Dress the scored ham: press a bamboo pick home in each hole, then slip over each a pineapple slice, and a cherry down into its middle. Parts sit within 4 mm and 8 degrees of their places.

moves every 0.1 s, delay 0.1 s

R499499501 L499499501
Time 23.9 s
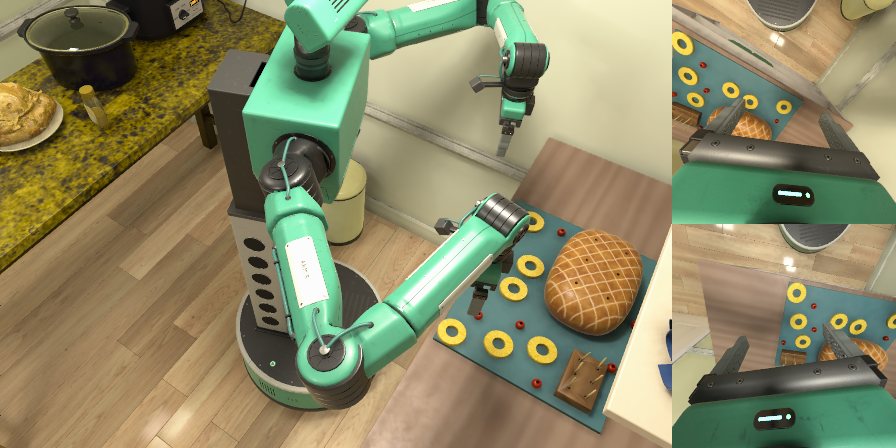C553 R569738388500600500523500597110e497697329 L600732488500600500523500597110e601698578

B503497496
B509488485
B518476471
B525465459
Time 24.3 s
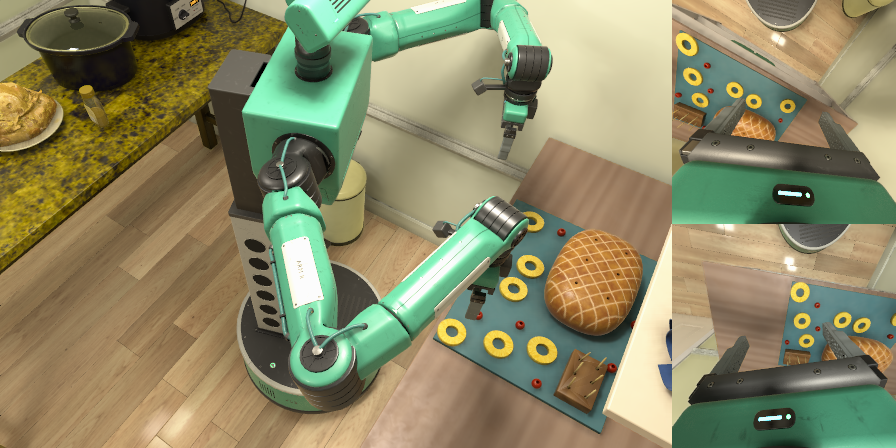C553 R567737380500600499528501596110e493697322 L602732479500600499527501596110e608698566

B531458449
B534453444
B534453444
L497498505 B531456447
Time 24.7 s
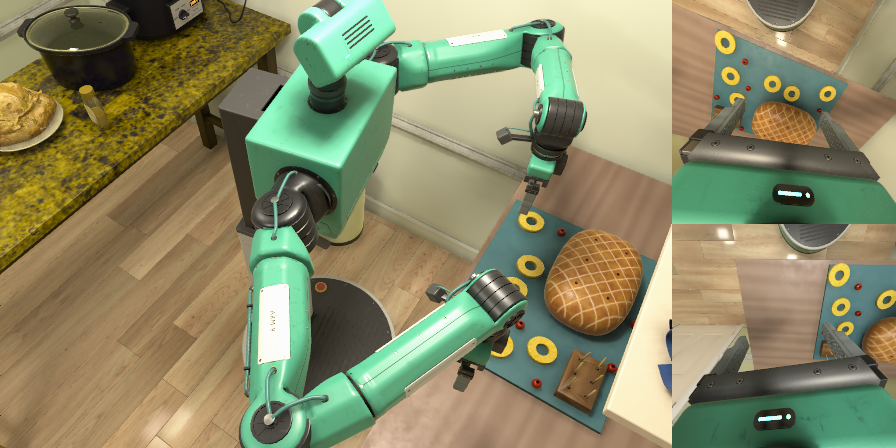C553 R556739341500600500543500590110e474697299 L608732433500600500542500591110e626698521

B526463454
B520472465
B512483480
hold
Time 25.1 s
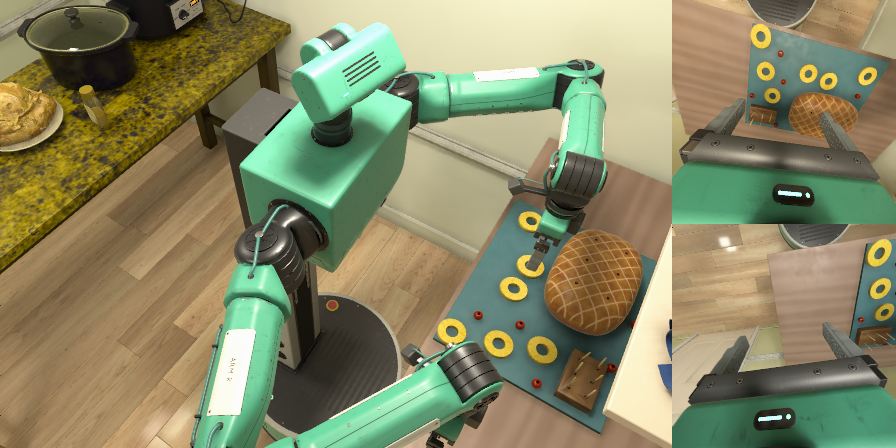C553 R545739319500600500552500585110e460697287 L605732405500600501552499586110e634698494

hold
hold
hold
hold
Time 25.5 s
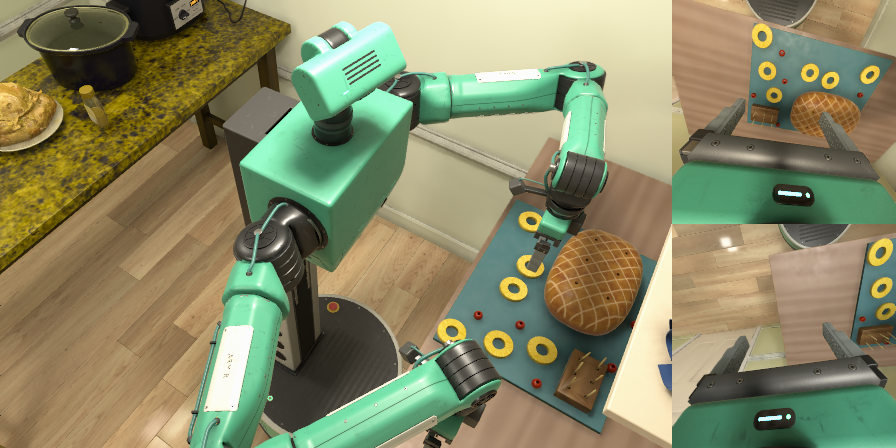C553 R545738320500600499552501585110e458697286 L606732407500600500552500585110e634698491

hold
hold
hold
hold
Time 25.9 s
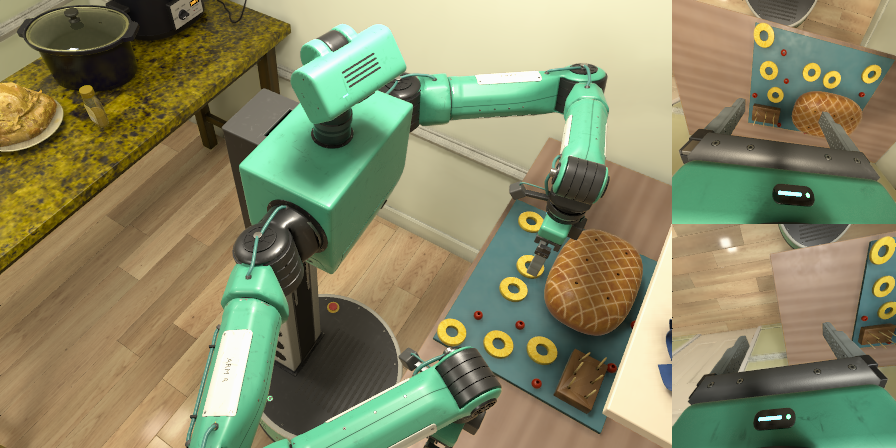C553 R545739319500600500552500585110e458697286 L605732405500600500552500585110e634698490

hold
R500494504 L500503500e500499500
R501487507 L501509499500499500460e500498502
R502476514 L503520499500498500460
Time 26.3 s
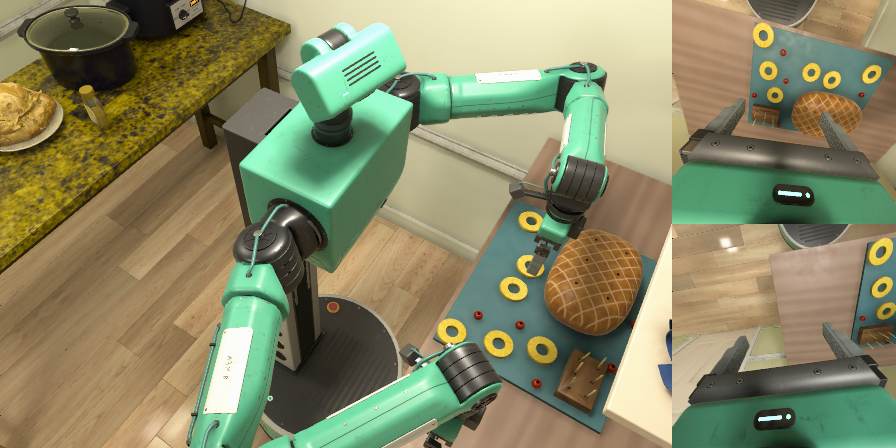C553 R545737320500600500552500585110e459697286 L606733405500600500552500586110e634698490

R504466521 L505530499500497500460
R506458526 L508540497500497500460
R506453528e525476503 L512546493499496500460
R506451529e526472505 L516549490499495500476
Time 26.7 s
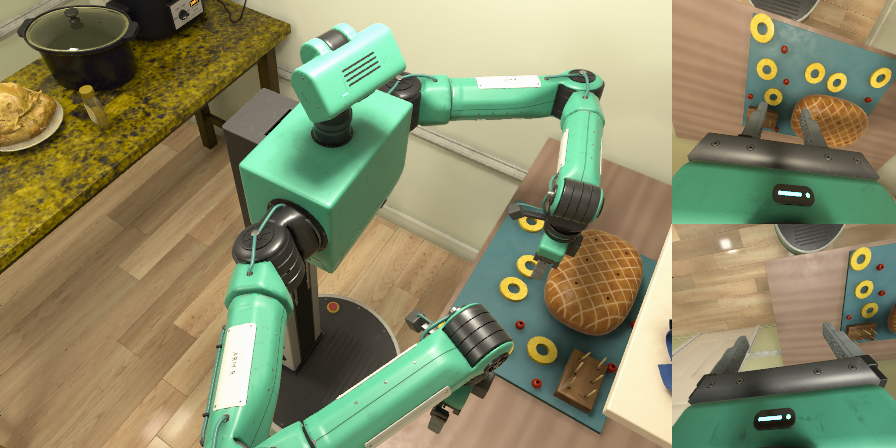C553 R547721329500600500552500585110e465691286 L609748403500600501548499588038e635703491

R505452528e526472507 L519546488500496500500
R505451529e523465511 L523542484500496500500
R505453528e518460514 L528537480499495499500
R504458525e512460516 L533532478499495499500
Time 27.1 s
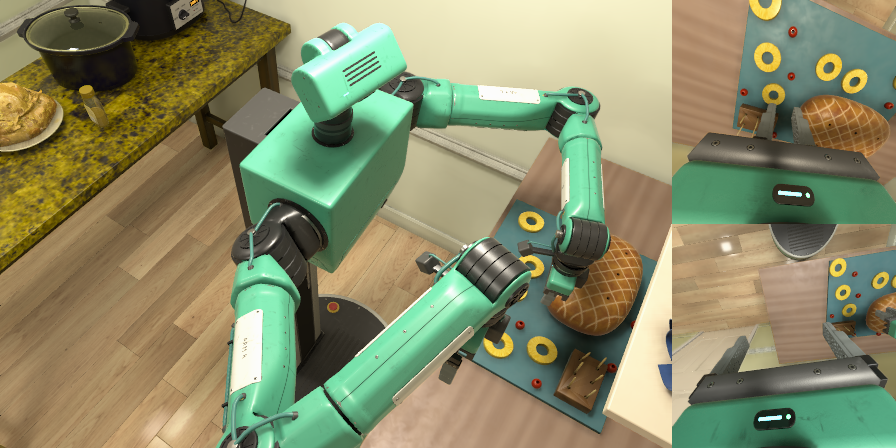C553 R549701341500600499552501585110e476677289 L618768397500600501542499591024e634713488

R503464522e509466515 L536528476500496499500
R502476515e508480510 L536526475500496499500
R501487508 L535525474499496500500
R500494503 L532522477499496500500
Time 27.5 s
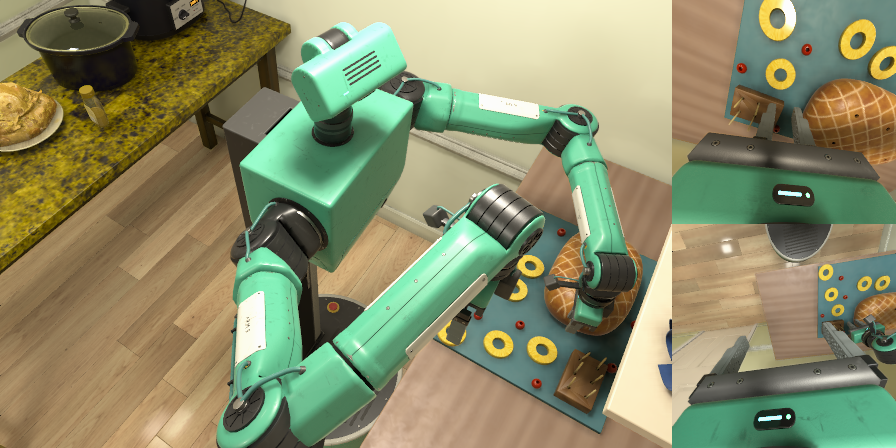C553 R551687349500600499552501585110e480663295 L634781386500600501536499593024e633719479

L525518482499496499500
L516512489
L509505494
L503501498
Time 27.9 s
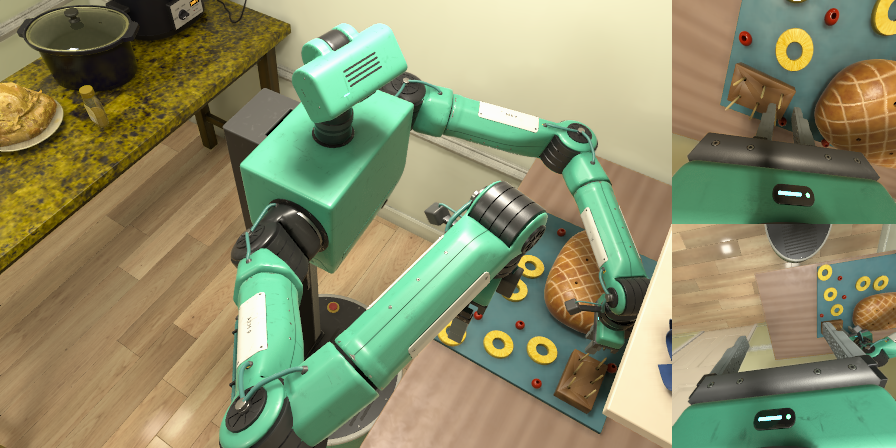C553 R551687349500600500552500585110e480662296 L644788379500600501532499595024e631723471

hold
L500499501
hold
hold
hold
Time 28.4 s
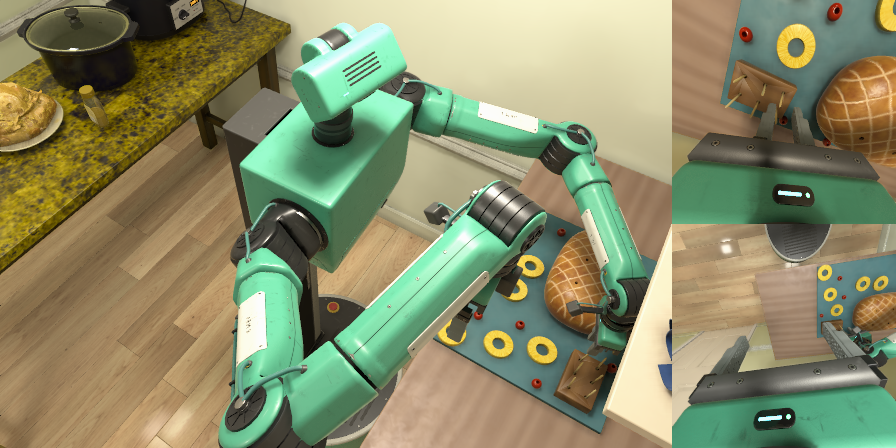C553 R551687349500600500552500585110e480662296 L645789379501600500532500595024e631724470

R499498502 L498498502
R498498503 L498497502
hold
hold
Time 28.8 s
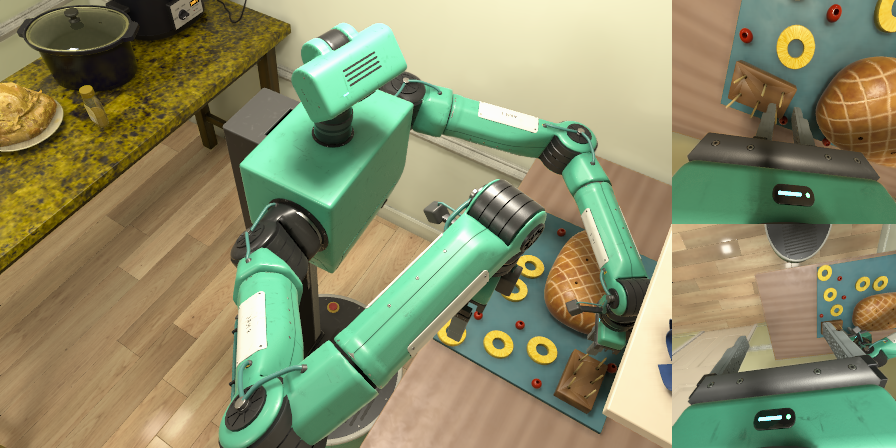C553 R551686349500600500552500585110e480662296 L644788379501600500532500595024e631723470

hold
L500504499504499502500
L501510498507500503500
L500520497507500503500
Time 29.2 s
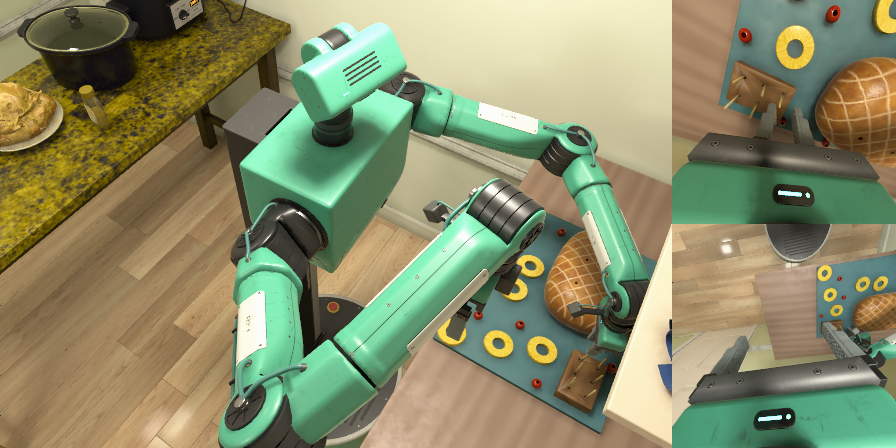C553 R551686349500600499552501585110e480662296 L645790379499600504531497595024e631724469

L500526499505500502500
L499523500
L500514501
L499507502
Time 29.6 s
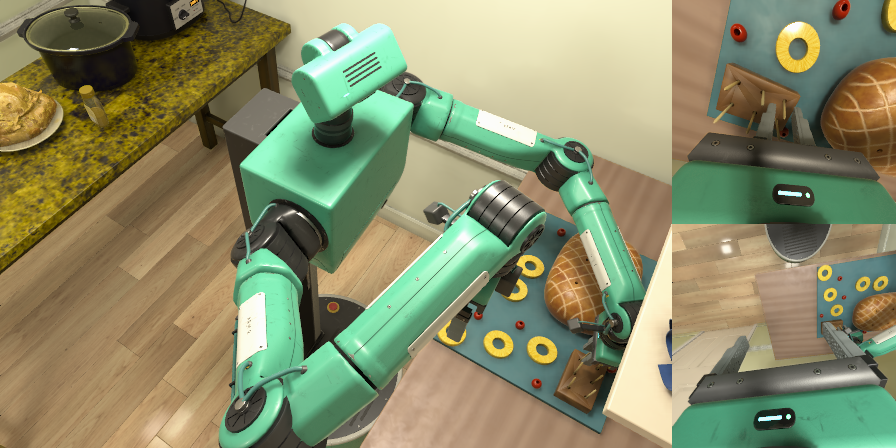C553 R551687349500600500552500585110e480662296 L645799378496599510532492594024e628728462

hold
hold
L500498501500500500476
hold
hold
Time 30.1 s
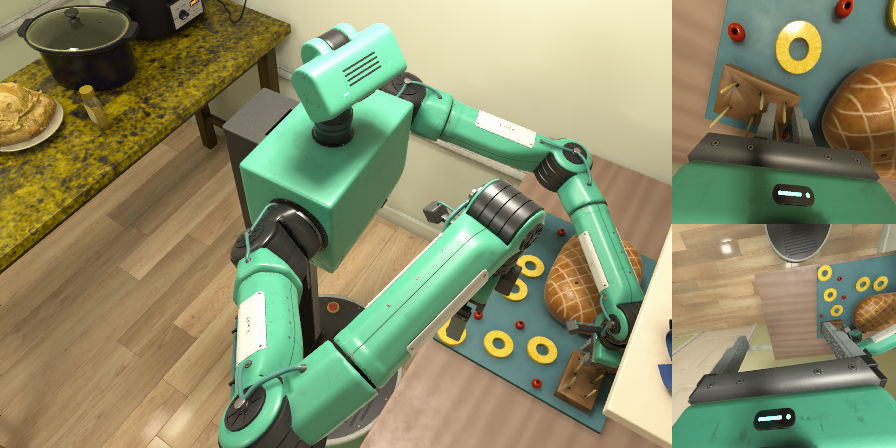C553 R551686349500600500552500585110e480662296 L645801378496599510532492594024e628729462

hold
hold
hold
L500494501
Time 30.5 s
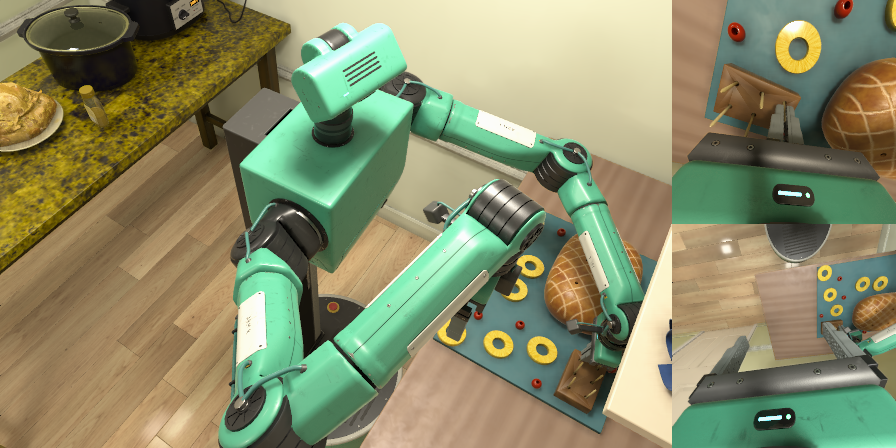C553 R551686349500600500552500585110e480662296 L645800378496599510532492594003e628729462

L500488500
L500481501
L501477503
L504475512
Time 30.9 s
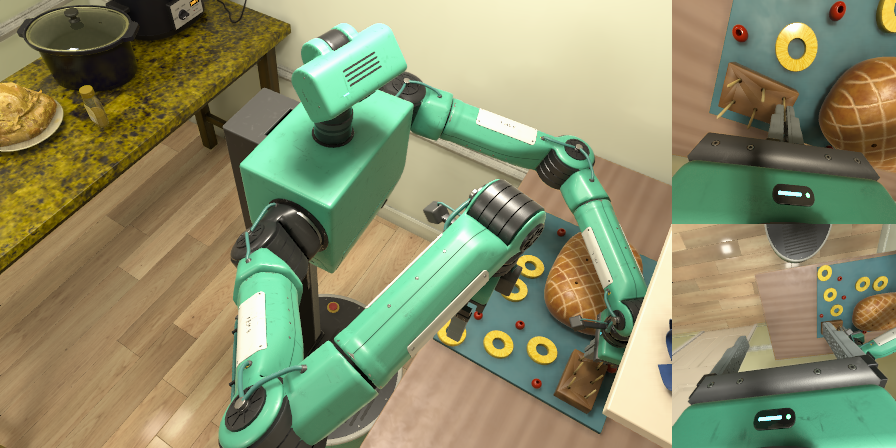C553 R551686349500600500552500585110e480662296 L645795378496599510532492594003e628726462

L507474523499500499500
L510472535498500499500
L513471542498500500500
L514472545499500500500
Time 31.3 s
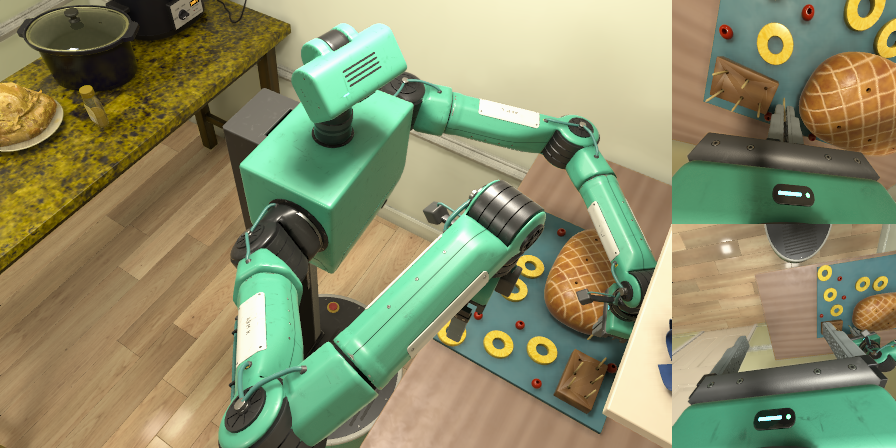C553 R551687349500600500552500585110e480662296 L649783389498600508532493595003e632721473

L514473545499500500500
L513475545498500500500
L514478546
L514482548499500499500
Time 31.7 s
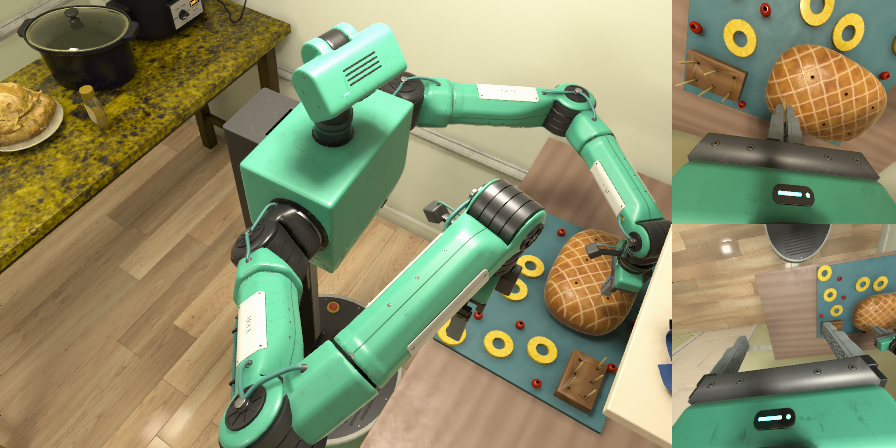C553 R551686349500600500552500585110e480662296 L655772408498600505532496595003e634715493

L515487549499500499500
L515493550499500499500
L515498551498500500500
L515505550498500500500e489500540
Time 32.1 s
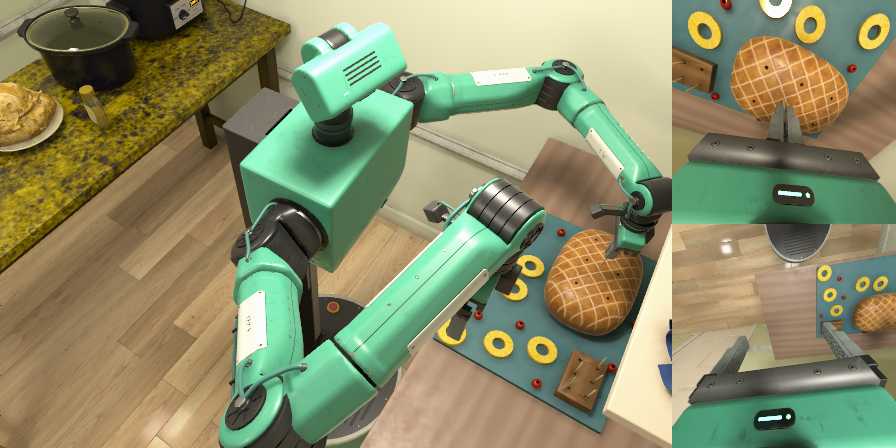C553 R551686349500600500552500585110e480662296 L661768430499600503532497595003e632713513

L514510548499500499500e488498537
L513512542499500499500e489502529
L510511534e490505523
L506509522e494503513
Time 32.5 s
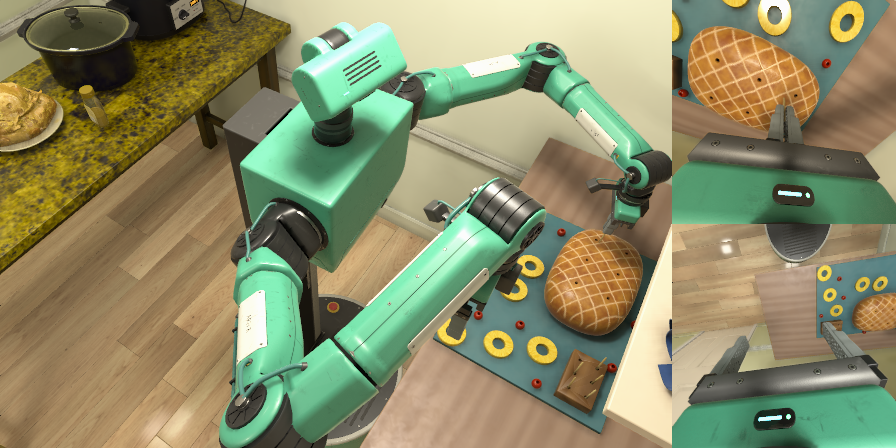C553 R551686349500600500552501585110e480662296 L667772449500600501532500595003e626713530

L502506512500500499500
L500501504
L499499501
hold
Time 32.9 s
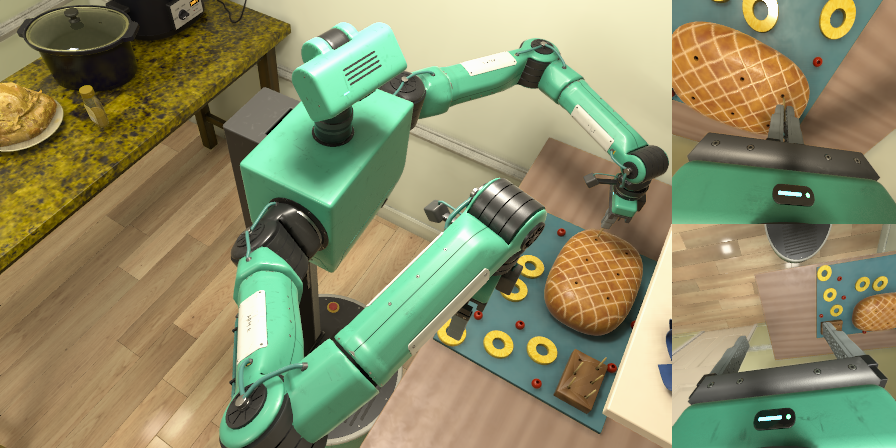C553 R551686349500600500552501585110e480662296 L669775454500600500532499595003e624713535

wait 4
L499499499
hold
hold
hold
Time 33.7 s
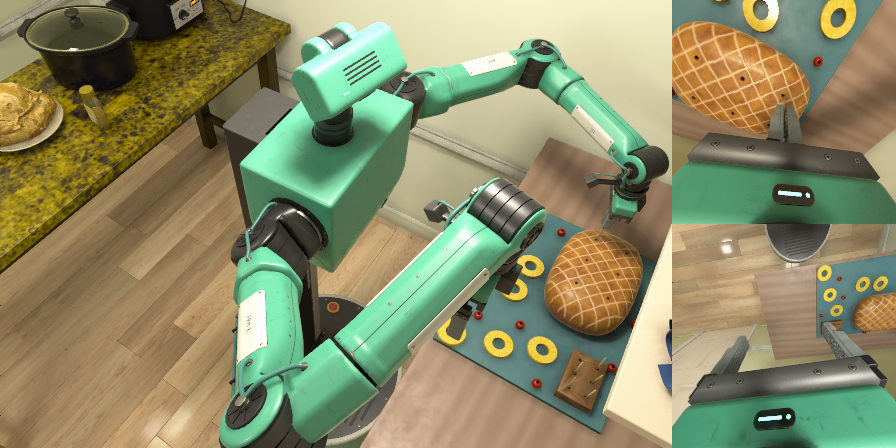C553 R551686349500600500552501585110e480662296 L669775454500600500532499595003e624714535

L498502500
L498505500
L498507500
L499509500
L499515500
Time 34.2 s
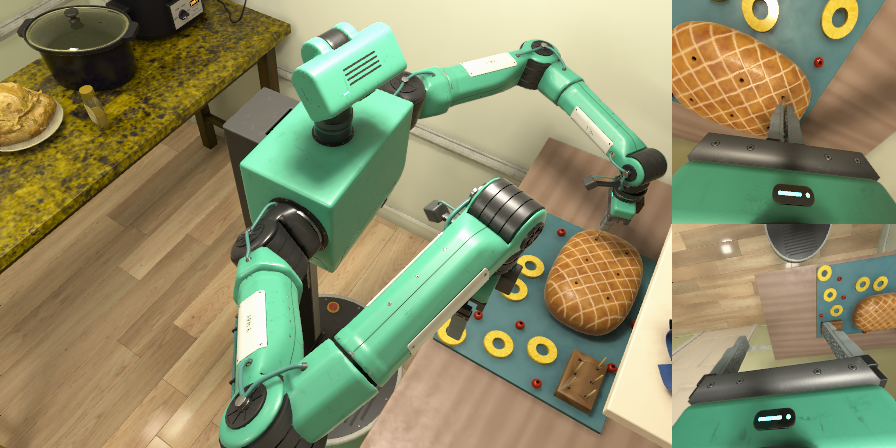C553 R551686349500600499552501585110e480662296 L669777454500600500532499595003e624714535

L499519500
L499518501
L499513501
L498509501
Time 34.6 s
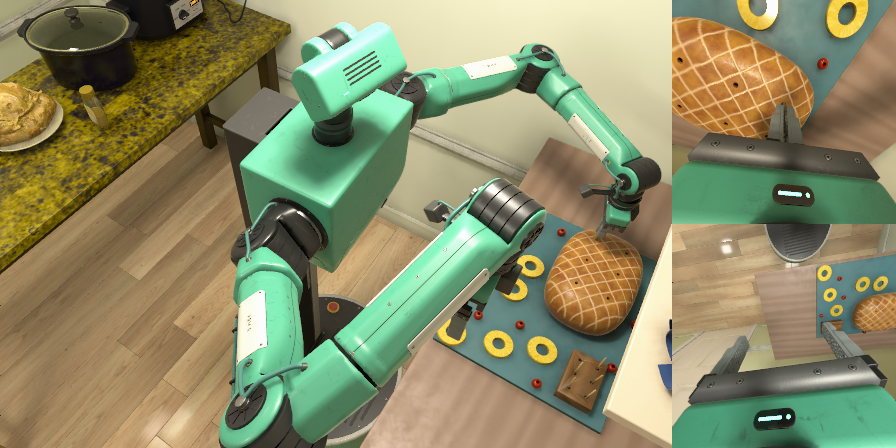C553 R551686349500600500552501585110e480662296 L669784453500600500532500595003e624717534

hold
hold
hold
L499500501
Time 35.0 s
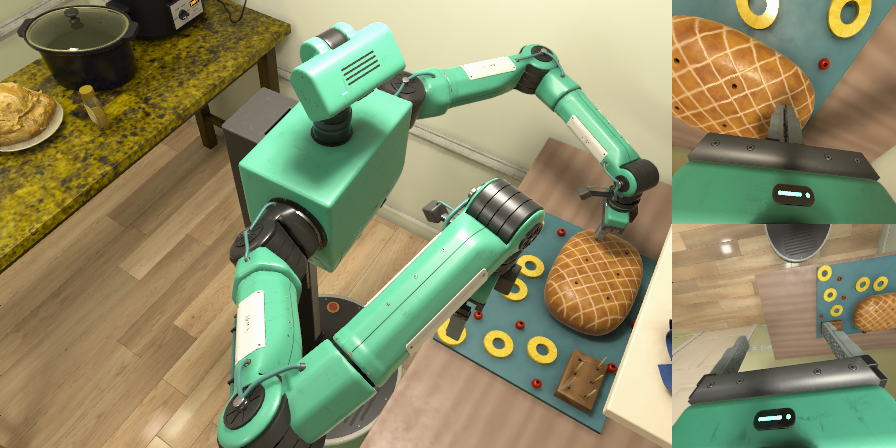C553 R551686349500600500552500585110e480662296 L669785453501600500532500595003e624717534

L499497501
L499496501
hold
L498496501
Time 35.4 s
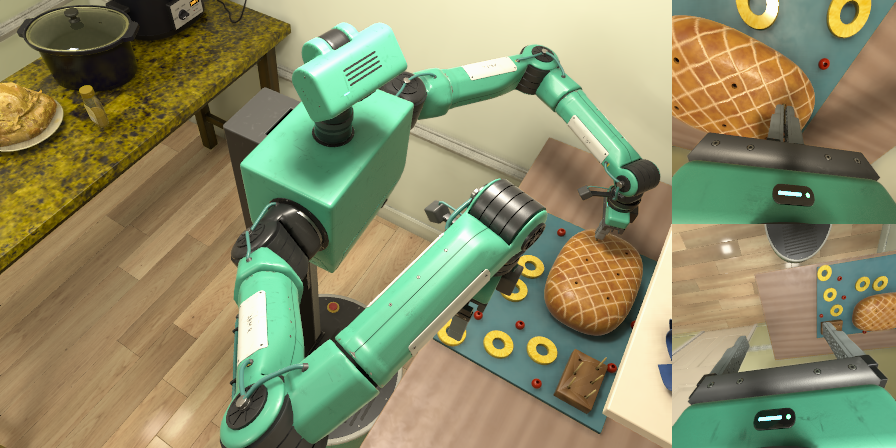C553 R551687349500600500552501585110e480662296 L669785454500600500532500595003e624717534

hold
L498496501500500500521
hold
hold
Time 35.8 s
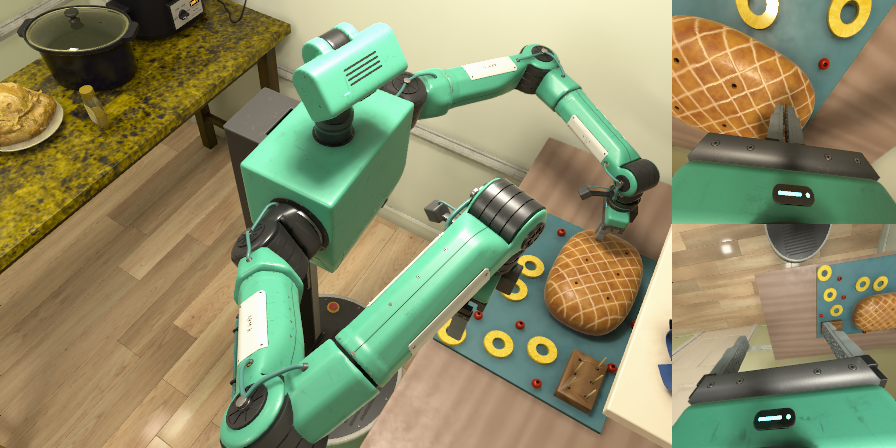C553 R551686349500600499552501585110e480662296 L669785454500600500532500595015e624717534

hold
L500499500
L499494500
L499487500
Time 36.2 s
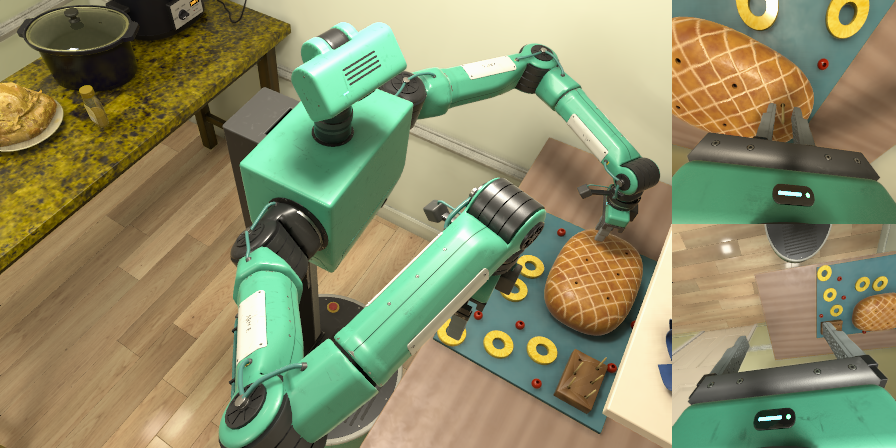C553 R551686349500600500552501585110e480662296 L669784454500600500532500595024e624717534

R498499500 L498477499
L498470497
L497474490
L494484480
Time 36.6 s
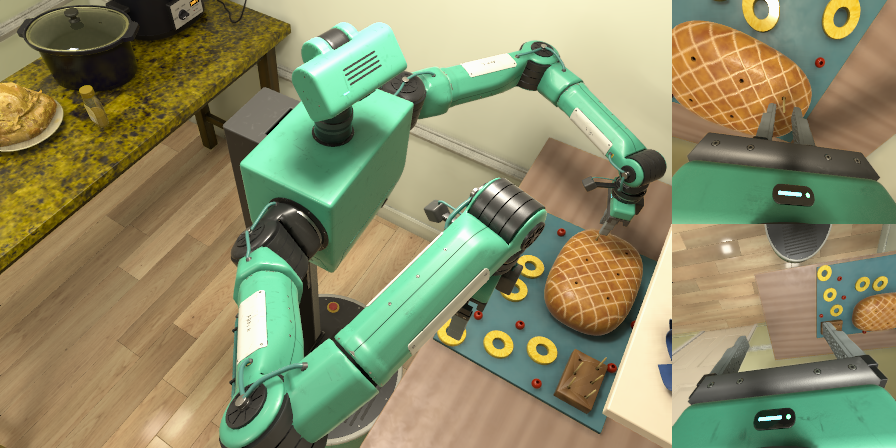C553 R551686349500600499552501585110e480662296 L669774453500600500532500595024e625714534

L492497467e512498472
L490506457
L488511451
L488512451
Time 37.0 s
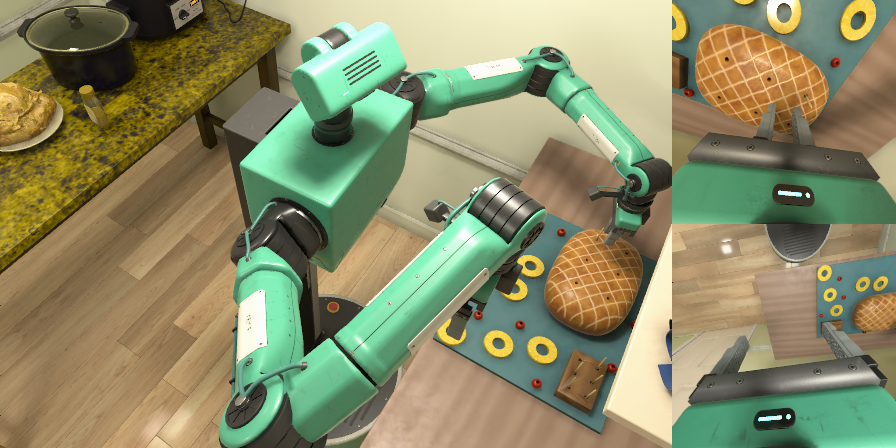C553 R551686349500600499552501585110e480662296 L666773440500600500532500595024e629714524

L488512451
L487512450
L487511450
L488511451
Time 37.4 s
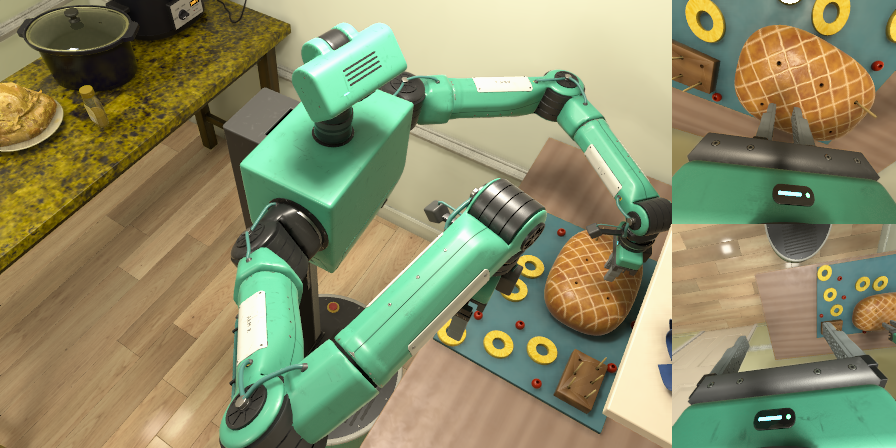C553 R551686349500600499552501585110e480662296 L661780415500600500532500595024e634718501

L488511450
L488511450
L488511450
L488511451
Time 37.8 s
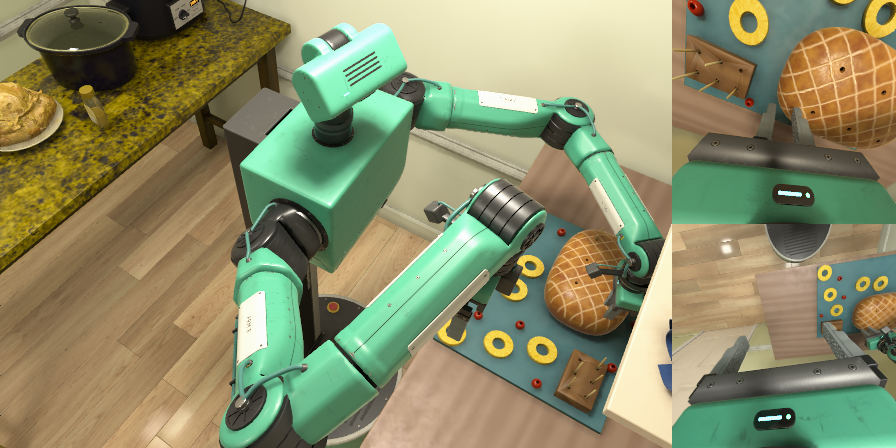C553 R551686349500600499552501585110e480662296 L657785393500600501532499595024e633722479

L490509457
L492507466
L494504478
L496502488
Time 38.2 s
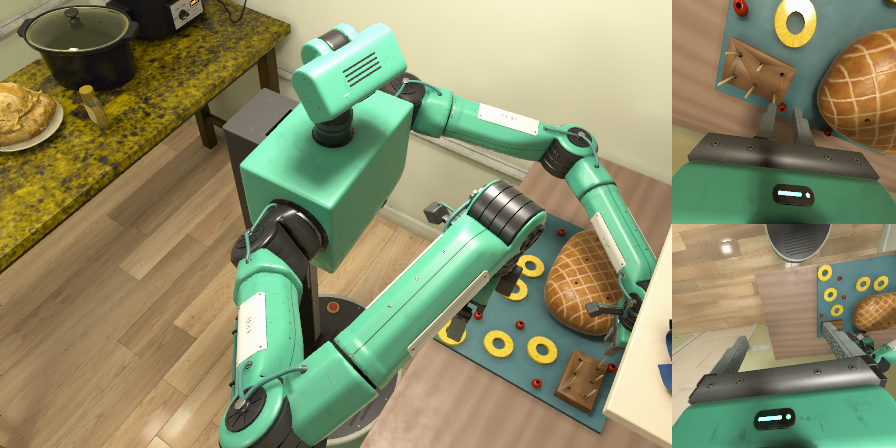C553 R551686349500600500552500585110e480662296 L653789377500600501532499595024e630724466

hold
hold
hold
hold
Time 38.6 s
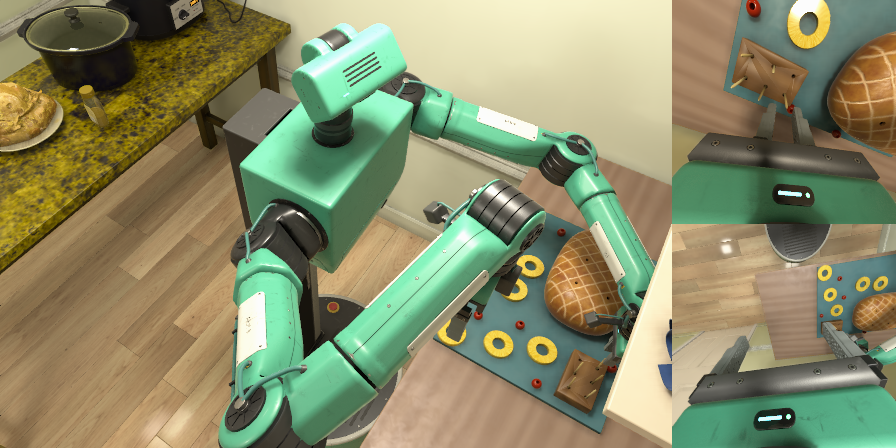C553 R551686349500600500552500585110e480662296 L653790373500600500532500595024e629724462

hold
hold
L500499502
hold
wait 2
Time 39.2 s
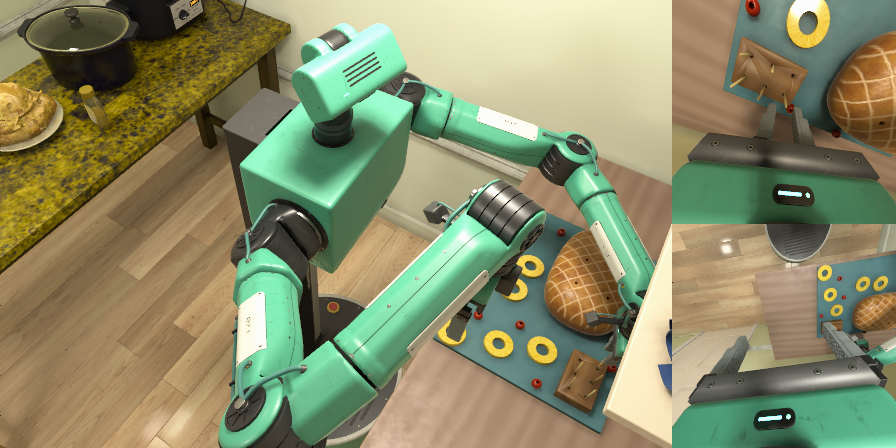C553 R551686349500600500552500585110e480662296 L653790373500600500532500595024e629724463

L499504502498499501500
L500510502497499501500
L500518503497500501500
L500522502
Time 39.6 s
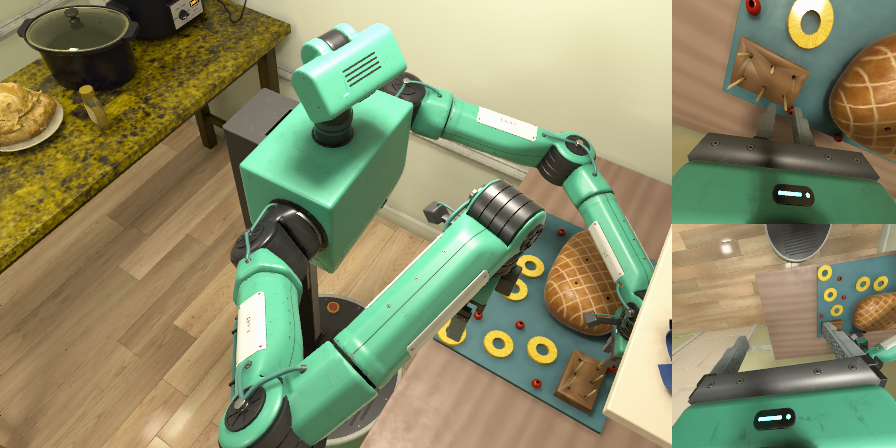C553 R551686349500600500552500585110e480662296 L653793374499600497531503595024e629726464

L500520502499500501500
L499513501
L499505501
hold
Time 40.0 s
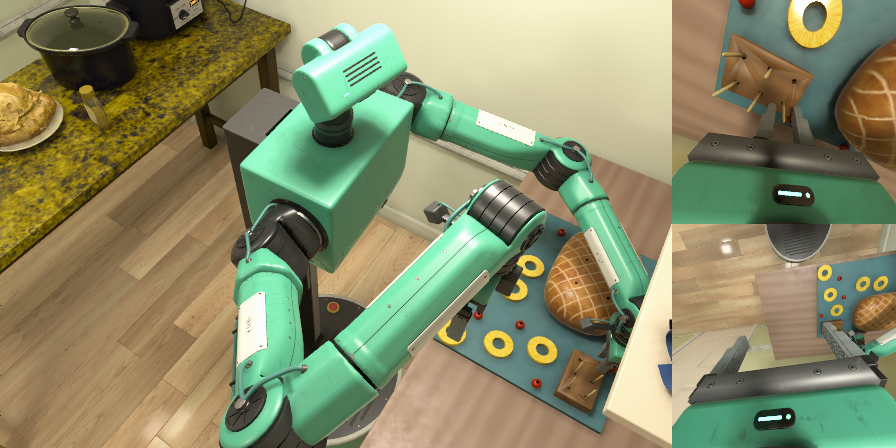C553 R551686349500600500552500585110e480662296 L653801374498600496531504595024e628730464

L499499501
L499499501500500500476
hold
hold
hold
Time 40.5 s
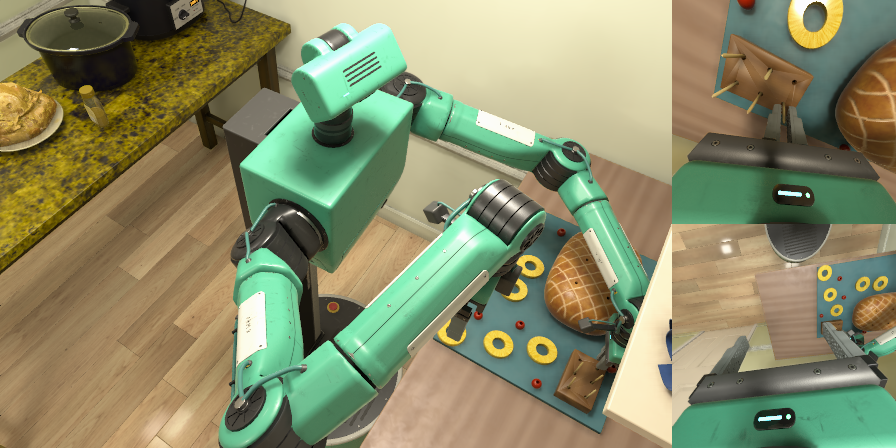C553 R551686349500600500552500585110e480662296 L653801374498600496531504595003e628730464

hold
hold
L500493501
L500486502
L501479504
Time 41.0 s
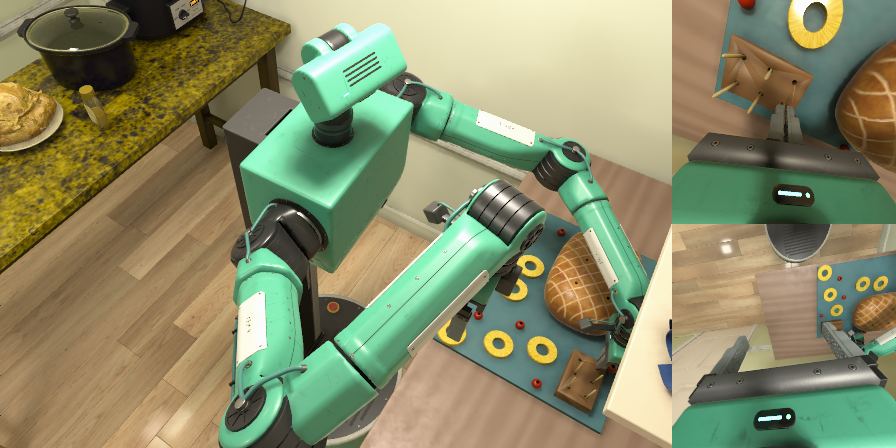C553 R551686349500600500552500585110e480662296 L653800374498600496531504595003e628730464

L503475507
L508473517
L512474528
L517474538501500499500
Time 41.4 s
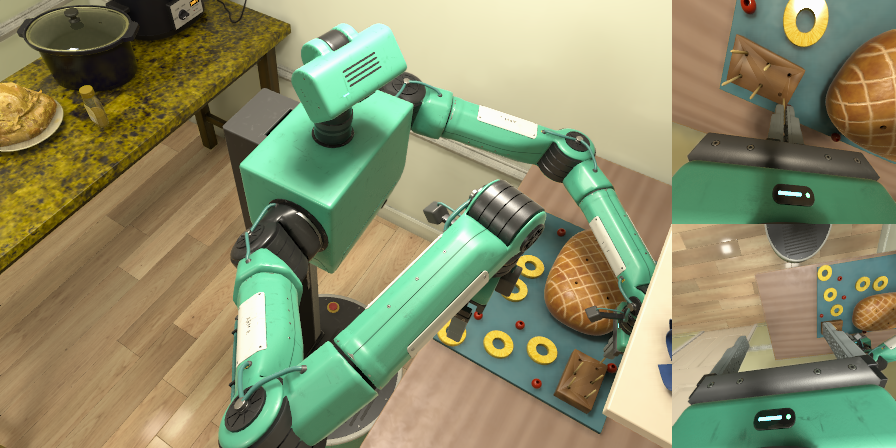C553 R551686349500600500552500585110e480662296 L655790377498600496531504595003e630725468

L519474544
L521475545
L521477546501500500500
L522481548
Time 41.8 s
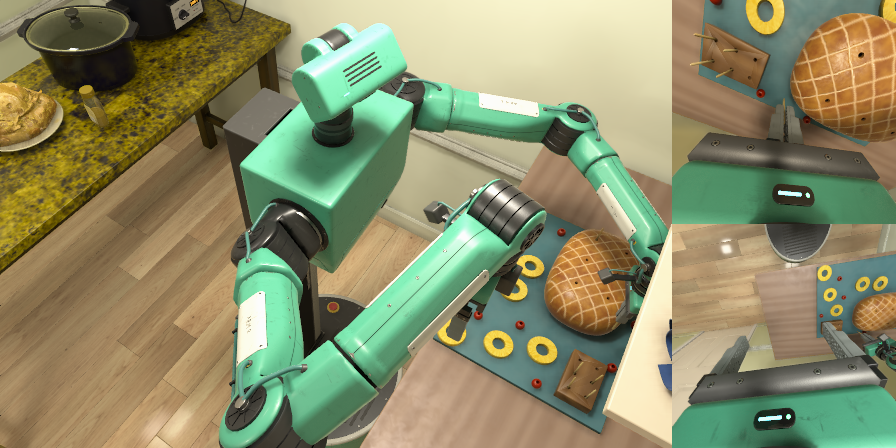C553 R551686349500600500552500585110e480662296 L663779394499600497531503595003e634719484

L522484548501500500500
L523488549501500500500
L522492549
L523497550501500499500
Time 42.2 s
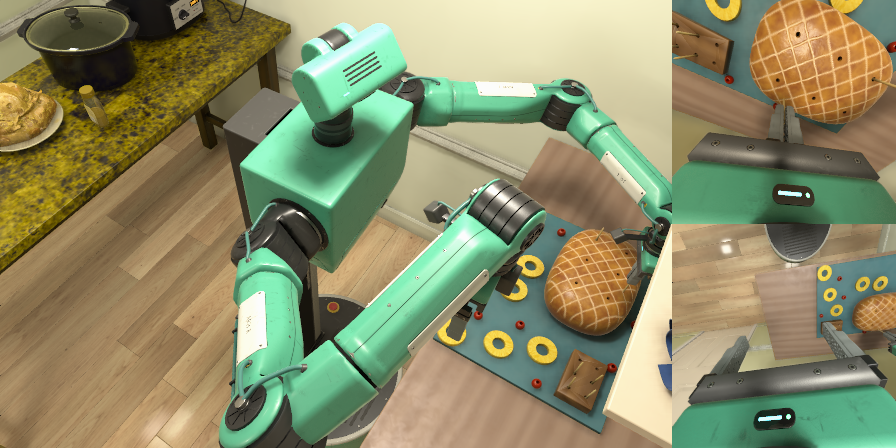C553 R551686349500600500552500585110e480662296 L672773415499600498531502595003e634716501

L522502549502500499500e496495527
L519505543
L515505534
L510504523
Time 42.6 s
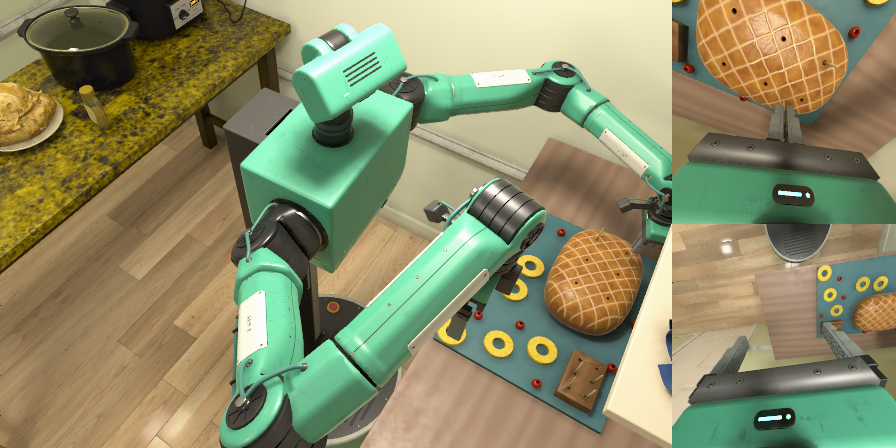C553 R551686349500600500552501585110e480662296 L682773436500600500531500595003e632714514

L506502513
L502500506
hold
hold
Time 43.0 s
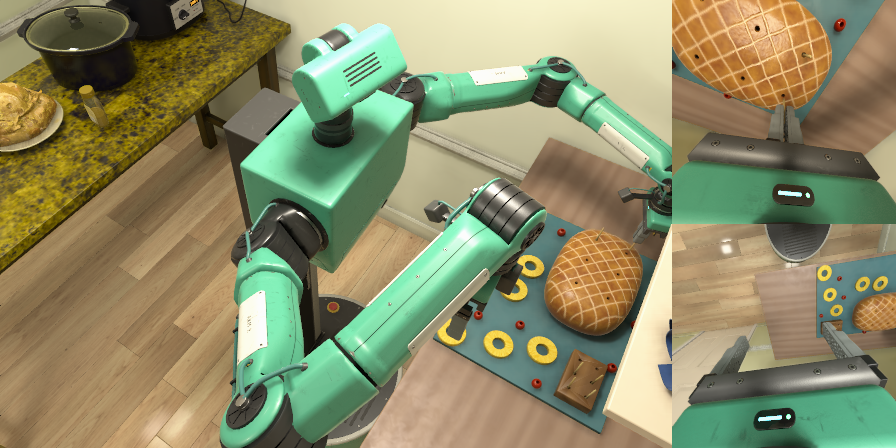C553 R551686349500600500552501585110e480662296 L685775443500600500531500595003e631714518

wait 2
L498499499
hold
L498499499
hold
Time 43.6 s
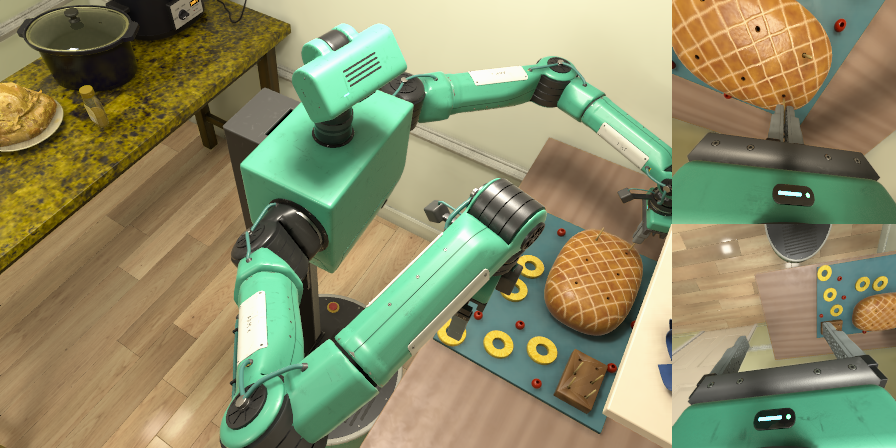C553 R551686349500600499552501585110e480662296 L685775443500600500531500595003e631715518

hold
hold
L499502501
L499505501
L499507500
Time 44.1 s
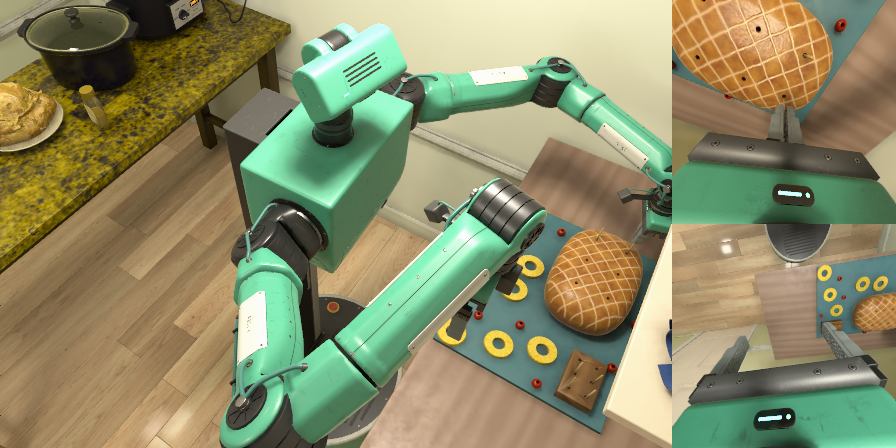C553 R551686349500600500552501585110e480662296 L685775443500600500531500595003e631715518

L498509500
L498515500
L499519501
L499518501
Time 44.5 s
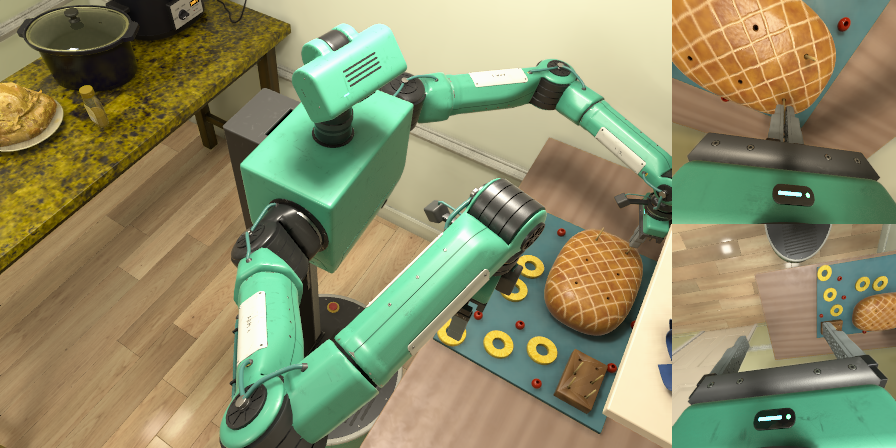C553 R551686349500600500552501585110e480662296 L685781443500600500531500595003e631718517

L498514500
L498508500
hold
hold
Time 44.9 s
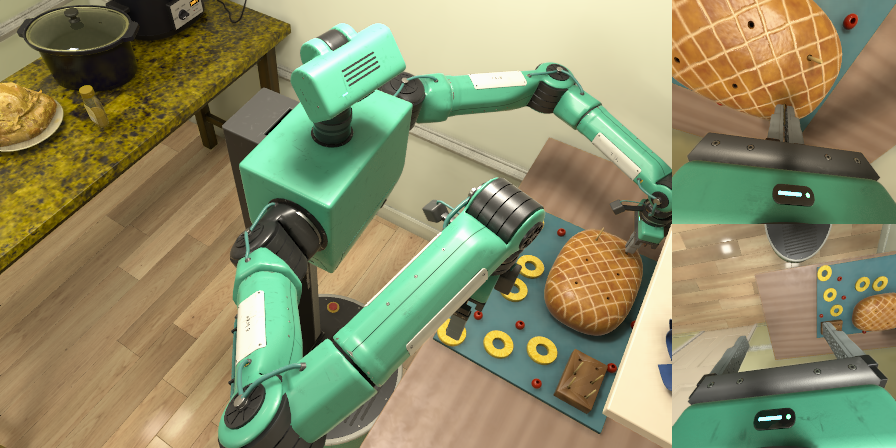C553 R550686349500600499552500585110e480662296 L685785443501600500531500595003e630719517

L499501501
L499496501
hold
hold
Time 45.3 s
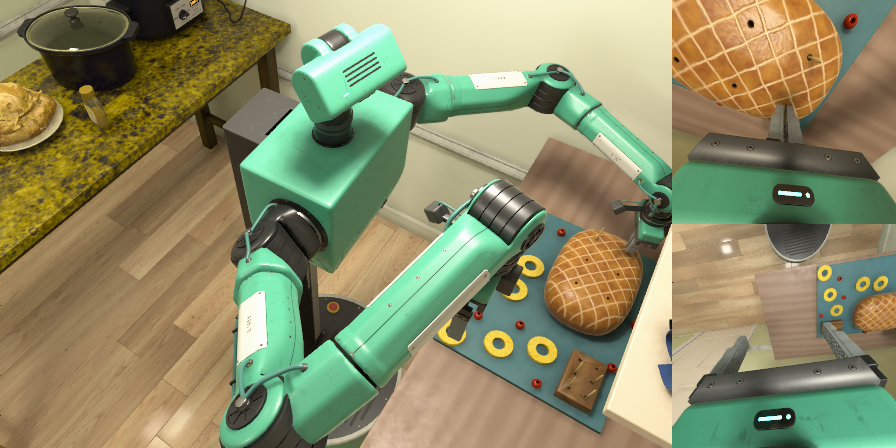C553 R551687349500600500552501585110e480662296 L685785443500600500531500595003e630719517

L498495500
hold
L498495500500500500521
hold
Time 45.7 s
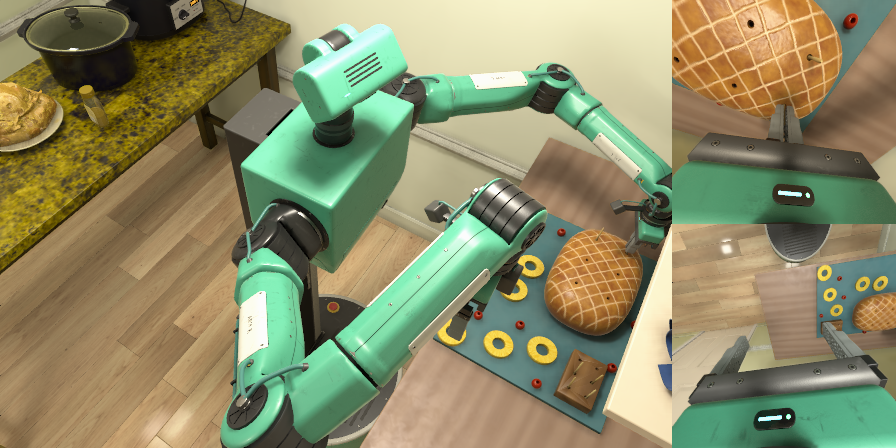C553 R551686349500600499552501585110e480662296 L685785443500600500531500595003e630719517

hold
hold
hold
L500495500
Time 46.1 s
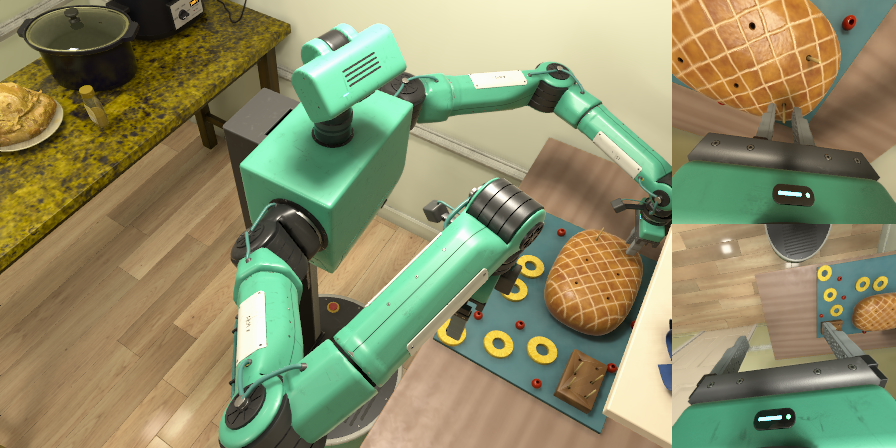C553 R551686349500600500552501585110e480662296 L685784443500600500531500595024e630718517

L499487500
L498476500
L496469498
L492474490
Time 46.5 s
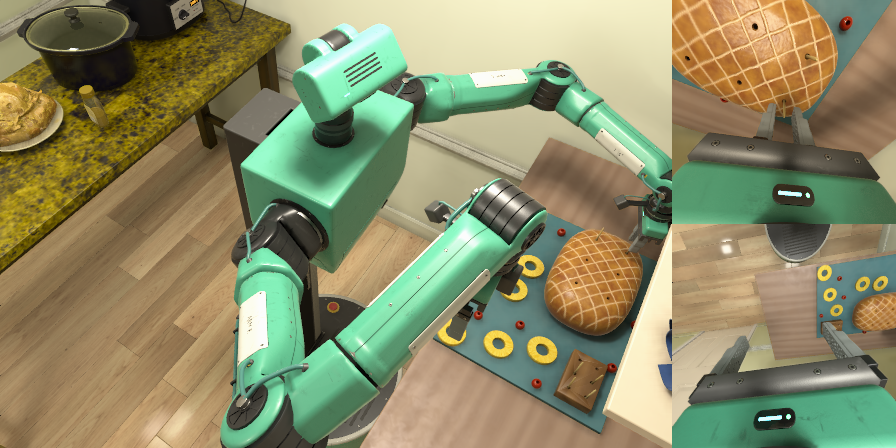C553 R551686349500600500552501585110e480662296 L685777443500600500531500595024e631715518

L486485481
L480498470
L475507462499500500500
L470512457
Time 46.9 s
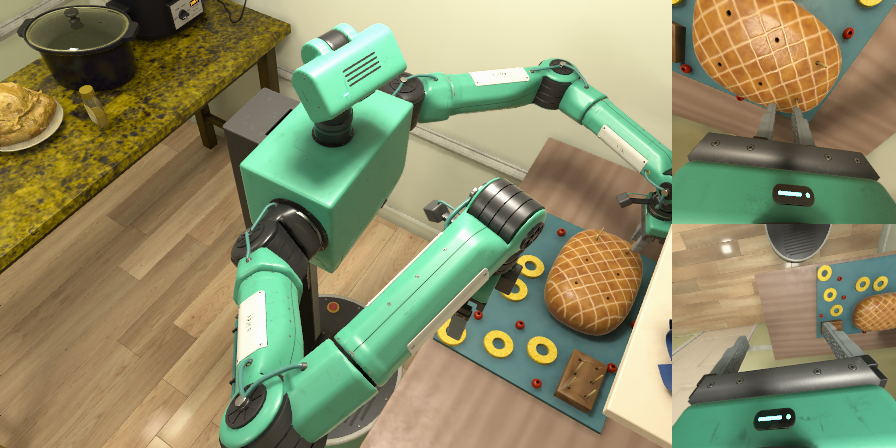C553 R551686349500600499552501585110e480662296 L679773432500600500531500595024e632715512

L469512456
L470512457499500500500
L470512457e503505465
L469511457
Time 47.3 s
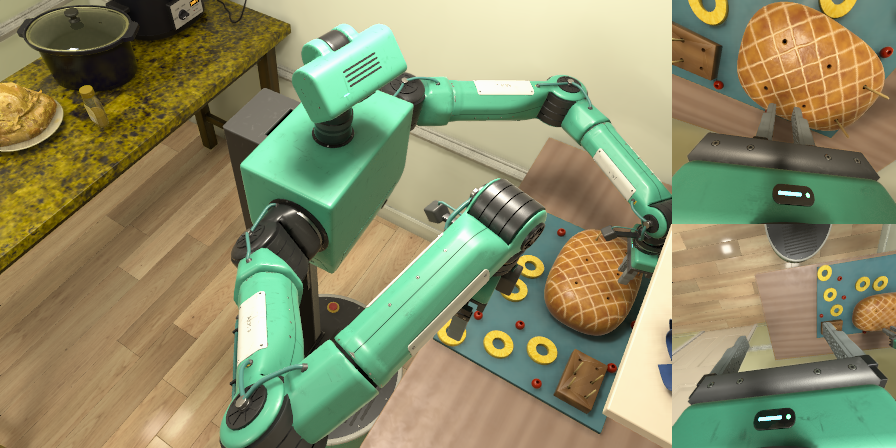C553 R551686349500600500552501585110e480662296 L666778413500600499531501595024e634718499

L470510456499500500500
L469511456
L470511457499500500500
L470512456
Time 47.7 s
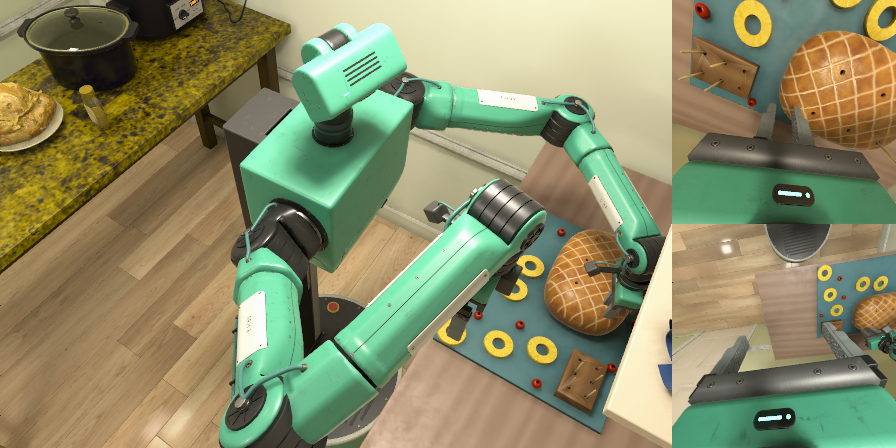C553 R551686349500600500552501585110e480662296 L655783396500600498531502595024e634720487

L471511458499500501500
L474508463
L478507470498500500500
L485505480
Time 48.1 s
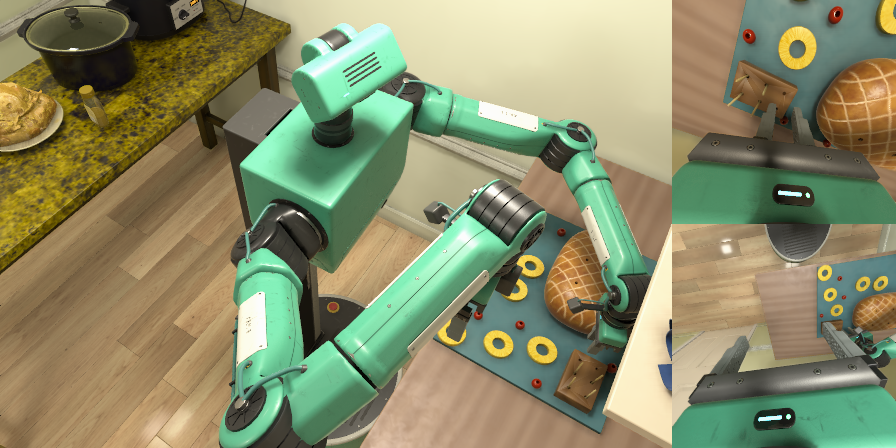C553 R551686349500600500552500585110e480662296 L643788377499600498531503595024e631724470

L491502489
L496500496
hold
hold
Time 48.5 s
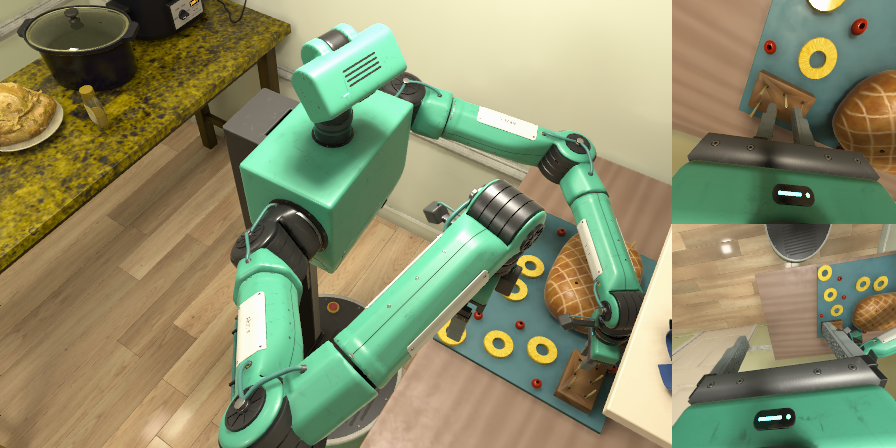C553 R551686349500600500552500585110e480662296 L639790371499600496531504595024e629725465

hold
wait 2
L500499502
L501499503
hold
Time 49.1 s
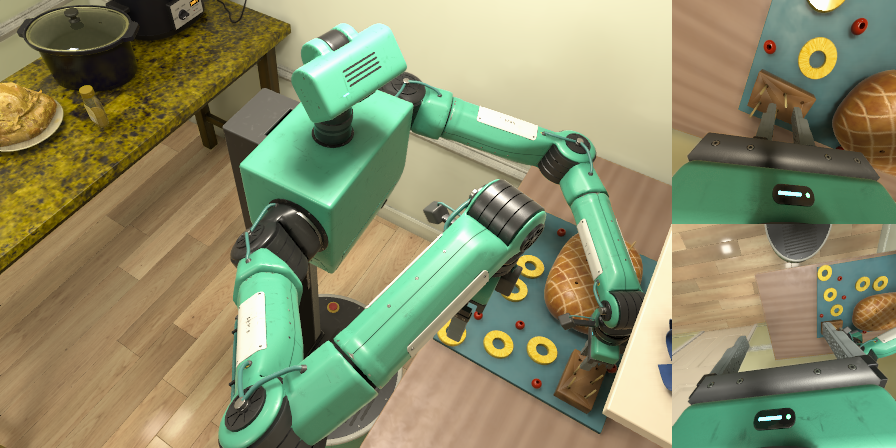C553 R551686349500600500552500585110e480662296 L639790371499600496531504595024e629725465

hold
L499499501
hold
L499501501
L499506501
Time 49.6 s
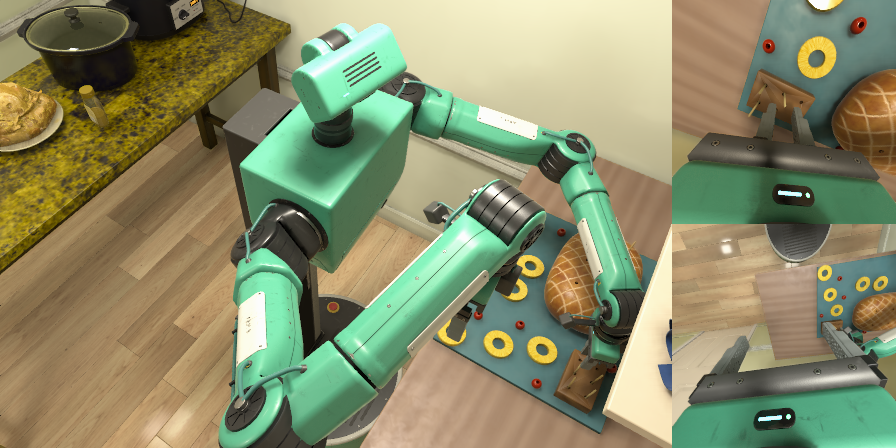C553 R551686349500600500552500585110e480662296 L639790371499600496531504595024e630725465

L499514501
L500521501
L500522501
L499517502
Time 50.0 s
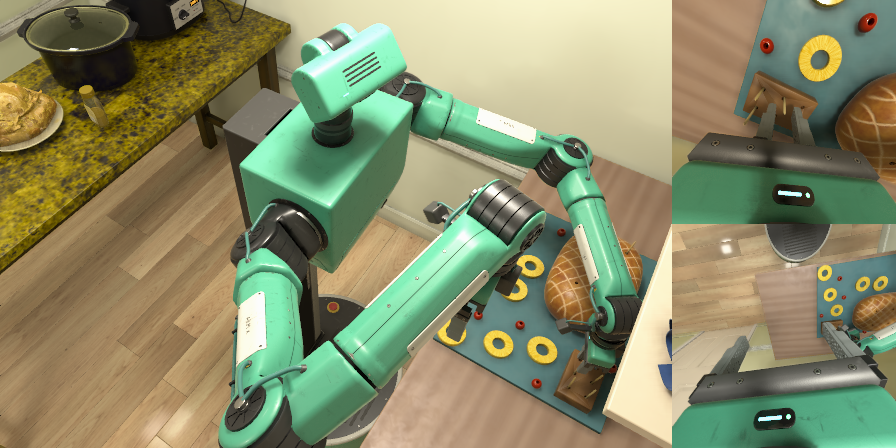C553 R551686349500600500552500585110e480662296 L639797371499600496531504595024e629728464

L499509501
hold
hold
L499499501500500500476
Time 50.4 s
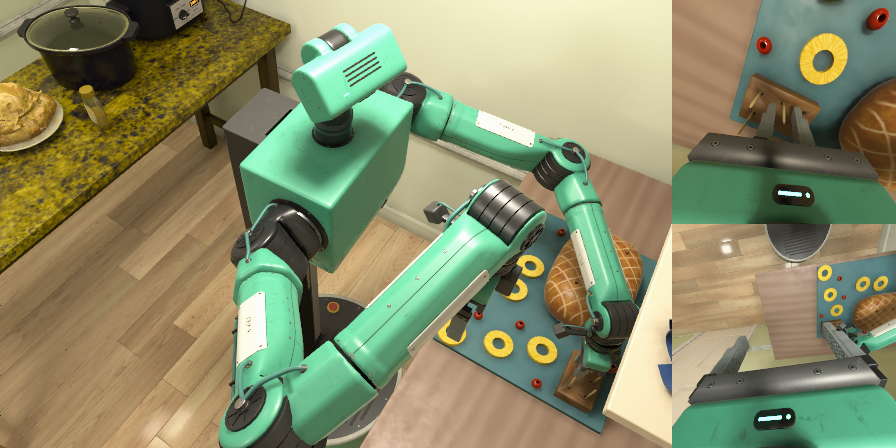C553 R551686349500600500552500585110e480662296 L639801371499600496531504595024e628731464

hold
hold
hold
hold
hold
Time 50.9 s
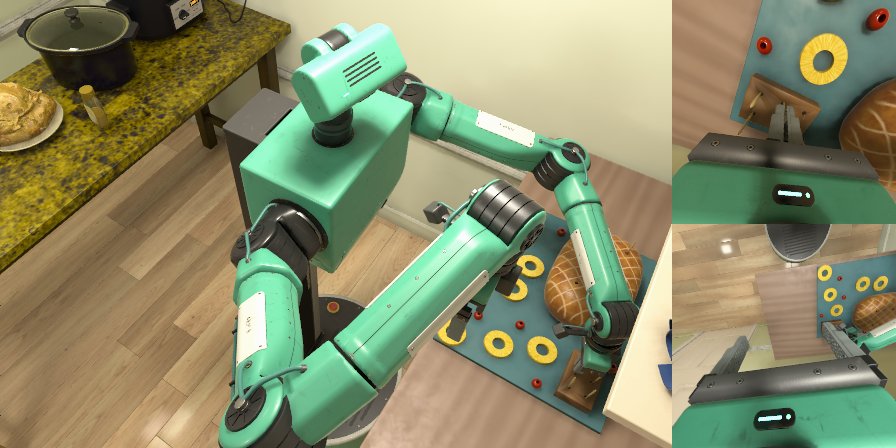C553 R551686349500600500552500585110e480662296 L639801371499600496531504595003e628731464

L499493502
L500487502
L500482503
L501480505
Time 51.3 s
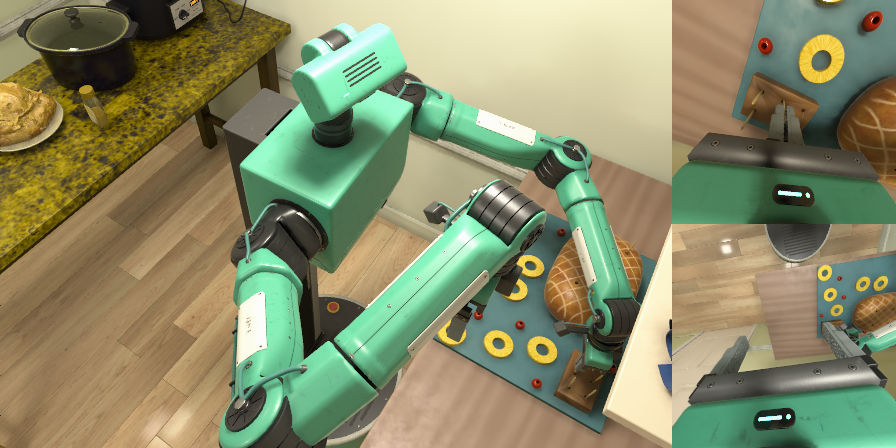C553 R551686349500600500552500585110e480662296 L639798371499600496531504595003e628729464

L504480513
L506482523
L509480533501500500500
L512478541
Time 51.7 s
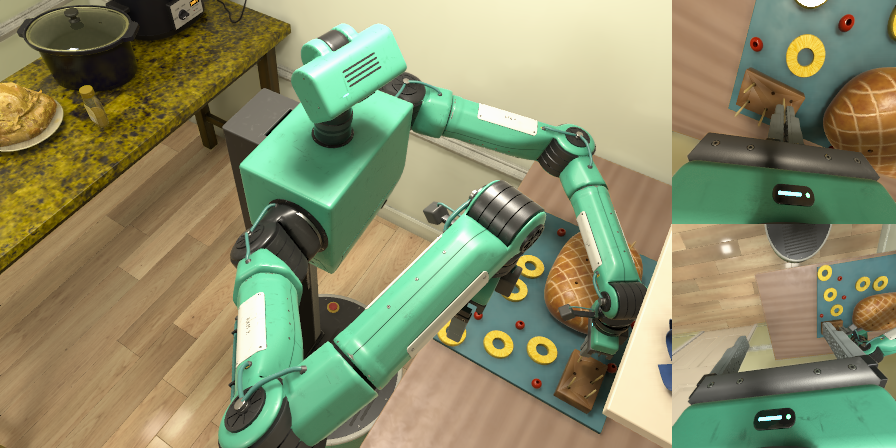C553 R551686349500600500552500585110e480662296 L641790378500600496531504595003e631725470

L513477546
L513477547501500500500
L513477547
L513478547502500500500
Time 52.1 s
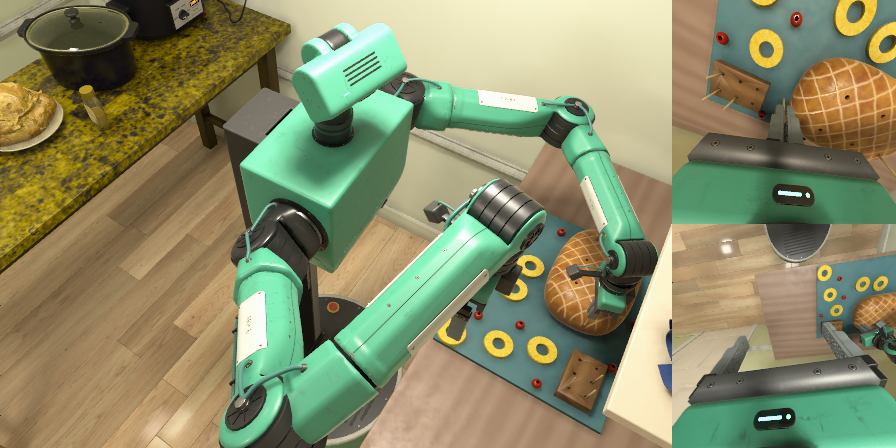C553 R551686349500600500552500585110e480662296 L647779400500600497531502595003e634719493

L514481548
L514484549
L514488550501500500500
L514493549
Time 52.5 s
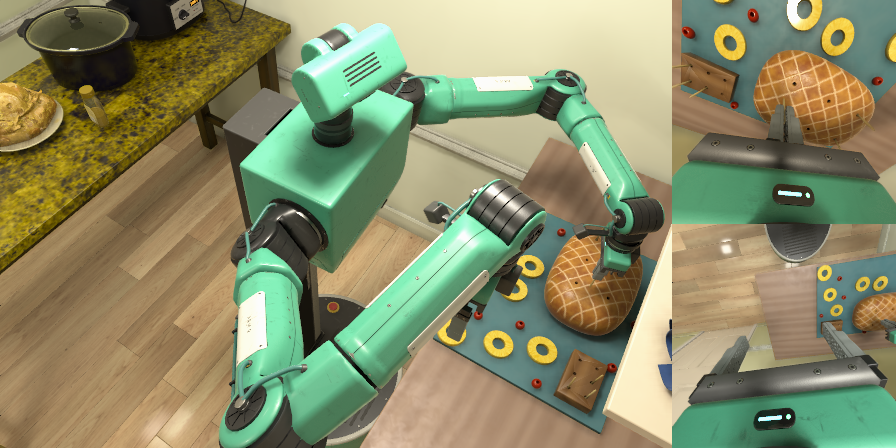C553 R551686349500600500552500585110e480662296 L653772418500600498531501595003e633716507

L512500543
L509505535501500500500
L506506523
L503505512
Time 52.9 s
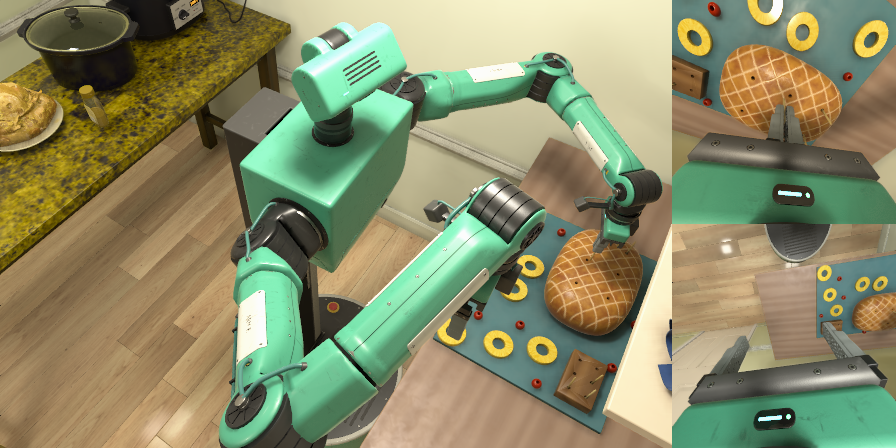C553 R551686349500600500552501585110e480662296 L658773436500600500531500595003e629715523

L500502504
hold
hold
hold
L499499501
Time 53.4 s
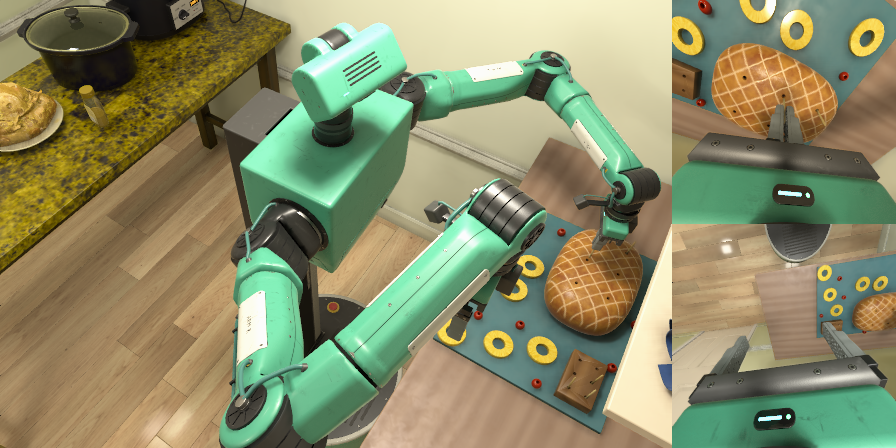C553 R551686349500600500552501585110e480662296 L658774437500600500531500595003e628715525

hold
L499502501
L498505500
L498507500
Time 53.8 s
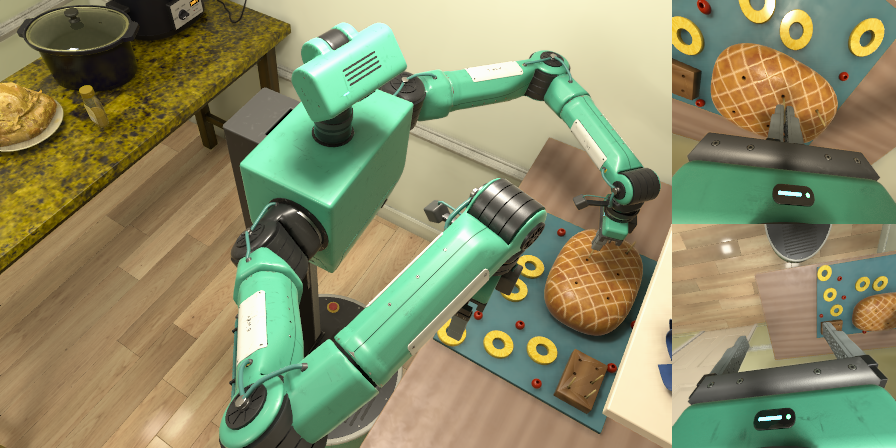C553 R551686349500600500552501585110e480662296 L658775438500600500531500595003e628715525

L498509500e501500497
L498515500
L499519501
L499519501
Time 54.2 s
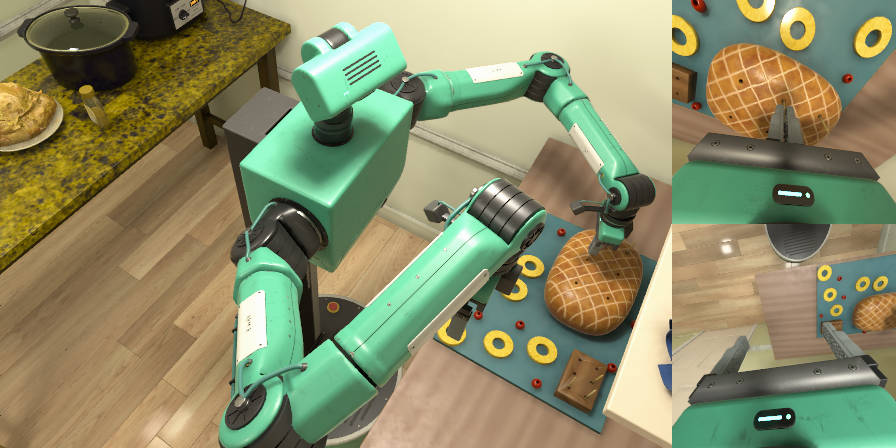C553 R551686349500600500552501585110e480662296 L658780437500600500531500595003e628716525

L499513501
L499508501
L499507501501500500500
hold
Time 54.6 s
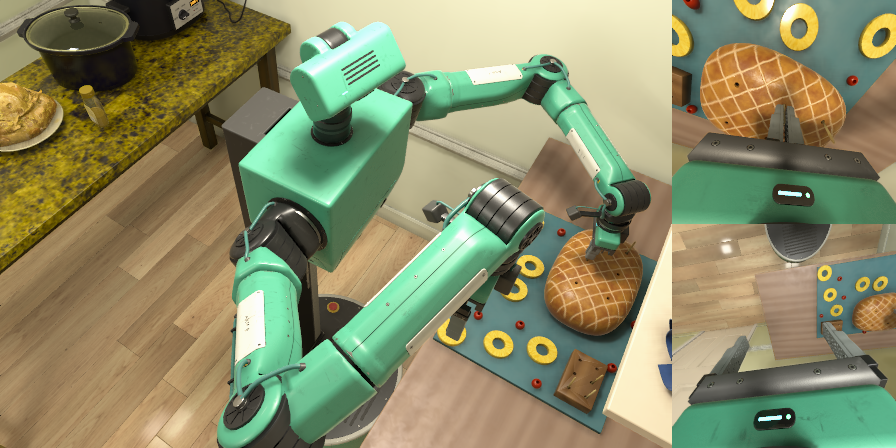C553 R550686349500600500552500585110e480662296 L658784437500600500531500595003e628718525

hold
L499500502
L499497502
L499496502
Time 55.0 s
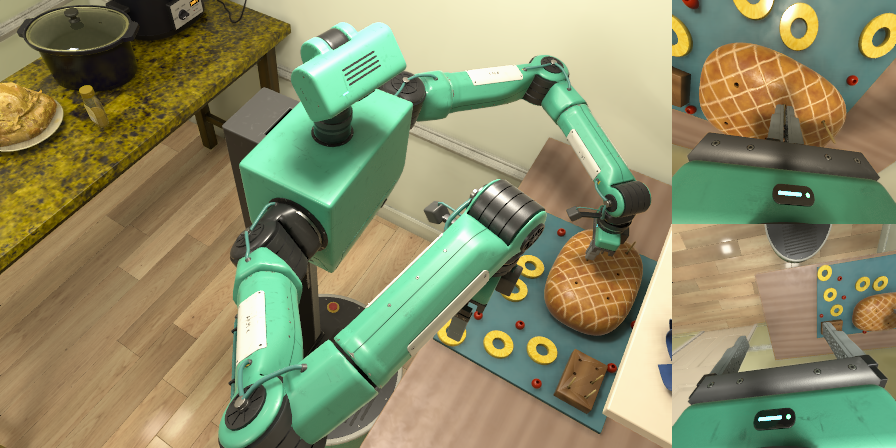C553 R551687349500600500552501585110e480662296 L658784437500600500531500595003e628718524

hold
hold
L499496501500500500521
hold
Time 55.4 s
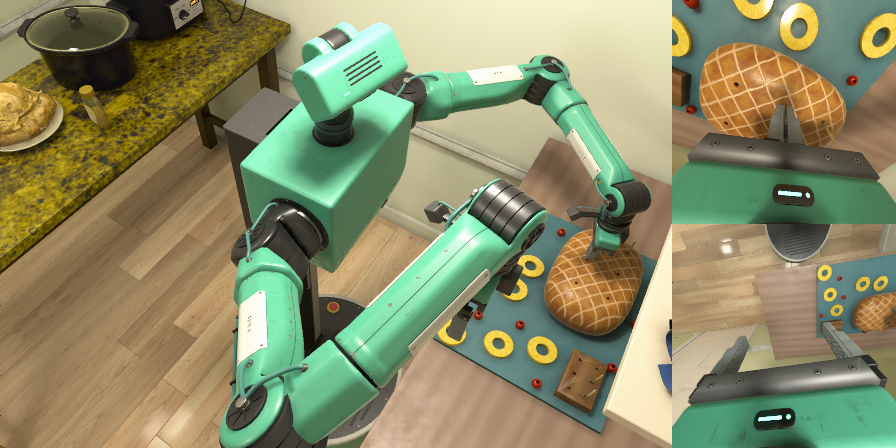C553 R551686349500600500552501585110e480662296 L658784437500600500531500595006e628718525

hold
hold
L499496500
L499490500
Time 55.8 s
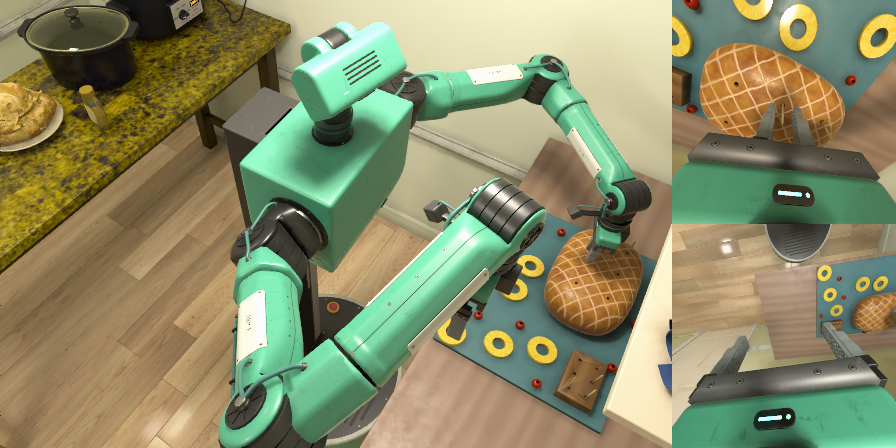C553 R551686349500600500552501585110e480662296 L658783438500600500531500595024e628718525

L499482500
L498473500
L497472493501500500500
L496479482
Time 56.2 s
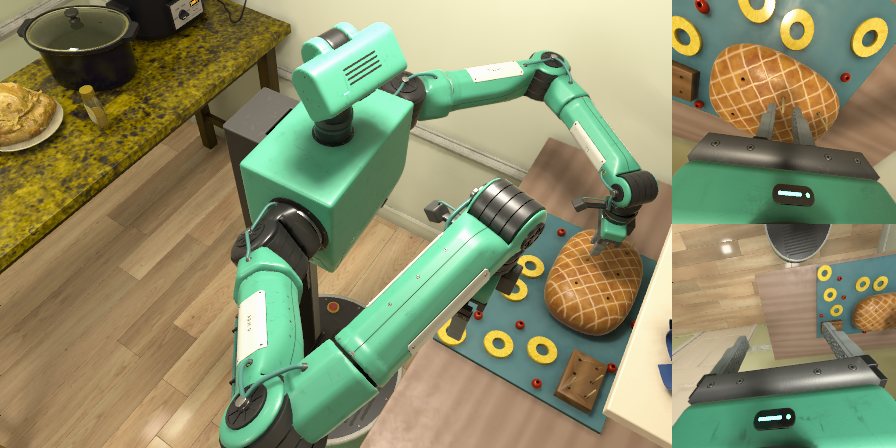C553 R551686349500600499552501585110e480662296 L658774437500600500531500595024e629715524

L495489468
L493499456501500500500
L491507450501500501500
L490511447501500501500
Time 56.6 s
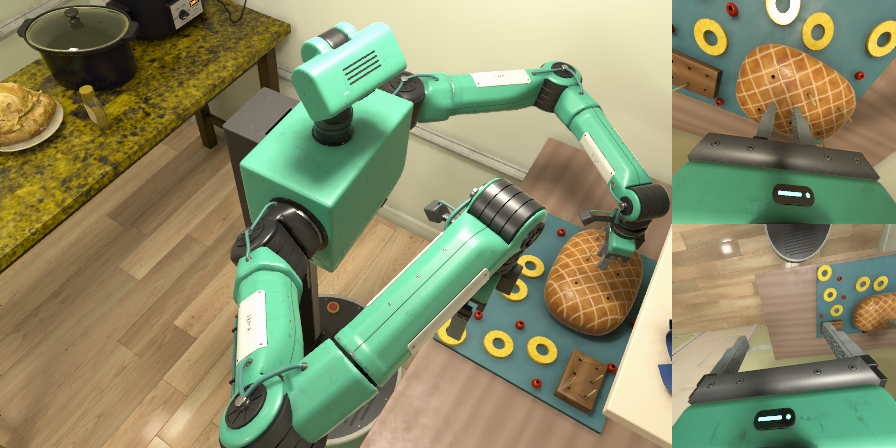C553 R551686349500600499552501585110e480662296 L656772422499600502531499595024e632715513

L491513448
L491514449501500500500e501507446
L491515450e498507446
L491515449500500501500e495506445
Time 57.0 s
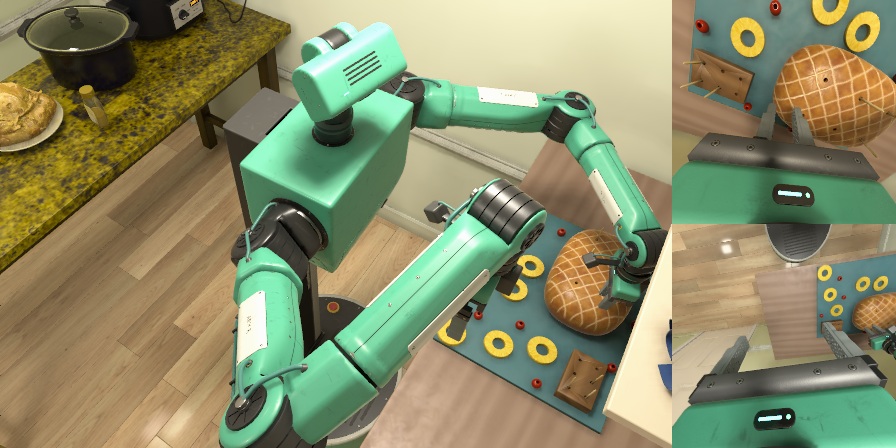C553 R551686349500600499552501585110e480662296 L653779396498600504531497595024e634718484

L491516449500500501500e491509444
L491516449
L491516453500500500500
L493513461501500500500
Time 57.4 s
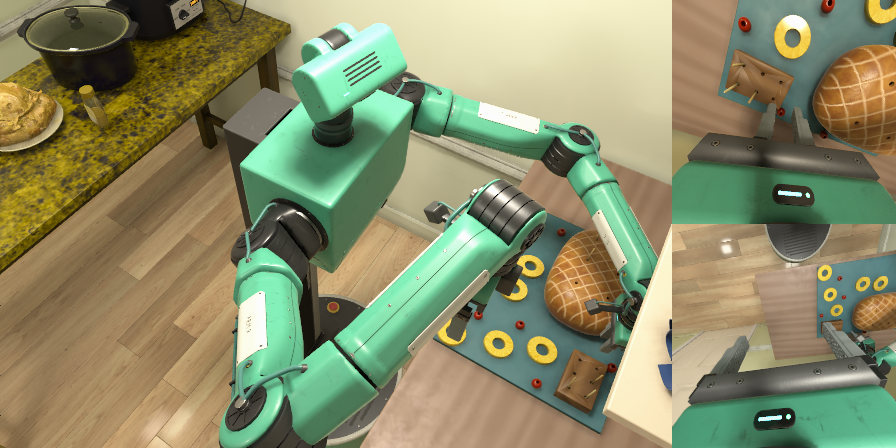C553 R551686349500600500552501585110e480662296 L649786374496600505531497595024e629722461

L495509471
L497506482
L498503493499500500500
L499500499
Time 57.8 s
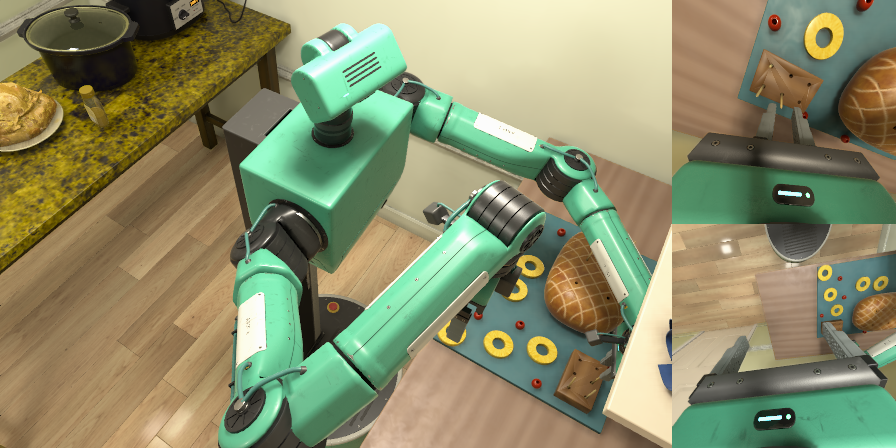C553 R551686349500600500552500585110e480662296 L648790364496600506531496595024e624724450

hold
hold
hold
L500504501
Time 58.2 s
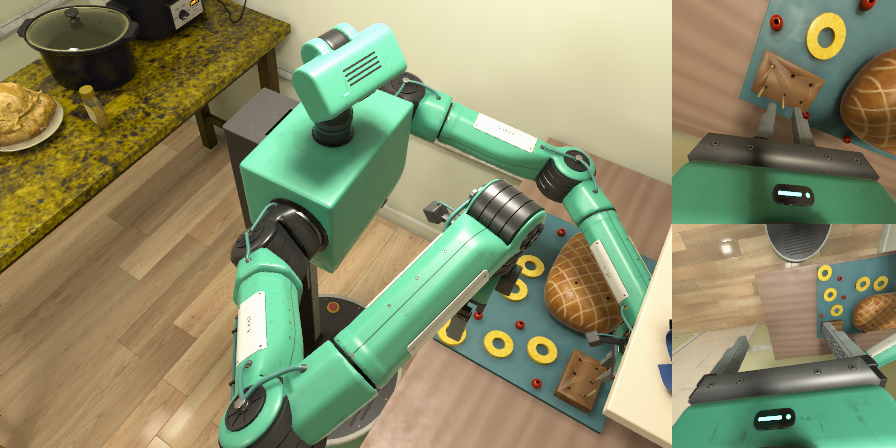C553 R551686349500600500552500585110e480662296 L648790364496600505531496595024e624724450

L500510502
L499518502
L499522502
L500519502
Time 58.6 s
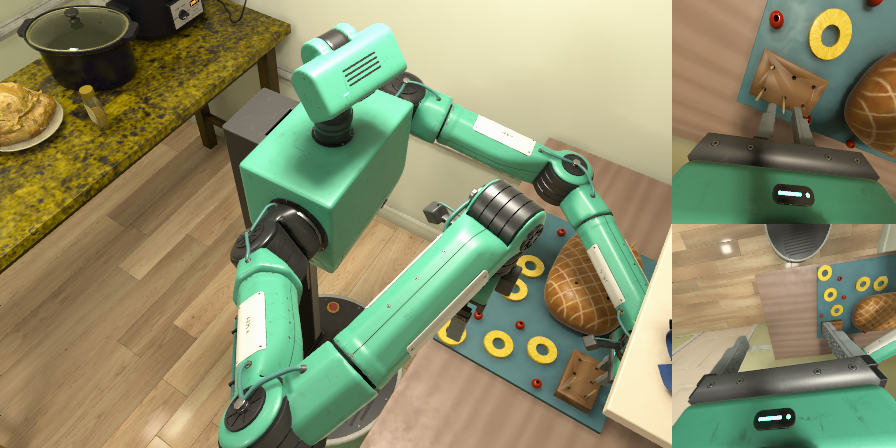C553 R551686349500600500552500585110e480662296 L648796364496600505531496595024e624726450

L500513501
L499506501
hold
hold
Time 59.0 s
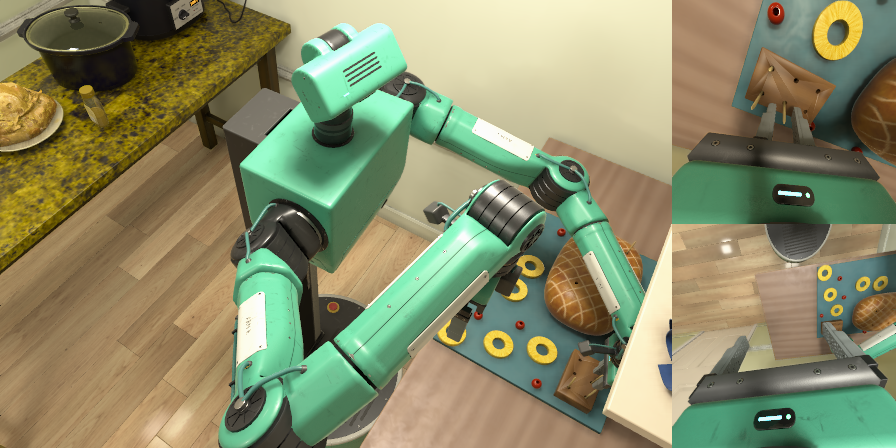C553 R551686349500600500552500585110e480662296 L648801364496600505531496595024e623729449

L499498501500500500476
hold
hold
hold
hold
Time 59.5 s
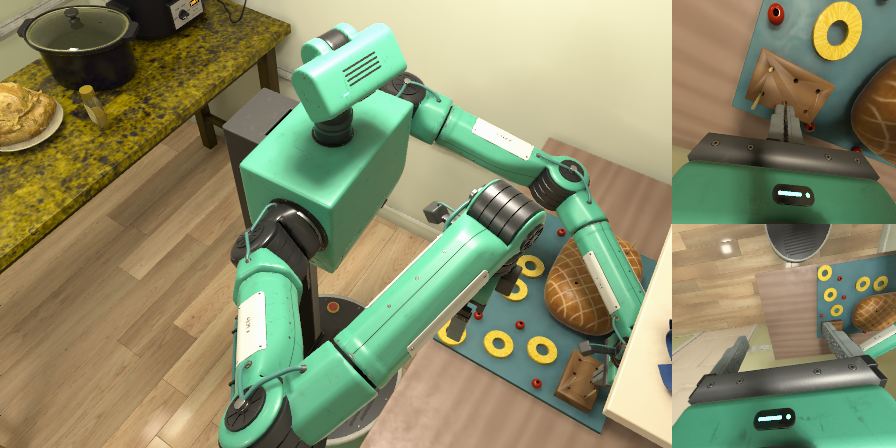C553 R551686349500600500552500585110e480662296 L648801364496600505531496595003e623729449

hold
L500493501
L500486501
L501479503
L502476507
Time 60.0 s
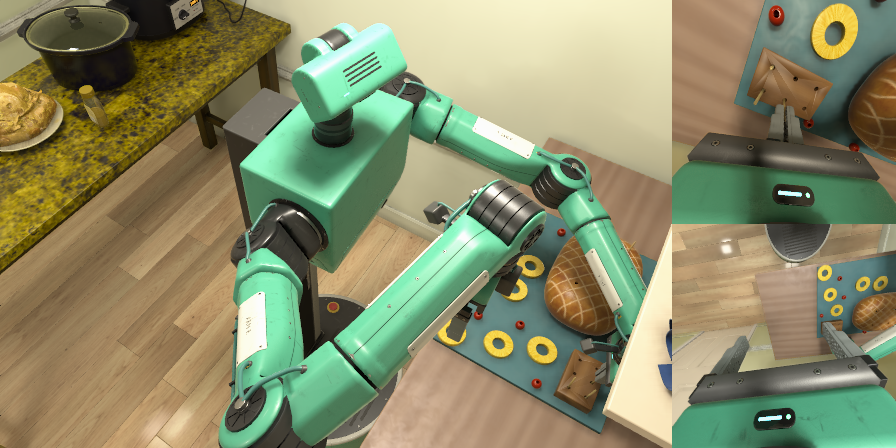C553 R551686349500600500552500585110e480662296 L648797364496600505531496595003e623728449

L508475518499500500500
L513476531499500499500
L517477542
L519477547499500500500
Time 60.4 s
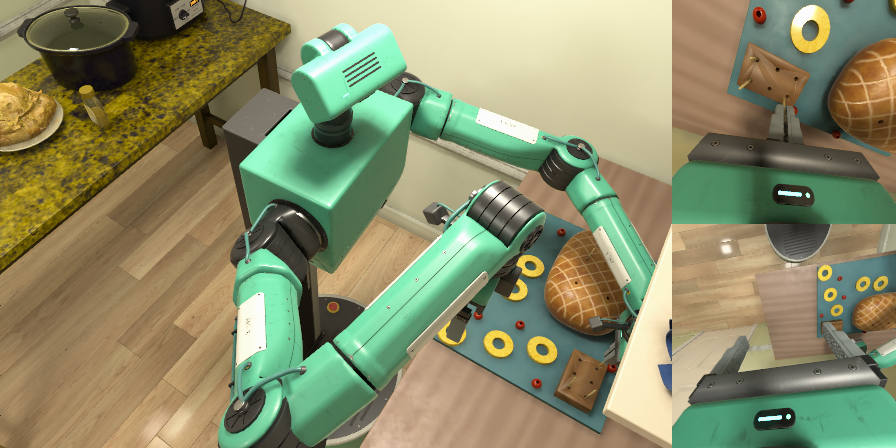C553 R551686349500600500552500585110e480662296 L652787373497600504531497595003e628722458

L521478550499500500500
L521480550499500499500
L520482550499500499500
L521484551
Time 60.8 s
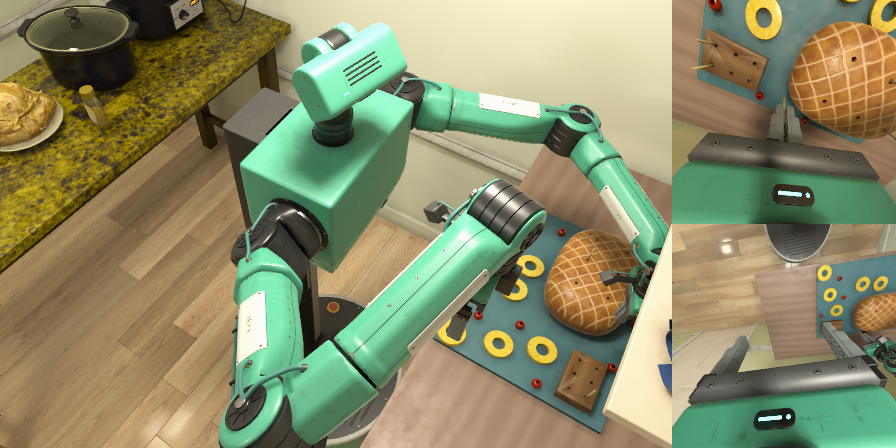C553 R551686349500600500552500585110e480662296 L661778394498600502531498595003e633718479

L521486552499500499500
L521489551
L519495546
L515499538500500499500
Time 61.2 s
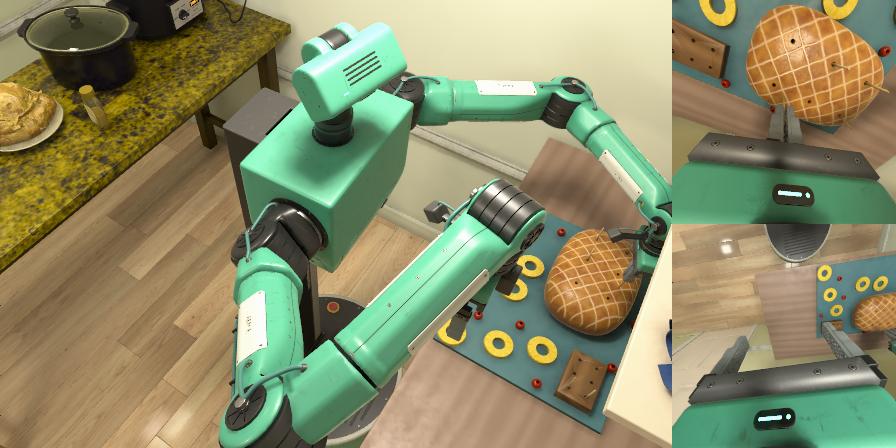C553 R551686349500600500552500585110e480662296 L671773419499600501531500595003e634715503

L510501526
L505502515
L502501506
hold
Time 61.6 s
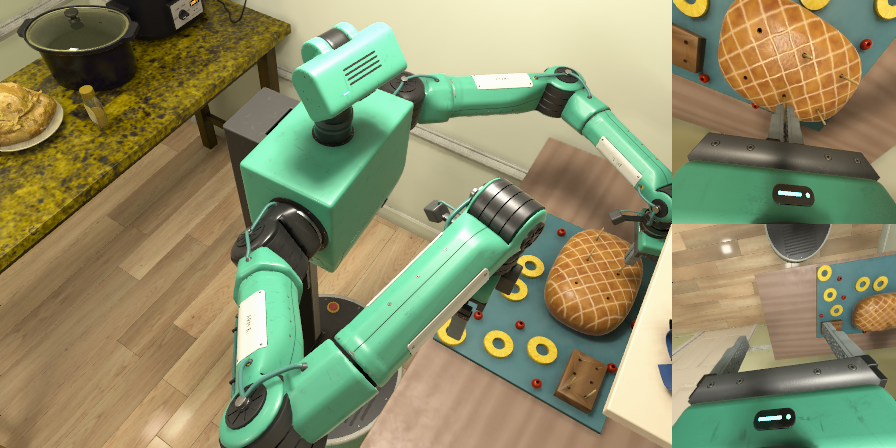C553 R551686349500600500552501585110e480662296 L674774427500600501531499595003e633715509

L499499500
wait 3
L498499500
hold
hold
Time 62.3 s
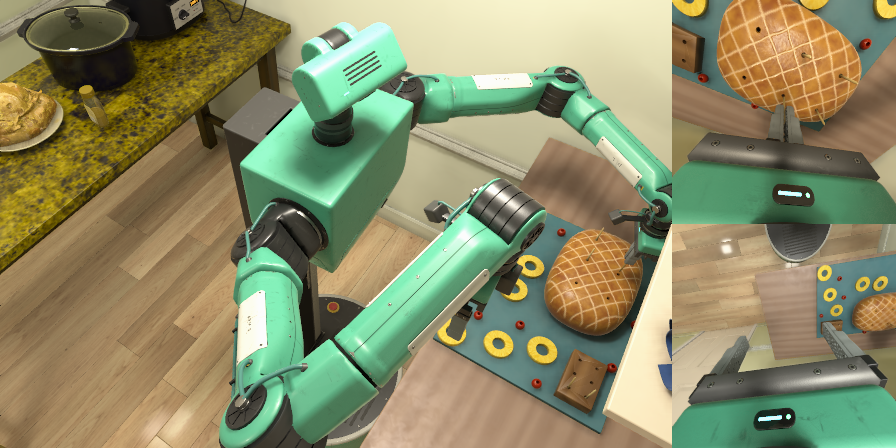C553 R551686349500600500552501585110e480662296 L674774427500600501531499595003e633715509

hold
L499503500
L499506500
L499508500
L499507500
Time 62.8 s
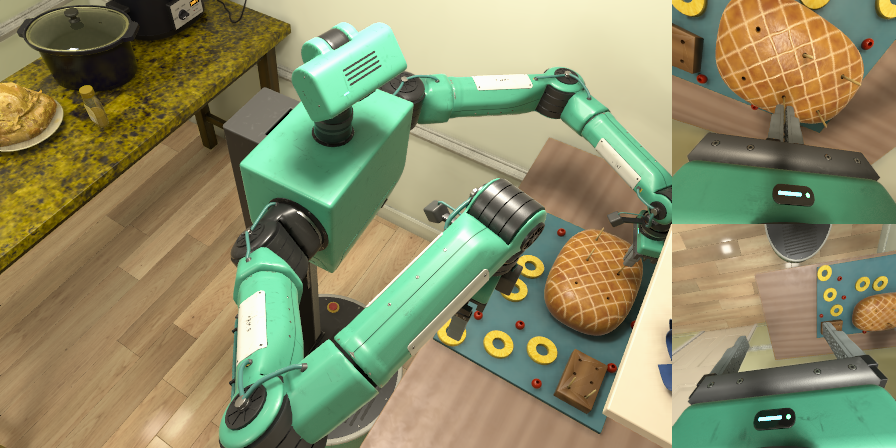C553 R551686349500600500552501585110e480662296 L674776427500600501531499595003e633715509

L498504500
hold
L499499501
hold
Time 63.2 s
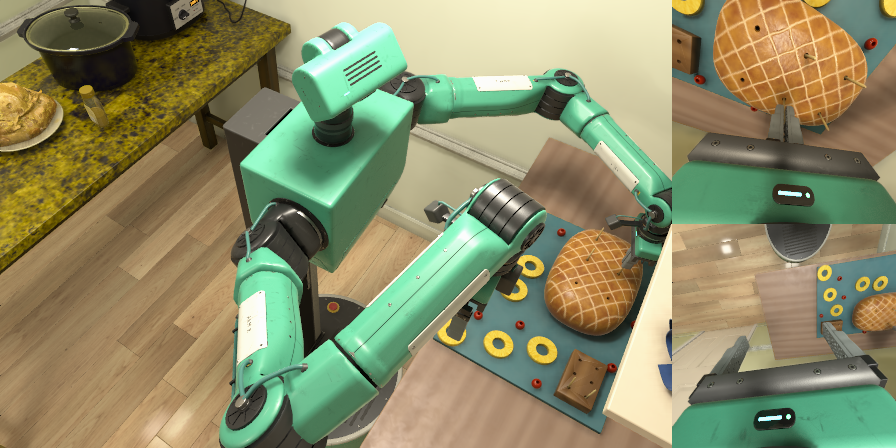C553 R551686349500600500552501585110e480662296 L674777426500600501531499595003e633716509

hold
L499502501
L499507501
L498513501
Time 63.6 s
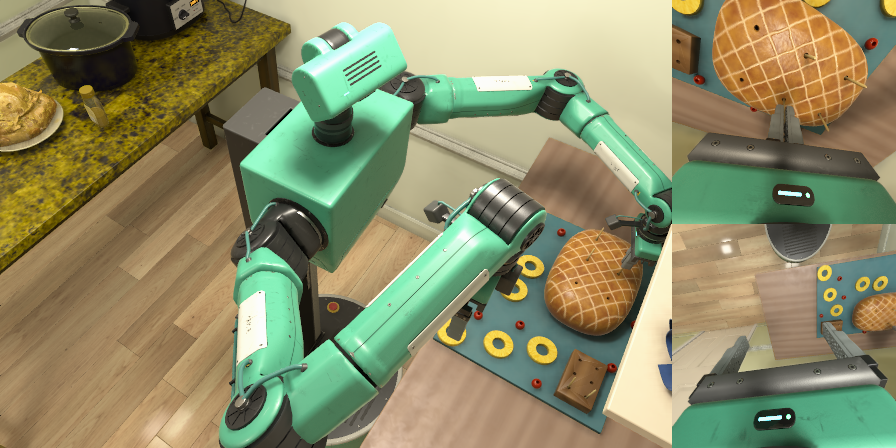C553 R551686349500600500552501585110e480662296 L674778427500600501531499595003e633717509

L498516500
L499513500
L499508501
L499508501
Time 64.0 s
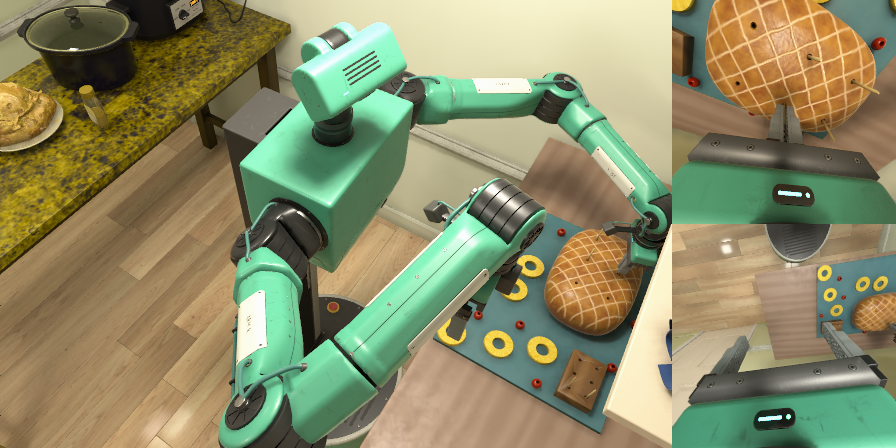C553 R551686349500600500552500585110e480662296 L674783426500600501531499595003e632719508

hold
hold
hold
L499500501
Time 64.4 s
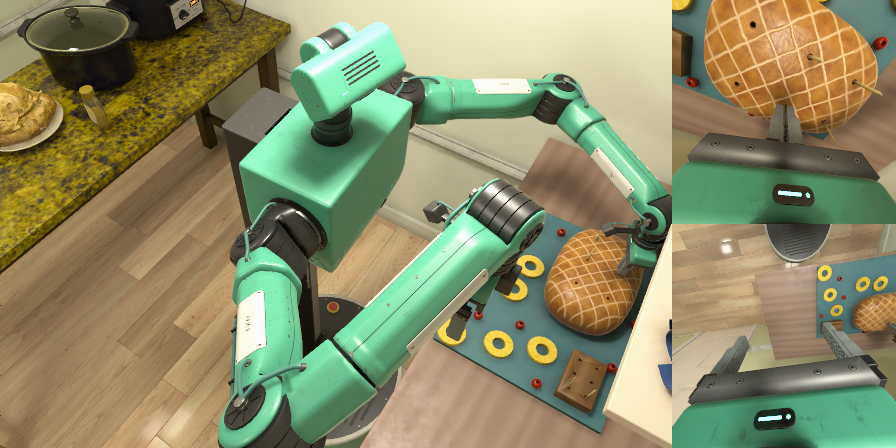C553 R551686349500600500552500585110e480662296 L674784426500600501531499595003e632719508

L498497501
L498496501
hold
hold
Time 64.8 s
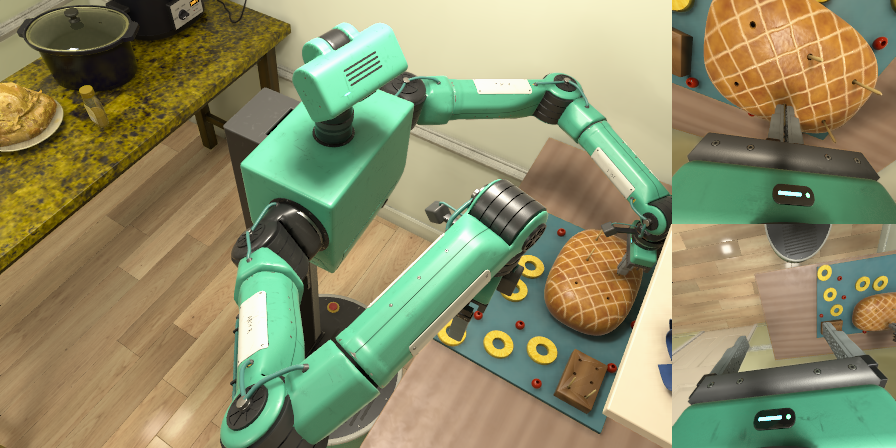C553 R551686349500600500552501585110e480662296 L674784426500600501531499595003e632719508

L498496501500500500521
hold
hold
hold
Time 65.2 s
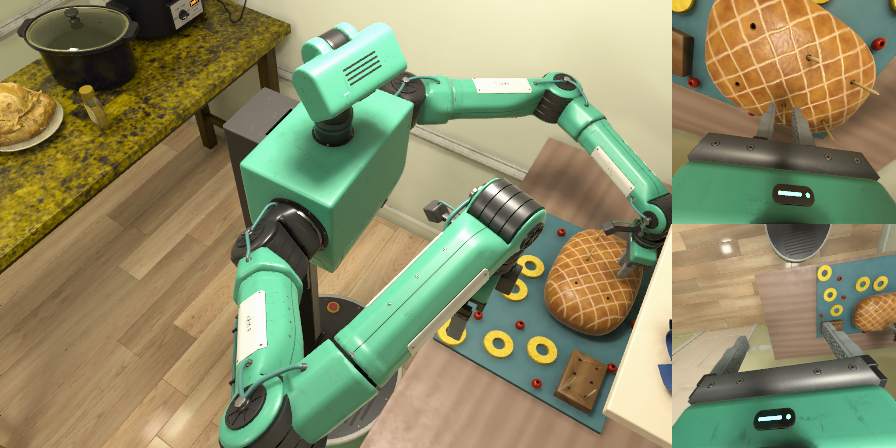C553 R551686349500600499552501585110e480662296 L674783427500600501531499595024e632719509

L500499500
L500494500
L499485500
L498474500
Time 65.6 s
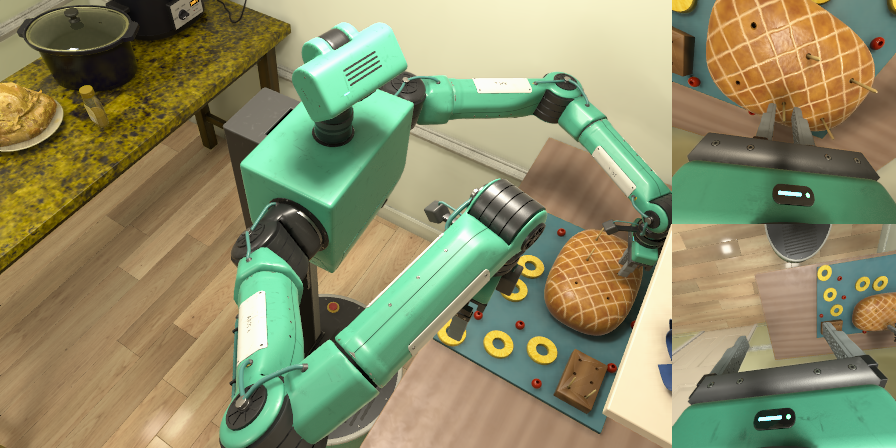C553 R551686349500600500552501585110e480662296 L674780426500600501531499595024e632718509

L496468497
L491471489
L485481480500500499500
L478493468
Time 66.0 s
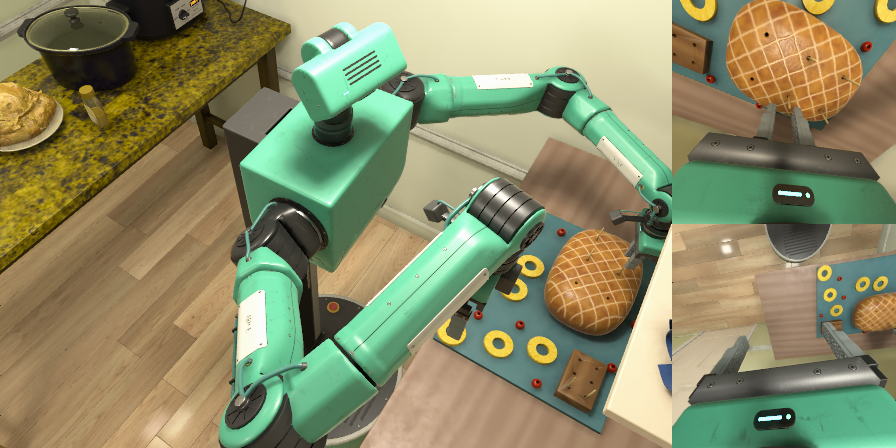C553 R551686349500600499552501585110e480662296 L672770423500600500531499595024e633714508

L473504460
L469512456499500500500e502506466
L469517456499500499500e501505464
L469518456e499509462
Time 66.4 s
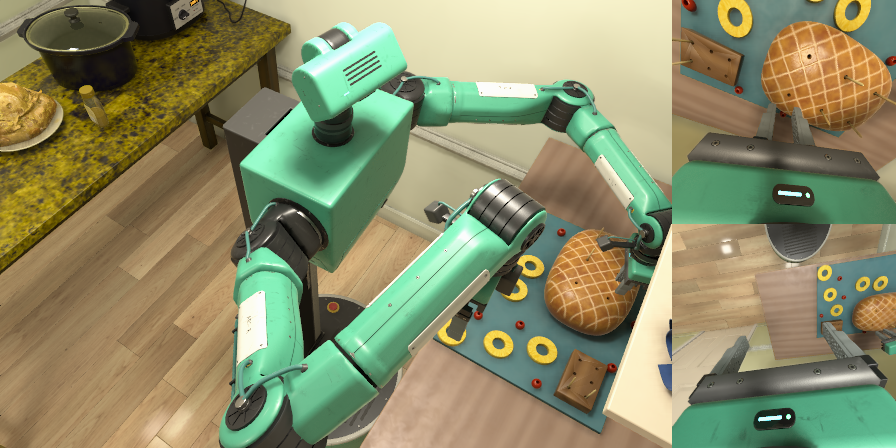C553 R551686349500600500552501585110e480662296 L661773405501600500531500595024e634715496

L469518456
L469518456499500499500
L469518456
L469517456499500499500
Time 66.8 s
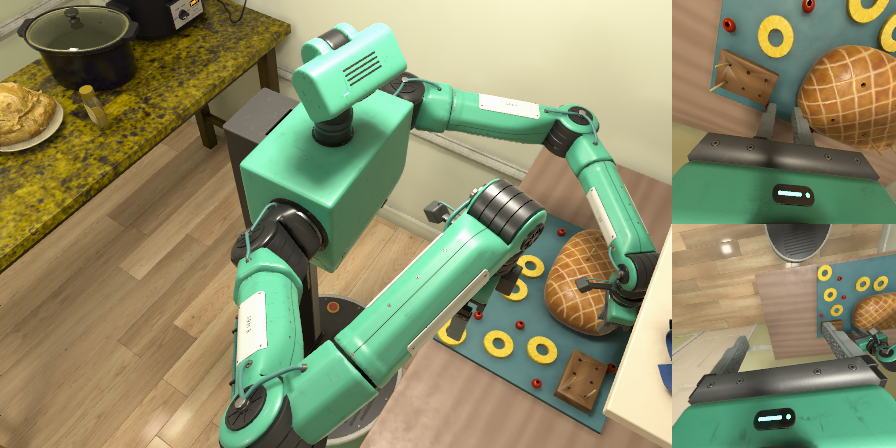C553 R551686349500600500552501585110e480662296 L648781386503600500531499595024e633719479

L470516457
L472514461499500499500
L477511467
L484507479
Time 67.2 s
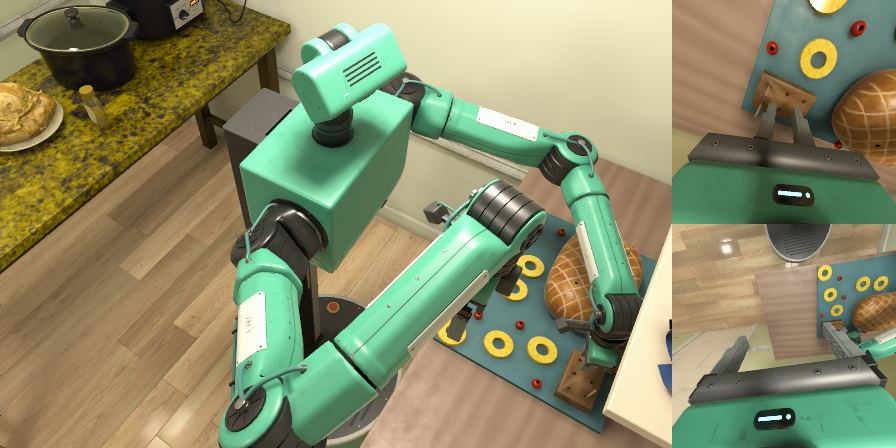C553 R551686349500600500552500585110e480662296 L636788367504600499531499595024e629723462

L491503489
L496501497
hold
L500499501
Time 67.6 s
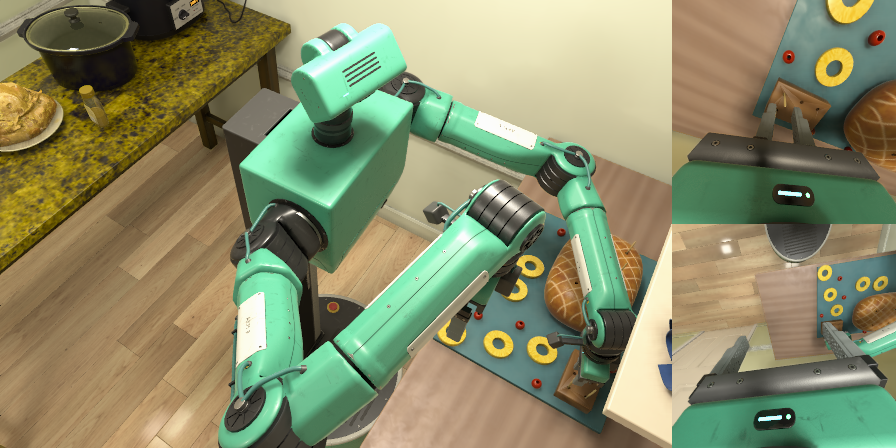C553 R551686349500600500552500585110e480662296 L633790362504600499531500595024e626725455

hold
L499499501
L499504502
L500510502
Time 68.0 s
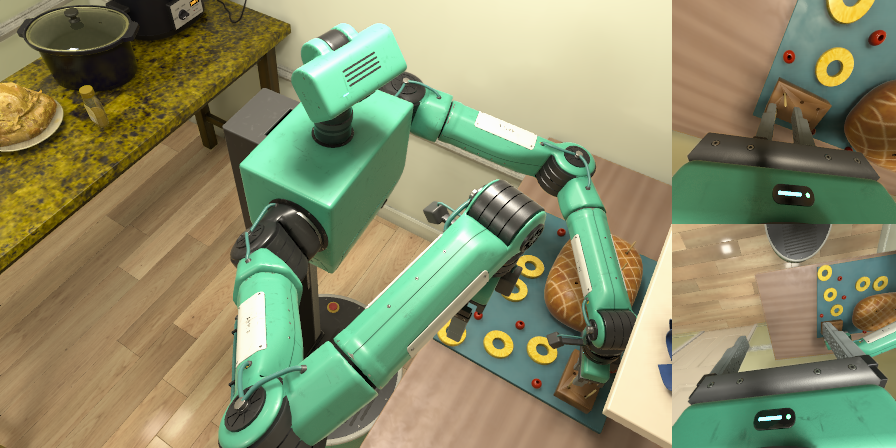C553 R551686349500600500552500585110e480662296 L633790362504600499531500595024e626725455

L500518502
L500522501
L500519501
L499512502
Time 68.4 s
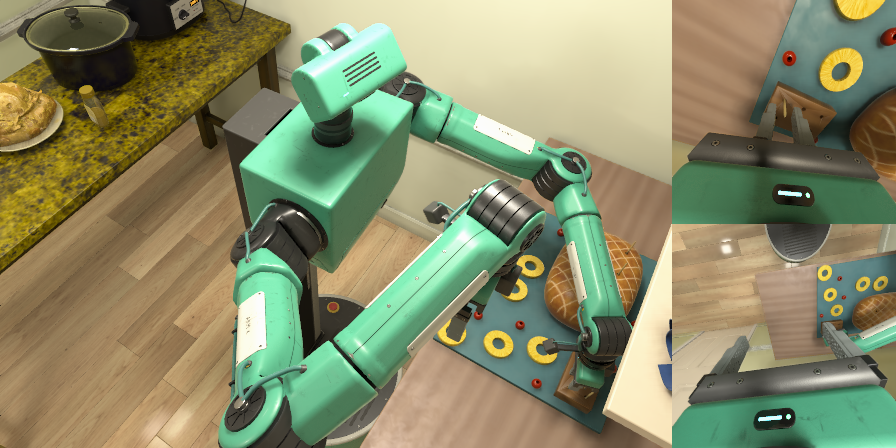C553 R551686349500600500552500585110e480662296 L633799362504600499531500595024e625729454

L499505502
hold
hold
L500499501500500500476
hold
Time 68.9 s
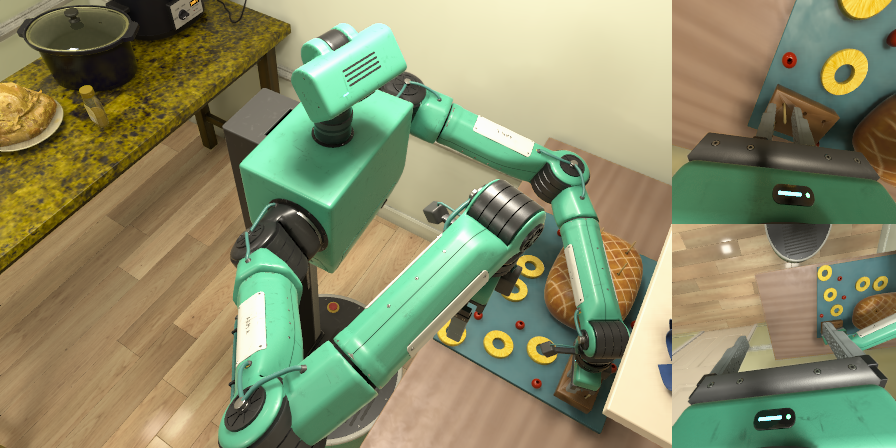C553 R551686349500600500552500585110e480662296 L633801362504600499531500595024e625730454

hold
hold
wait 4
L500499502
hold
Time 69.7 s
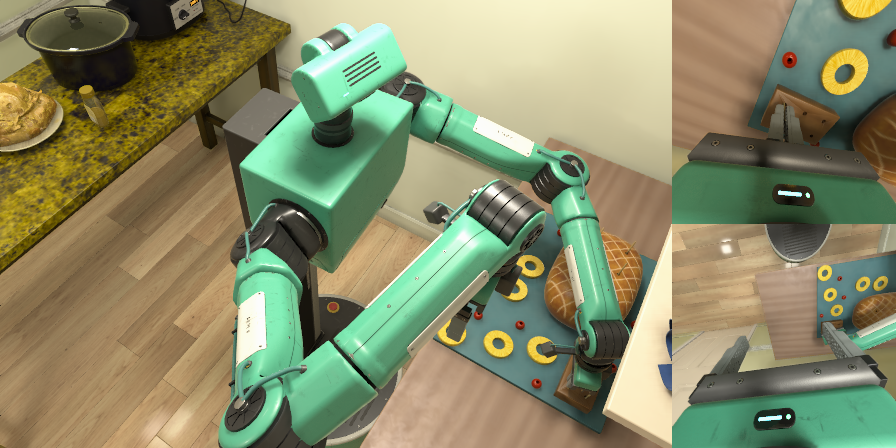C553 R551686349500600500552500585110e480662296 L633801362504600499531500595003e625730454

L500499502
hold
hold
L499493502
L499487502
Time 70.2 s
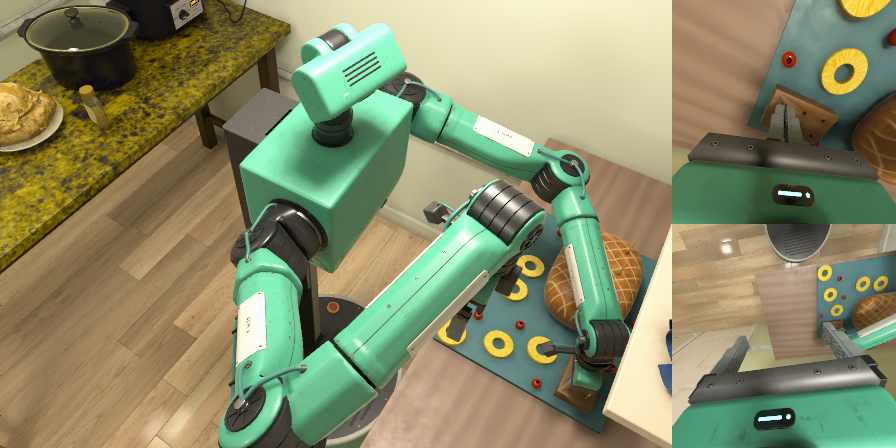C553 R551686349500600500552500585110e480662296 L633801362504600499531500595003e625730454

L500482502
L500480505
L502481513
L505483523
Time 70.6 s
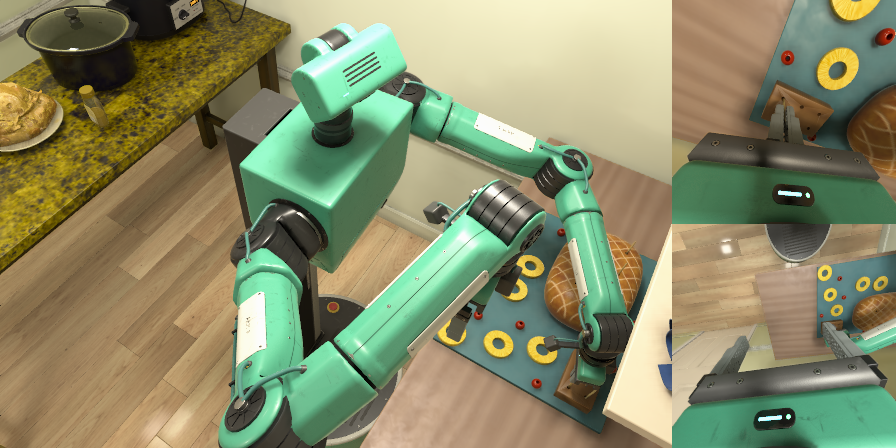C553 R551686349500600500552500585110e480662296 L633794363504600499531500595003e626727456

L509482536500500501500
L511480545
L512479549501500502500
L512480550
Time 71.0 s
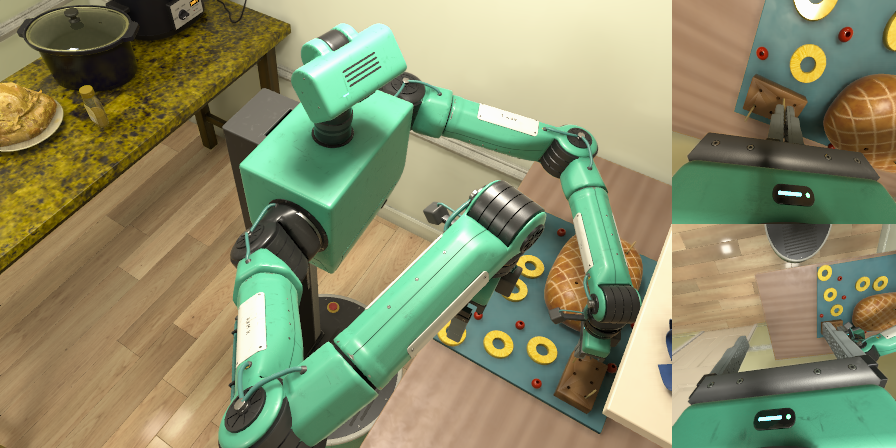C553 R551686349500600500552500585110e480662296 L637787377504600499531500595003e631723470

L513481550
L512482550501500501500
L512484550
L512487550501500501500
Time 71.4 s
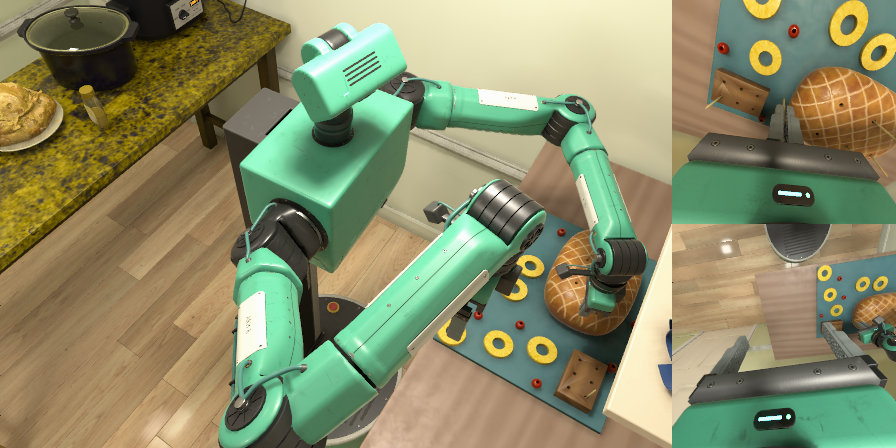C553 R551686349500600500552500585110e480662296 L642778401502600500531500595003e634717496

L511491545
L509495538501500501500
L506498525
L503500514
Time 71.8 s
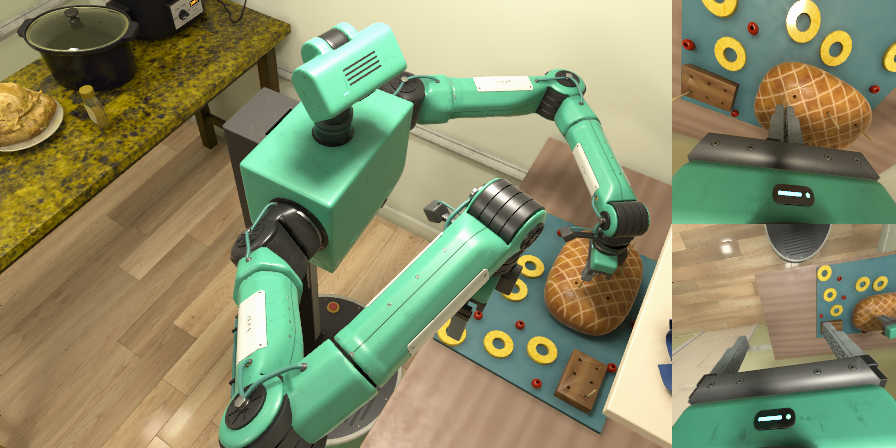C553 R551686349500600500552501585110e480662296 L647775419500600500531499595003e632716511

hold
L499500501
hold
L499499501
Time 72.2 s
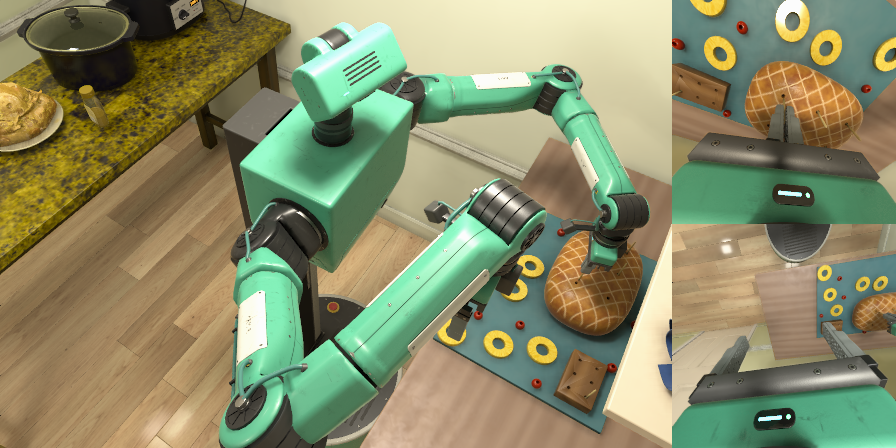C553 R551686349500600500552500585110e480662296 L647775421500600501531499595003e632716512

L499499501
L499502501
L499505500
L499508500
L499510500
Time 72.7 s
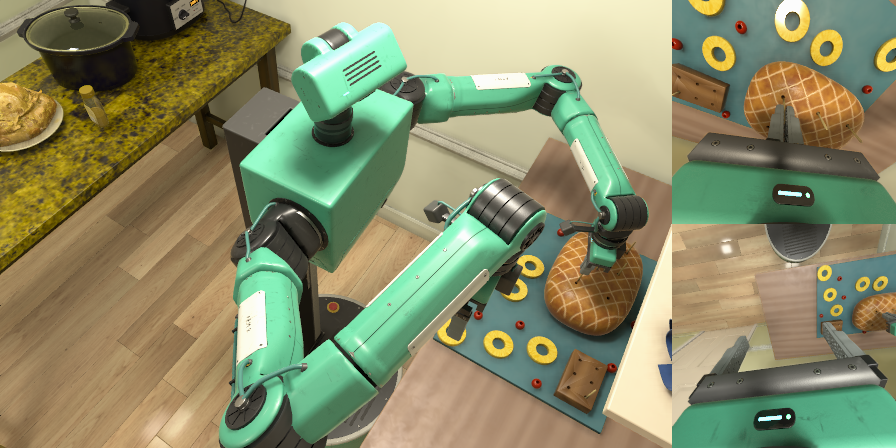C553 R551686349500600500552501585110e480662296 L647777421500600501531499595003e632716512

L499515501
L499519501
L499518501500500500500
L499514501
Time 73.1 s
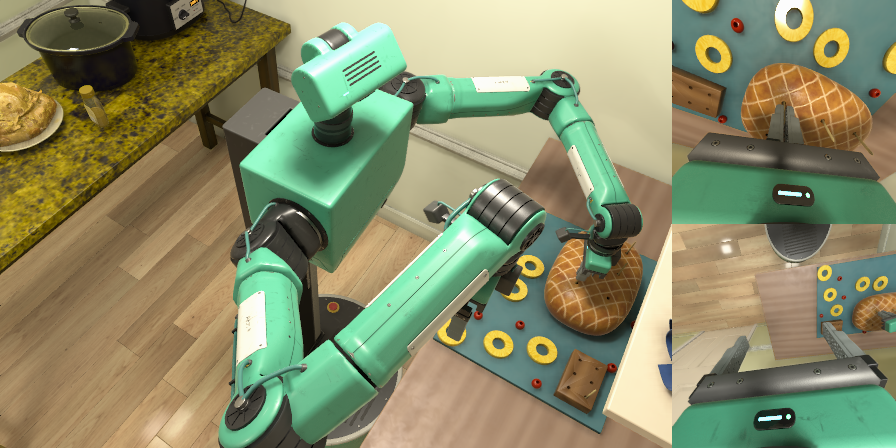C553 R551686349500600500552500585110e480662296 L647784421500600501532499595003e632720512

L499508501
hold
hold
hold
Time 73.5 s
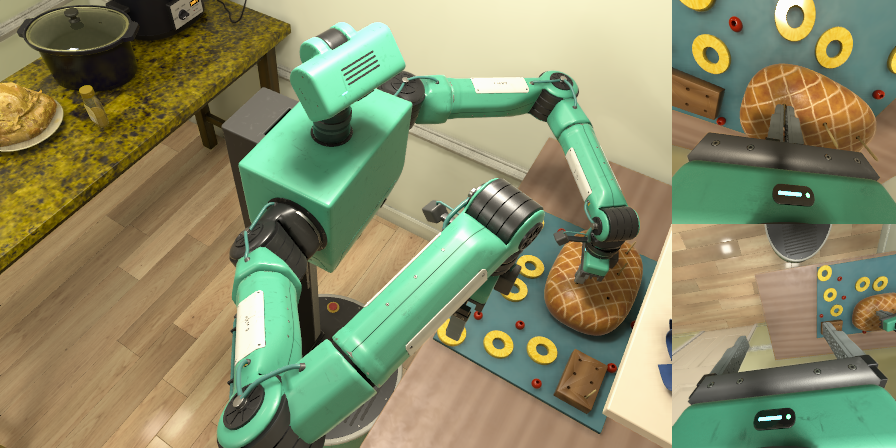C553 R550686349500600500552500585110e480662296 L647785421501600500532500595003e632721511

L499500502
L499497502
L499496502
hold
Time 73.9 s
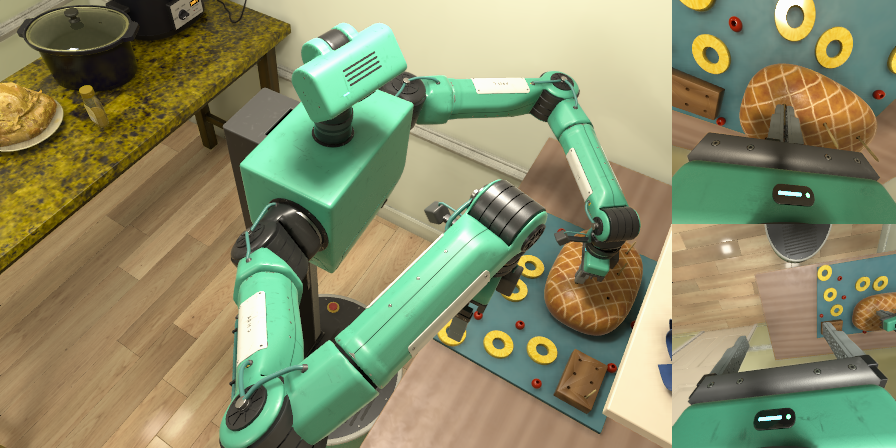C553 R551687349500600500552500585110e480662296 L647785421500600500532500595003e632721512

hold
L499496501500500500521
hold
hold
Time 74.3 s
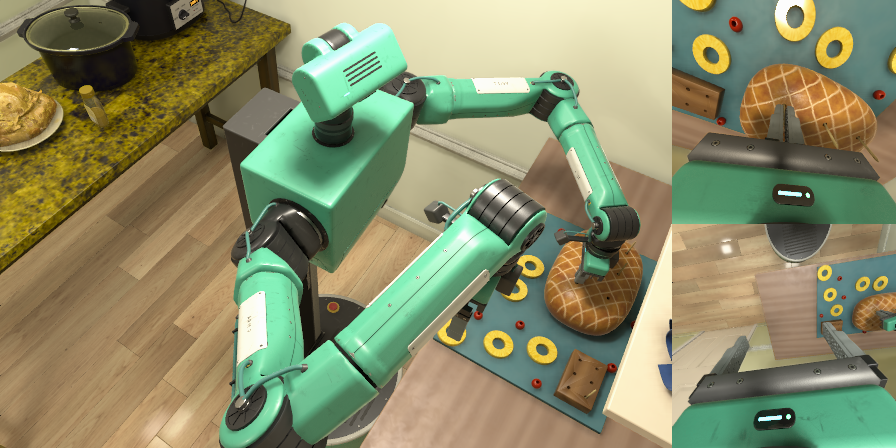C553 R551686349500600500552501585110e480662296 L647785421500600500532500595015e631721512

L499499501
L499497501
L499492500
L499482500
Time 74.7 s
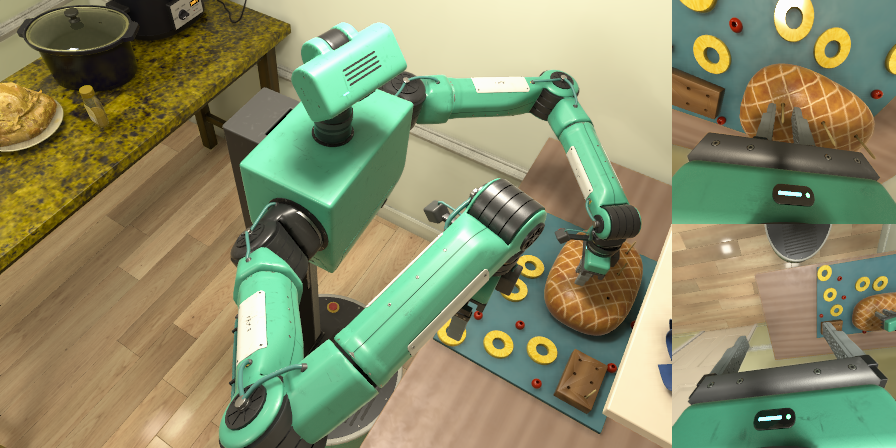C553 R551686349500600500552501585110e480662296 L647784421500600500532500595024e631720512

L499472500
L499471496501500500500
L498477489
L497490478e505494474
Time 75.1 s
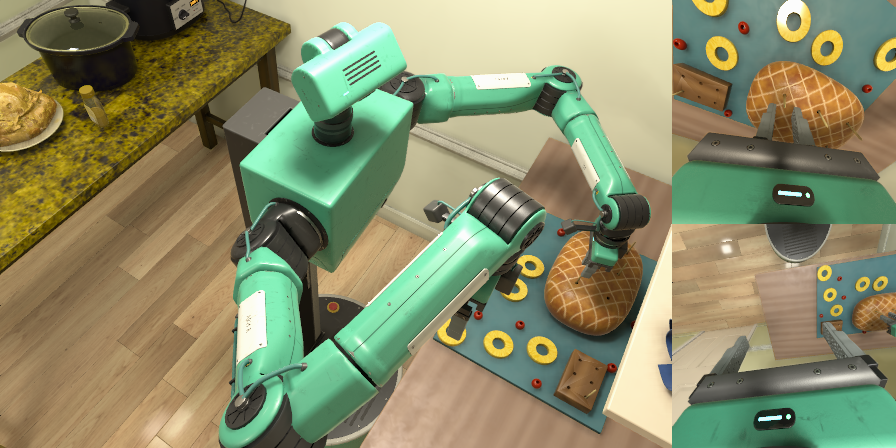C553 R551686349500600499552501585110e480662296 L647772419500600501532499595024e632716510

L496503467
L495511459501500500500
L494514454
L494515452501500500500
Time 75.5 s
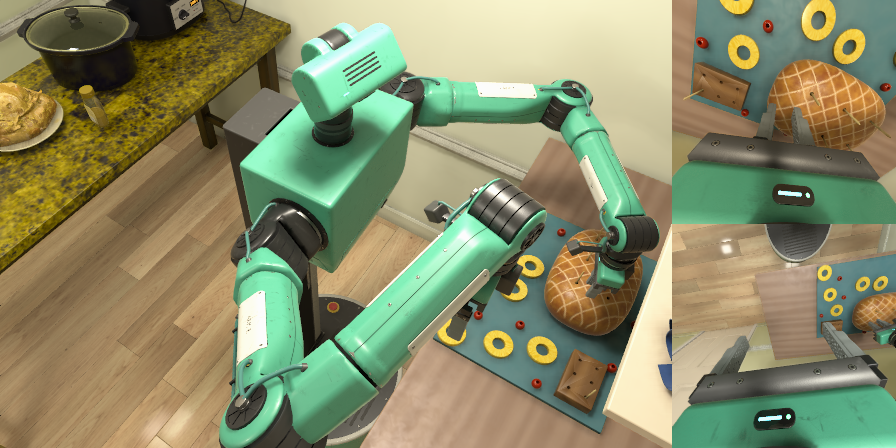C553 R551686349500600499552501585110e480662296 L646775405499600502532498595024e634716498

L494515451501500500500
L494514451501500500500
L494514451
L494513452500500500500
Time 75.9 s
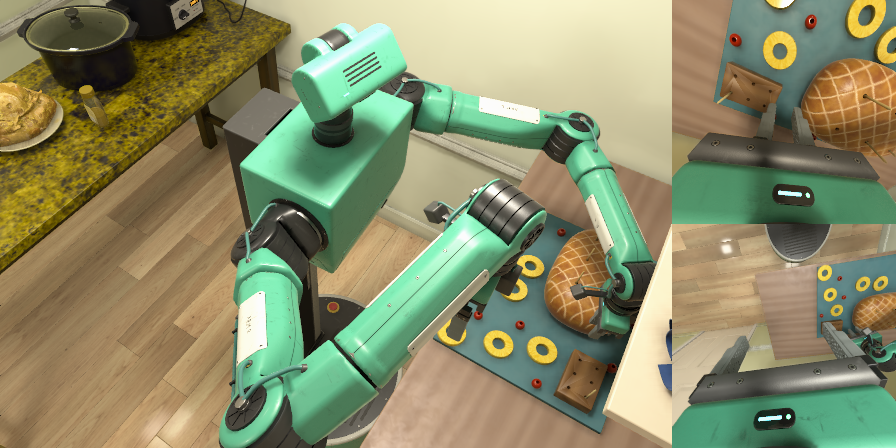C553 R551686349500600499552501585110e480662296 L644782383499600504531496595024e633720475

L495513453501500500500
L495512456
L496510463
L497507473
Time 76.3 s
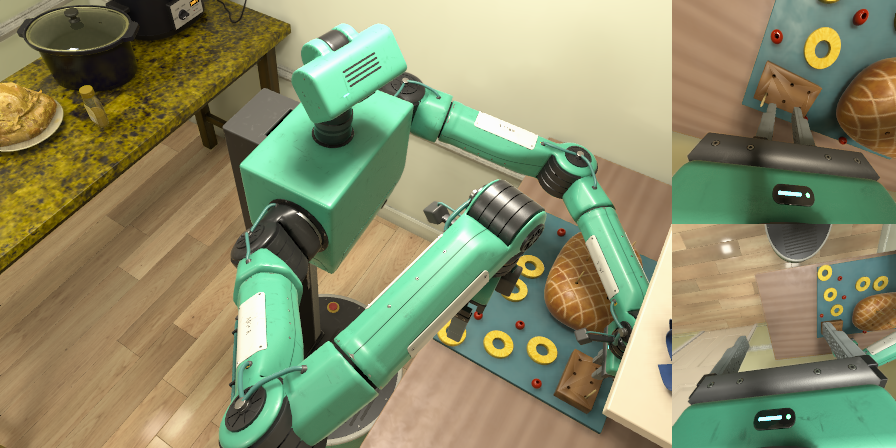C553 R551686349500600500552500585110e480662296 L643788362498600506531495595024e626723452

L498504485
L499502494
L500500499500500500500
hold
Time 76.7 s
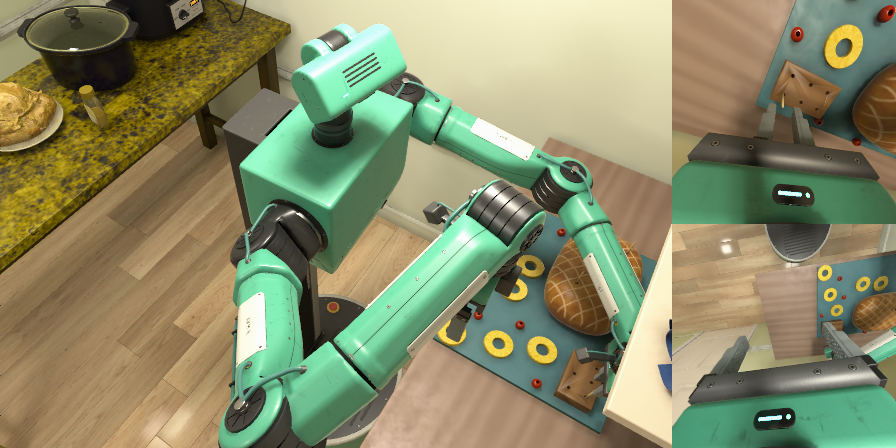C553 R551686349500600500552500585110e480662296 L642790356499600506531495595024e621724443

hold
hold
L500503502
L500509502
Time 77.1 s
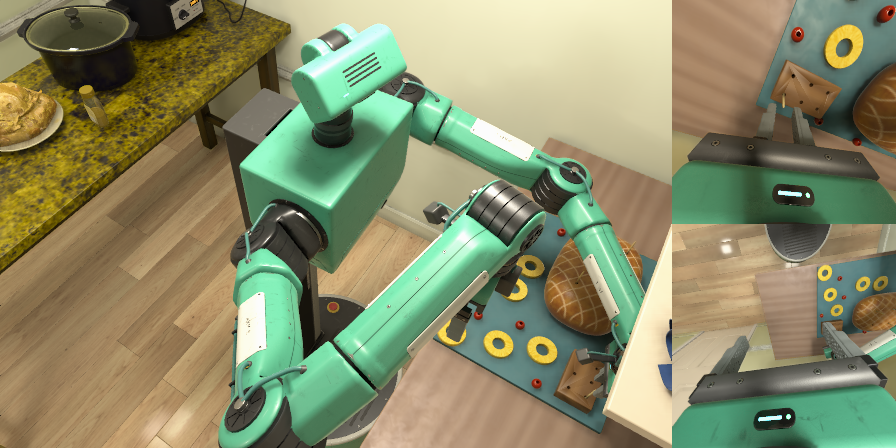C553 R551686349500600500552500585110e480662296 L642790355498600506531495595024e620724442

L499518502
L499523502
L499520502
L500512502
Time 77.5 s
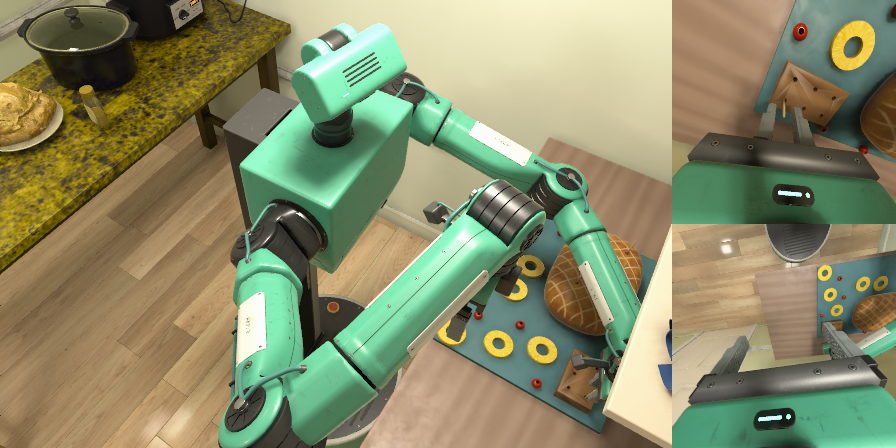C553 R551686349500600500552500585110e480662296 L642798356498600506531495595024e619727441

L499506502
hold
hold
L500498501500500500476
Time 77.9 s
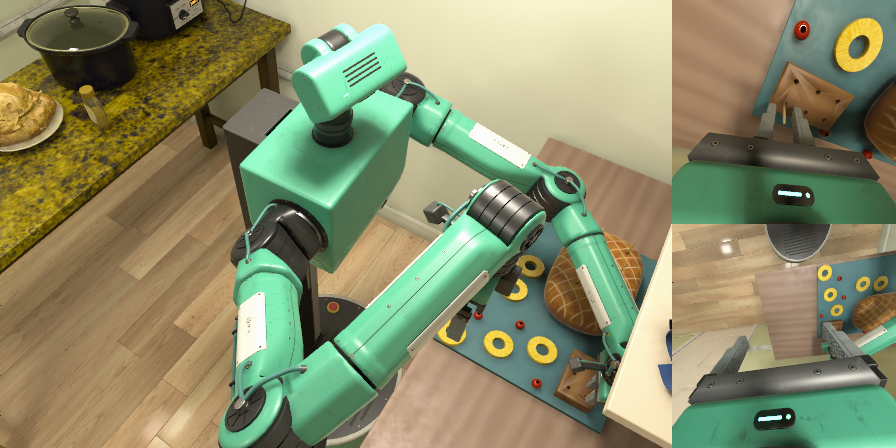C553 R551686349500600500552500585110e480662296 L642801356498600506531495595024e618729441

hold
hold
hold
hold
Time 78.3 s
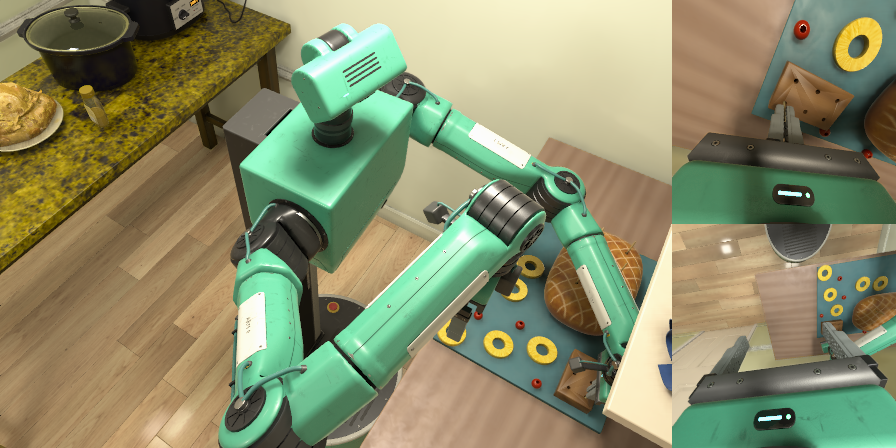C553 R551686349500600500552500585110e480662296 L642801356498600506531495595003e618729441

hold
L499493501
L500487501
L500482501
L500481503
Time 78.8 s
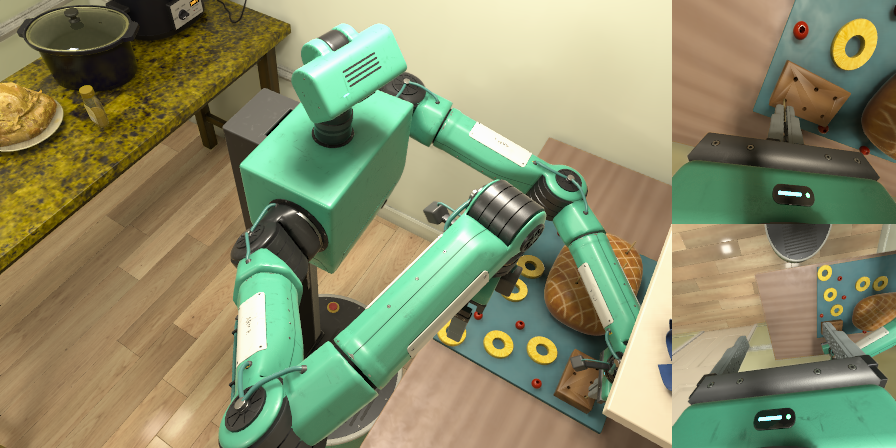C553 R551686349500600500552500585110e480662296 L642796356498600506531495595003e619727441

L504482512499500500500
L509484522
L513483533499500500500
L516481542499500500500
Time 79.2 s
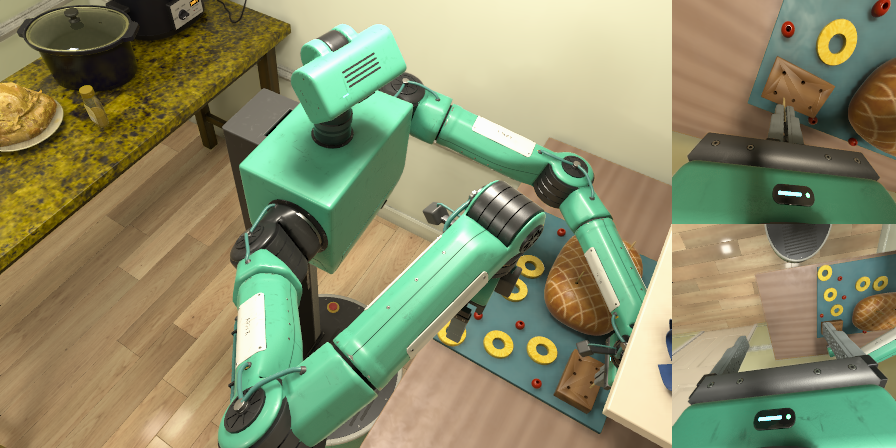C553 R551686349500600500552500585110e480662296 L645790361499600505532496595003e623724447

L518480547499500500500
L518480548499500500500
L518481547499500500500
L519482547499500500500
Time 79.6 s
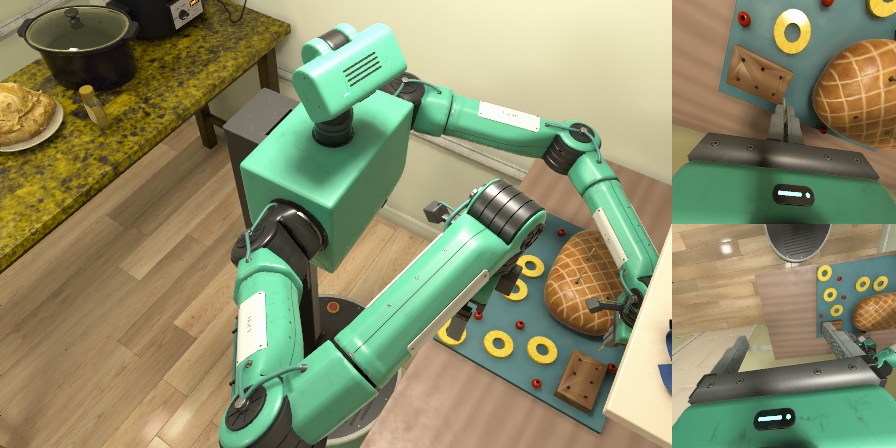C553 R551686349500600500552500585110e480662296 L653781384499600503532498595003e632719472

L519484548499500500500
L517487547499500500500
L515490542
L513493535499500500500
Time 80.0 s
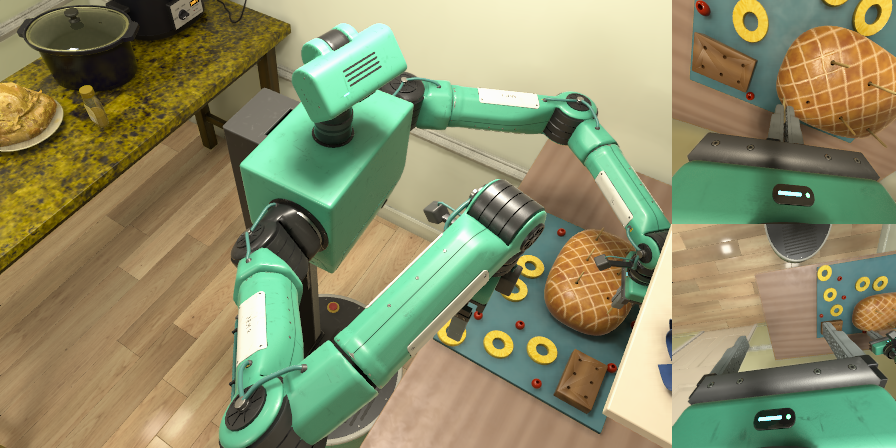C553 R551686349500600500552500585110e480662296 L660776401500600501532499595003e634717488

L509496524
L504498513
L501499505
hold
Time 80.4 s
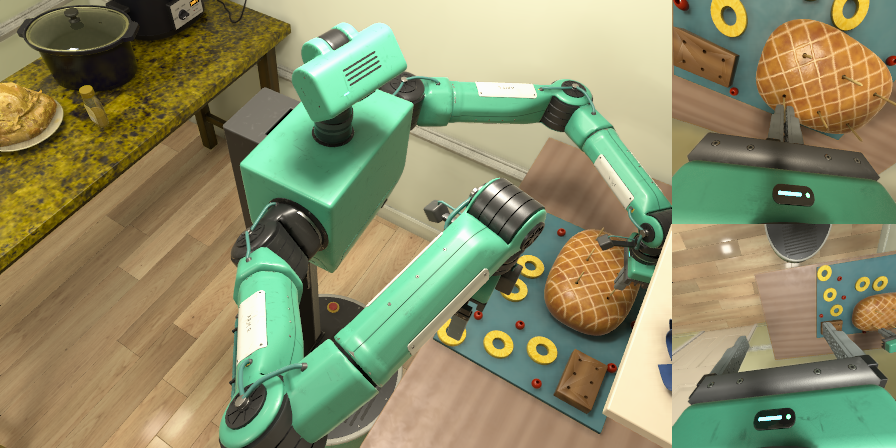C553 R551686349500600500552501585110e480662296 L664775410499600500532500595003e634716498

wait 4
L499499500
hold
L498499500
hold
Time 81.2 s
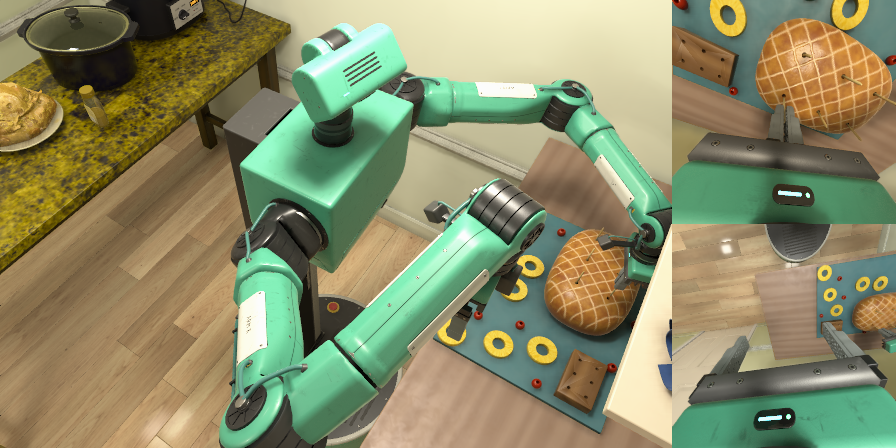C553 R551686349500600500552501585110e480662296 L664775410500600500532500595003e634716498

hold
hold
L500502501
L500505501500500499500
L499508500
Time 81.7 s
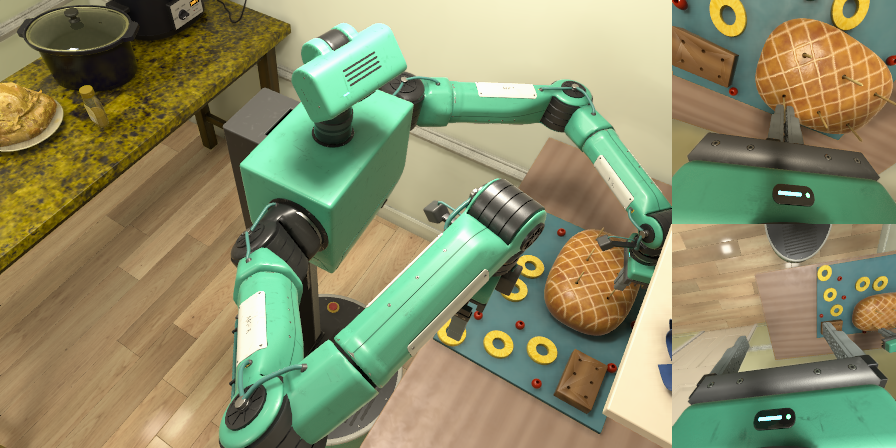C553 R551686349500600500552501585110e480662296 L664775410500600500532500595003e634716498

L499510500
L499515501
L499519501
L498518501
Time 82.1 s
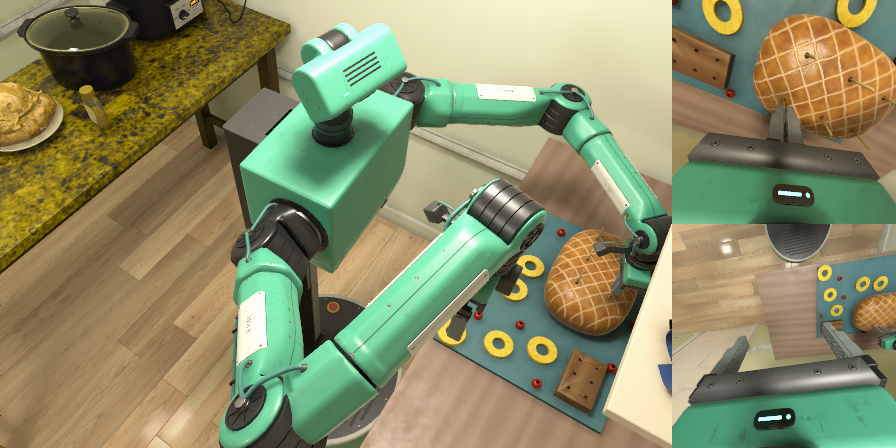C553 R551686349500600500552500585110e480662296 L664782410500600500532500595003e634719497

L498514501
L499508501
L499507501
hold
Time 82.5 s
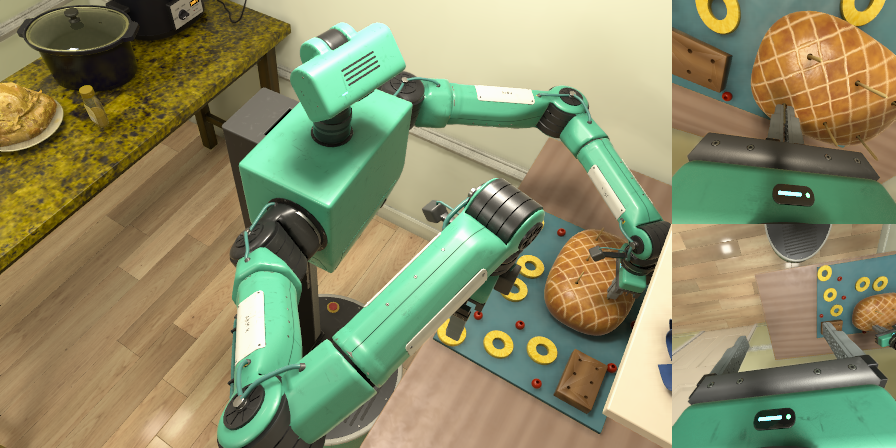C553 R550686349500600499552500585110e480662296 L664785410501600500532500595003e634721497

hold
L499501501
L499497501
L498496501
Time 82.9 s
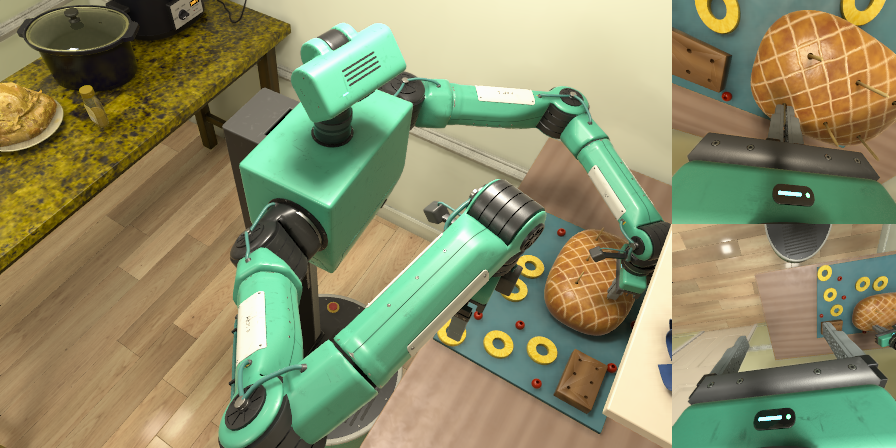C553 R551687349500600500552500585110e480662296 L664785410501600500532500595003e634721497

hold
hold
L498496501500500500521
hold
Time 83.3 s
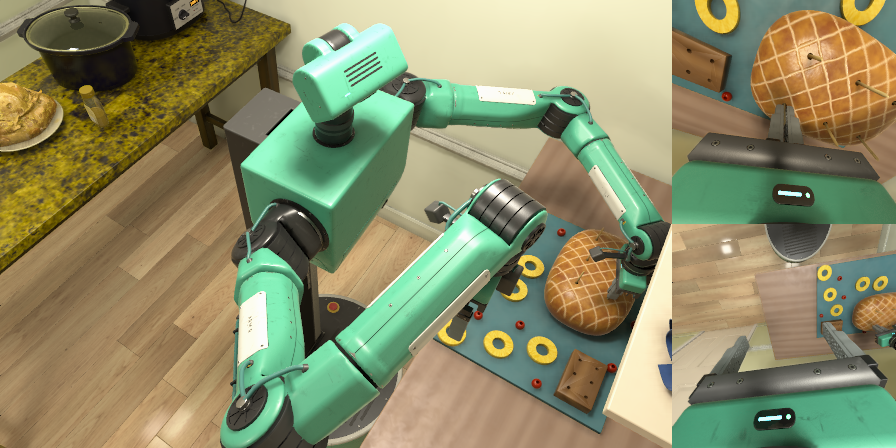C553 R551686349500600500552501585110e480662296 L664785410501600500532500595003e634720497

hold
hold
L500499501
L500494501
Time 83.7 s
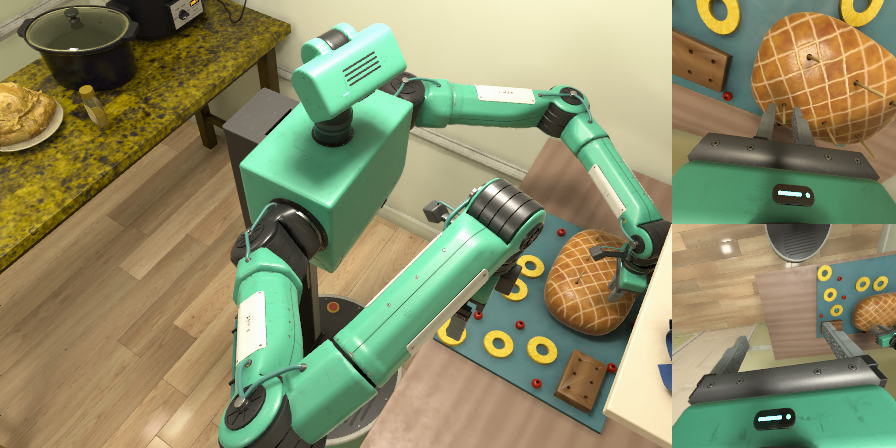C553 R551686349500600500552500585110e480662296 L664784410500600500532500595024e634720497

L499488501
L498480500
L497476499500500500540
L490479495500500500540
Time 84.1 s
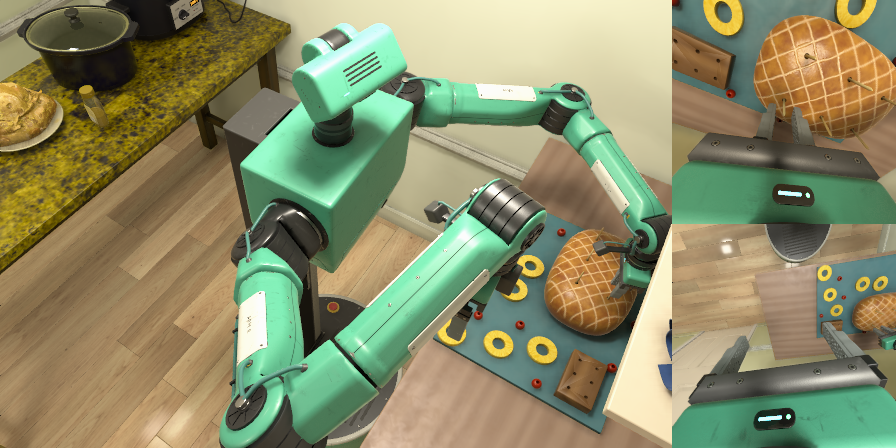C553 R551686349500600500552501585110e480662296 L663778410500600500532500595025e634718498

L481487490500500500540
L470495484500500500532
L463502479
L460511478
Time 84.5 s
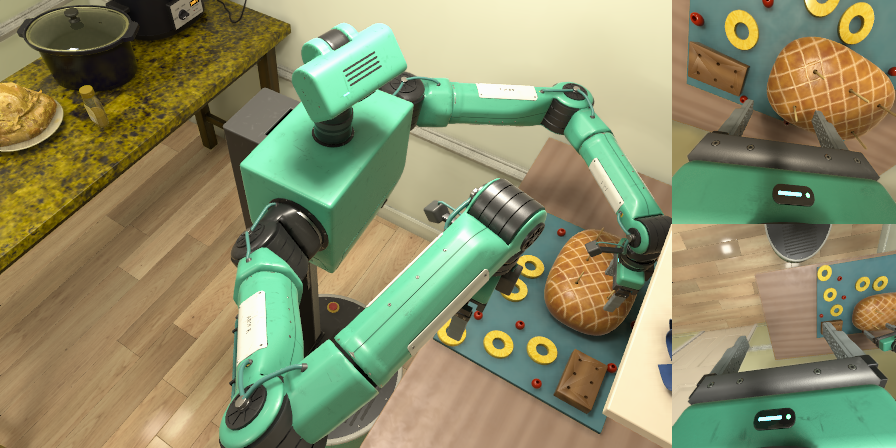C553 R551686349500600500552501585110e480662296 L652774403501600500532500595088e634717494

L462519479
L464527481
L467534482e497515479
L470539484
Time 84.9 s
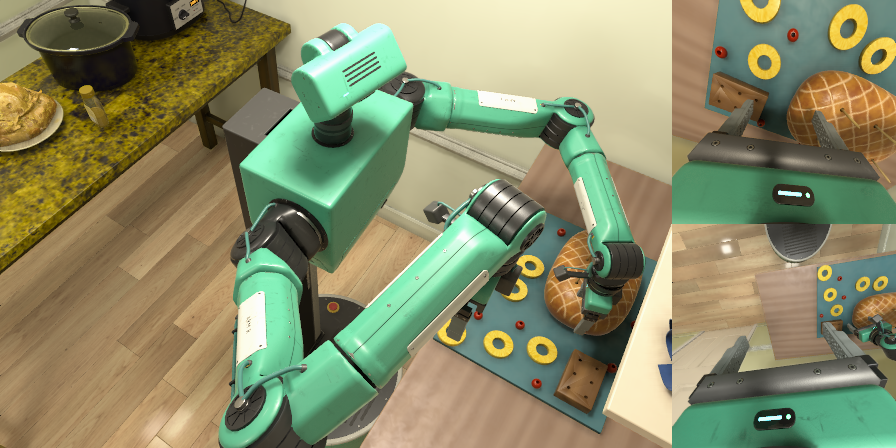C553 R551686349500600500552500585110e480662296 L638784395501600501532499595088e634721488

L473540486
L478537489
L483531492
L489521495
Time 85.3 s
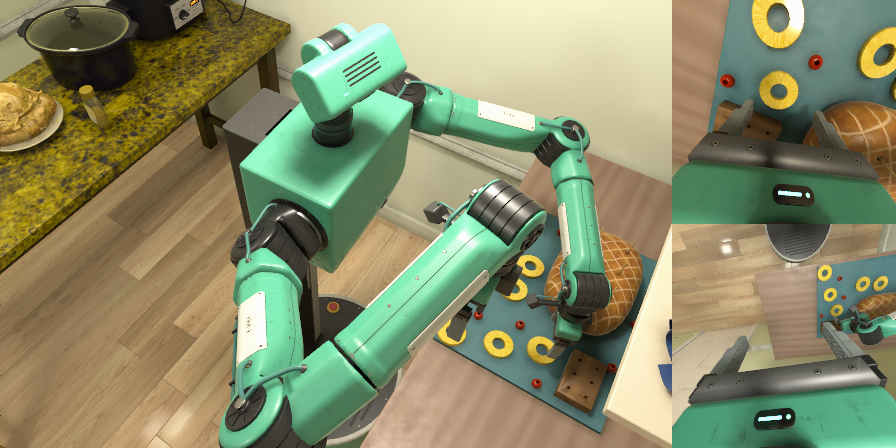C553 R551686349500600500552500585110e480662296 L628801389501600501532499595088e632729480

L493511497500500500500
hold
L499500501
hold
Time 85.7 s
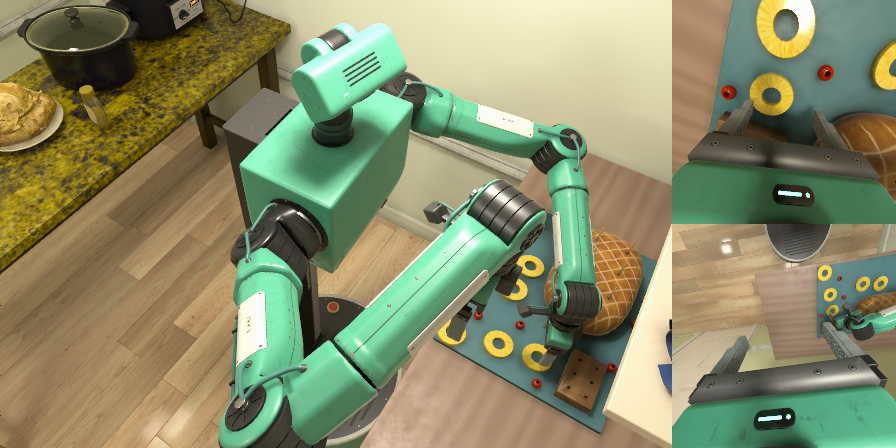C553 R551686349500600500552500585110e480662296 L626806387501600501532499595088e630732477

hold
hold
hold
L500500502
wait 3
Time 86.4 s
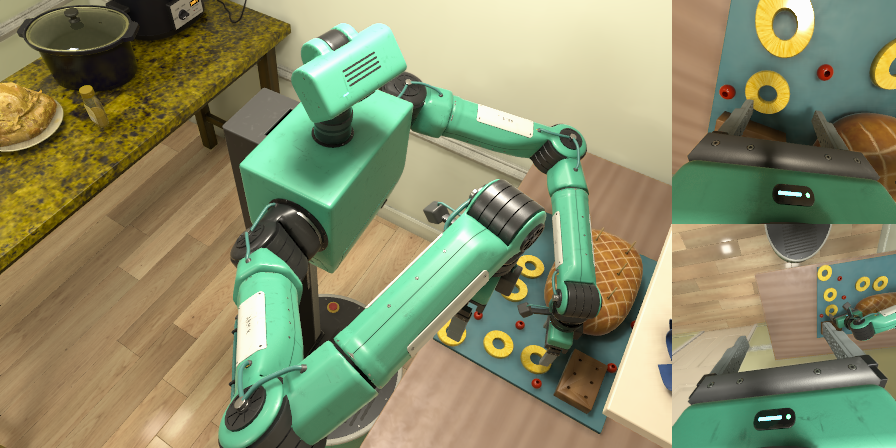C553 R551686349500600500552500585110e480662296 L626806387500600501532499595088e630732478

L499496500500503500500
L497494498500507500500
L494496495500511500500
L492499492500515500500
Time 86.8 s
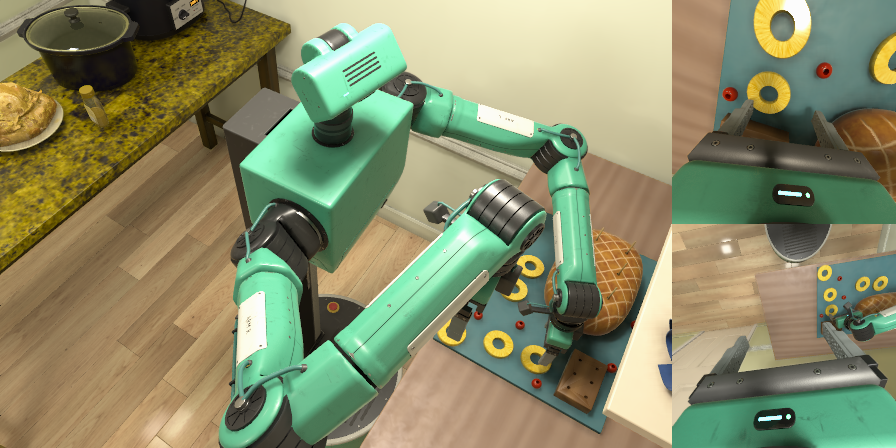C553 R551686349500600500552500585110e480662296 L625805387500600501538499592088e631732477

L491500491500516500500
L492501491499515500500
L494502493499511500500
L495501496500508500500
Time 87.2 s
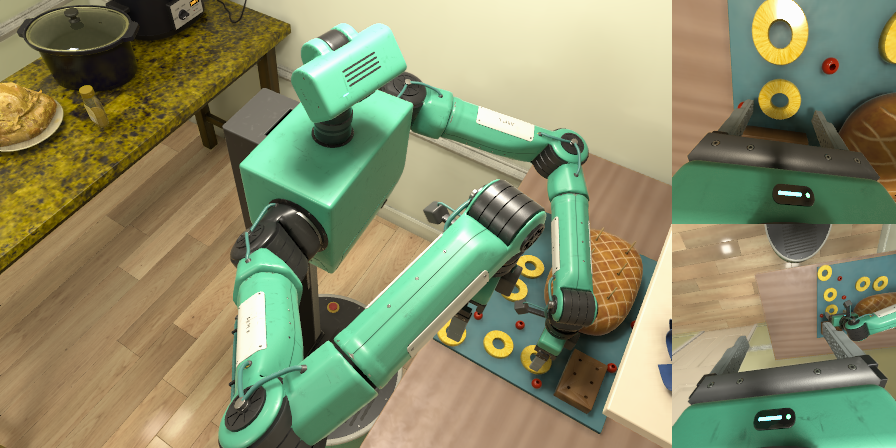C553 R551686349500600500552500585110e480662296 L622805382500600500558499582088e630732473

L497500499
hold
hold
L499503501
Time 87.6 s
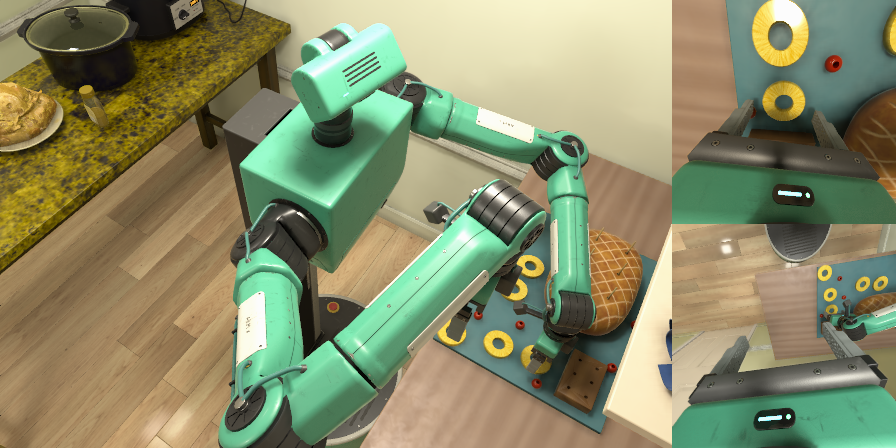C553 R551686349500600500552500585110e480662296 L621806382500600501562499579088e630732471

L498507501
L498513501
L499518501
L499516501
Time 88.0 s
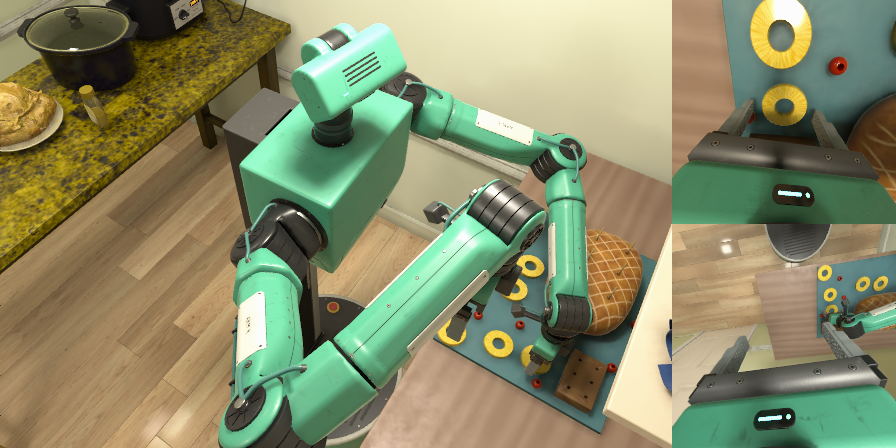C553 R551686349500600500552500585110e480662296 L621810381500600501562499579088e629733471

L499509501
L499504501
hold
hold
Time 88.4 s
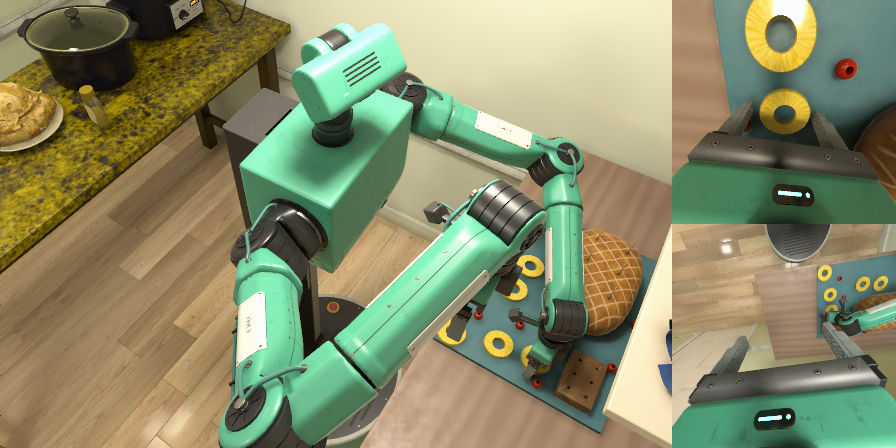C553 R551686349500600500552500585110e480662296 L621814381500600501562499579088e628736470

L500499501500500500477
hold
hold
hold
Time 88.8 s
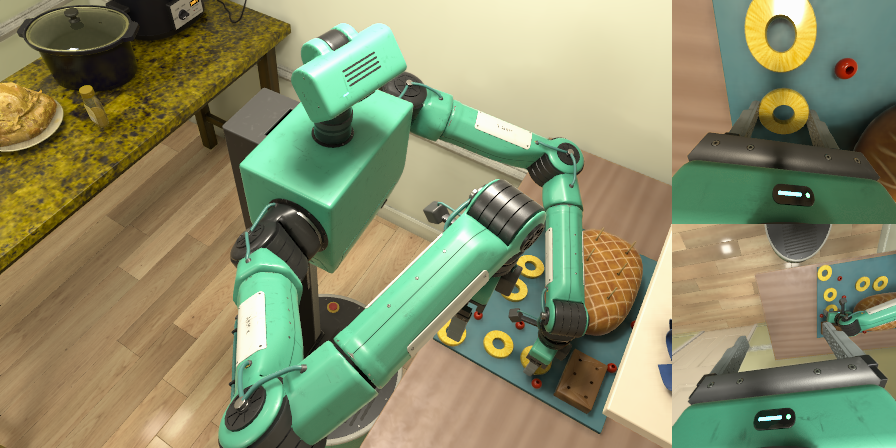C553 R551686349500600500552500585110e480662296 L621814381500600501562499579069e628736470

hold
L499499501499500500496
hold
L499499502500500500500
hold
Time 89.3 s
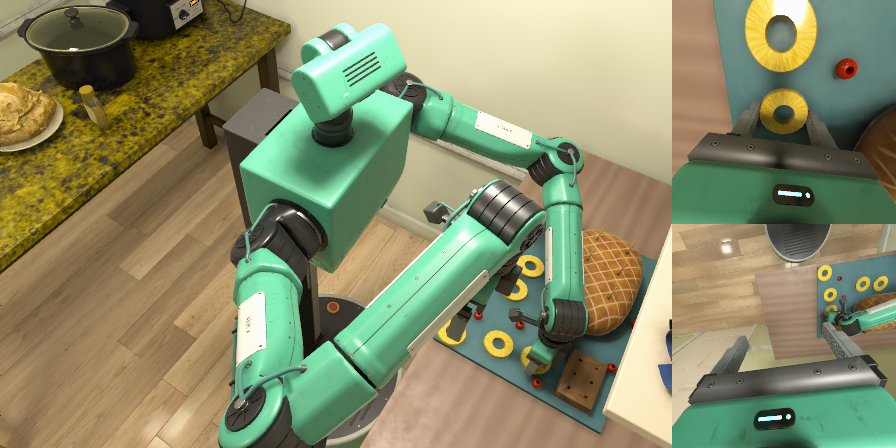C553 R551686349500600500552500585110e480662296 L621814381500600500562500579066e628736471

L500498501
L500494501
L501488502
L507479506501500500500
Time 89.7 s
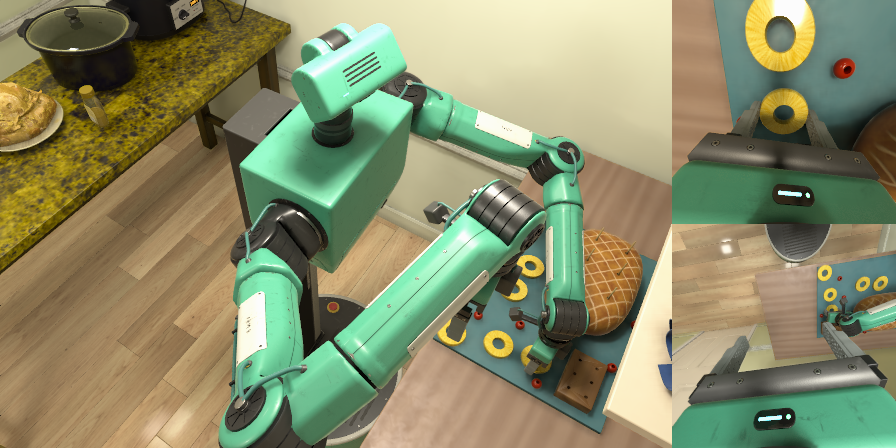C553 R551686349500600500552500585110e480662296 L621812382500600501562499579066e629735471

L515472511503500500500
L522465516504500500500
L527460519504500501500
L530456521505500501500
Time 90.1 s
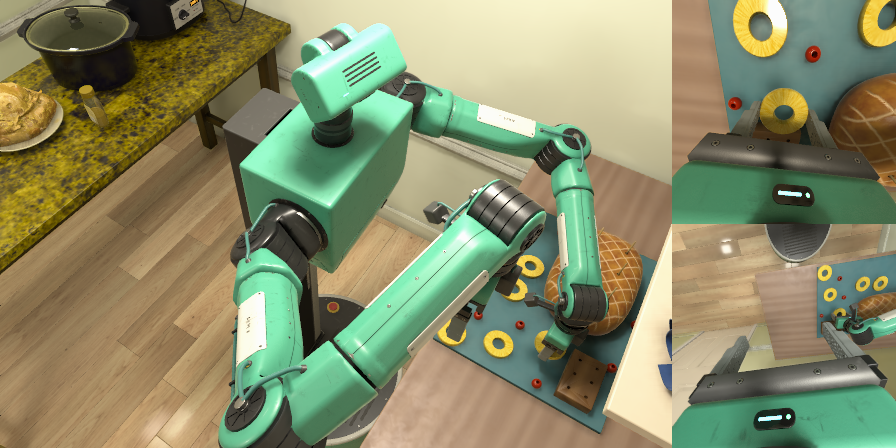C553 R551686349500600500552500585110e480662296 L628800387500600505562496579066e631729474

L531457522505500500500
L533459522505500500500
L534464523505500501500
L538469526505500500500
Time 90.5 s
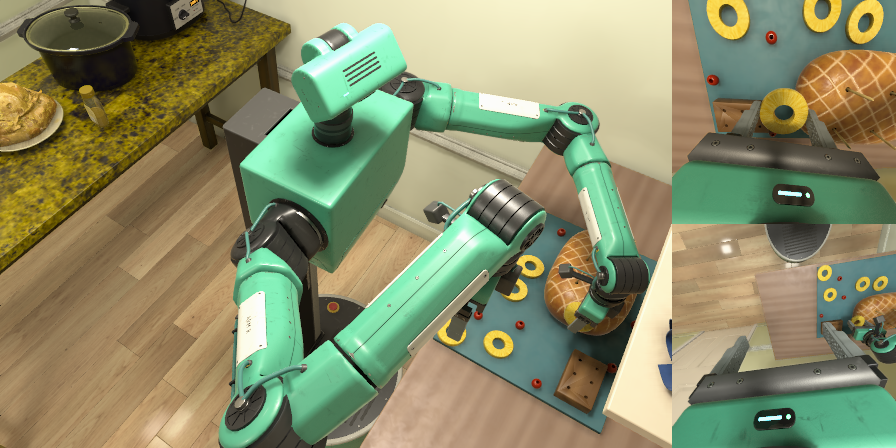C553 R551686349500600500552500585110e480662296 L642782396499599512562491578066e633718480

L540475527505500500500
L537484526504500500500
L532491522503500500500
L522497516503500500500
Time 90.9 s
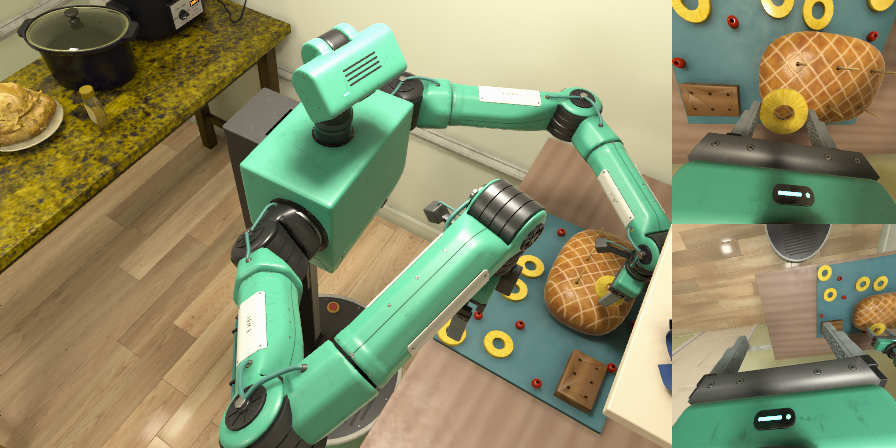C553 R551686349500600500552500585110e480662296 L659773407498598518562487577066e634712486

L513498509
L504499504
hold
hold
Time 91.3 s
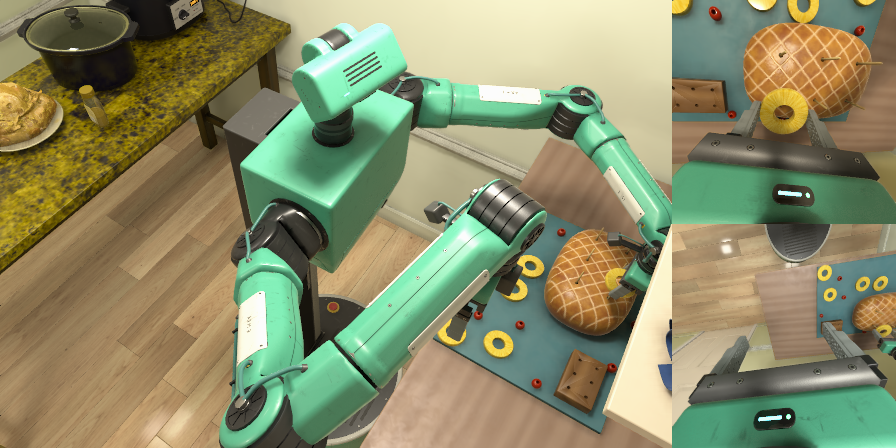C553 R551686349500600500552500585110e480662296 L664773410498598520562485577066e634711487

hold
hold
hold
L499499500
hold
L499499500
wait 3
L498504501
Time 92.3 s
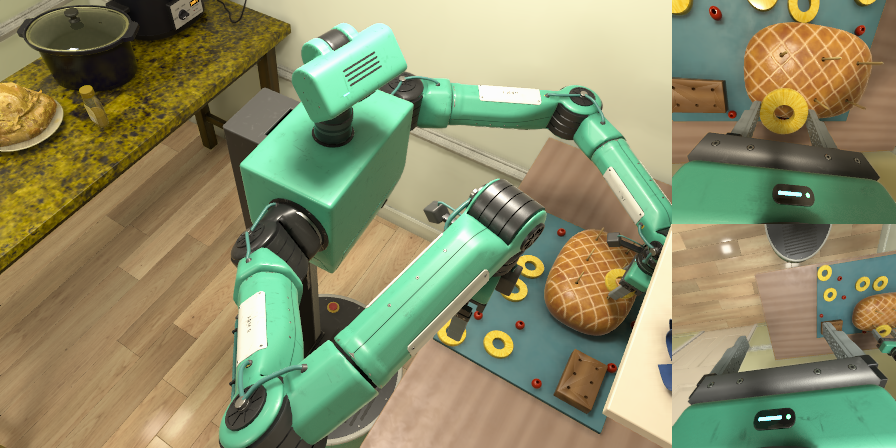C553 R551686349500600500552500585110e480662296 L664773410498598520562485577066e634711487

L498509501
L499517501
L499522501
L499524501
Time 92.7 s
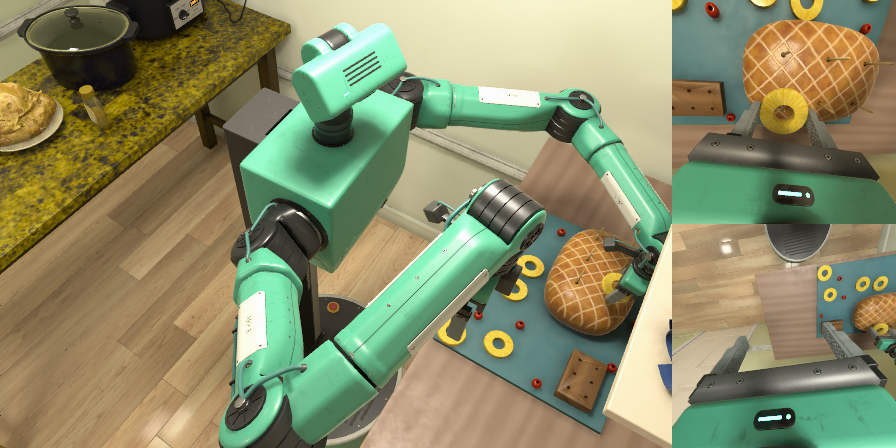C553 R551686349500600500552500585110e480662296 L663780410498598520562485577066e634715486

L499523501
L499518501
L499512501
L499506501
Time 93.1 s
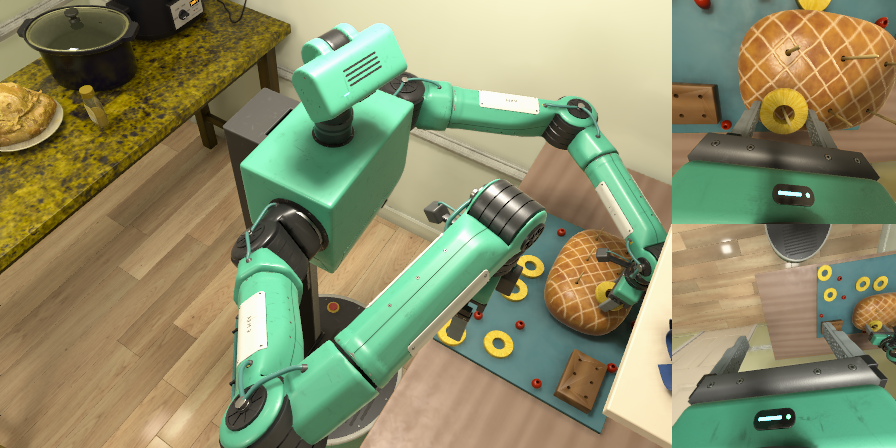C553 R551686349500600500552500585110e480662296 L664788410498598520562485577066e634718486

hold
hold
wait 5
L500498501500500500513
hold
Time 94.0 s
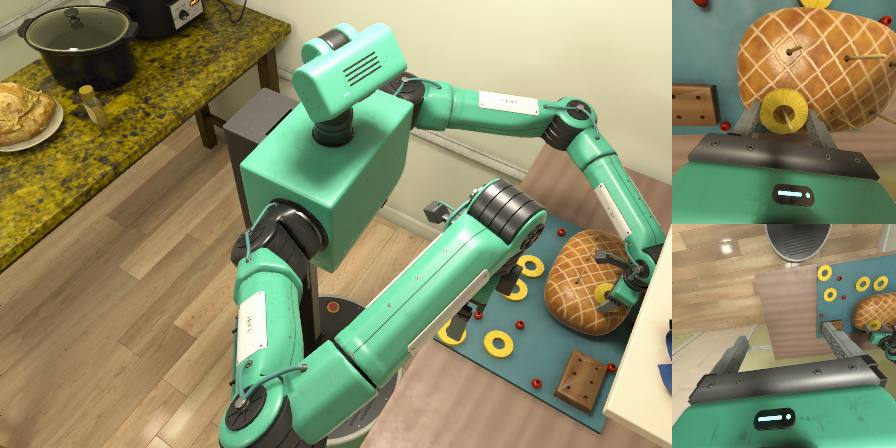C553 R551686349500600500552500585110e480662296 L664789410498598520562485577066e634719485

L499499501
hold
L499497501
L499491501
L498486501
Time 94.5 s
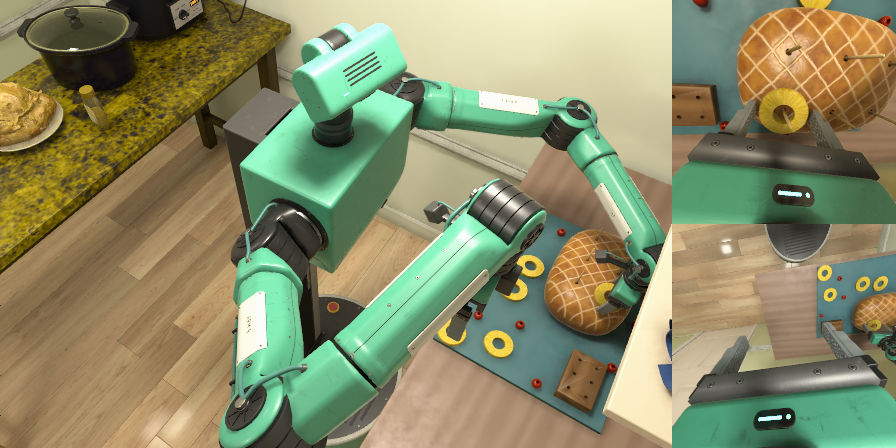C553 R551686349500600500552500585110e480662296 L664788410498598520562485577079e634719485

L497485501
L492487504499498500509
L483492508498496499500
L473497513497494499500
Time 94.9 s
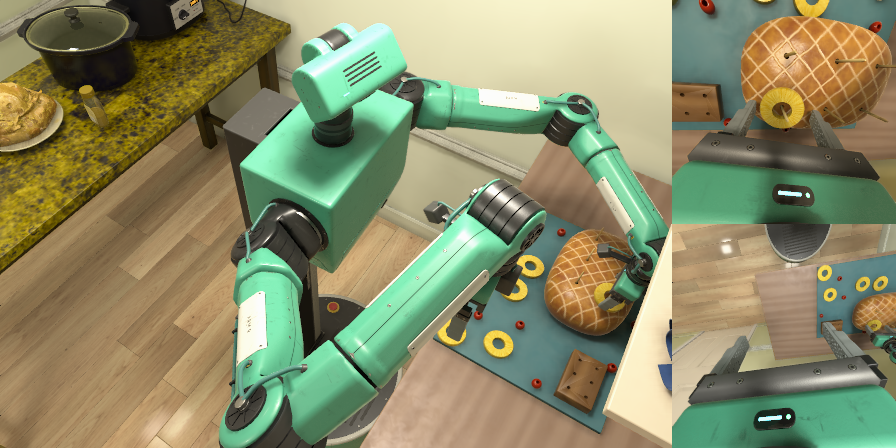C553 R551686349500600500552500585110e480662296 L662783411498598520561486578088e634716487

L463500518497492499500
L457504520496490499500
L455509520495489499500
L456515520495489499500
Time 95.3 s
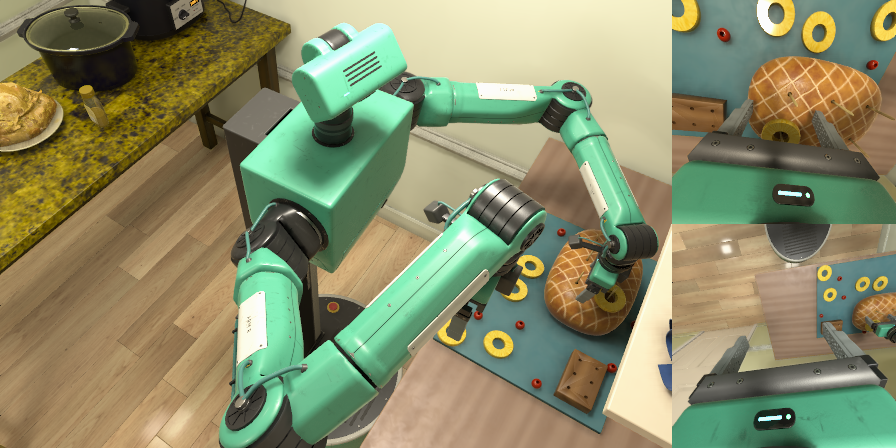C553 R551686349500600500552500585110e480662296 L648783417498599514551488585088e634717500

L458521519495489499500e495508524
L460527518496489499500e494512523
L463530516495490499500e493517519
L467530514496491499500
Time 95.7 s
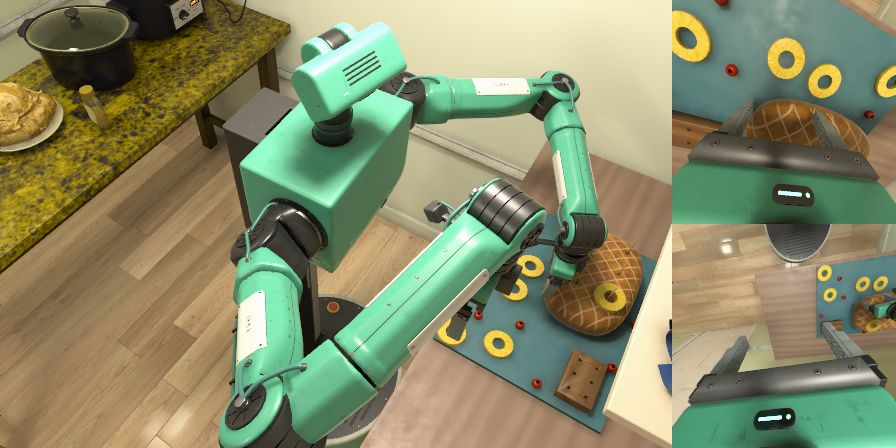C553 R551686349500600500552500585110e480662296 L629792425499600507536494593088e631721512

L474526511496492500500
L481520508497494500500
L489513505498496500500
L494506503
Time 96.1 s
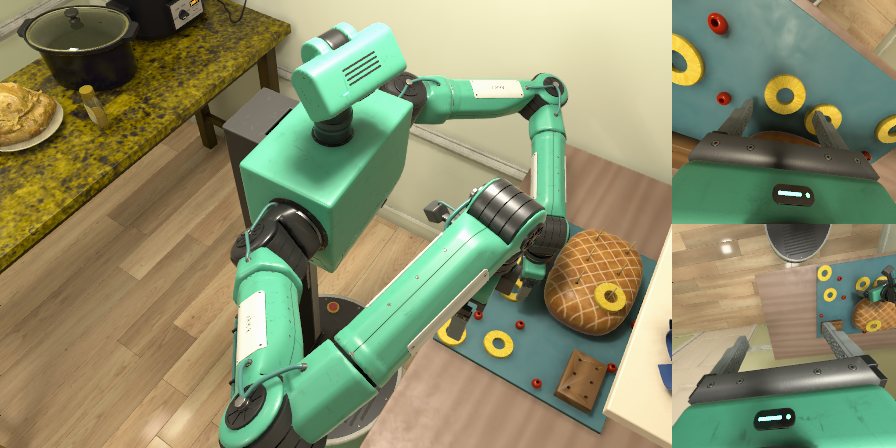C553 R551686349500600500552501585110e480662296 L617804430500600501524499597088e628729519

hold
hold
hold
L499503500
L499507500
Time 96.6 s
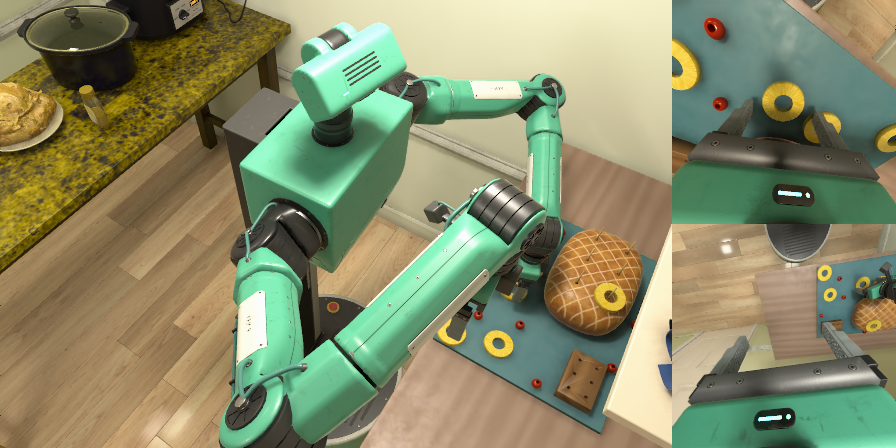C553 R551686349500600500552501585110e480662296 L617806431500600500523500597088e628729519

L499513501
L499517501
L499516501
L499510500
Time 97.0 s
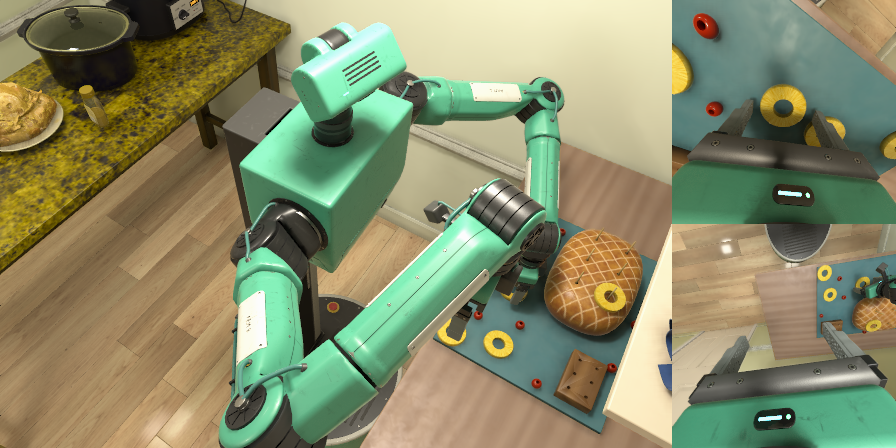C553 R551686349500600500552501585110e480662296 L617811431500600501523500597088e628731519

L499504500
hold
L499500501
L499500501500500499476
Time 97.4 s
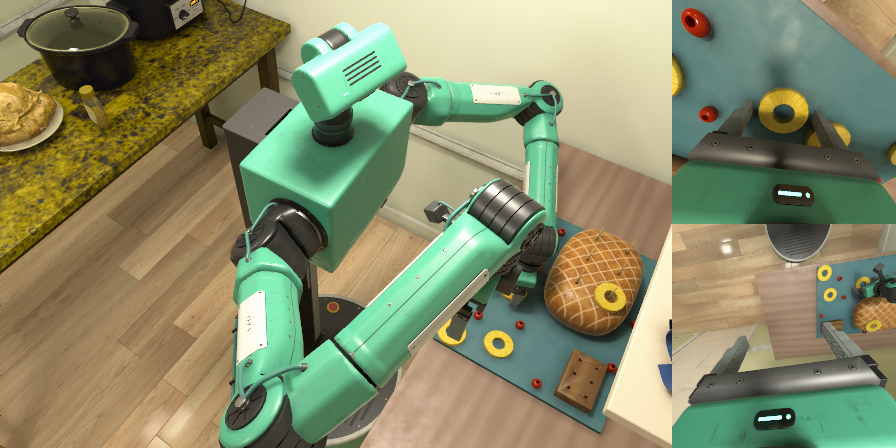C553 R551686349500600500552501585110e480662296 L617814431500600501523500597088e627733518

hold
L499499500
hold
hold
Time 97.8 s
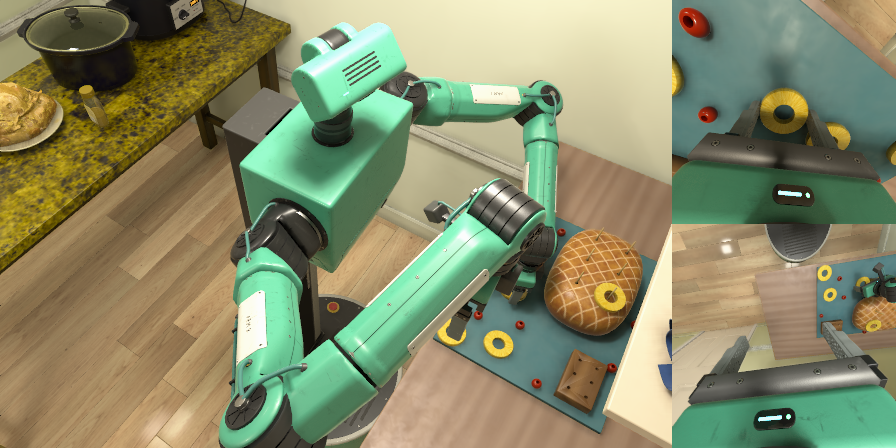C553 R551686349500600500552501585110e480662296 L617814431500600501523499597068e627733518

hold
L499493501500500500495
L500486501
L503475501
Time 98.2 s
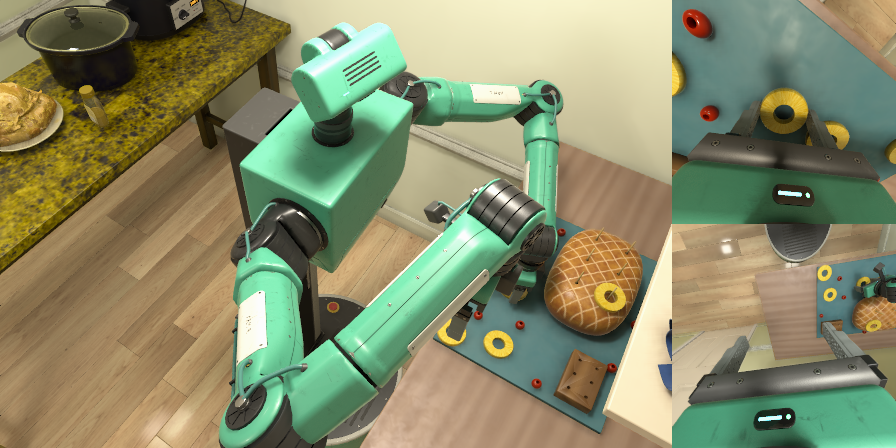C553 R551686349500600500552501585110e480662296 L617812431500600501523499597067e627732518

L507465501499500499500
L513458502499500498500
L520455504499500498500e502475508
L526454505499500498500
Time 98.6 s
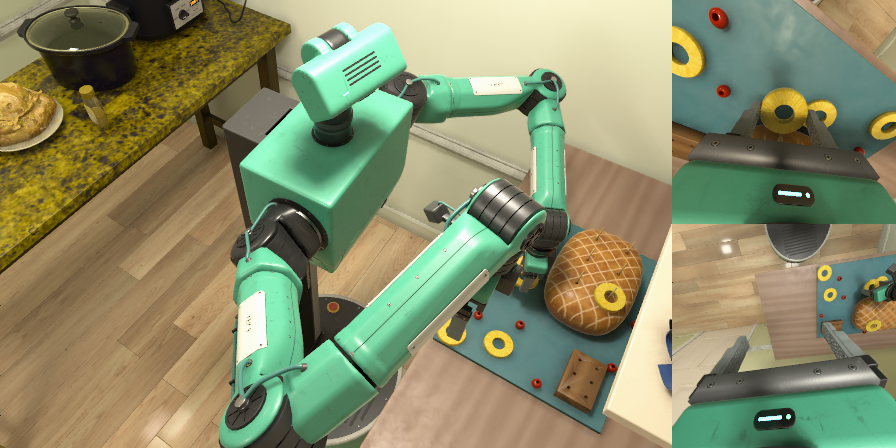C553 R551686349500600500552501585110e480662296 L623795431503600499523500597067e628723523

L530457505498500498500
L534460506498500498500
L537463506499500498500
L540469506499500497500
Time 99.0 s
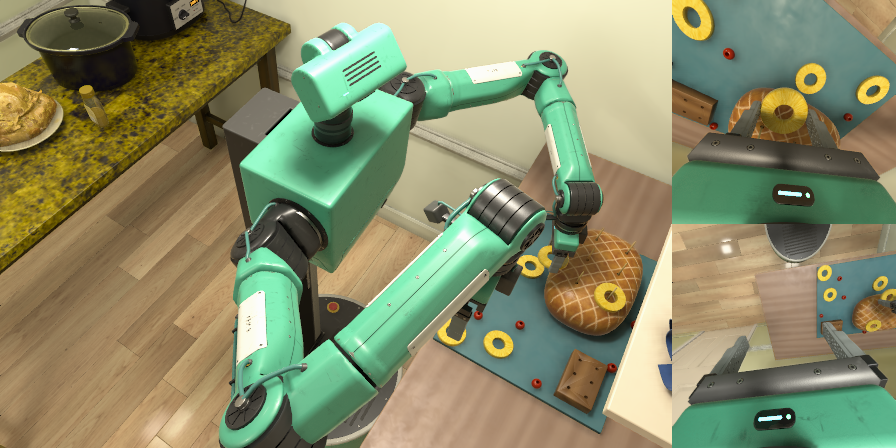C553 R551686349500600500552501585110e480662296 L635779434505600497523502597067e627717527

L543477506
L540487507499499498500
L534496506499499498500
L522500504499500498500
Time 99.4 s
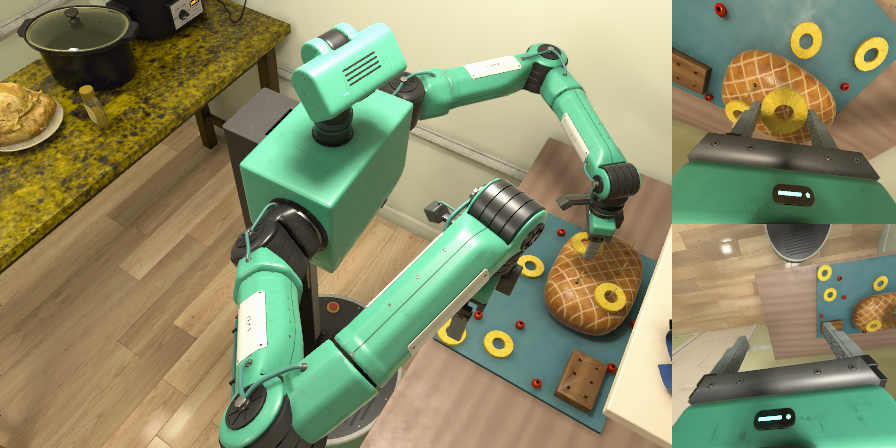C553 R551686349500600500552501585110e480662296 L653771436507600495523503597067e627713529

L512501502
hold
L500499501
hold
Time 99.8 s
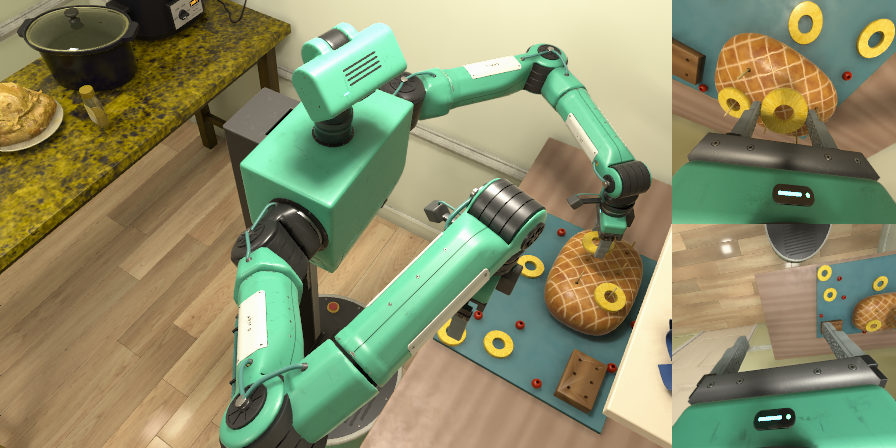C553 R551686349500600500552501585110e480662296 L658772437509599495523503597067e627713529

L499499500
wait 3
L498499500
hold
hold
L499499500
hold
L499502500
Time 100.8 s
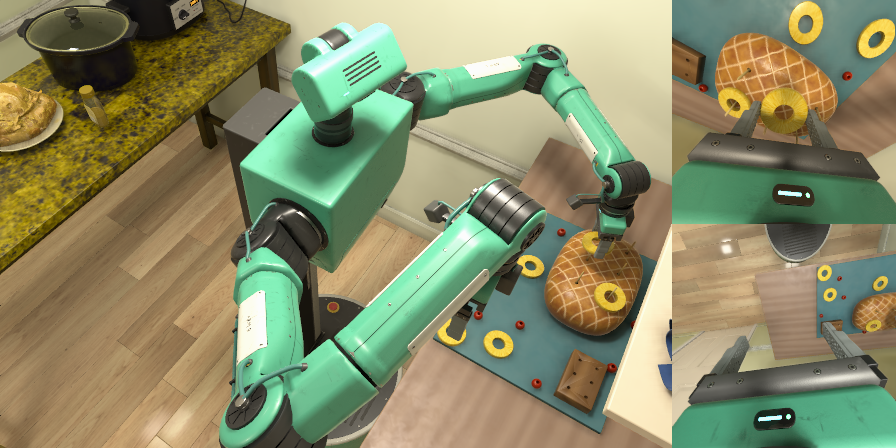C553 R551686349500600500552501585110e480662296 L658772437509599495523503597067e627713529

L498506500
L498512500
L499519501
L499524501
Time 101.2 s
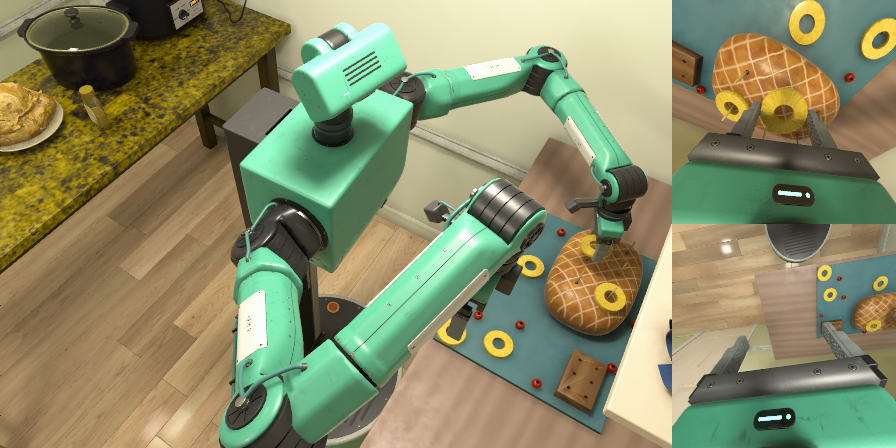C553 R551686349500600500552501585110e480662296 L658776437509599495523503597067e627714529

L499525500
L498521500e501505496
L498514500
L499508500
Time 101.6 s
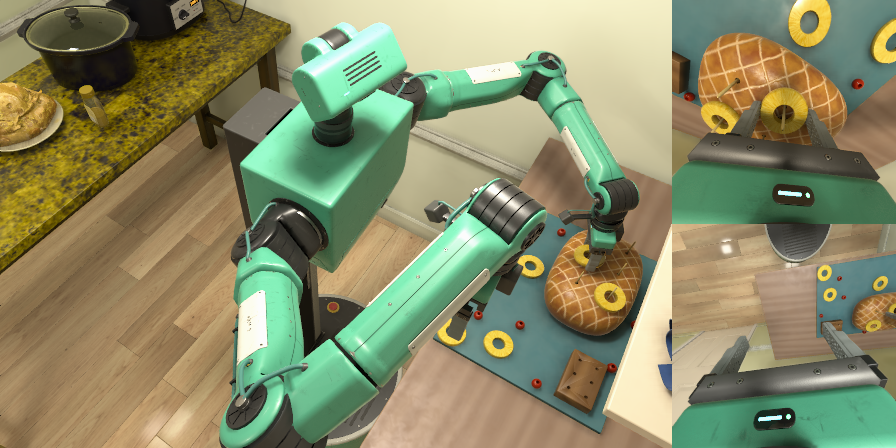C553 R551686349500600499552501585110e480662296 L658786437509599495523503597067e627718528

L499503500
hold
hold
L499499501500500500512
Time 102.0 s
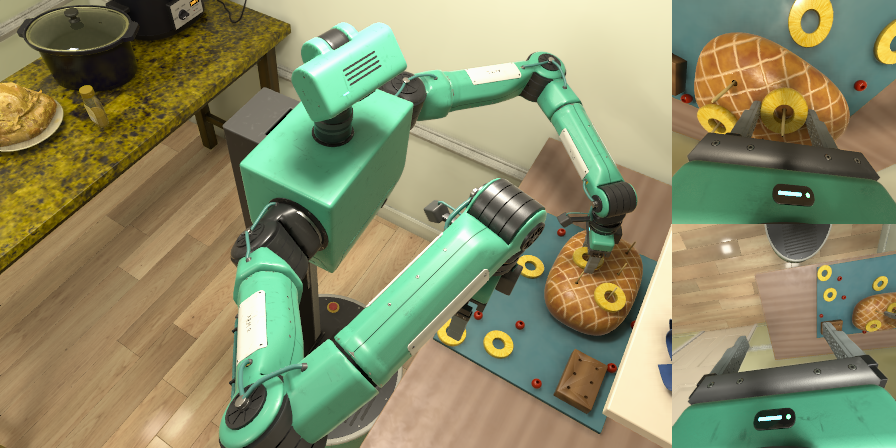C553 R551686349500600500552501585110e480662296 L658788437509599495523503597067e627718528

hold
hold
hold
L499496500
L499491500
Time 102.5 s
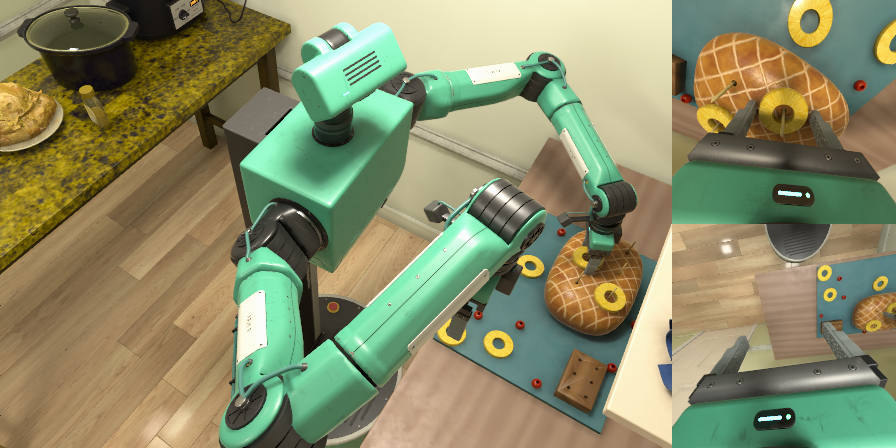C553 R551686349500600500552501585110e480662296 L658788437509599495523503597079e627718528

L498487500
L497484501
L491486504500501500509
L482493508501503501500
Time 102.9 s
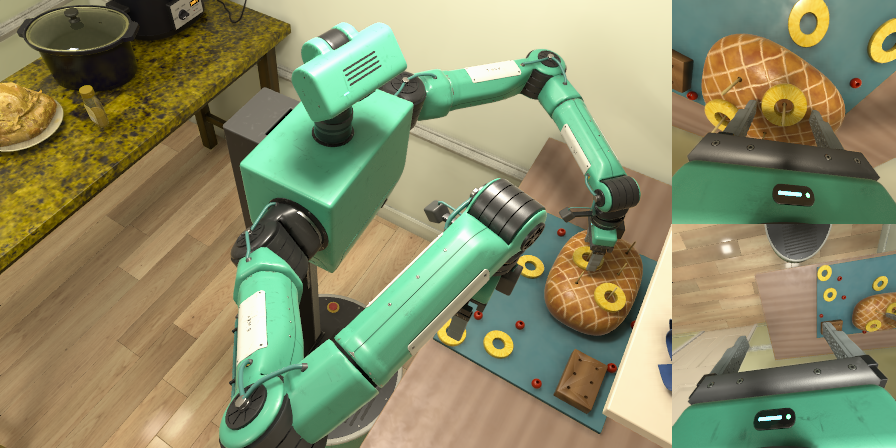C553 R551686349500600500552501585110e480662296 L657782437509599495523503597079e627717528

L474500511502504502500
L468504513502504502500
L467510514501504502500
L469516513501504502500
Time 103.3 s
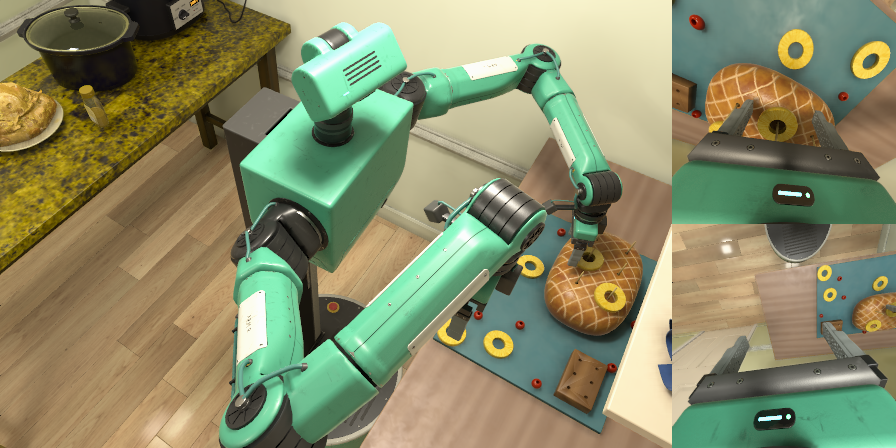C553 R551686349500600500552501585110e480662296 L646783442506600496529502596088e625716533

L473525512502504503500
L477533509502505503500
L480536508502505503500
L485533506502505502500e501508496
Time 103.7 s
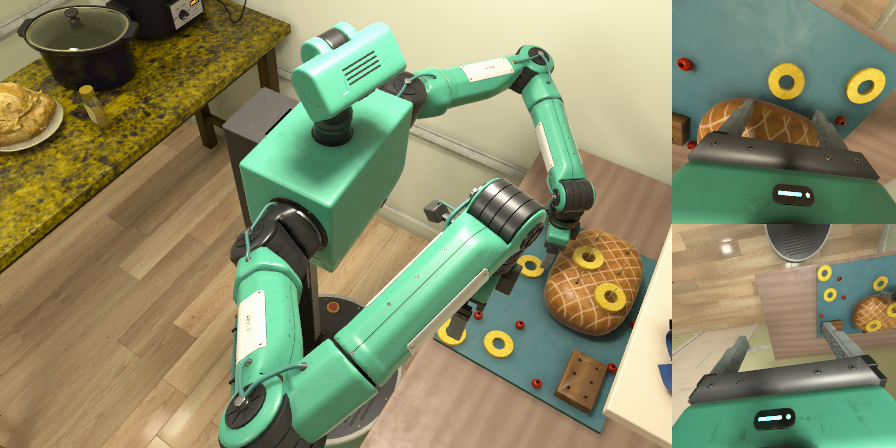C553 R551686349500600500552501585110e480662296 L635795447502600499535501594088e623720537

L490526504501504501500
L494515502501502501500
L497507501
hold
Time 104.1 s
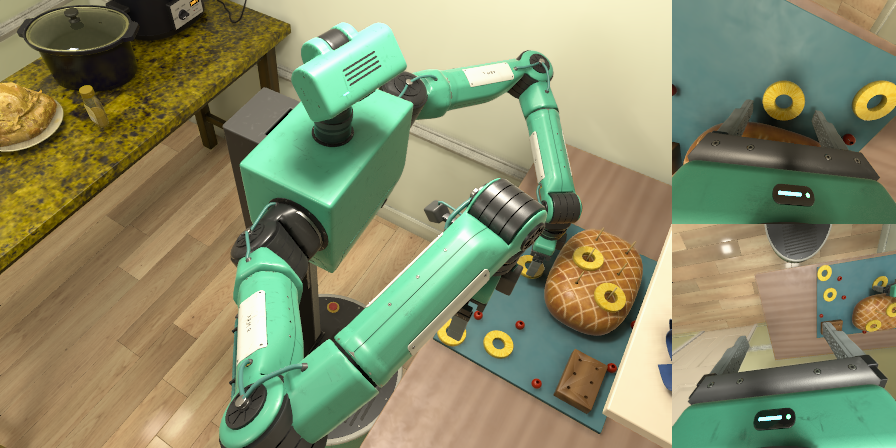C553 R551686349500600500552501585110e480662296 L631805448500600501539499592088e623723536

hold
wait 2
L499503500
L499507500
L498513501
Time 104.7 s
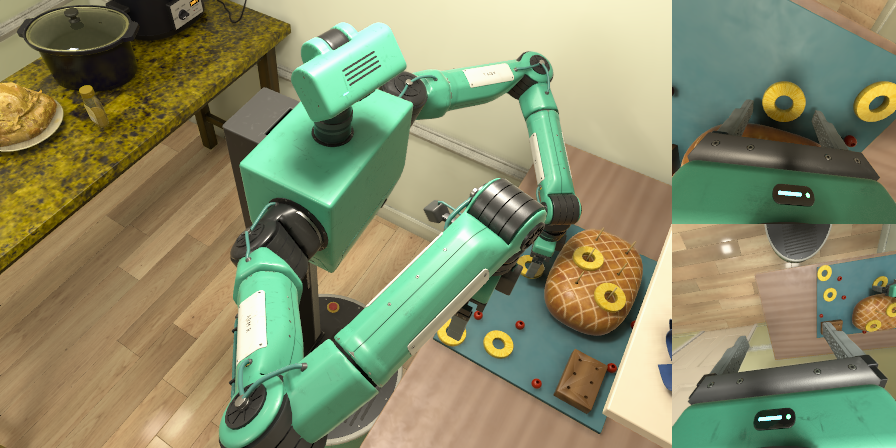C553 R551686349500600500552501585110e480662296 L632807448500600501539499592088e623724535

L499518501
L499515500
L499510500
hold
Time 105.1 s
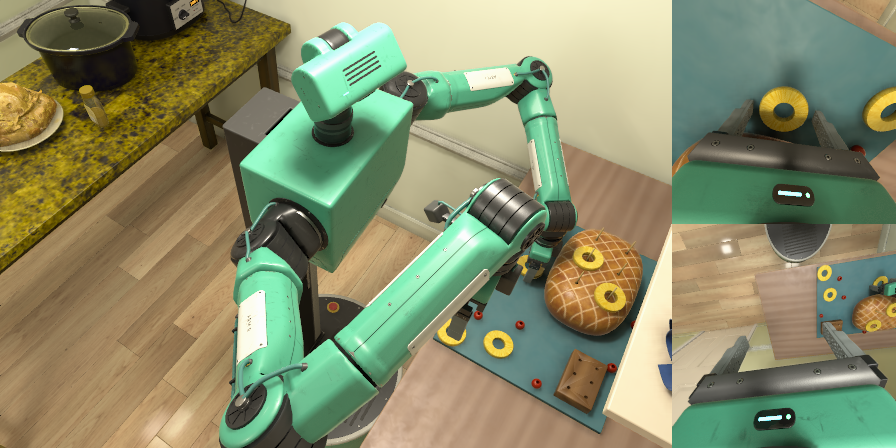C553 R551686349500600500552501585110e480662296 L632813448500600501539499592088e623726534

hold
L499499500499500500476
L499499500
hold
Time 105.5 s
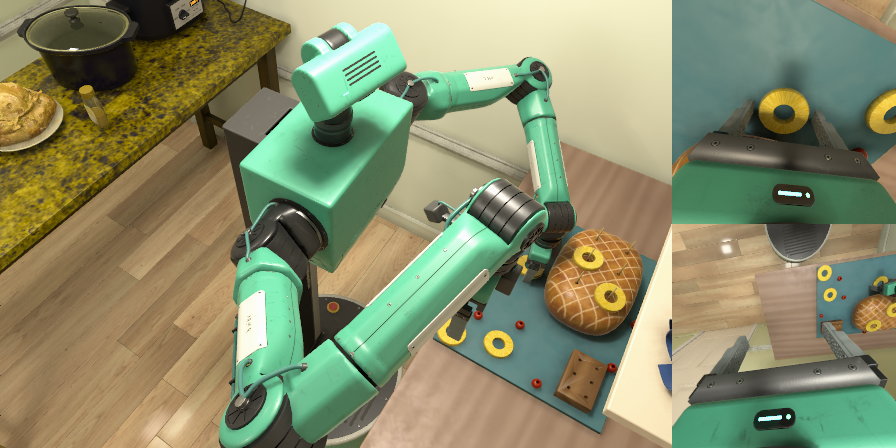C553 R551686349500600500552501585110e480662296 L631814448500600500539500592071e623727534

hold
hold
hold
L499493500500500500495
L499486500
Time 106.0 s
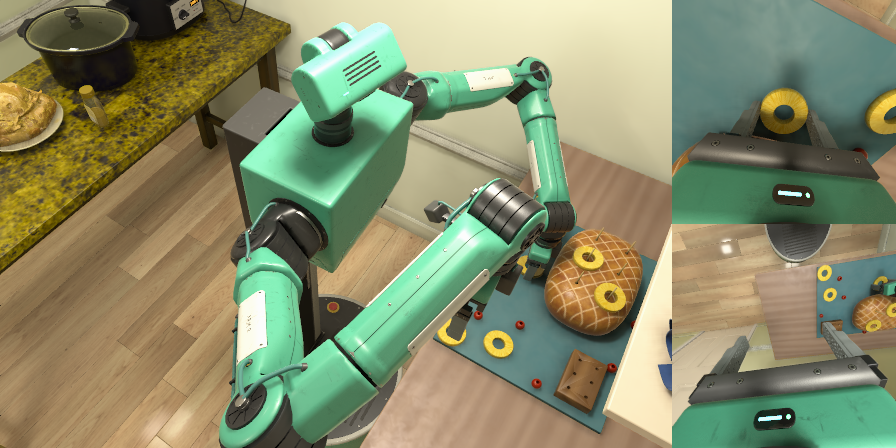C553 R551686349500600500552501585110e480662296 L631814448500600500539500592068e623727534

L499475500500500501500
L498464500500500502500
L500454500499500503500
L502449500499500503500
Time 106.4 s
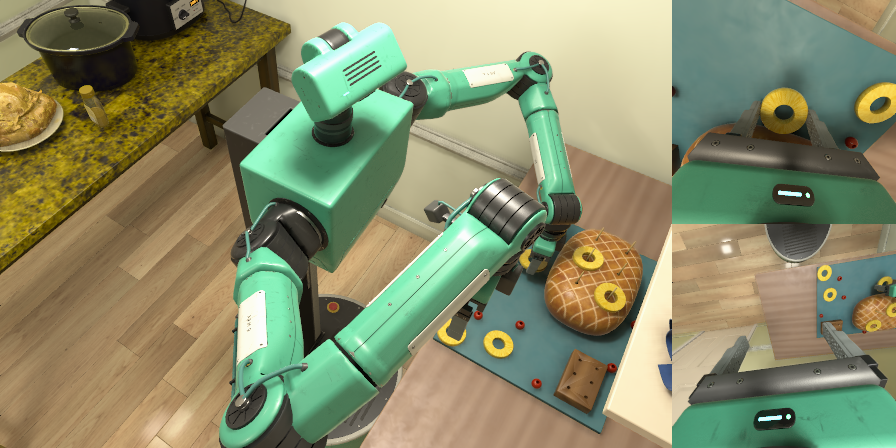C553 R551686349500600500552501585110e480662296 L631804448498600500539501592067e622723536

L509449499499500503500
L515452498500500503500e503482499
L523458497500500503500
L531465496499500503500
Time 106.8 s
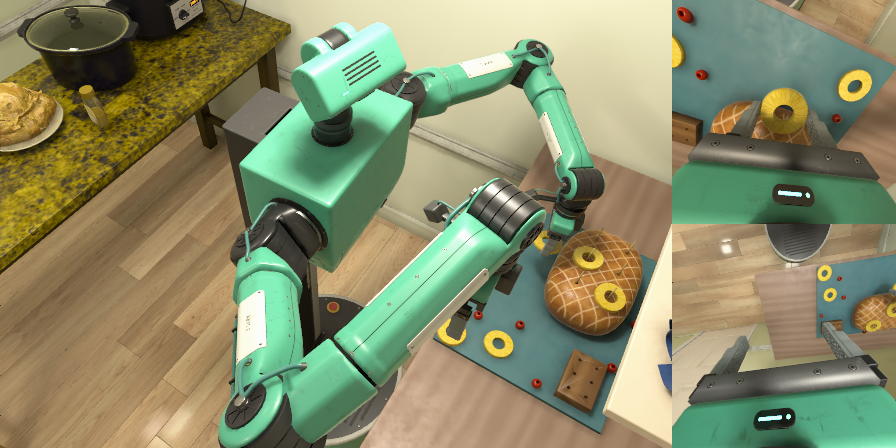C553 R551686349500600499552501585110e480662296 L637780447493600498539504592067e623714538

L539474496499500503500
L544481495499500503500
L548489495499500503500
L550495495499500503500
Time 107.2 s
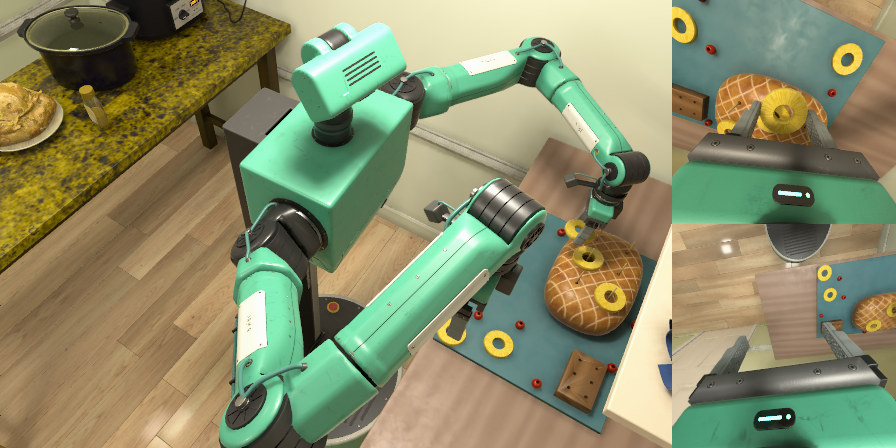C553 R551686349500600499552501585110e480662296 L654770446487599497539508592067e626712531

L550498494499500503500
L548501494499500502500e511499468
L543503495499500501500
L535505497500500501500
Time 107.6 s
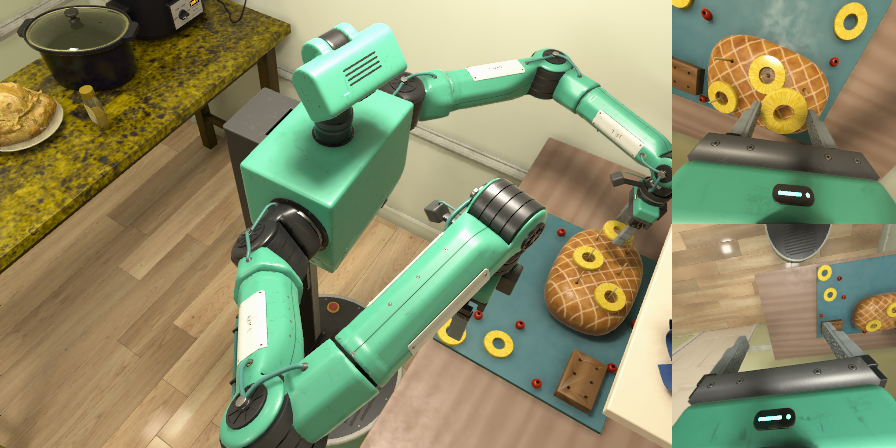C553 R551686349500600499552501585110e480662296 L674770444483598495538512592067e630713522

L521507498500500501500
L510506499
L502504500
L499501501
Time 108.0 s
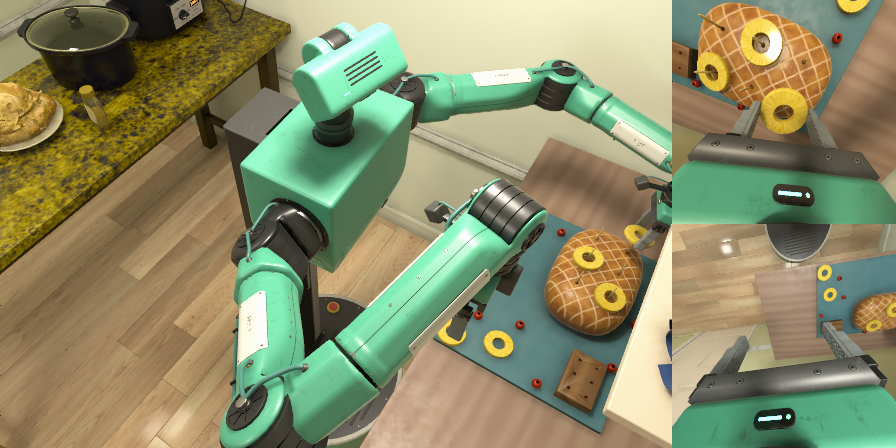C553 R551686349500600500552501585110e480662296 L685772443481598494538513591067e632714513

hold
hold
L499503500
L499509500
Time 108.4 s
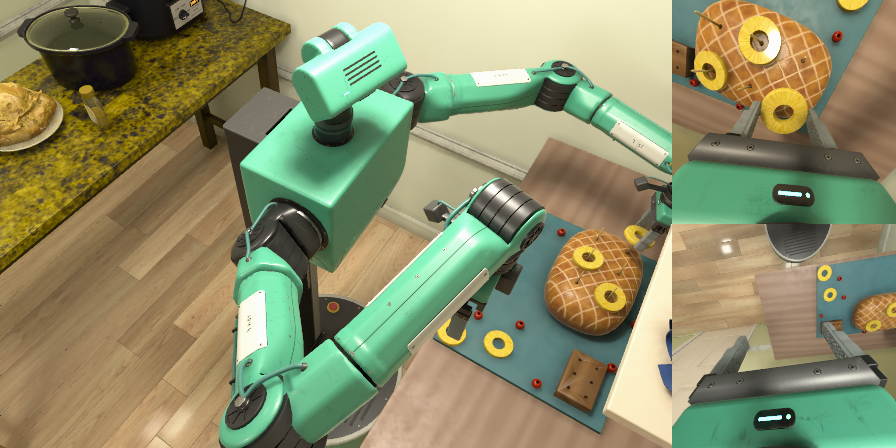C553 R551686349500600499552501585110e480662296 L685773443481598494538513592067e632714513

L498517500
L498522500
L499524501
L499523501
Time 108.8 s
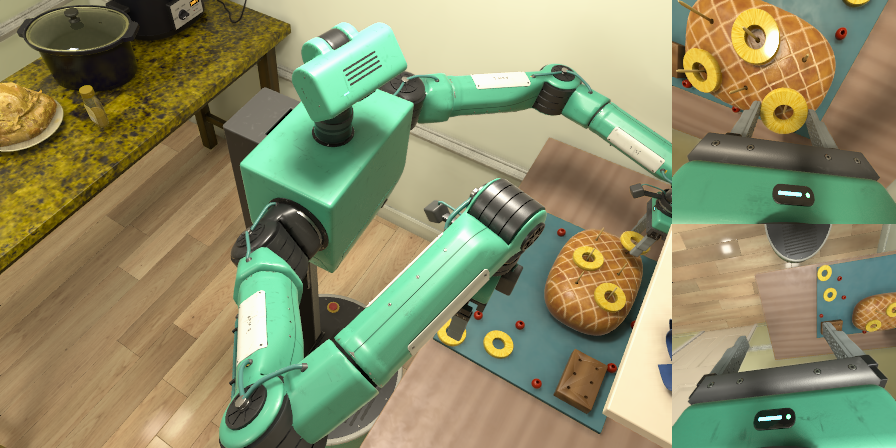C553 R551686349500600500552501585110e480662296 L685780443481598495538513592067e632717513

L498518500
L498512500
L499505500
hold
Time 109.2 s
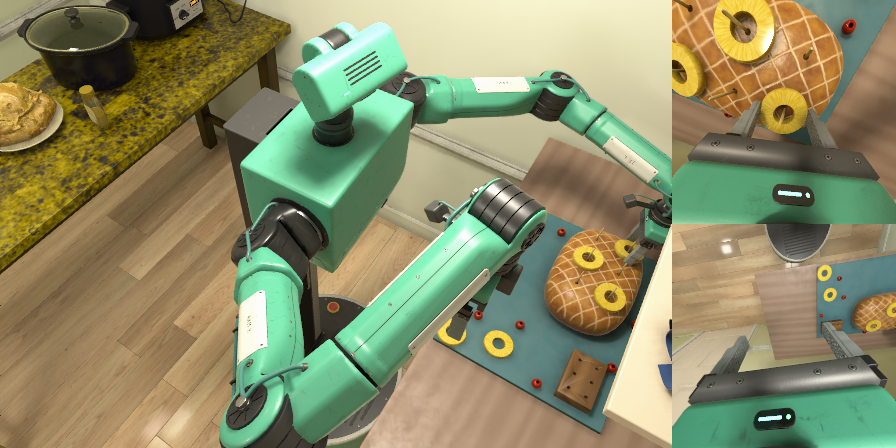C553 R551686349500600500552501585110e480662296 L685789443481598495538513591067e631721512

hold
hold
L499499500500500500512
hold
hold
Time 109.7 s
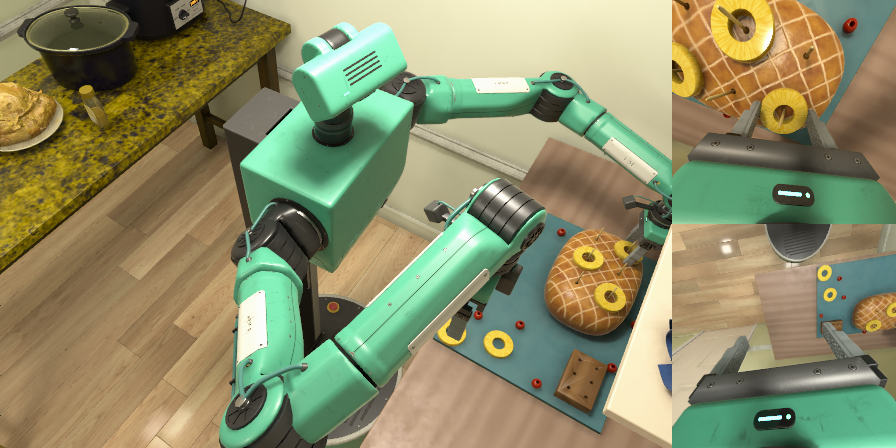C553 R551686349500600499552501585110e480662296 L685789443481598494538513591070e631721512

hold
L498495501
L498489501
L498484502
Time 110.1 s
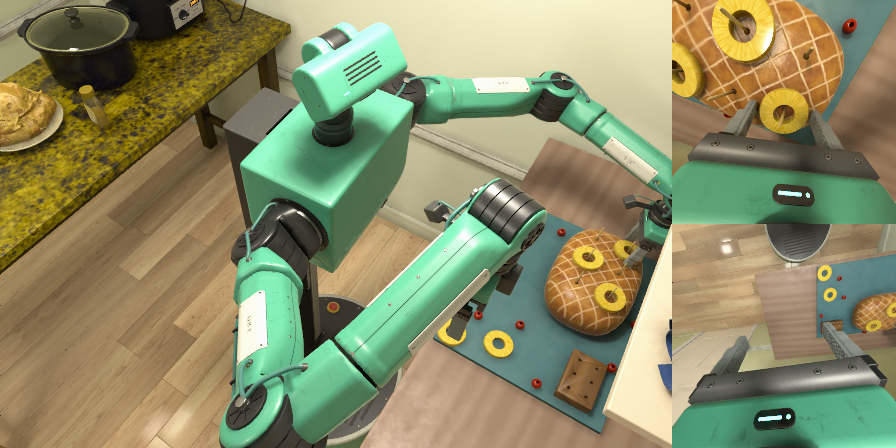C553 R551686349500600500552501585110e480662296 L685788443481598495538513592079e631721512

L496481503500499499500
L488483510501499498509
L478489521501498498500
L469496530501497497500
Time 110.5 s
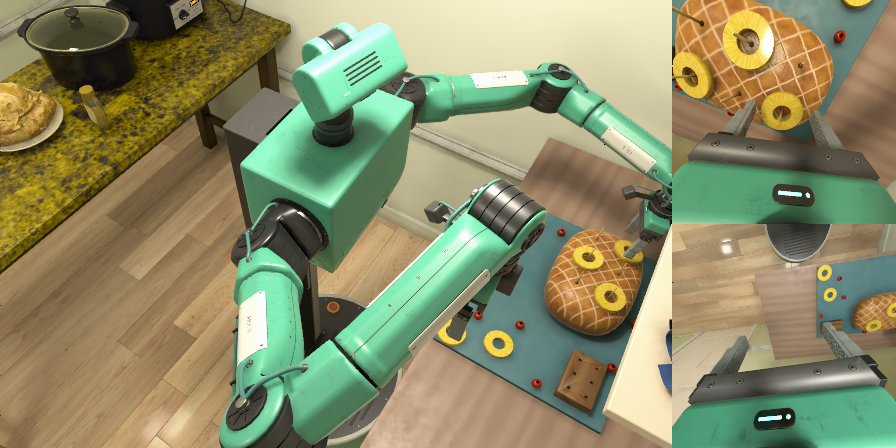C553 R551686349500600500552500585110e480662296 L682781446483598495537511592088e631718516

L464501536501496496500
L461506538501496496500e479495548
L461511537502496497500
L462517536502496497500
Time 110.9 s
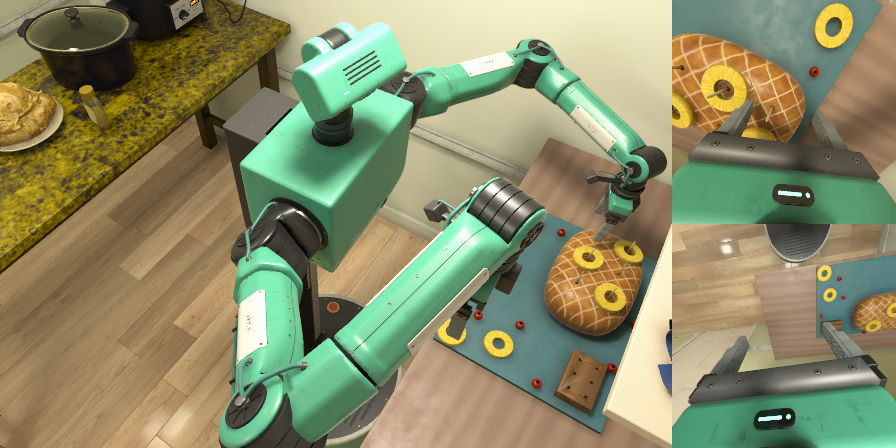C553 R551686349500600500552501585110e480662296 L666783461489599496533507594088e623715537

L463522535502496496500
L465526534502496496500
L466530533502496496500
L470530529501497497500
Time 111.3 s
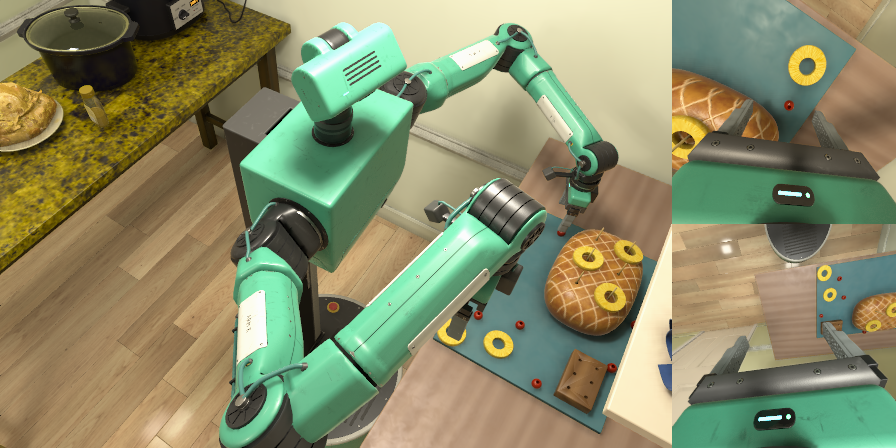C553 R551686349500600500552501585110e480662296 L649795478496600499526502596088e609715557

L474528525501497497500
L481521518501498498500
L488512510501499499500
L493506505
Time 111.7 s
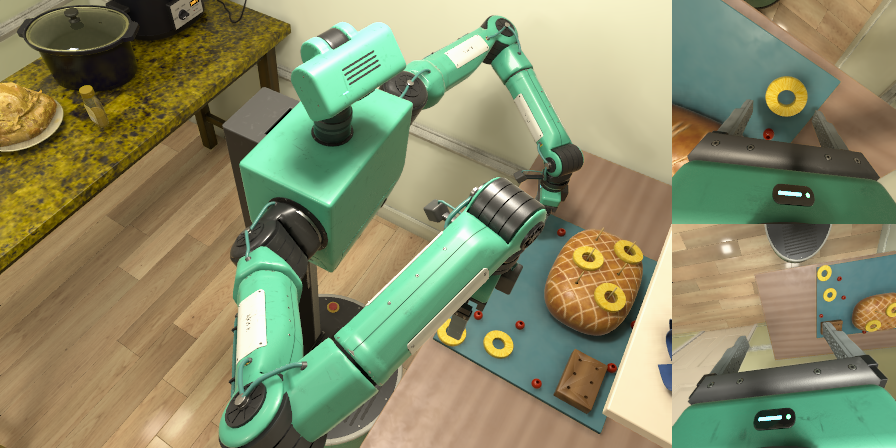C553 R551686349500600499552501585110e480662296 L641804486499600500523500597088e604715562

hold
hold
hold
L499503500
L499507500
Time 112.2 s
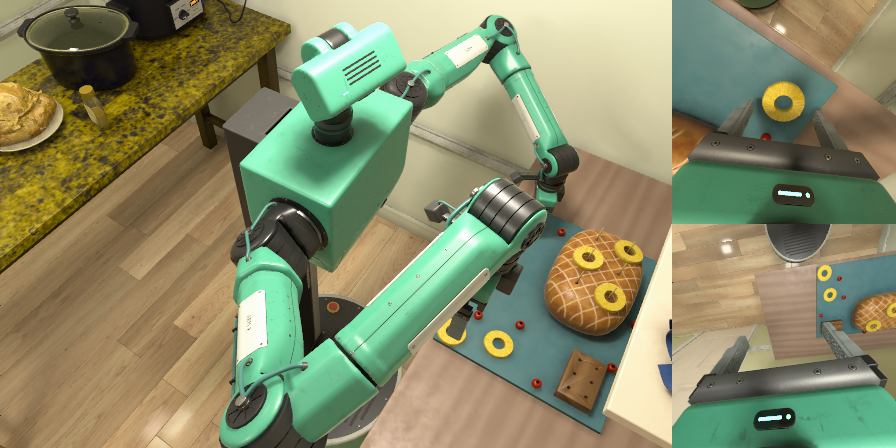C553 R551686349500600499552501585110e480662296 L640806486500600500523500597088e603716563

L499513500
L499517500
L499515500
L498510500
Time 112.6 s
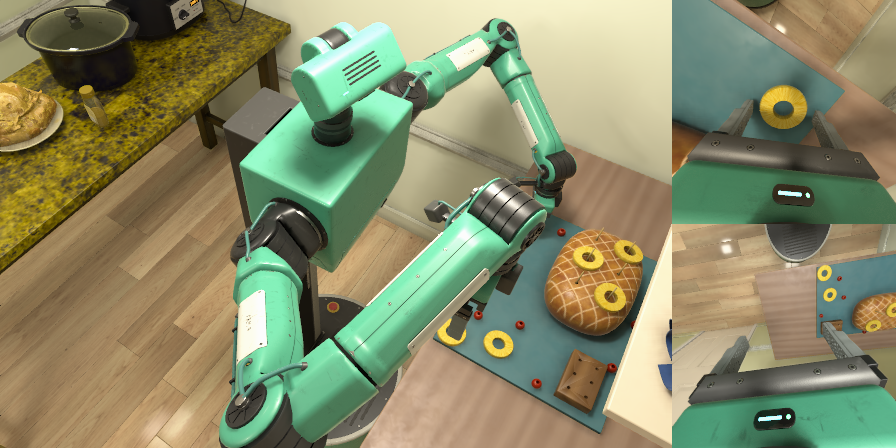C553 R551686349500600499552501585110e480662296 L640812486499600501523500597088e604717562

L499504500
hold
hold
L498499500500500499476
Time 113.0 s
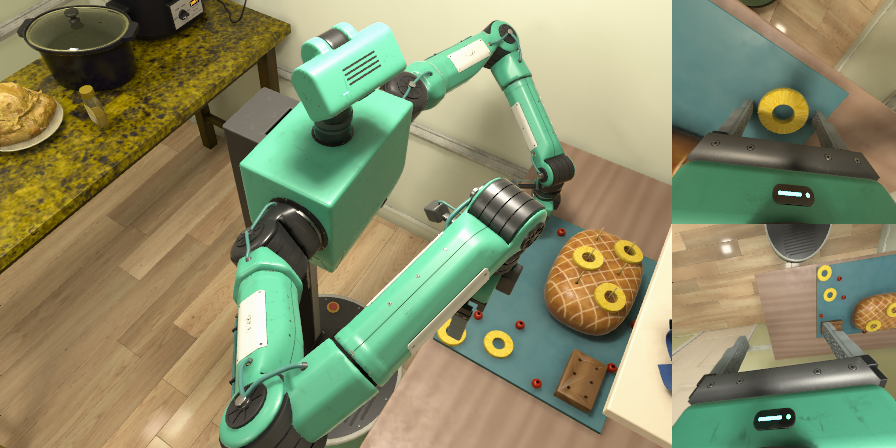C553 R551686349500600499552501585110e480662296 L640814486499600501523500597088e605718561

hold
hold
hold
hold
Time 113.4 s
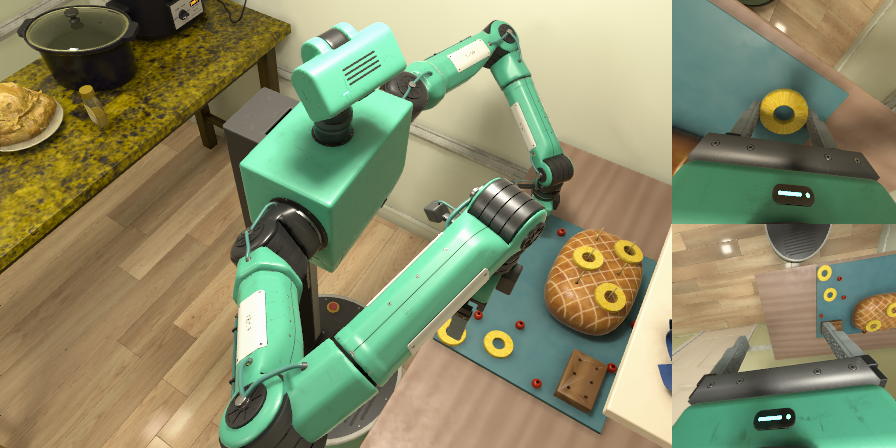C553 R551686349500600499552501585110e480662296 L640814486500600501523499597067e605718561

hold
L500493500500499500497
L500487499
L503480494498498500500
L508472488497496500500e503493498
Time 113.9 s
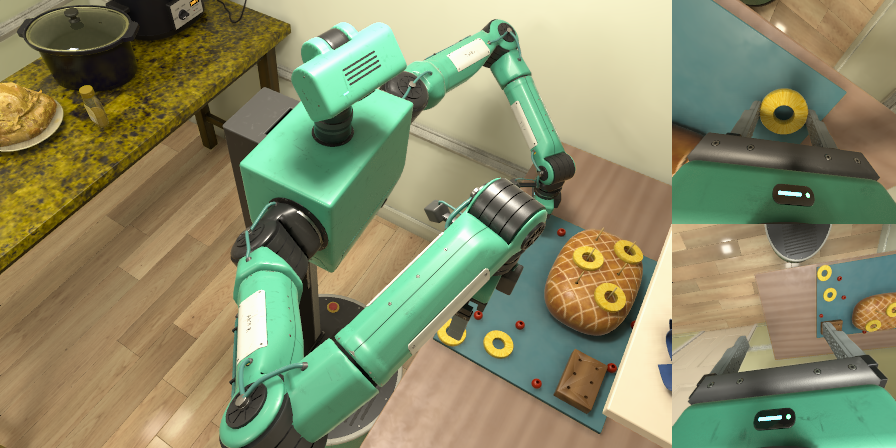C553 R551686349500600499552501585110e480662296 L640812486500600501522499597067e605717562

L513464483496493500500
L516458479496492501500
L517456478496492501500
L519455476495492500500
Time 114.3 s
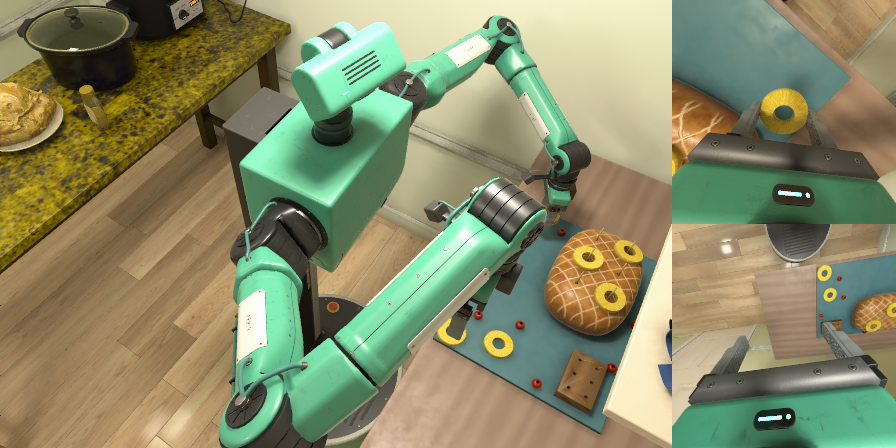C553 R551686349500600499552501585110e480662296 L647795478499600494512506599067e607714560

L520458475495491500500
L522461473495491500500
L524467470495492500500
L525475468496493500500e520497475
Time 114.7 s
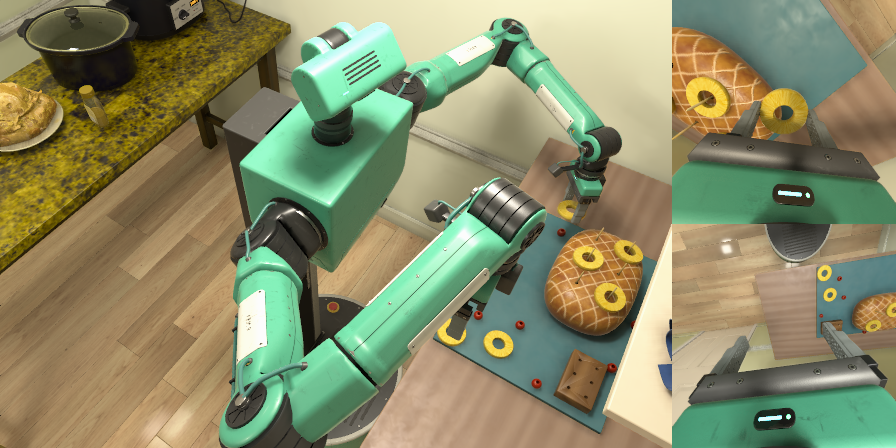C553 R551686349500600499552501585110e480662296 L655779469500599487500513599067e610713556

L524485470496494500500
L521493474497494500500
L514499482498496500500
L507500490498498500500
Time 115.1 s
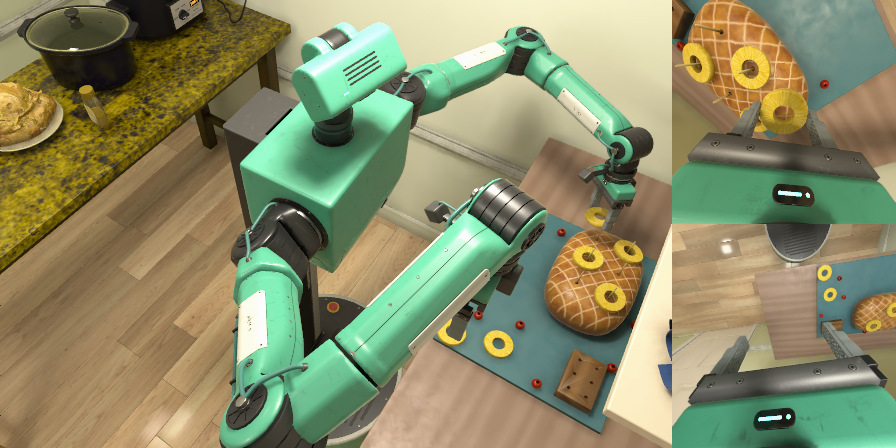C553 R551686349500600499552501585110e480662296 L666772456501598482490518598067e618713546

L502500496
hold
L499499500500500499500
hold
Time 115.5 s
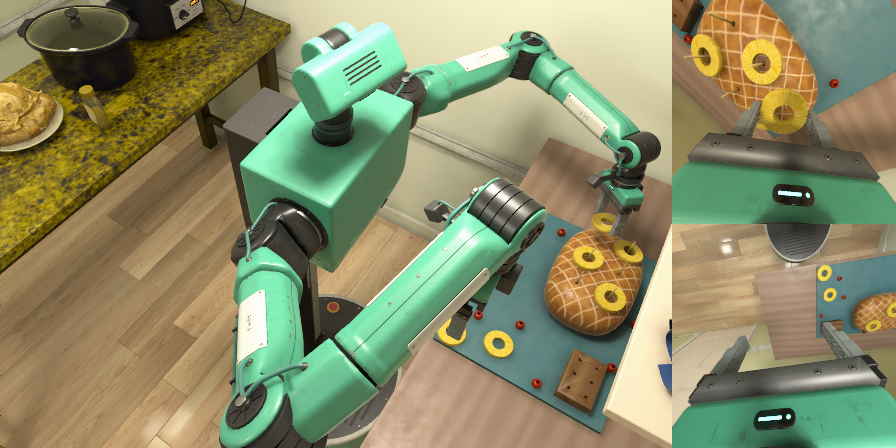C553 R551686349500600499552501585110e480662296 L669773453501598480489520597067e620713543

hold
L499503501
L498509501
L498517501
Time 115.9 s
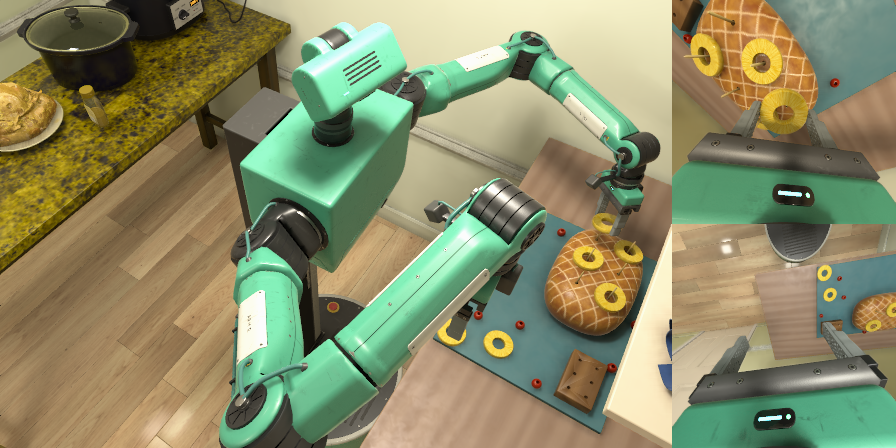C553 R551686349500600500552501585110e480662296 L669774453502598480489520597067e620714543

L499522500
L499524500
L499523500
L498518500
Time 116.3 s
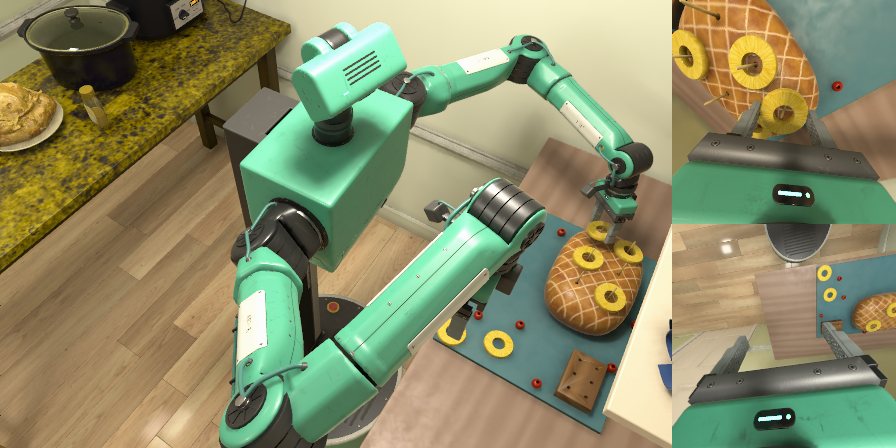C553 R551686349500600499552501585110e480662296 L669783454502598480489520597067e620717543

L498512500
L498505500
hold
hold
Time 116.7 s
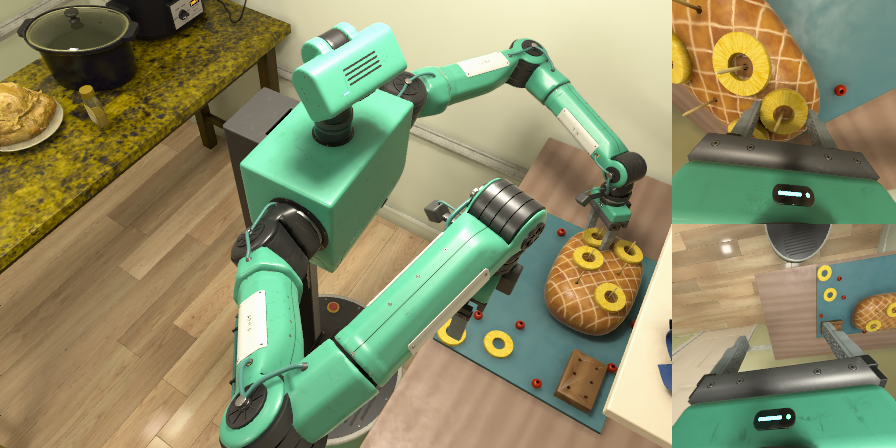C553 R551686349500600499552501585110e480662296 L669789454502598480489520597067e620719542

hold
hold
hold
L499498500
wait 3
L499499500500500500512
hold
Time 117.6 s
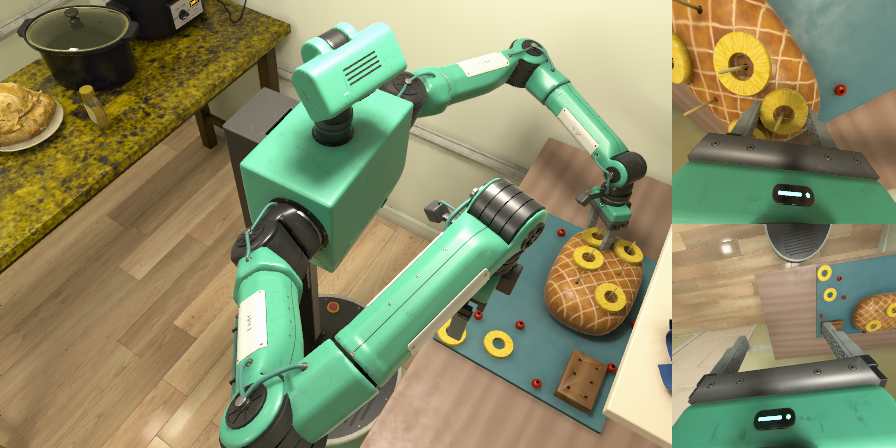C553 R551686349500600499552501585110e480662296 L669789454502598480489520597079e620719542

hold
hold
L499496500
L499490500
L497482499
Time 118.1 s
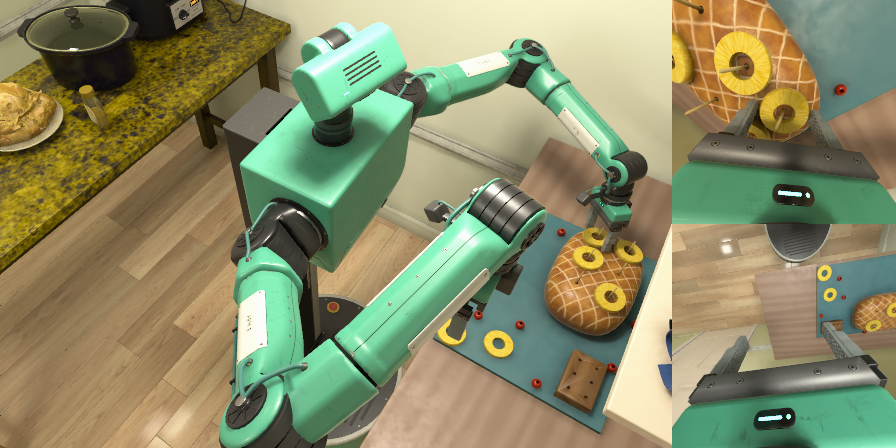C553 R551686349500600499552501585110e480662296 L669788453502598480489520597079e620718542

L495475497501500500500e503490497
L488473490502500500509
L477474481502500500500
L467479473502500500500
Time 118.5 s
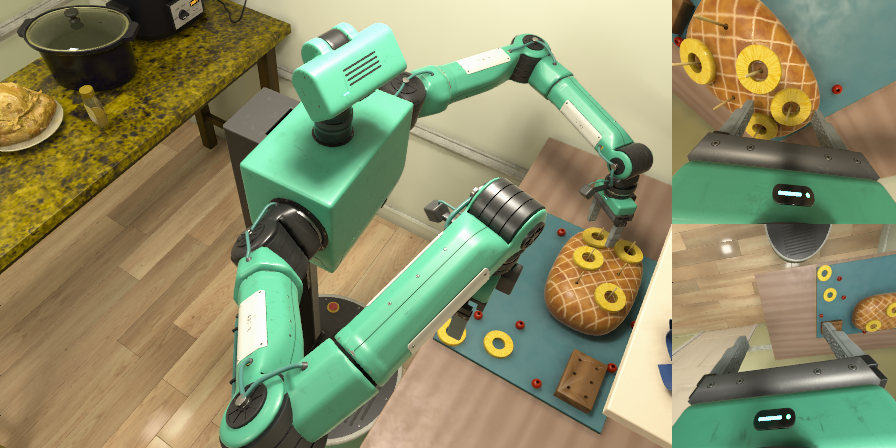C553 R551686349500600499552501585110e480662296 L664777449502598482489518598088e621714541

L462484468503500500500
L460490466503500500500
L459495464503500500500
L460501465503500501500
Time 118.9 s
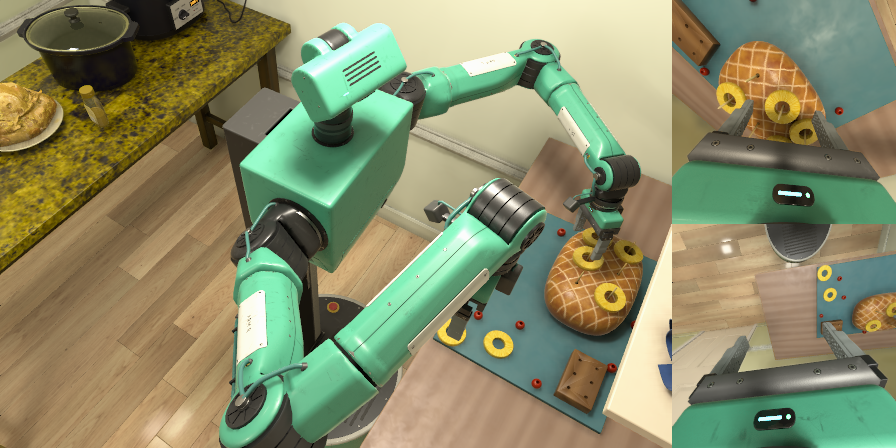C553 R551686349500600499552501585110e480662296 L650772436502599486488514598088e624714535

L460507466503500501500e513503466
L461513467503500501500e512505464
L462517468502500500500e510509461
L462522469503500500500e509512460
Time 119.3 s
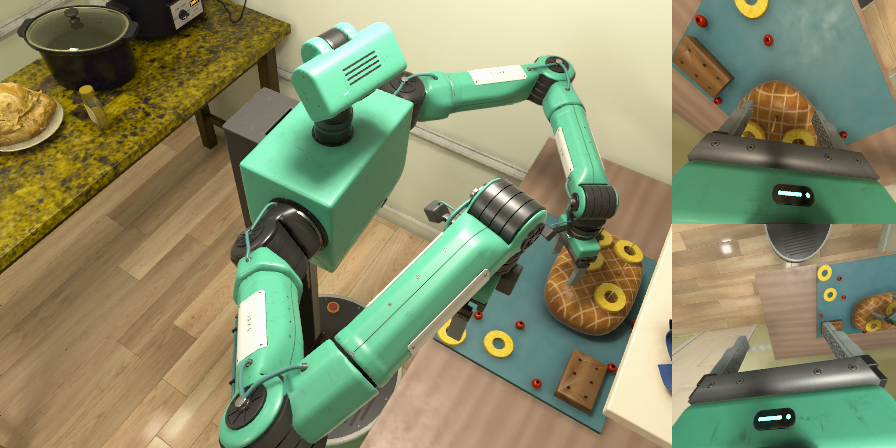C553 R551686349500600499552501585110e480662296 L633777421501600491488509599088e630715520

L464525470503500500500
L465528471
L466528472502500501500
L466529473503500501500
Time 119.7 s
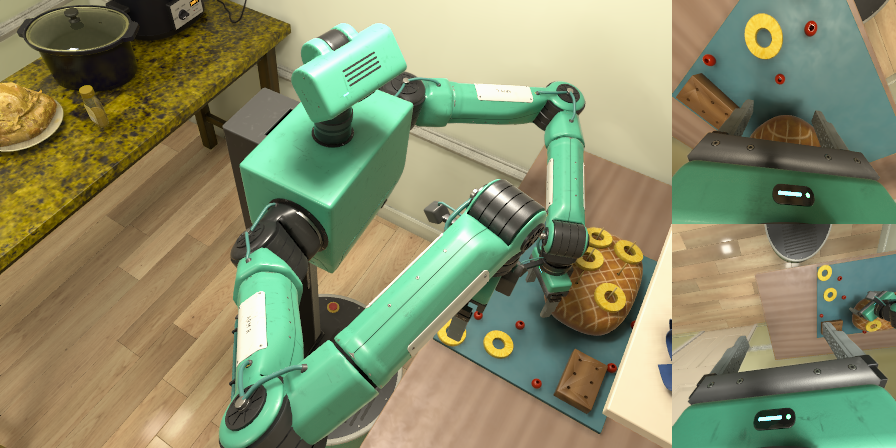C553 R551686349500600500552501585110e480662296 L616790406501600496488504599088e633724498

L467529472503500500500
L469528474502500500500
L474523478501500500500
L480517484501500500500
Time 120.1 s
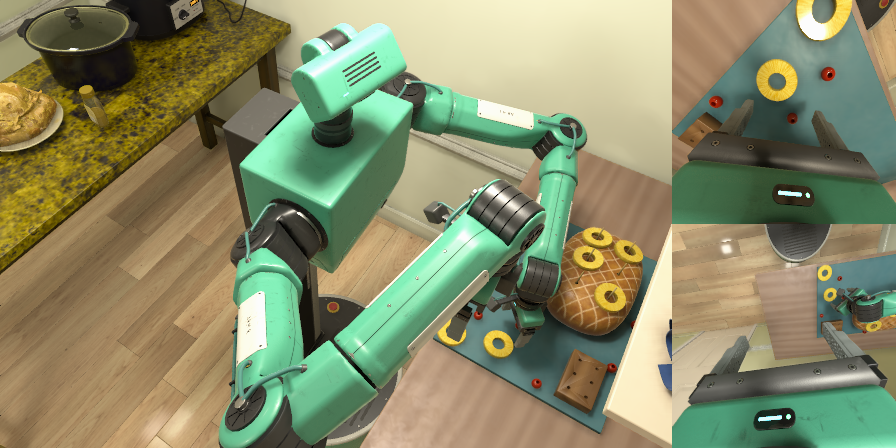C553 R551686349500600500552500585110e480662296 L605801395500600500488501599088e632730484

L487511491
L493505497
L497501500500500500500
hold
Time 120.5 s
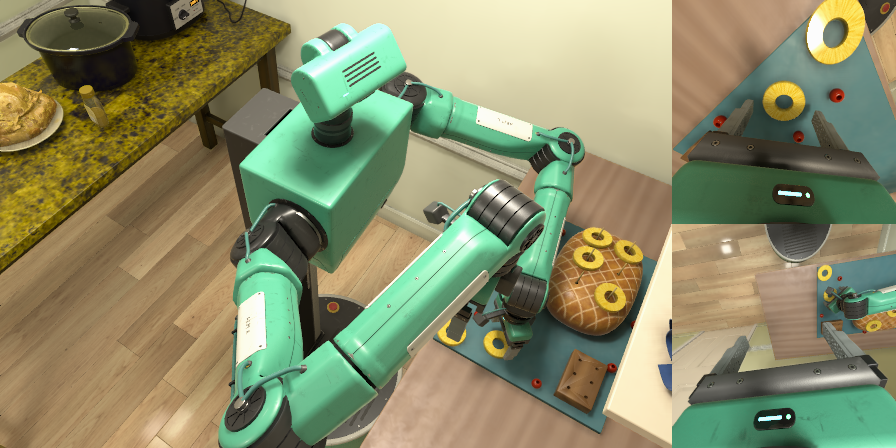C553 R551686349500600500552500585110e480662296 L600806391501600501488499599088e630734477

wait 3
L500499501
L501499502
hold
hold
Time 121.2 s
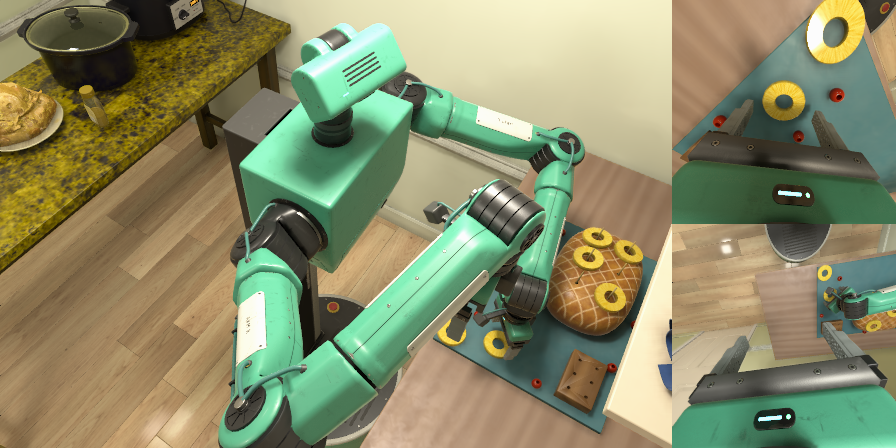C553 R551686349500600500552500585110e480662296 L600806392501600501488499599088e630734477

hold
L499503501
L499507501
L499513501
L499518501
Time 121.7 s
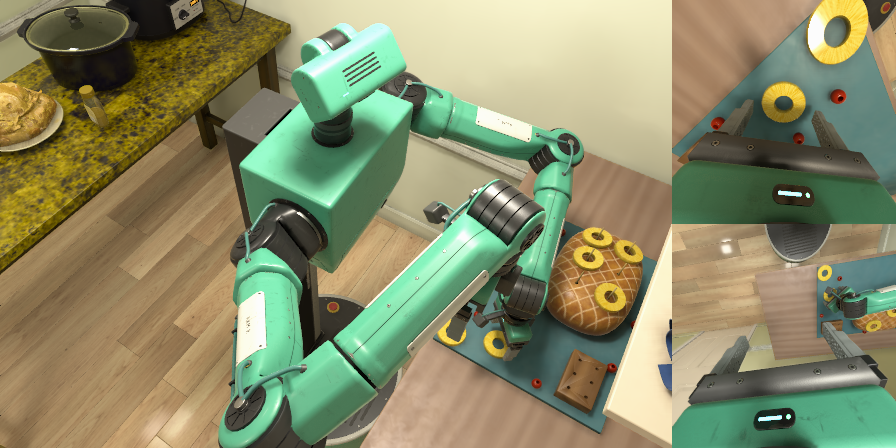C553 R551686349500600500552500585110e480662296 L600809392501600501488499599088e629736477

L499516501
L500510501
L500504501
hold
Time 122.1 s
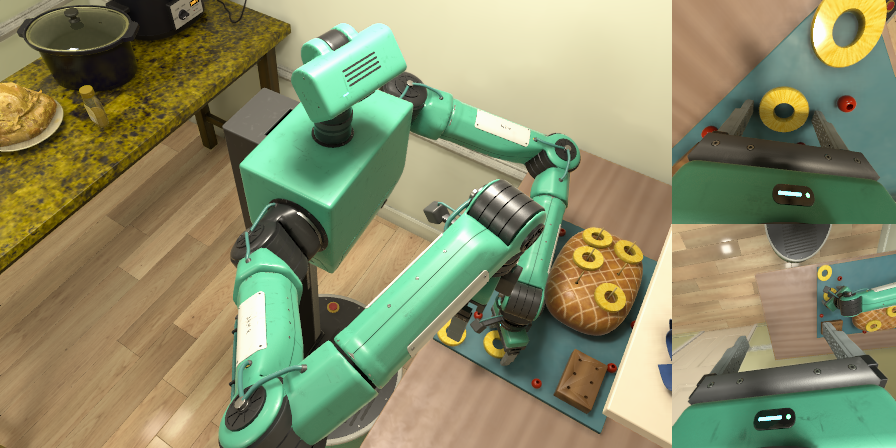C553 R551686349500600500552500585110e480662296 L600814392501600501488499599088e629738476

hold
L499499501500500500477
hold
hold
hold
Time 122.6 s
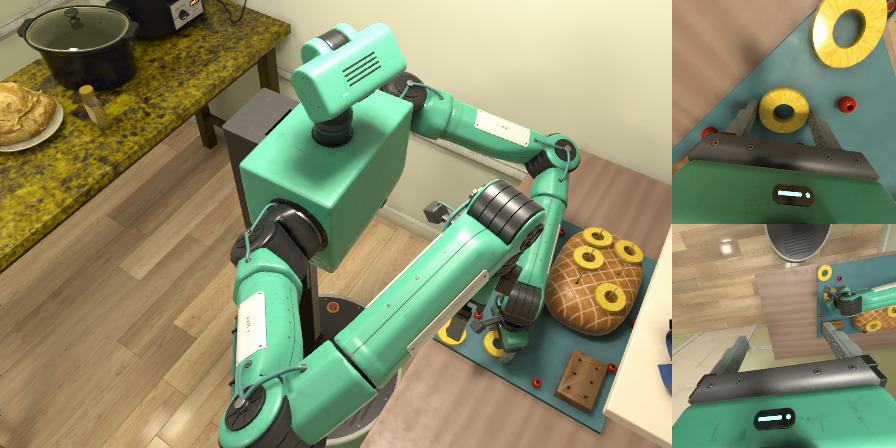C553 R551686349500600500552500585110e480662296 L600814392500600501488499599071e629738476

hold
hold
L500494502500500500495
L501487502
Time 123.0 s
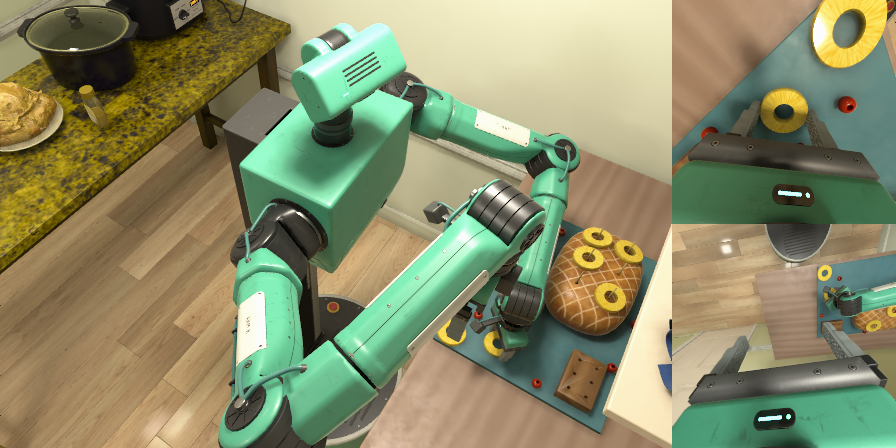C553 R551686349500600500552500585110e480662296 L600814392500600501488499599068e628738476

L507477504
L514470508500501501500
L523465512
L531463515501500501500
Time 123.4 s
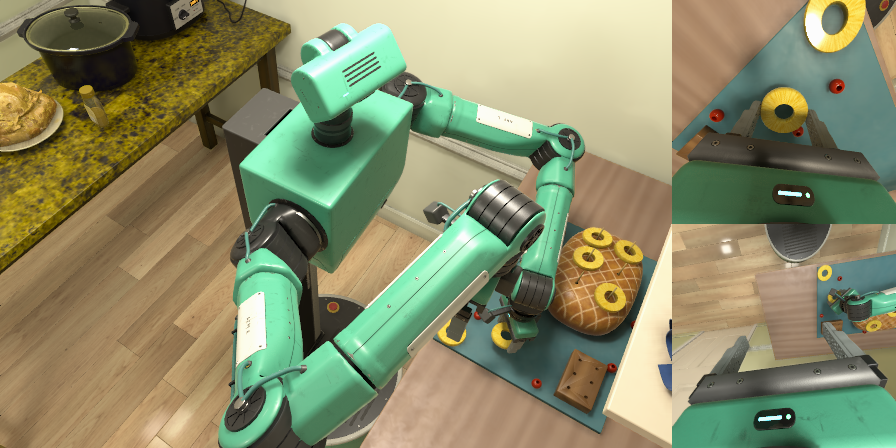C553 R551686349500600500552500585110e480662296 L606801394500600501489499599067e631731482

L534464517502500502500
L535466517
L536467517501500501500
L538467518501499501500
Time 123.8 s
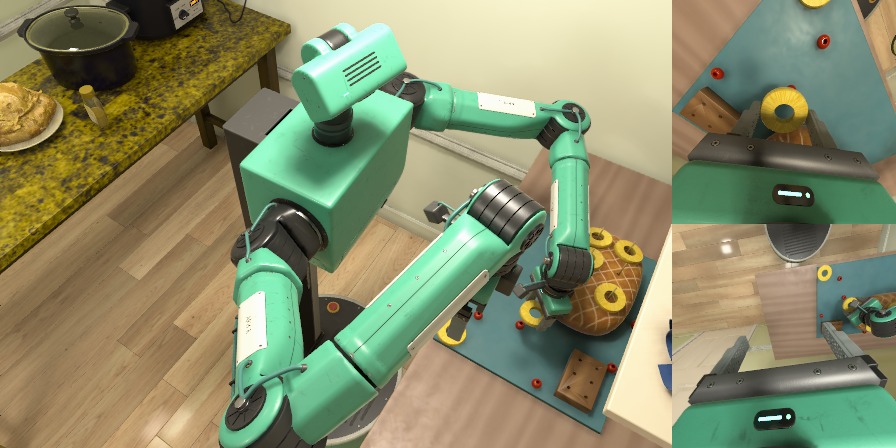C553 R551686349500600500552500585110e480662296 L620788401497600502489497599067e633724489

L538469519501500501500
L540472519501500501500
L541476520501500501500e501483513
L542479520501500501500e500486513
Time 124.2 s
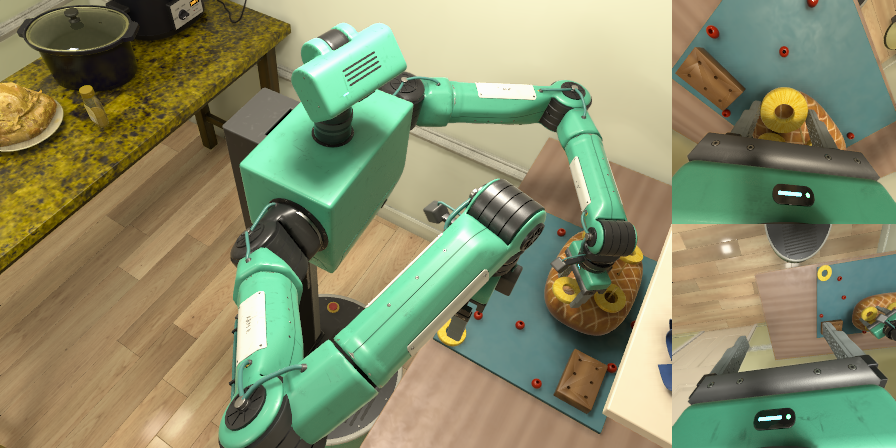C553 R551686349500600500552500585110e480662296 L639774410495600504489496599067e634715500

L543484521501500501500
L545489522501500501500
L546495522501500501500
L545498521
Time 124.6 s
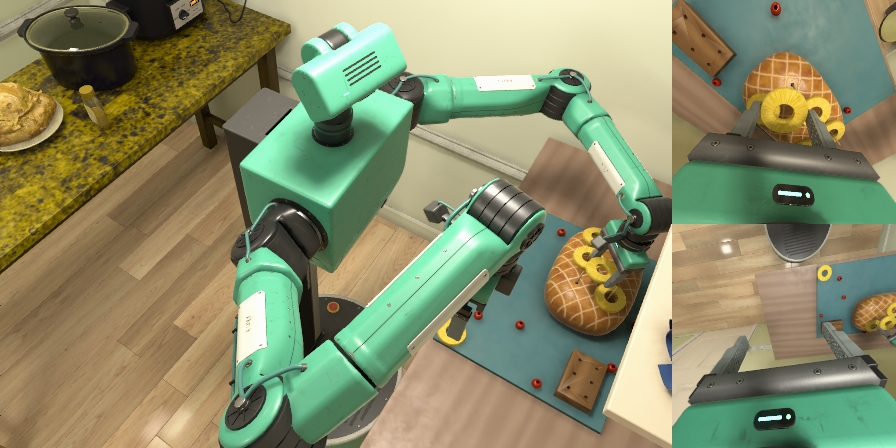C553 R551686349500600500552501585110e480662296 L659769420492600505489494599067e634712504

L539502518501500500500
L531504515501500500500
L519504510
L511502506
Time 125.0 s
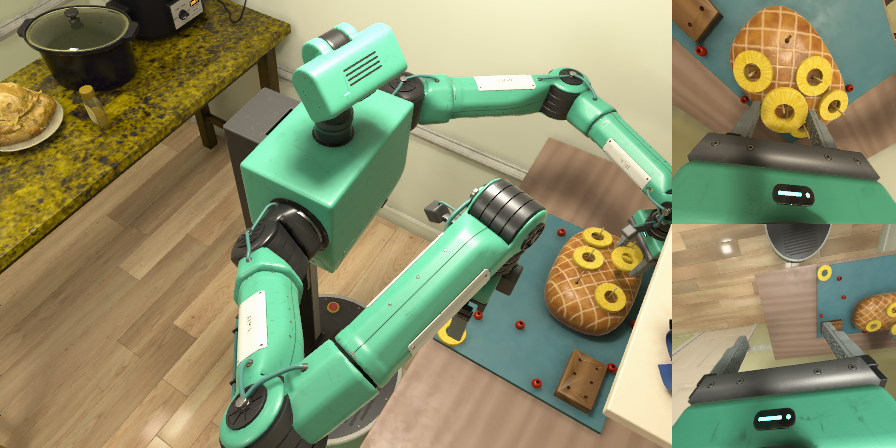C553 R551686349500600500552501585110e480662296 L672771426492599506489493599067e634712505

L504500503500500500500
hold
hold
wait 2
L498499500
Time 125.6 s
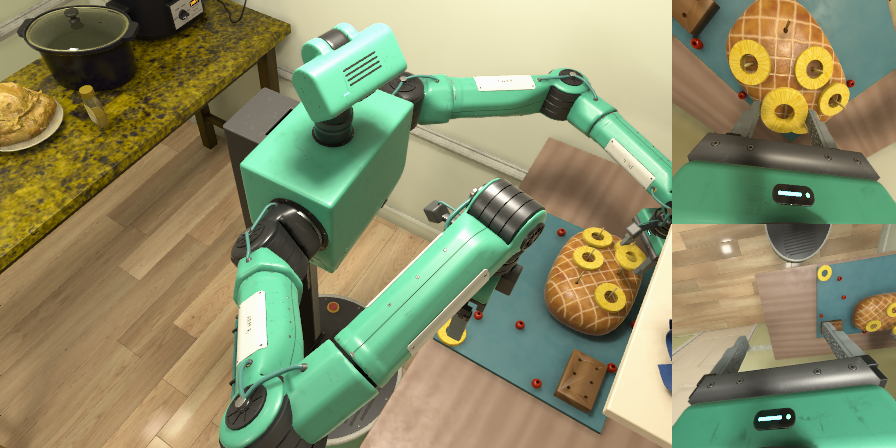C553 R551686349500600500552501585110e480662296 L674771427491599506489493599067e634713504

L498499499
hold
hold
hold
L499503501
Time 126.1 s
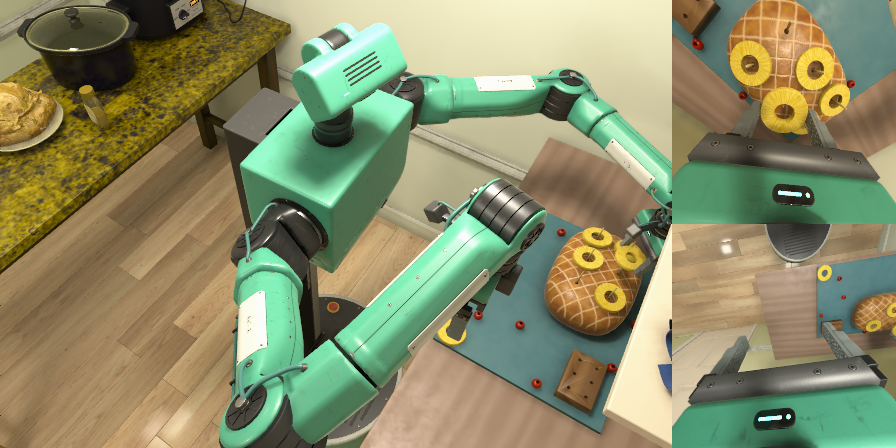C553 R551686349500600500552501585110e480662296 L674771426491599506489493599067e634713504

L499509501
L499517501
L498522500
L498524500
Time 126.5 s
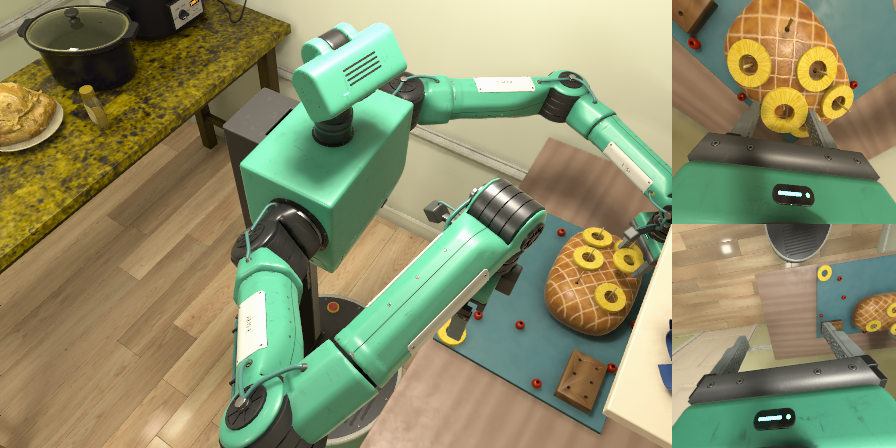C553 R551686349500600500552501585110e480662296 L674777427491599506489493599067e633716504

L499523500
L499518501
L499512501
L498505501
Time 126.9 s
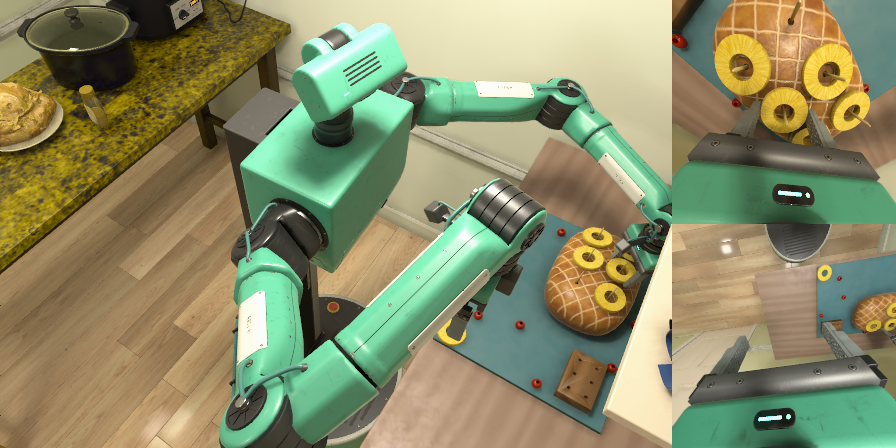C553 R551686349500600500552501585110e480662296 L674786426491599506489493599067e633719503

hold
L499499500
hold
L499499500500500500512
hold
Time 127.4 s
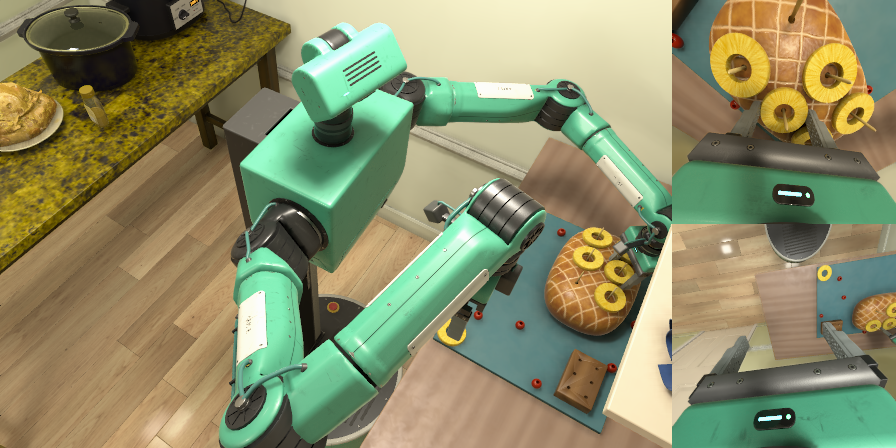C553 R551686349500600500552501585110e480662296 L674787427491599506489493599067e633720503

hold
hold
L499498501
L499493501
L499486500
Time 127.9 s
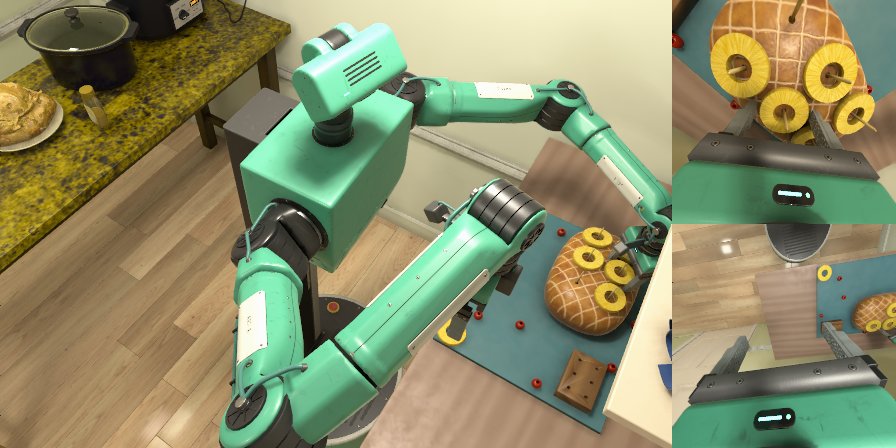C553 R551686349500600500552501585110e480662296 L674787427491599506489493599079e633720503

L497476500
L492468499500500499509
L481468496e501485503
L469473493
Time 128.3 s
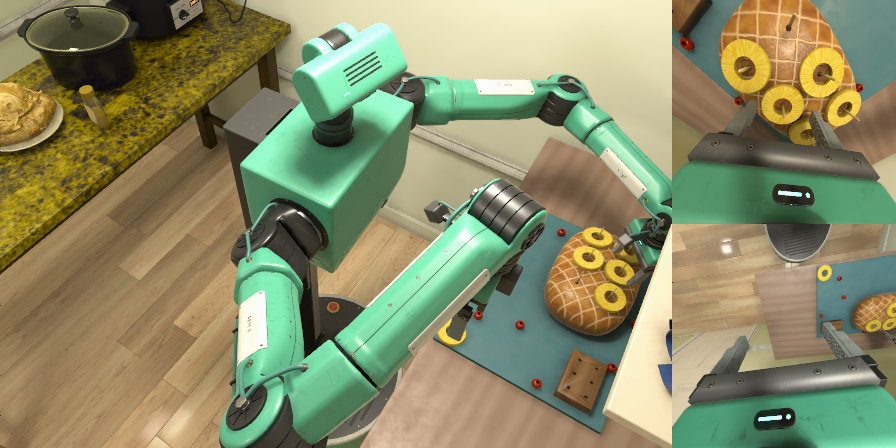C553 R551686349500600500552501585110e480662296 L673778426492599506489493599087e633716504

L458481490499500499500
L449488488
L447495488499500499500
L447500488
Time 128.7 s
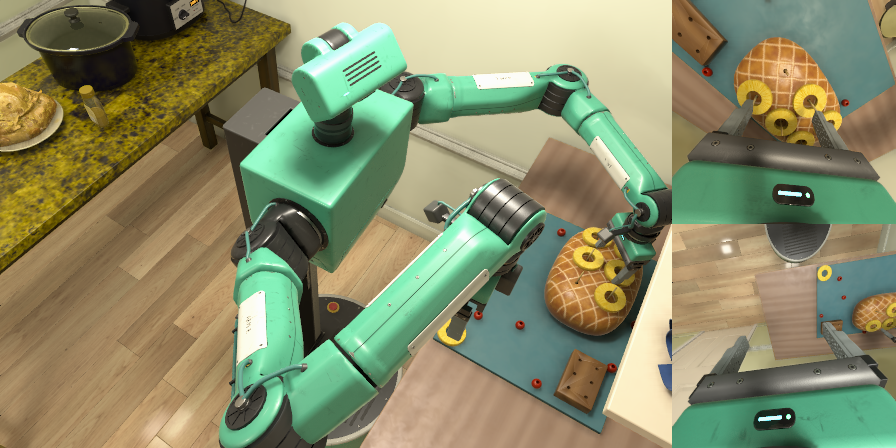C553 R551686349500600500552501585110e480662296 L653770421494600505489494599088e633712508

L446505487499500499500
L447509487
L448513488
L450516488499500500500e501509483
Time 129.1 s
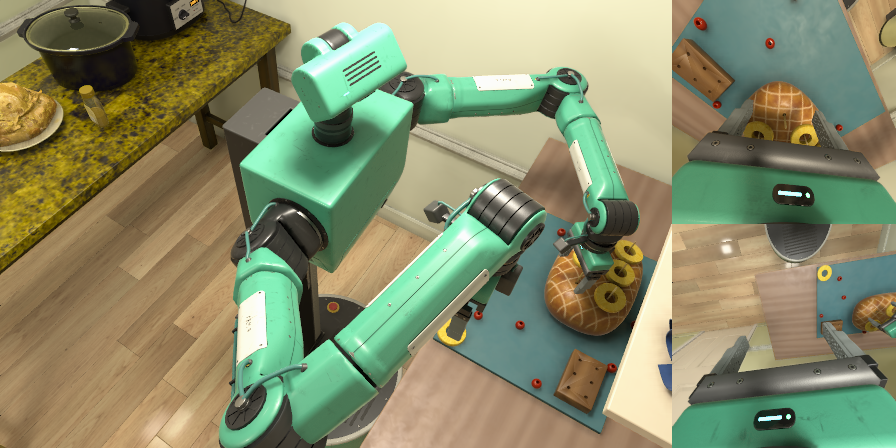C553 R551686349500600500552501585110e480662296 L633772416496600504489496599088e633714506

L451519488499500499500e501510481
L451522489499500499500e501512480
L452525490499500499500
L455525489499500499500
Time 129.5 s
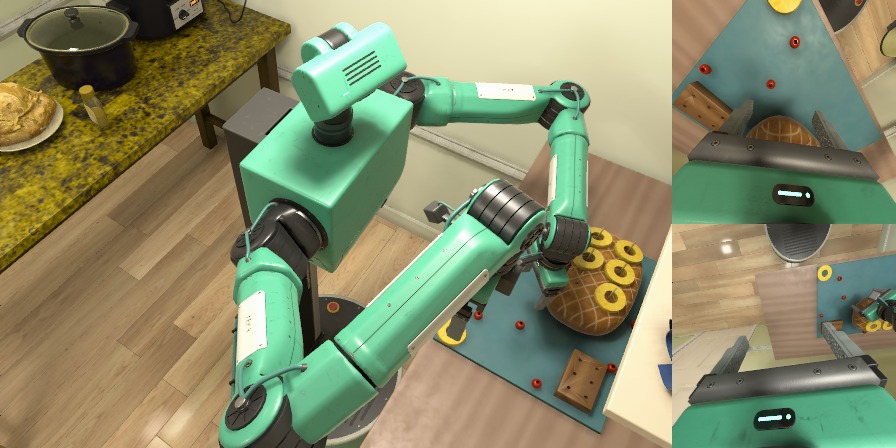C553 R551687349500600500552501585110e480662296 L612781410497600503489497599088e634719498

L454527489
L455527490499500499500
L455528490
L455527490499500499500
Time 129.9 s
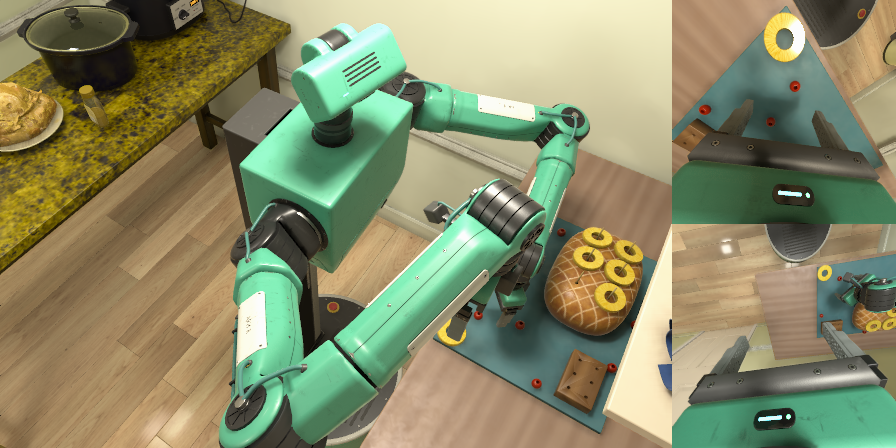C553 R551686349500600500552500585110e480662296 L593793405499600502488498599088e633727486

L460524491499500499500
L467520493
L478513495499500500500
L487507498
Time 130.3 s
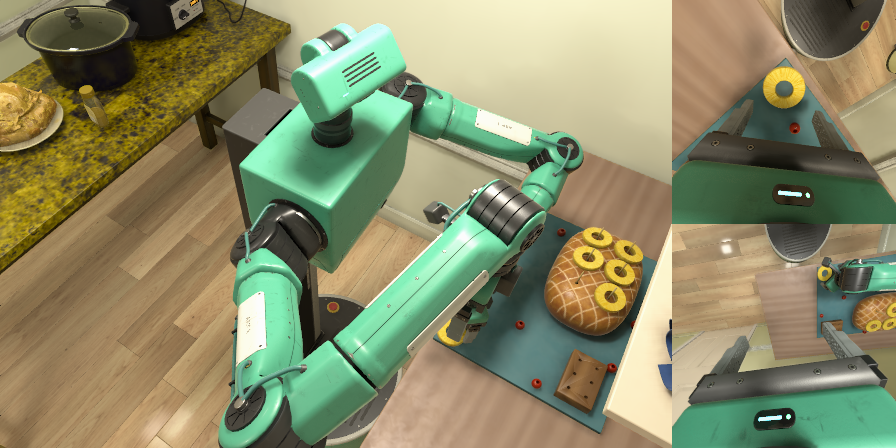C553 R551686349500600500552500585110e480662296 L576804400500600501488499599088e629737474

L495503500
L498500501
hold
hold
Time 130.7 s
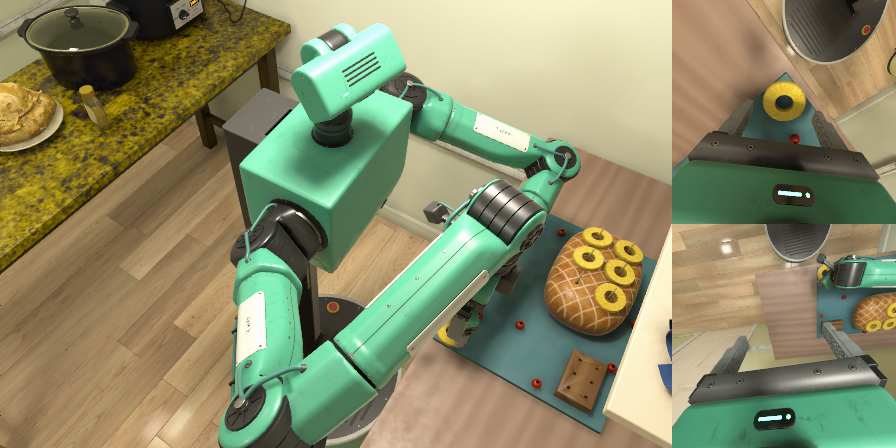C553 R551686349500600500552500585110e480662296 L572806399500600501488499599088e628739471

hold
hold
L500500502
L501500502
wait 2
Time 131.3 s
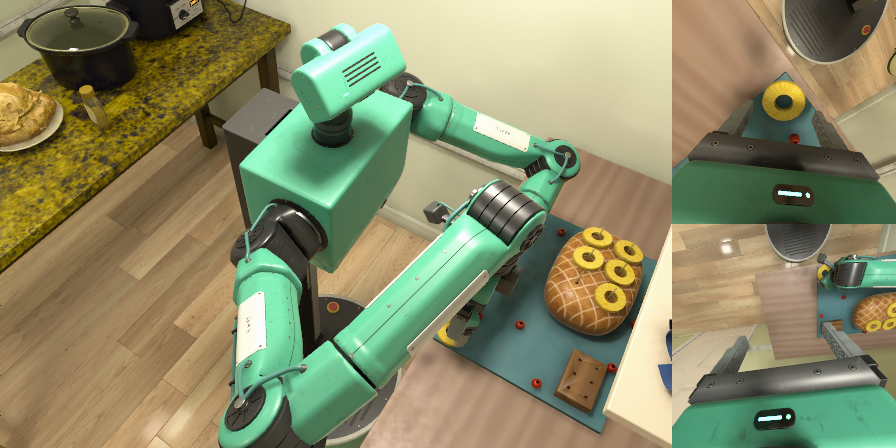C553 R551686349500600500552500585110e480662296 L573806400500600501488499599088e628739472

hold
L499503502
L499507502
L500514501
L500518501
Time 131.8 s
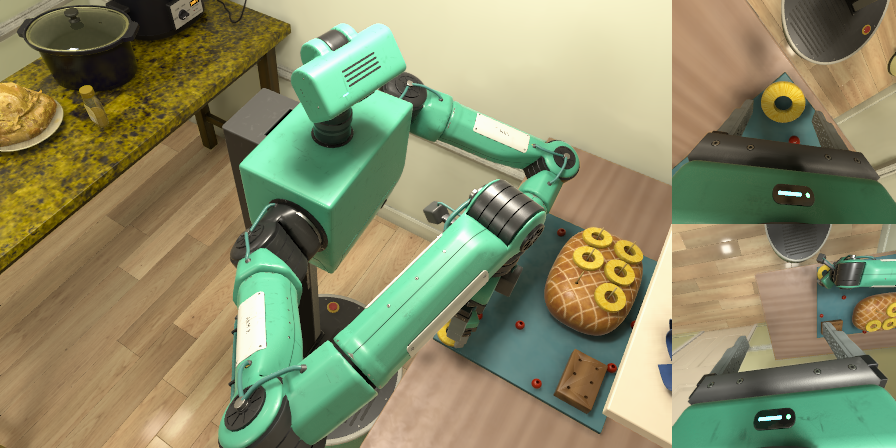C553 R551686349500600500552500585110e480662296 L573809400500600501488499599088e627740472

L499515501
L499509501
L499504501
L499501501
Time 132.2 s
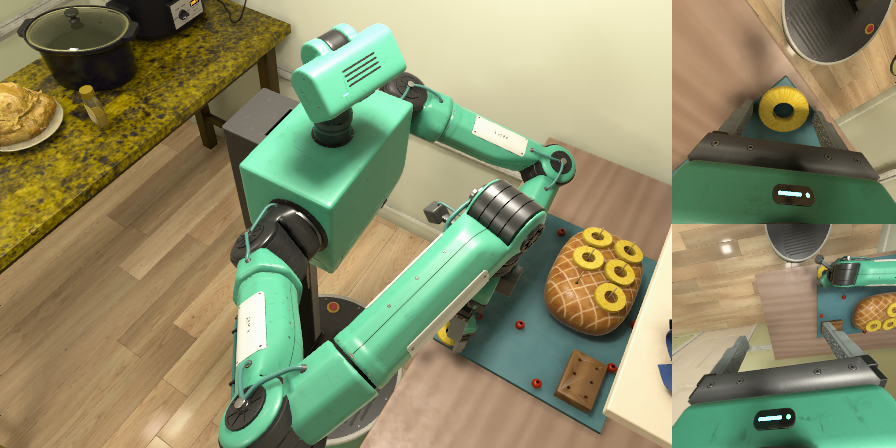C553 R551686349500600500552500585110e480662296 L573814400500600501488499599088e626743472

hold
L500499501500500500476
hold
hold
hold
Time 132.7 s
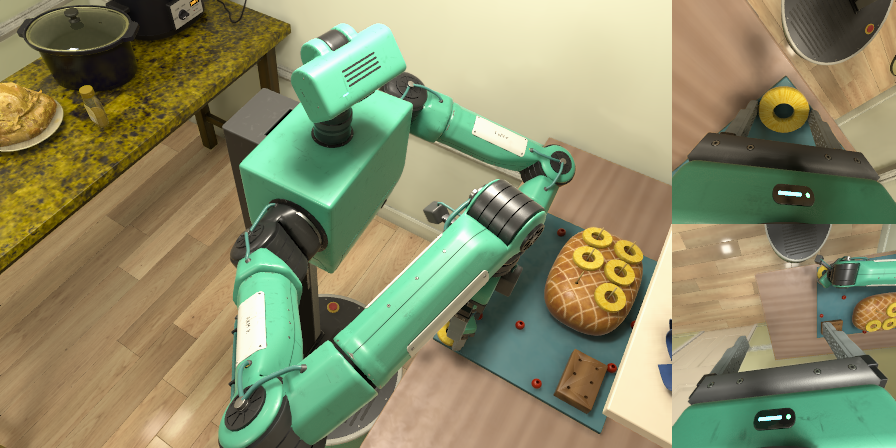C553 R551686349500600500552500585110e480662296 L573814400500600501488499599068e626743472

hold
hold
L499495501
L501490502
L509485504500500499500
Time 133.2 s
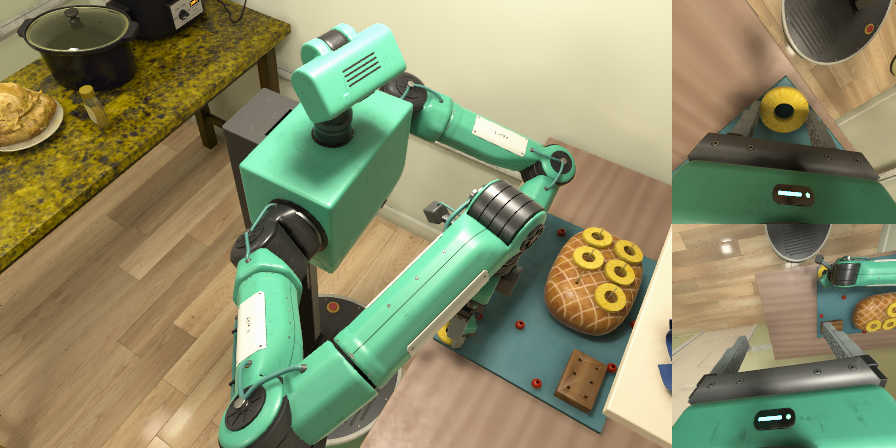C553 R551686349500600500552500585110e480662296 L573813400500600501488499599066e626743472

L519481506500500498500
L531477509500500497500
L539473512501500497500
L544471513501500497500
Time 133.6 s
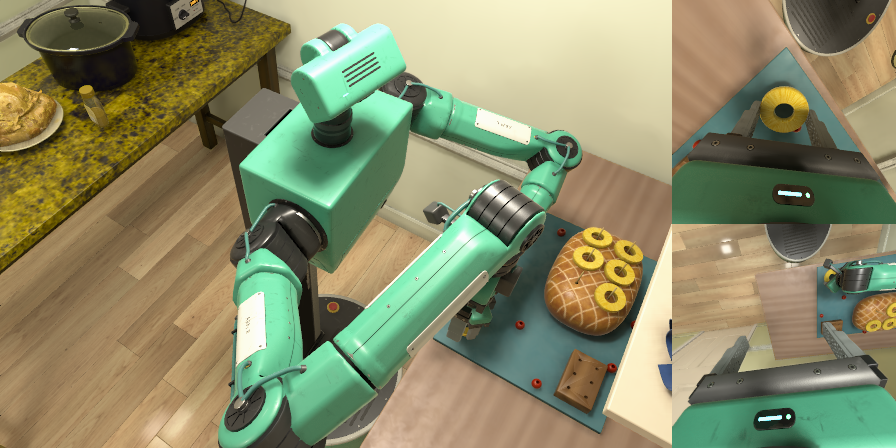C553 R551686349500600500552500585110e480662296 L585803403504600502488499599066e631734480

L545471514501500496500
L544472514501500496500
L545471513501500496500
L546472513501500496500
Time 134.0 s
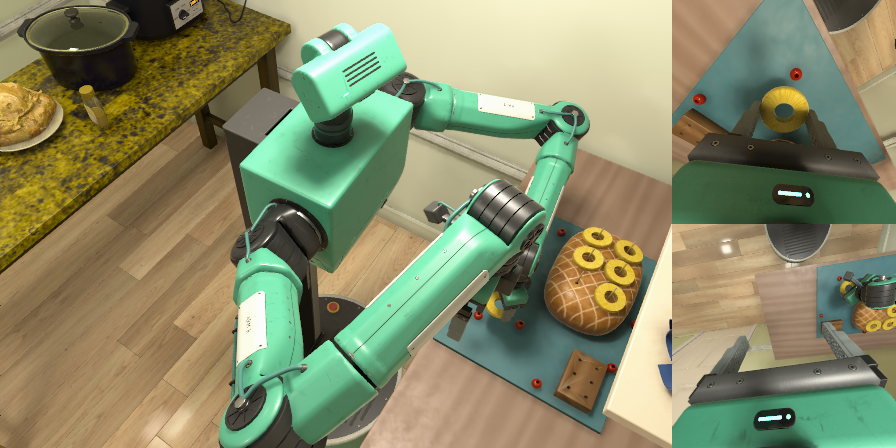C553 R551686349500600500552500585110e480662296 L602792408508600503488498599066e633725489

L545473513502500496500
L546473513501500496500
L546475513501500497500
L548477514501500497500
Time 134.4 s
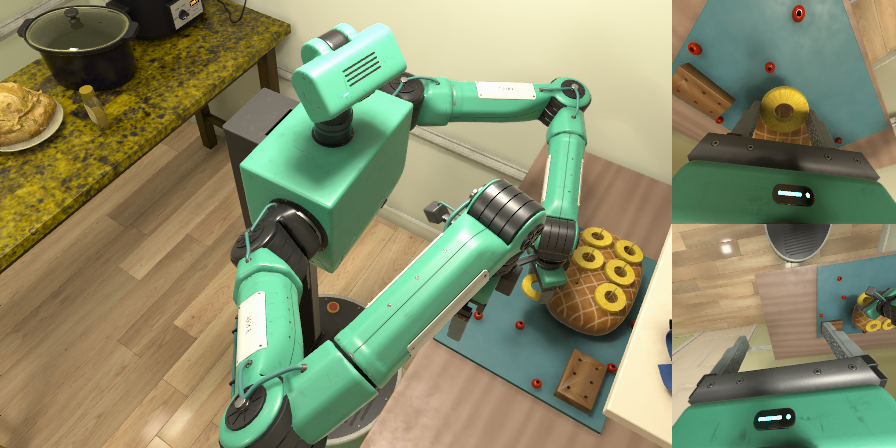C553 R551686349500600500552500585110e480662296 L625779415514599505488497599066e634715503

L548480514501500496500e499484517
Re501500500 L543486513501500496500
L535491510501500497500
L524495507
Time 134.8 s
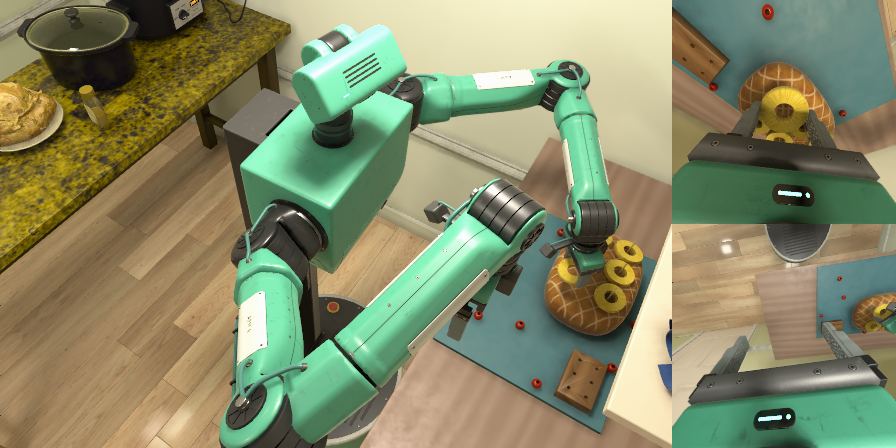C553 R551686349500600500552501585110e480663296 L642773420518598506488496599066e633710508

L512498505
L505498502500500499500
hold
hold
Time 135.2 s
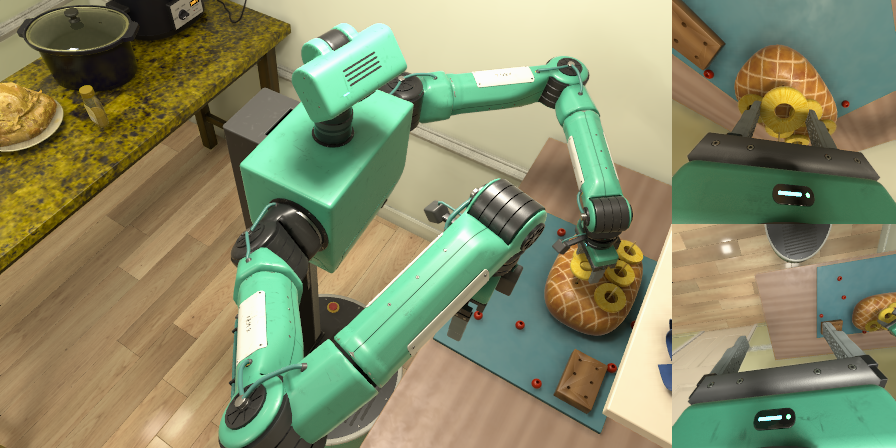C553 R551686349500600500552501585110e480662296 L648772421519598506488496599066e633709510

hold
hold
hold
L498499500
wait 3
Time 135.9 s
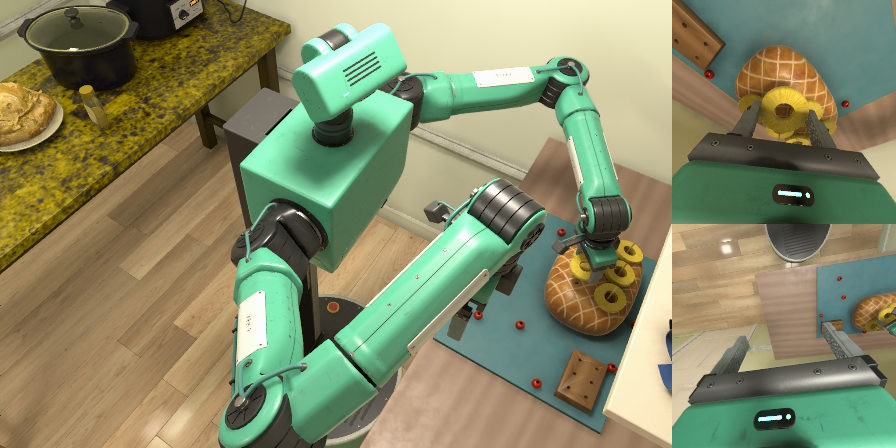C553 R551686349500600500552501585110e480662296 L647772421519598506488496599066e633709510

L499504500
L499510500
L499517501
L499522501
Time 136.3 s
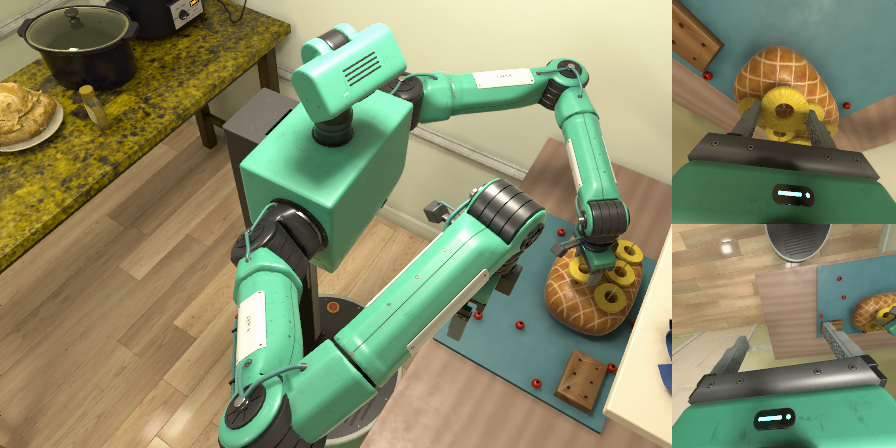C553 R551686349500600500552501585110e480662296 L647777421519598506488496599066e633711509

L499524501
L499523500
L499518500
L499512501
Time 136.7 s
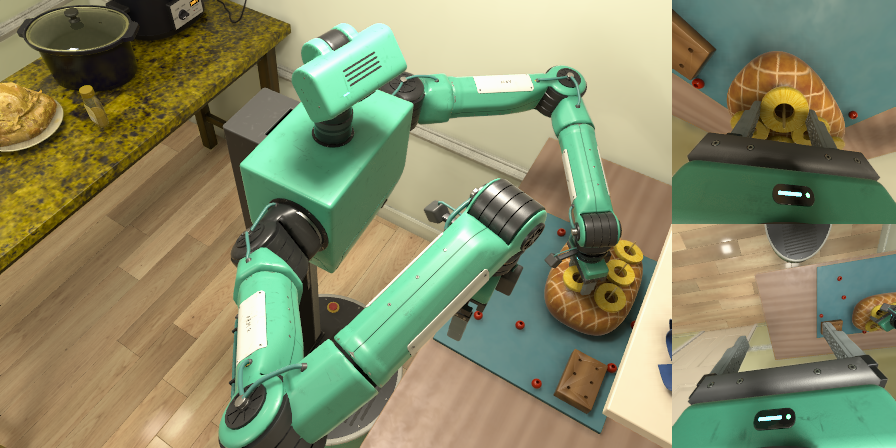C553 R551686349500600500552501585110e480662296 L648786421519598506488496599066e633714508

L499506501
hold
hold
hold
L499499501500500500513
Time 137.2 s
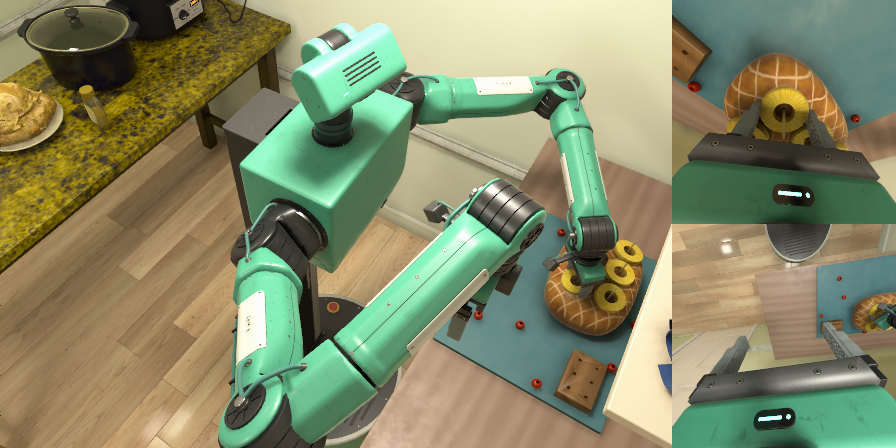C553 R551686349500600500552501585110e480662296 L647789421519598506488496599066e633716508

hold
hold
hold
L499498500
L499493500
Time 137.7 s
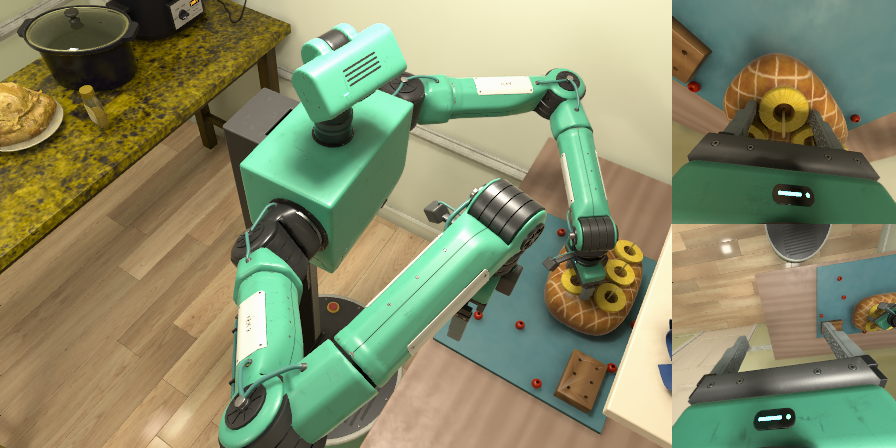C553 R551686349500600500552501585110e480662296 L647789421519598506488496599079e633716508

L499487500
L497484499
L492485497500500501460
L482492492499500502460
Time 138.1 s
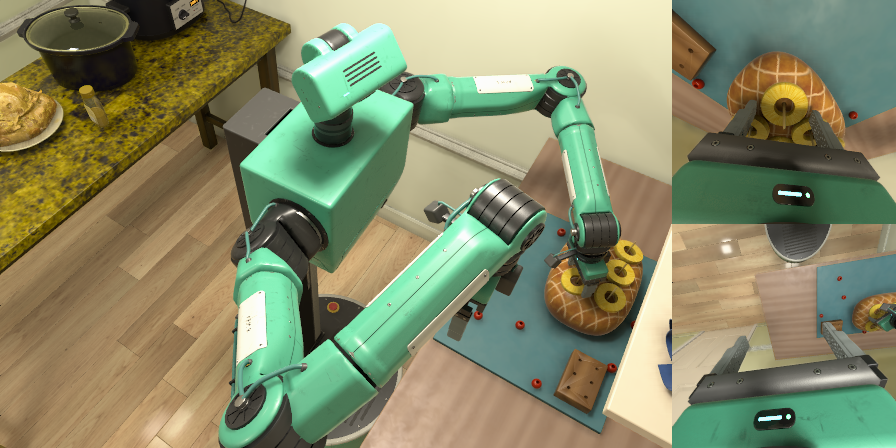C553 R551686349500600500552501585110e480662296 L647784421519598506488496599079e633714508

L473500487499500504465
L465512483499500505500
L461522480498500506500
L460531480498500507500
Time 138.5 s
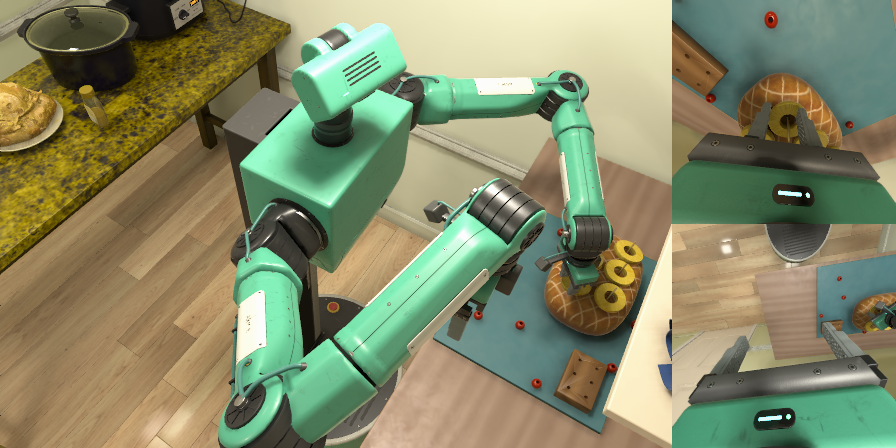C553 R551686349500600500552501585110e480662296 L637785415514599505488497599038e633716504

L461535481498500507500
L466534484498500506500
L472529487498500505500
L481520492498500504500
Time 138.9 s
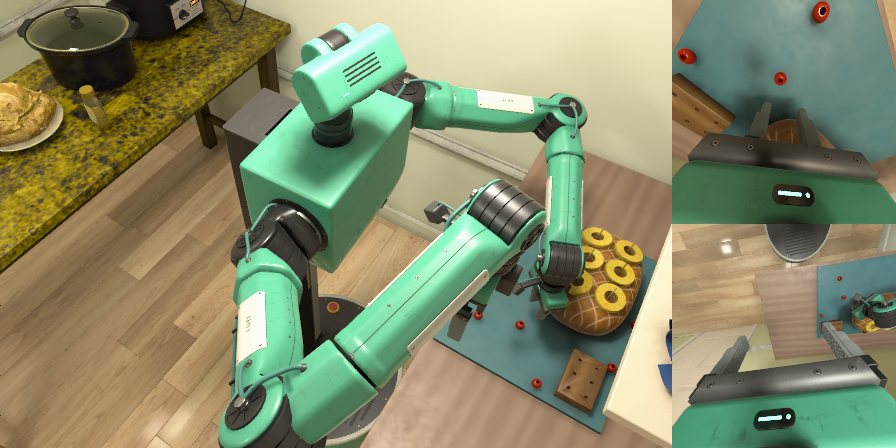C553 R551686349500600500552500585110e480662296 L620801406504600502488498599038e632728493

L489510496
L495504499
hold
hold
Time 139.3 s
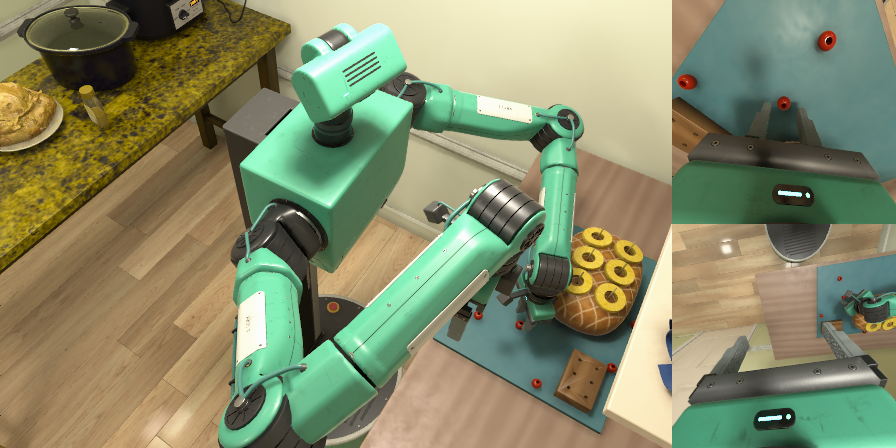C553 R551686349500600500552500585110e480662296 L615805404501600501489499599038e632730492

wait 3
L500498501
hold
L500499501
hold
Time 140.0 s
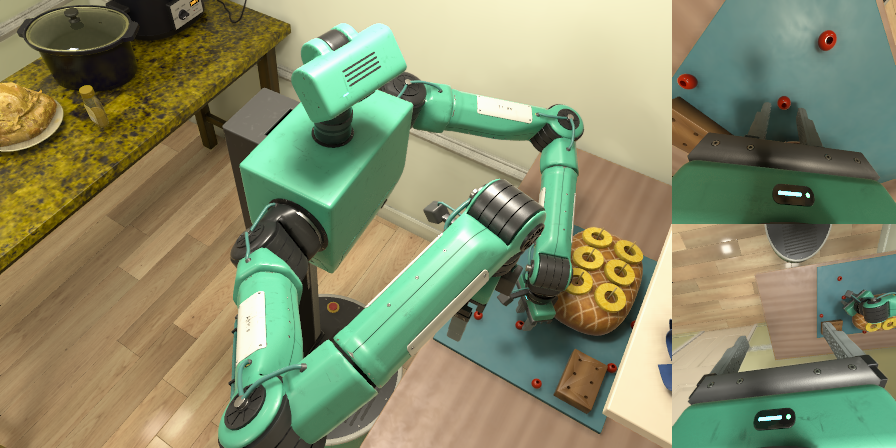C553 R551686349500600500552500585110e480662296 L616805404501600501489500599038e632730492

hold
L500503501
L499507501
L499513501
L499518501
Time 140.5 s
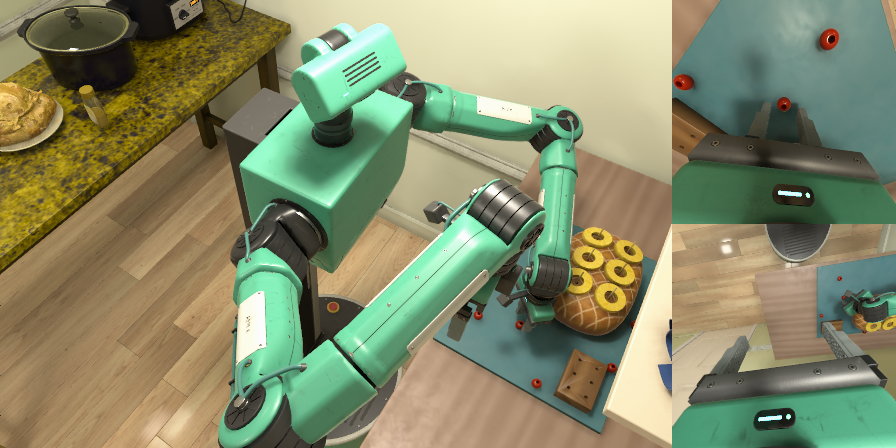C553 R551686349500600500552500585110e480662296 L616808404501600501489500599038e632731492

L499516501
L500510501
L499504501
hold
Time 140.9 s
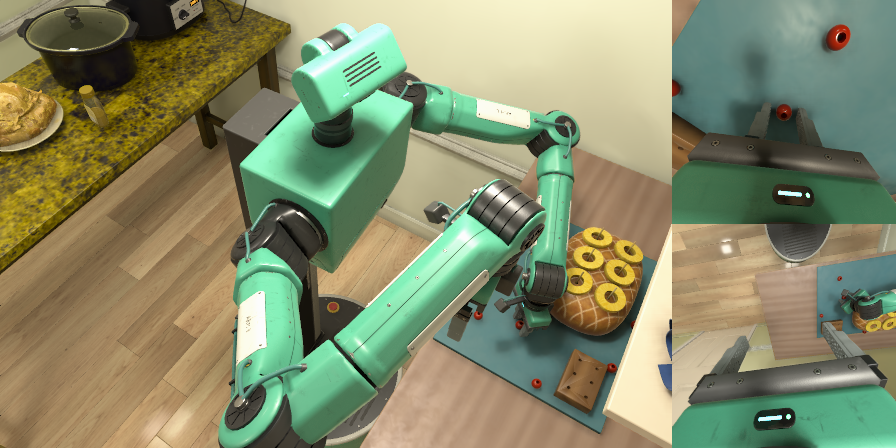C553 R551686349500600500552500585110e480662296 L616814404501600501489499599038e631734491

hold
L500499501500500501480
hold
hold
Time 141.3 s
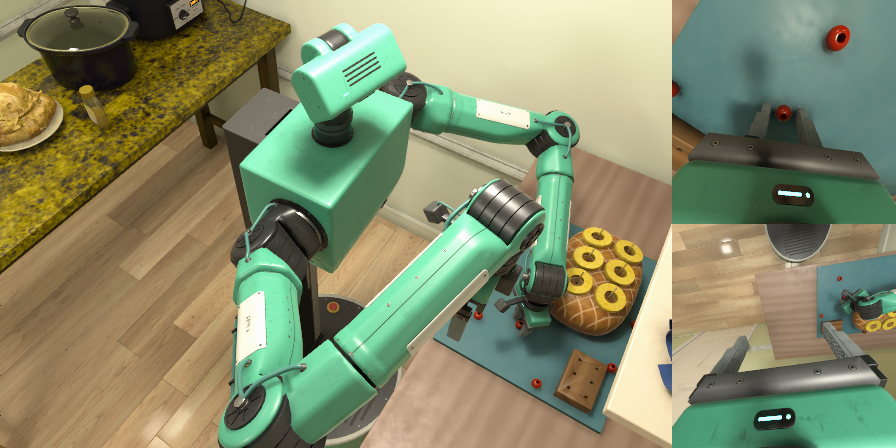C553 R551686349500600500552500585110e480662296 L616814404500600501489499599022e631734491

hold
hold
L499499500500500499496
hold
hold
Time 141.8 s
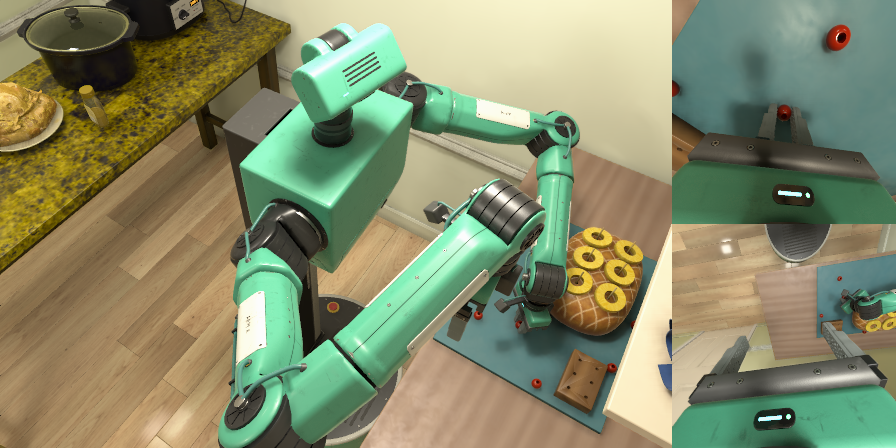C553 R551686349500600500552500585110e480662296 L616814404501600501489499599021e631734491

hold
L500494501
L501487502
L507476505
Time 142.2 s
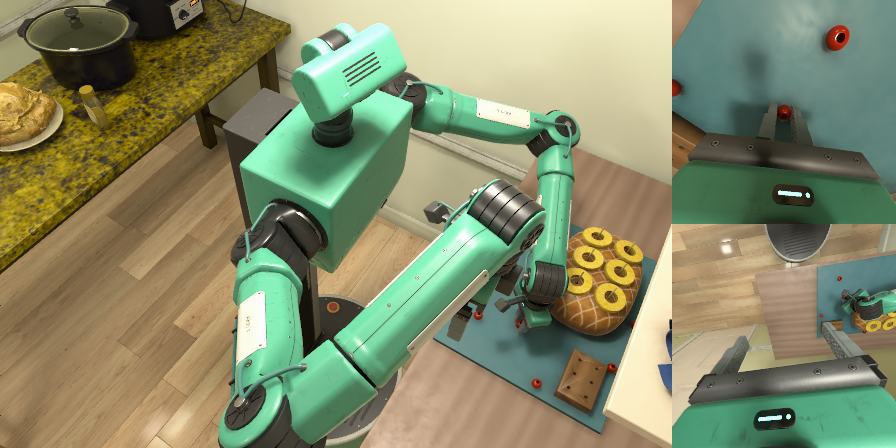C553 R551686349500600500552500585110e480662296 L616812404501600501489499599020e631734491

L514468509
L522461513
L528459516e504473519
L531457517
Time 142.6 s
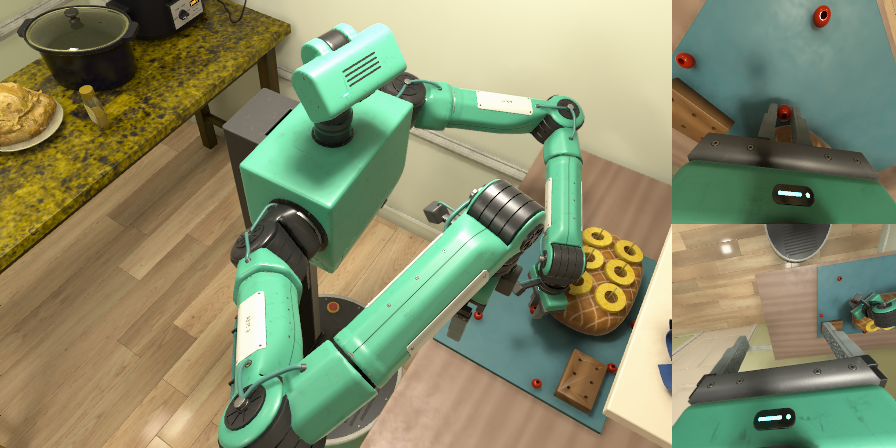C553 R551686349500600500552500585110e480662296 L625796409501600500489500599020e633724499

L531458517
L531460517
L532462517
L530469516
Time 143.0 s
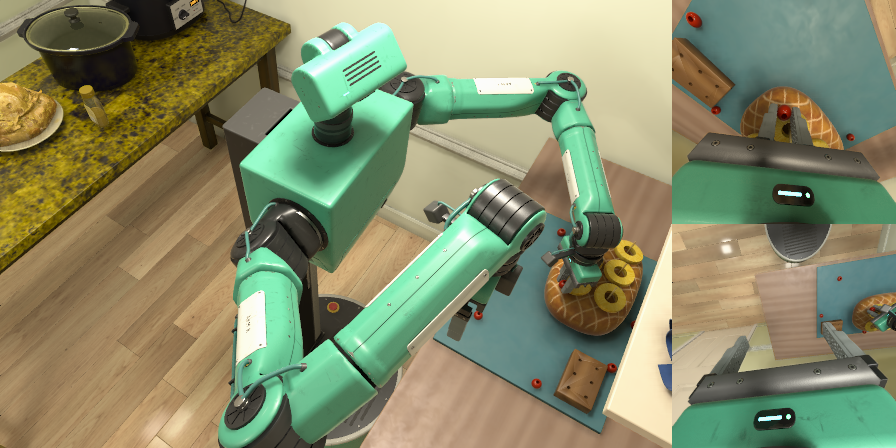C553 R551686349500600500552500585110e480662296 L639778416501600500489500599020e633714508

L525478514
L517490510
L510498506
L504501503
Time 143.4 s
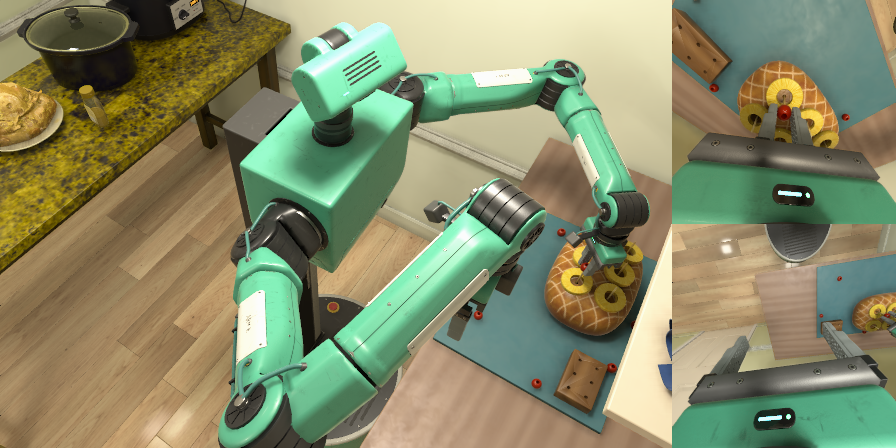C553 R551686349500600500552501585110e480662296 L647773421500600501489500599020e632712512

hold
hold
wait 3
L498499500
hold
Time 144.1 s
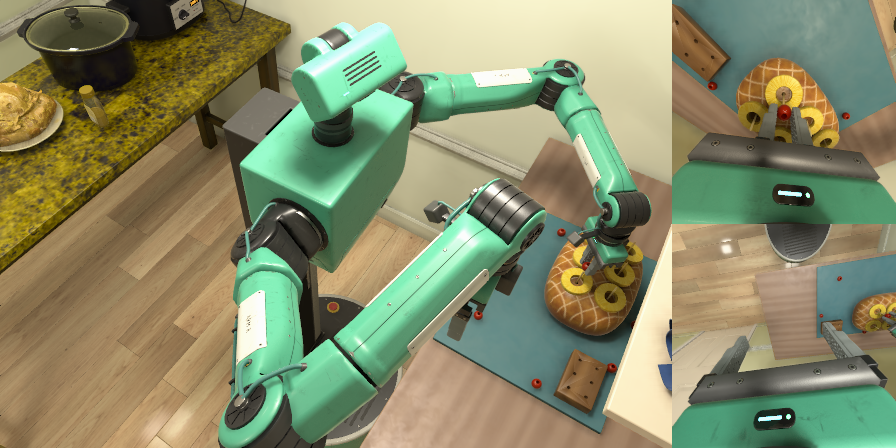C553 R551686349500600500552501585110e480662296 L648773421501600501489500599020e632712512

hold
hold
L499502500
L499506500
L499509501
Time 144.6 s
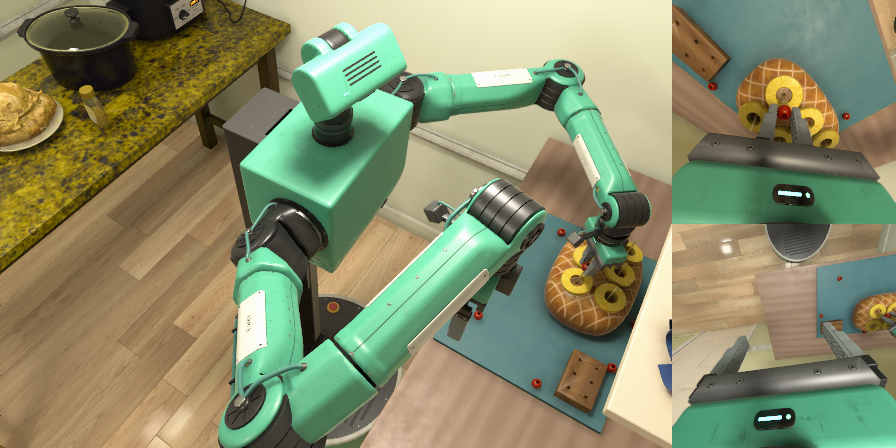C553 R551686349500600500552501585110e480662296 L647774421501600501489500599020e632712512

L499511501
L499515501
L499520501
L499519501
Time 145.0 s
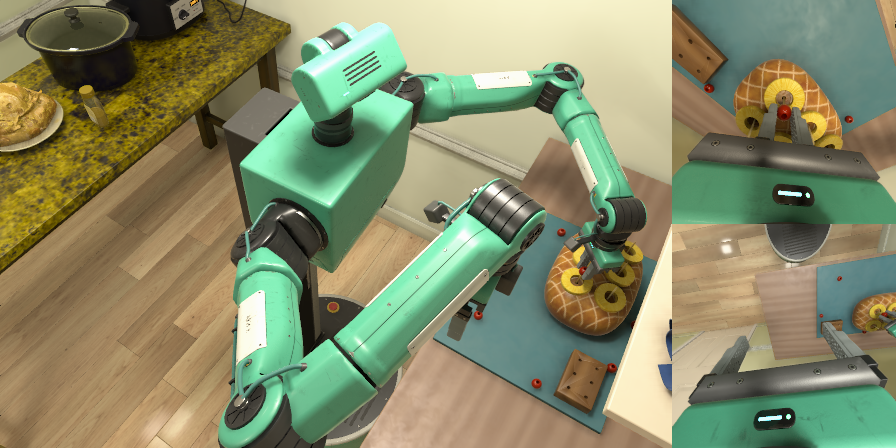C553 R551686349500600500552501585110e480662296 L647780421501600501489500599020e632716511

L499514501
L499508501
hold
hold
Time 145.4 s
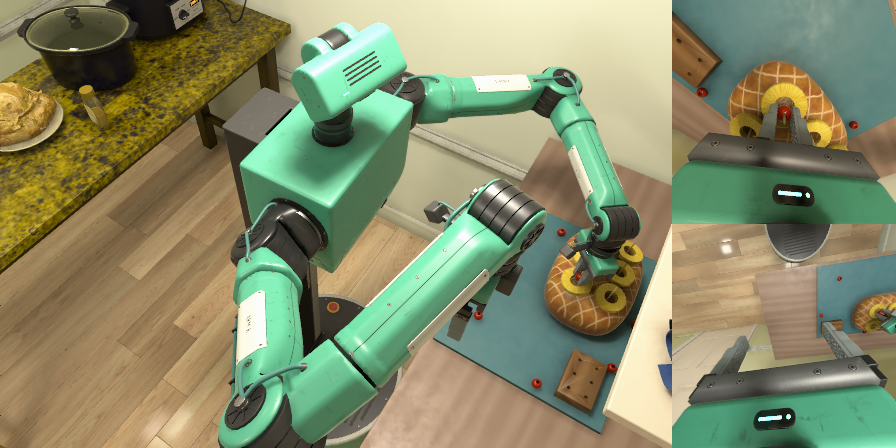C553 R551686349500600500552501585110e480662296 L647785421501600501489499599020e632717511

hold
L499499500500500500507
hold
L500498500
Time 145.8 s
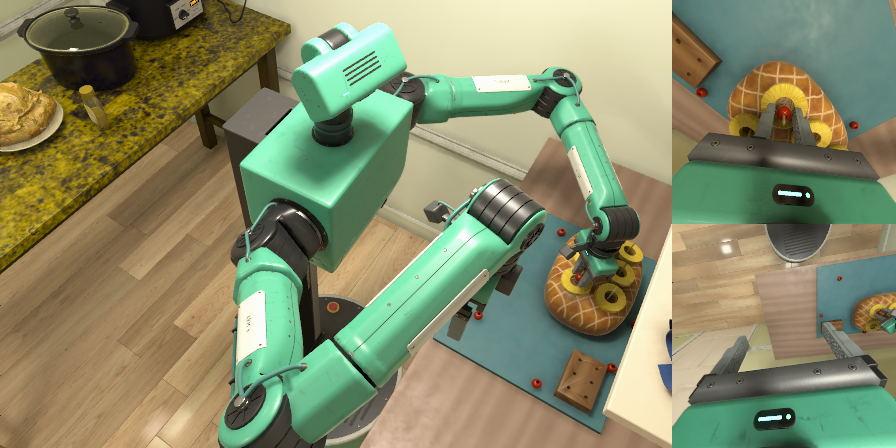C553 R551686349500600500552501585110e480662296 L647785421501600501489499599027e632717511

L500490501
L499481501
L499484501
L499492500
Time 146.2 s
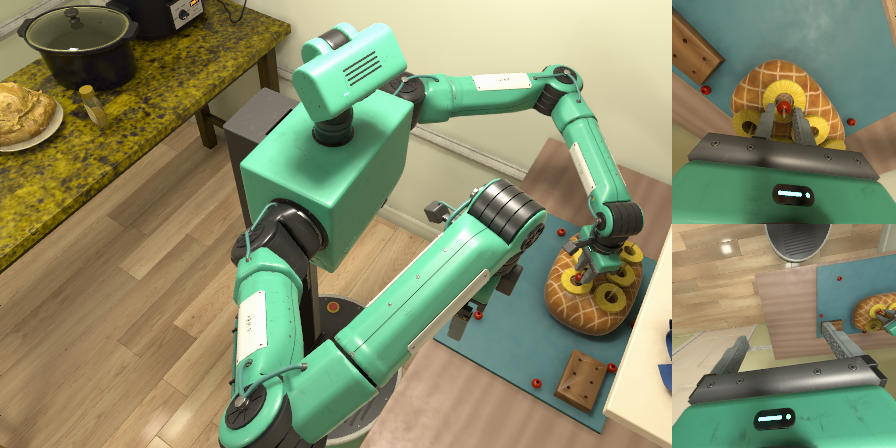C553 R551686349500600500552501585110e480662296 L648780421501600500489500599027e632715512

hold
L499499500
L499499501500500500482
hold
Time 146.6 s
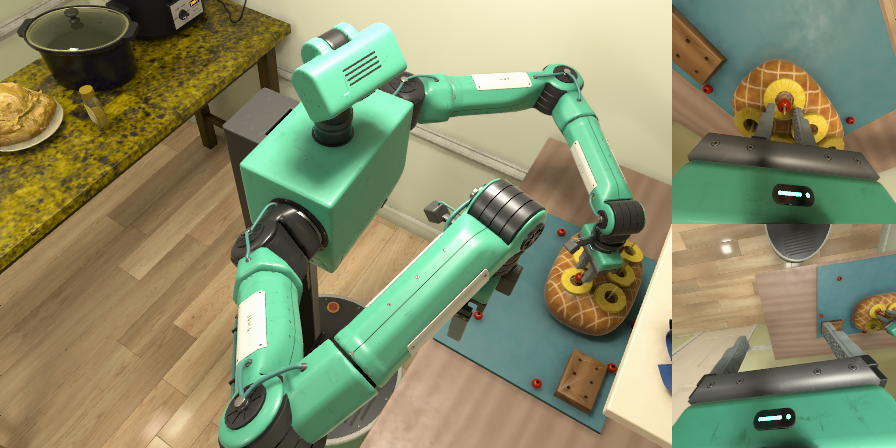C553 R551686349500600500552501585110e480662296 L648779421501600501489499599021e632715512

hold
hold
L499500500
L499506500
L499513500
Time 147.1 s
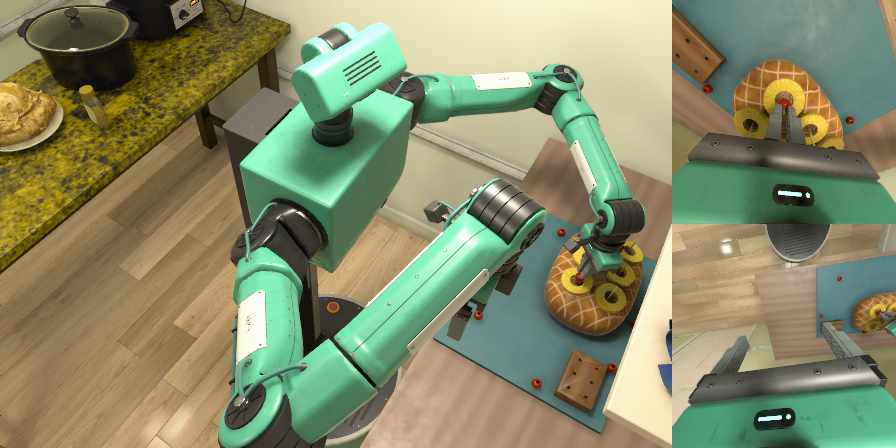C553 R551686349500600500552501585110e480662296 L648779421501600501489499599008e632715512

L499512501
L499507501
L499503501
hold
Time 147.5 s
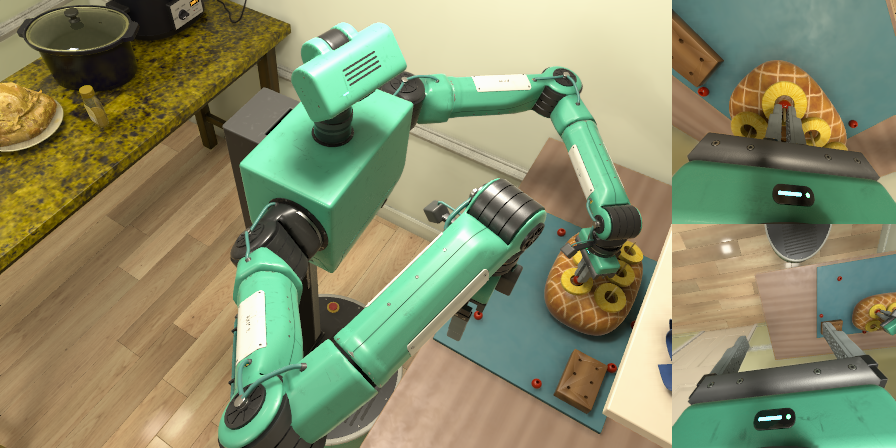C553 R551686349500600500552501585110e480662296 L648784421501600501489499599008e632717511

hold
hold
L499494501500500500519
L499487501
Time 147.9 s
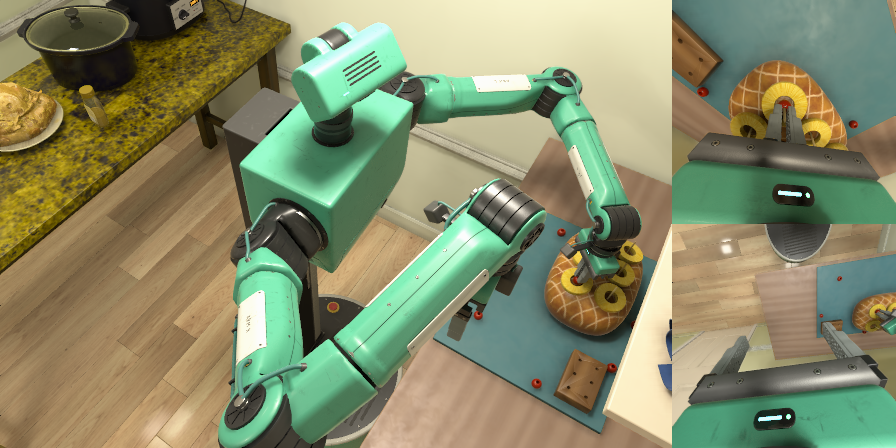C553 R551686349500600500552501585110e480662296 L647784421501600501489499599008e632717511

L500477500e501489500
L500472498500500500512e502486495
L502477490
L506487480
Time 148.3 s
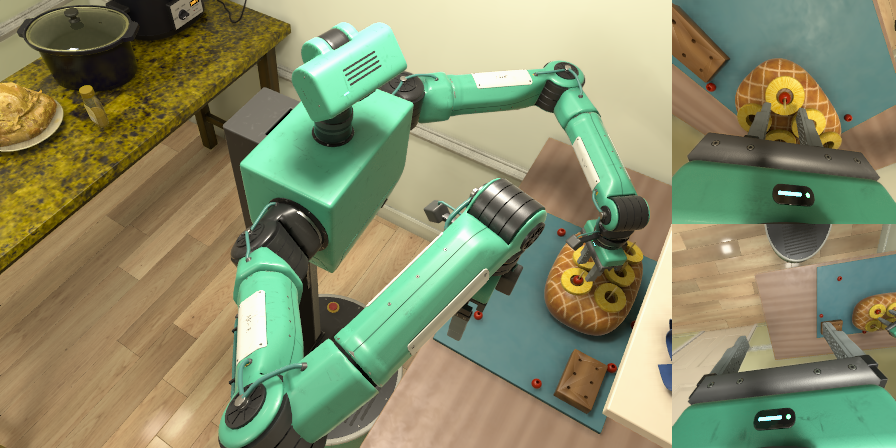C553 R551686349500600499552501585110e480662296 L648774420501600500489500599038e632713511

L511498468
L514508458
L514516454
L515520454
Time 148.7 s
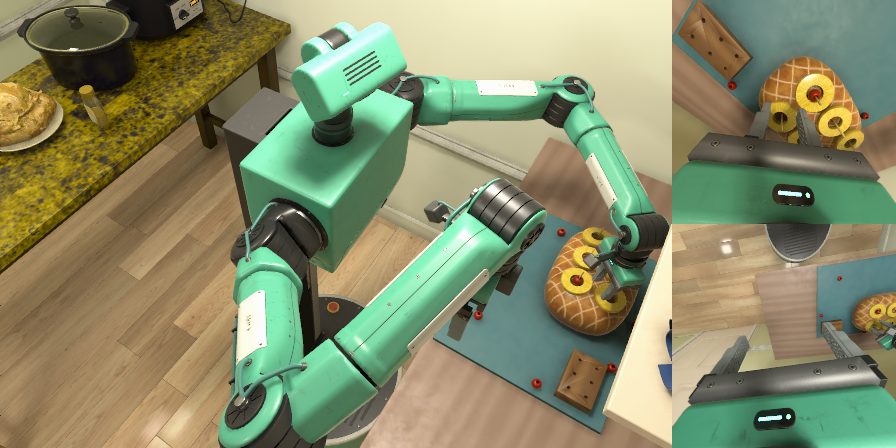C553 R551686349500600499552501585110e480662296 L654775405500600501489499599038e634713498

L514526457
L513531460
L512536464
L511540468
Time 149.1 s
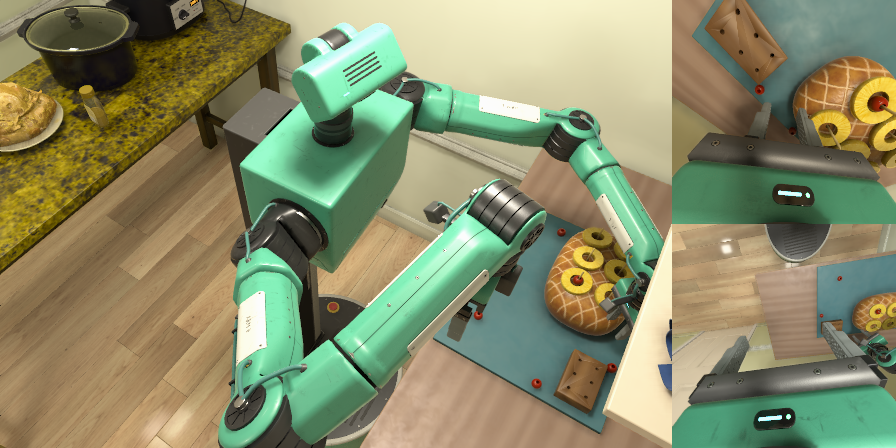C553 R551686349500600499552501585110e480662296 L661789385500600501489499599038e632721471

L508538475
L505533483
L503524491
L502513496
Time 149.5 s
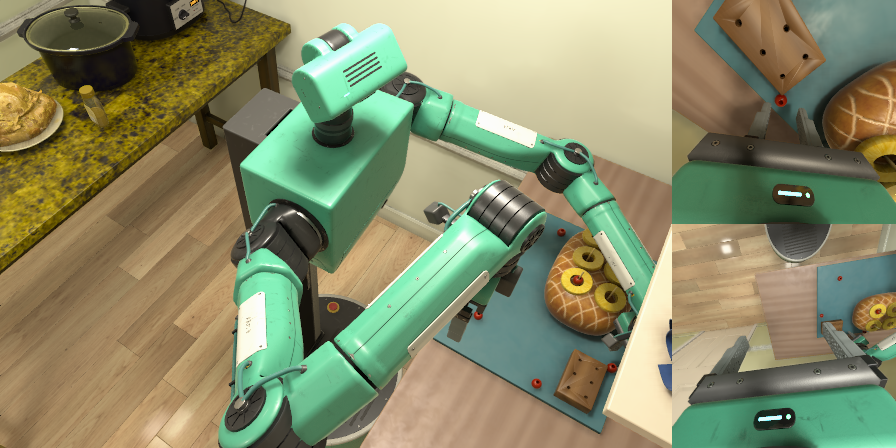C553 R551686349500600500552500585110e480662296 L664804376500600501489499599038e627728459

hold
hold
L499499501
hold
L499500501
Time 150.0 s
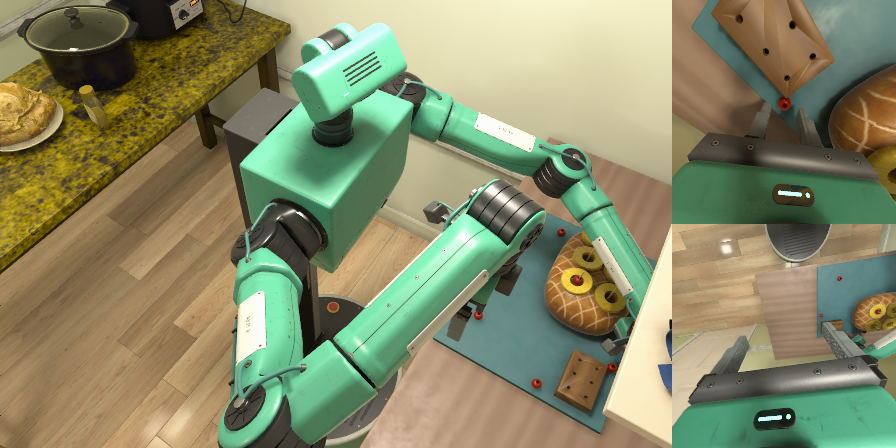C553 R551686349500600500552500585110e480662296 L664805375501600501489499599038e626729458

L500503501
L500507502
L499513502
L499517501
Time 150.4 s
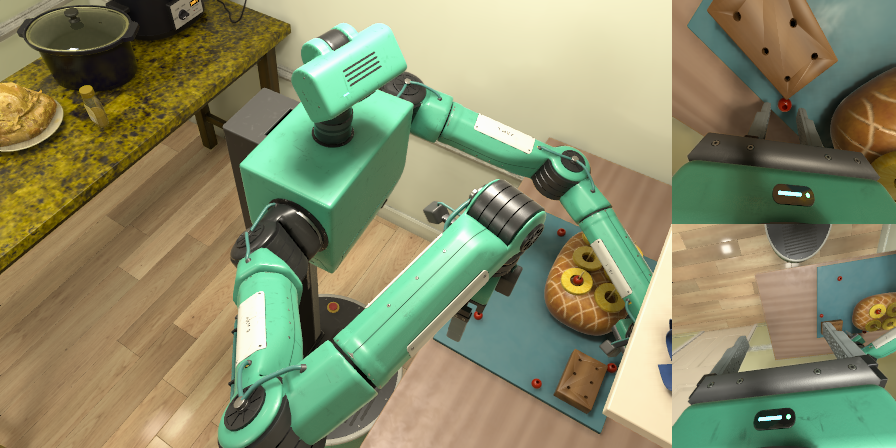C553 R551686349500600500552500585110e480662296 L665807376501600501489499599038e626730457

L499515501
L499509502
L499504501
hold
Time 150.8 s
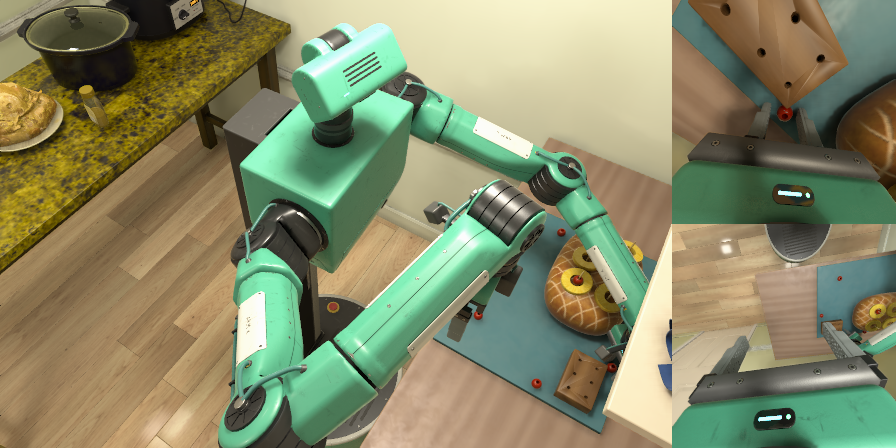C553 R551686349500600500552500585110e480662296 L664813376501600501489499599038e625733456

hold
L499499502499500500480
hold
hold
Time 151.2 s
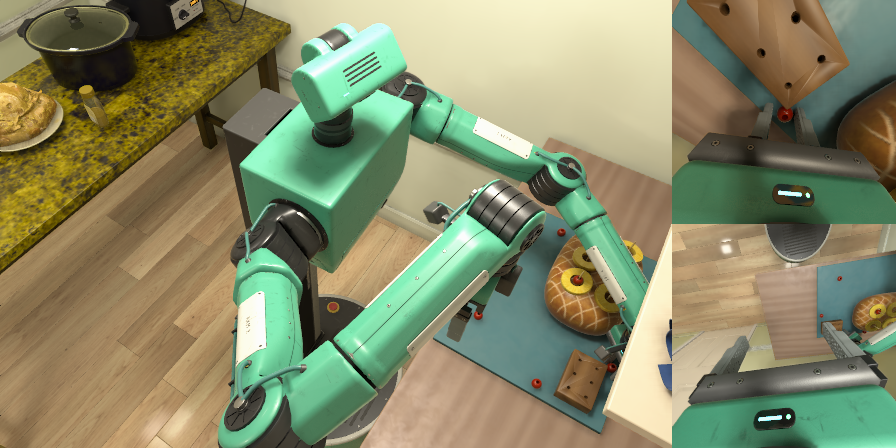C553 R551686349500600500552500585110e480662296 L664814376501600500489500599022e625734456

hold
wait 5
L499498502
hold
hold
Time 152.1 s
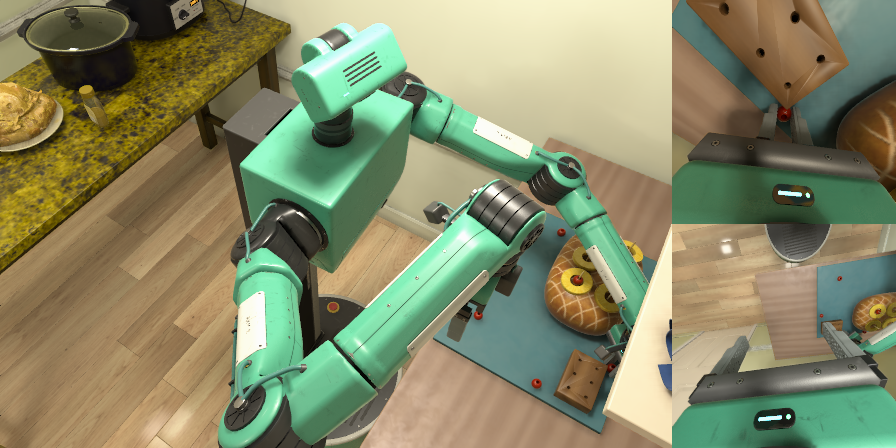C553 R551686349500600500552500585110e480662296 L664813376501600500489500599020e625734457

hold
L500494501
L500489503
L501481508
L502474515
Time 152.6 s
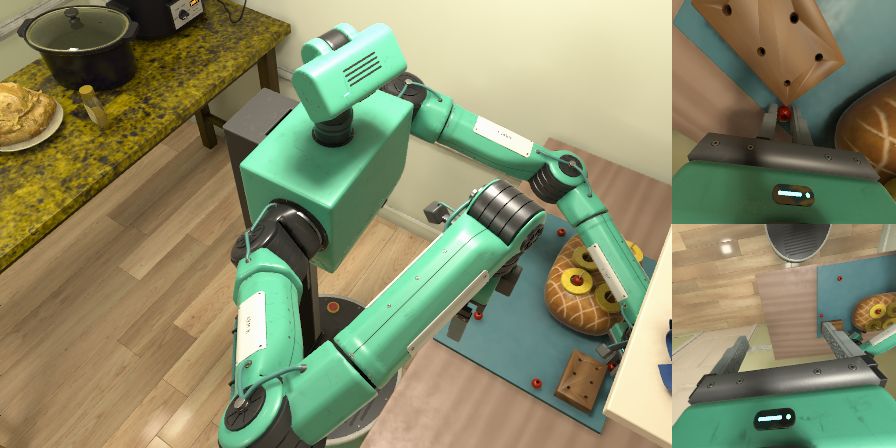C553 R551686349500600500552500585110e480662296 L665811376501600500489500599020e625733457

L504466522
L505462527
L506458530
L506457532
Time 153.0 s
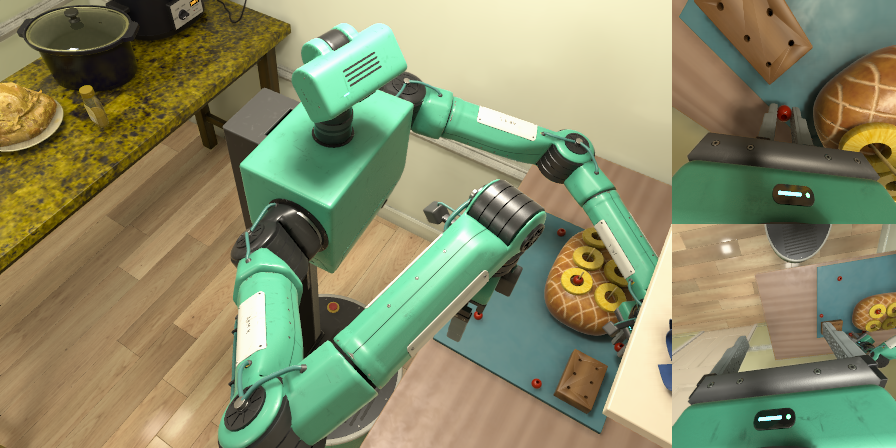C553 R551686349500600500552500585110e480662296 L666796386501600500489500599020e632723473

L506459533
L506461534
L507464537
L508470540
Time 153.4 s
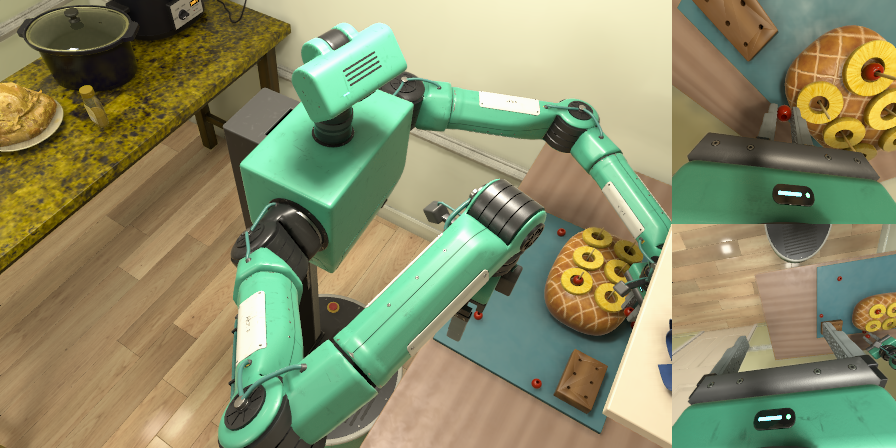C553 R551686349500600500552500585110e480662296 L669778400501600500489501599020e634715488

L508478542
L508487543
L507495539
L506501533
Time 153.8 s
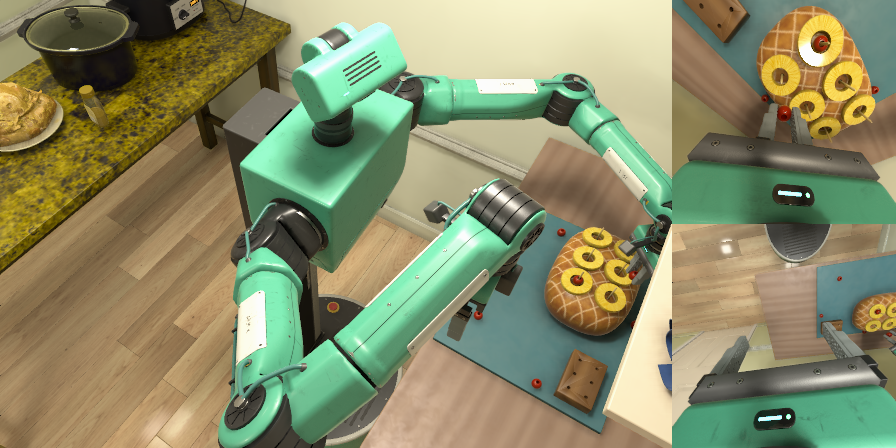C553 R551686349500600500552500585110e480662296 L672771416501600500489500599020e634712501

L504504522
L502503513501500500500
hold
hold
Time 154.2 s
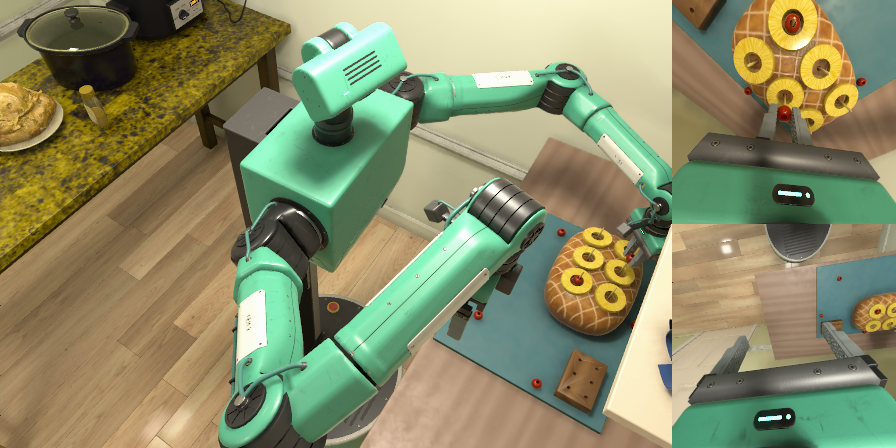C553 R551686349500600500552501585110e480662296 L674772427500600500489500599020e633712509

hold
hold
L499499501
hold
L499501500
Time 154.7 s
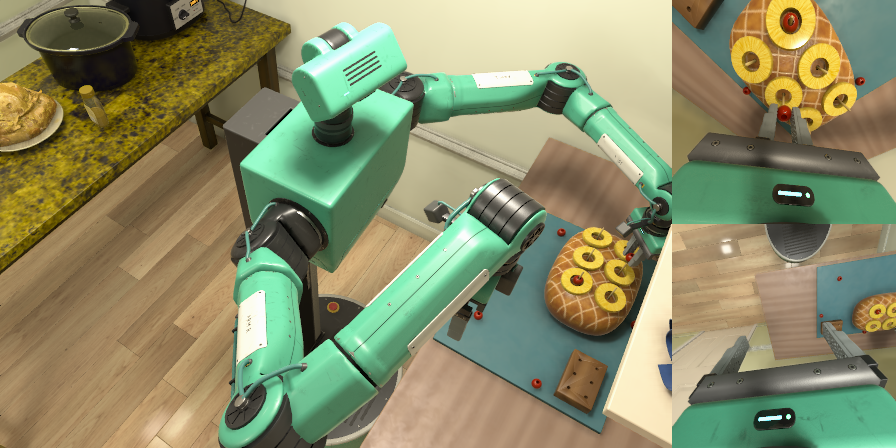C553 R551686349500600500552501585110e480662296 L674772427500600501489500599020e633712509

L499504500e500499498
L499507500
L499508501
L498513501
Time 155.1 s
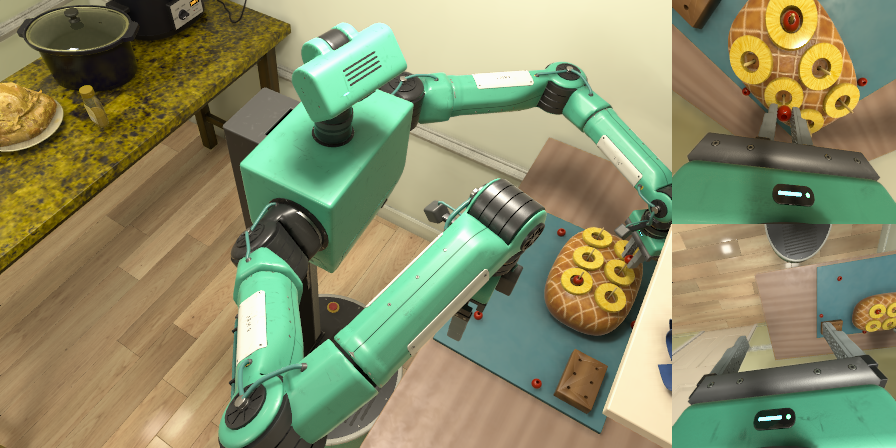C553 R551686349500600500552501585110e480662296 L674775427500600501489500599020e633712509

L499518501
L499520501
L499518501
L499512500
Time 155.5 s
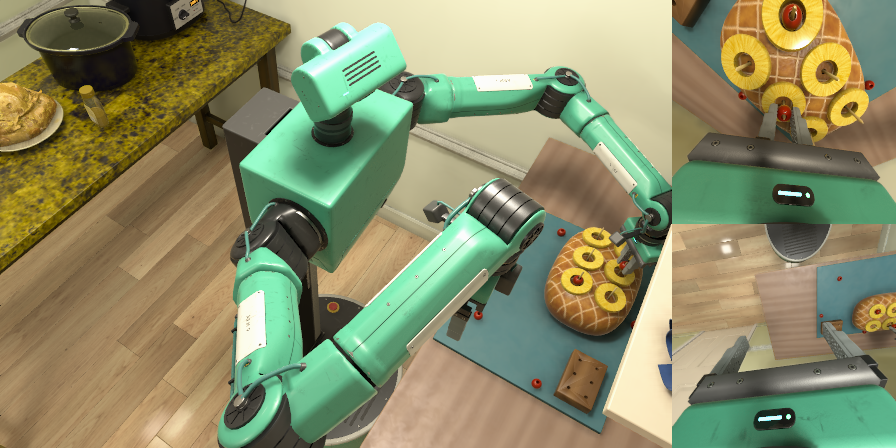C553 R551686349500600500552501585110e480662296 L674782427500600500489500599020e633716509

hold
hold
hold
L499500501500500500507
hold
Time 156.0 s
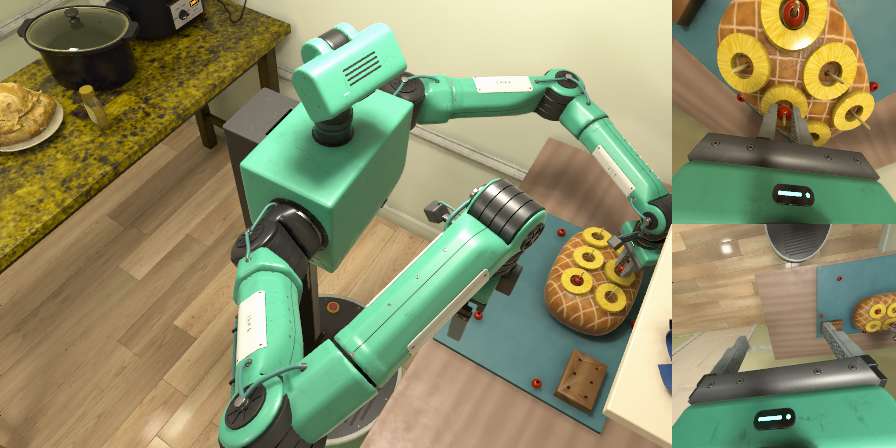C553 R551686349500600500552501585110e480662296 L674784427500600500489500599020e633716508

L499499501
hold
L499497501
L499489500
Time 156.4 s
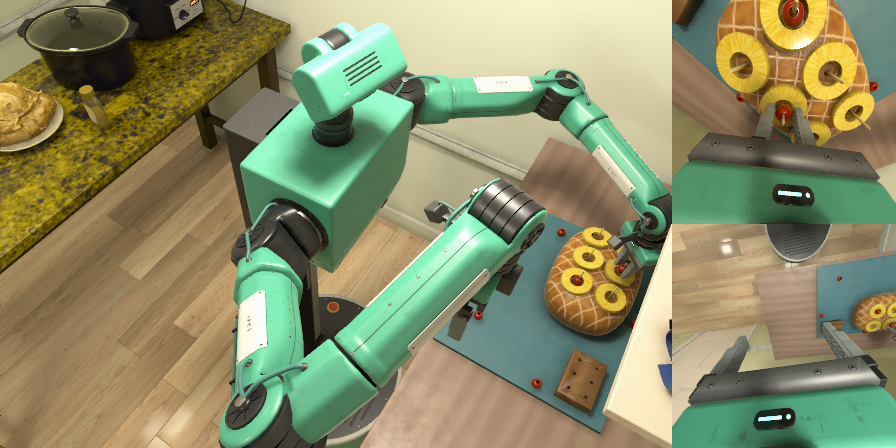C553 R551686349500600500552501585110e480662296 L674784427500600501489499599027e633717509

L499481500
L499485500
L499493500
hold
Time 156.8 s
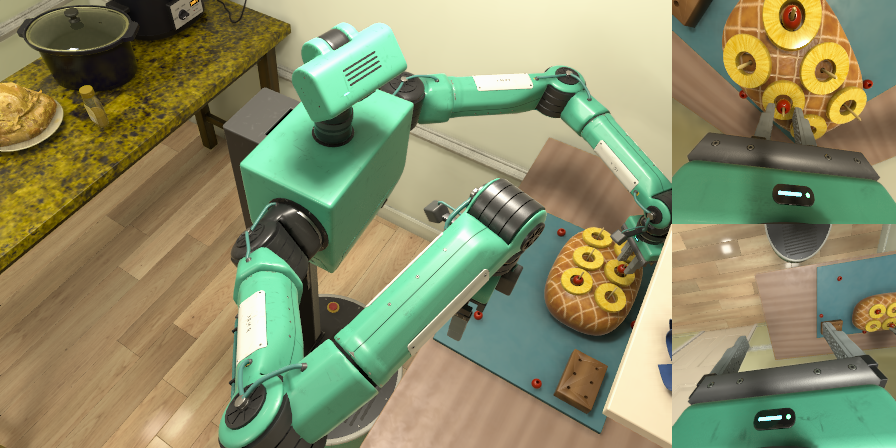C553 R551686349500600500552501585110e480662296 L674779427500600501489500599027e633714509

hold
L499499501500500500482
hold
hold
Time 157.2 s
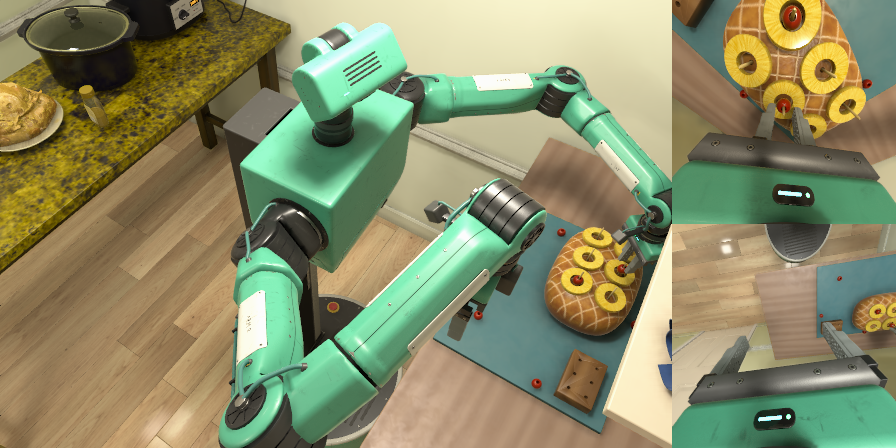C553 R551686349500600500552501585110e480662296 L675779427500600501489499599015e633714509

hold
L498500500
L498506500
L499512500
L499510501
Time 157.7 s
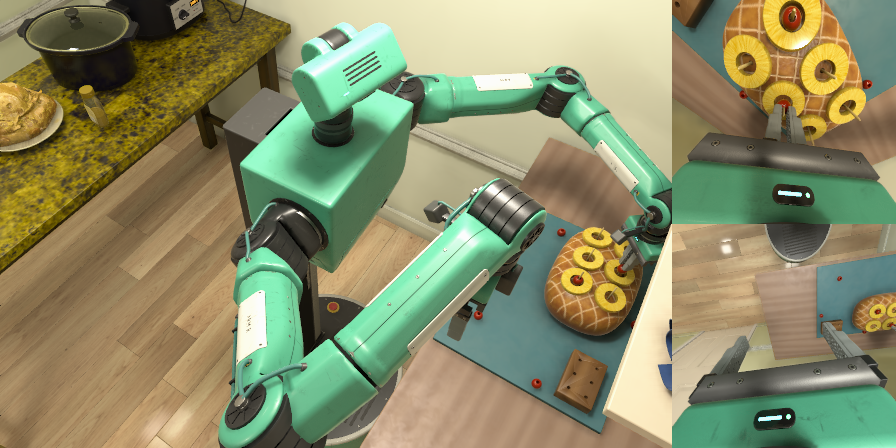C553 R551686349500600500552501585110e480662296 L674780427500600501489499599008e633715509

L499507501
hold
hold
hold
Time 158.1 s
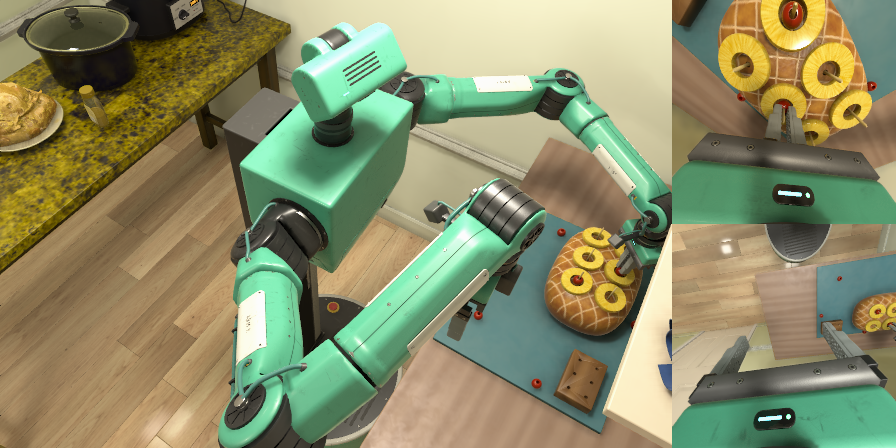C553 R551686349500600500552501585110e480662296 L674783427500600501489500599008e633716509

L499494500500500500519
L499486501
L499477501500498500500
L498471503500496500511
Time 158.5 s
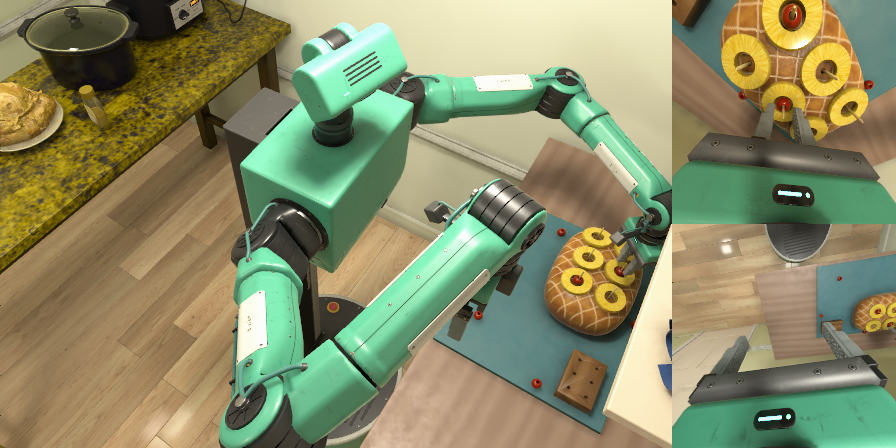C553 R551686349500600500552501585110e480662296 L674779427500600501488499599027e633715509

L496473512500492499500
L493480523500487499500
L490487532500483500500
L489491537500482500500
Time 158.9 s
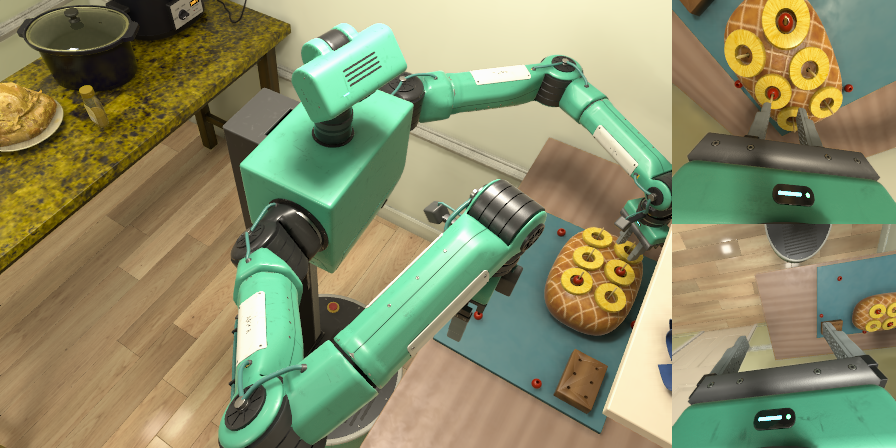C553 R551686349500600500552500585110e480662296 L672769433501600500473500596038e632711515

L488495539500481500500
L488498539500481500500
L488501539500481501500e486497533
L488503538500481501500
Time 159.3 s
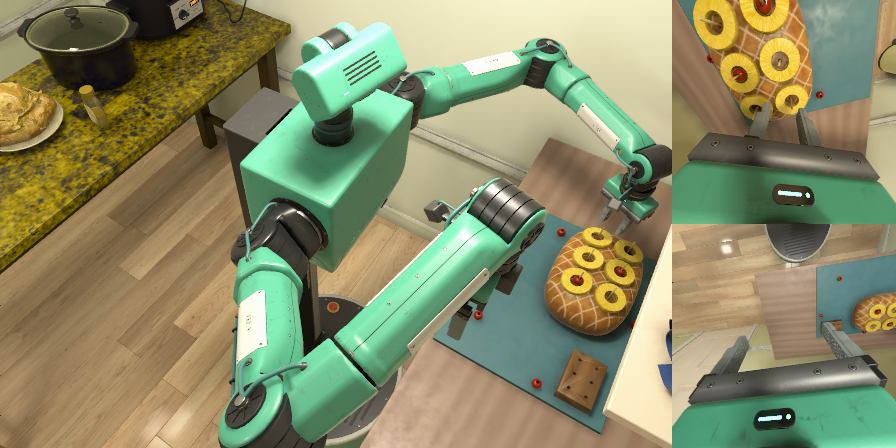C553 R551686349500600500552501585110e480662296 L667768450501600500447500585038e626710531

L488507537500481500500
L488513536500482500500
L489519533500482500500
L491525528501481500500
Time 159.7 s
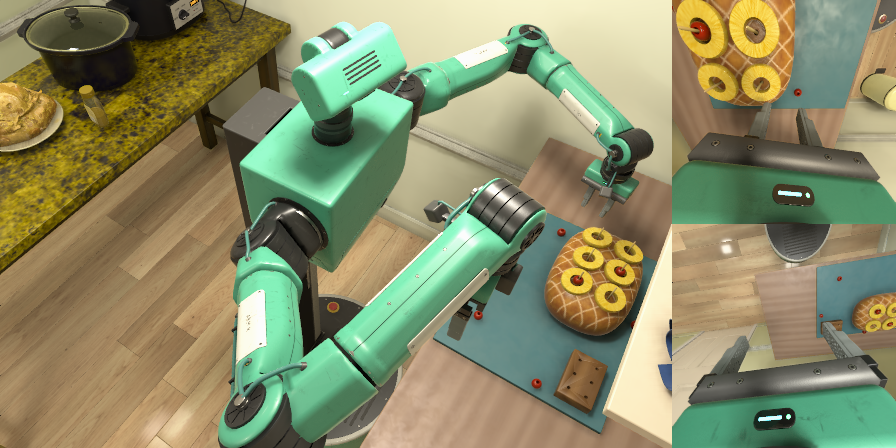C553 R551686349500600500552501585110e480662296 L662773466501600500425500566038e619710545

L492531521501481500500
L494535516500481500500
L495536511500482500500
L496537507500482500500
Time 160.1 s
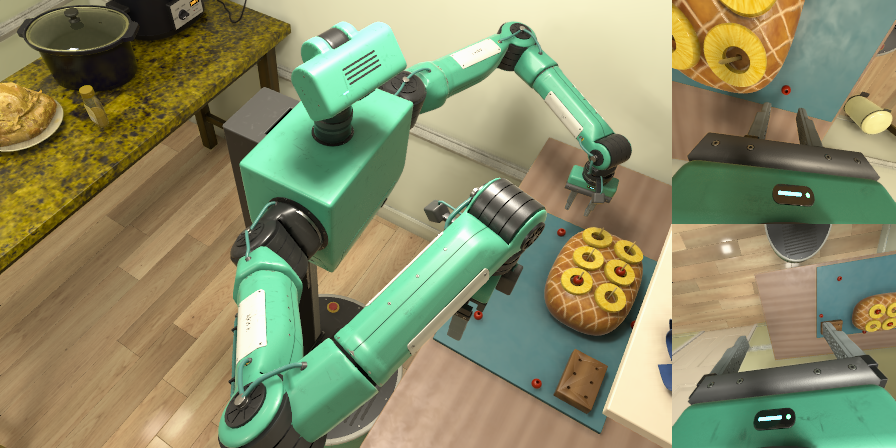C553 R551686349500600500552501585110e480662296 L660789475500600501408500540038e613714552

L497537504500482500500
L499533501500484500500e504507494
L499524500500488499500
L499513500500493499500
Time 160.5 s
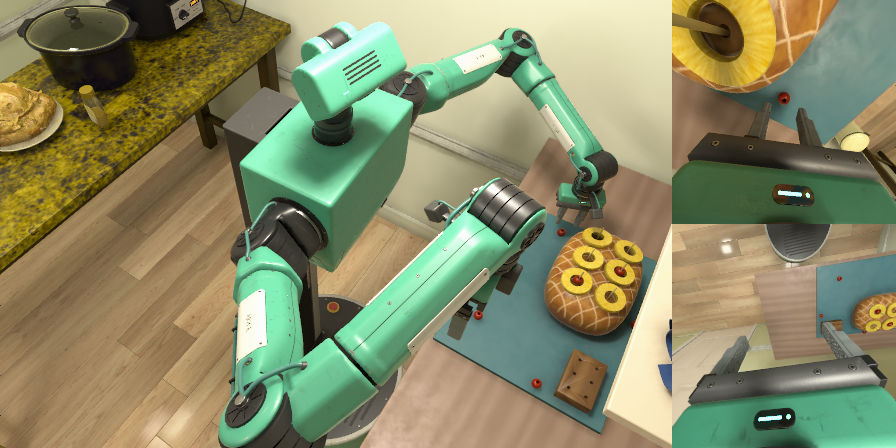C553 R551686349500600499552501585110e480662296 L659803476500600501402500519038e614717551

L498505500
hold
hold
L499499500500500500500
hold
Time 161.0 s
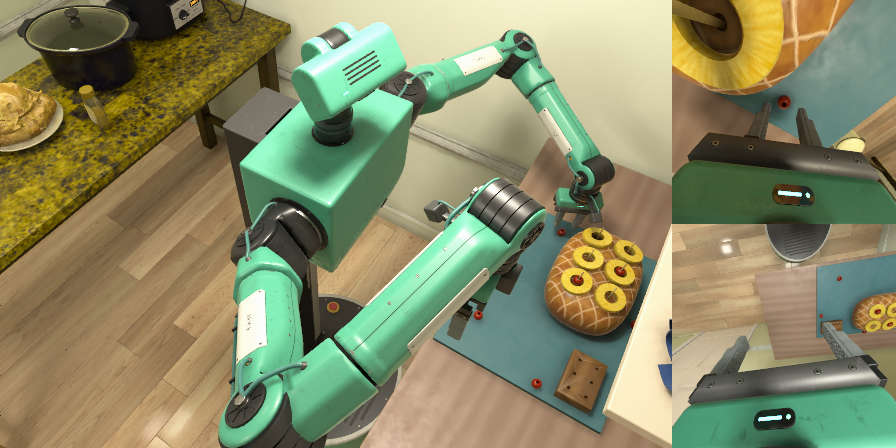C553 R551686349500600499552501585110e480662296 L659805476500600501401500515038e614718550

L499502500
L499507500
L499513500
L499517500
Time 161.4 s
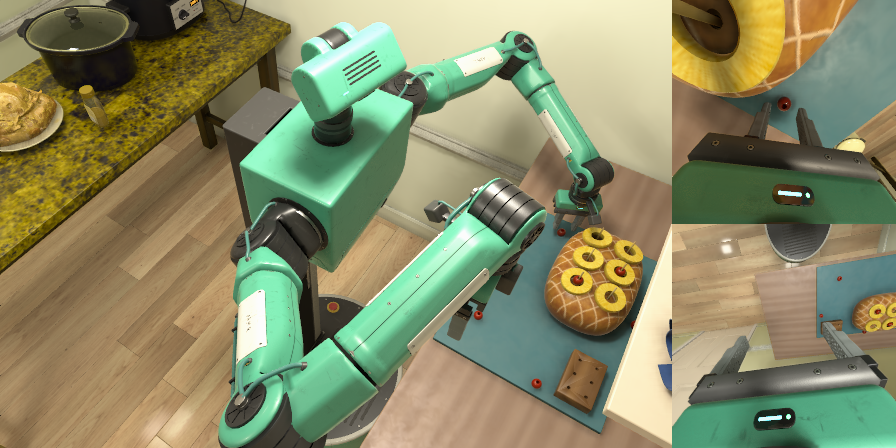C553 R551686349500600499552501585110e480662296 L659808477500600501401500514038e615719550

L499515500
L498509500
L498503499
hold
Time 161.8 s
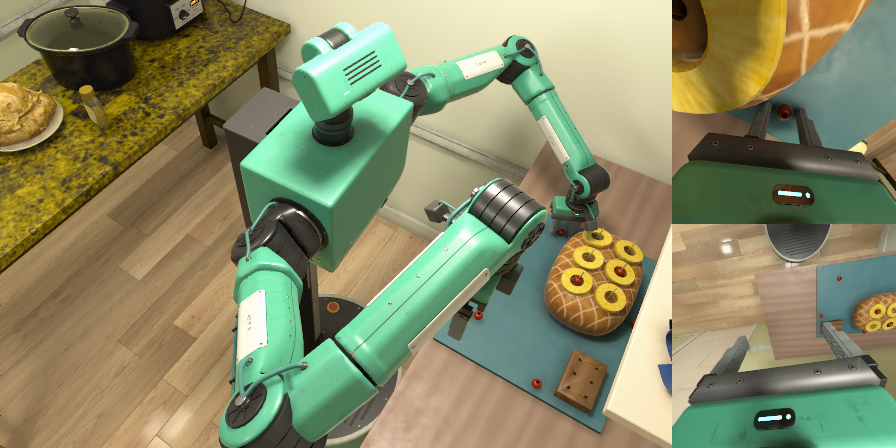C553 R551686349500600499552501585110e480662296 L659814476500600501401500514038e615721548

L499499500
L499499500500500500480
hold
hold
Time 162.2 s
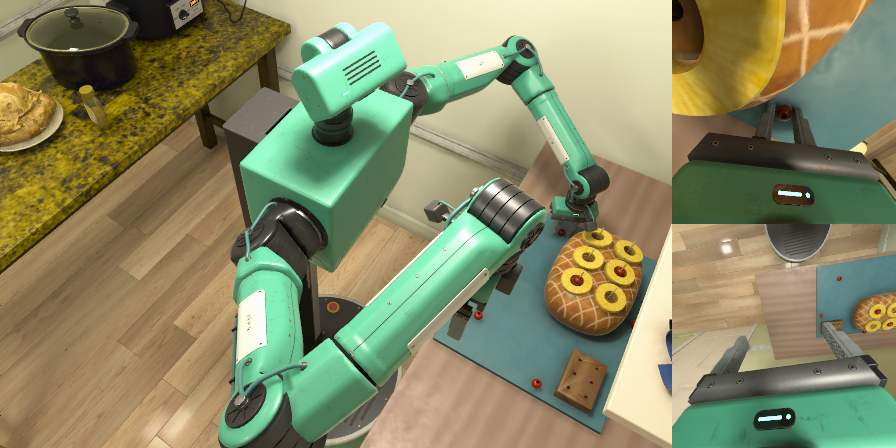C553 R551686349500600499552501585110e480662296 L659814476500600501401500514022e615721548

hold
hold
L499499500500500500496
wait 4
L498499499
hold
hold
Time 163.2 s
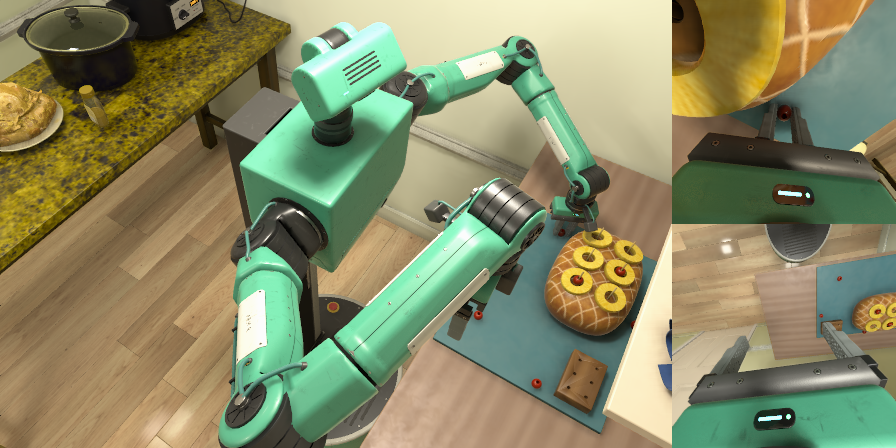C553 R551686349500600499552501585110e480662296 L659814476500600501401500514021e615721548

L499499500
hold
L499498500
L499494500
L499486500500501500500
L499474499500505500500
L500464498500508500500
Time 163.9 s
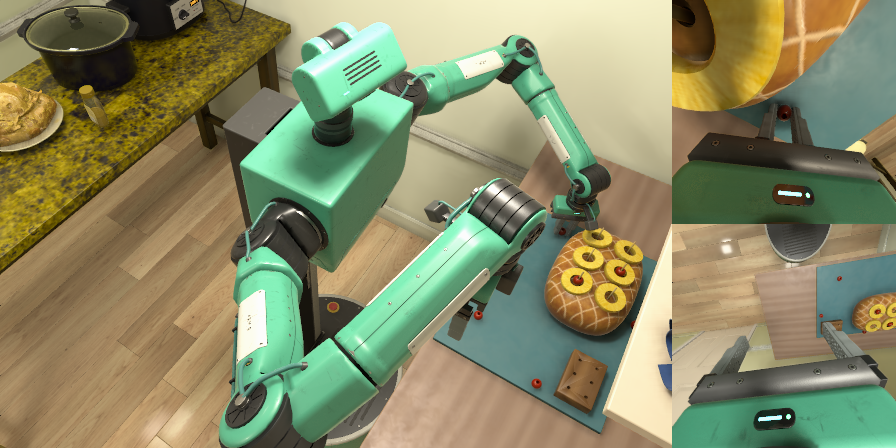C553 R551686349500600499552501585110e480662296 L659811476500600501401500515021e615720549

L502455495500510500500
L503450490500512500500
L505450485500513500500e507487492
L508452479500513500500e511487486
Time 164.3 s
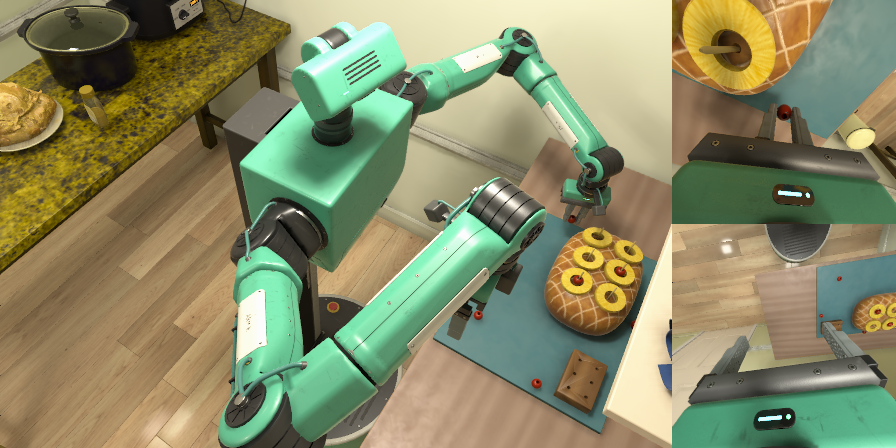C553 R551686349500600499552501585110e480662296 L661791473500600500405500532021e615714550

L510457474500512500500
L511465470500511500500
L511478469500510500500
L510489471500508500500
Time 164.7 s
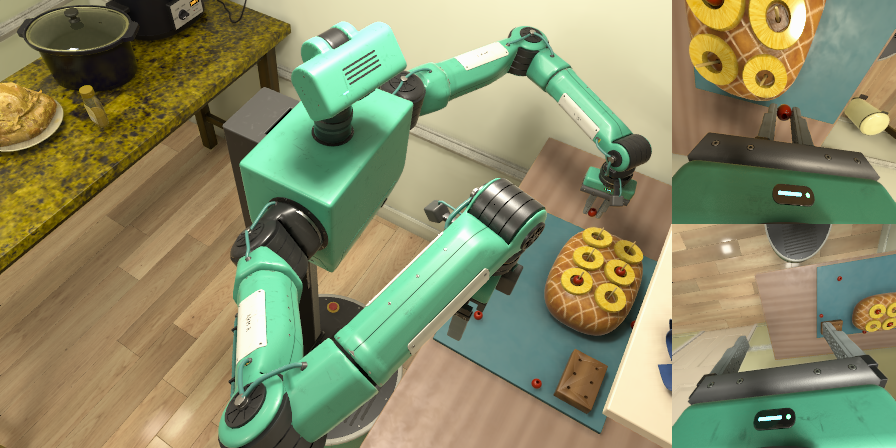C553 R551686349500600499552501585110e480662296 L665775463500600500411500547021e620711543

L507498480500506500500
L504501489
L501501496500501499500
L499500499
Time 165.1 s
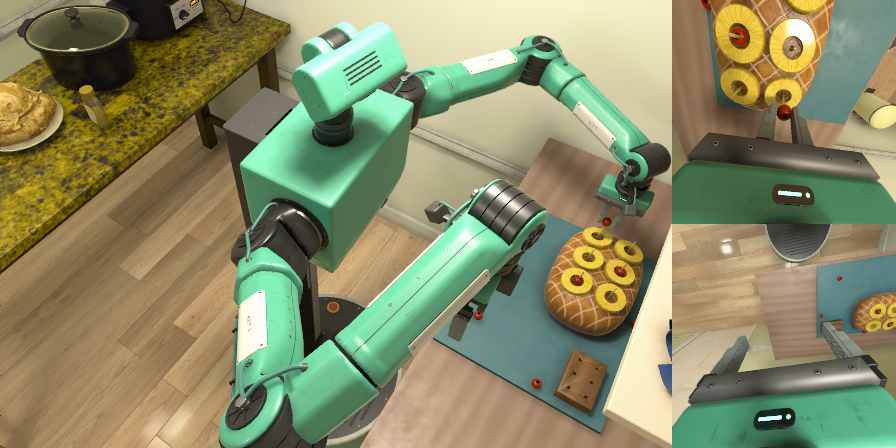C553 R551686349500600500552501585110e480662296 L669773454499600501416499554021e624711535

hold
hold
L499502501
L499506501
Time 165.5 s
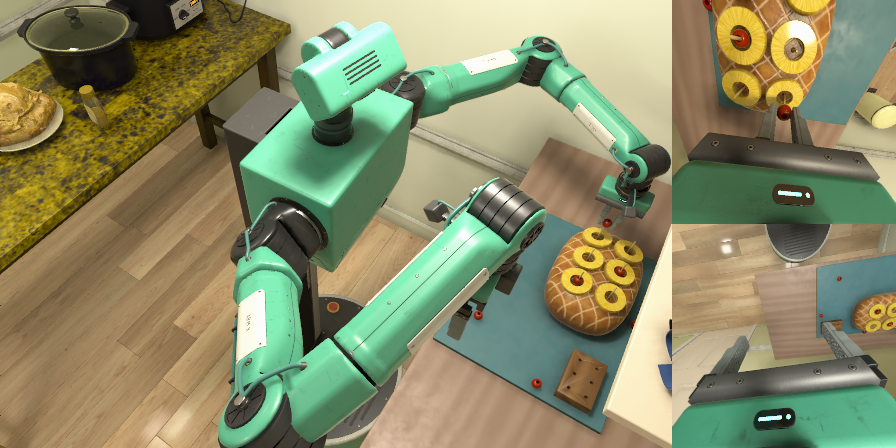C553 R551686349500600499552501585110e480662296 L669773453500600501416500555021e625712534

L499508501
L498510500
L498514500
L499519500
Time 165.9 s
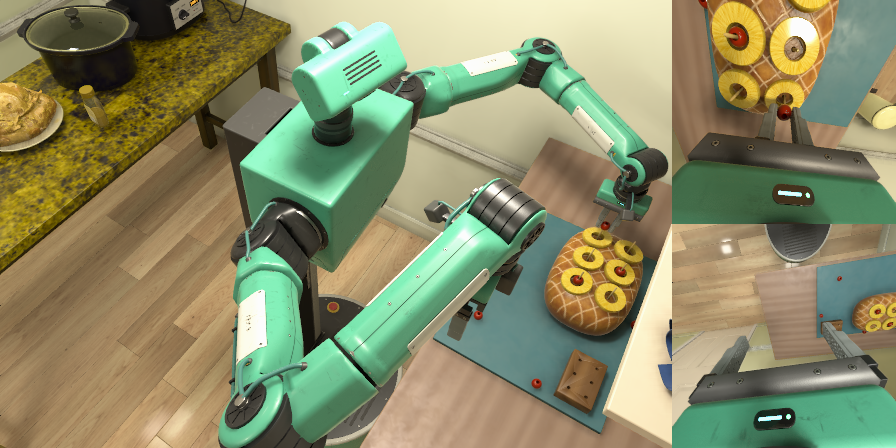C553 R551686349500600500552501585110e480662296 L669777454500600501416500555021e625713534

L499518500
L499514500
hold
L499502500
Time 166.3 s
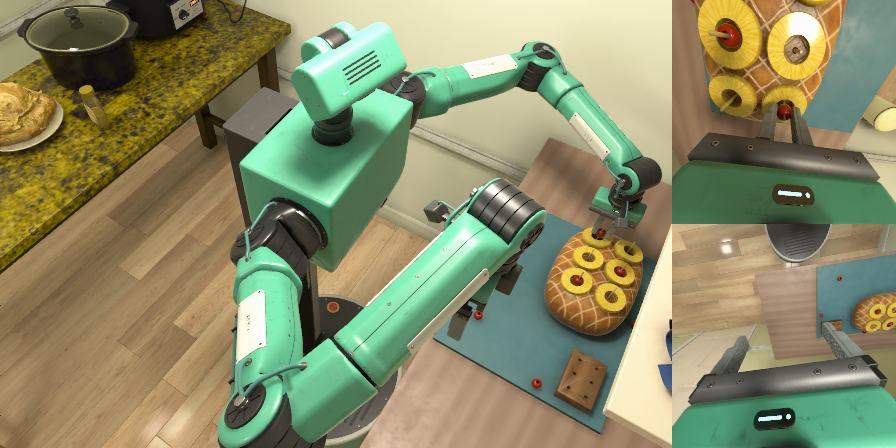C553 R551686349500600500552501585110e480662296 L669784454500600501416500555021e625715534

hold
hold
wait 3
L499499500500500500510
L499499500500500500506
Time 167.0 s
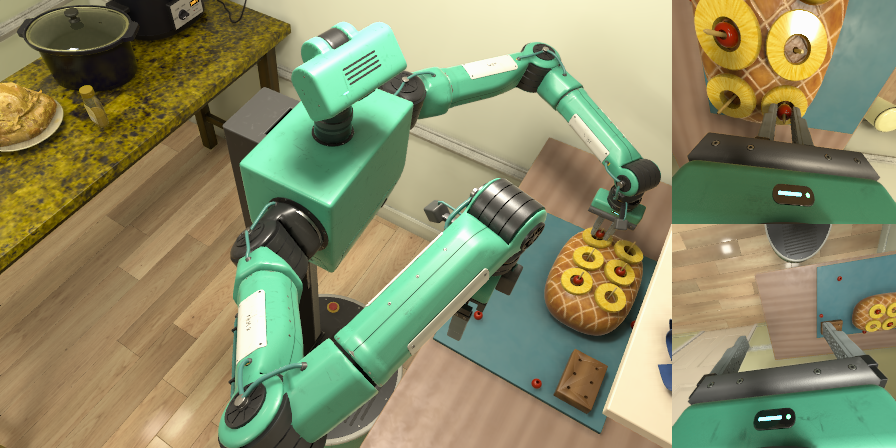C553 R551686349500600499552501585110e480662296 L669785454500600501416500555021e625715533

hold
hold
L498494500
L498484500
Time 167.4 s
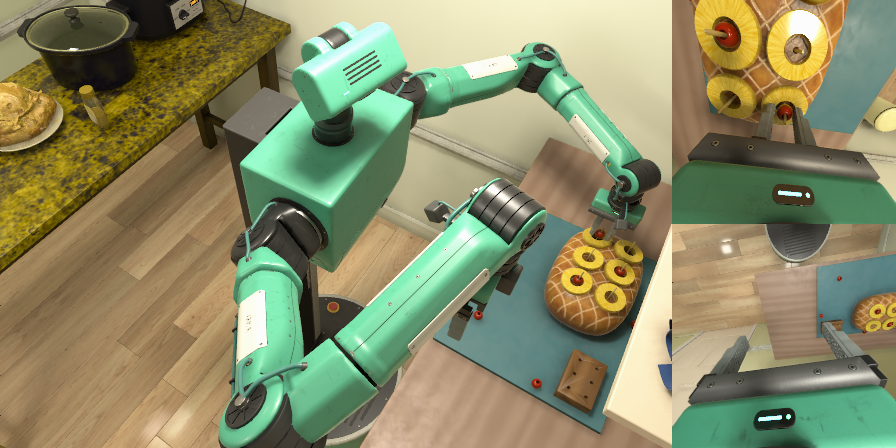C553 R551686349500600500552501585110e480662296 L669785454500600501416500555027e625715533

L499482500
L499488501e501494499
Le501495499
hold
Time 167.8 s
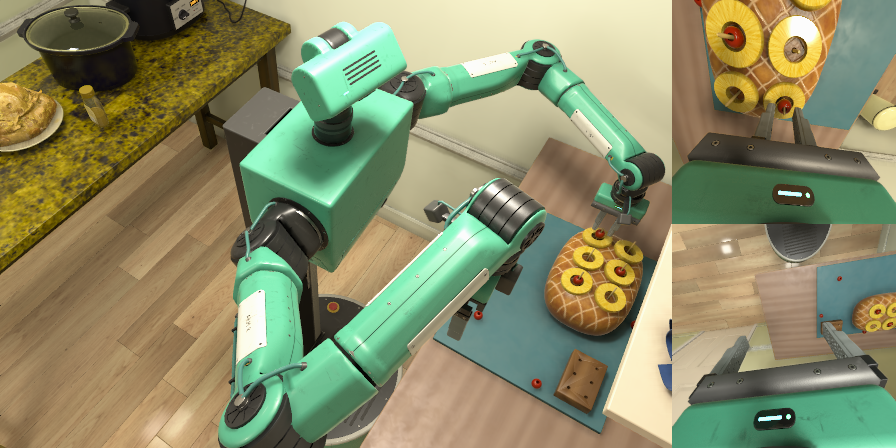C553 R551686349500600500552501585110e480662296 L669779454500600501416500555027e625713534

hold
hold
L499499500500500500482
hold
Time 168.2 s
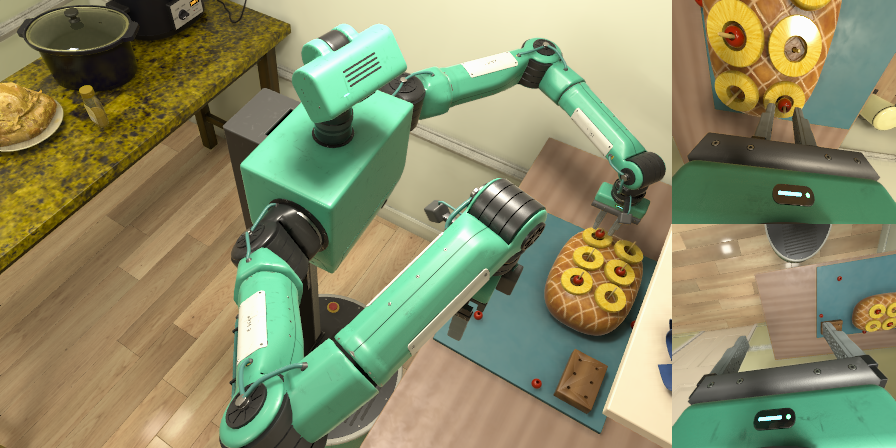C553 R551686349500600499552501585110e480662296 L669779454500600501416500555027e625713534

hold
hold
L499503500
L498510500
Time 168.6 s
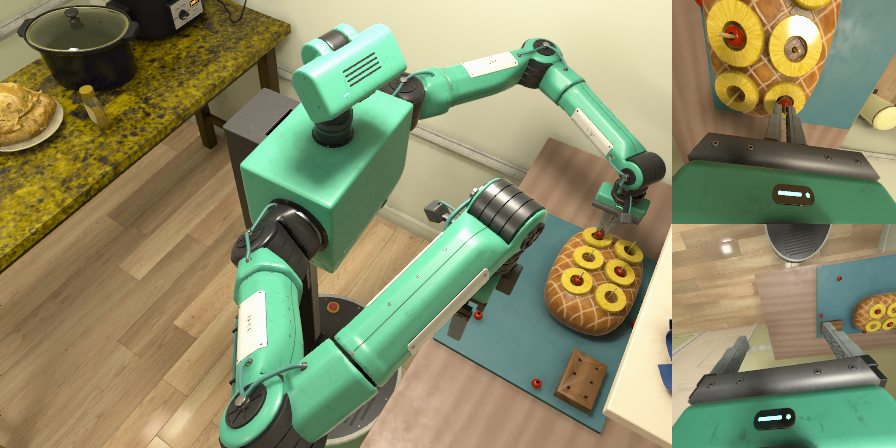C553 R551686349500600499552501585110e480662296 L669779454500600501416500555008e625713534

L498513500
L499509500
L499505500
hold
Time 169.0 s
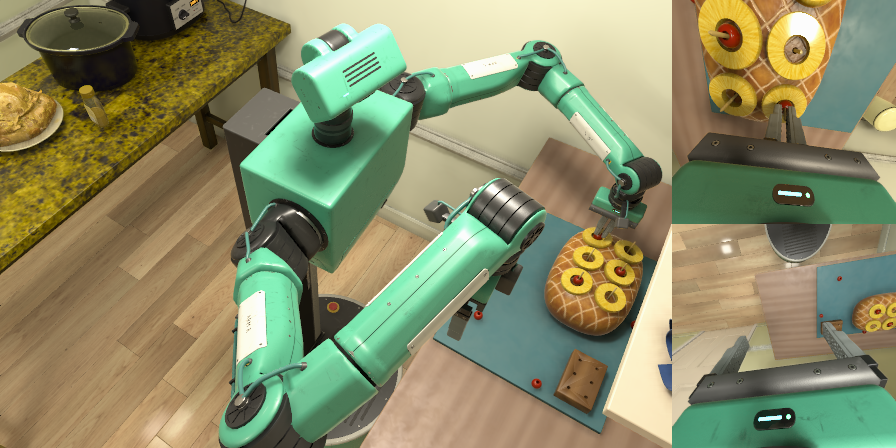C553 R551686349500600499552501585110e480662296 L669783454500600501416500555008e625714533

hold
hold
L499493501500500500519
L499487501
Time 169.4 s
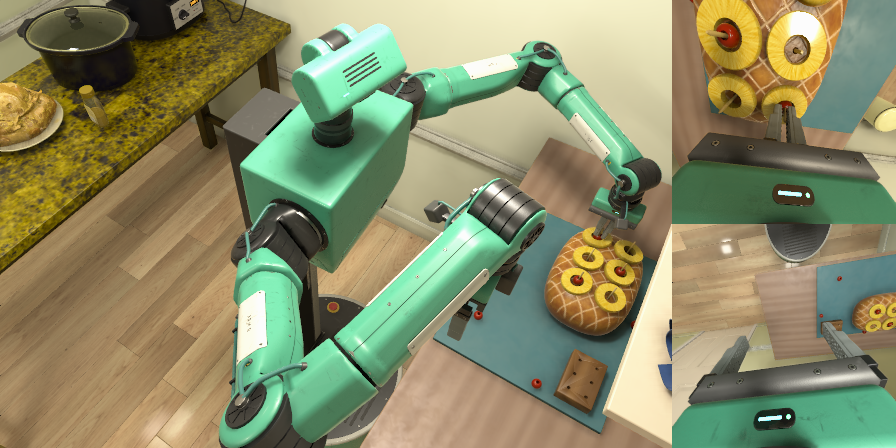C553 R551686349500600500552501585110e480662296 L669783454500600501416500555020e625714534

L499480500
L497476499500501500511
L490478495500502500500
L480484491500504500500
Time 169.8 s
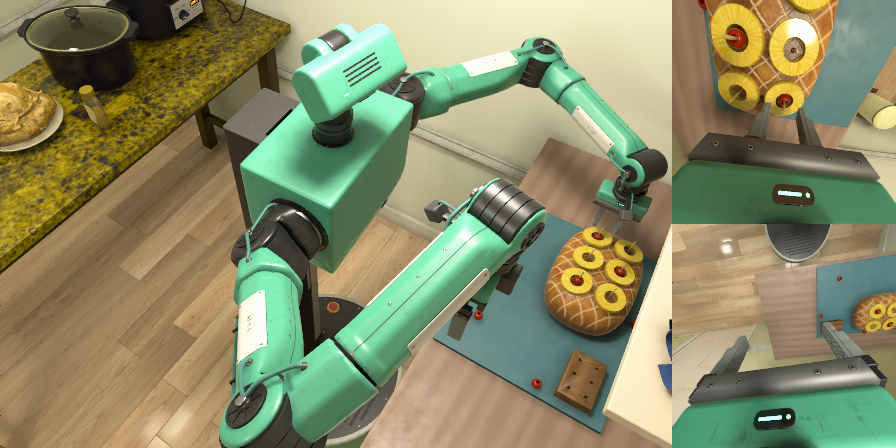C553 R551686349500600499552501585110e480662296 L668776453500600501417500555038e625712534

L469488484500506500500
L460491479500508500500
L455499477500509500500
L453508476500510500500
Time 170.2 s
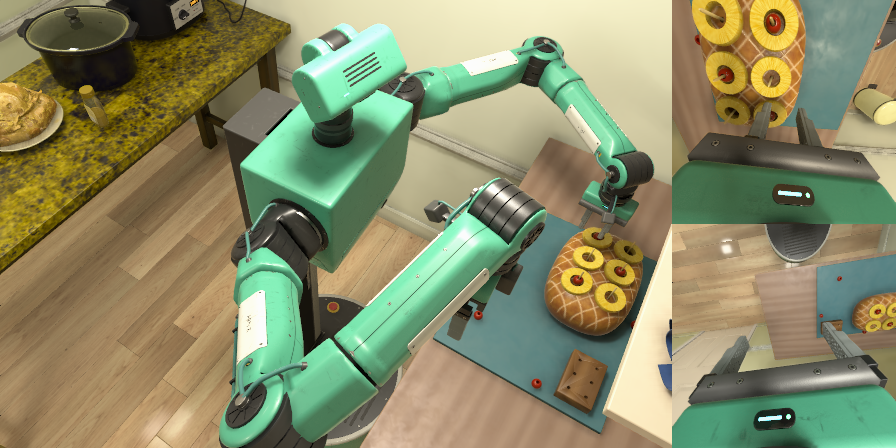C553 R551686349500600499552501585110e480662296 L654771446500600501423500564038e625711533

L453515476500510500500e507503483
L454518476500510500500e508506479
L455521477500510500500e508509476
L456523478500509501500e507515477
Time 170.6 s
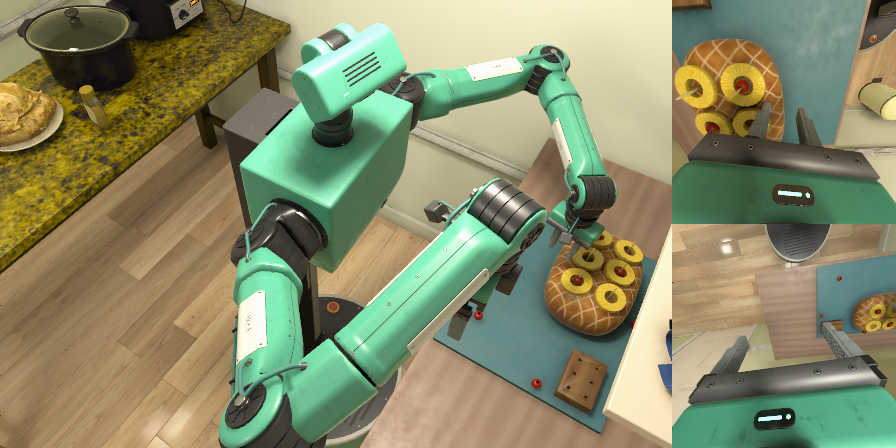C553 R551687349500600500552501585110e480662296 L635779435501600501433500575038e628713527

L456523478499509501500e506516473
L456525478499510500500e506517470
L456525478500510500500e506517466
L457525478500510500500e505518464
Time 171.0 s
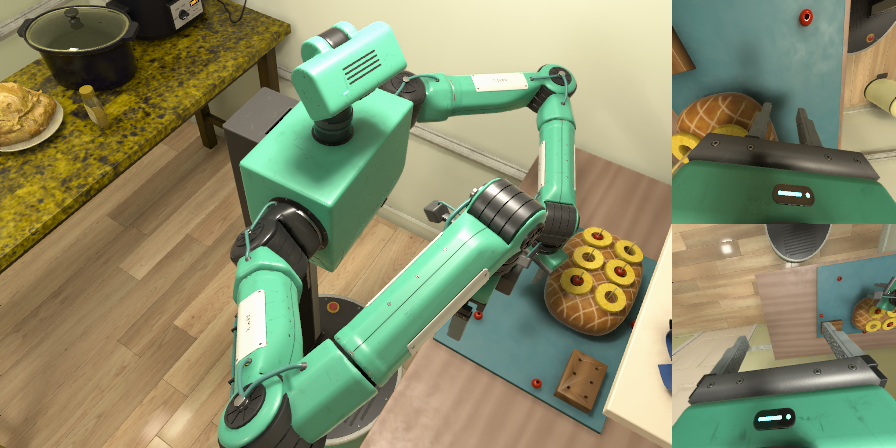C553 R551686349500600500552501585110e480662296 L616789425501600501445500583038e631719516

L458525478500509500500e503519463
L458524478499509500500e501519462
L461521481499509500500
L469517485500507500500
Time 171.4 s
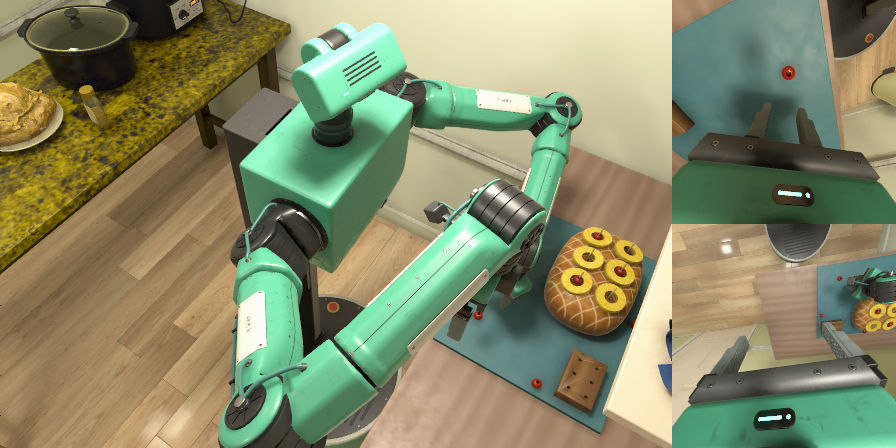C553 R551686349500600500552501585110e480662296 L598801415501600501457500590038e632727500

L478512490500505501500
L488506495
L494502499
hold
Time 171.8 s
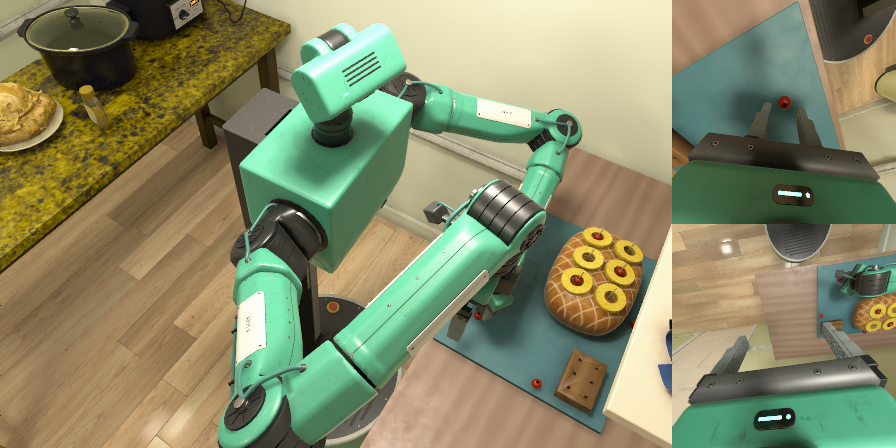C553 R551686349500600500552500585110e480662296 L590805410500600501463499593038e631732491

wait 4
L500499501
hold
L500500501
L500500501
hold
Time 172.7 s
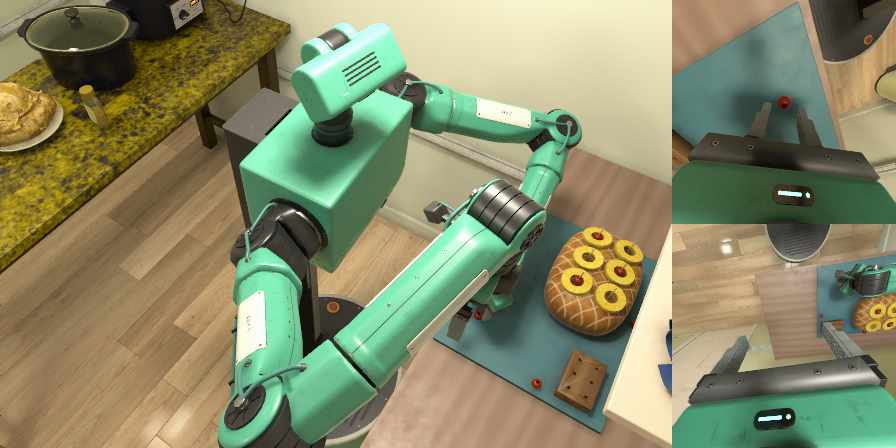C553 R551686349500600500552500585110e480662296 L591805411500600501463500593038e631733491

hold
L499503501
L499507501
L500513501
L500518501
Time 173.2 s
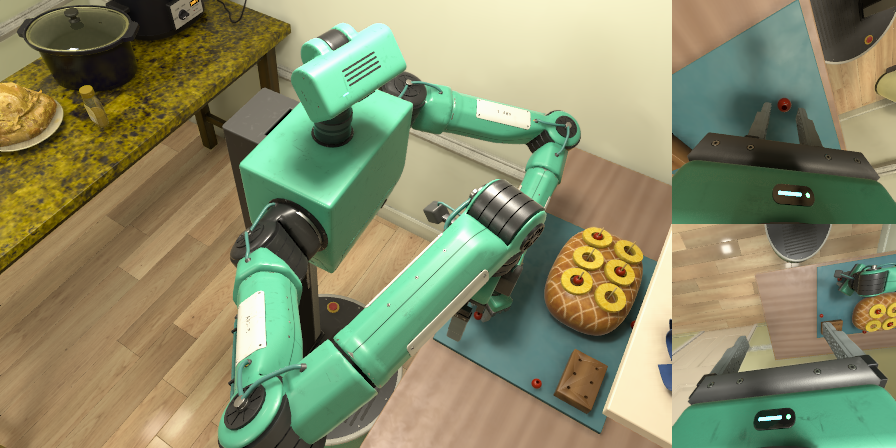C553 R551686349500600500552500585110e480662296 L591808411500600501463500593038e631733491

L499516502
L499510501
hold
hold
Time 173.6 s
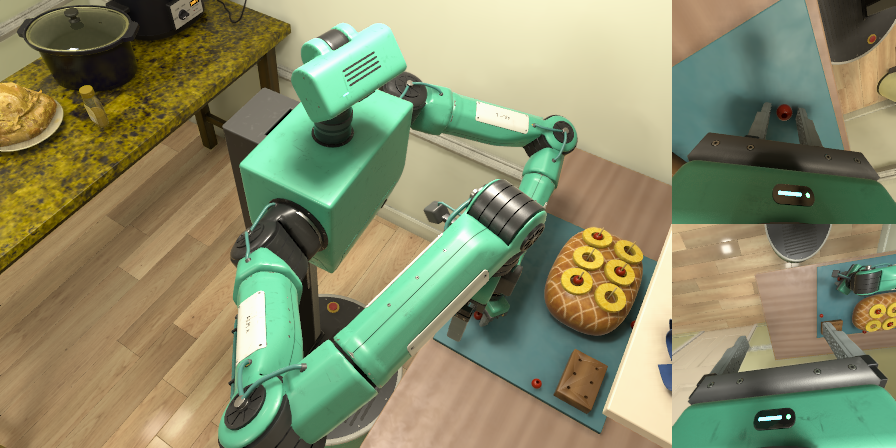C553 R551686349500600500552500585110e480662296 L591814411500600501463499593038e630737491

L499500501500501500481
hold
hold
L499499501500500500496
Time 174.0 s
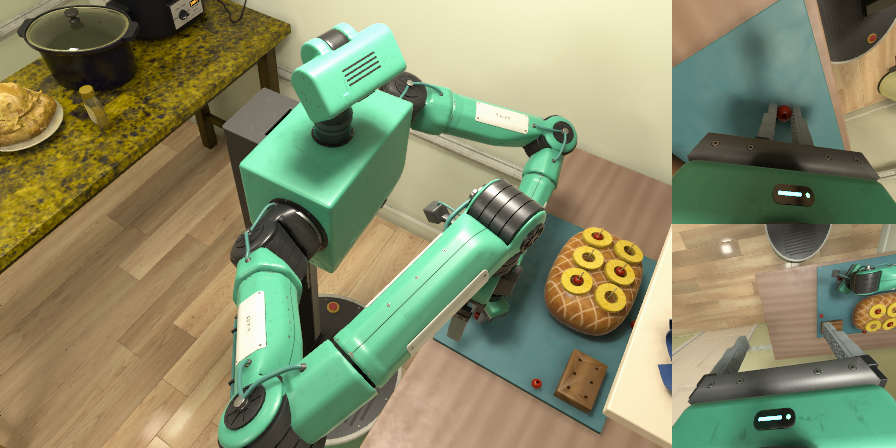C553 R551686349500600500552500585110e480662296 L591814411500600501463499593021e630737490

hold
hold
L500495501
L502490501
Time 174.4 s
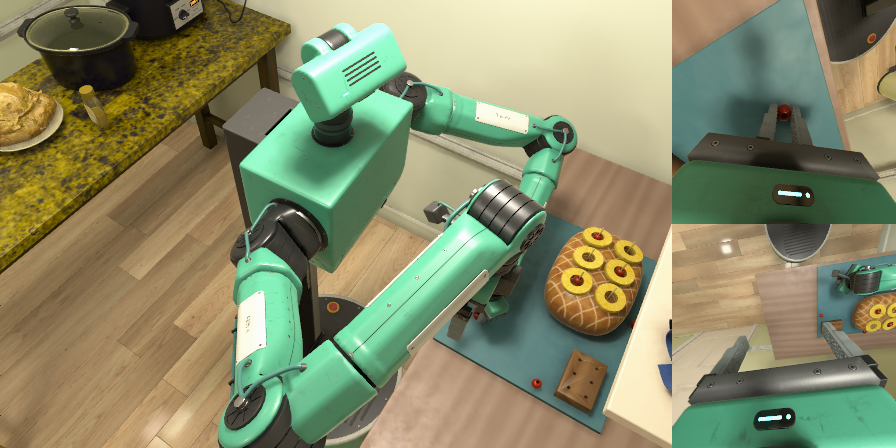C553 R551686349500600500552500585110e480662296 L591814411500600501463499593020e630737490

L508486504
L517482507
L528478511
L535475515
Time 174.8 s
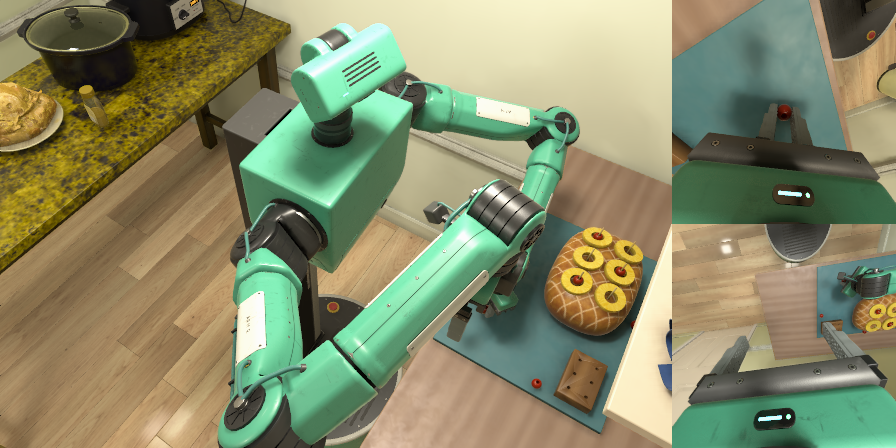C553 R551686349500600500552500585110e480662296 L596807413500600501464499593020e631733494

L540473517
L542473517
L542473517
L542473517
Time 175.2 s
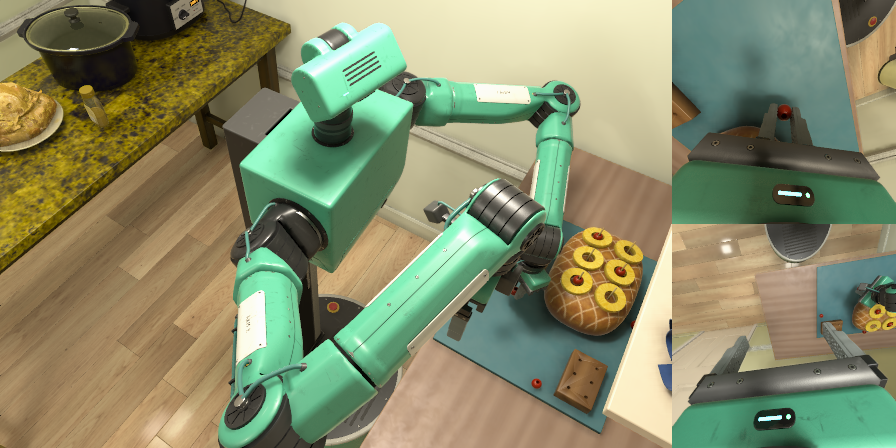C553 R551686349500600500552500585110e480662296 L614796420500600500463500593020e632724507

L542474517e498479523
L543474516e498482518
L542473516e497486516
L542473517
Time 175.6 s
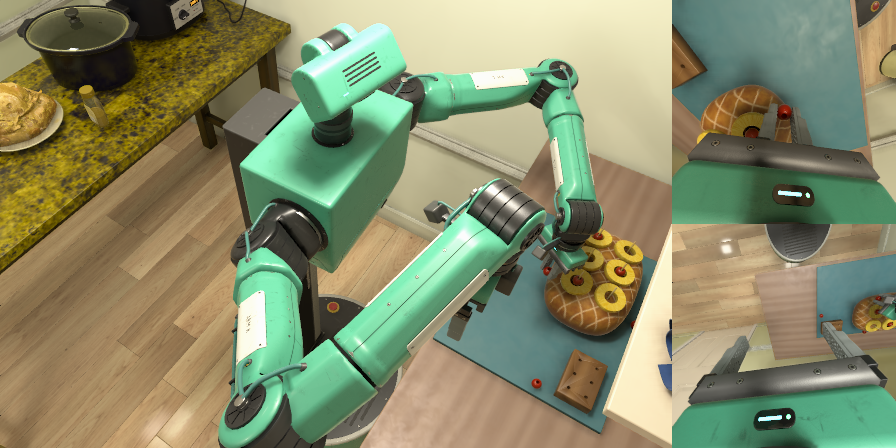C553 R551687349500600500552500585110e480662296 L632784427500600500463500593020e631716517

L542475517
L542477517
L537481514
L530486512
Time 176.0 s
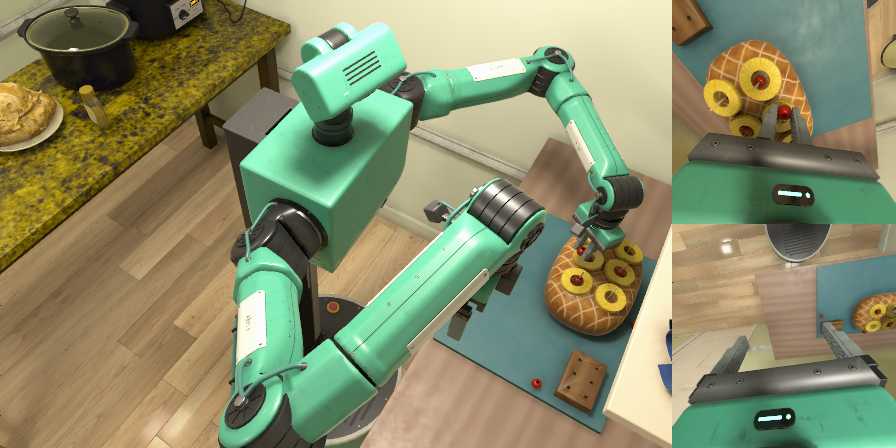C553 R551686349500600500552501585110e480662296 L651774434500600500463500593020e629711523

L519494508
L509500504
L503501502
hold
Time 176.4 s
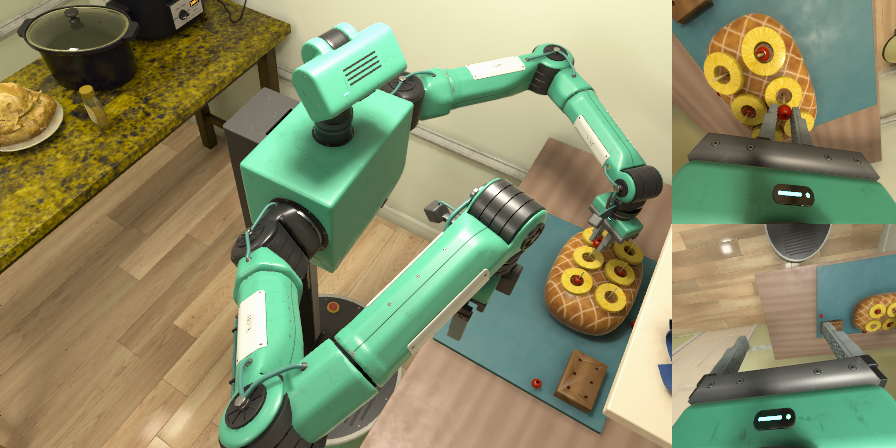C553 R551686349500600500552501585110e480662296 L658772437500600500463499593020e629710525

hold
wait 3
L498499499
hold
hold
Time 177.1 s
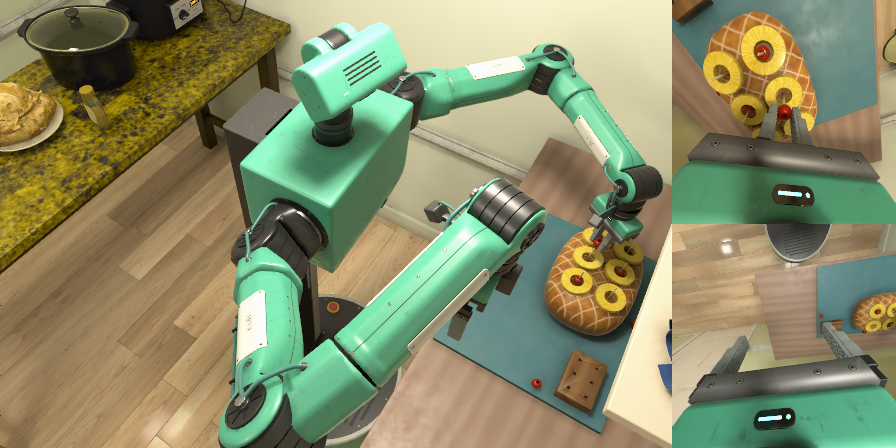C553 R551686349500600500552501585110e480662296 L658772437500600500463499593020e629710524

hold
L498502501
L499506501
L499509500
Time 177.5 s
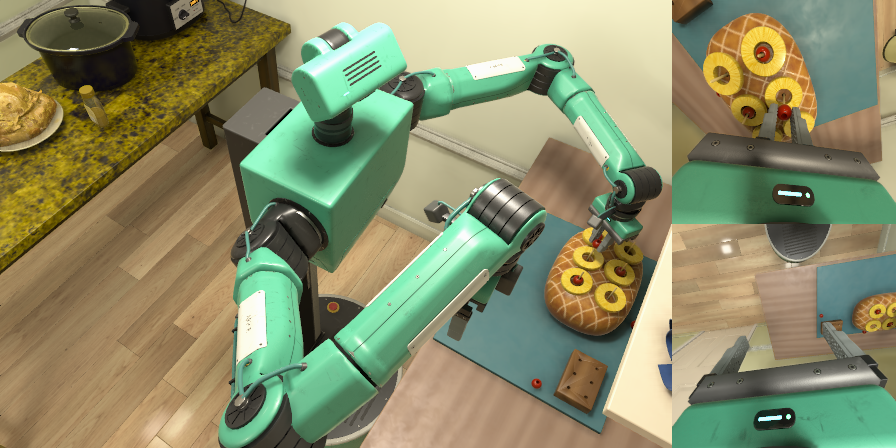C553 R551686349500600500552501585110e480662296 L658773437500600501463499593020e629710525

L499511500
L499515500
L499519500
L498519500
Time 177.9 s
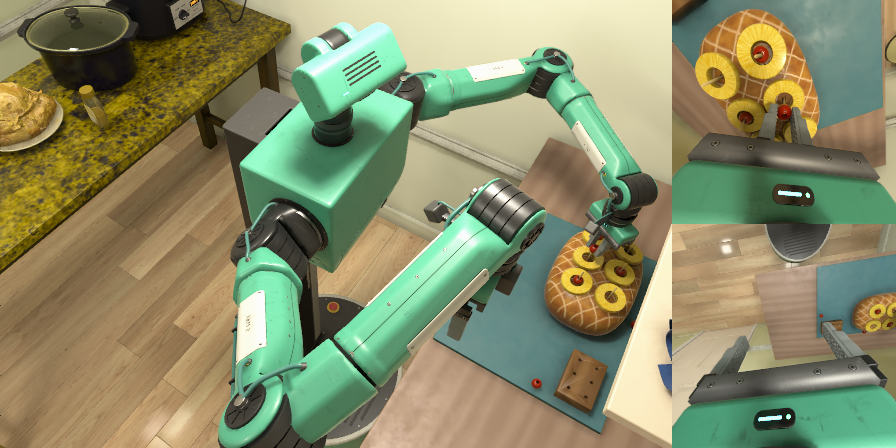C553 R551686349500600500552501585110e480662296 L658780437500600501463499593020e629713524

L499514501
L499507501
hold
hold
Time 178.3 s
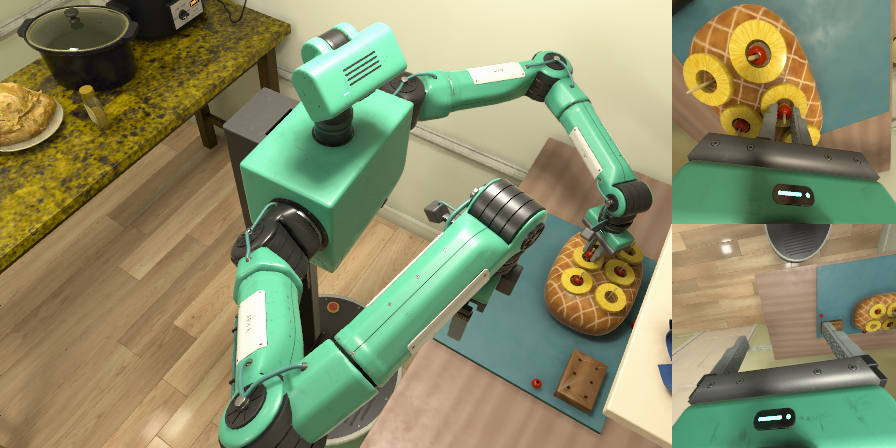C553 R551686349500600500552501585110e480662296 L658784437500600501463499593020e629715524

hold
L499500500500499500507
hold
hold
hold
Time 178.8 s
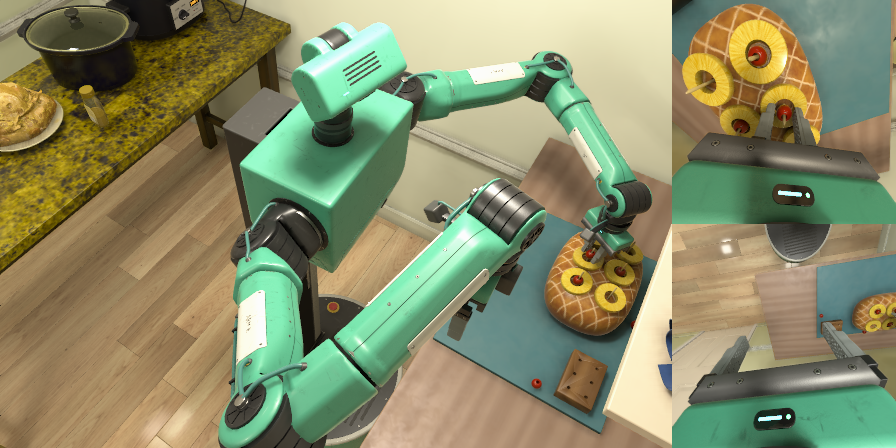C553 R551686349500600500552501585110e480662296 L658784437500600501463499593027e629715524

L499493501e501496498
L499484501e501491499
L499483500
L499489500
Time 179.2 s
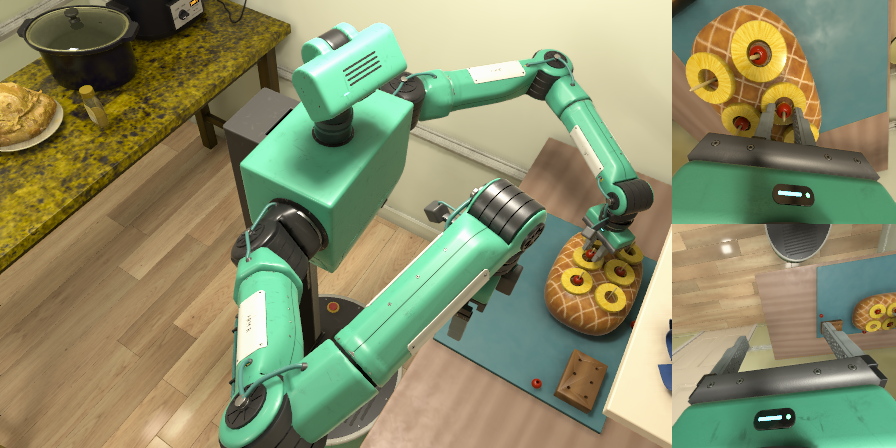C553 R551686349500600500552501585110e480662296 L658780437500600500463500593027e629712524

hold
hold
L499499500500500500482
hold
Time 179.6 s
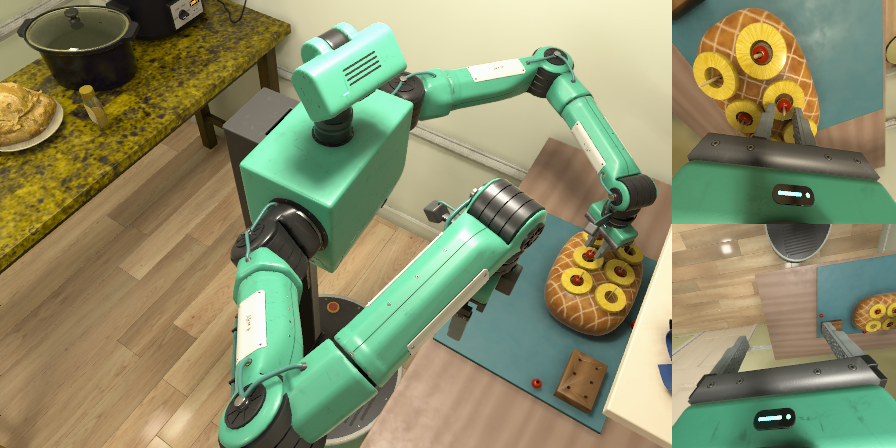C553 R551686349500600500552501585110e480662296 L658779437500600501463499593027e629712524

hold
hold
L499500500
L499506500
L499512501
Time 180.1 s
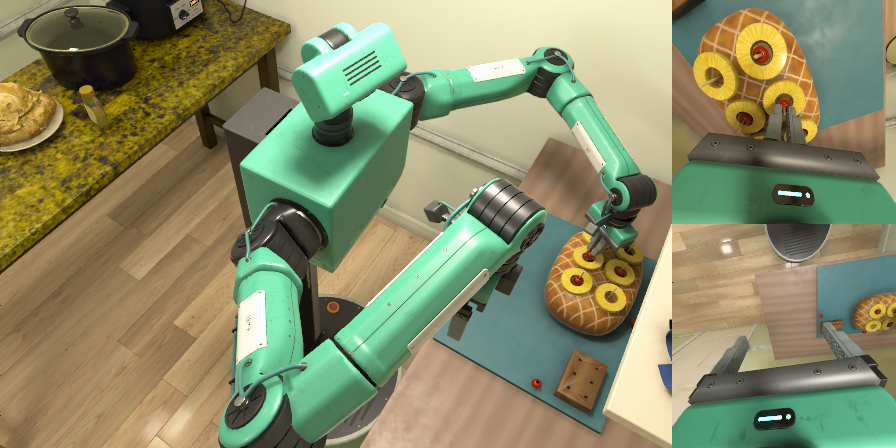C553 R551686349500600500552501585110e480662296 L658779437500600501463499593008e629712524

L499511501
L499507501
hold
hold
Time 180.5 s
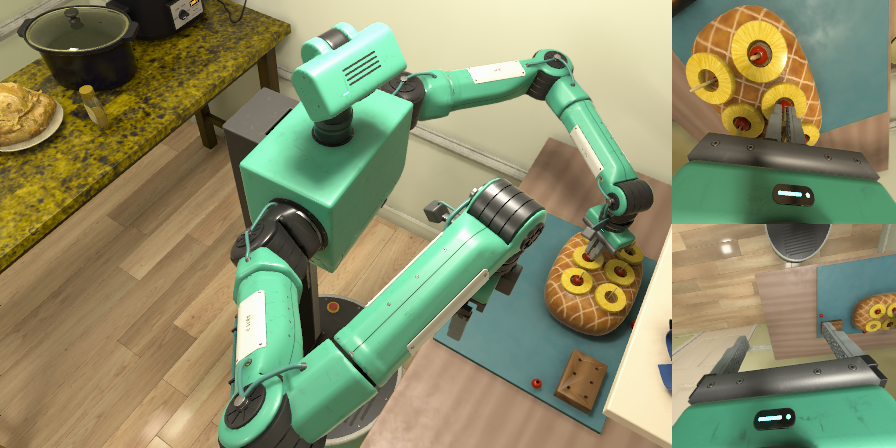C553 R551686349500600500552501585110e480662296 L658783437500600501463499593008e629714524

hold
L499493501500500499519
L499486500
L498478499
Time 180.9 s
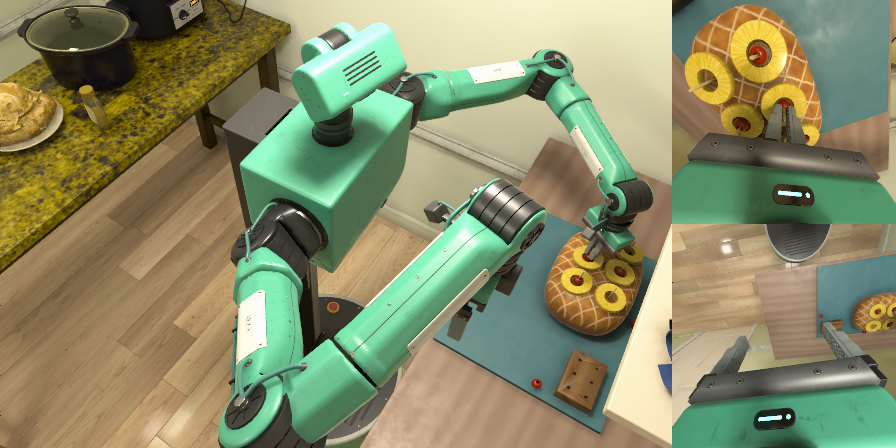C553 R551686349500600500552501585110e480662296 L658781437501600501463500593022e629713524

L496475498500501500511
L491477488
L485482476
L478488463
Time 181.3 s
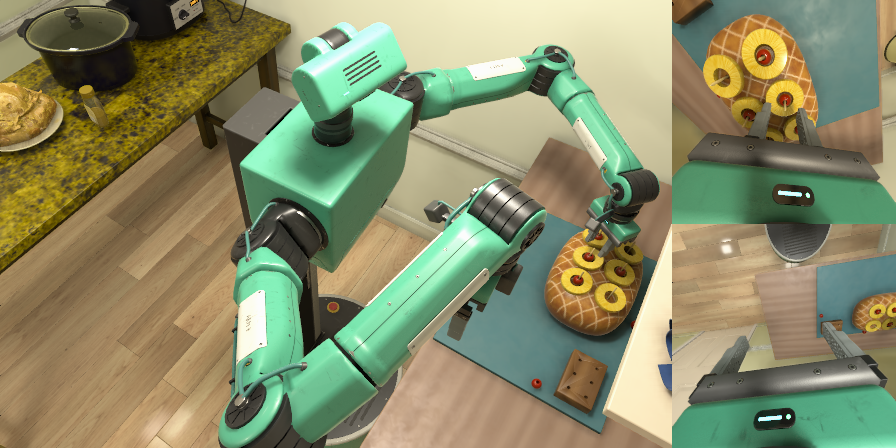C553 R551686349500600499552501585110e480662296 L657773435501600500463500593038e629710523

L473494455e510498460
L471500452e509499456
L470506452e507504454
L471514455e504510455
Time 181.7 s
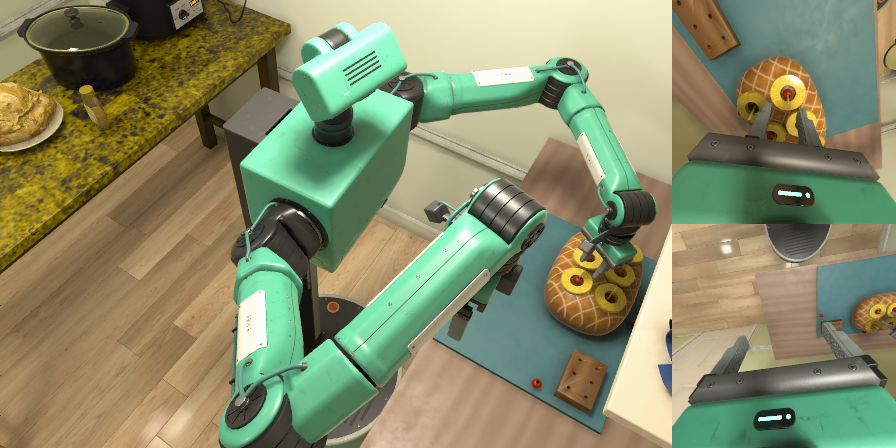C553 R551686349500600500552501585110e480662296 L647770417501600501463500593038e633709508

Re501501500 L472519456e502511455
L473524457
L475528459
L476530460
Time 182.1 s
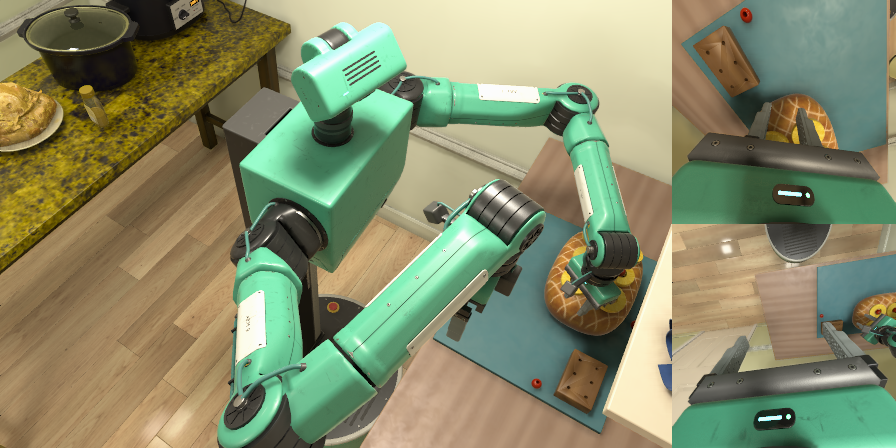C553 R551686349500600500552501585110e480662296 L634780394501600501463499593038e634716483

L476533463
L476533464
L477533465
L480530468
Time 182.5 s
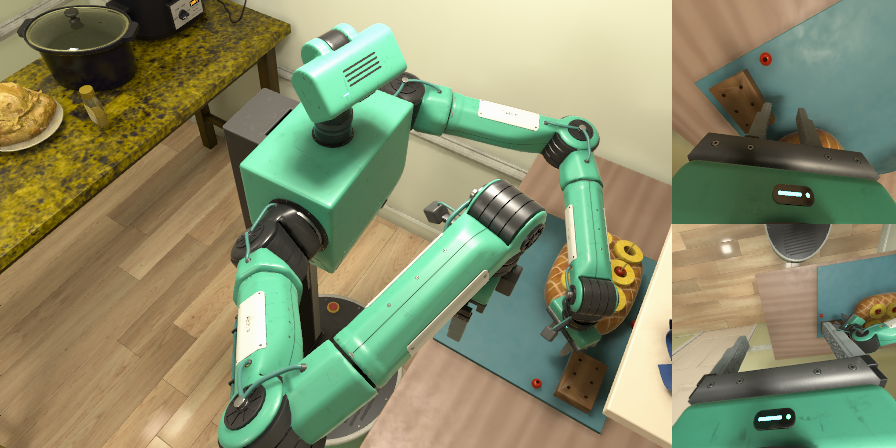C553 R551686349500600500552501585110e480662296 L624795377501600501463499593038e630724465

L482525472
L488516482
L493509491
L497503498
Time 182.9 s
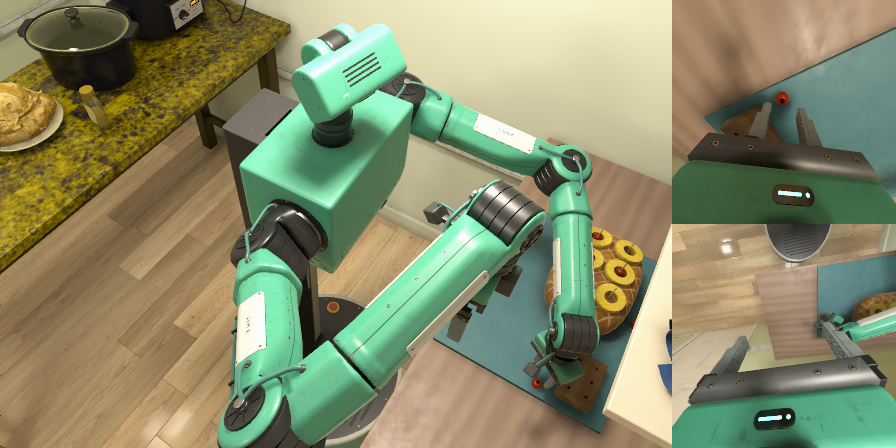C553 R551686349500600500552500585110e480662296 L618804367501600501463499593038e626729456

L499500501
hold
hold
hold
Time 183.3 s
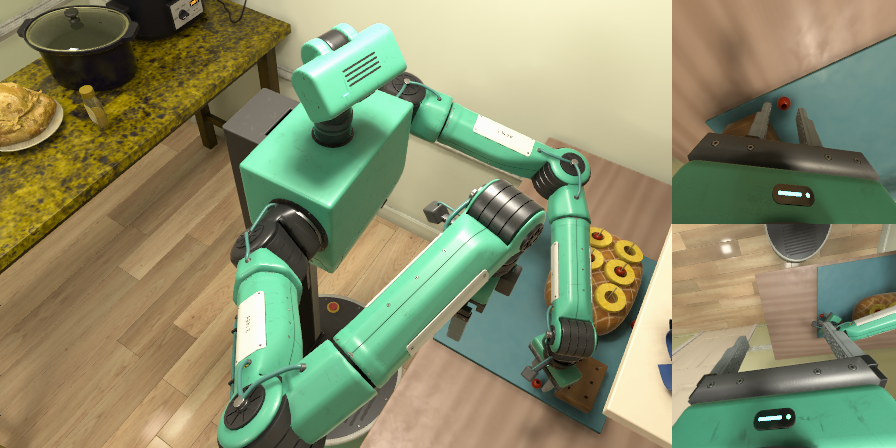C553 R551686349500600500552500585110e480662296 L618805366501600501463500593038e625730455

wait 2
L501499502
hold
L500499502
hold
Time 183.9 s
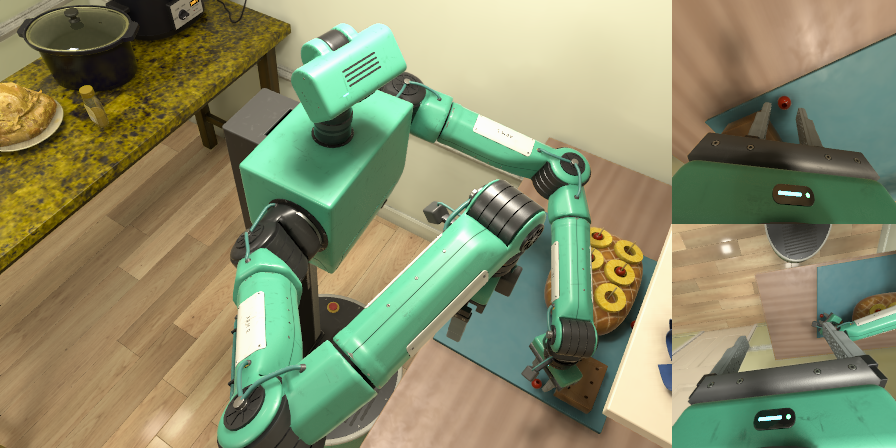C553 R551686349500600500552500585110e480662296 L618805366501600501463500593038e626730456

hold
L500503501
L500507501
L499513502
L499517502
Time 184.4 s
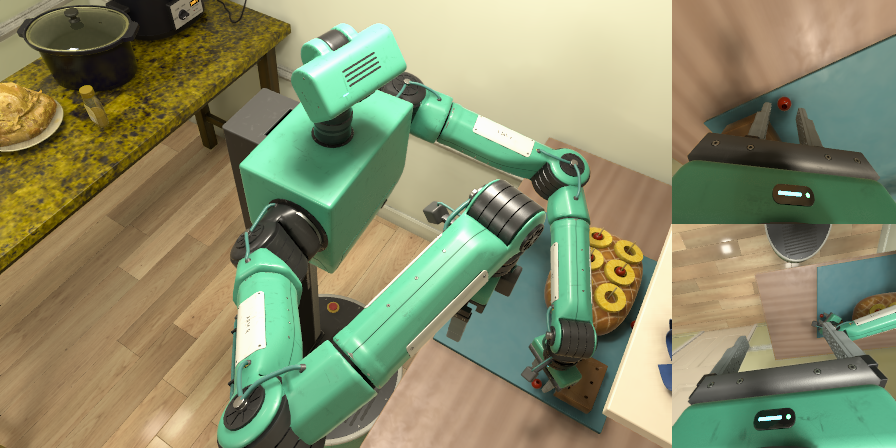C553 R551686349500600500552500585110e480662296 L618807366501600501463500593038e625730456

L499515501
L499510501
L500504501
hold
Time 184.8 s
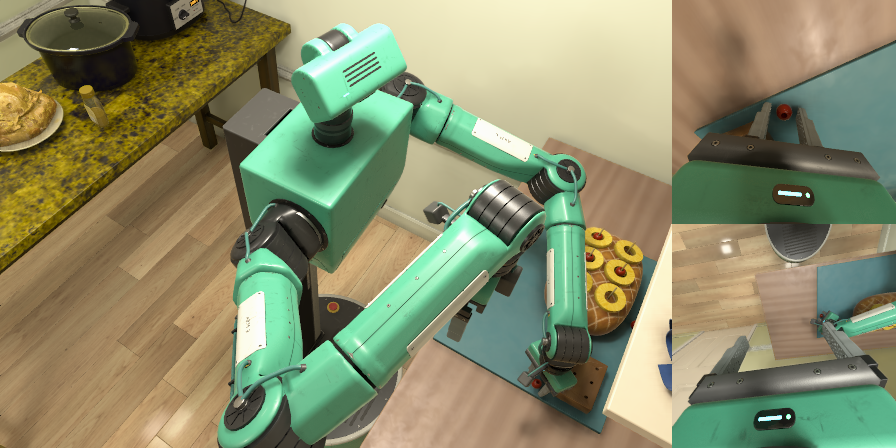C553 R551686349500600500552500585110e480662296 L618813366501600501463500593038e624734455

hold
L499499502500500500481
hold
hold
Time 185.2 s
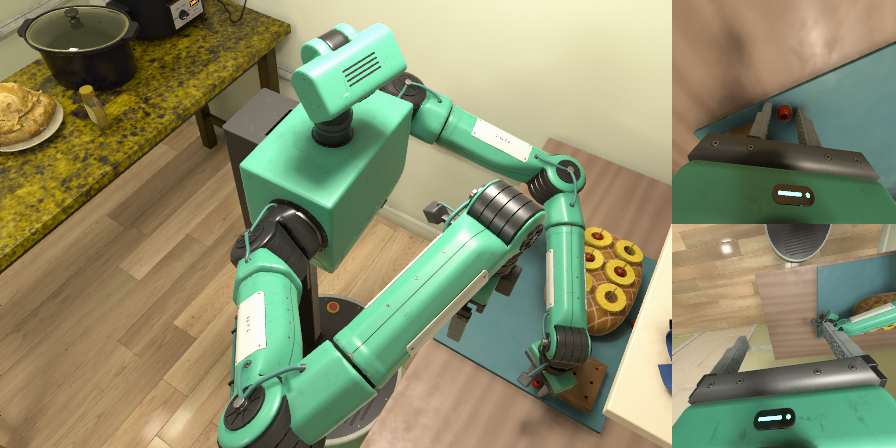C553 R551686349500600500552500585110e480662296 L618814366501600501463500593026e624734455

L500499501
L500499501499500500496
hold
hold
L500494501
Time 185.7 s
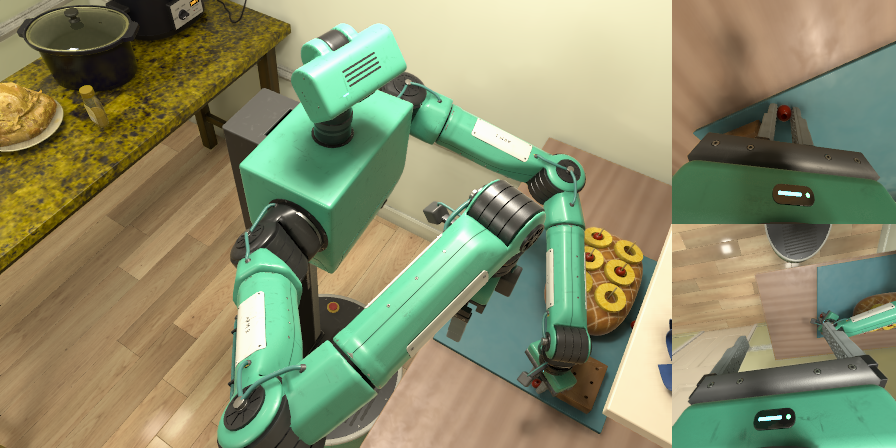C553 R551686349500600500552500585110e480662296 L618814366501600500463500593021e624734455

L501489503
L507484508
L514480515
L523475523
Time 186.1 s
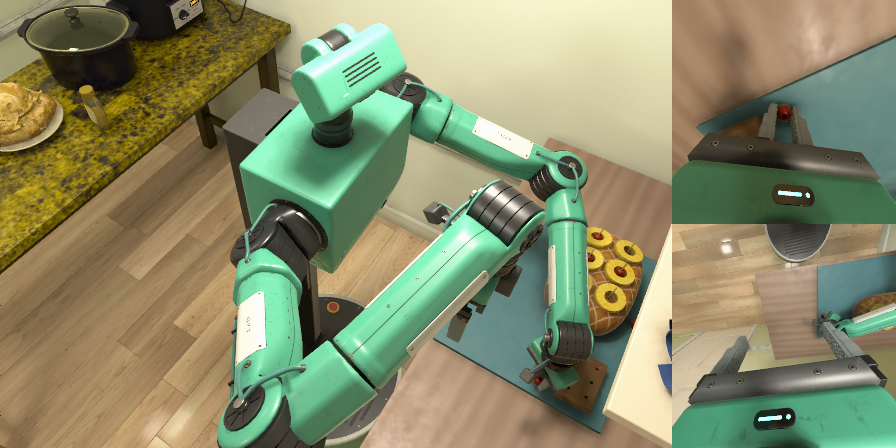C553 R551686349500600500552500585110e480662296 L619810368501600500463500593021e625732457

L529472529
L532470531
L533469532
L533470532
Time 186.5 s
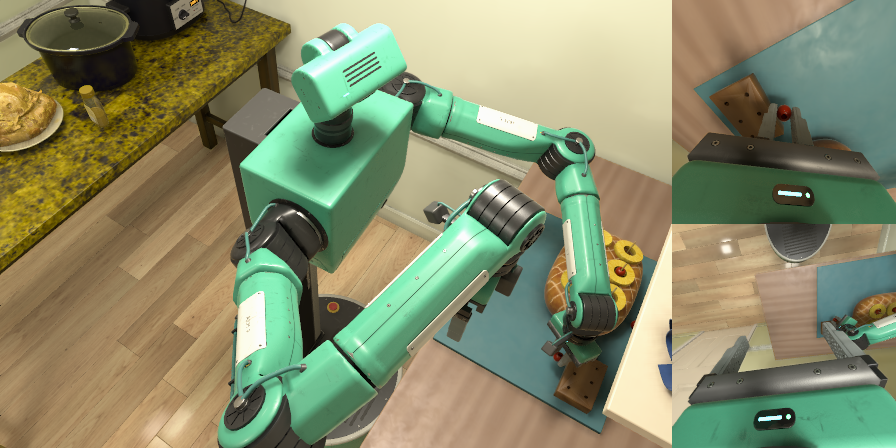C553 R551686349500600500552500585110e480662296 L633797380501600500463501593021e632723473

L533471532
L533470532
L533470532
L533471533501499500500
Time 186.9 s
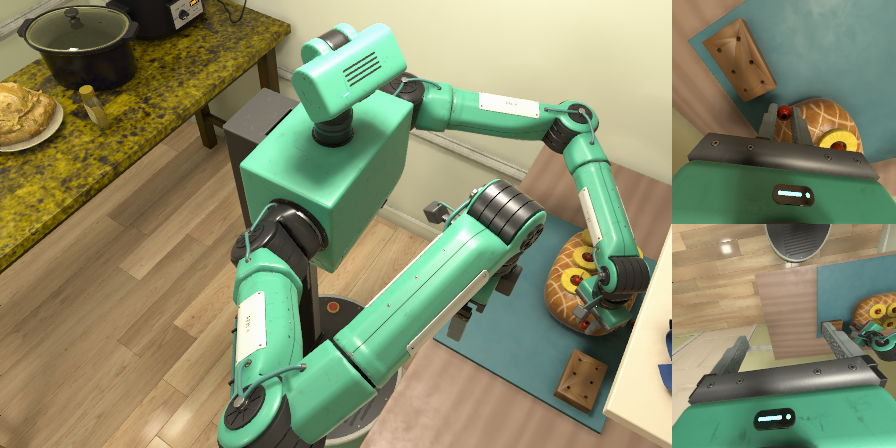C553 R551686349500600500552500585110e480662296 L645786392501600500463501593021e634718484

L533473532
L529478528e500487520
L523484524
L516493516
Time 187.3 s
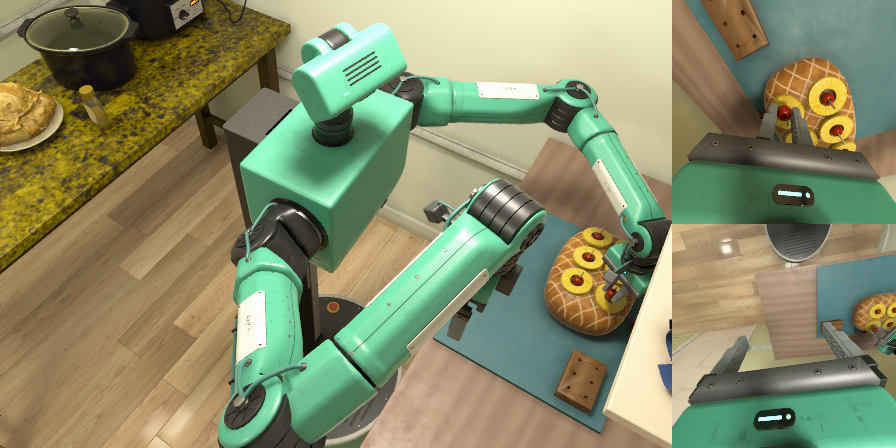C553 R551686349500600500552501585110e480661296 L659774406500600500463500593021e634712495

L508500508
L503501503
hold
hold
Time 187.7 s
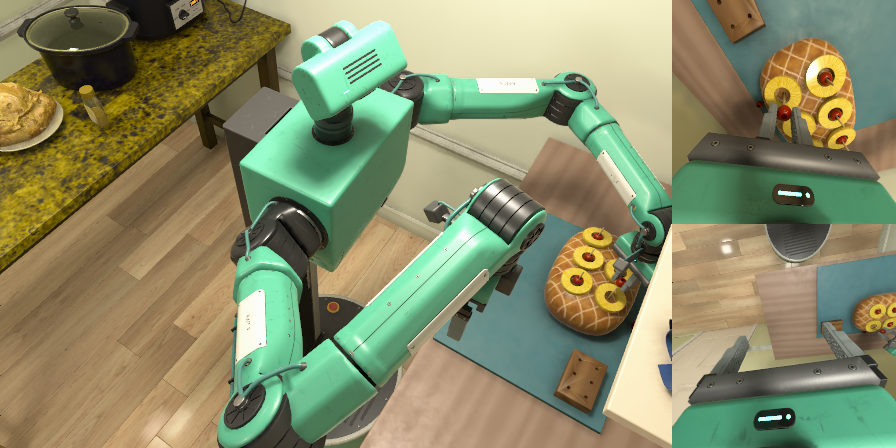C553 R551686349500600500552501585110e480661296 L664773410500600501463500593021e634711498

L498499501
hold
L499502501
L499505501
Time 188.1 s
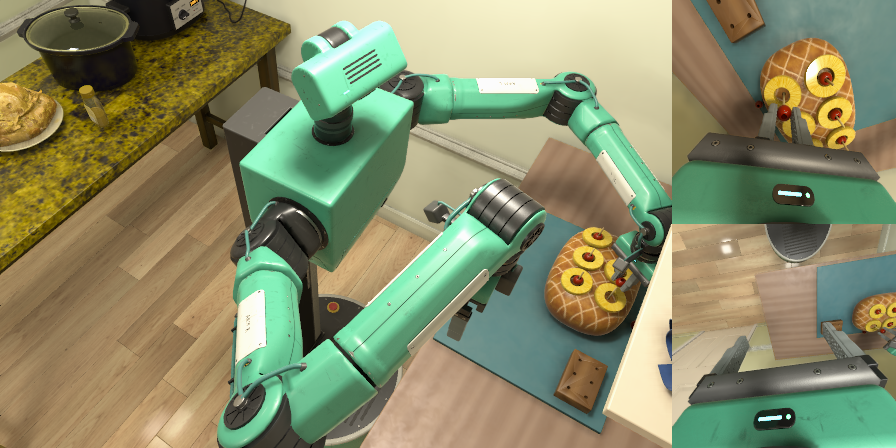C553 R551686349500600500552501585110e480661296 L664773411501600501463500593021e634711498

L499508500
L499510500
L499515501
L499519501
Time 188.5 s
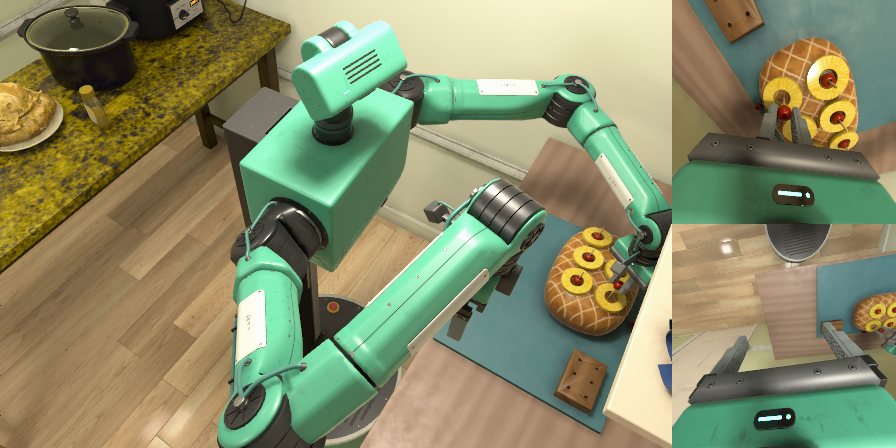C553 R551686349500600500552501585110e480661296 L664777410500600501463500593021e634712498

L499519501
L499514501
L499507501
hold
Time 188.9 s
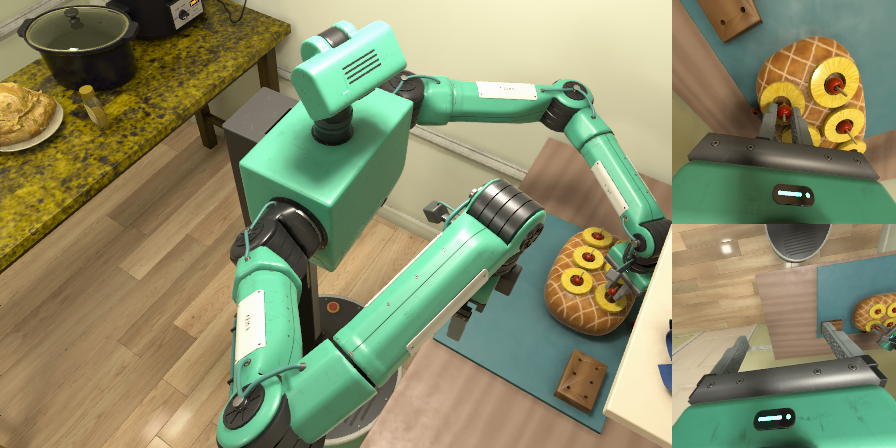C553 R551686349500600500552500585110e480661296 L664784410501600501463500593021e634716497

hold
L499500501
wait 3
L499500501500500500510
L499500501500500500506
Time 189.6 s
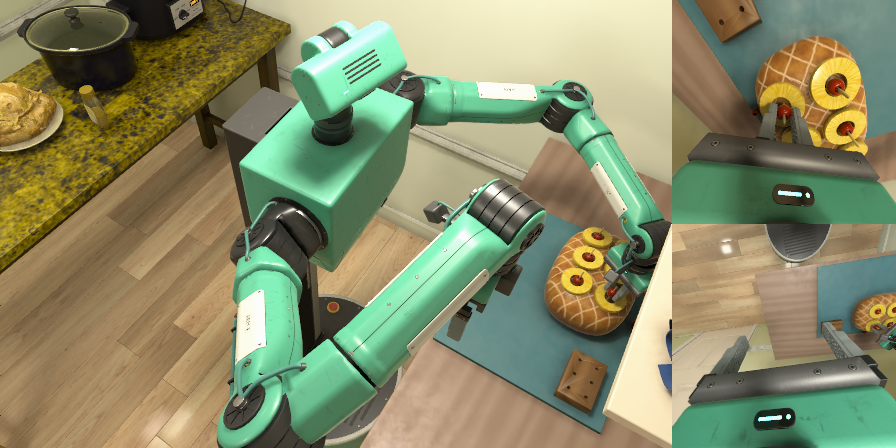C553 R551686349500600500552500585110e480661296 L664784410501600501463500593021e634716497

hold
hold
L499493500
L499483500
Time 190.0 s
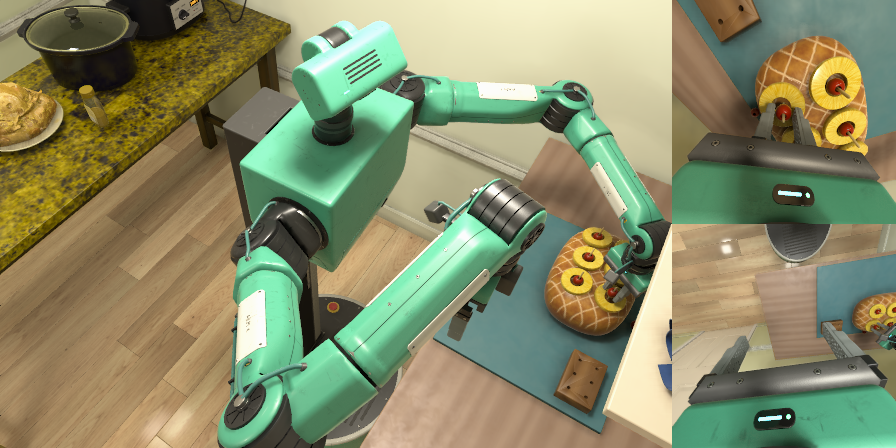C553 R551686349500600500552501585110e480661296 L664785411500600501463500593027e634716497

L499481500
L499488501
hold
hold
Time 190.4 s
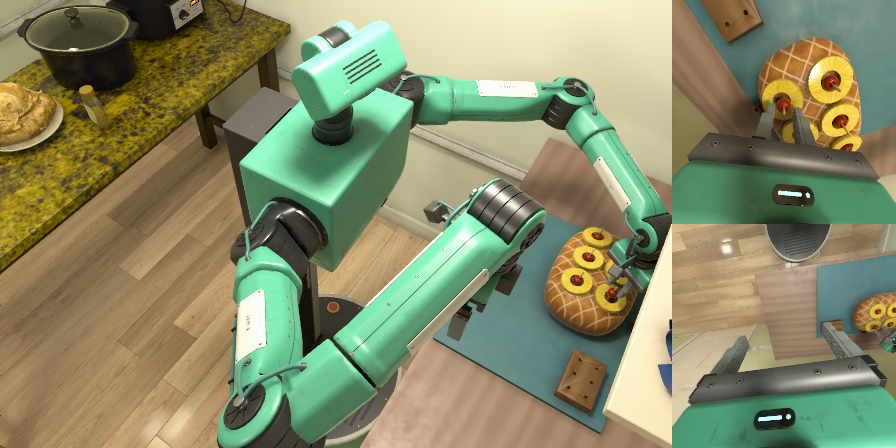C553 R551686349500600500552501585110e480661296 L664779410501600501463500593027e634714498

L499499500500500500482
L499499500
L499499501
hold
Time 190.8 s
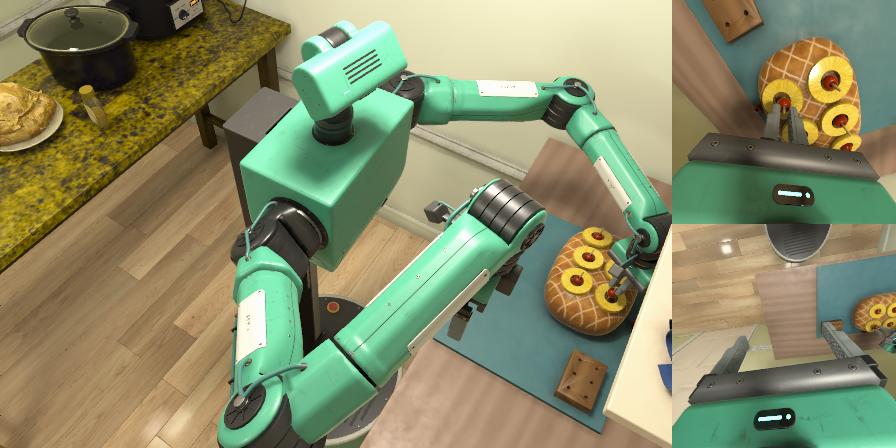C553 R551686349500600500552501585110e480661296 L664779410500600501463500593008e634714497

L499501501
L499507501
L499514500
L499512500
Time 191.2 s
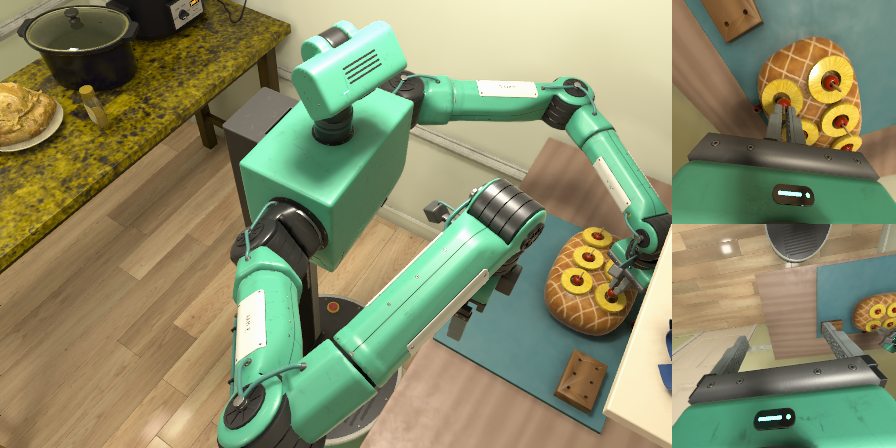C553 R551686349500600500552501585110e480661296 L664780411500600501463500593008e634714497

L499507501
hold
hold
L499500500
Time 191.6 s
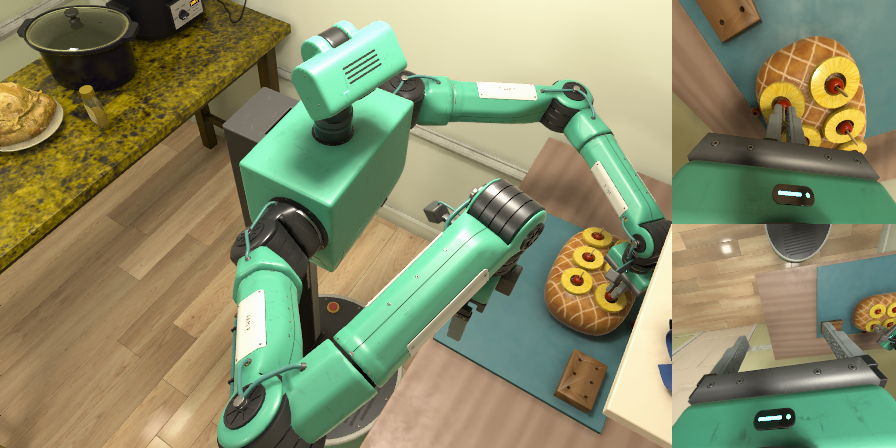C553 R551686349500600500552501585110e480661296 L664784411500600501463500593008e634716497

hold
L499499501500500500519
L499493501
L499486500
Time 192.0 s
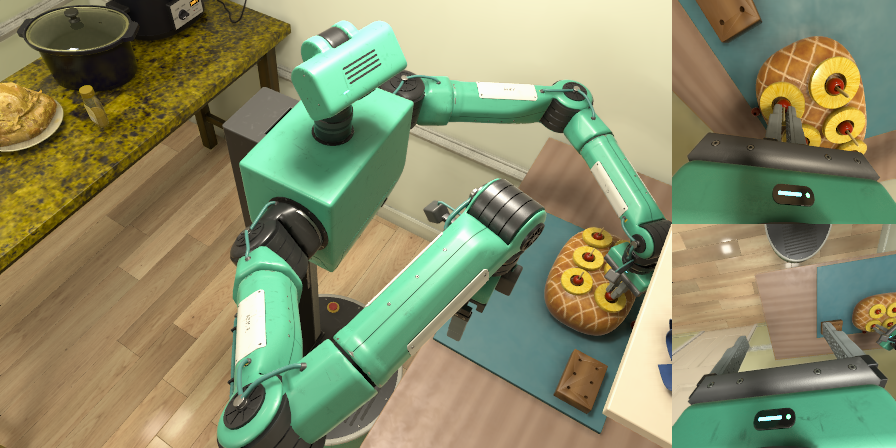C553 R551686349500600500552501585110e480661296 L664784411500600501463499593009e634716497

L500480500500501500500
L502477500500502500511
L510480497500506501500
L521486494500511502500
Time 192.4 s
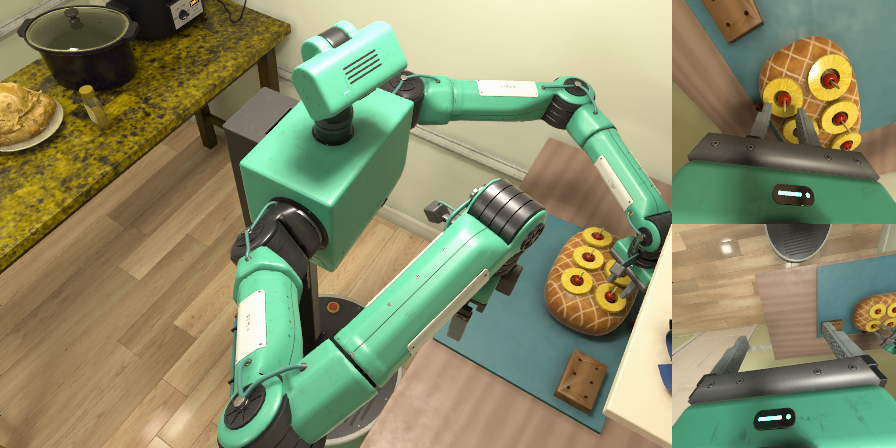C553 R551686349500600500552501585110e480661296 L665776410500600501464499593038e634713497

L531489491500514502500
L534493490500516502500
L531503490500516502500
L526514493500515502500
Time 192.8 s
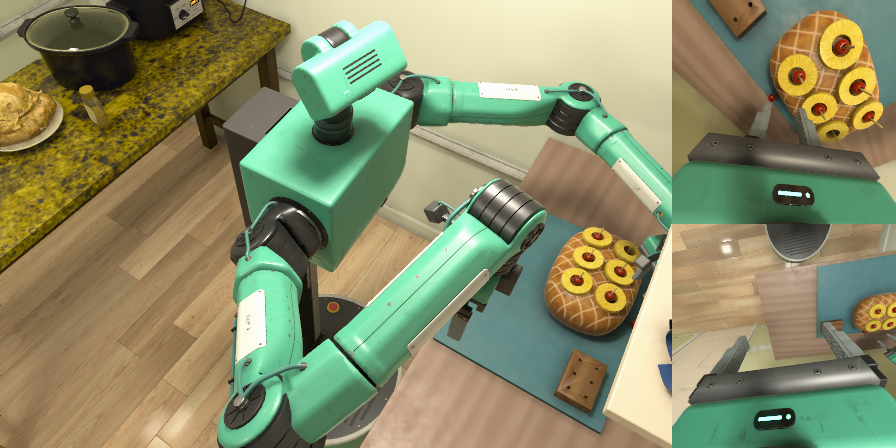C553 R551686349500600500552501585110e480661296 L679772406497600501486498599038e634712485

L519526496500515502500
L514536497499517502500
L508543499499519502500
L504544500500519502500
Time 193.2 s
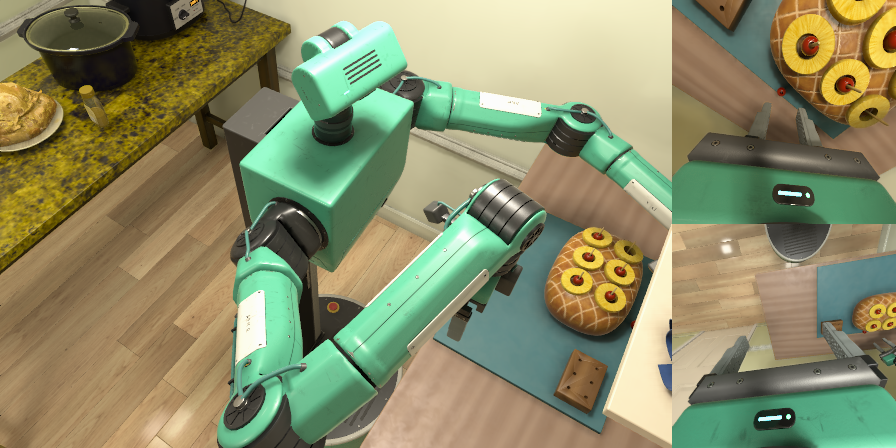C553 R551686349500600499552501585110e480661296 L687785404493600502511499599038e632719474

L501543501500518502500
L499537501500516501500
L498526501500512501500
L498514501500506500500
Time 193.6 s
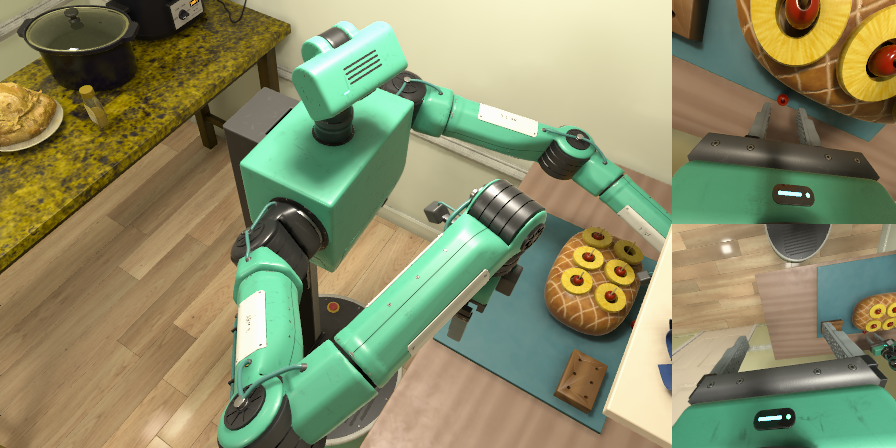C553 R551686349500600500552501585110e480661296 L688801404490599504534499594038e630726468

L498506501500503500500
hold
hold
L499498502
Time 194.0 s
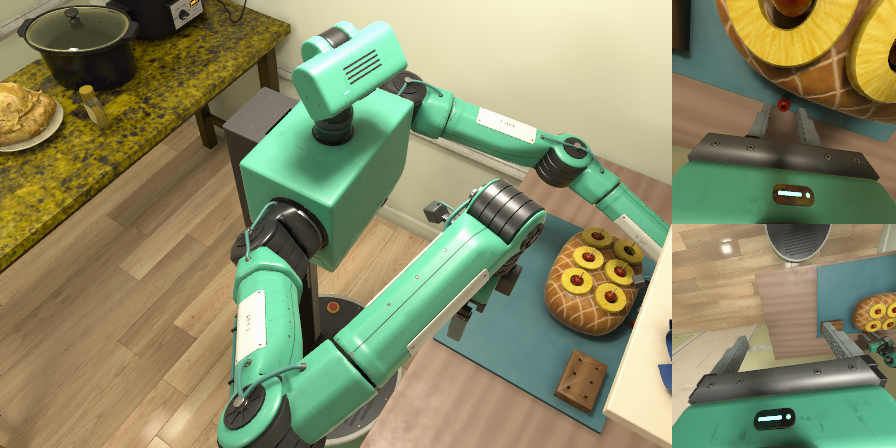C553 R551686349500600500552501585110e480661296 L688805404490599505540499592038e629728465

L499499502
L499502501
L499507501
L499513501
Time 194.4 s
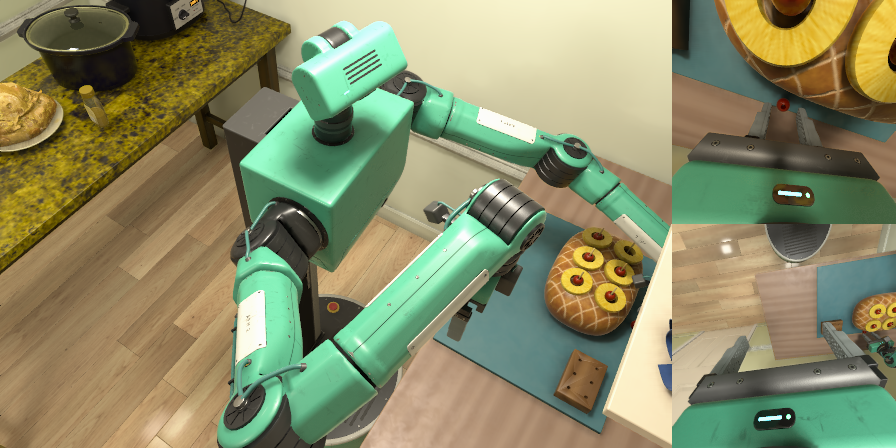C553 R551686349500600500552500585110e480661296 L688806404490599505540499592038e628729464

L498517501
L498515501
L498509502
L498503501
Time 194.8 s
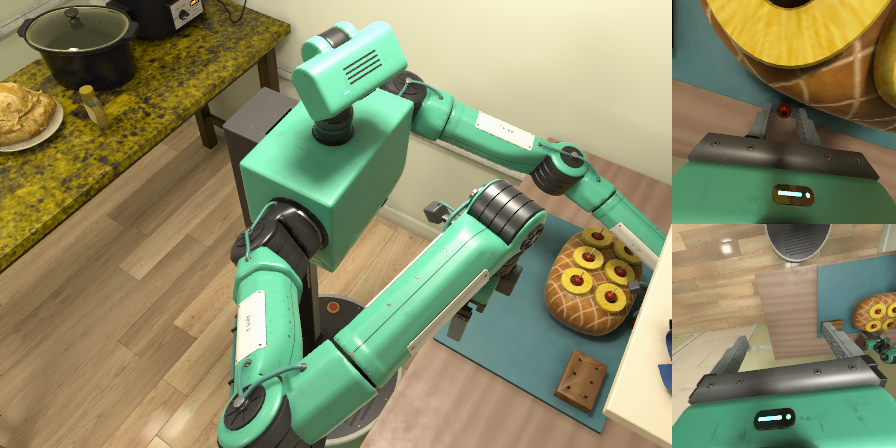C553 R551686349500600500552500585110e480661296 L688812404490599505540499592038e627732462

hold
hold
L498499502500500500481
hold
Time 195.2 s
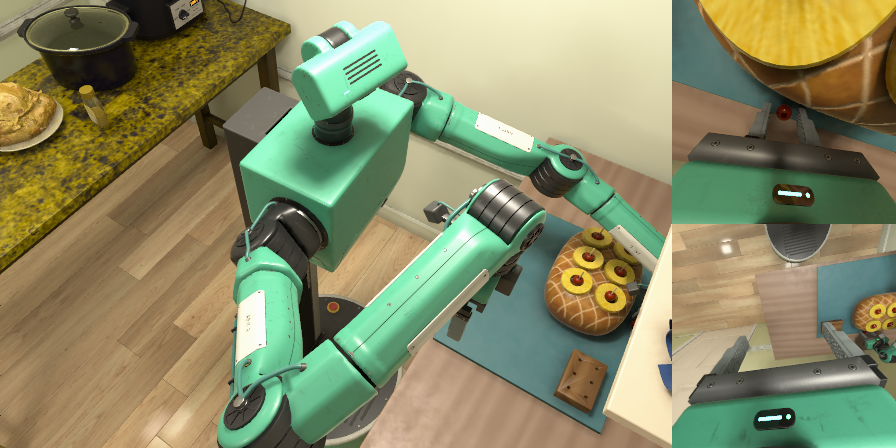C553 R551686349500600500552500585110e480661296 L688813404490599505540499592038e626733461

hold
hold
hold
L499499501500500500496
hold
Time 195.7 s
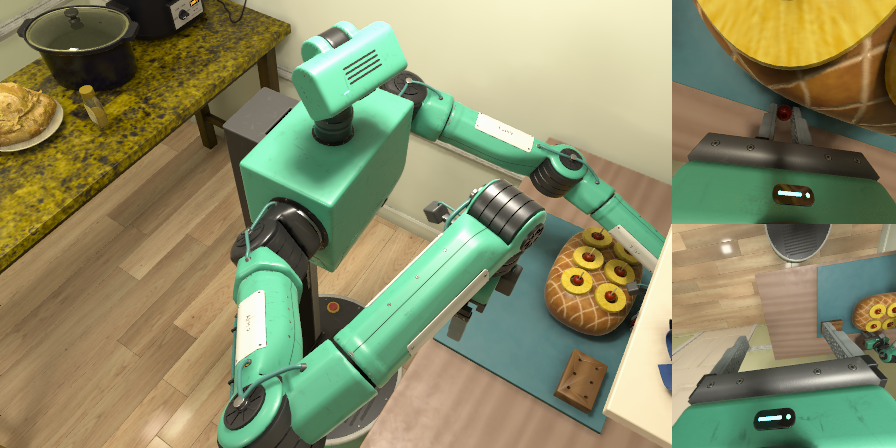C553 R551686349500600500552500585110e480661296 L688813404490599505540499592021e626733461

hold
hold
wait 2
L497499501
hold
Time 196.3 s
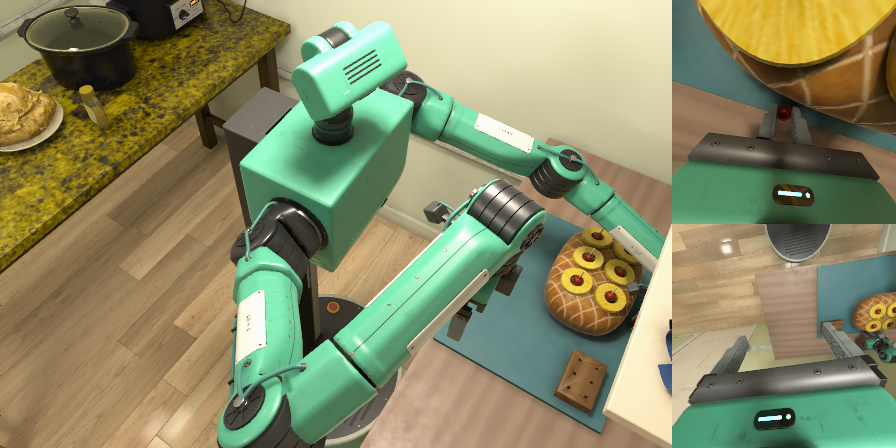C553 R551686349500600500552500585110e480661296 L688813404490599505540499592020e626733461

L497499502
hold
hold
hold
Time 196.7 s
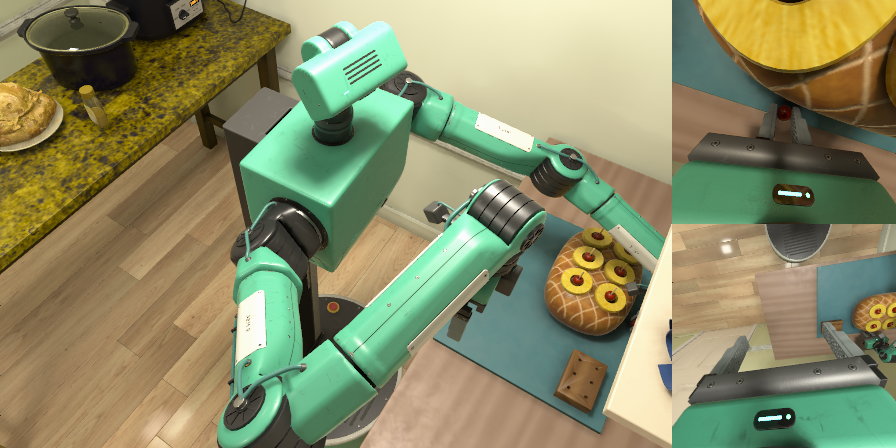C553 R551686349500600500552500585110e480661296 L688813404490599505540499592020e627733462

L499493501
L499484501
L499471502
L498459504
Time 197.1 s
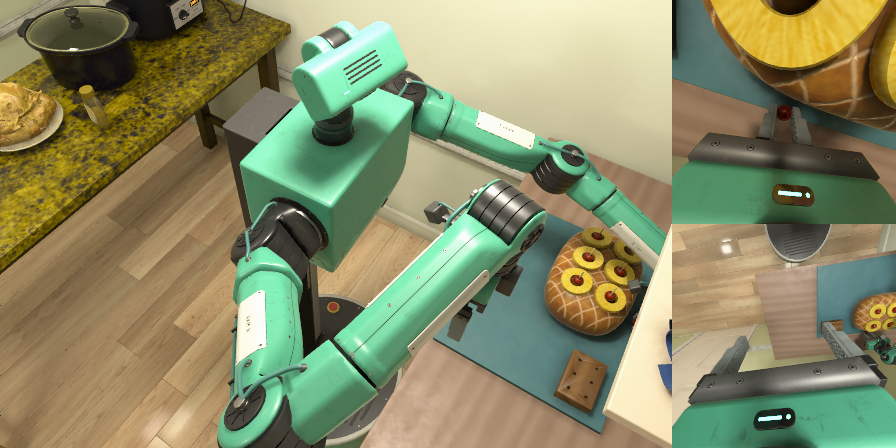C553 R551686349500600500552500585110e480661296 L688809404490599505540499592020e627731463

L498451507
L498448512
L498451518
L498458524
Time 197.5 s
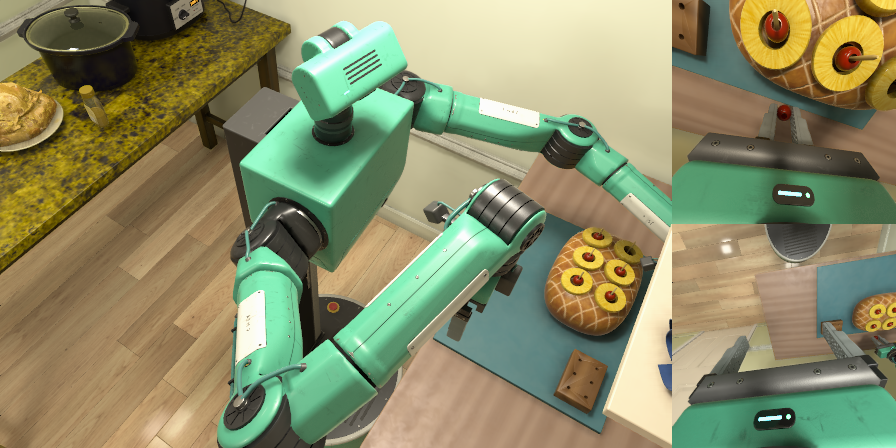C553 R551686349500600500552500585110e480661296 L687788407490599505540499592020e632721473

L498467532
L497477538
L497484546
L497489550
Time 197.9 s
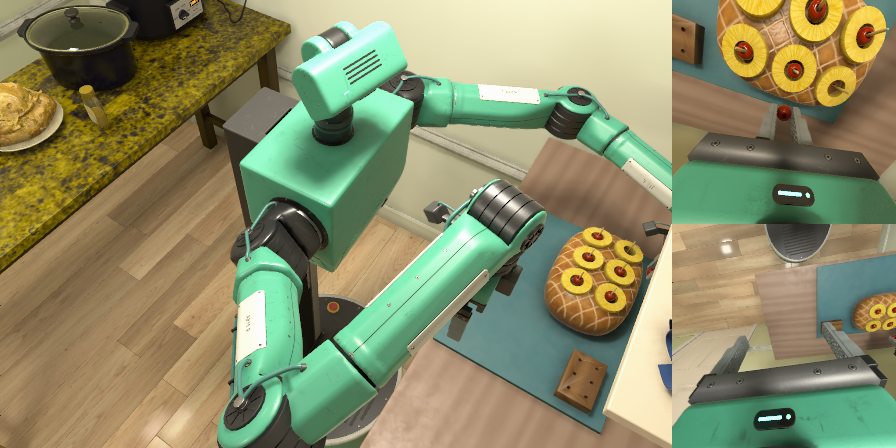C553 R551686349500600500552500585110e480661296 L686776422490599505540499592020e634714490

L497493547e497493540
L497495540
L497496527
L498497515
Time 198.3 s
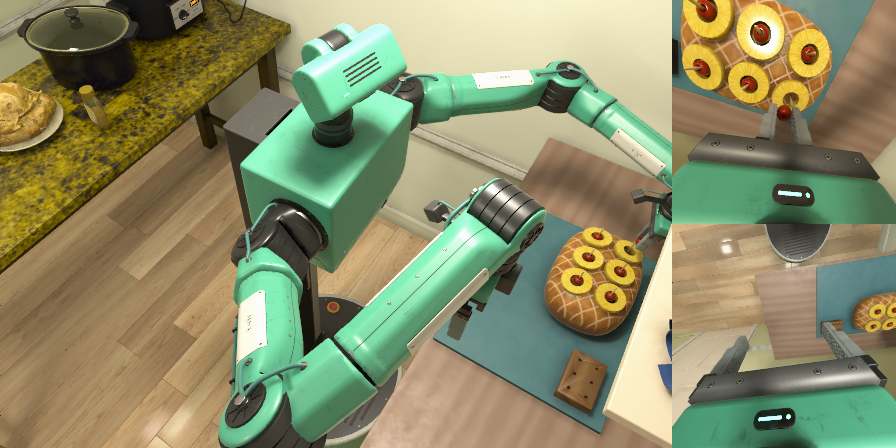C553 R551686349500600500552501585110e480662296 L685773442490599505540500592020e633711511

hold
L499499501
hold
hold
hold
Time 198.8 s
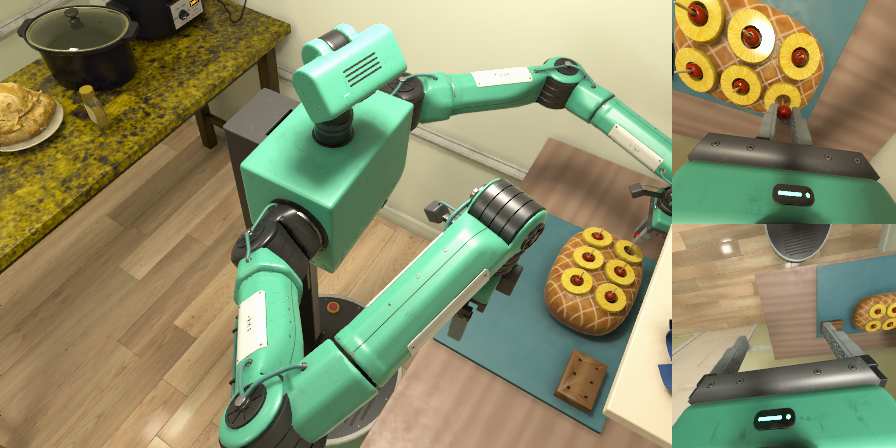C553 R551686349500600500552501585110e480662296 L685773443490599505540500592020e632711512

hold
hold
L499498499
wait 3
L499502500
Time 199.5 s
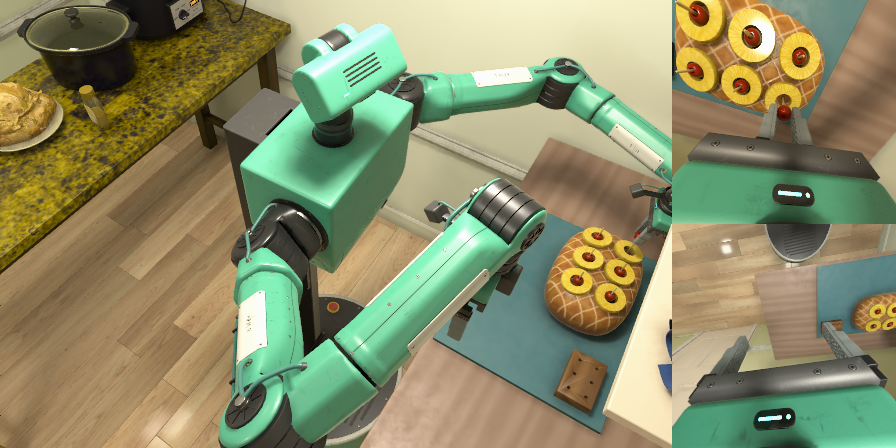C553 R551686349500600500552501585110e480662296 L685773443490599505540500592020e632711512

L499505500
L499508501
L499510501
L498515501
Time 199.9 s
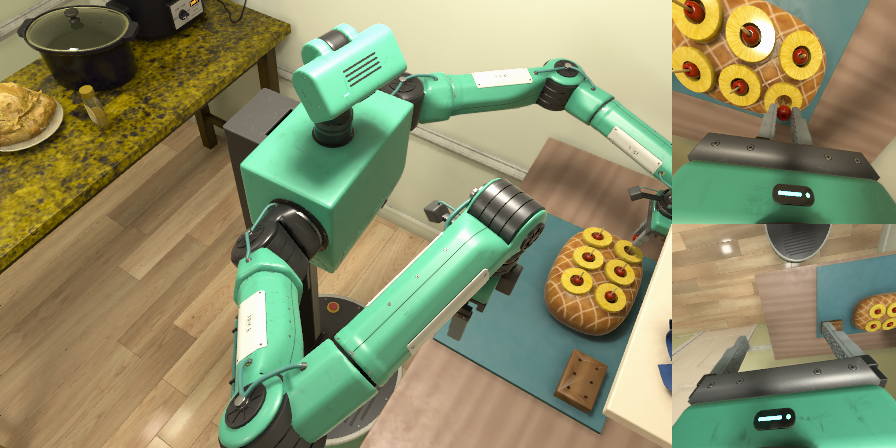C553 R551686349500600500552501585110e480662296 L685776443490599505540500592020e632712512

L498519500
L499518500
L499513501
L499507501
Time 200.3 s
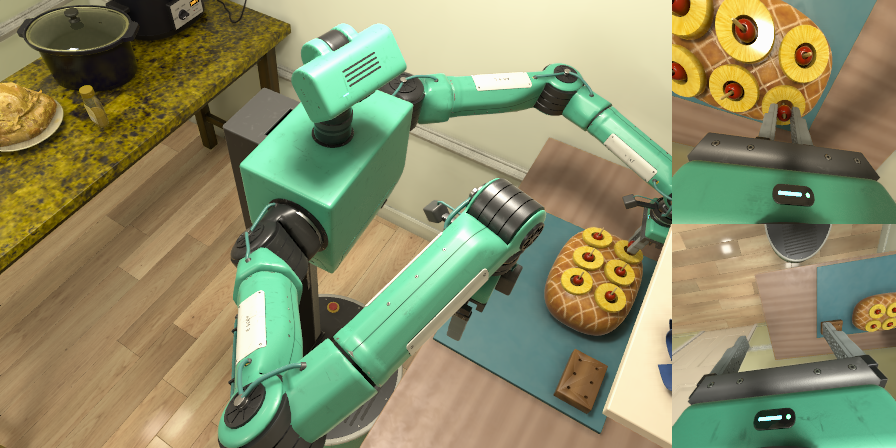C553 R551686349500600500552501585110e480662296 L685783443490599505540500592020e632715511

hold
hold
hold
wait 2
L498499500500500500507
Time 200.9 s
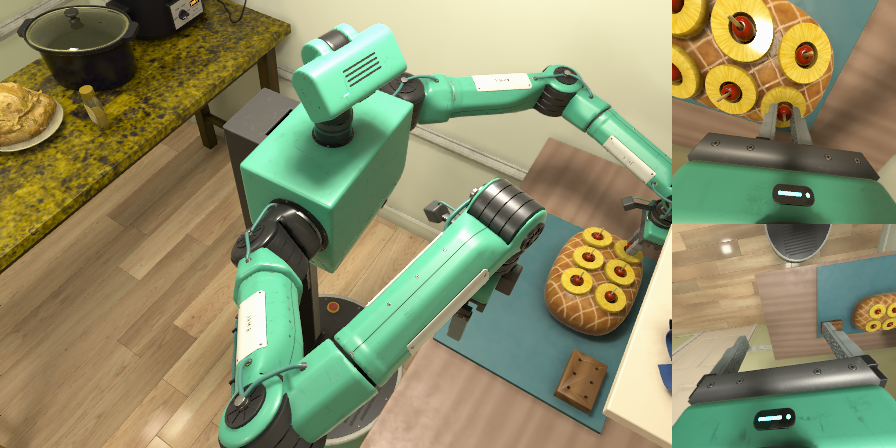C553 R551686349500600500552501585110e480662296 L685784443490599505540500592020e632716511

hold
hold
hold
L499496501499500498500
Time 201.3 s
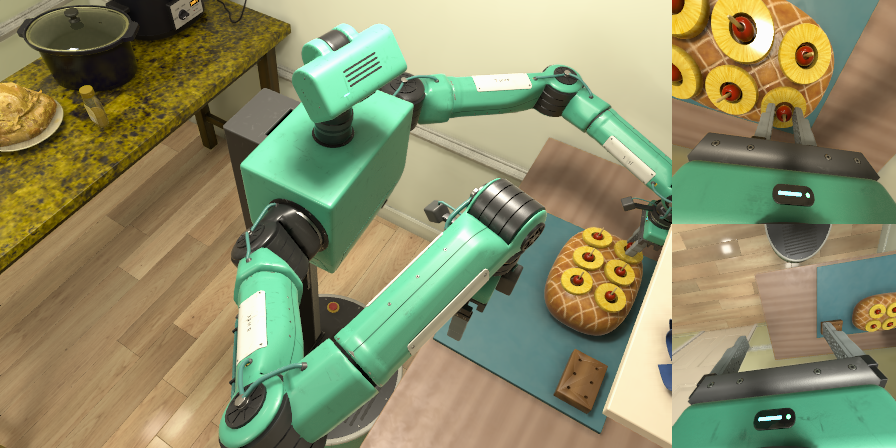C553 R551686349500600500552501585110e480662296 L685784443490599505540500592027e632716511

L500488500497500493500
L500481500495500490500
L499484500496500493500
hold
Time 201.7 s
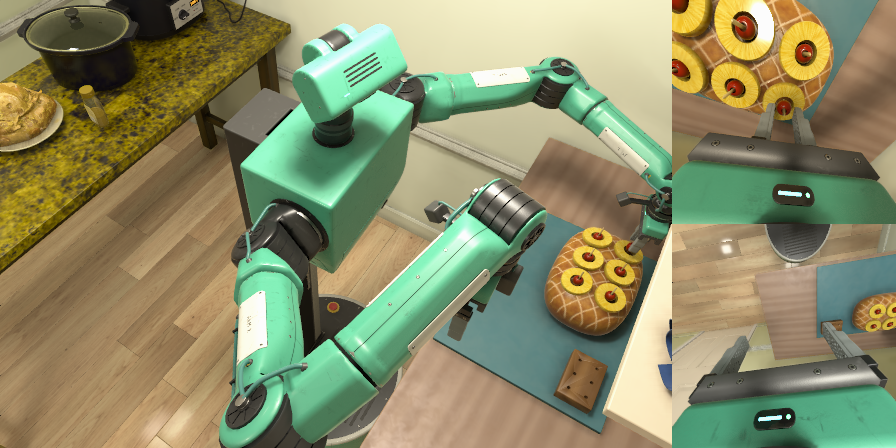C553 R551686349500600500552501585110e480662296 L685779443499600500540500592027e631714516

L499498500
L499499500500500500482
L499499500
hold
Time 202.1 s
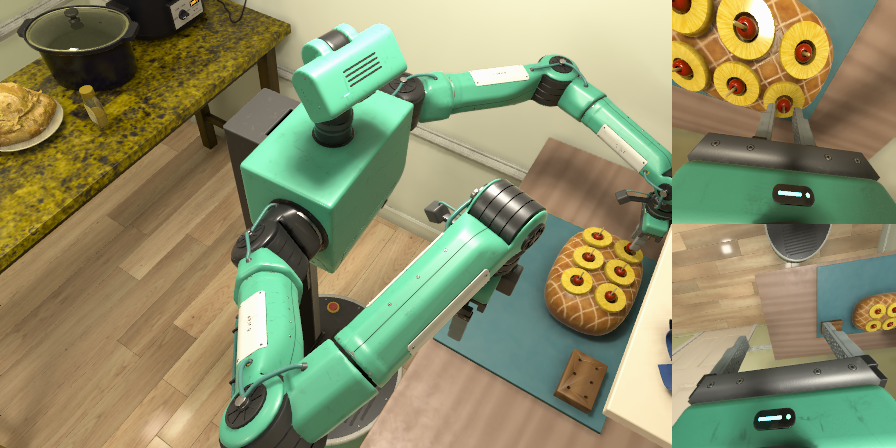C553 R551686349500600500552501585110e480662296 L685779443500600500540500592015e631713518

hold
L499501500
L499508500
L498514500
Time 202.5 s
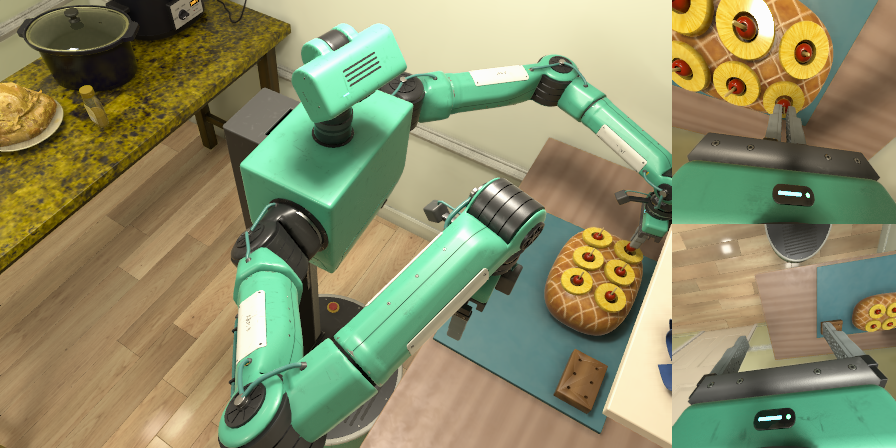C553 R551686349500600499552501585110e480662296 L685780443500600500540500592008e631714517

L498512501
L499507501
hold
hold
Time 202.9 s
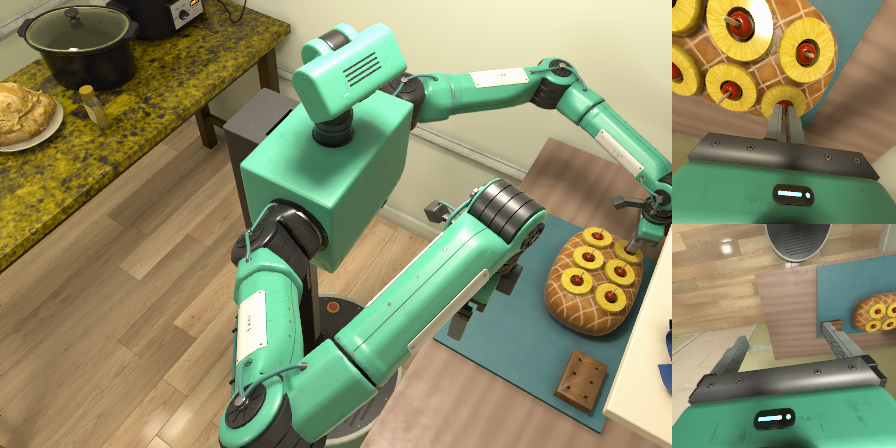C553 R551686349500600500552501585110e480662296 L685784443500600500540500592008e631715517

L499499500500499500519
L499494500
L498487500
L498477501
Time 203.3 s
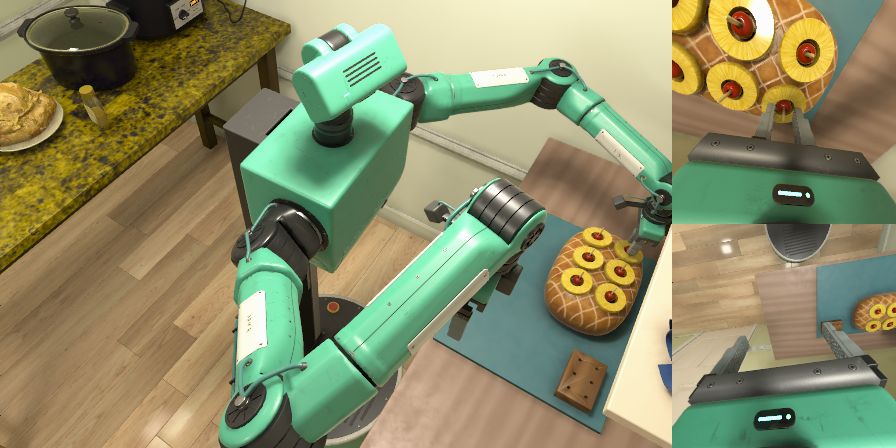C553 R551686349500600500552501585110e480662296 L685782443500600500539500592027e631715517

L496470501500501500540
L487467503500501500540
L477469505500500500540
L471475507500500500523
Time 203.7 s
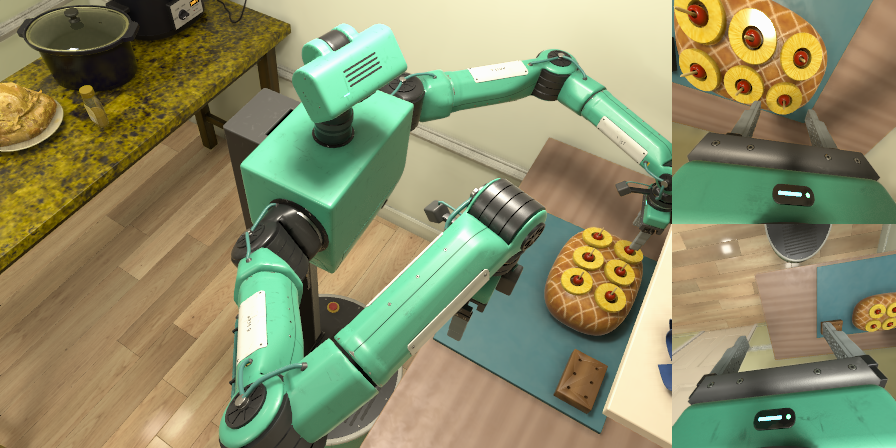C553 R551686349500600500552501585110e480662296 L682770443500600499540500592067e630711520

L470482507
L477489506
L487494503e499495505
L494497501
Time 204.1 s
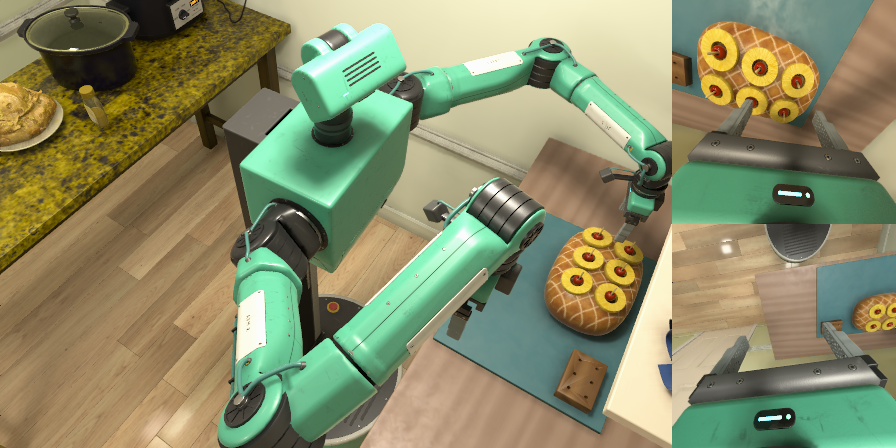C553 R551686349500600499552501585110e480662296 L671763446501600499540500592089e628708528

hold
hold
hold
hold
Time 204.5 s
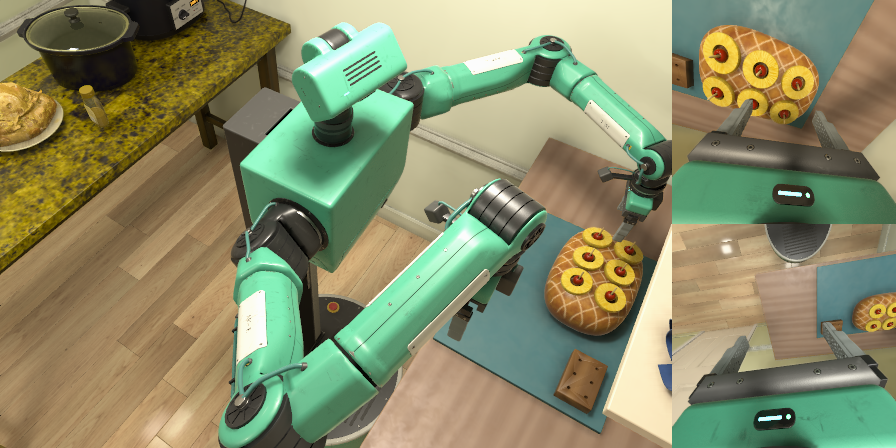C553 R551686349500600500552501585110e480662296 L670763446500600500540500592089e627707528

hold
hold
hold
hold
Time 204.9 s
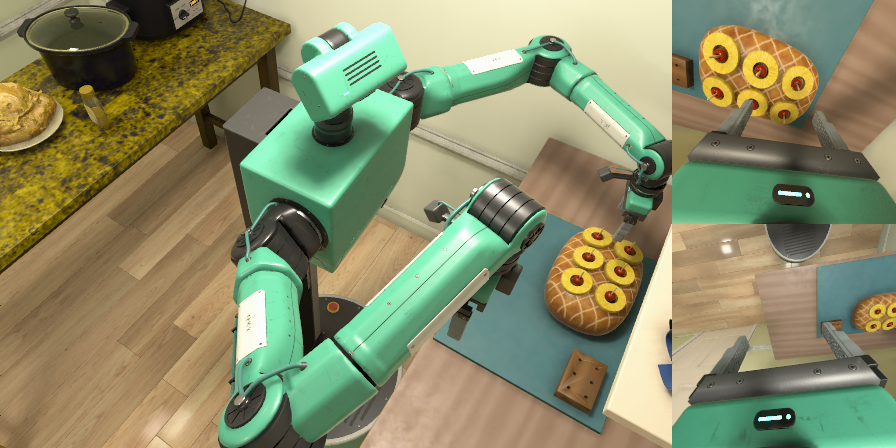C553 R551686349500600500552501585110e480662296 L670763446500600500540500592089e627707528

hold
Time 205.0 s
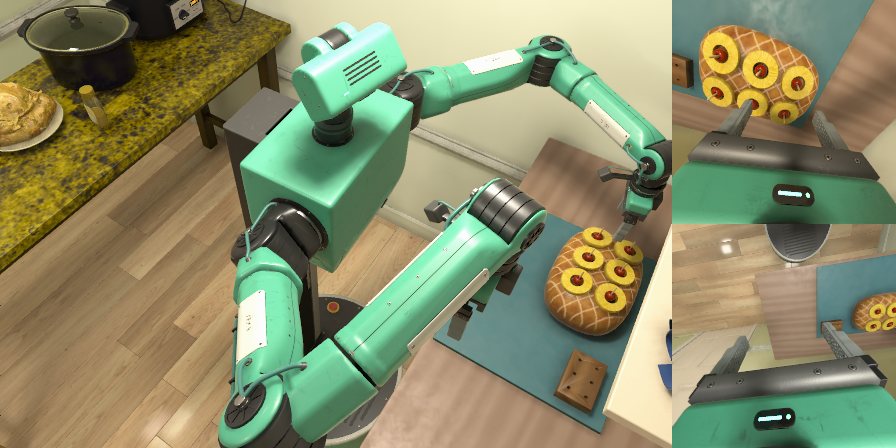C553 R551686349500600500552501585110e480662296 L670763446500600500540500592089e627707528

hold
hold
hold
L499499500
done
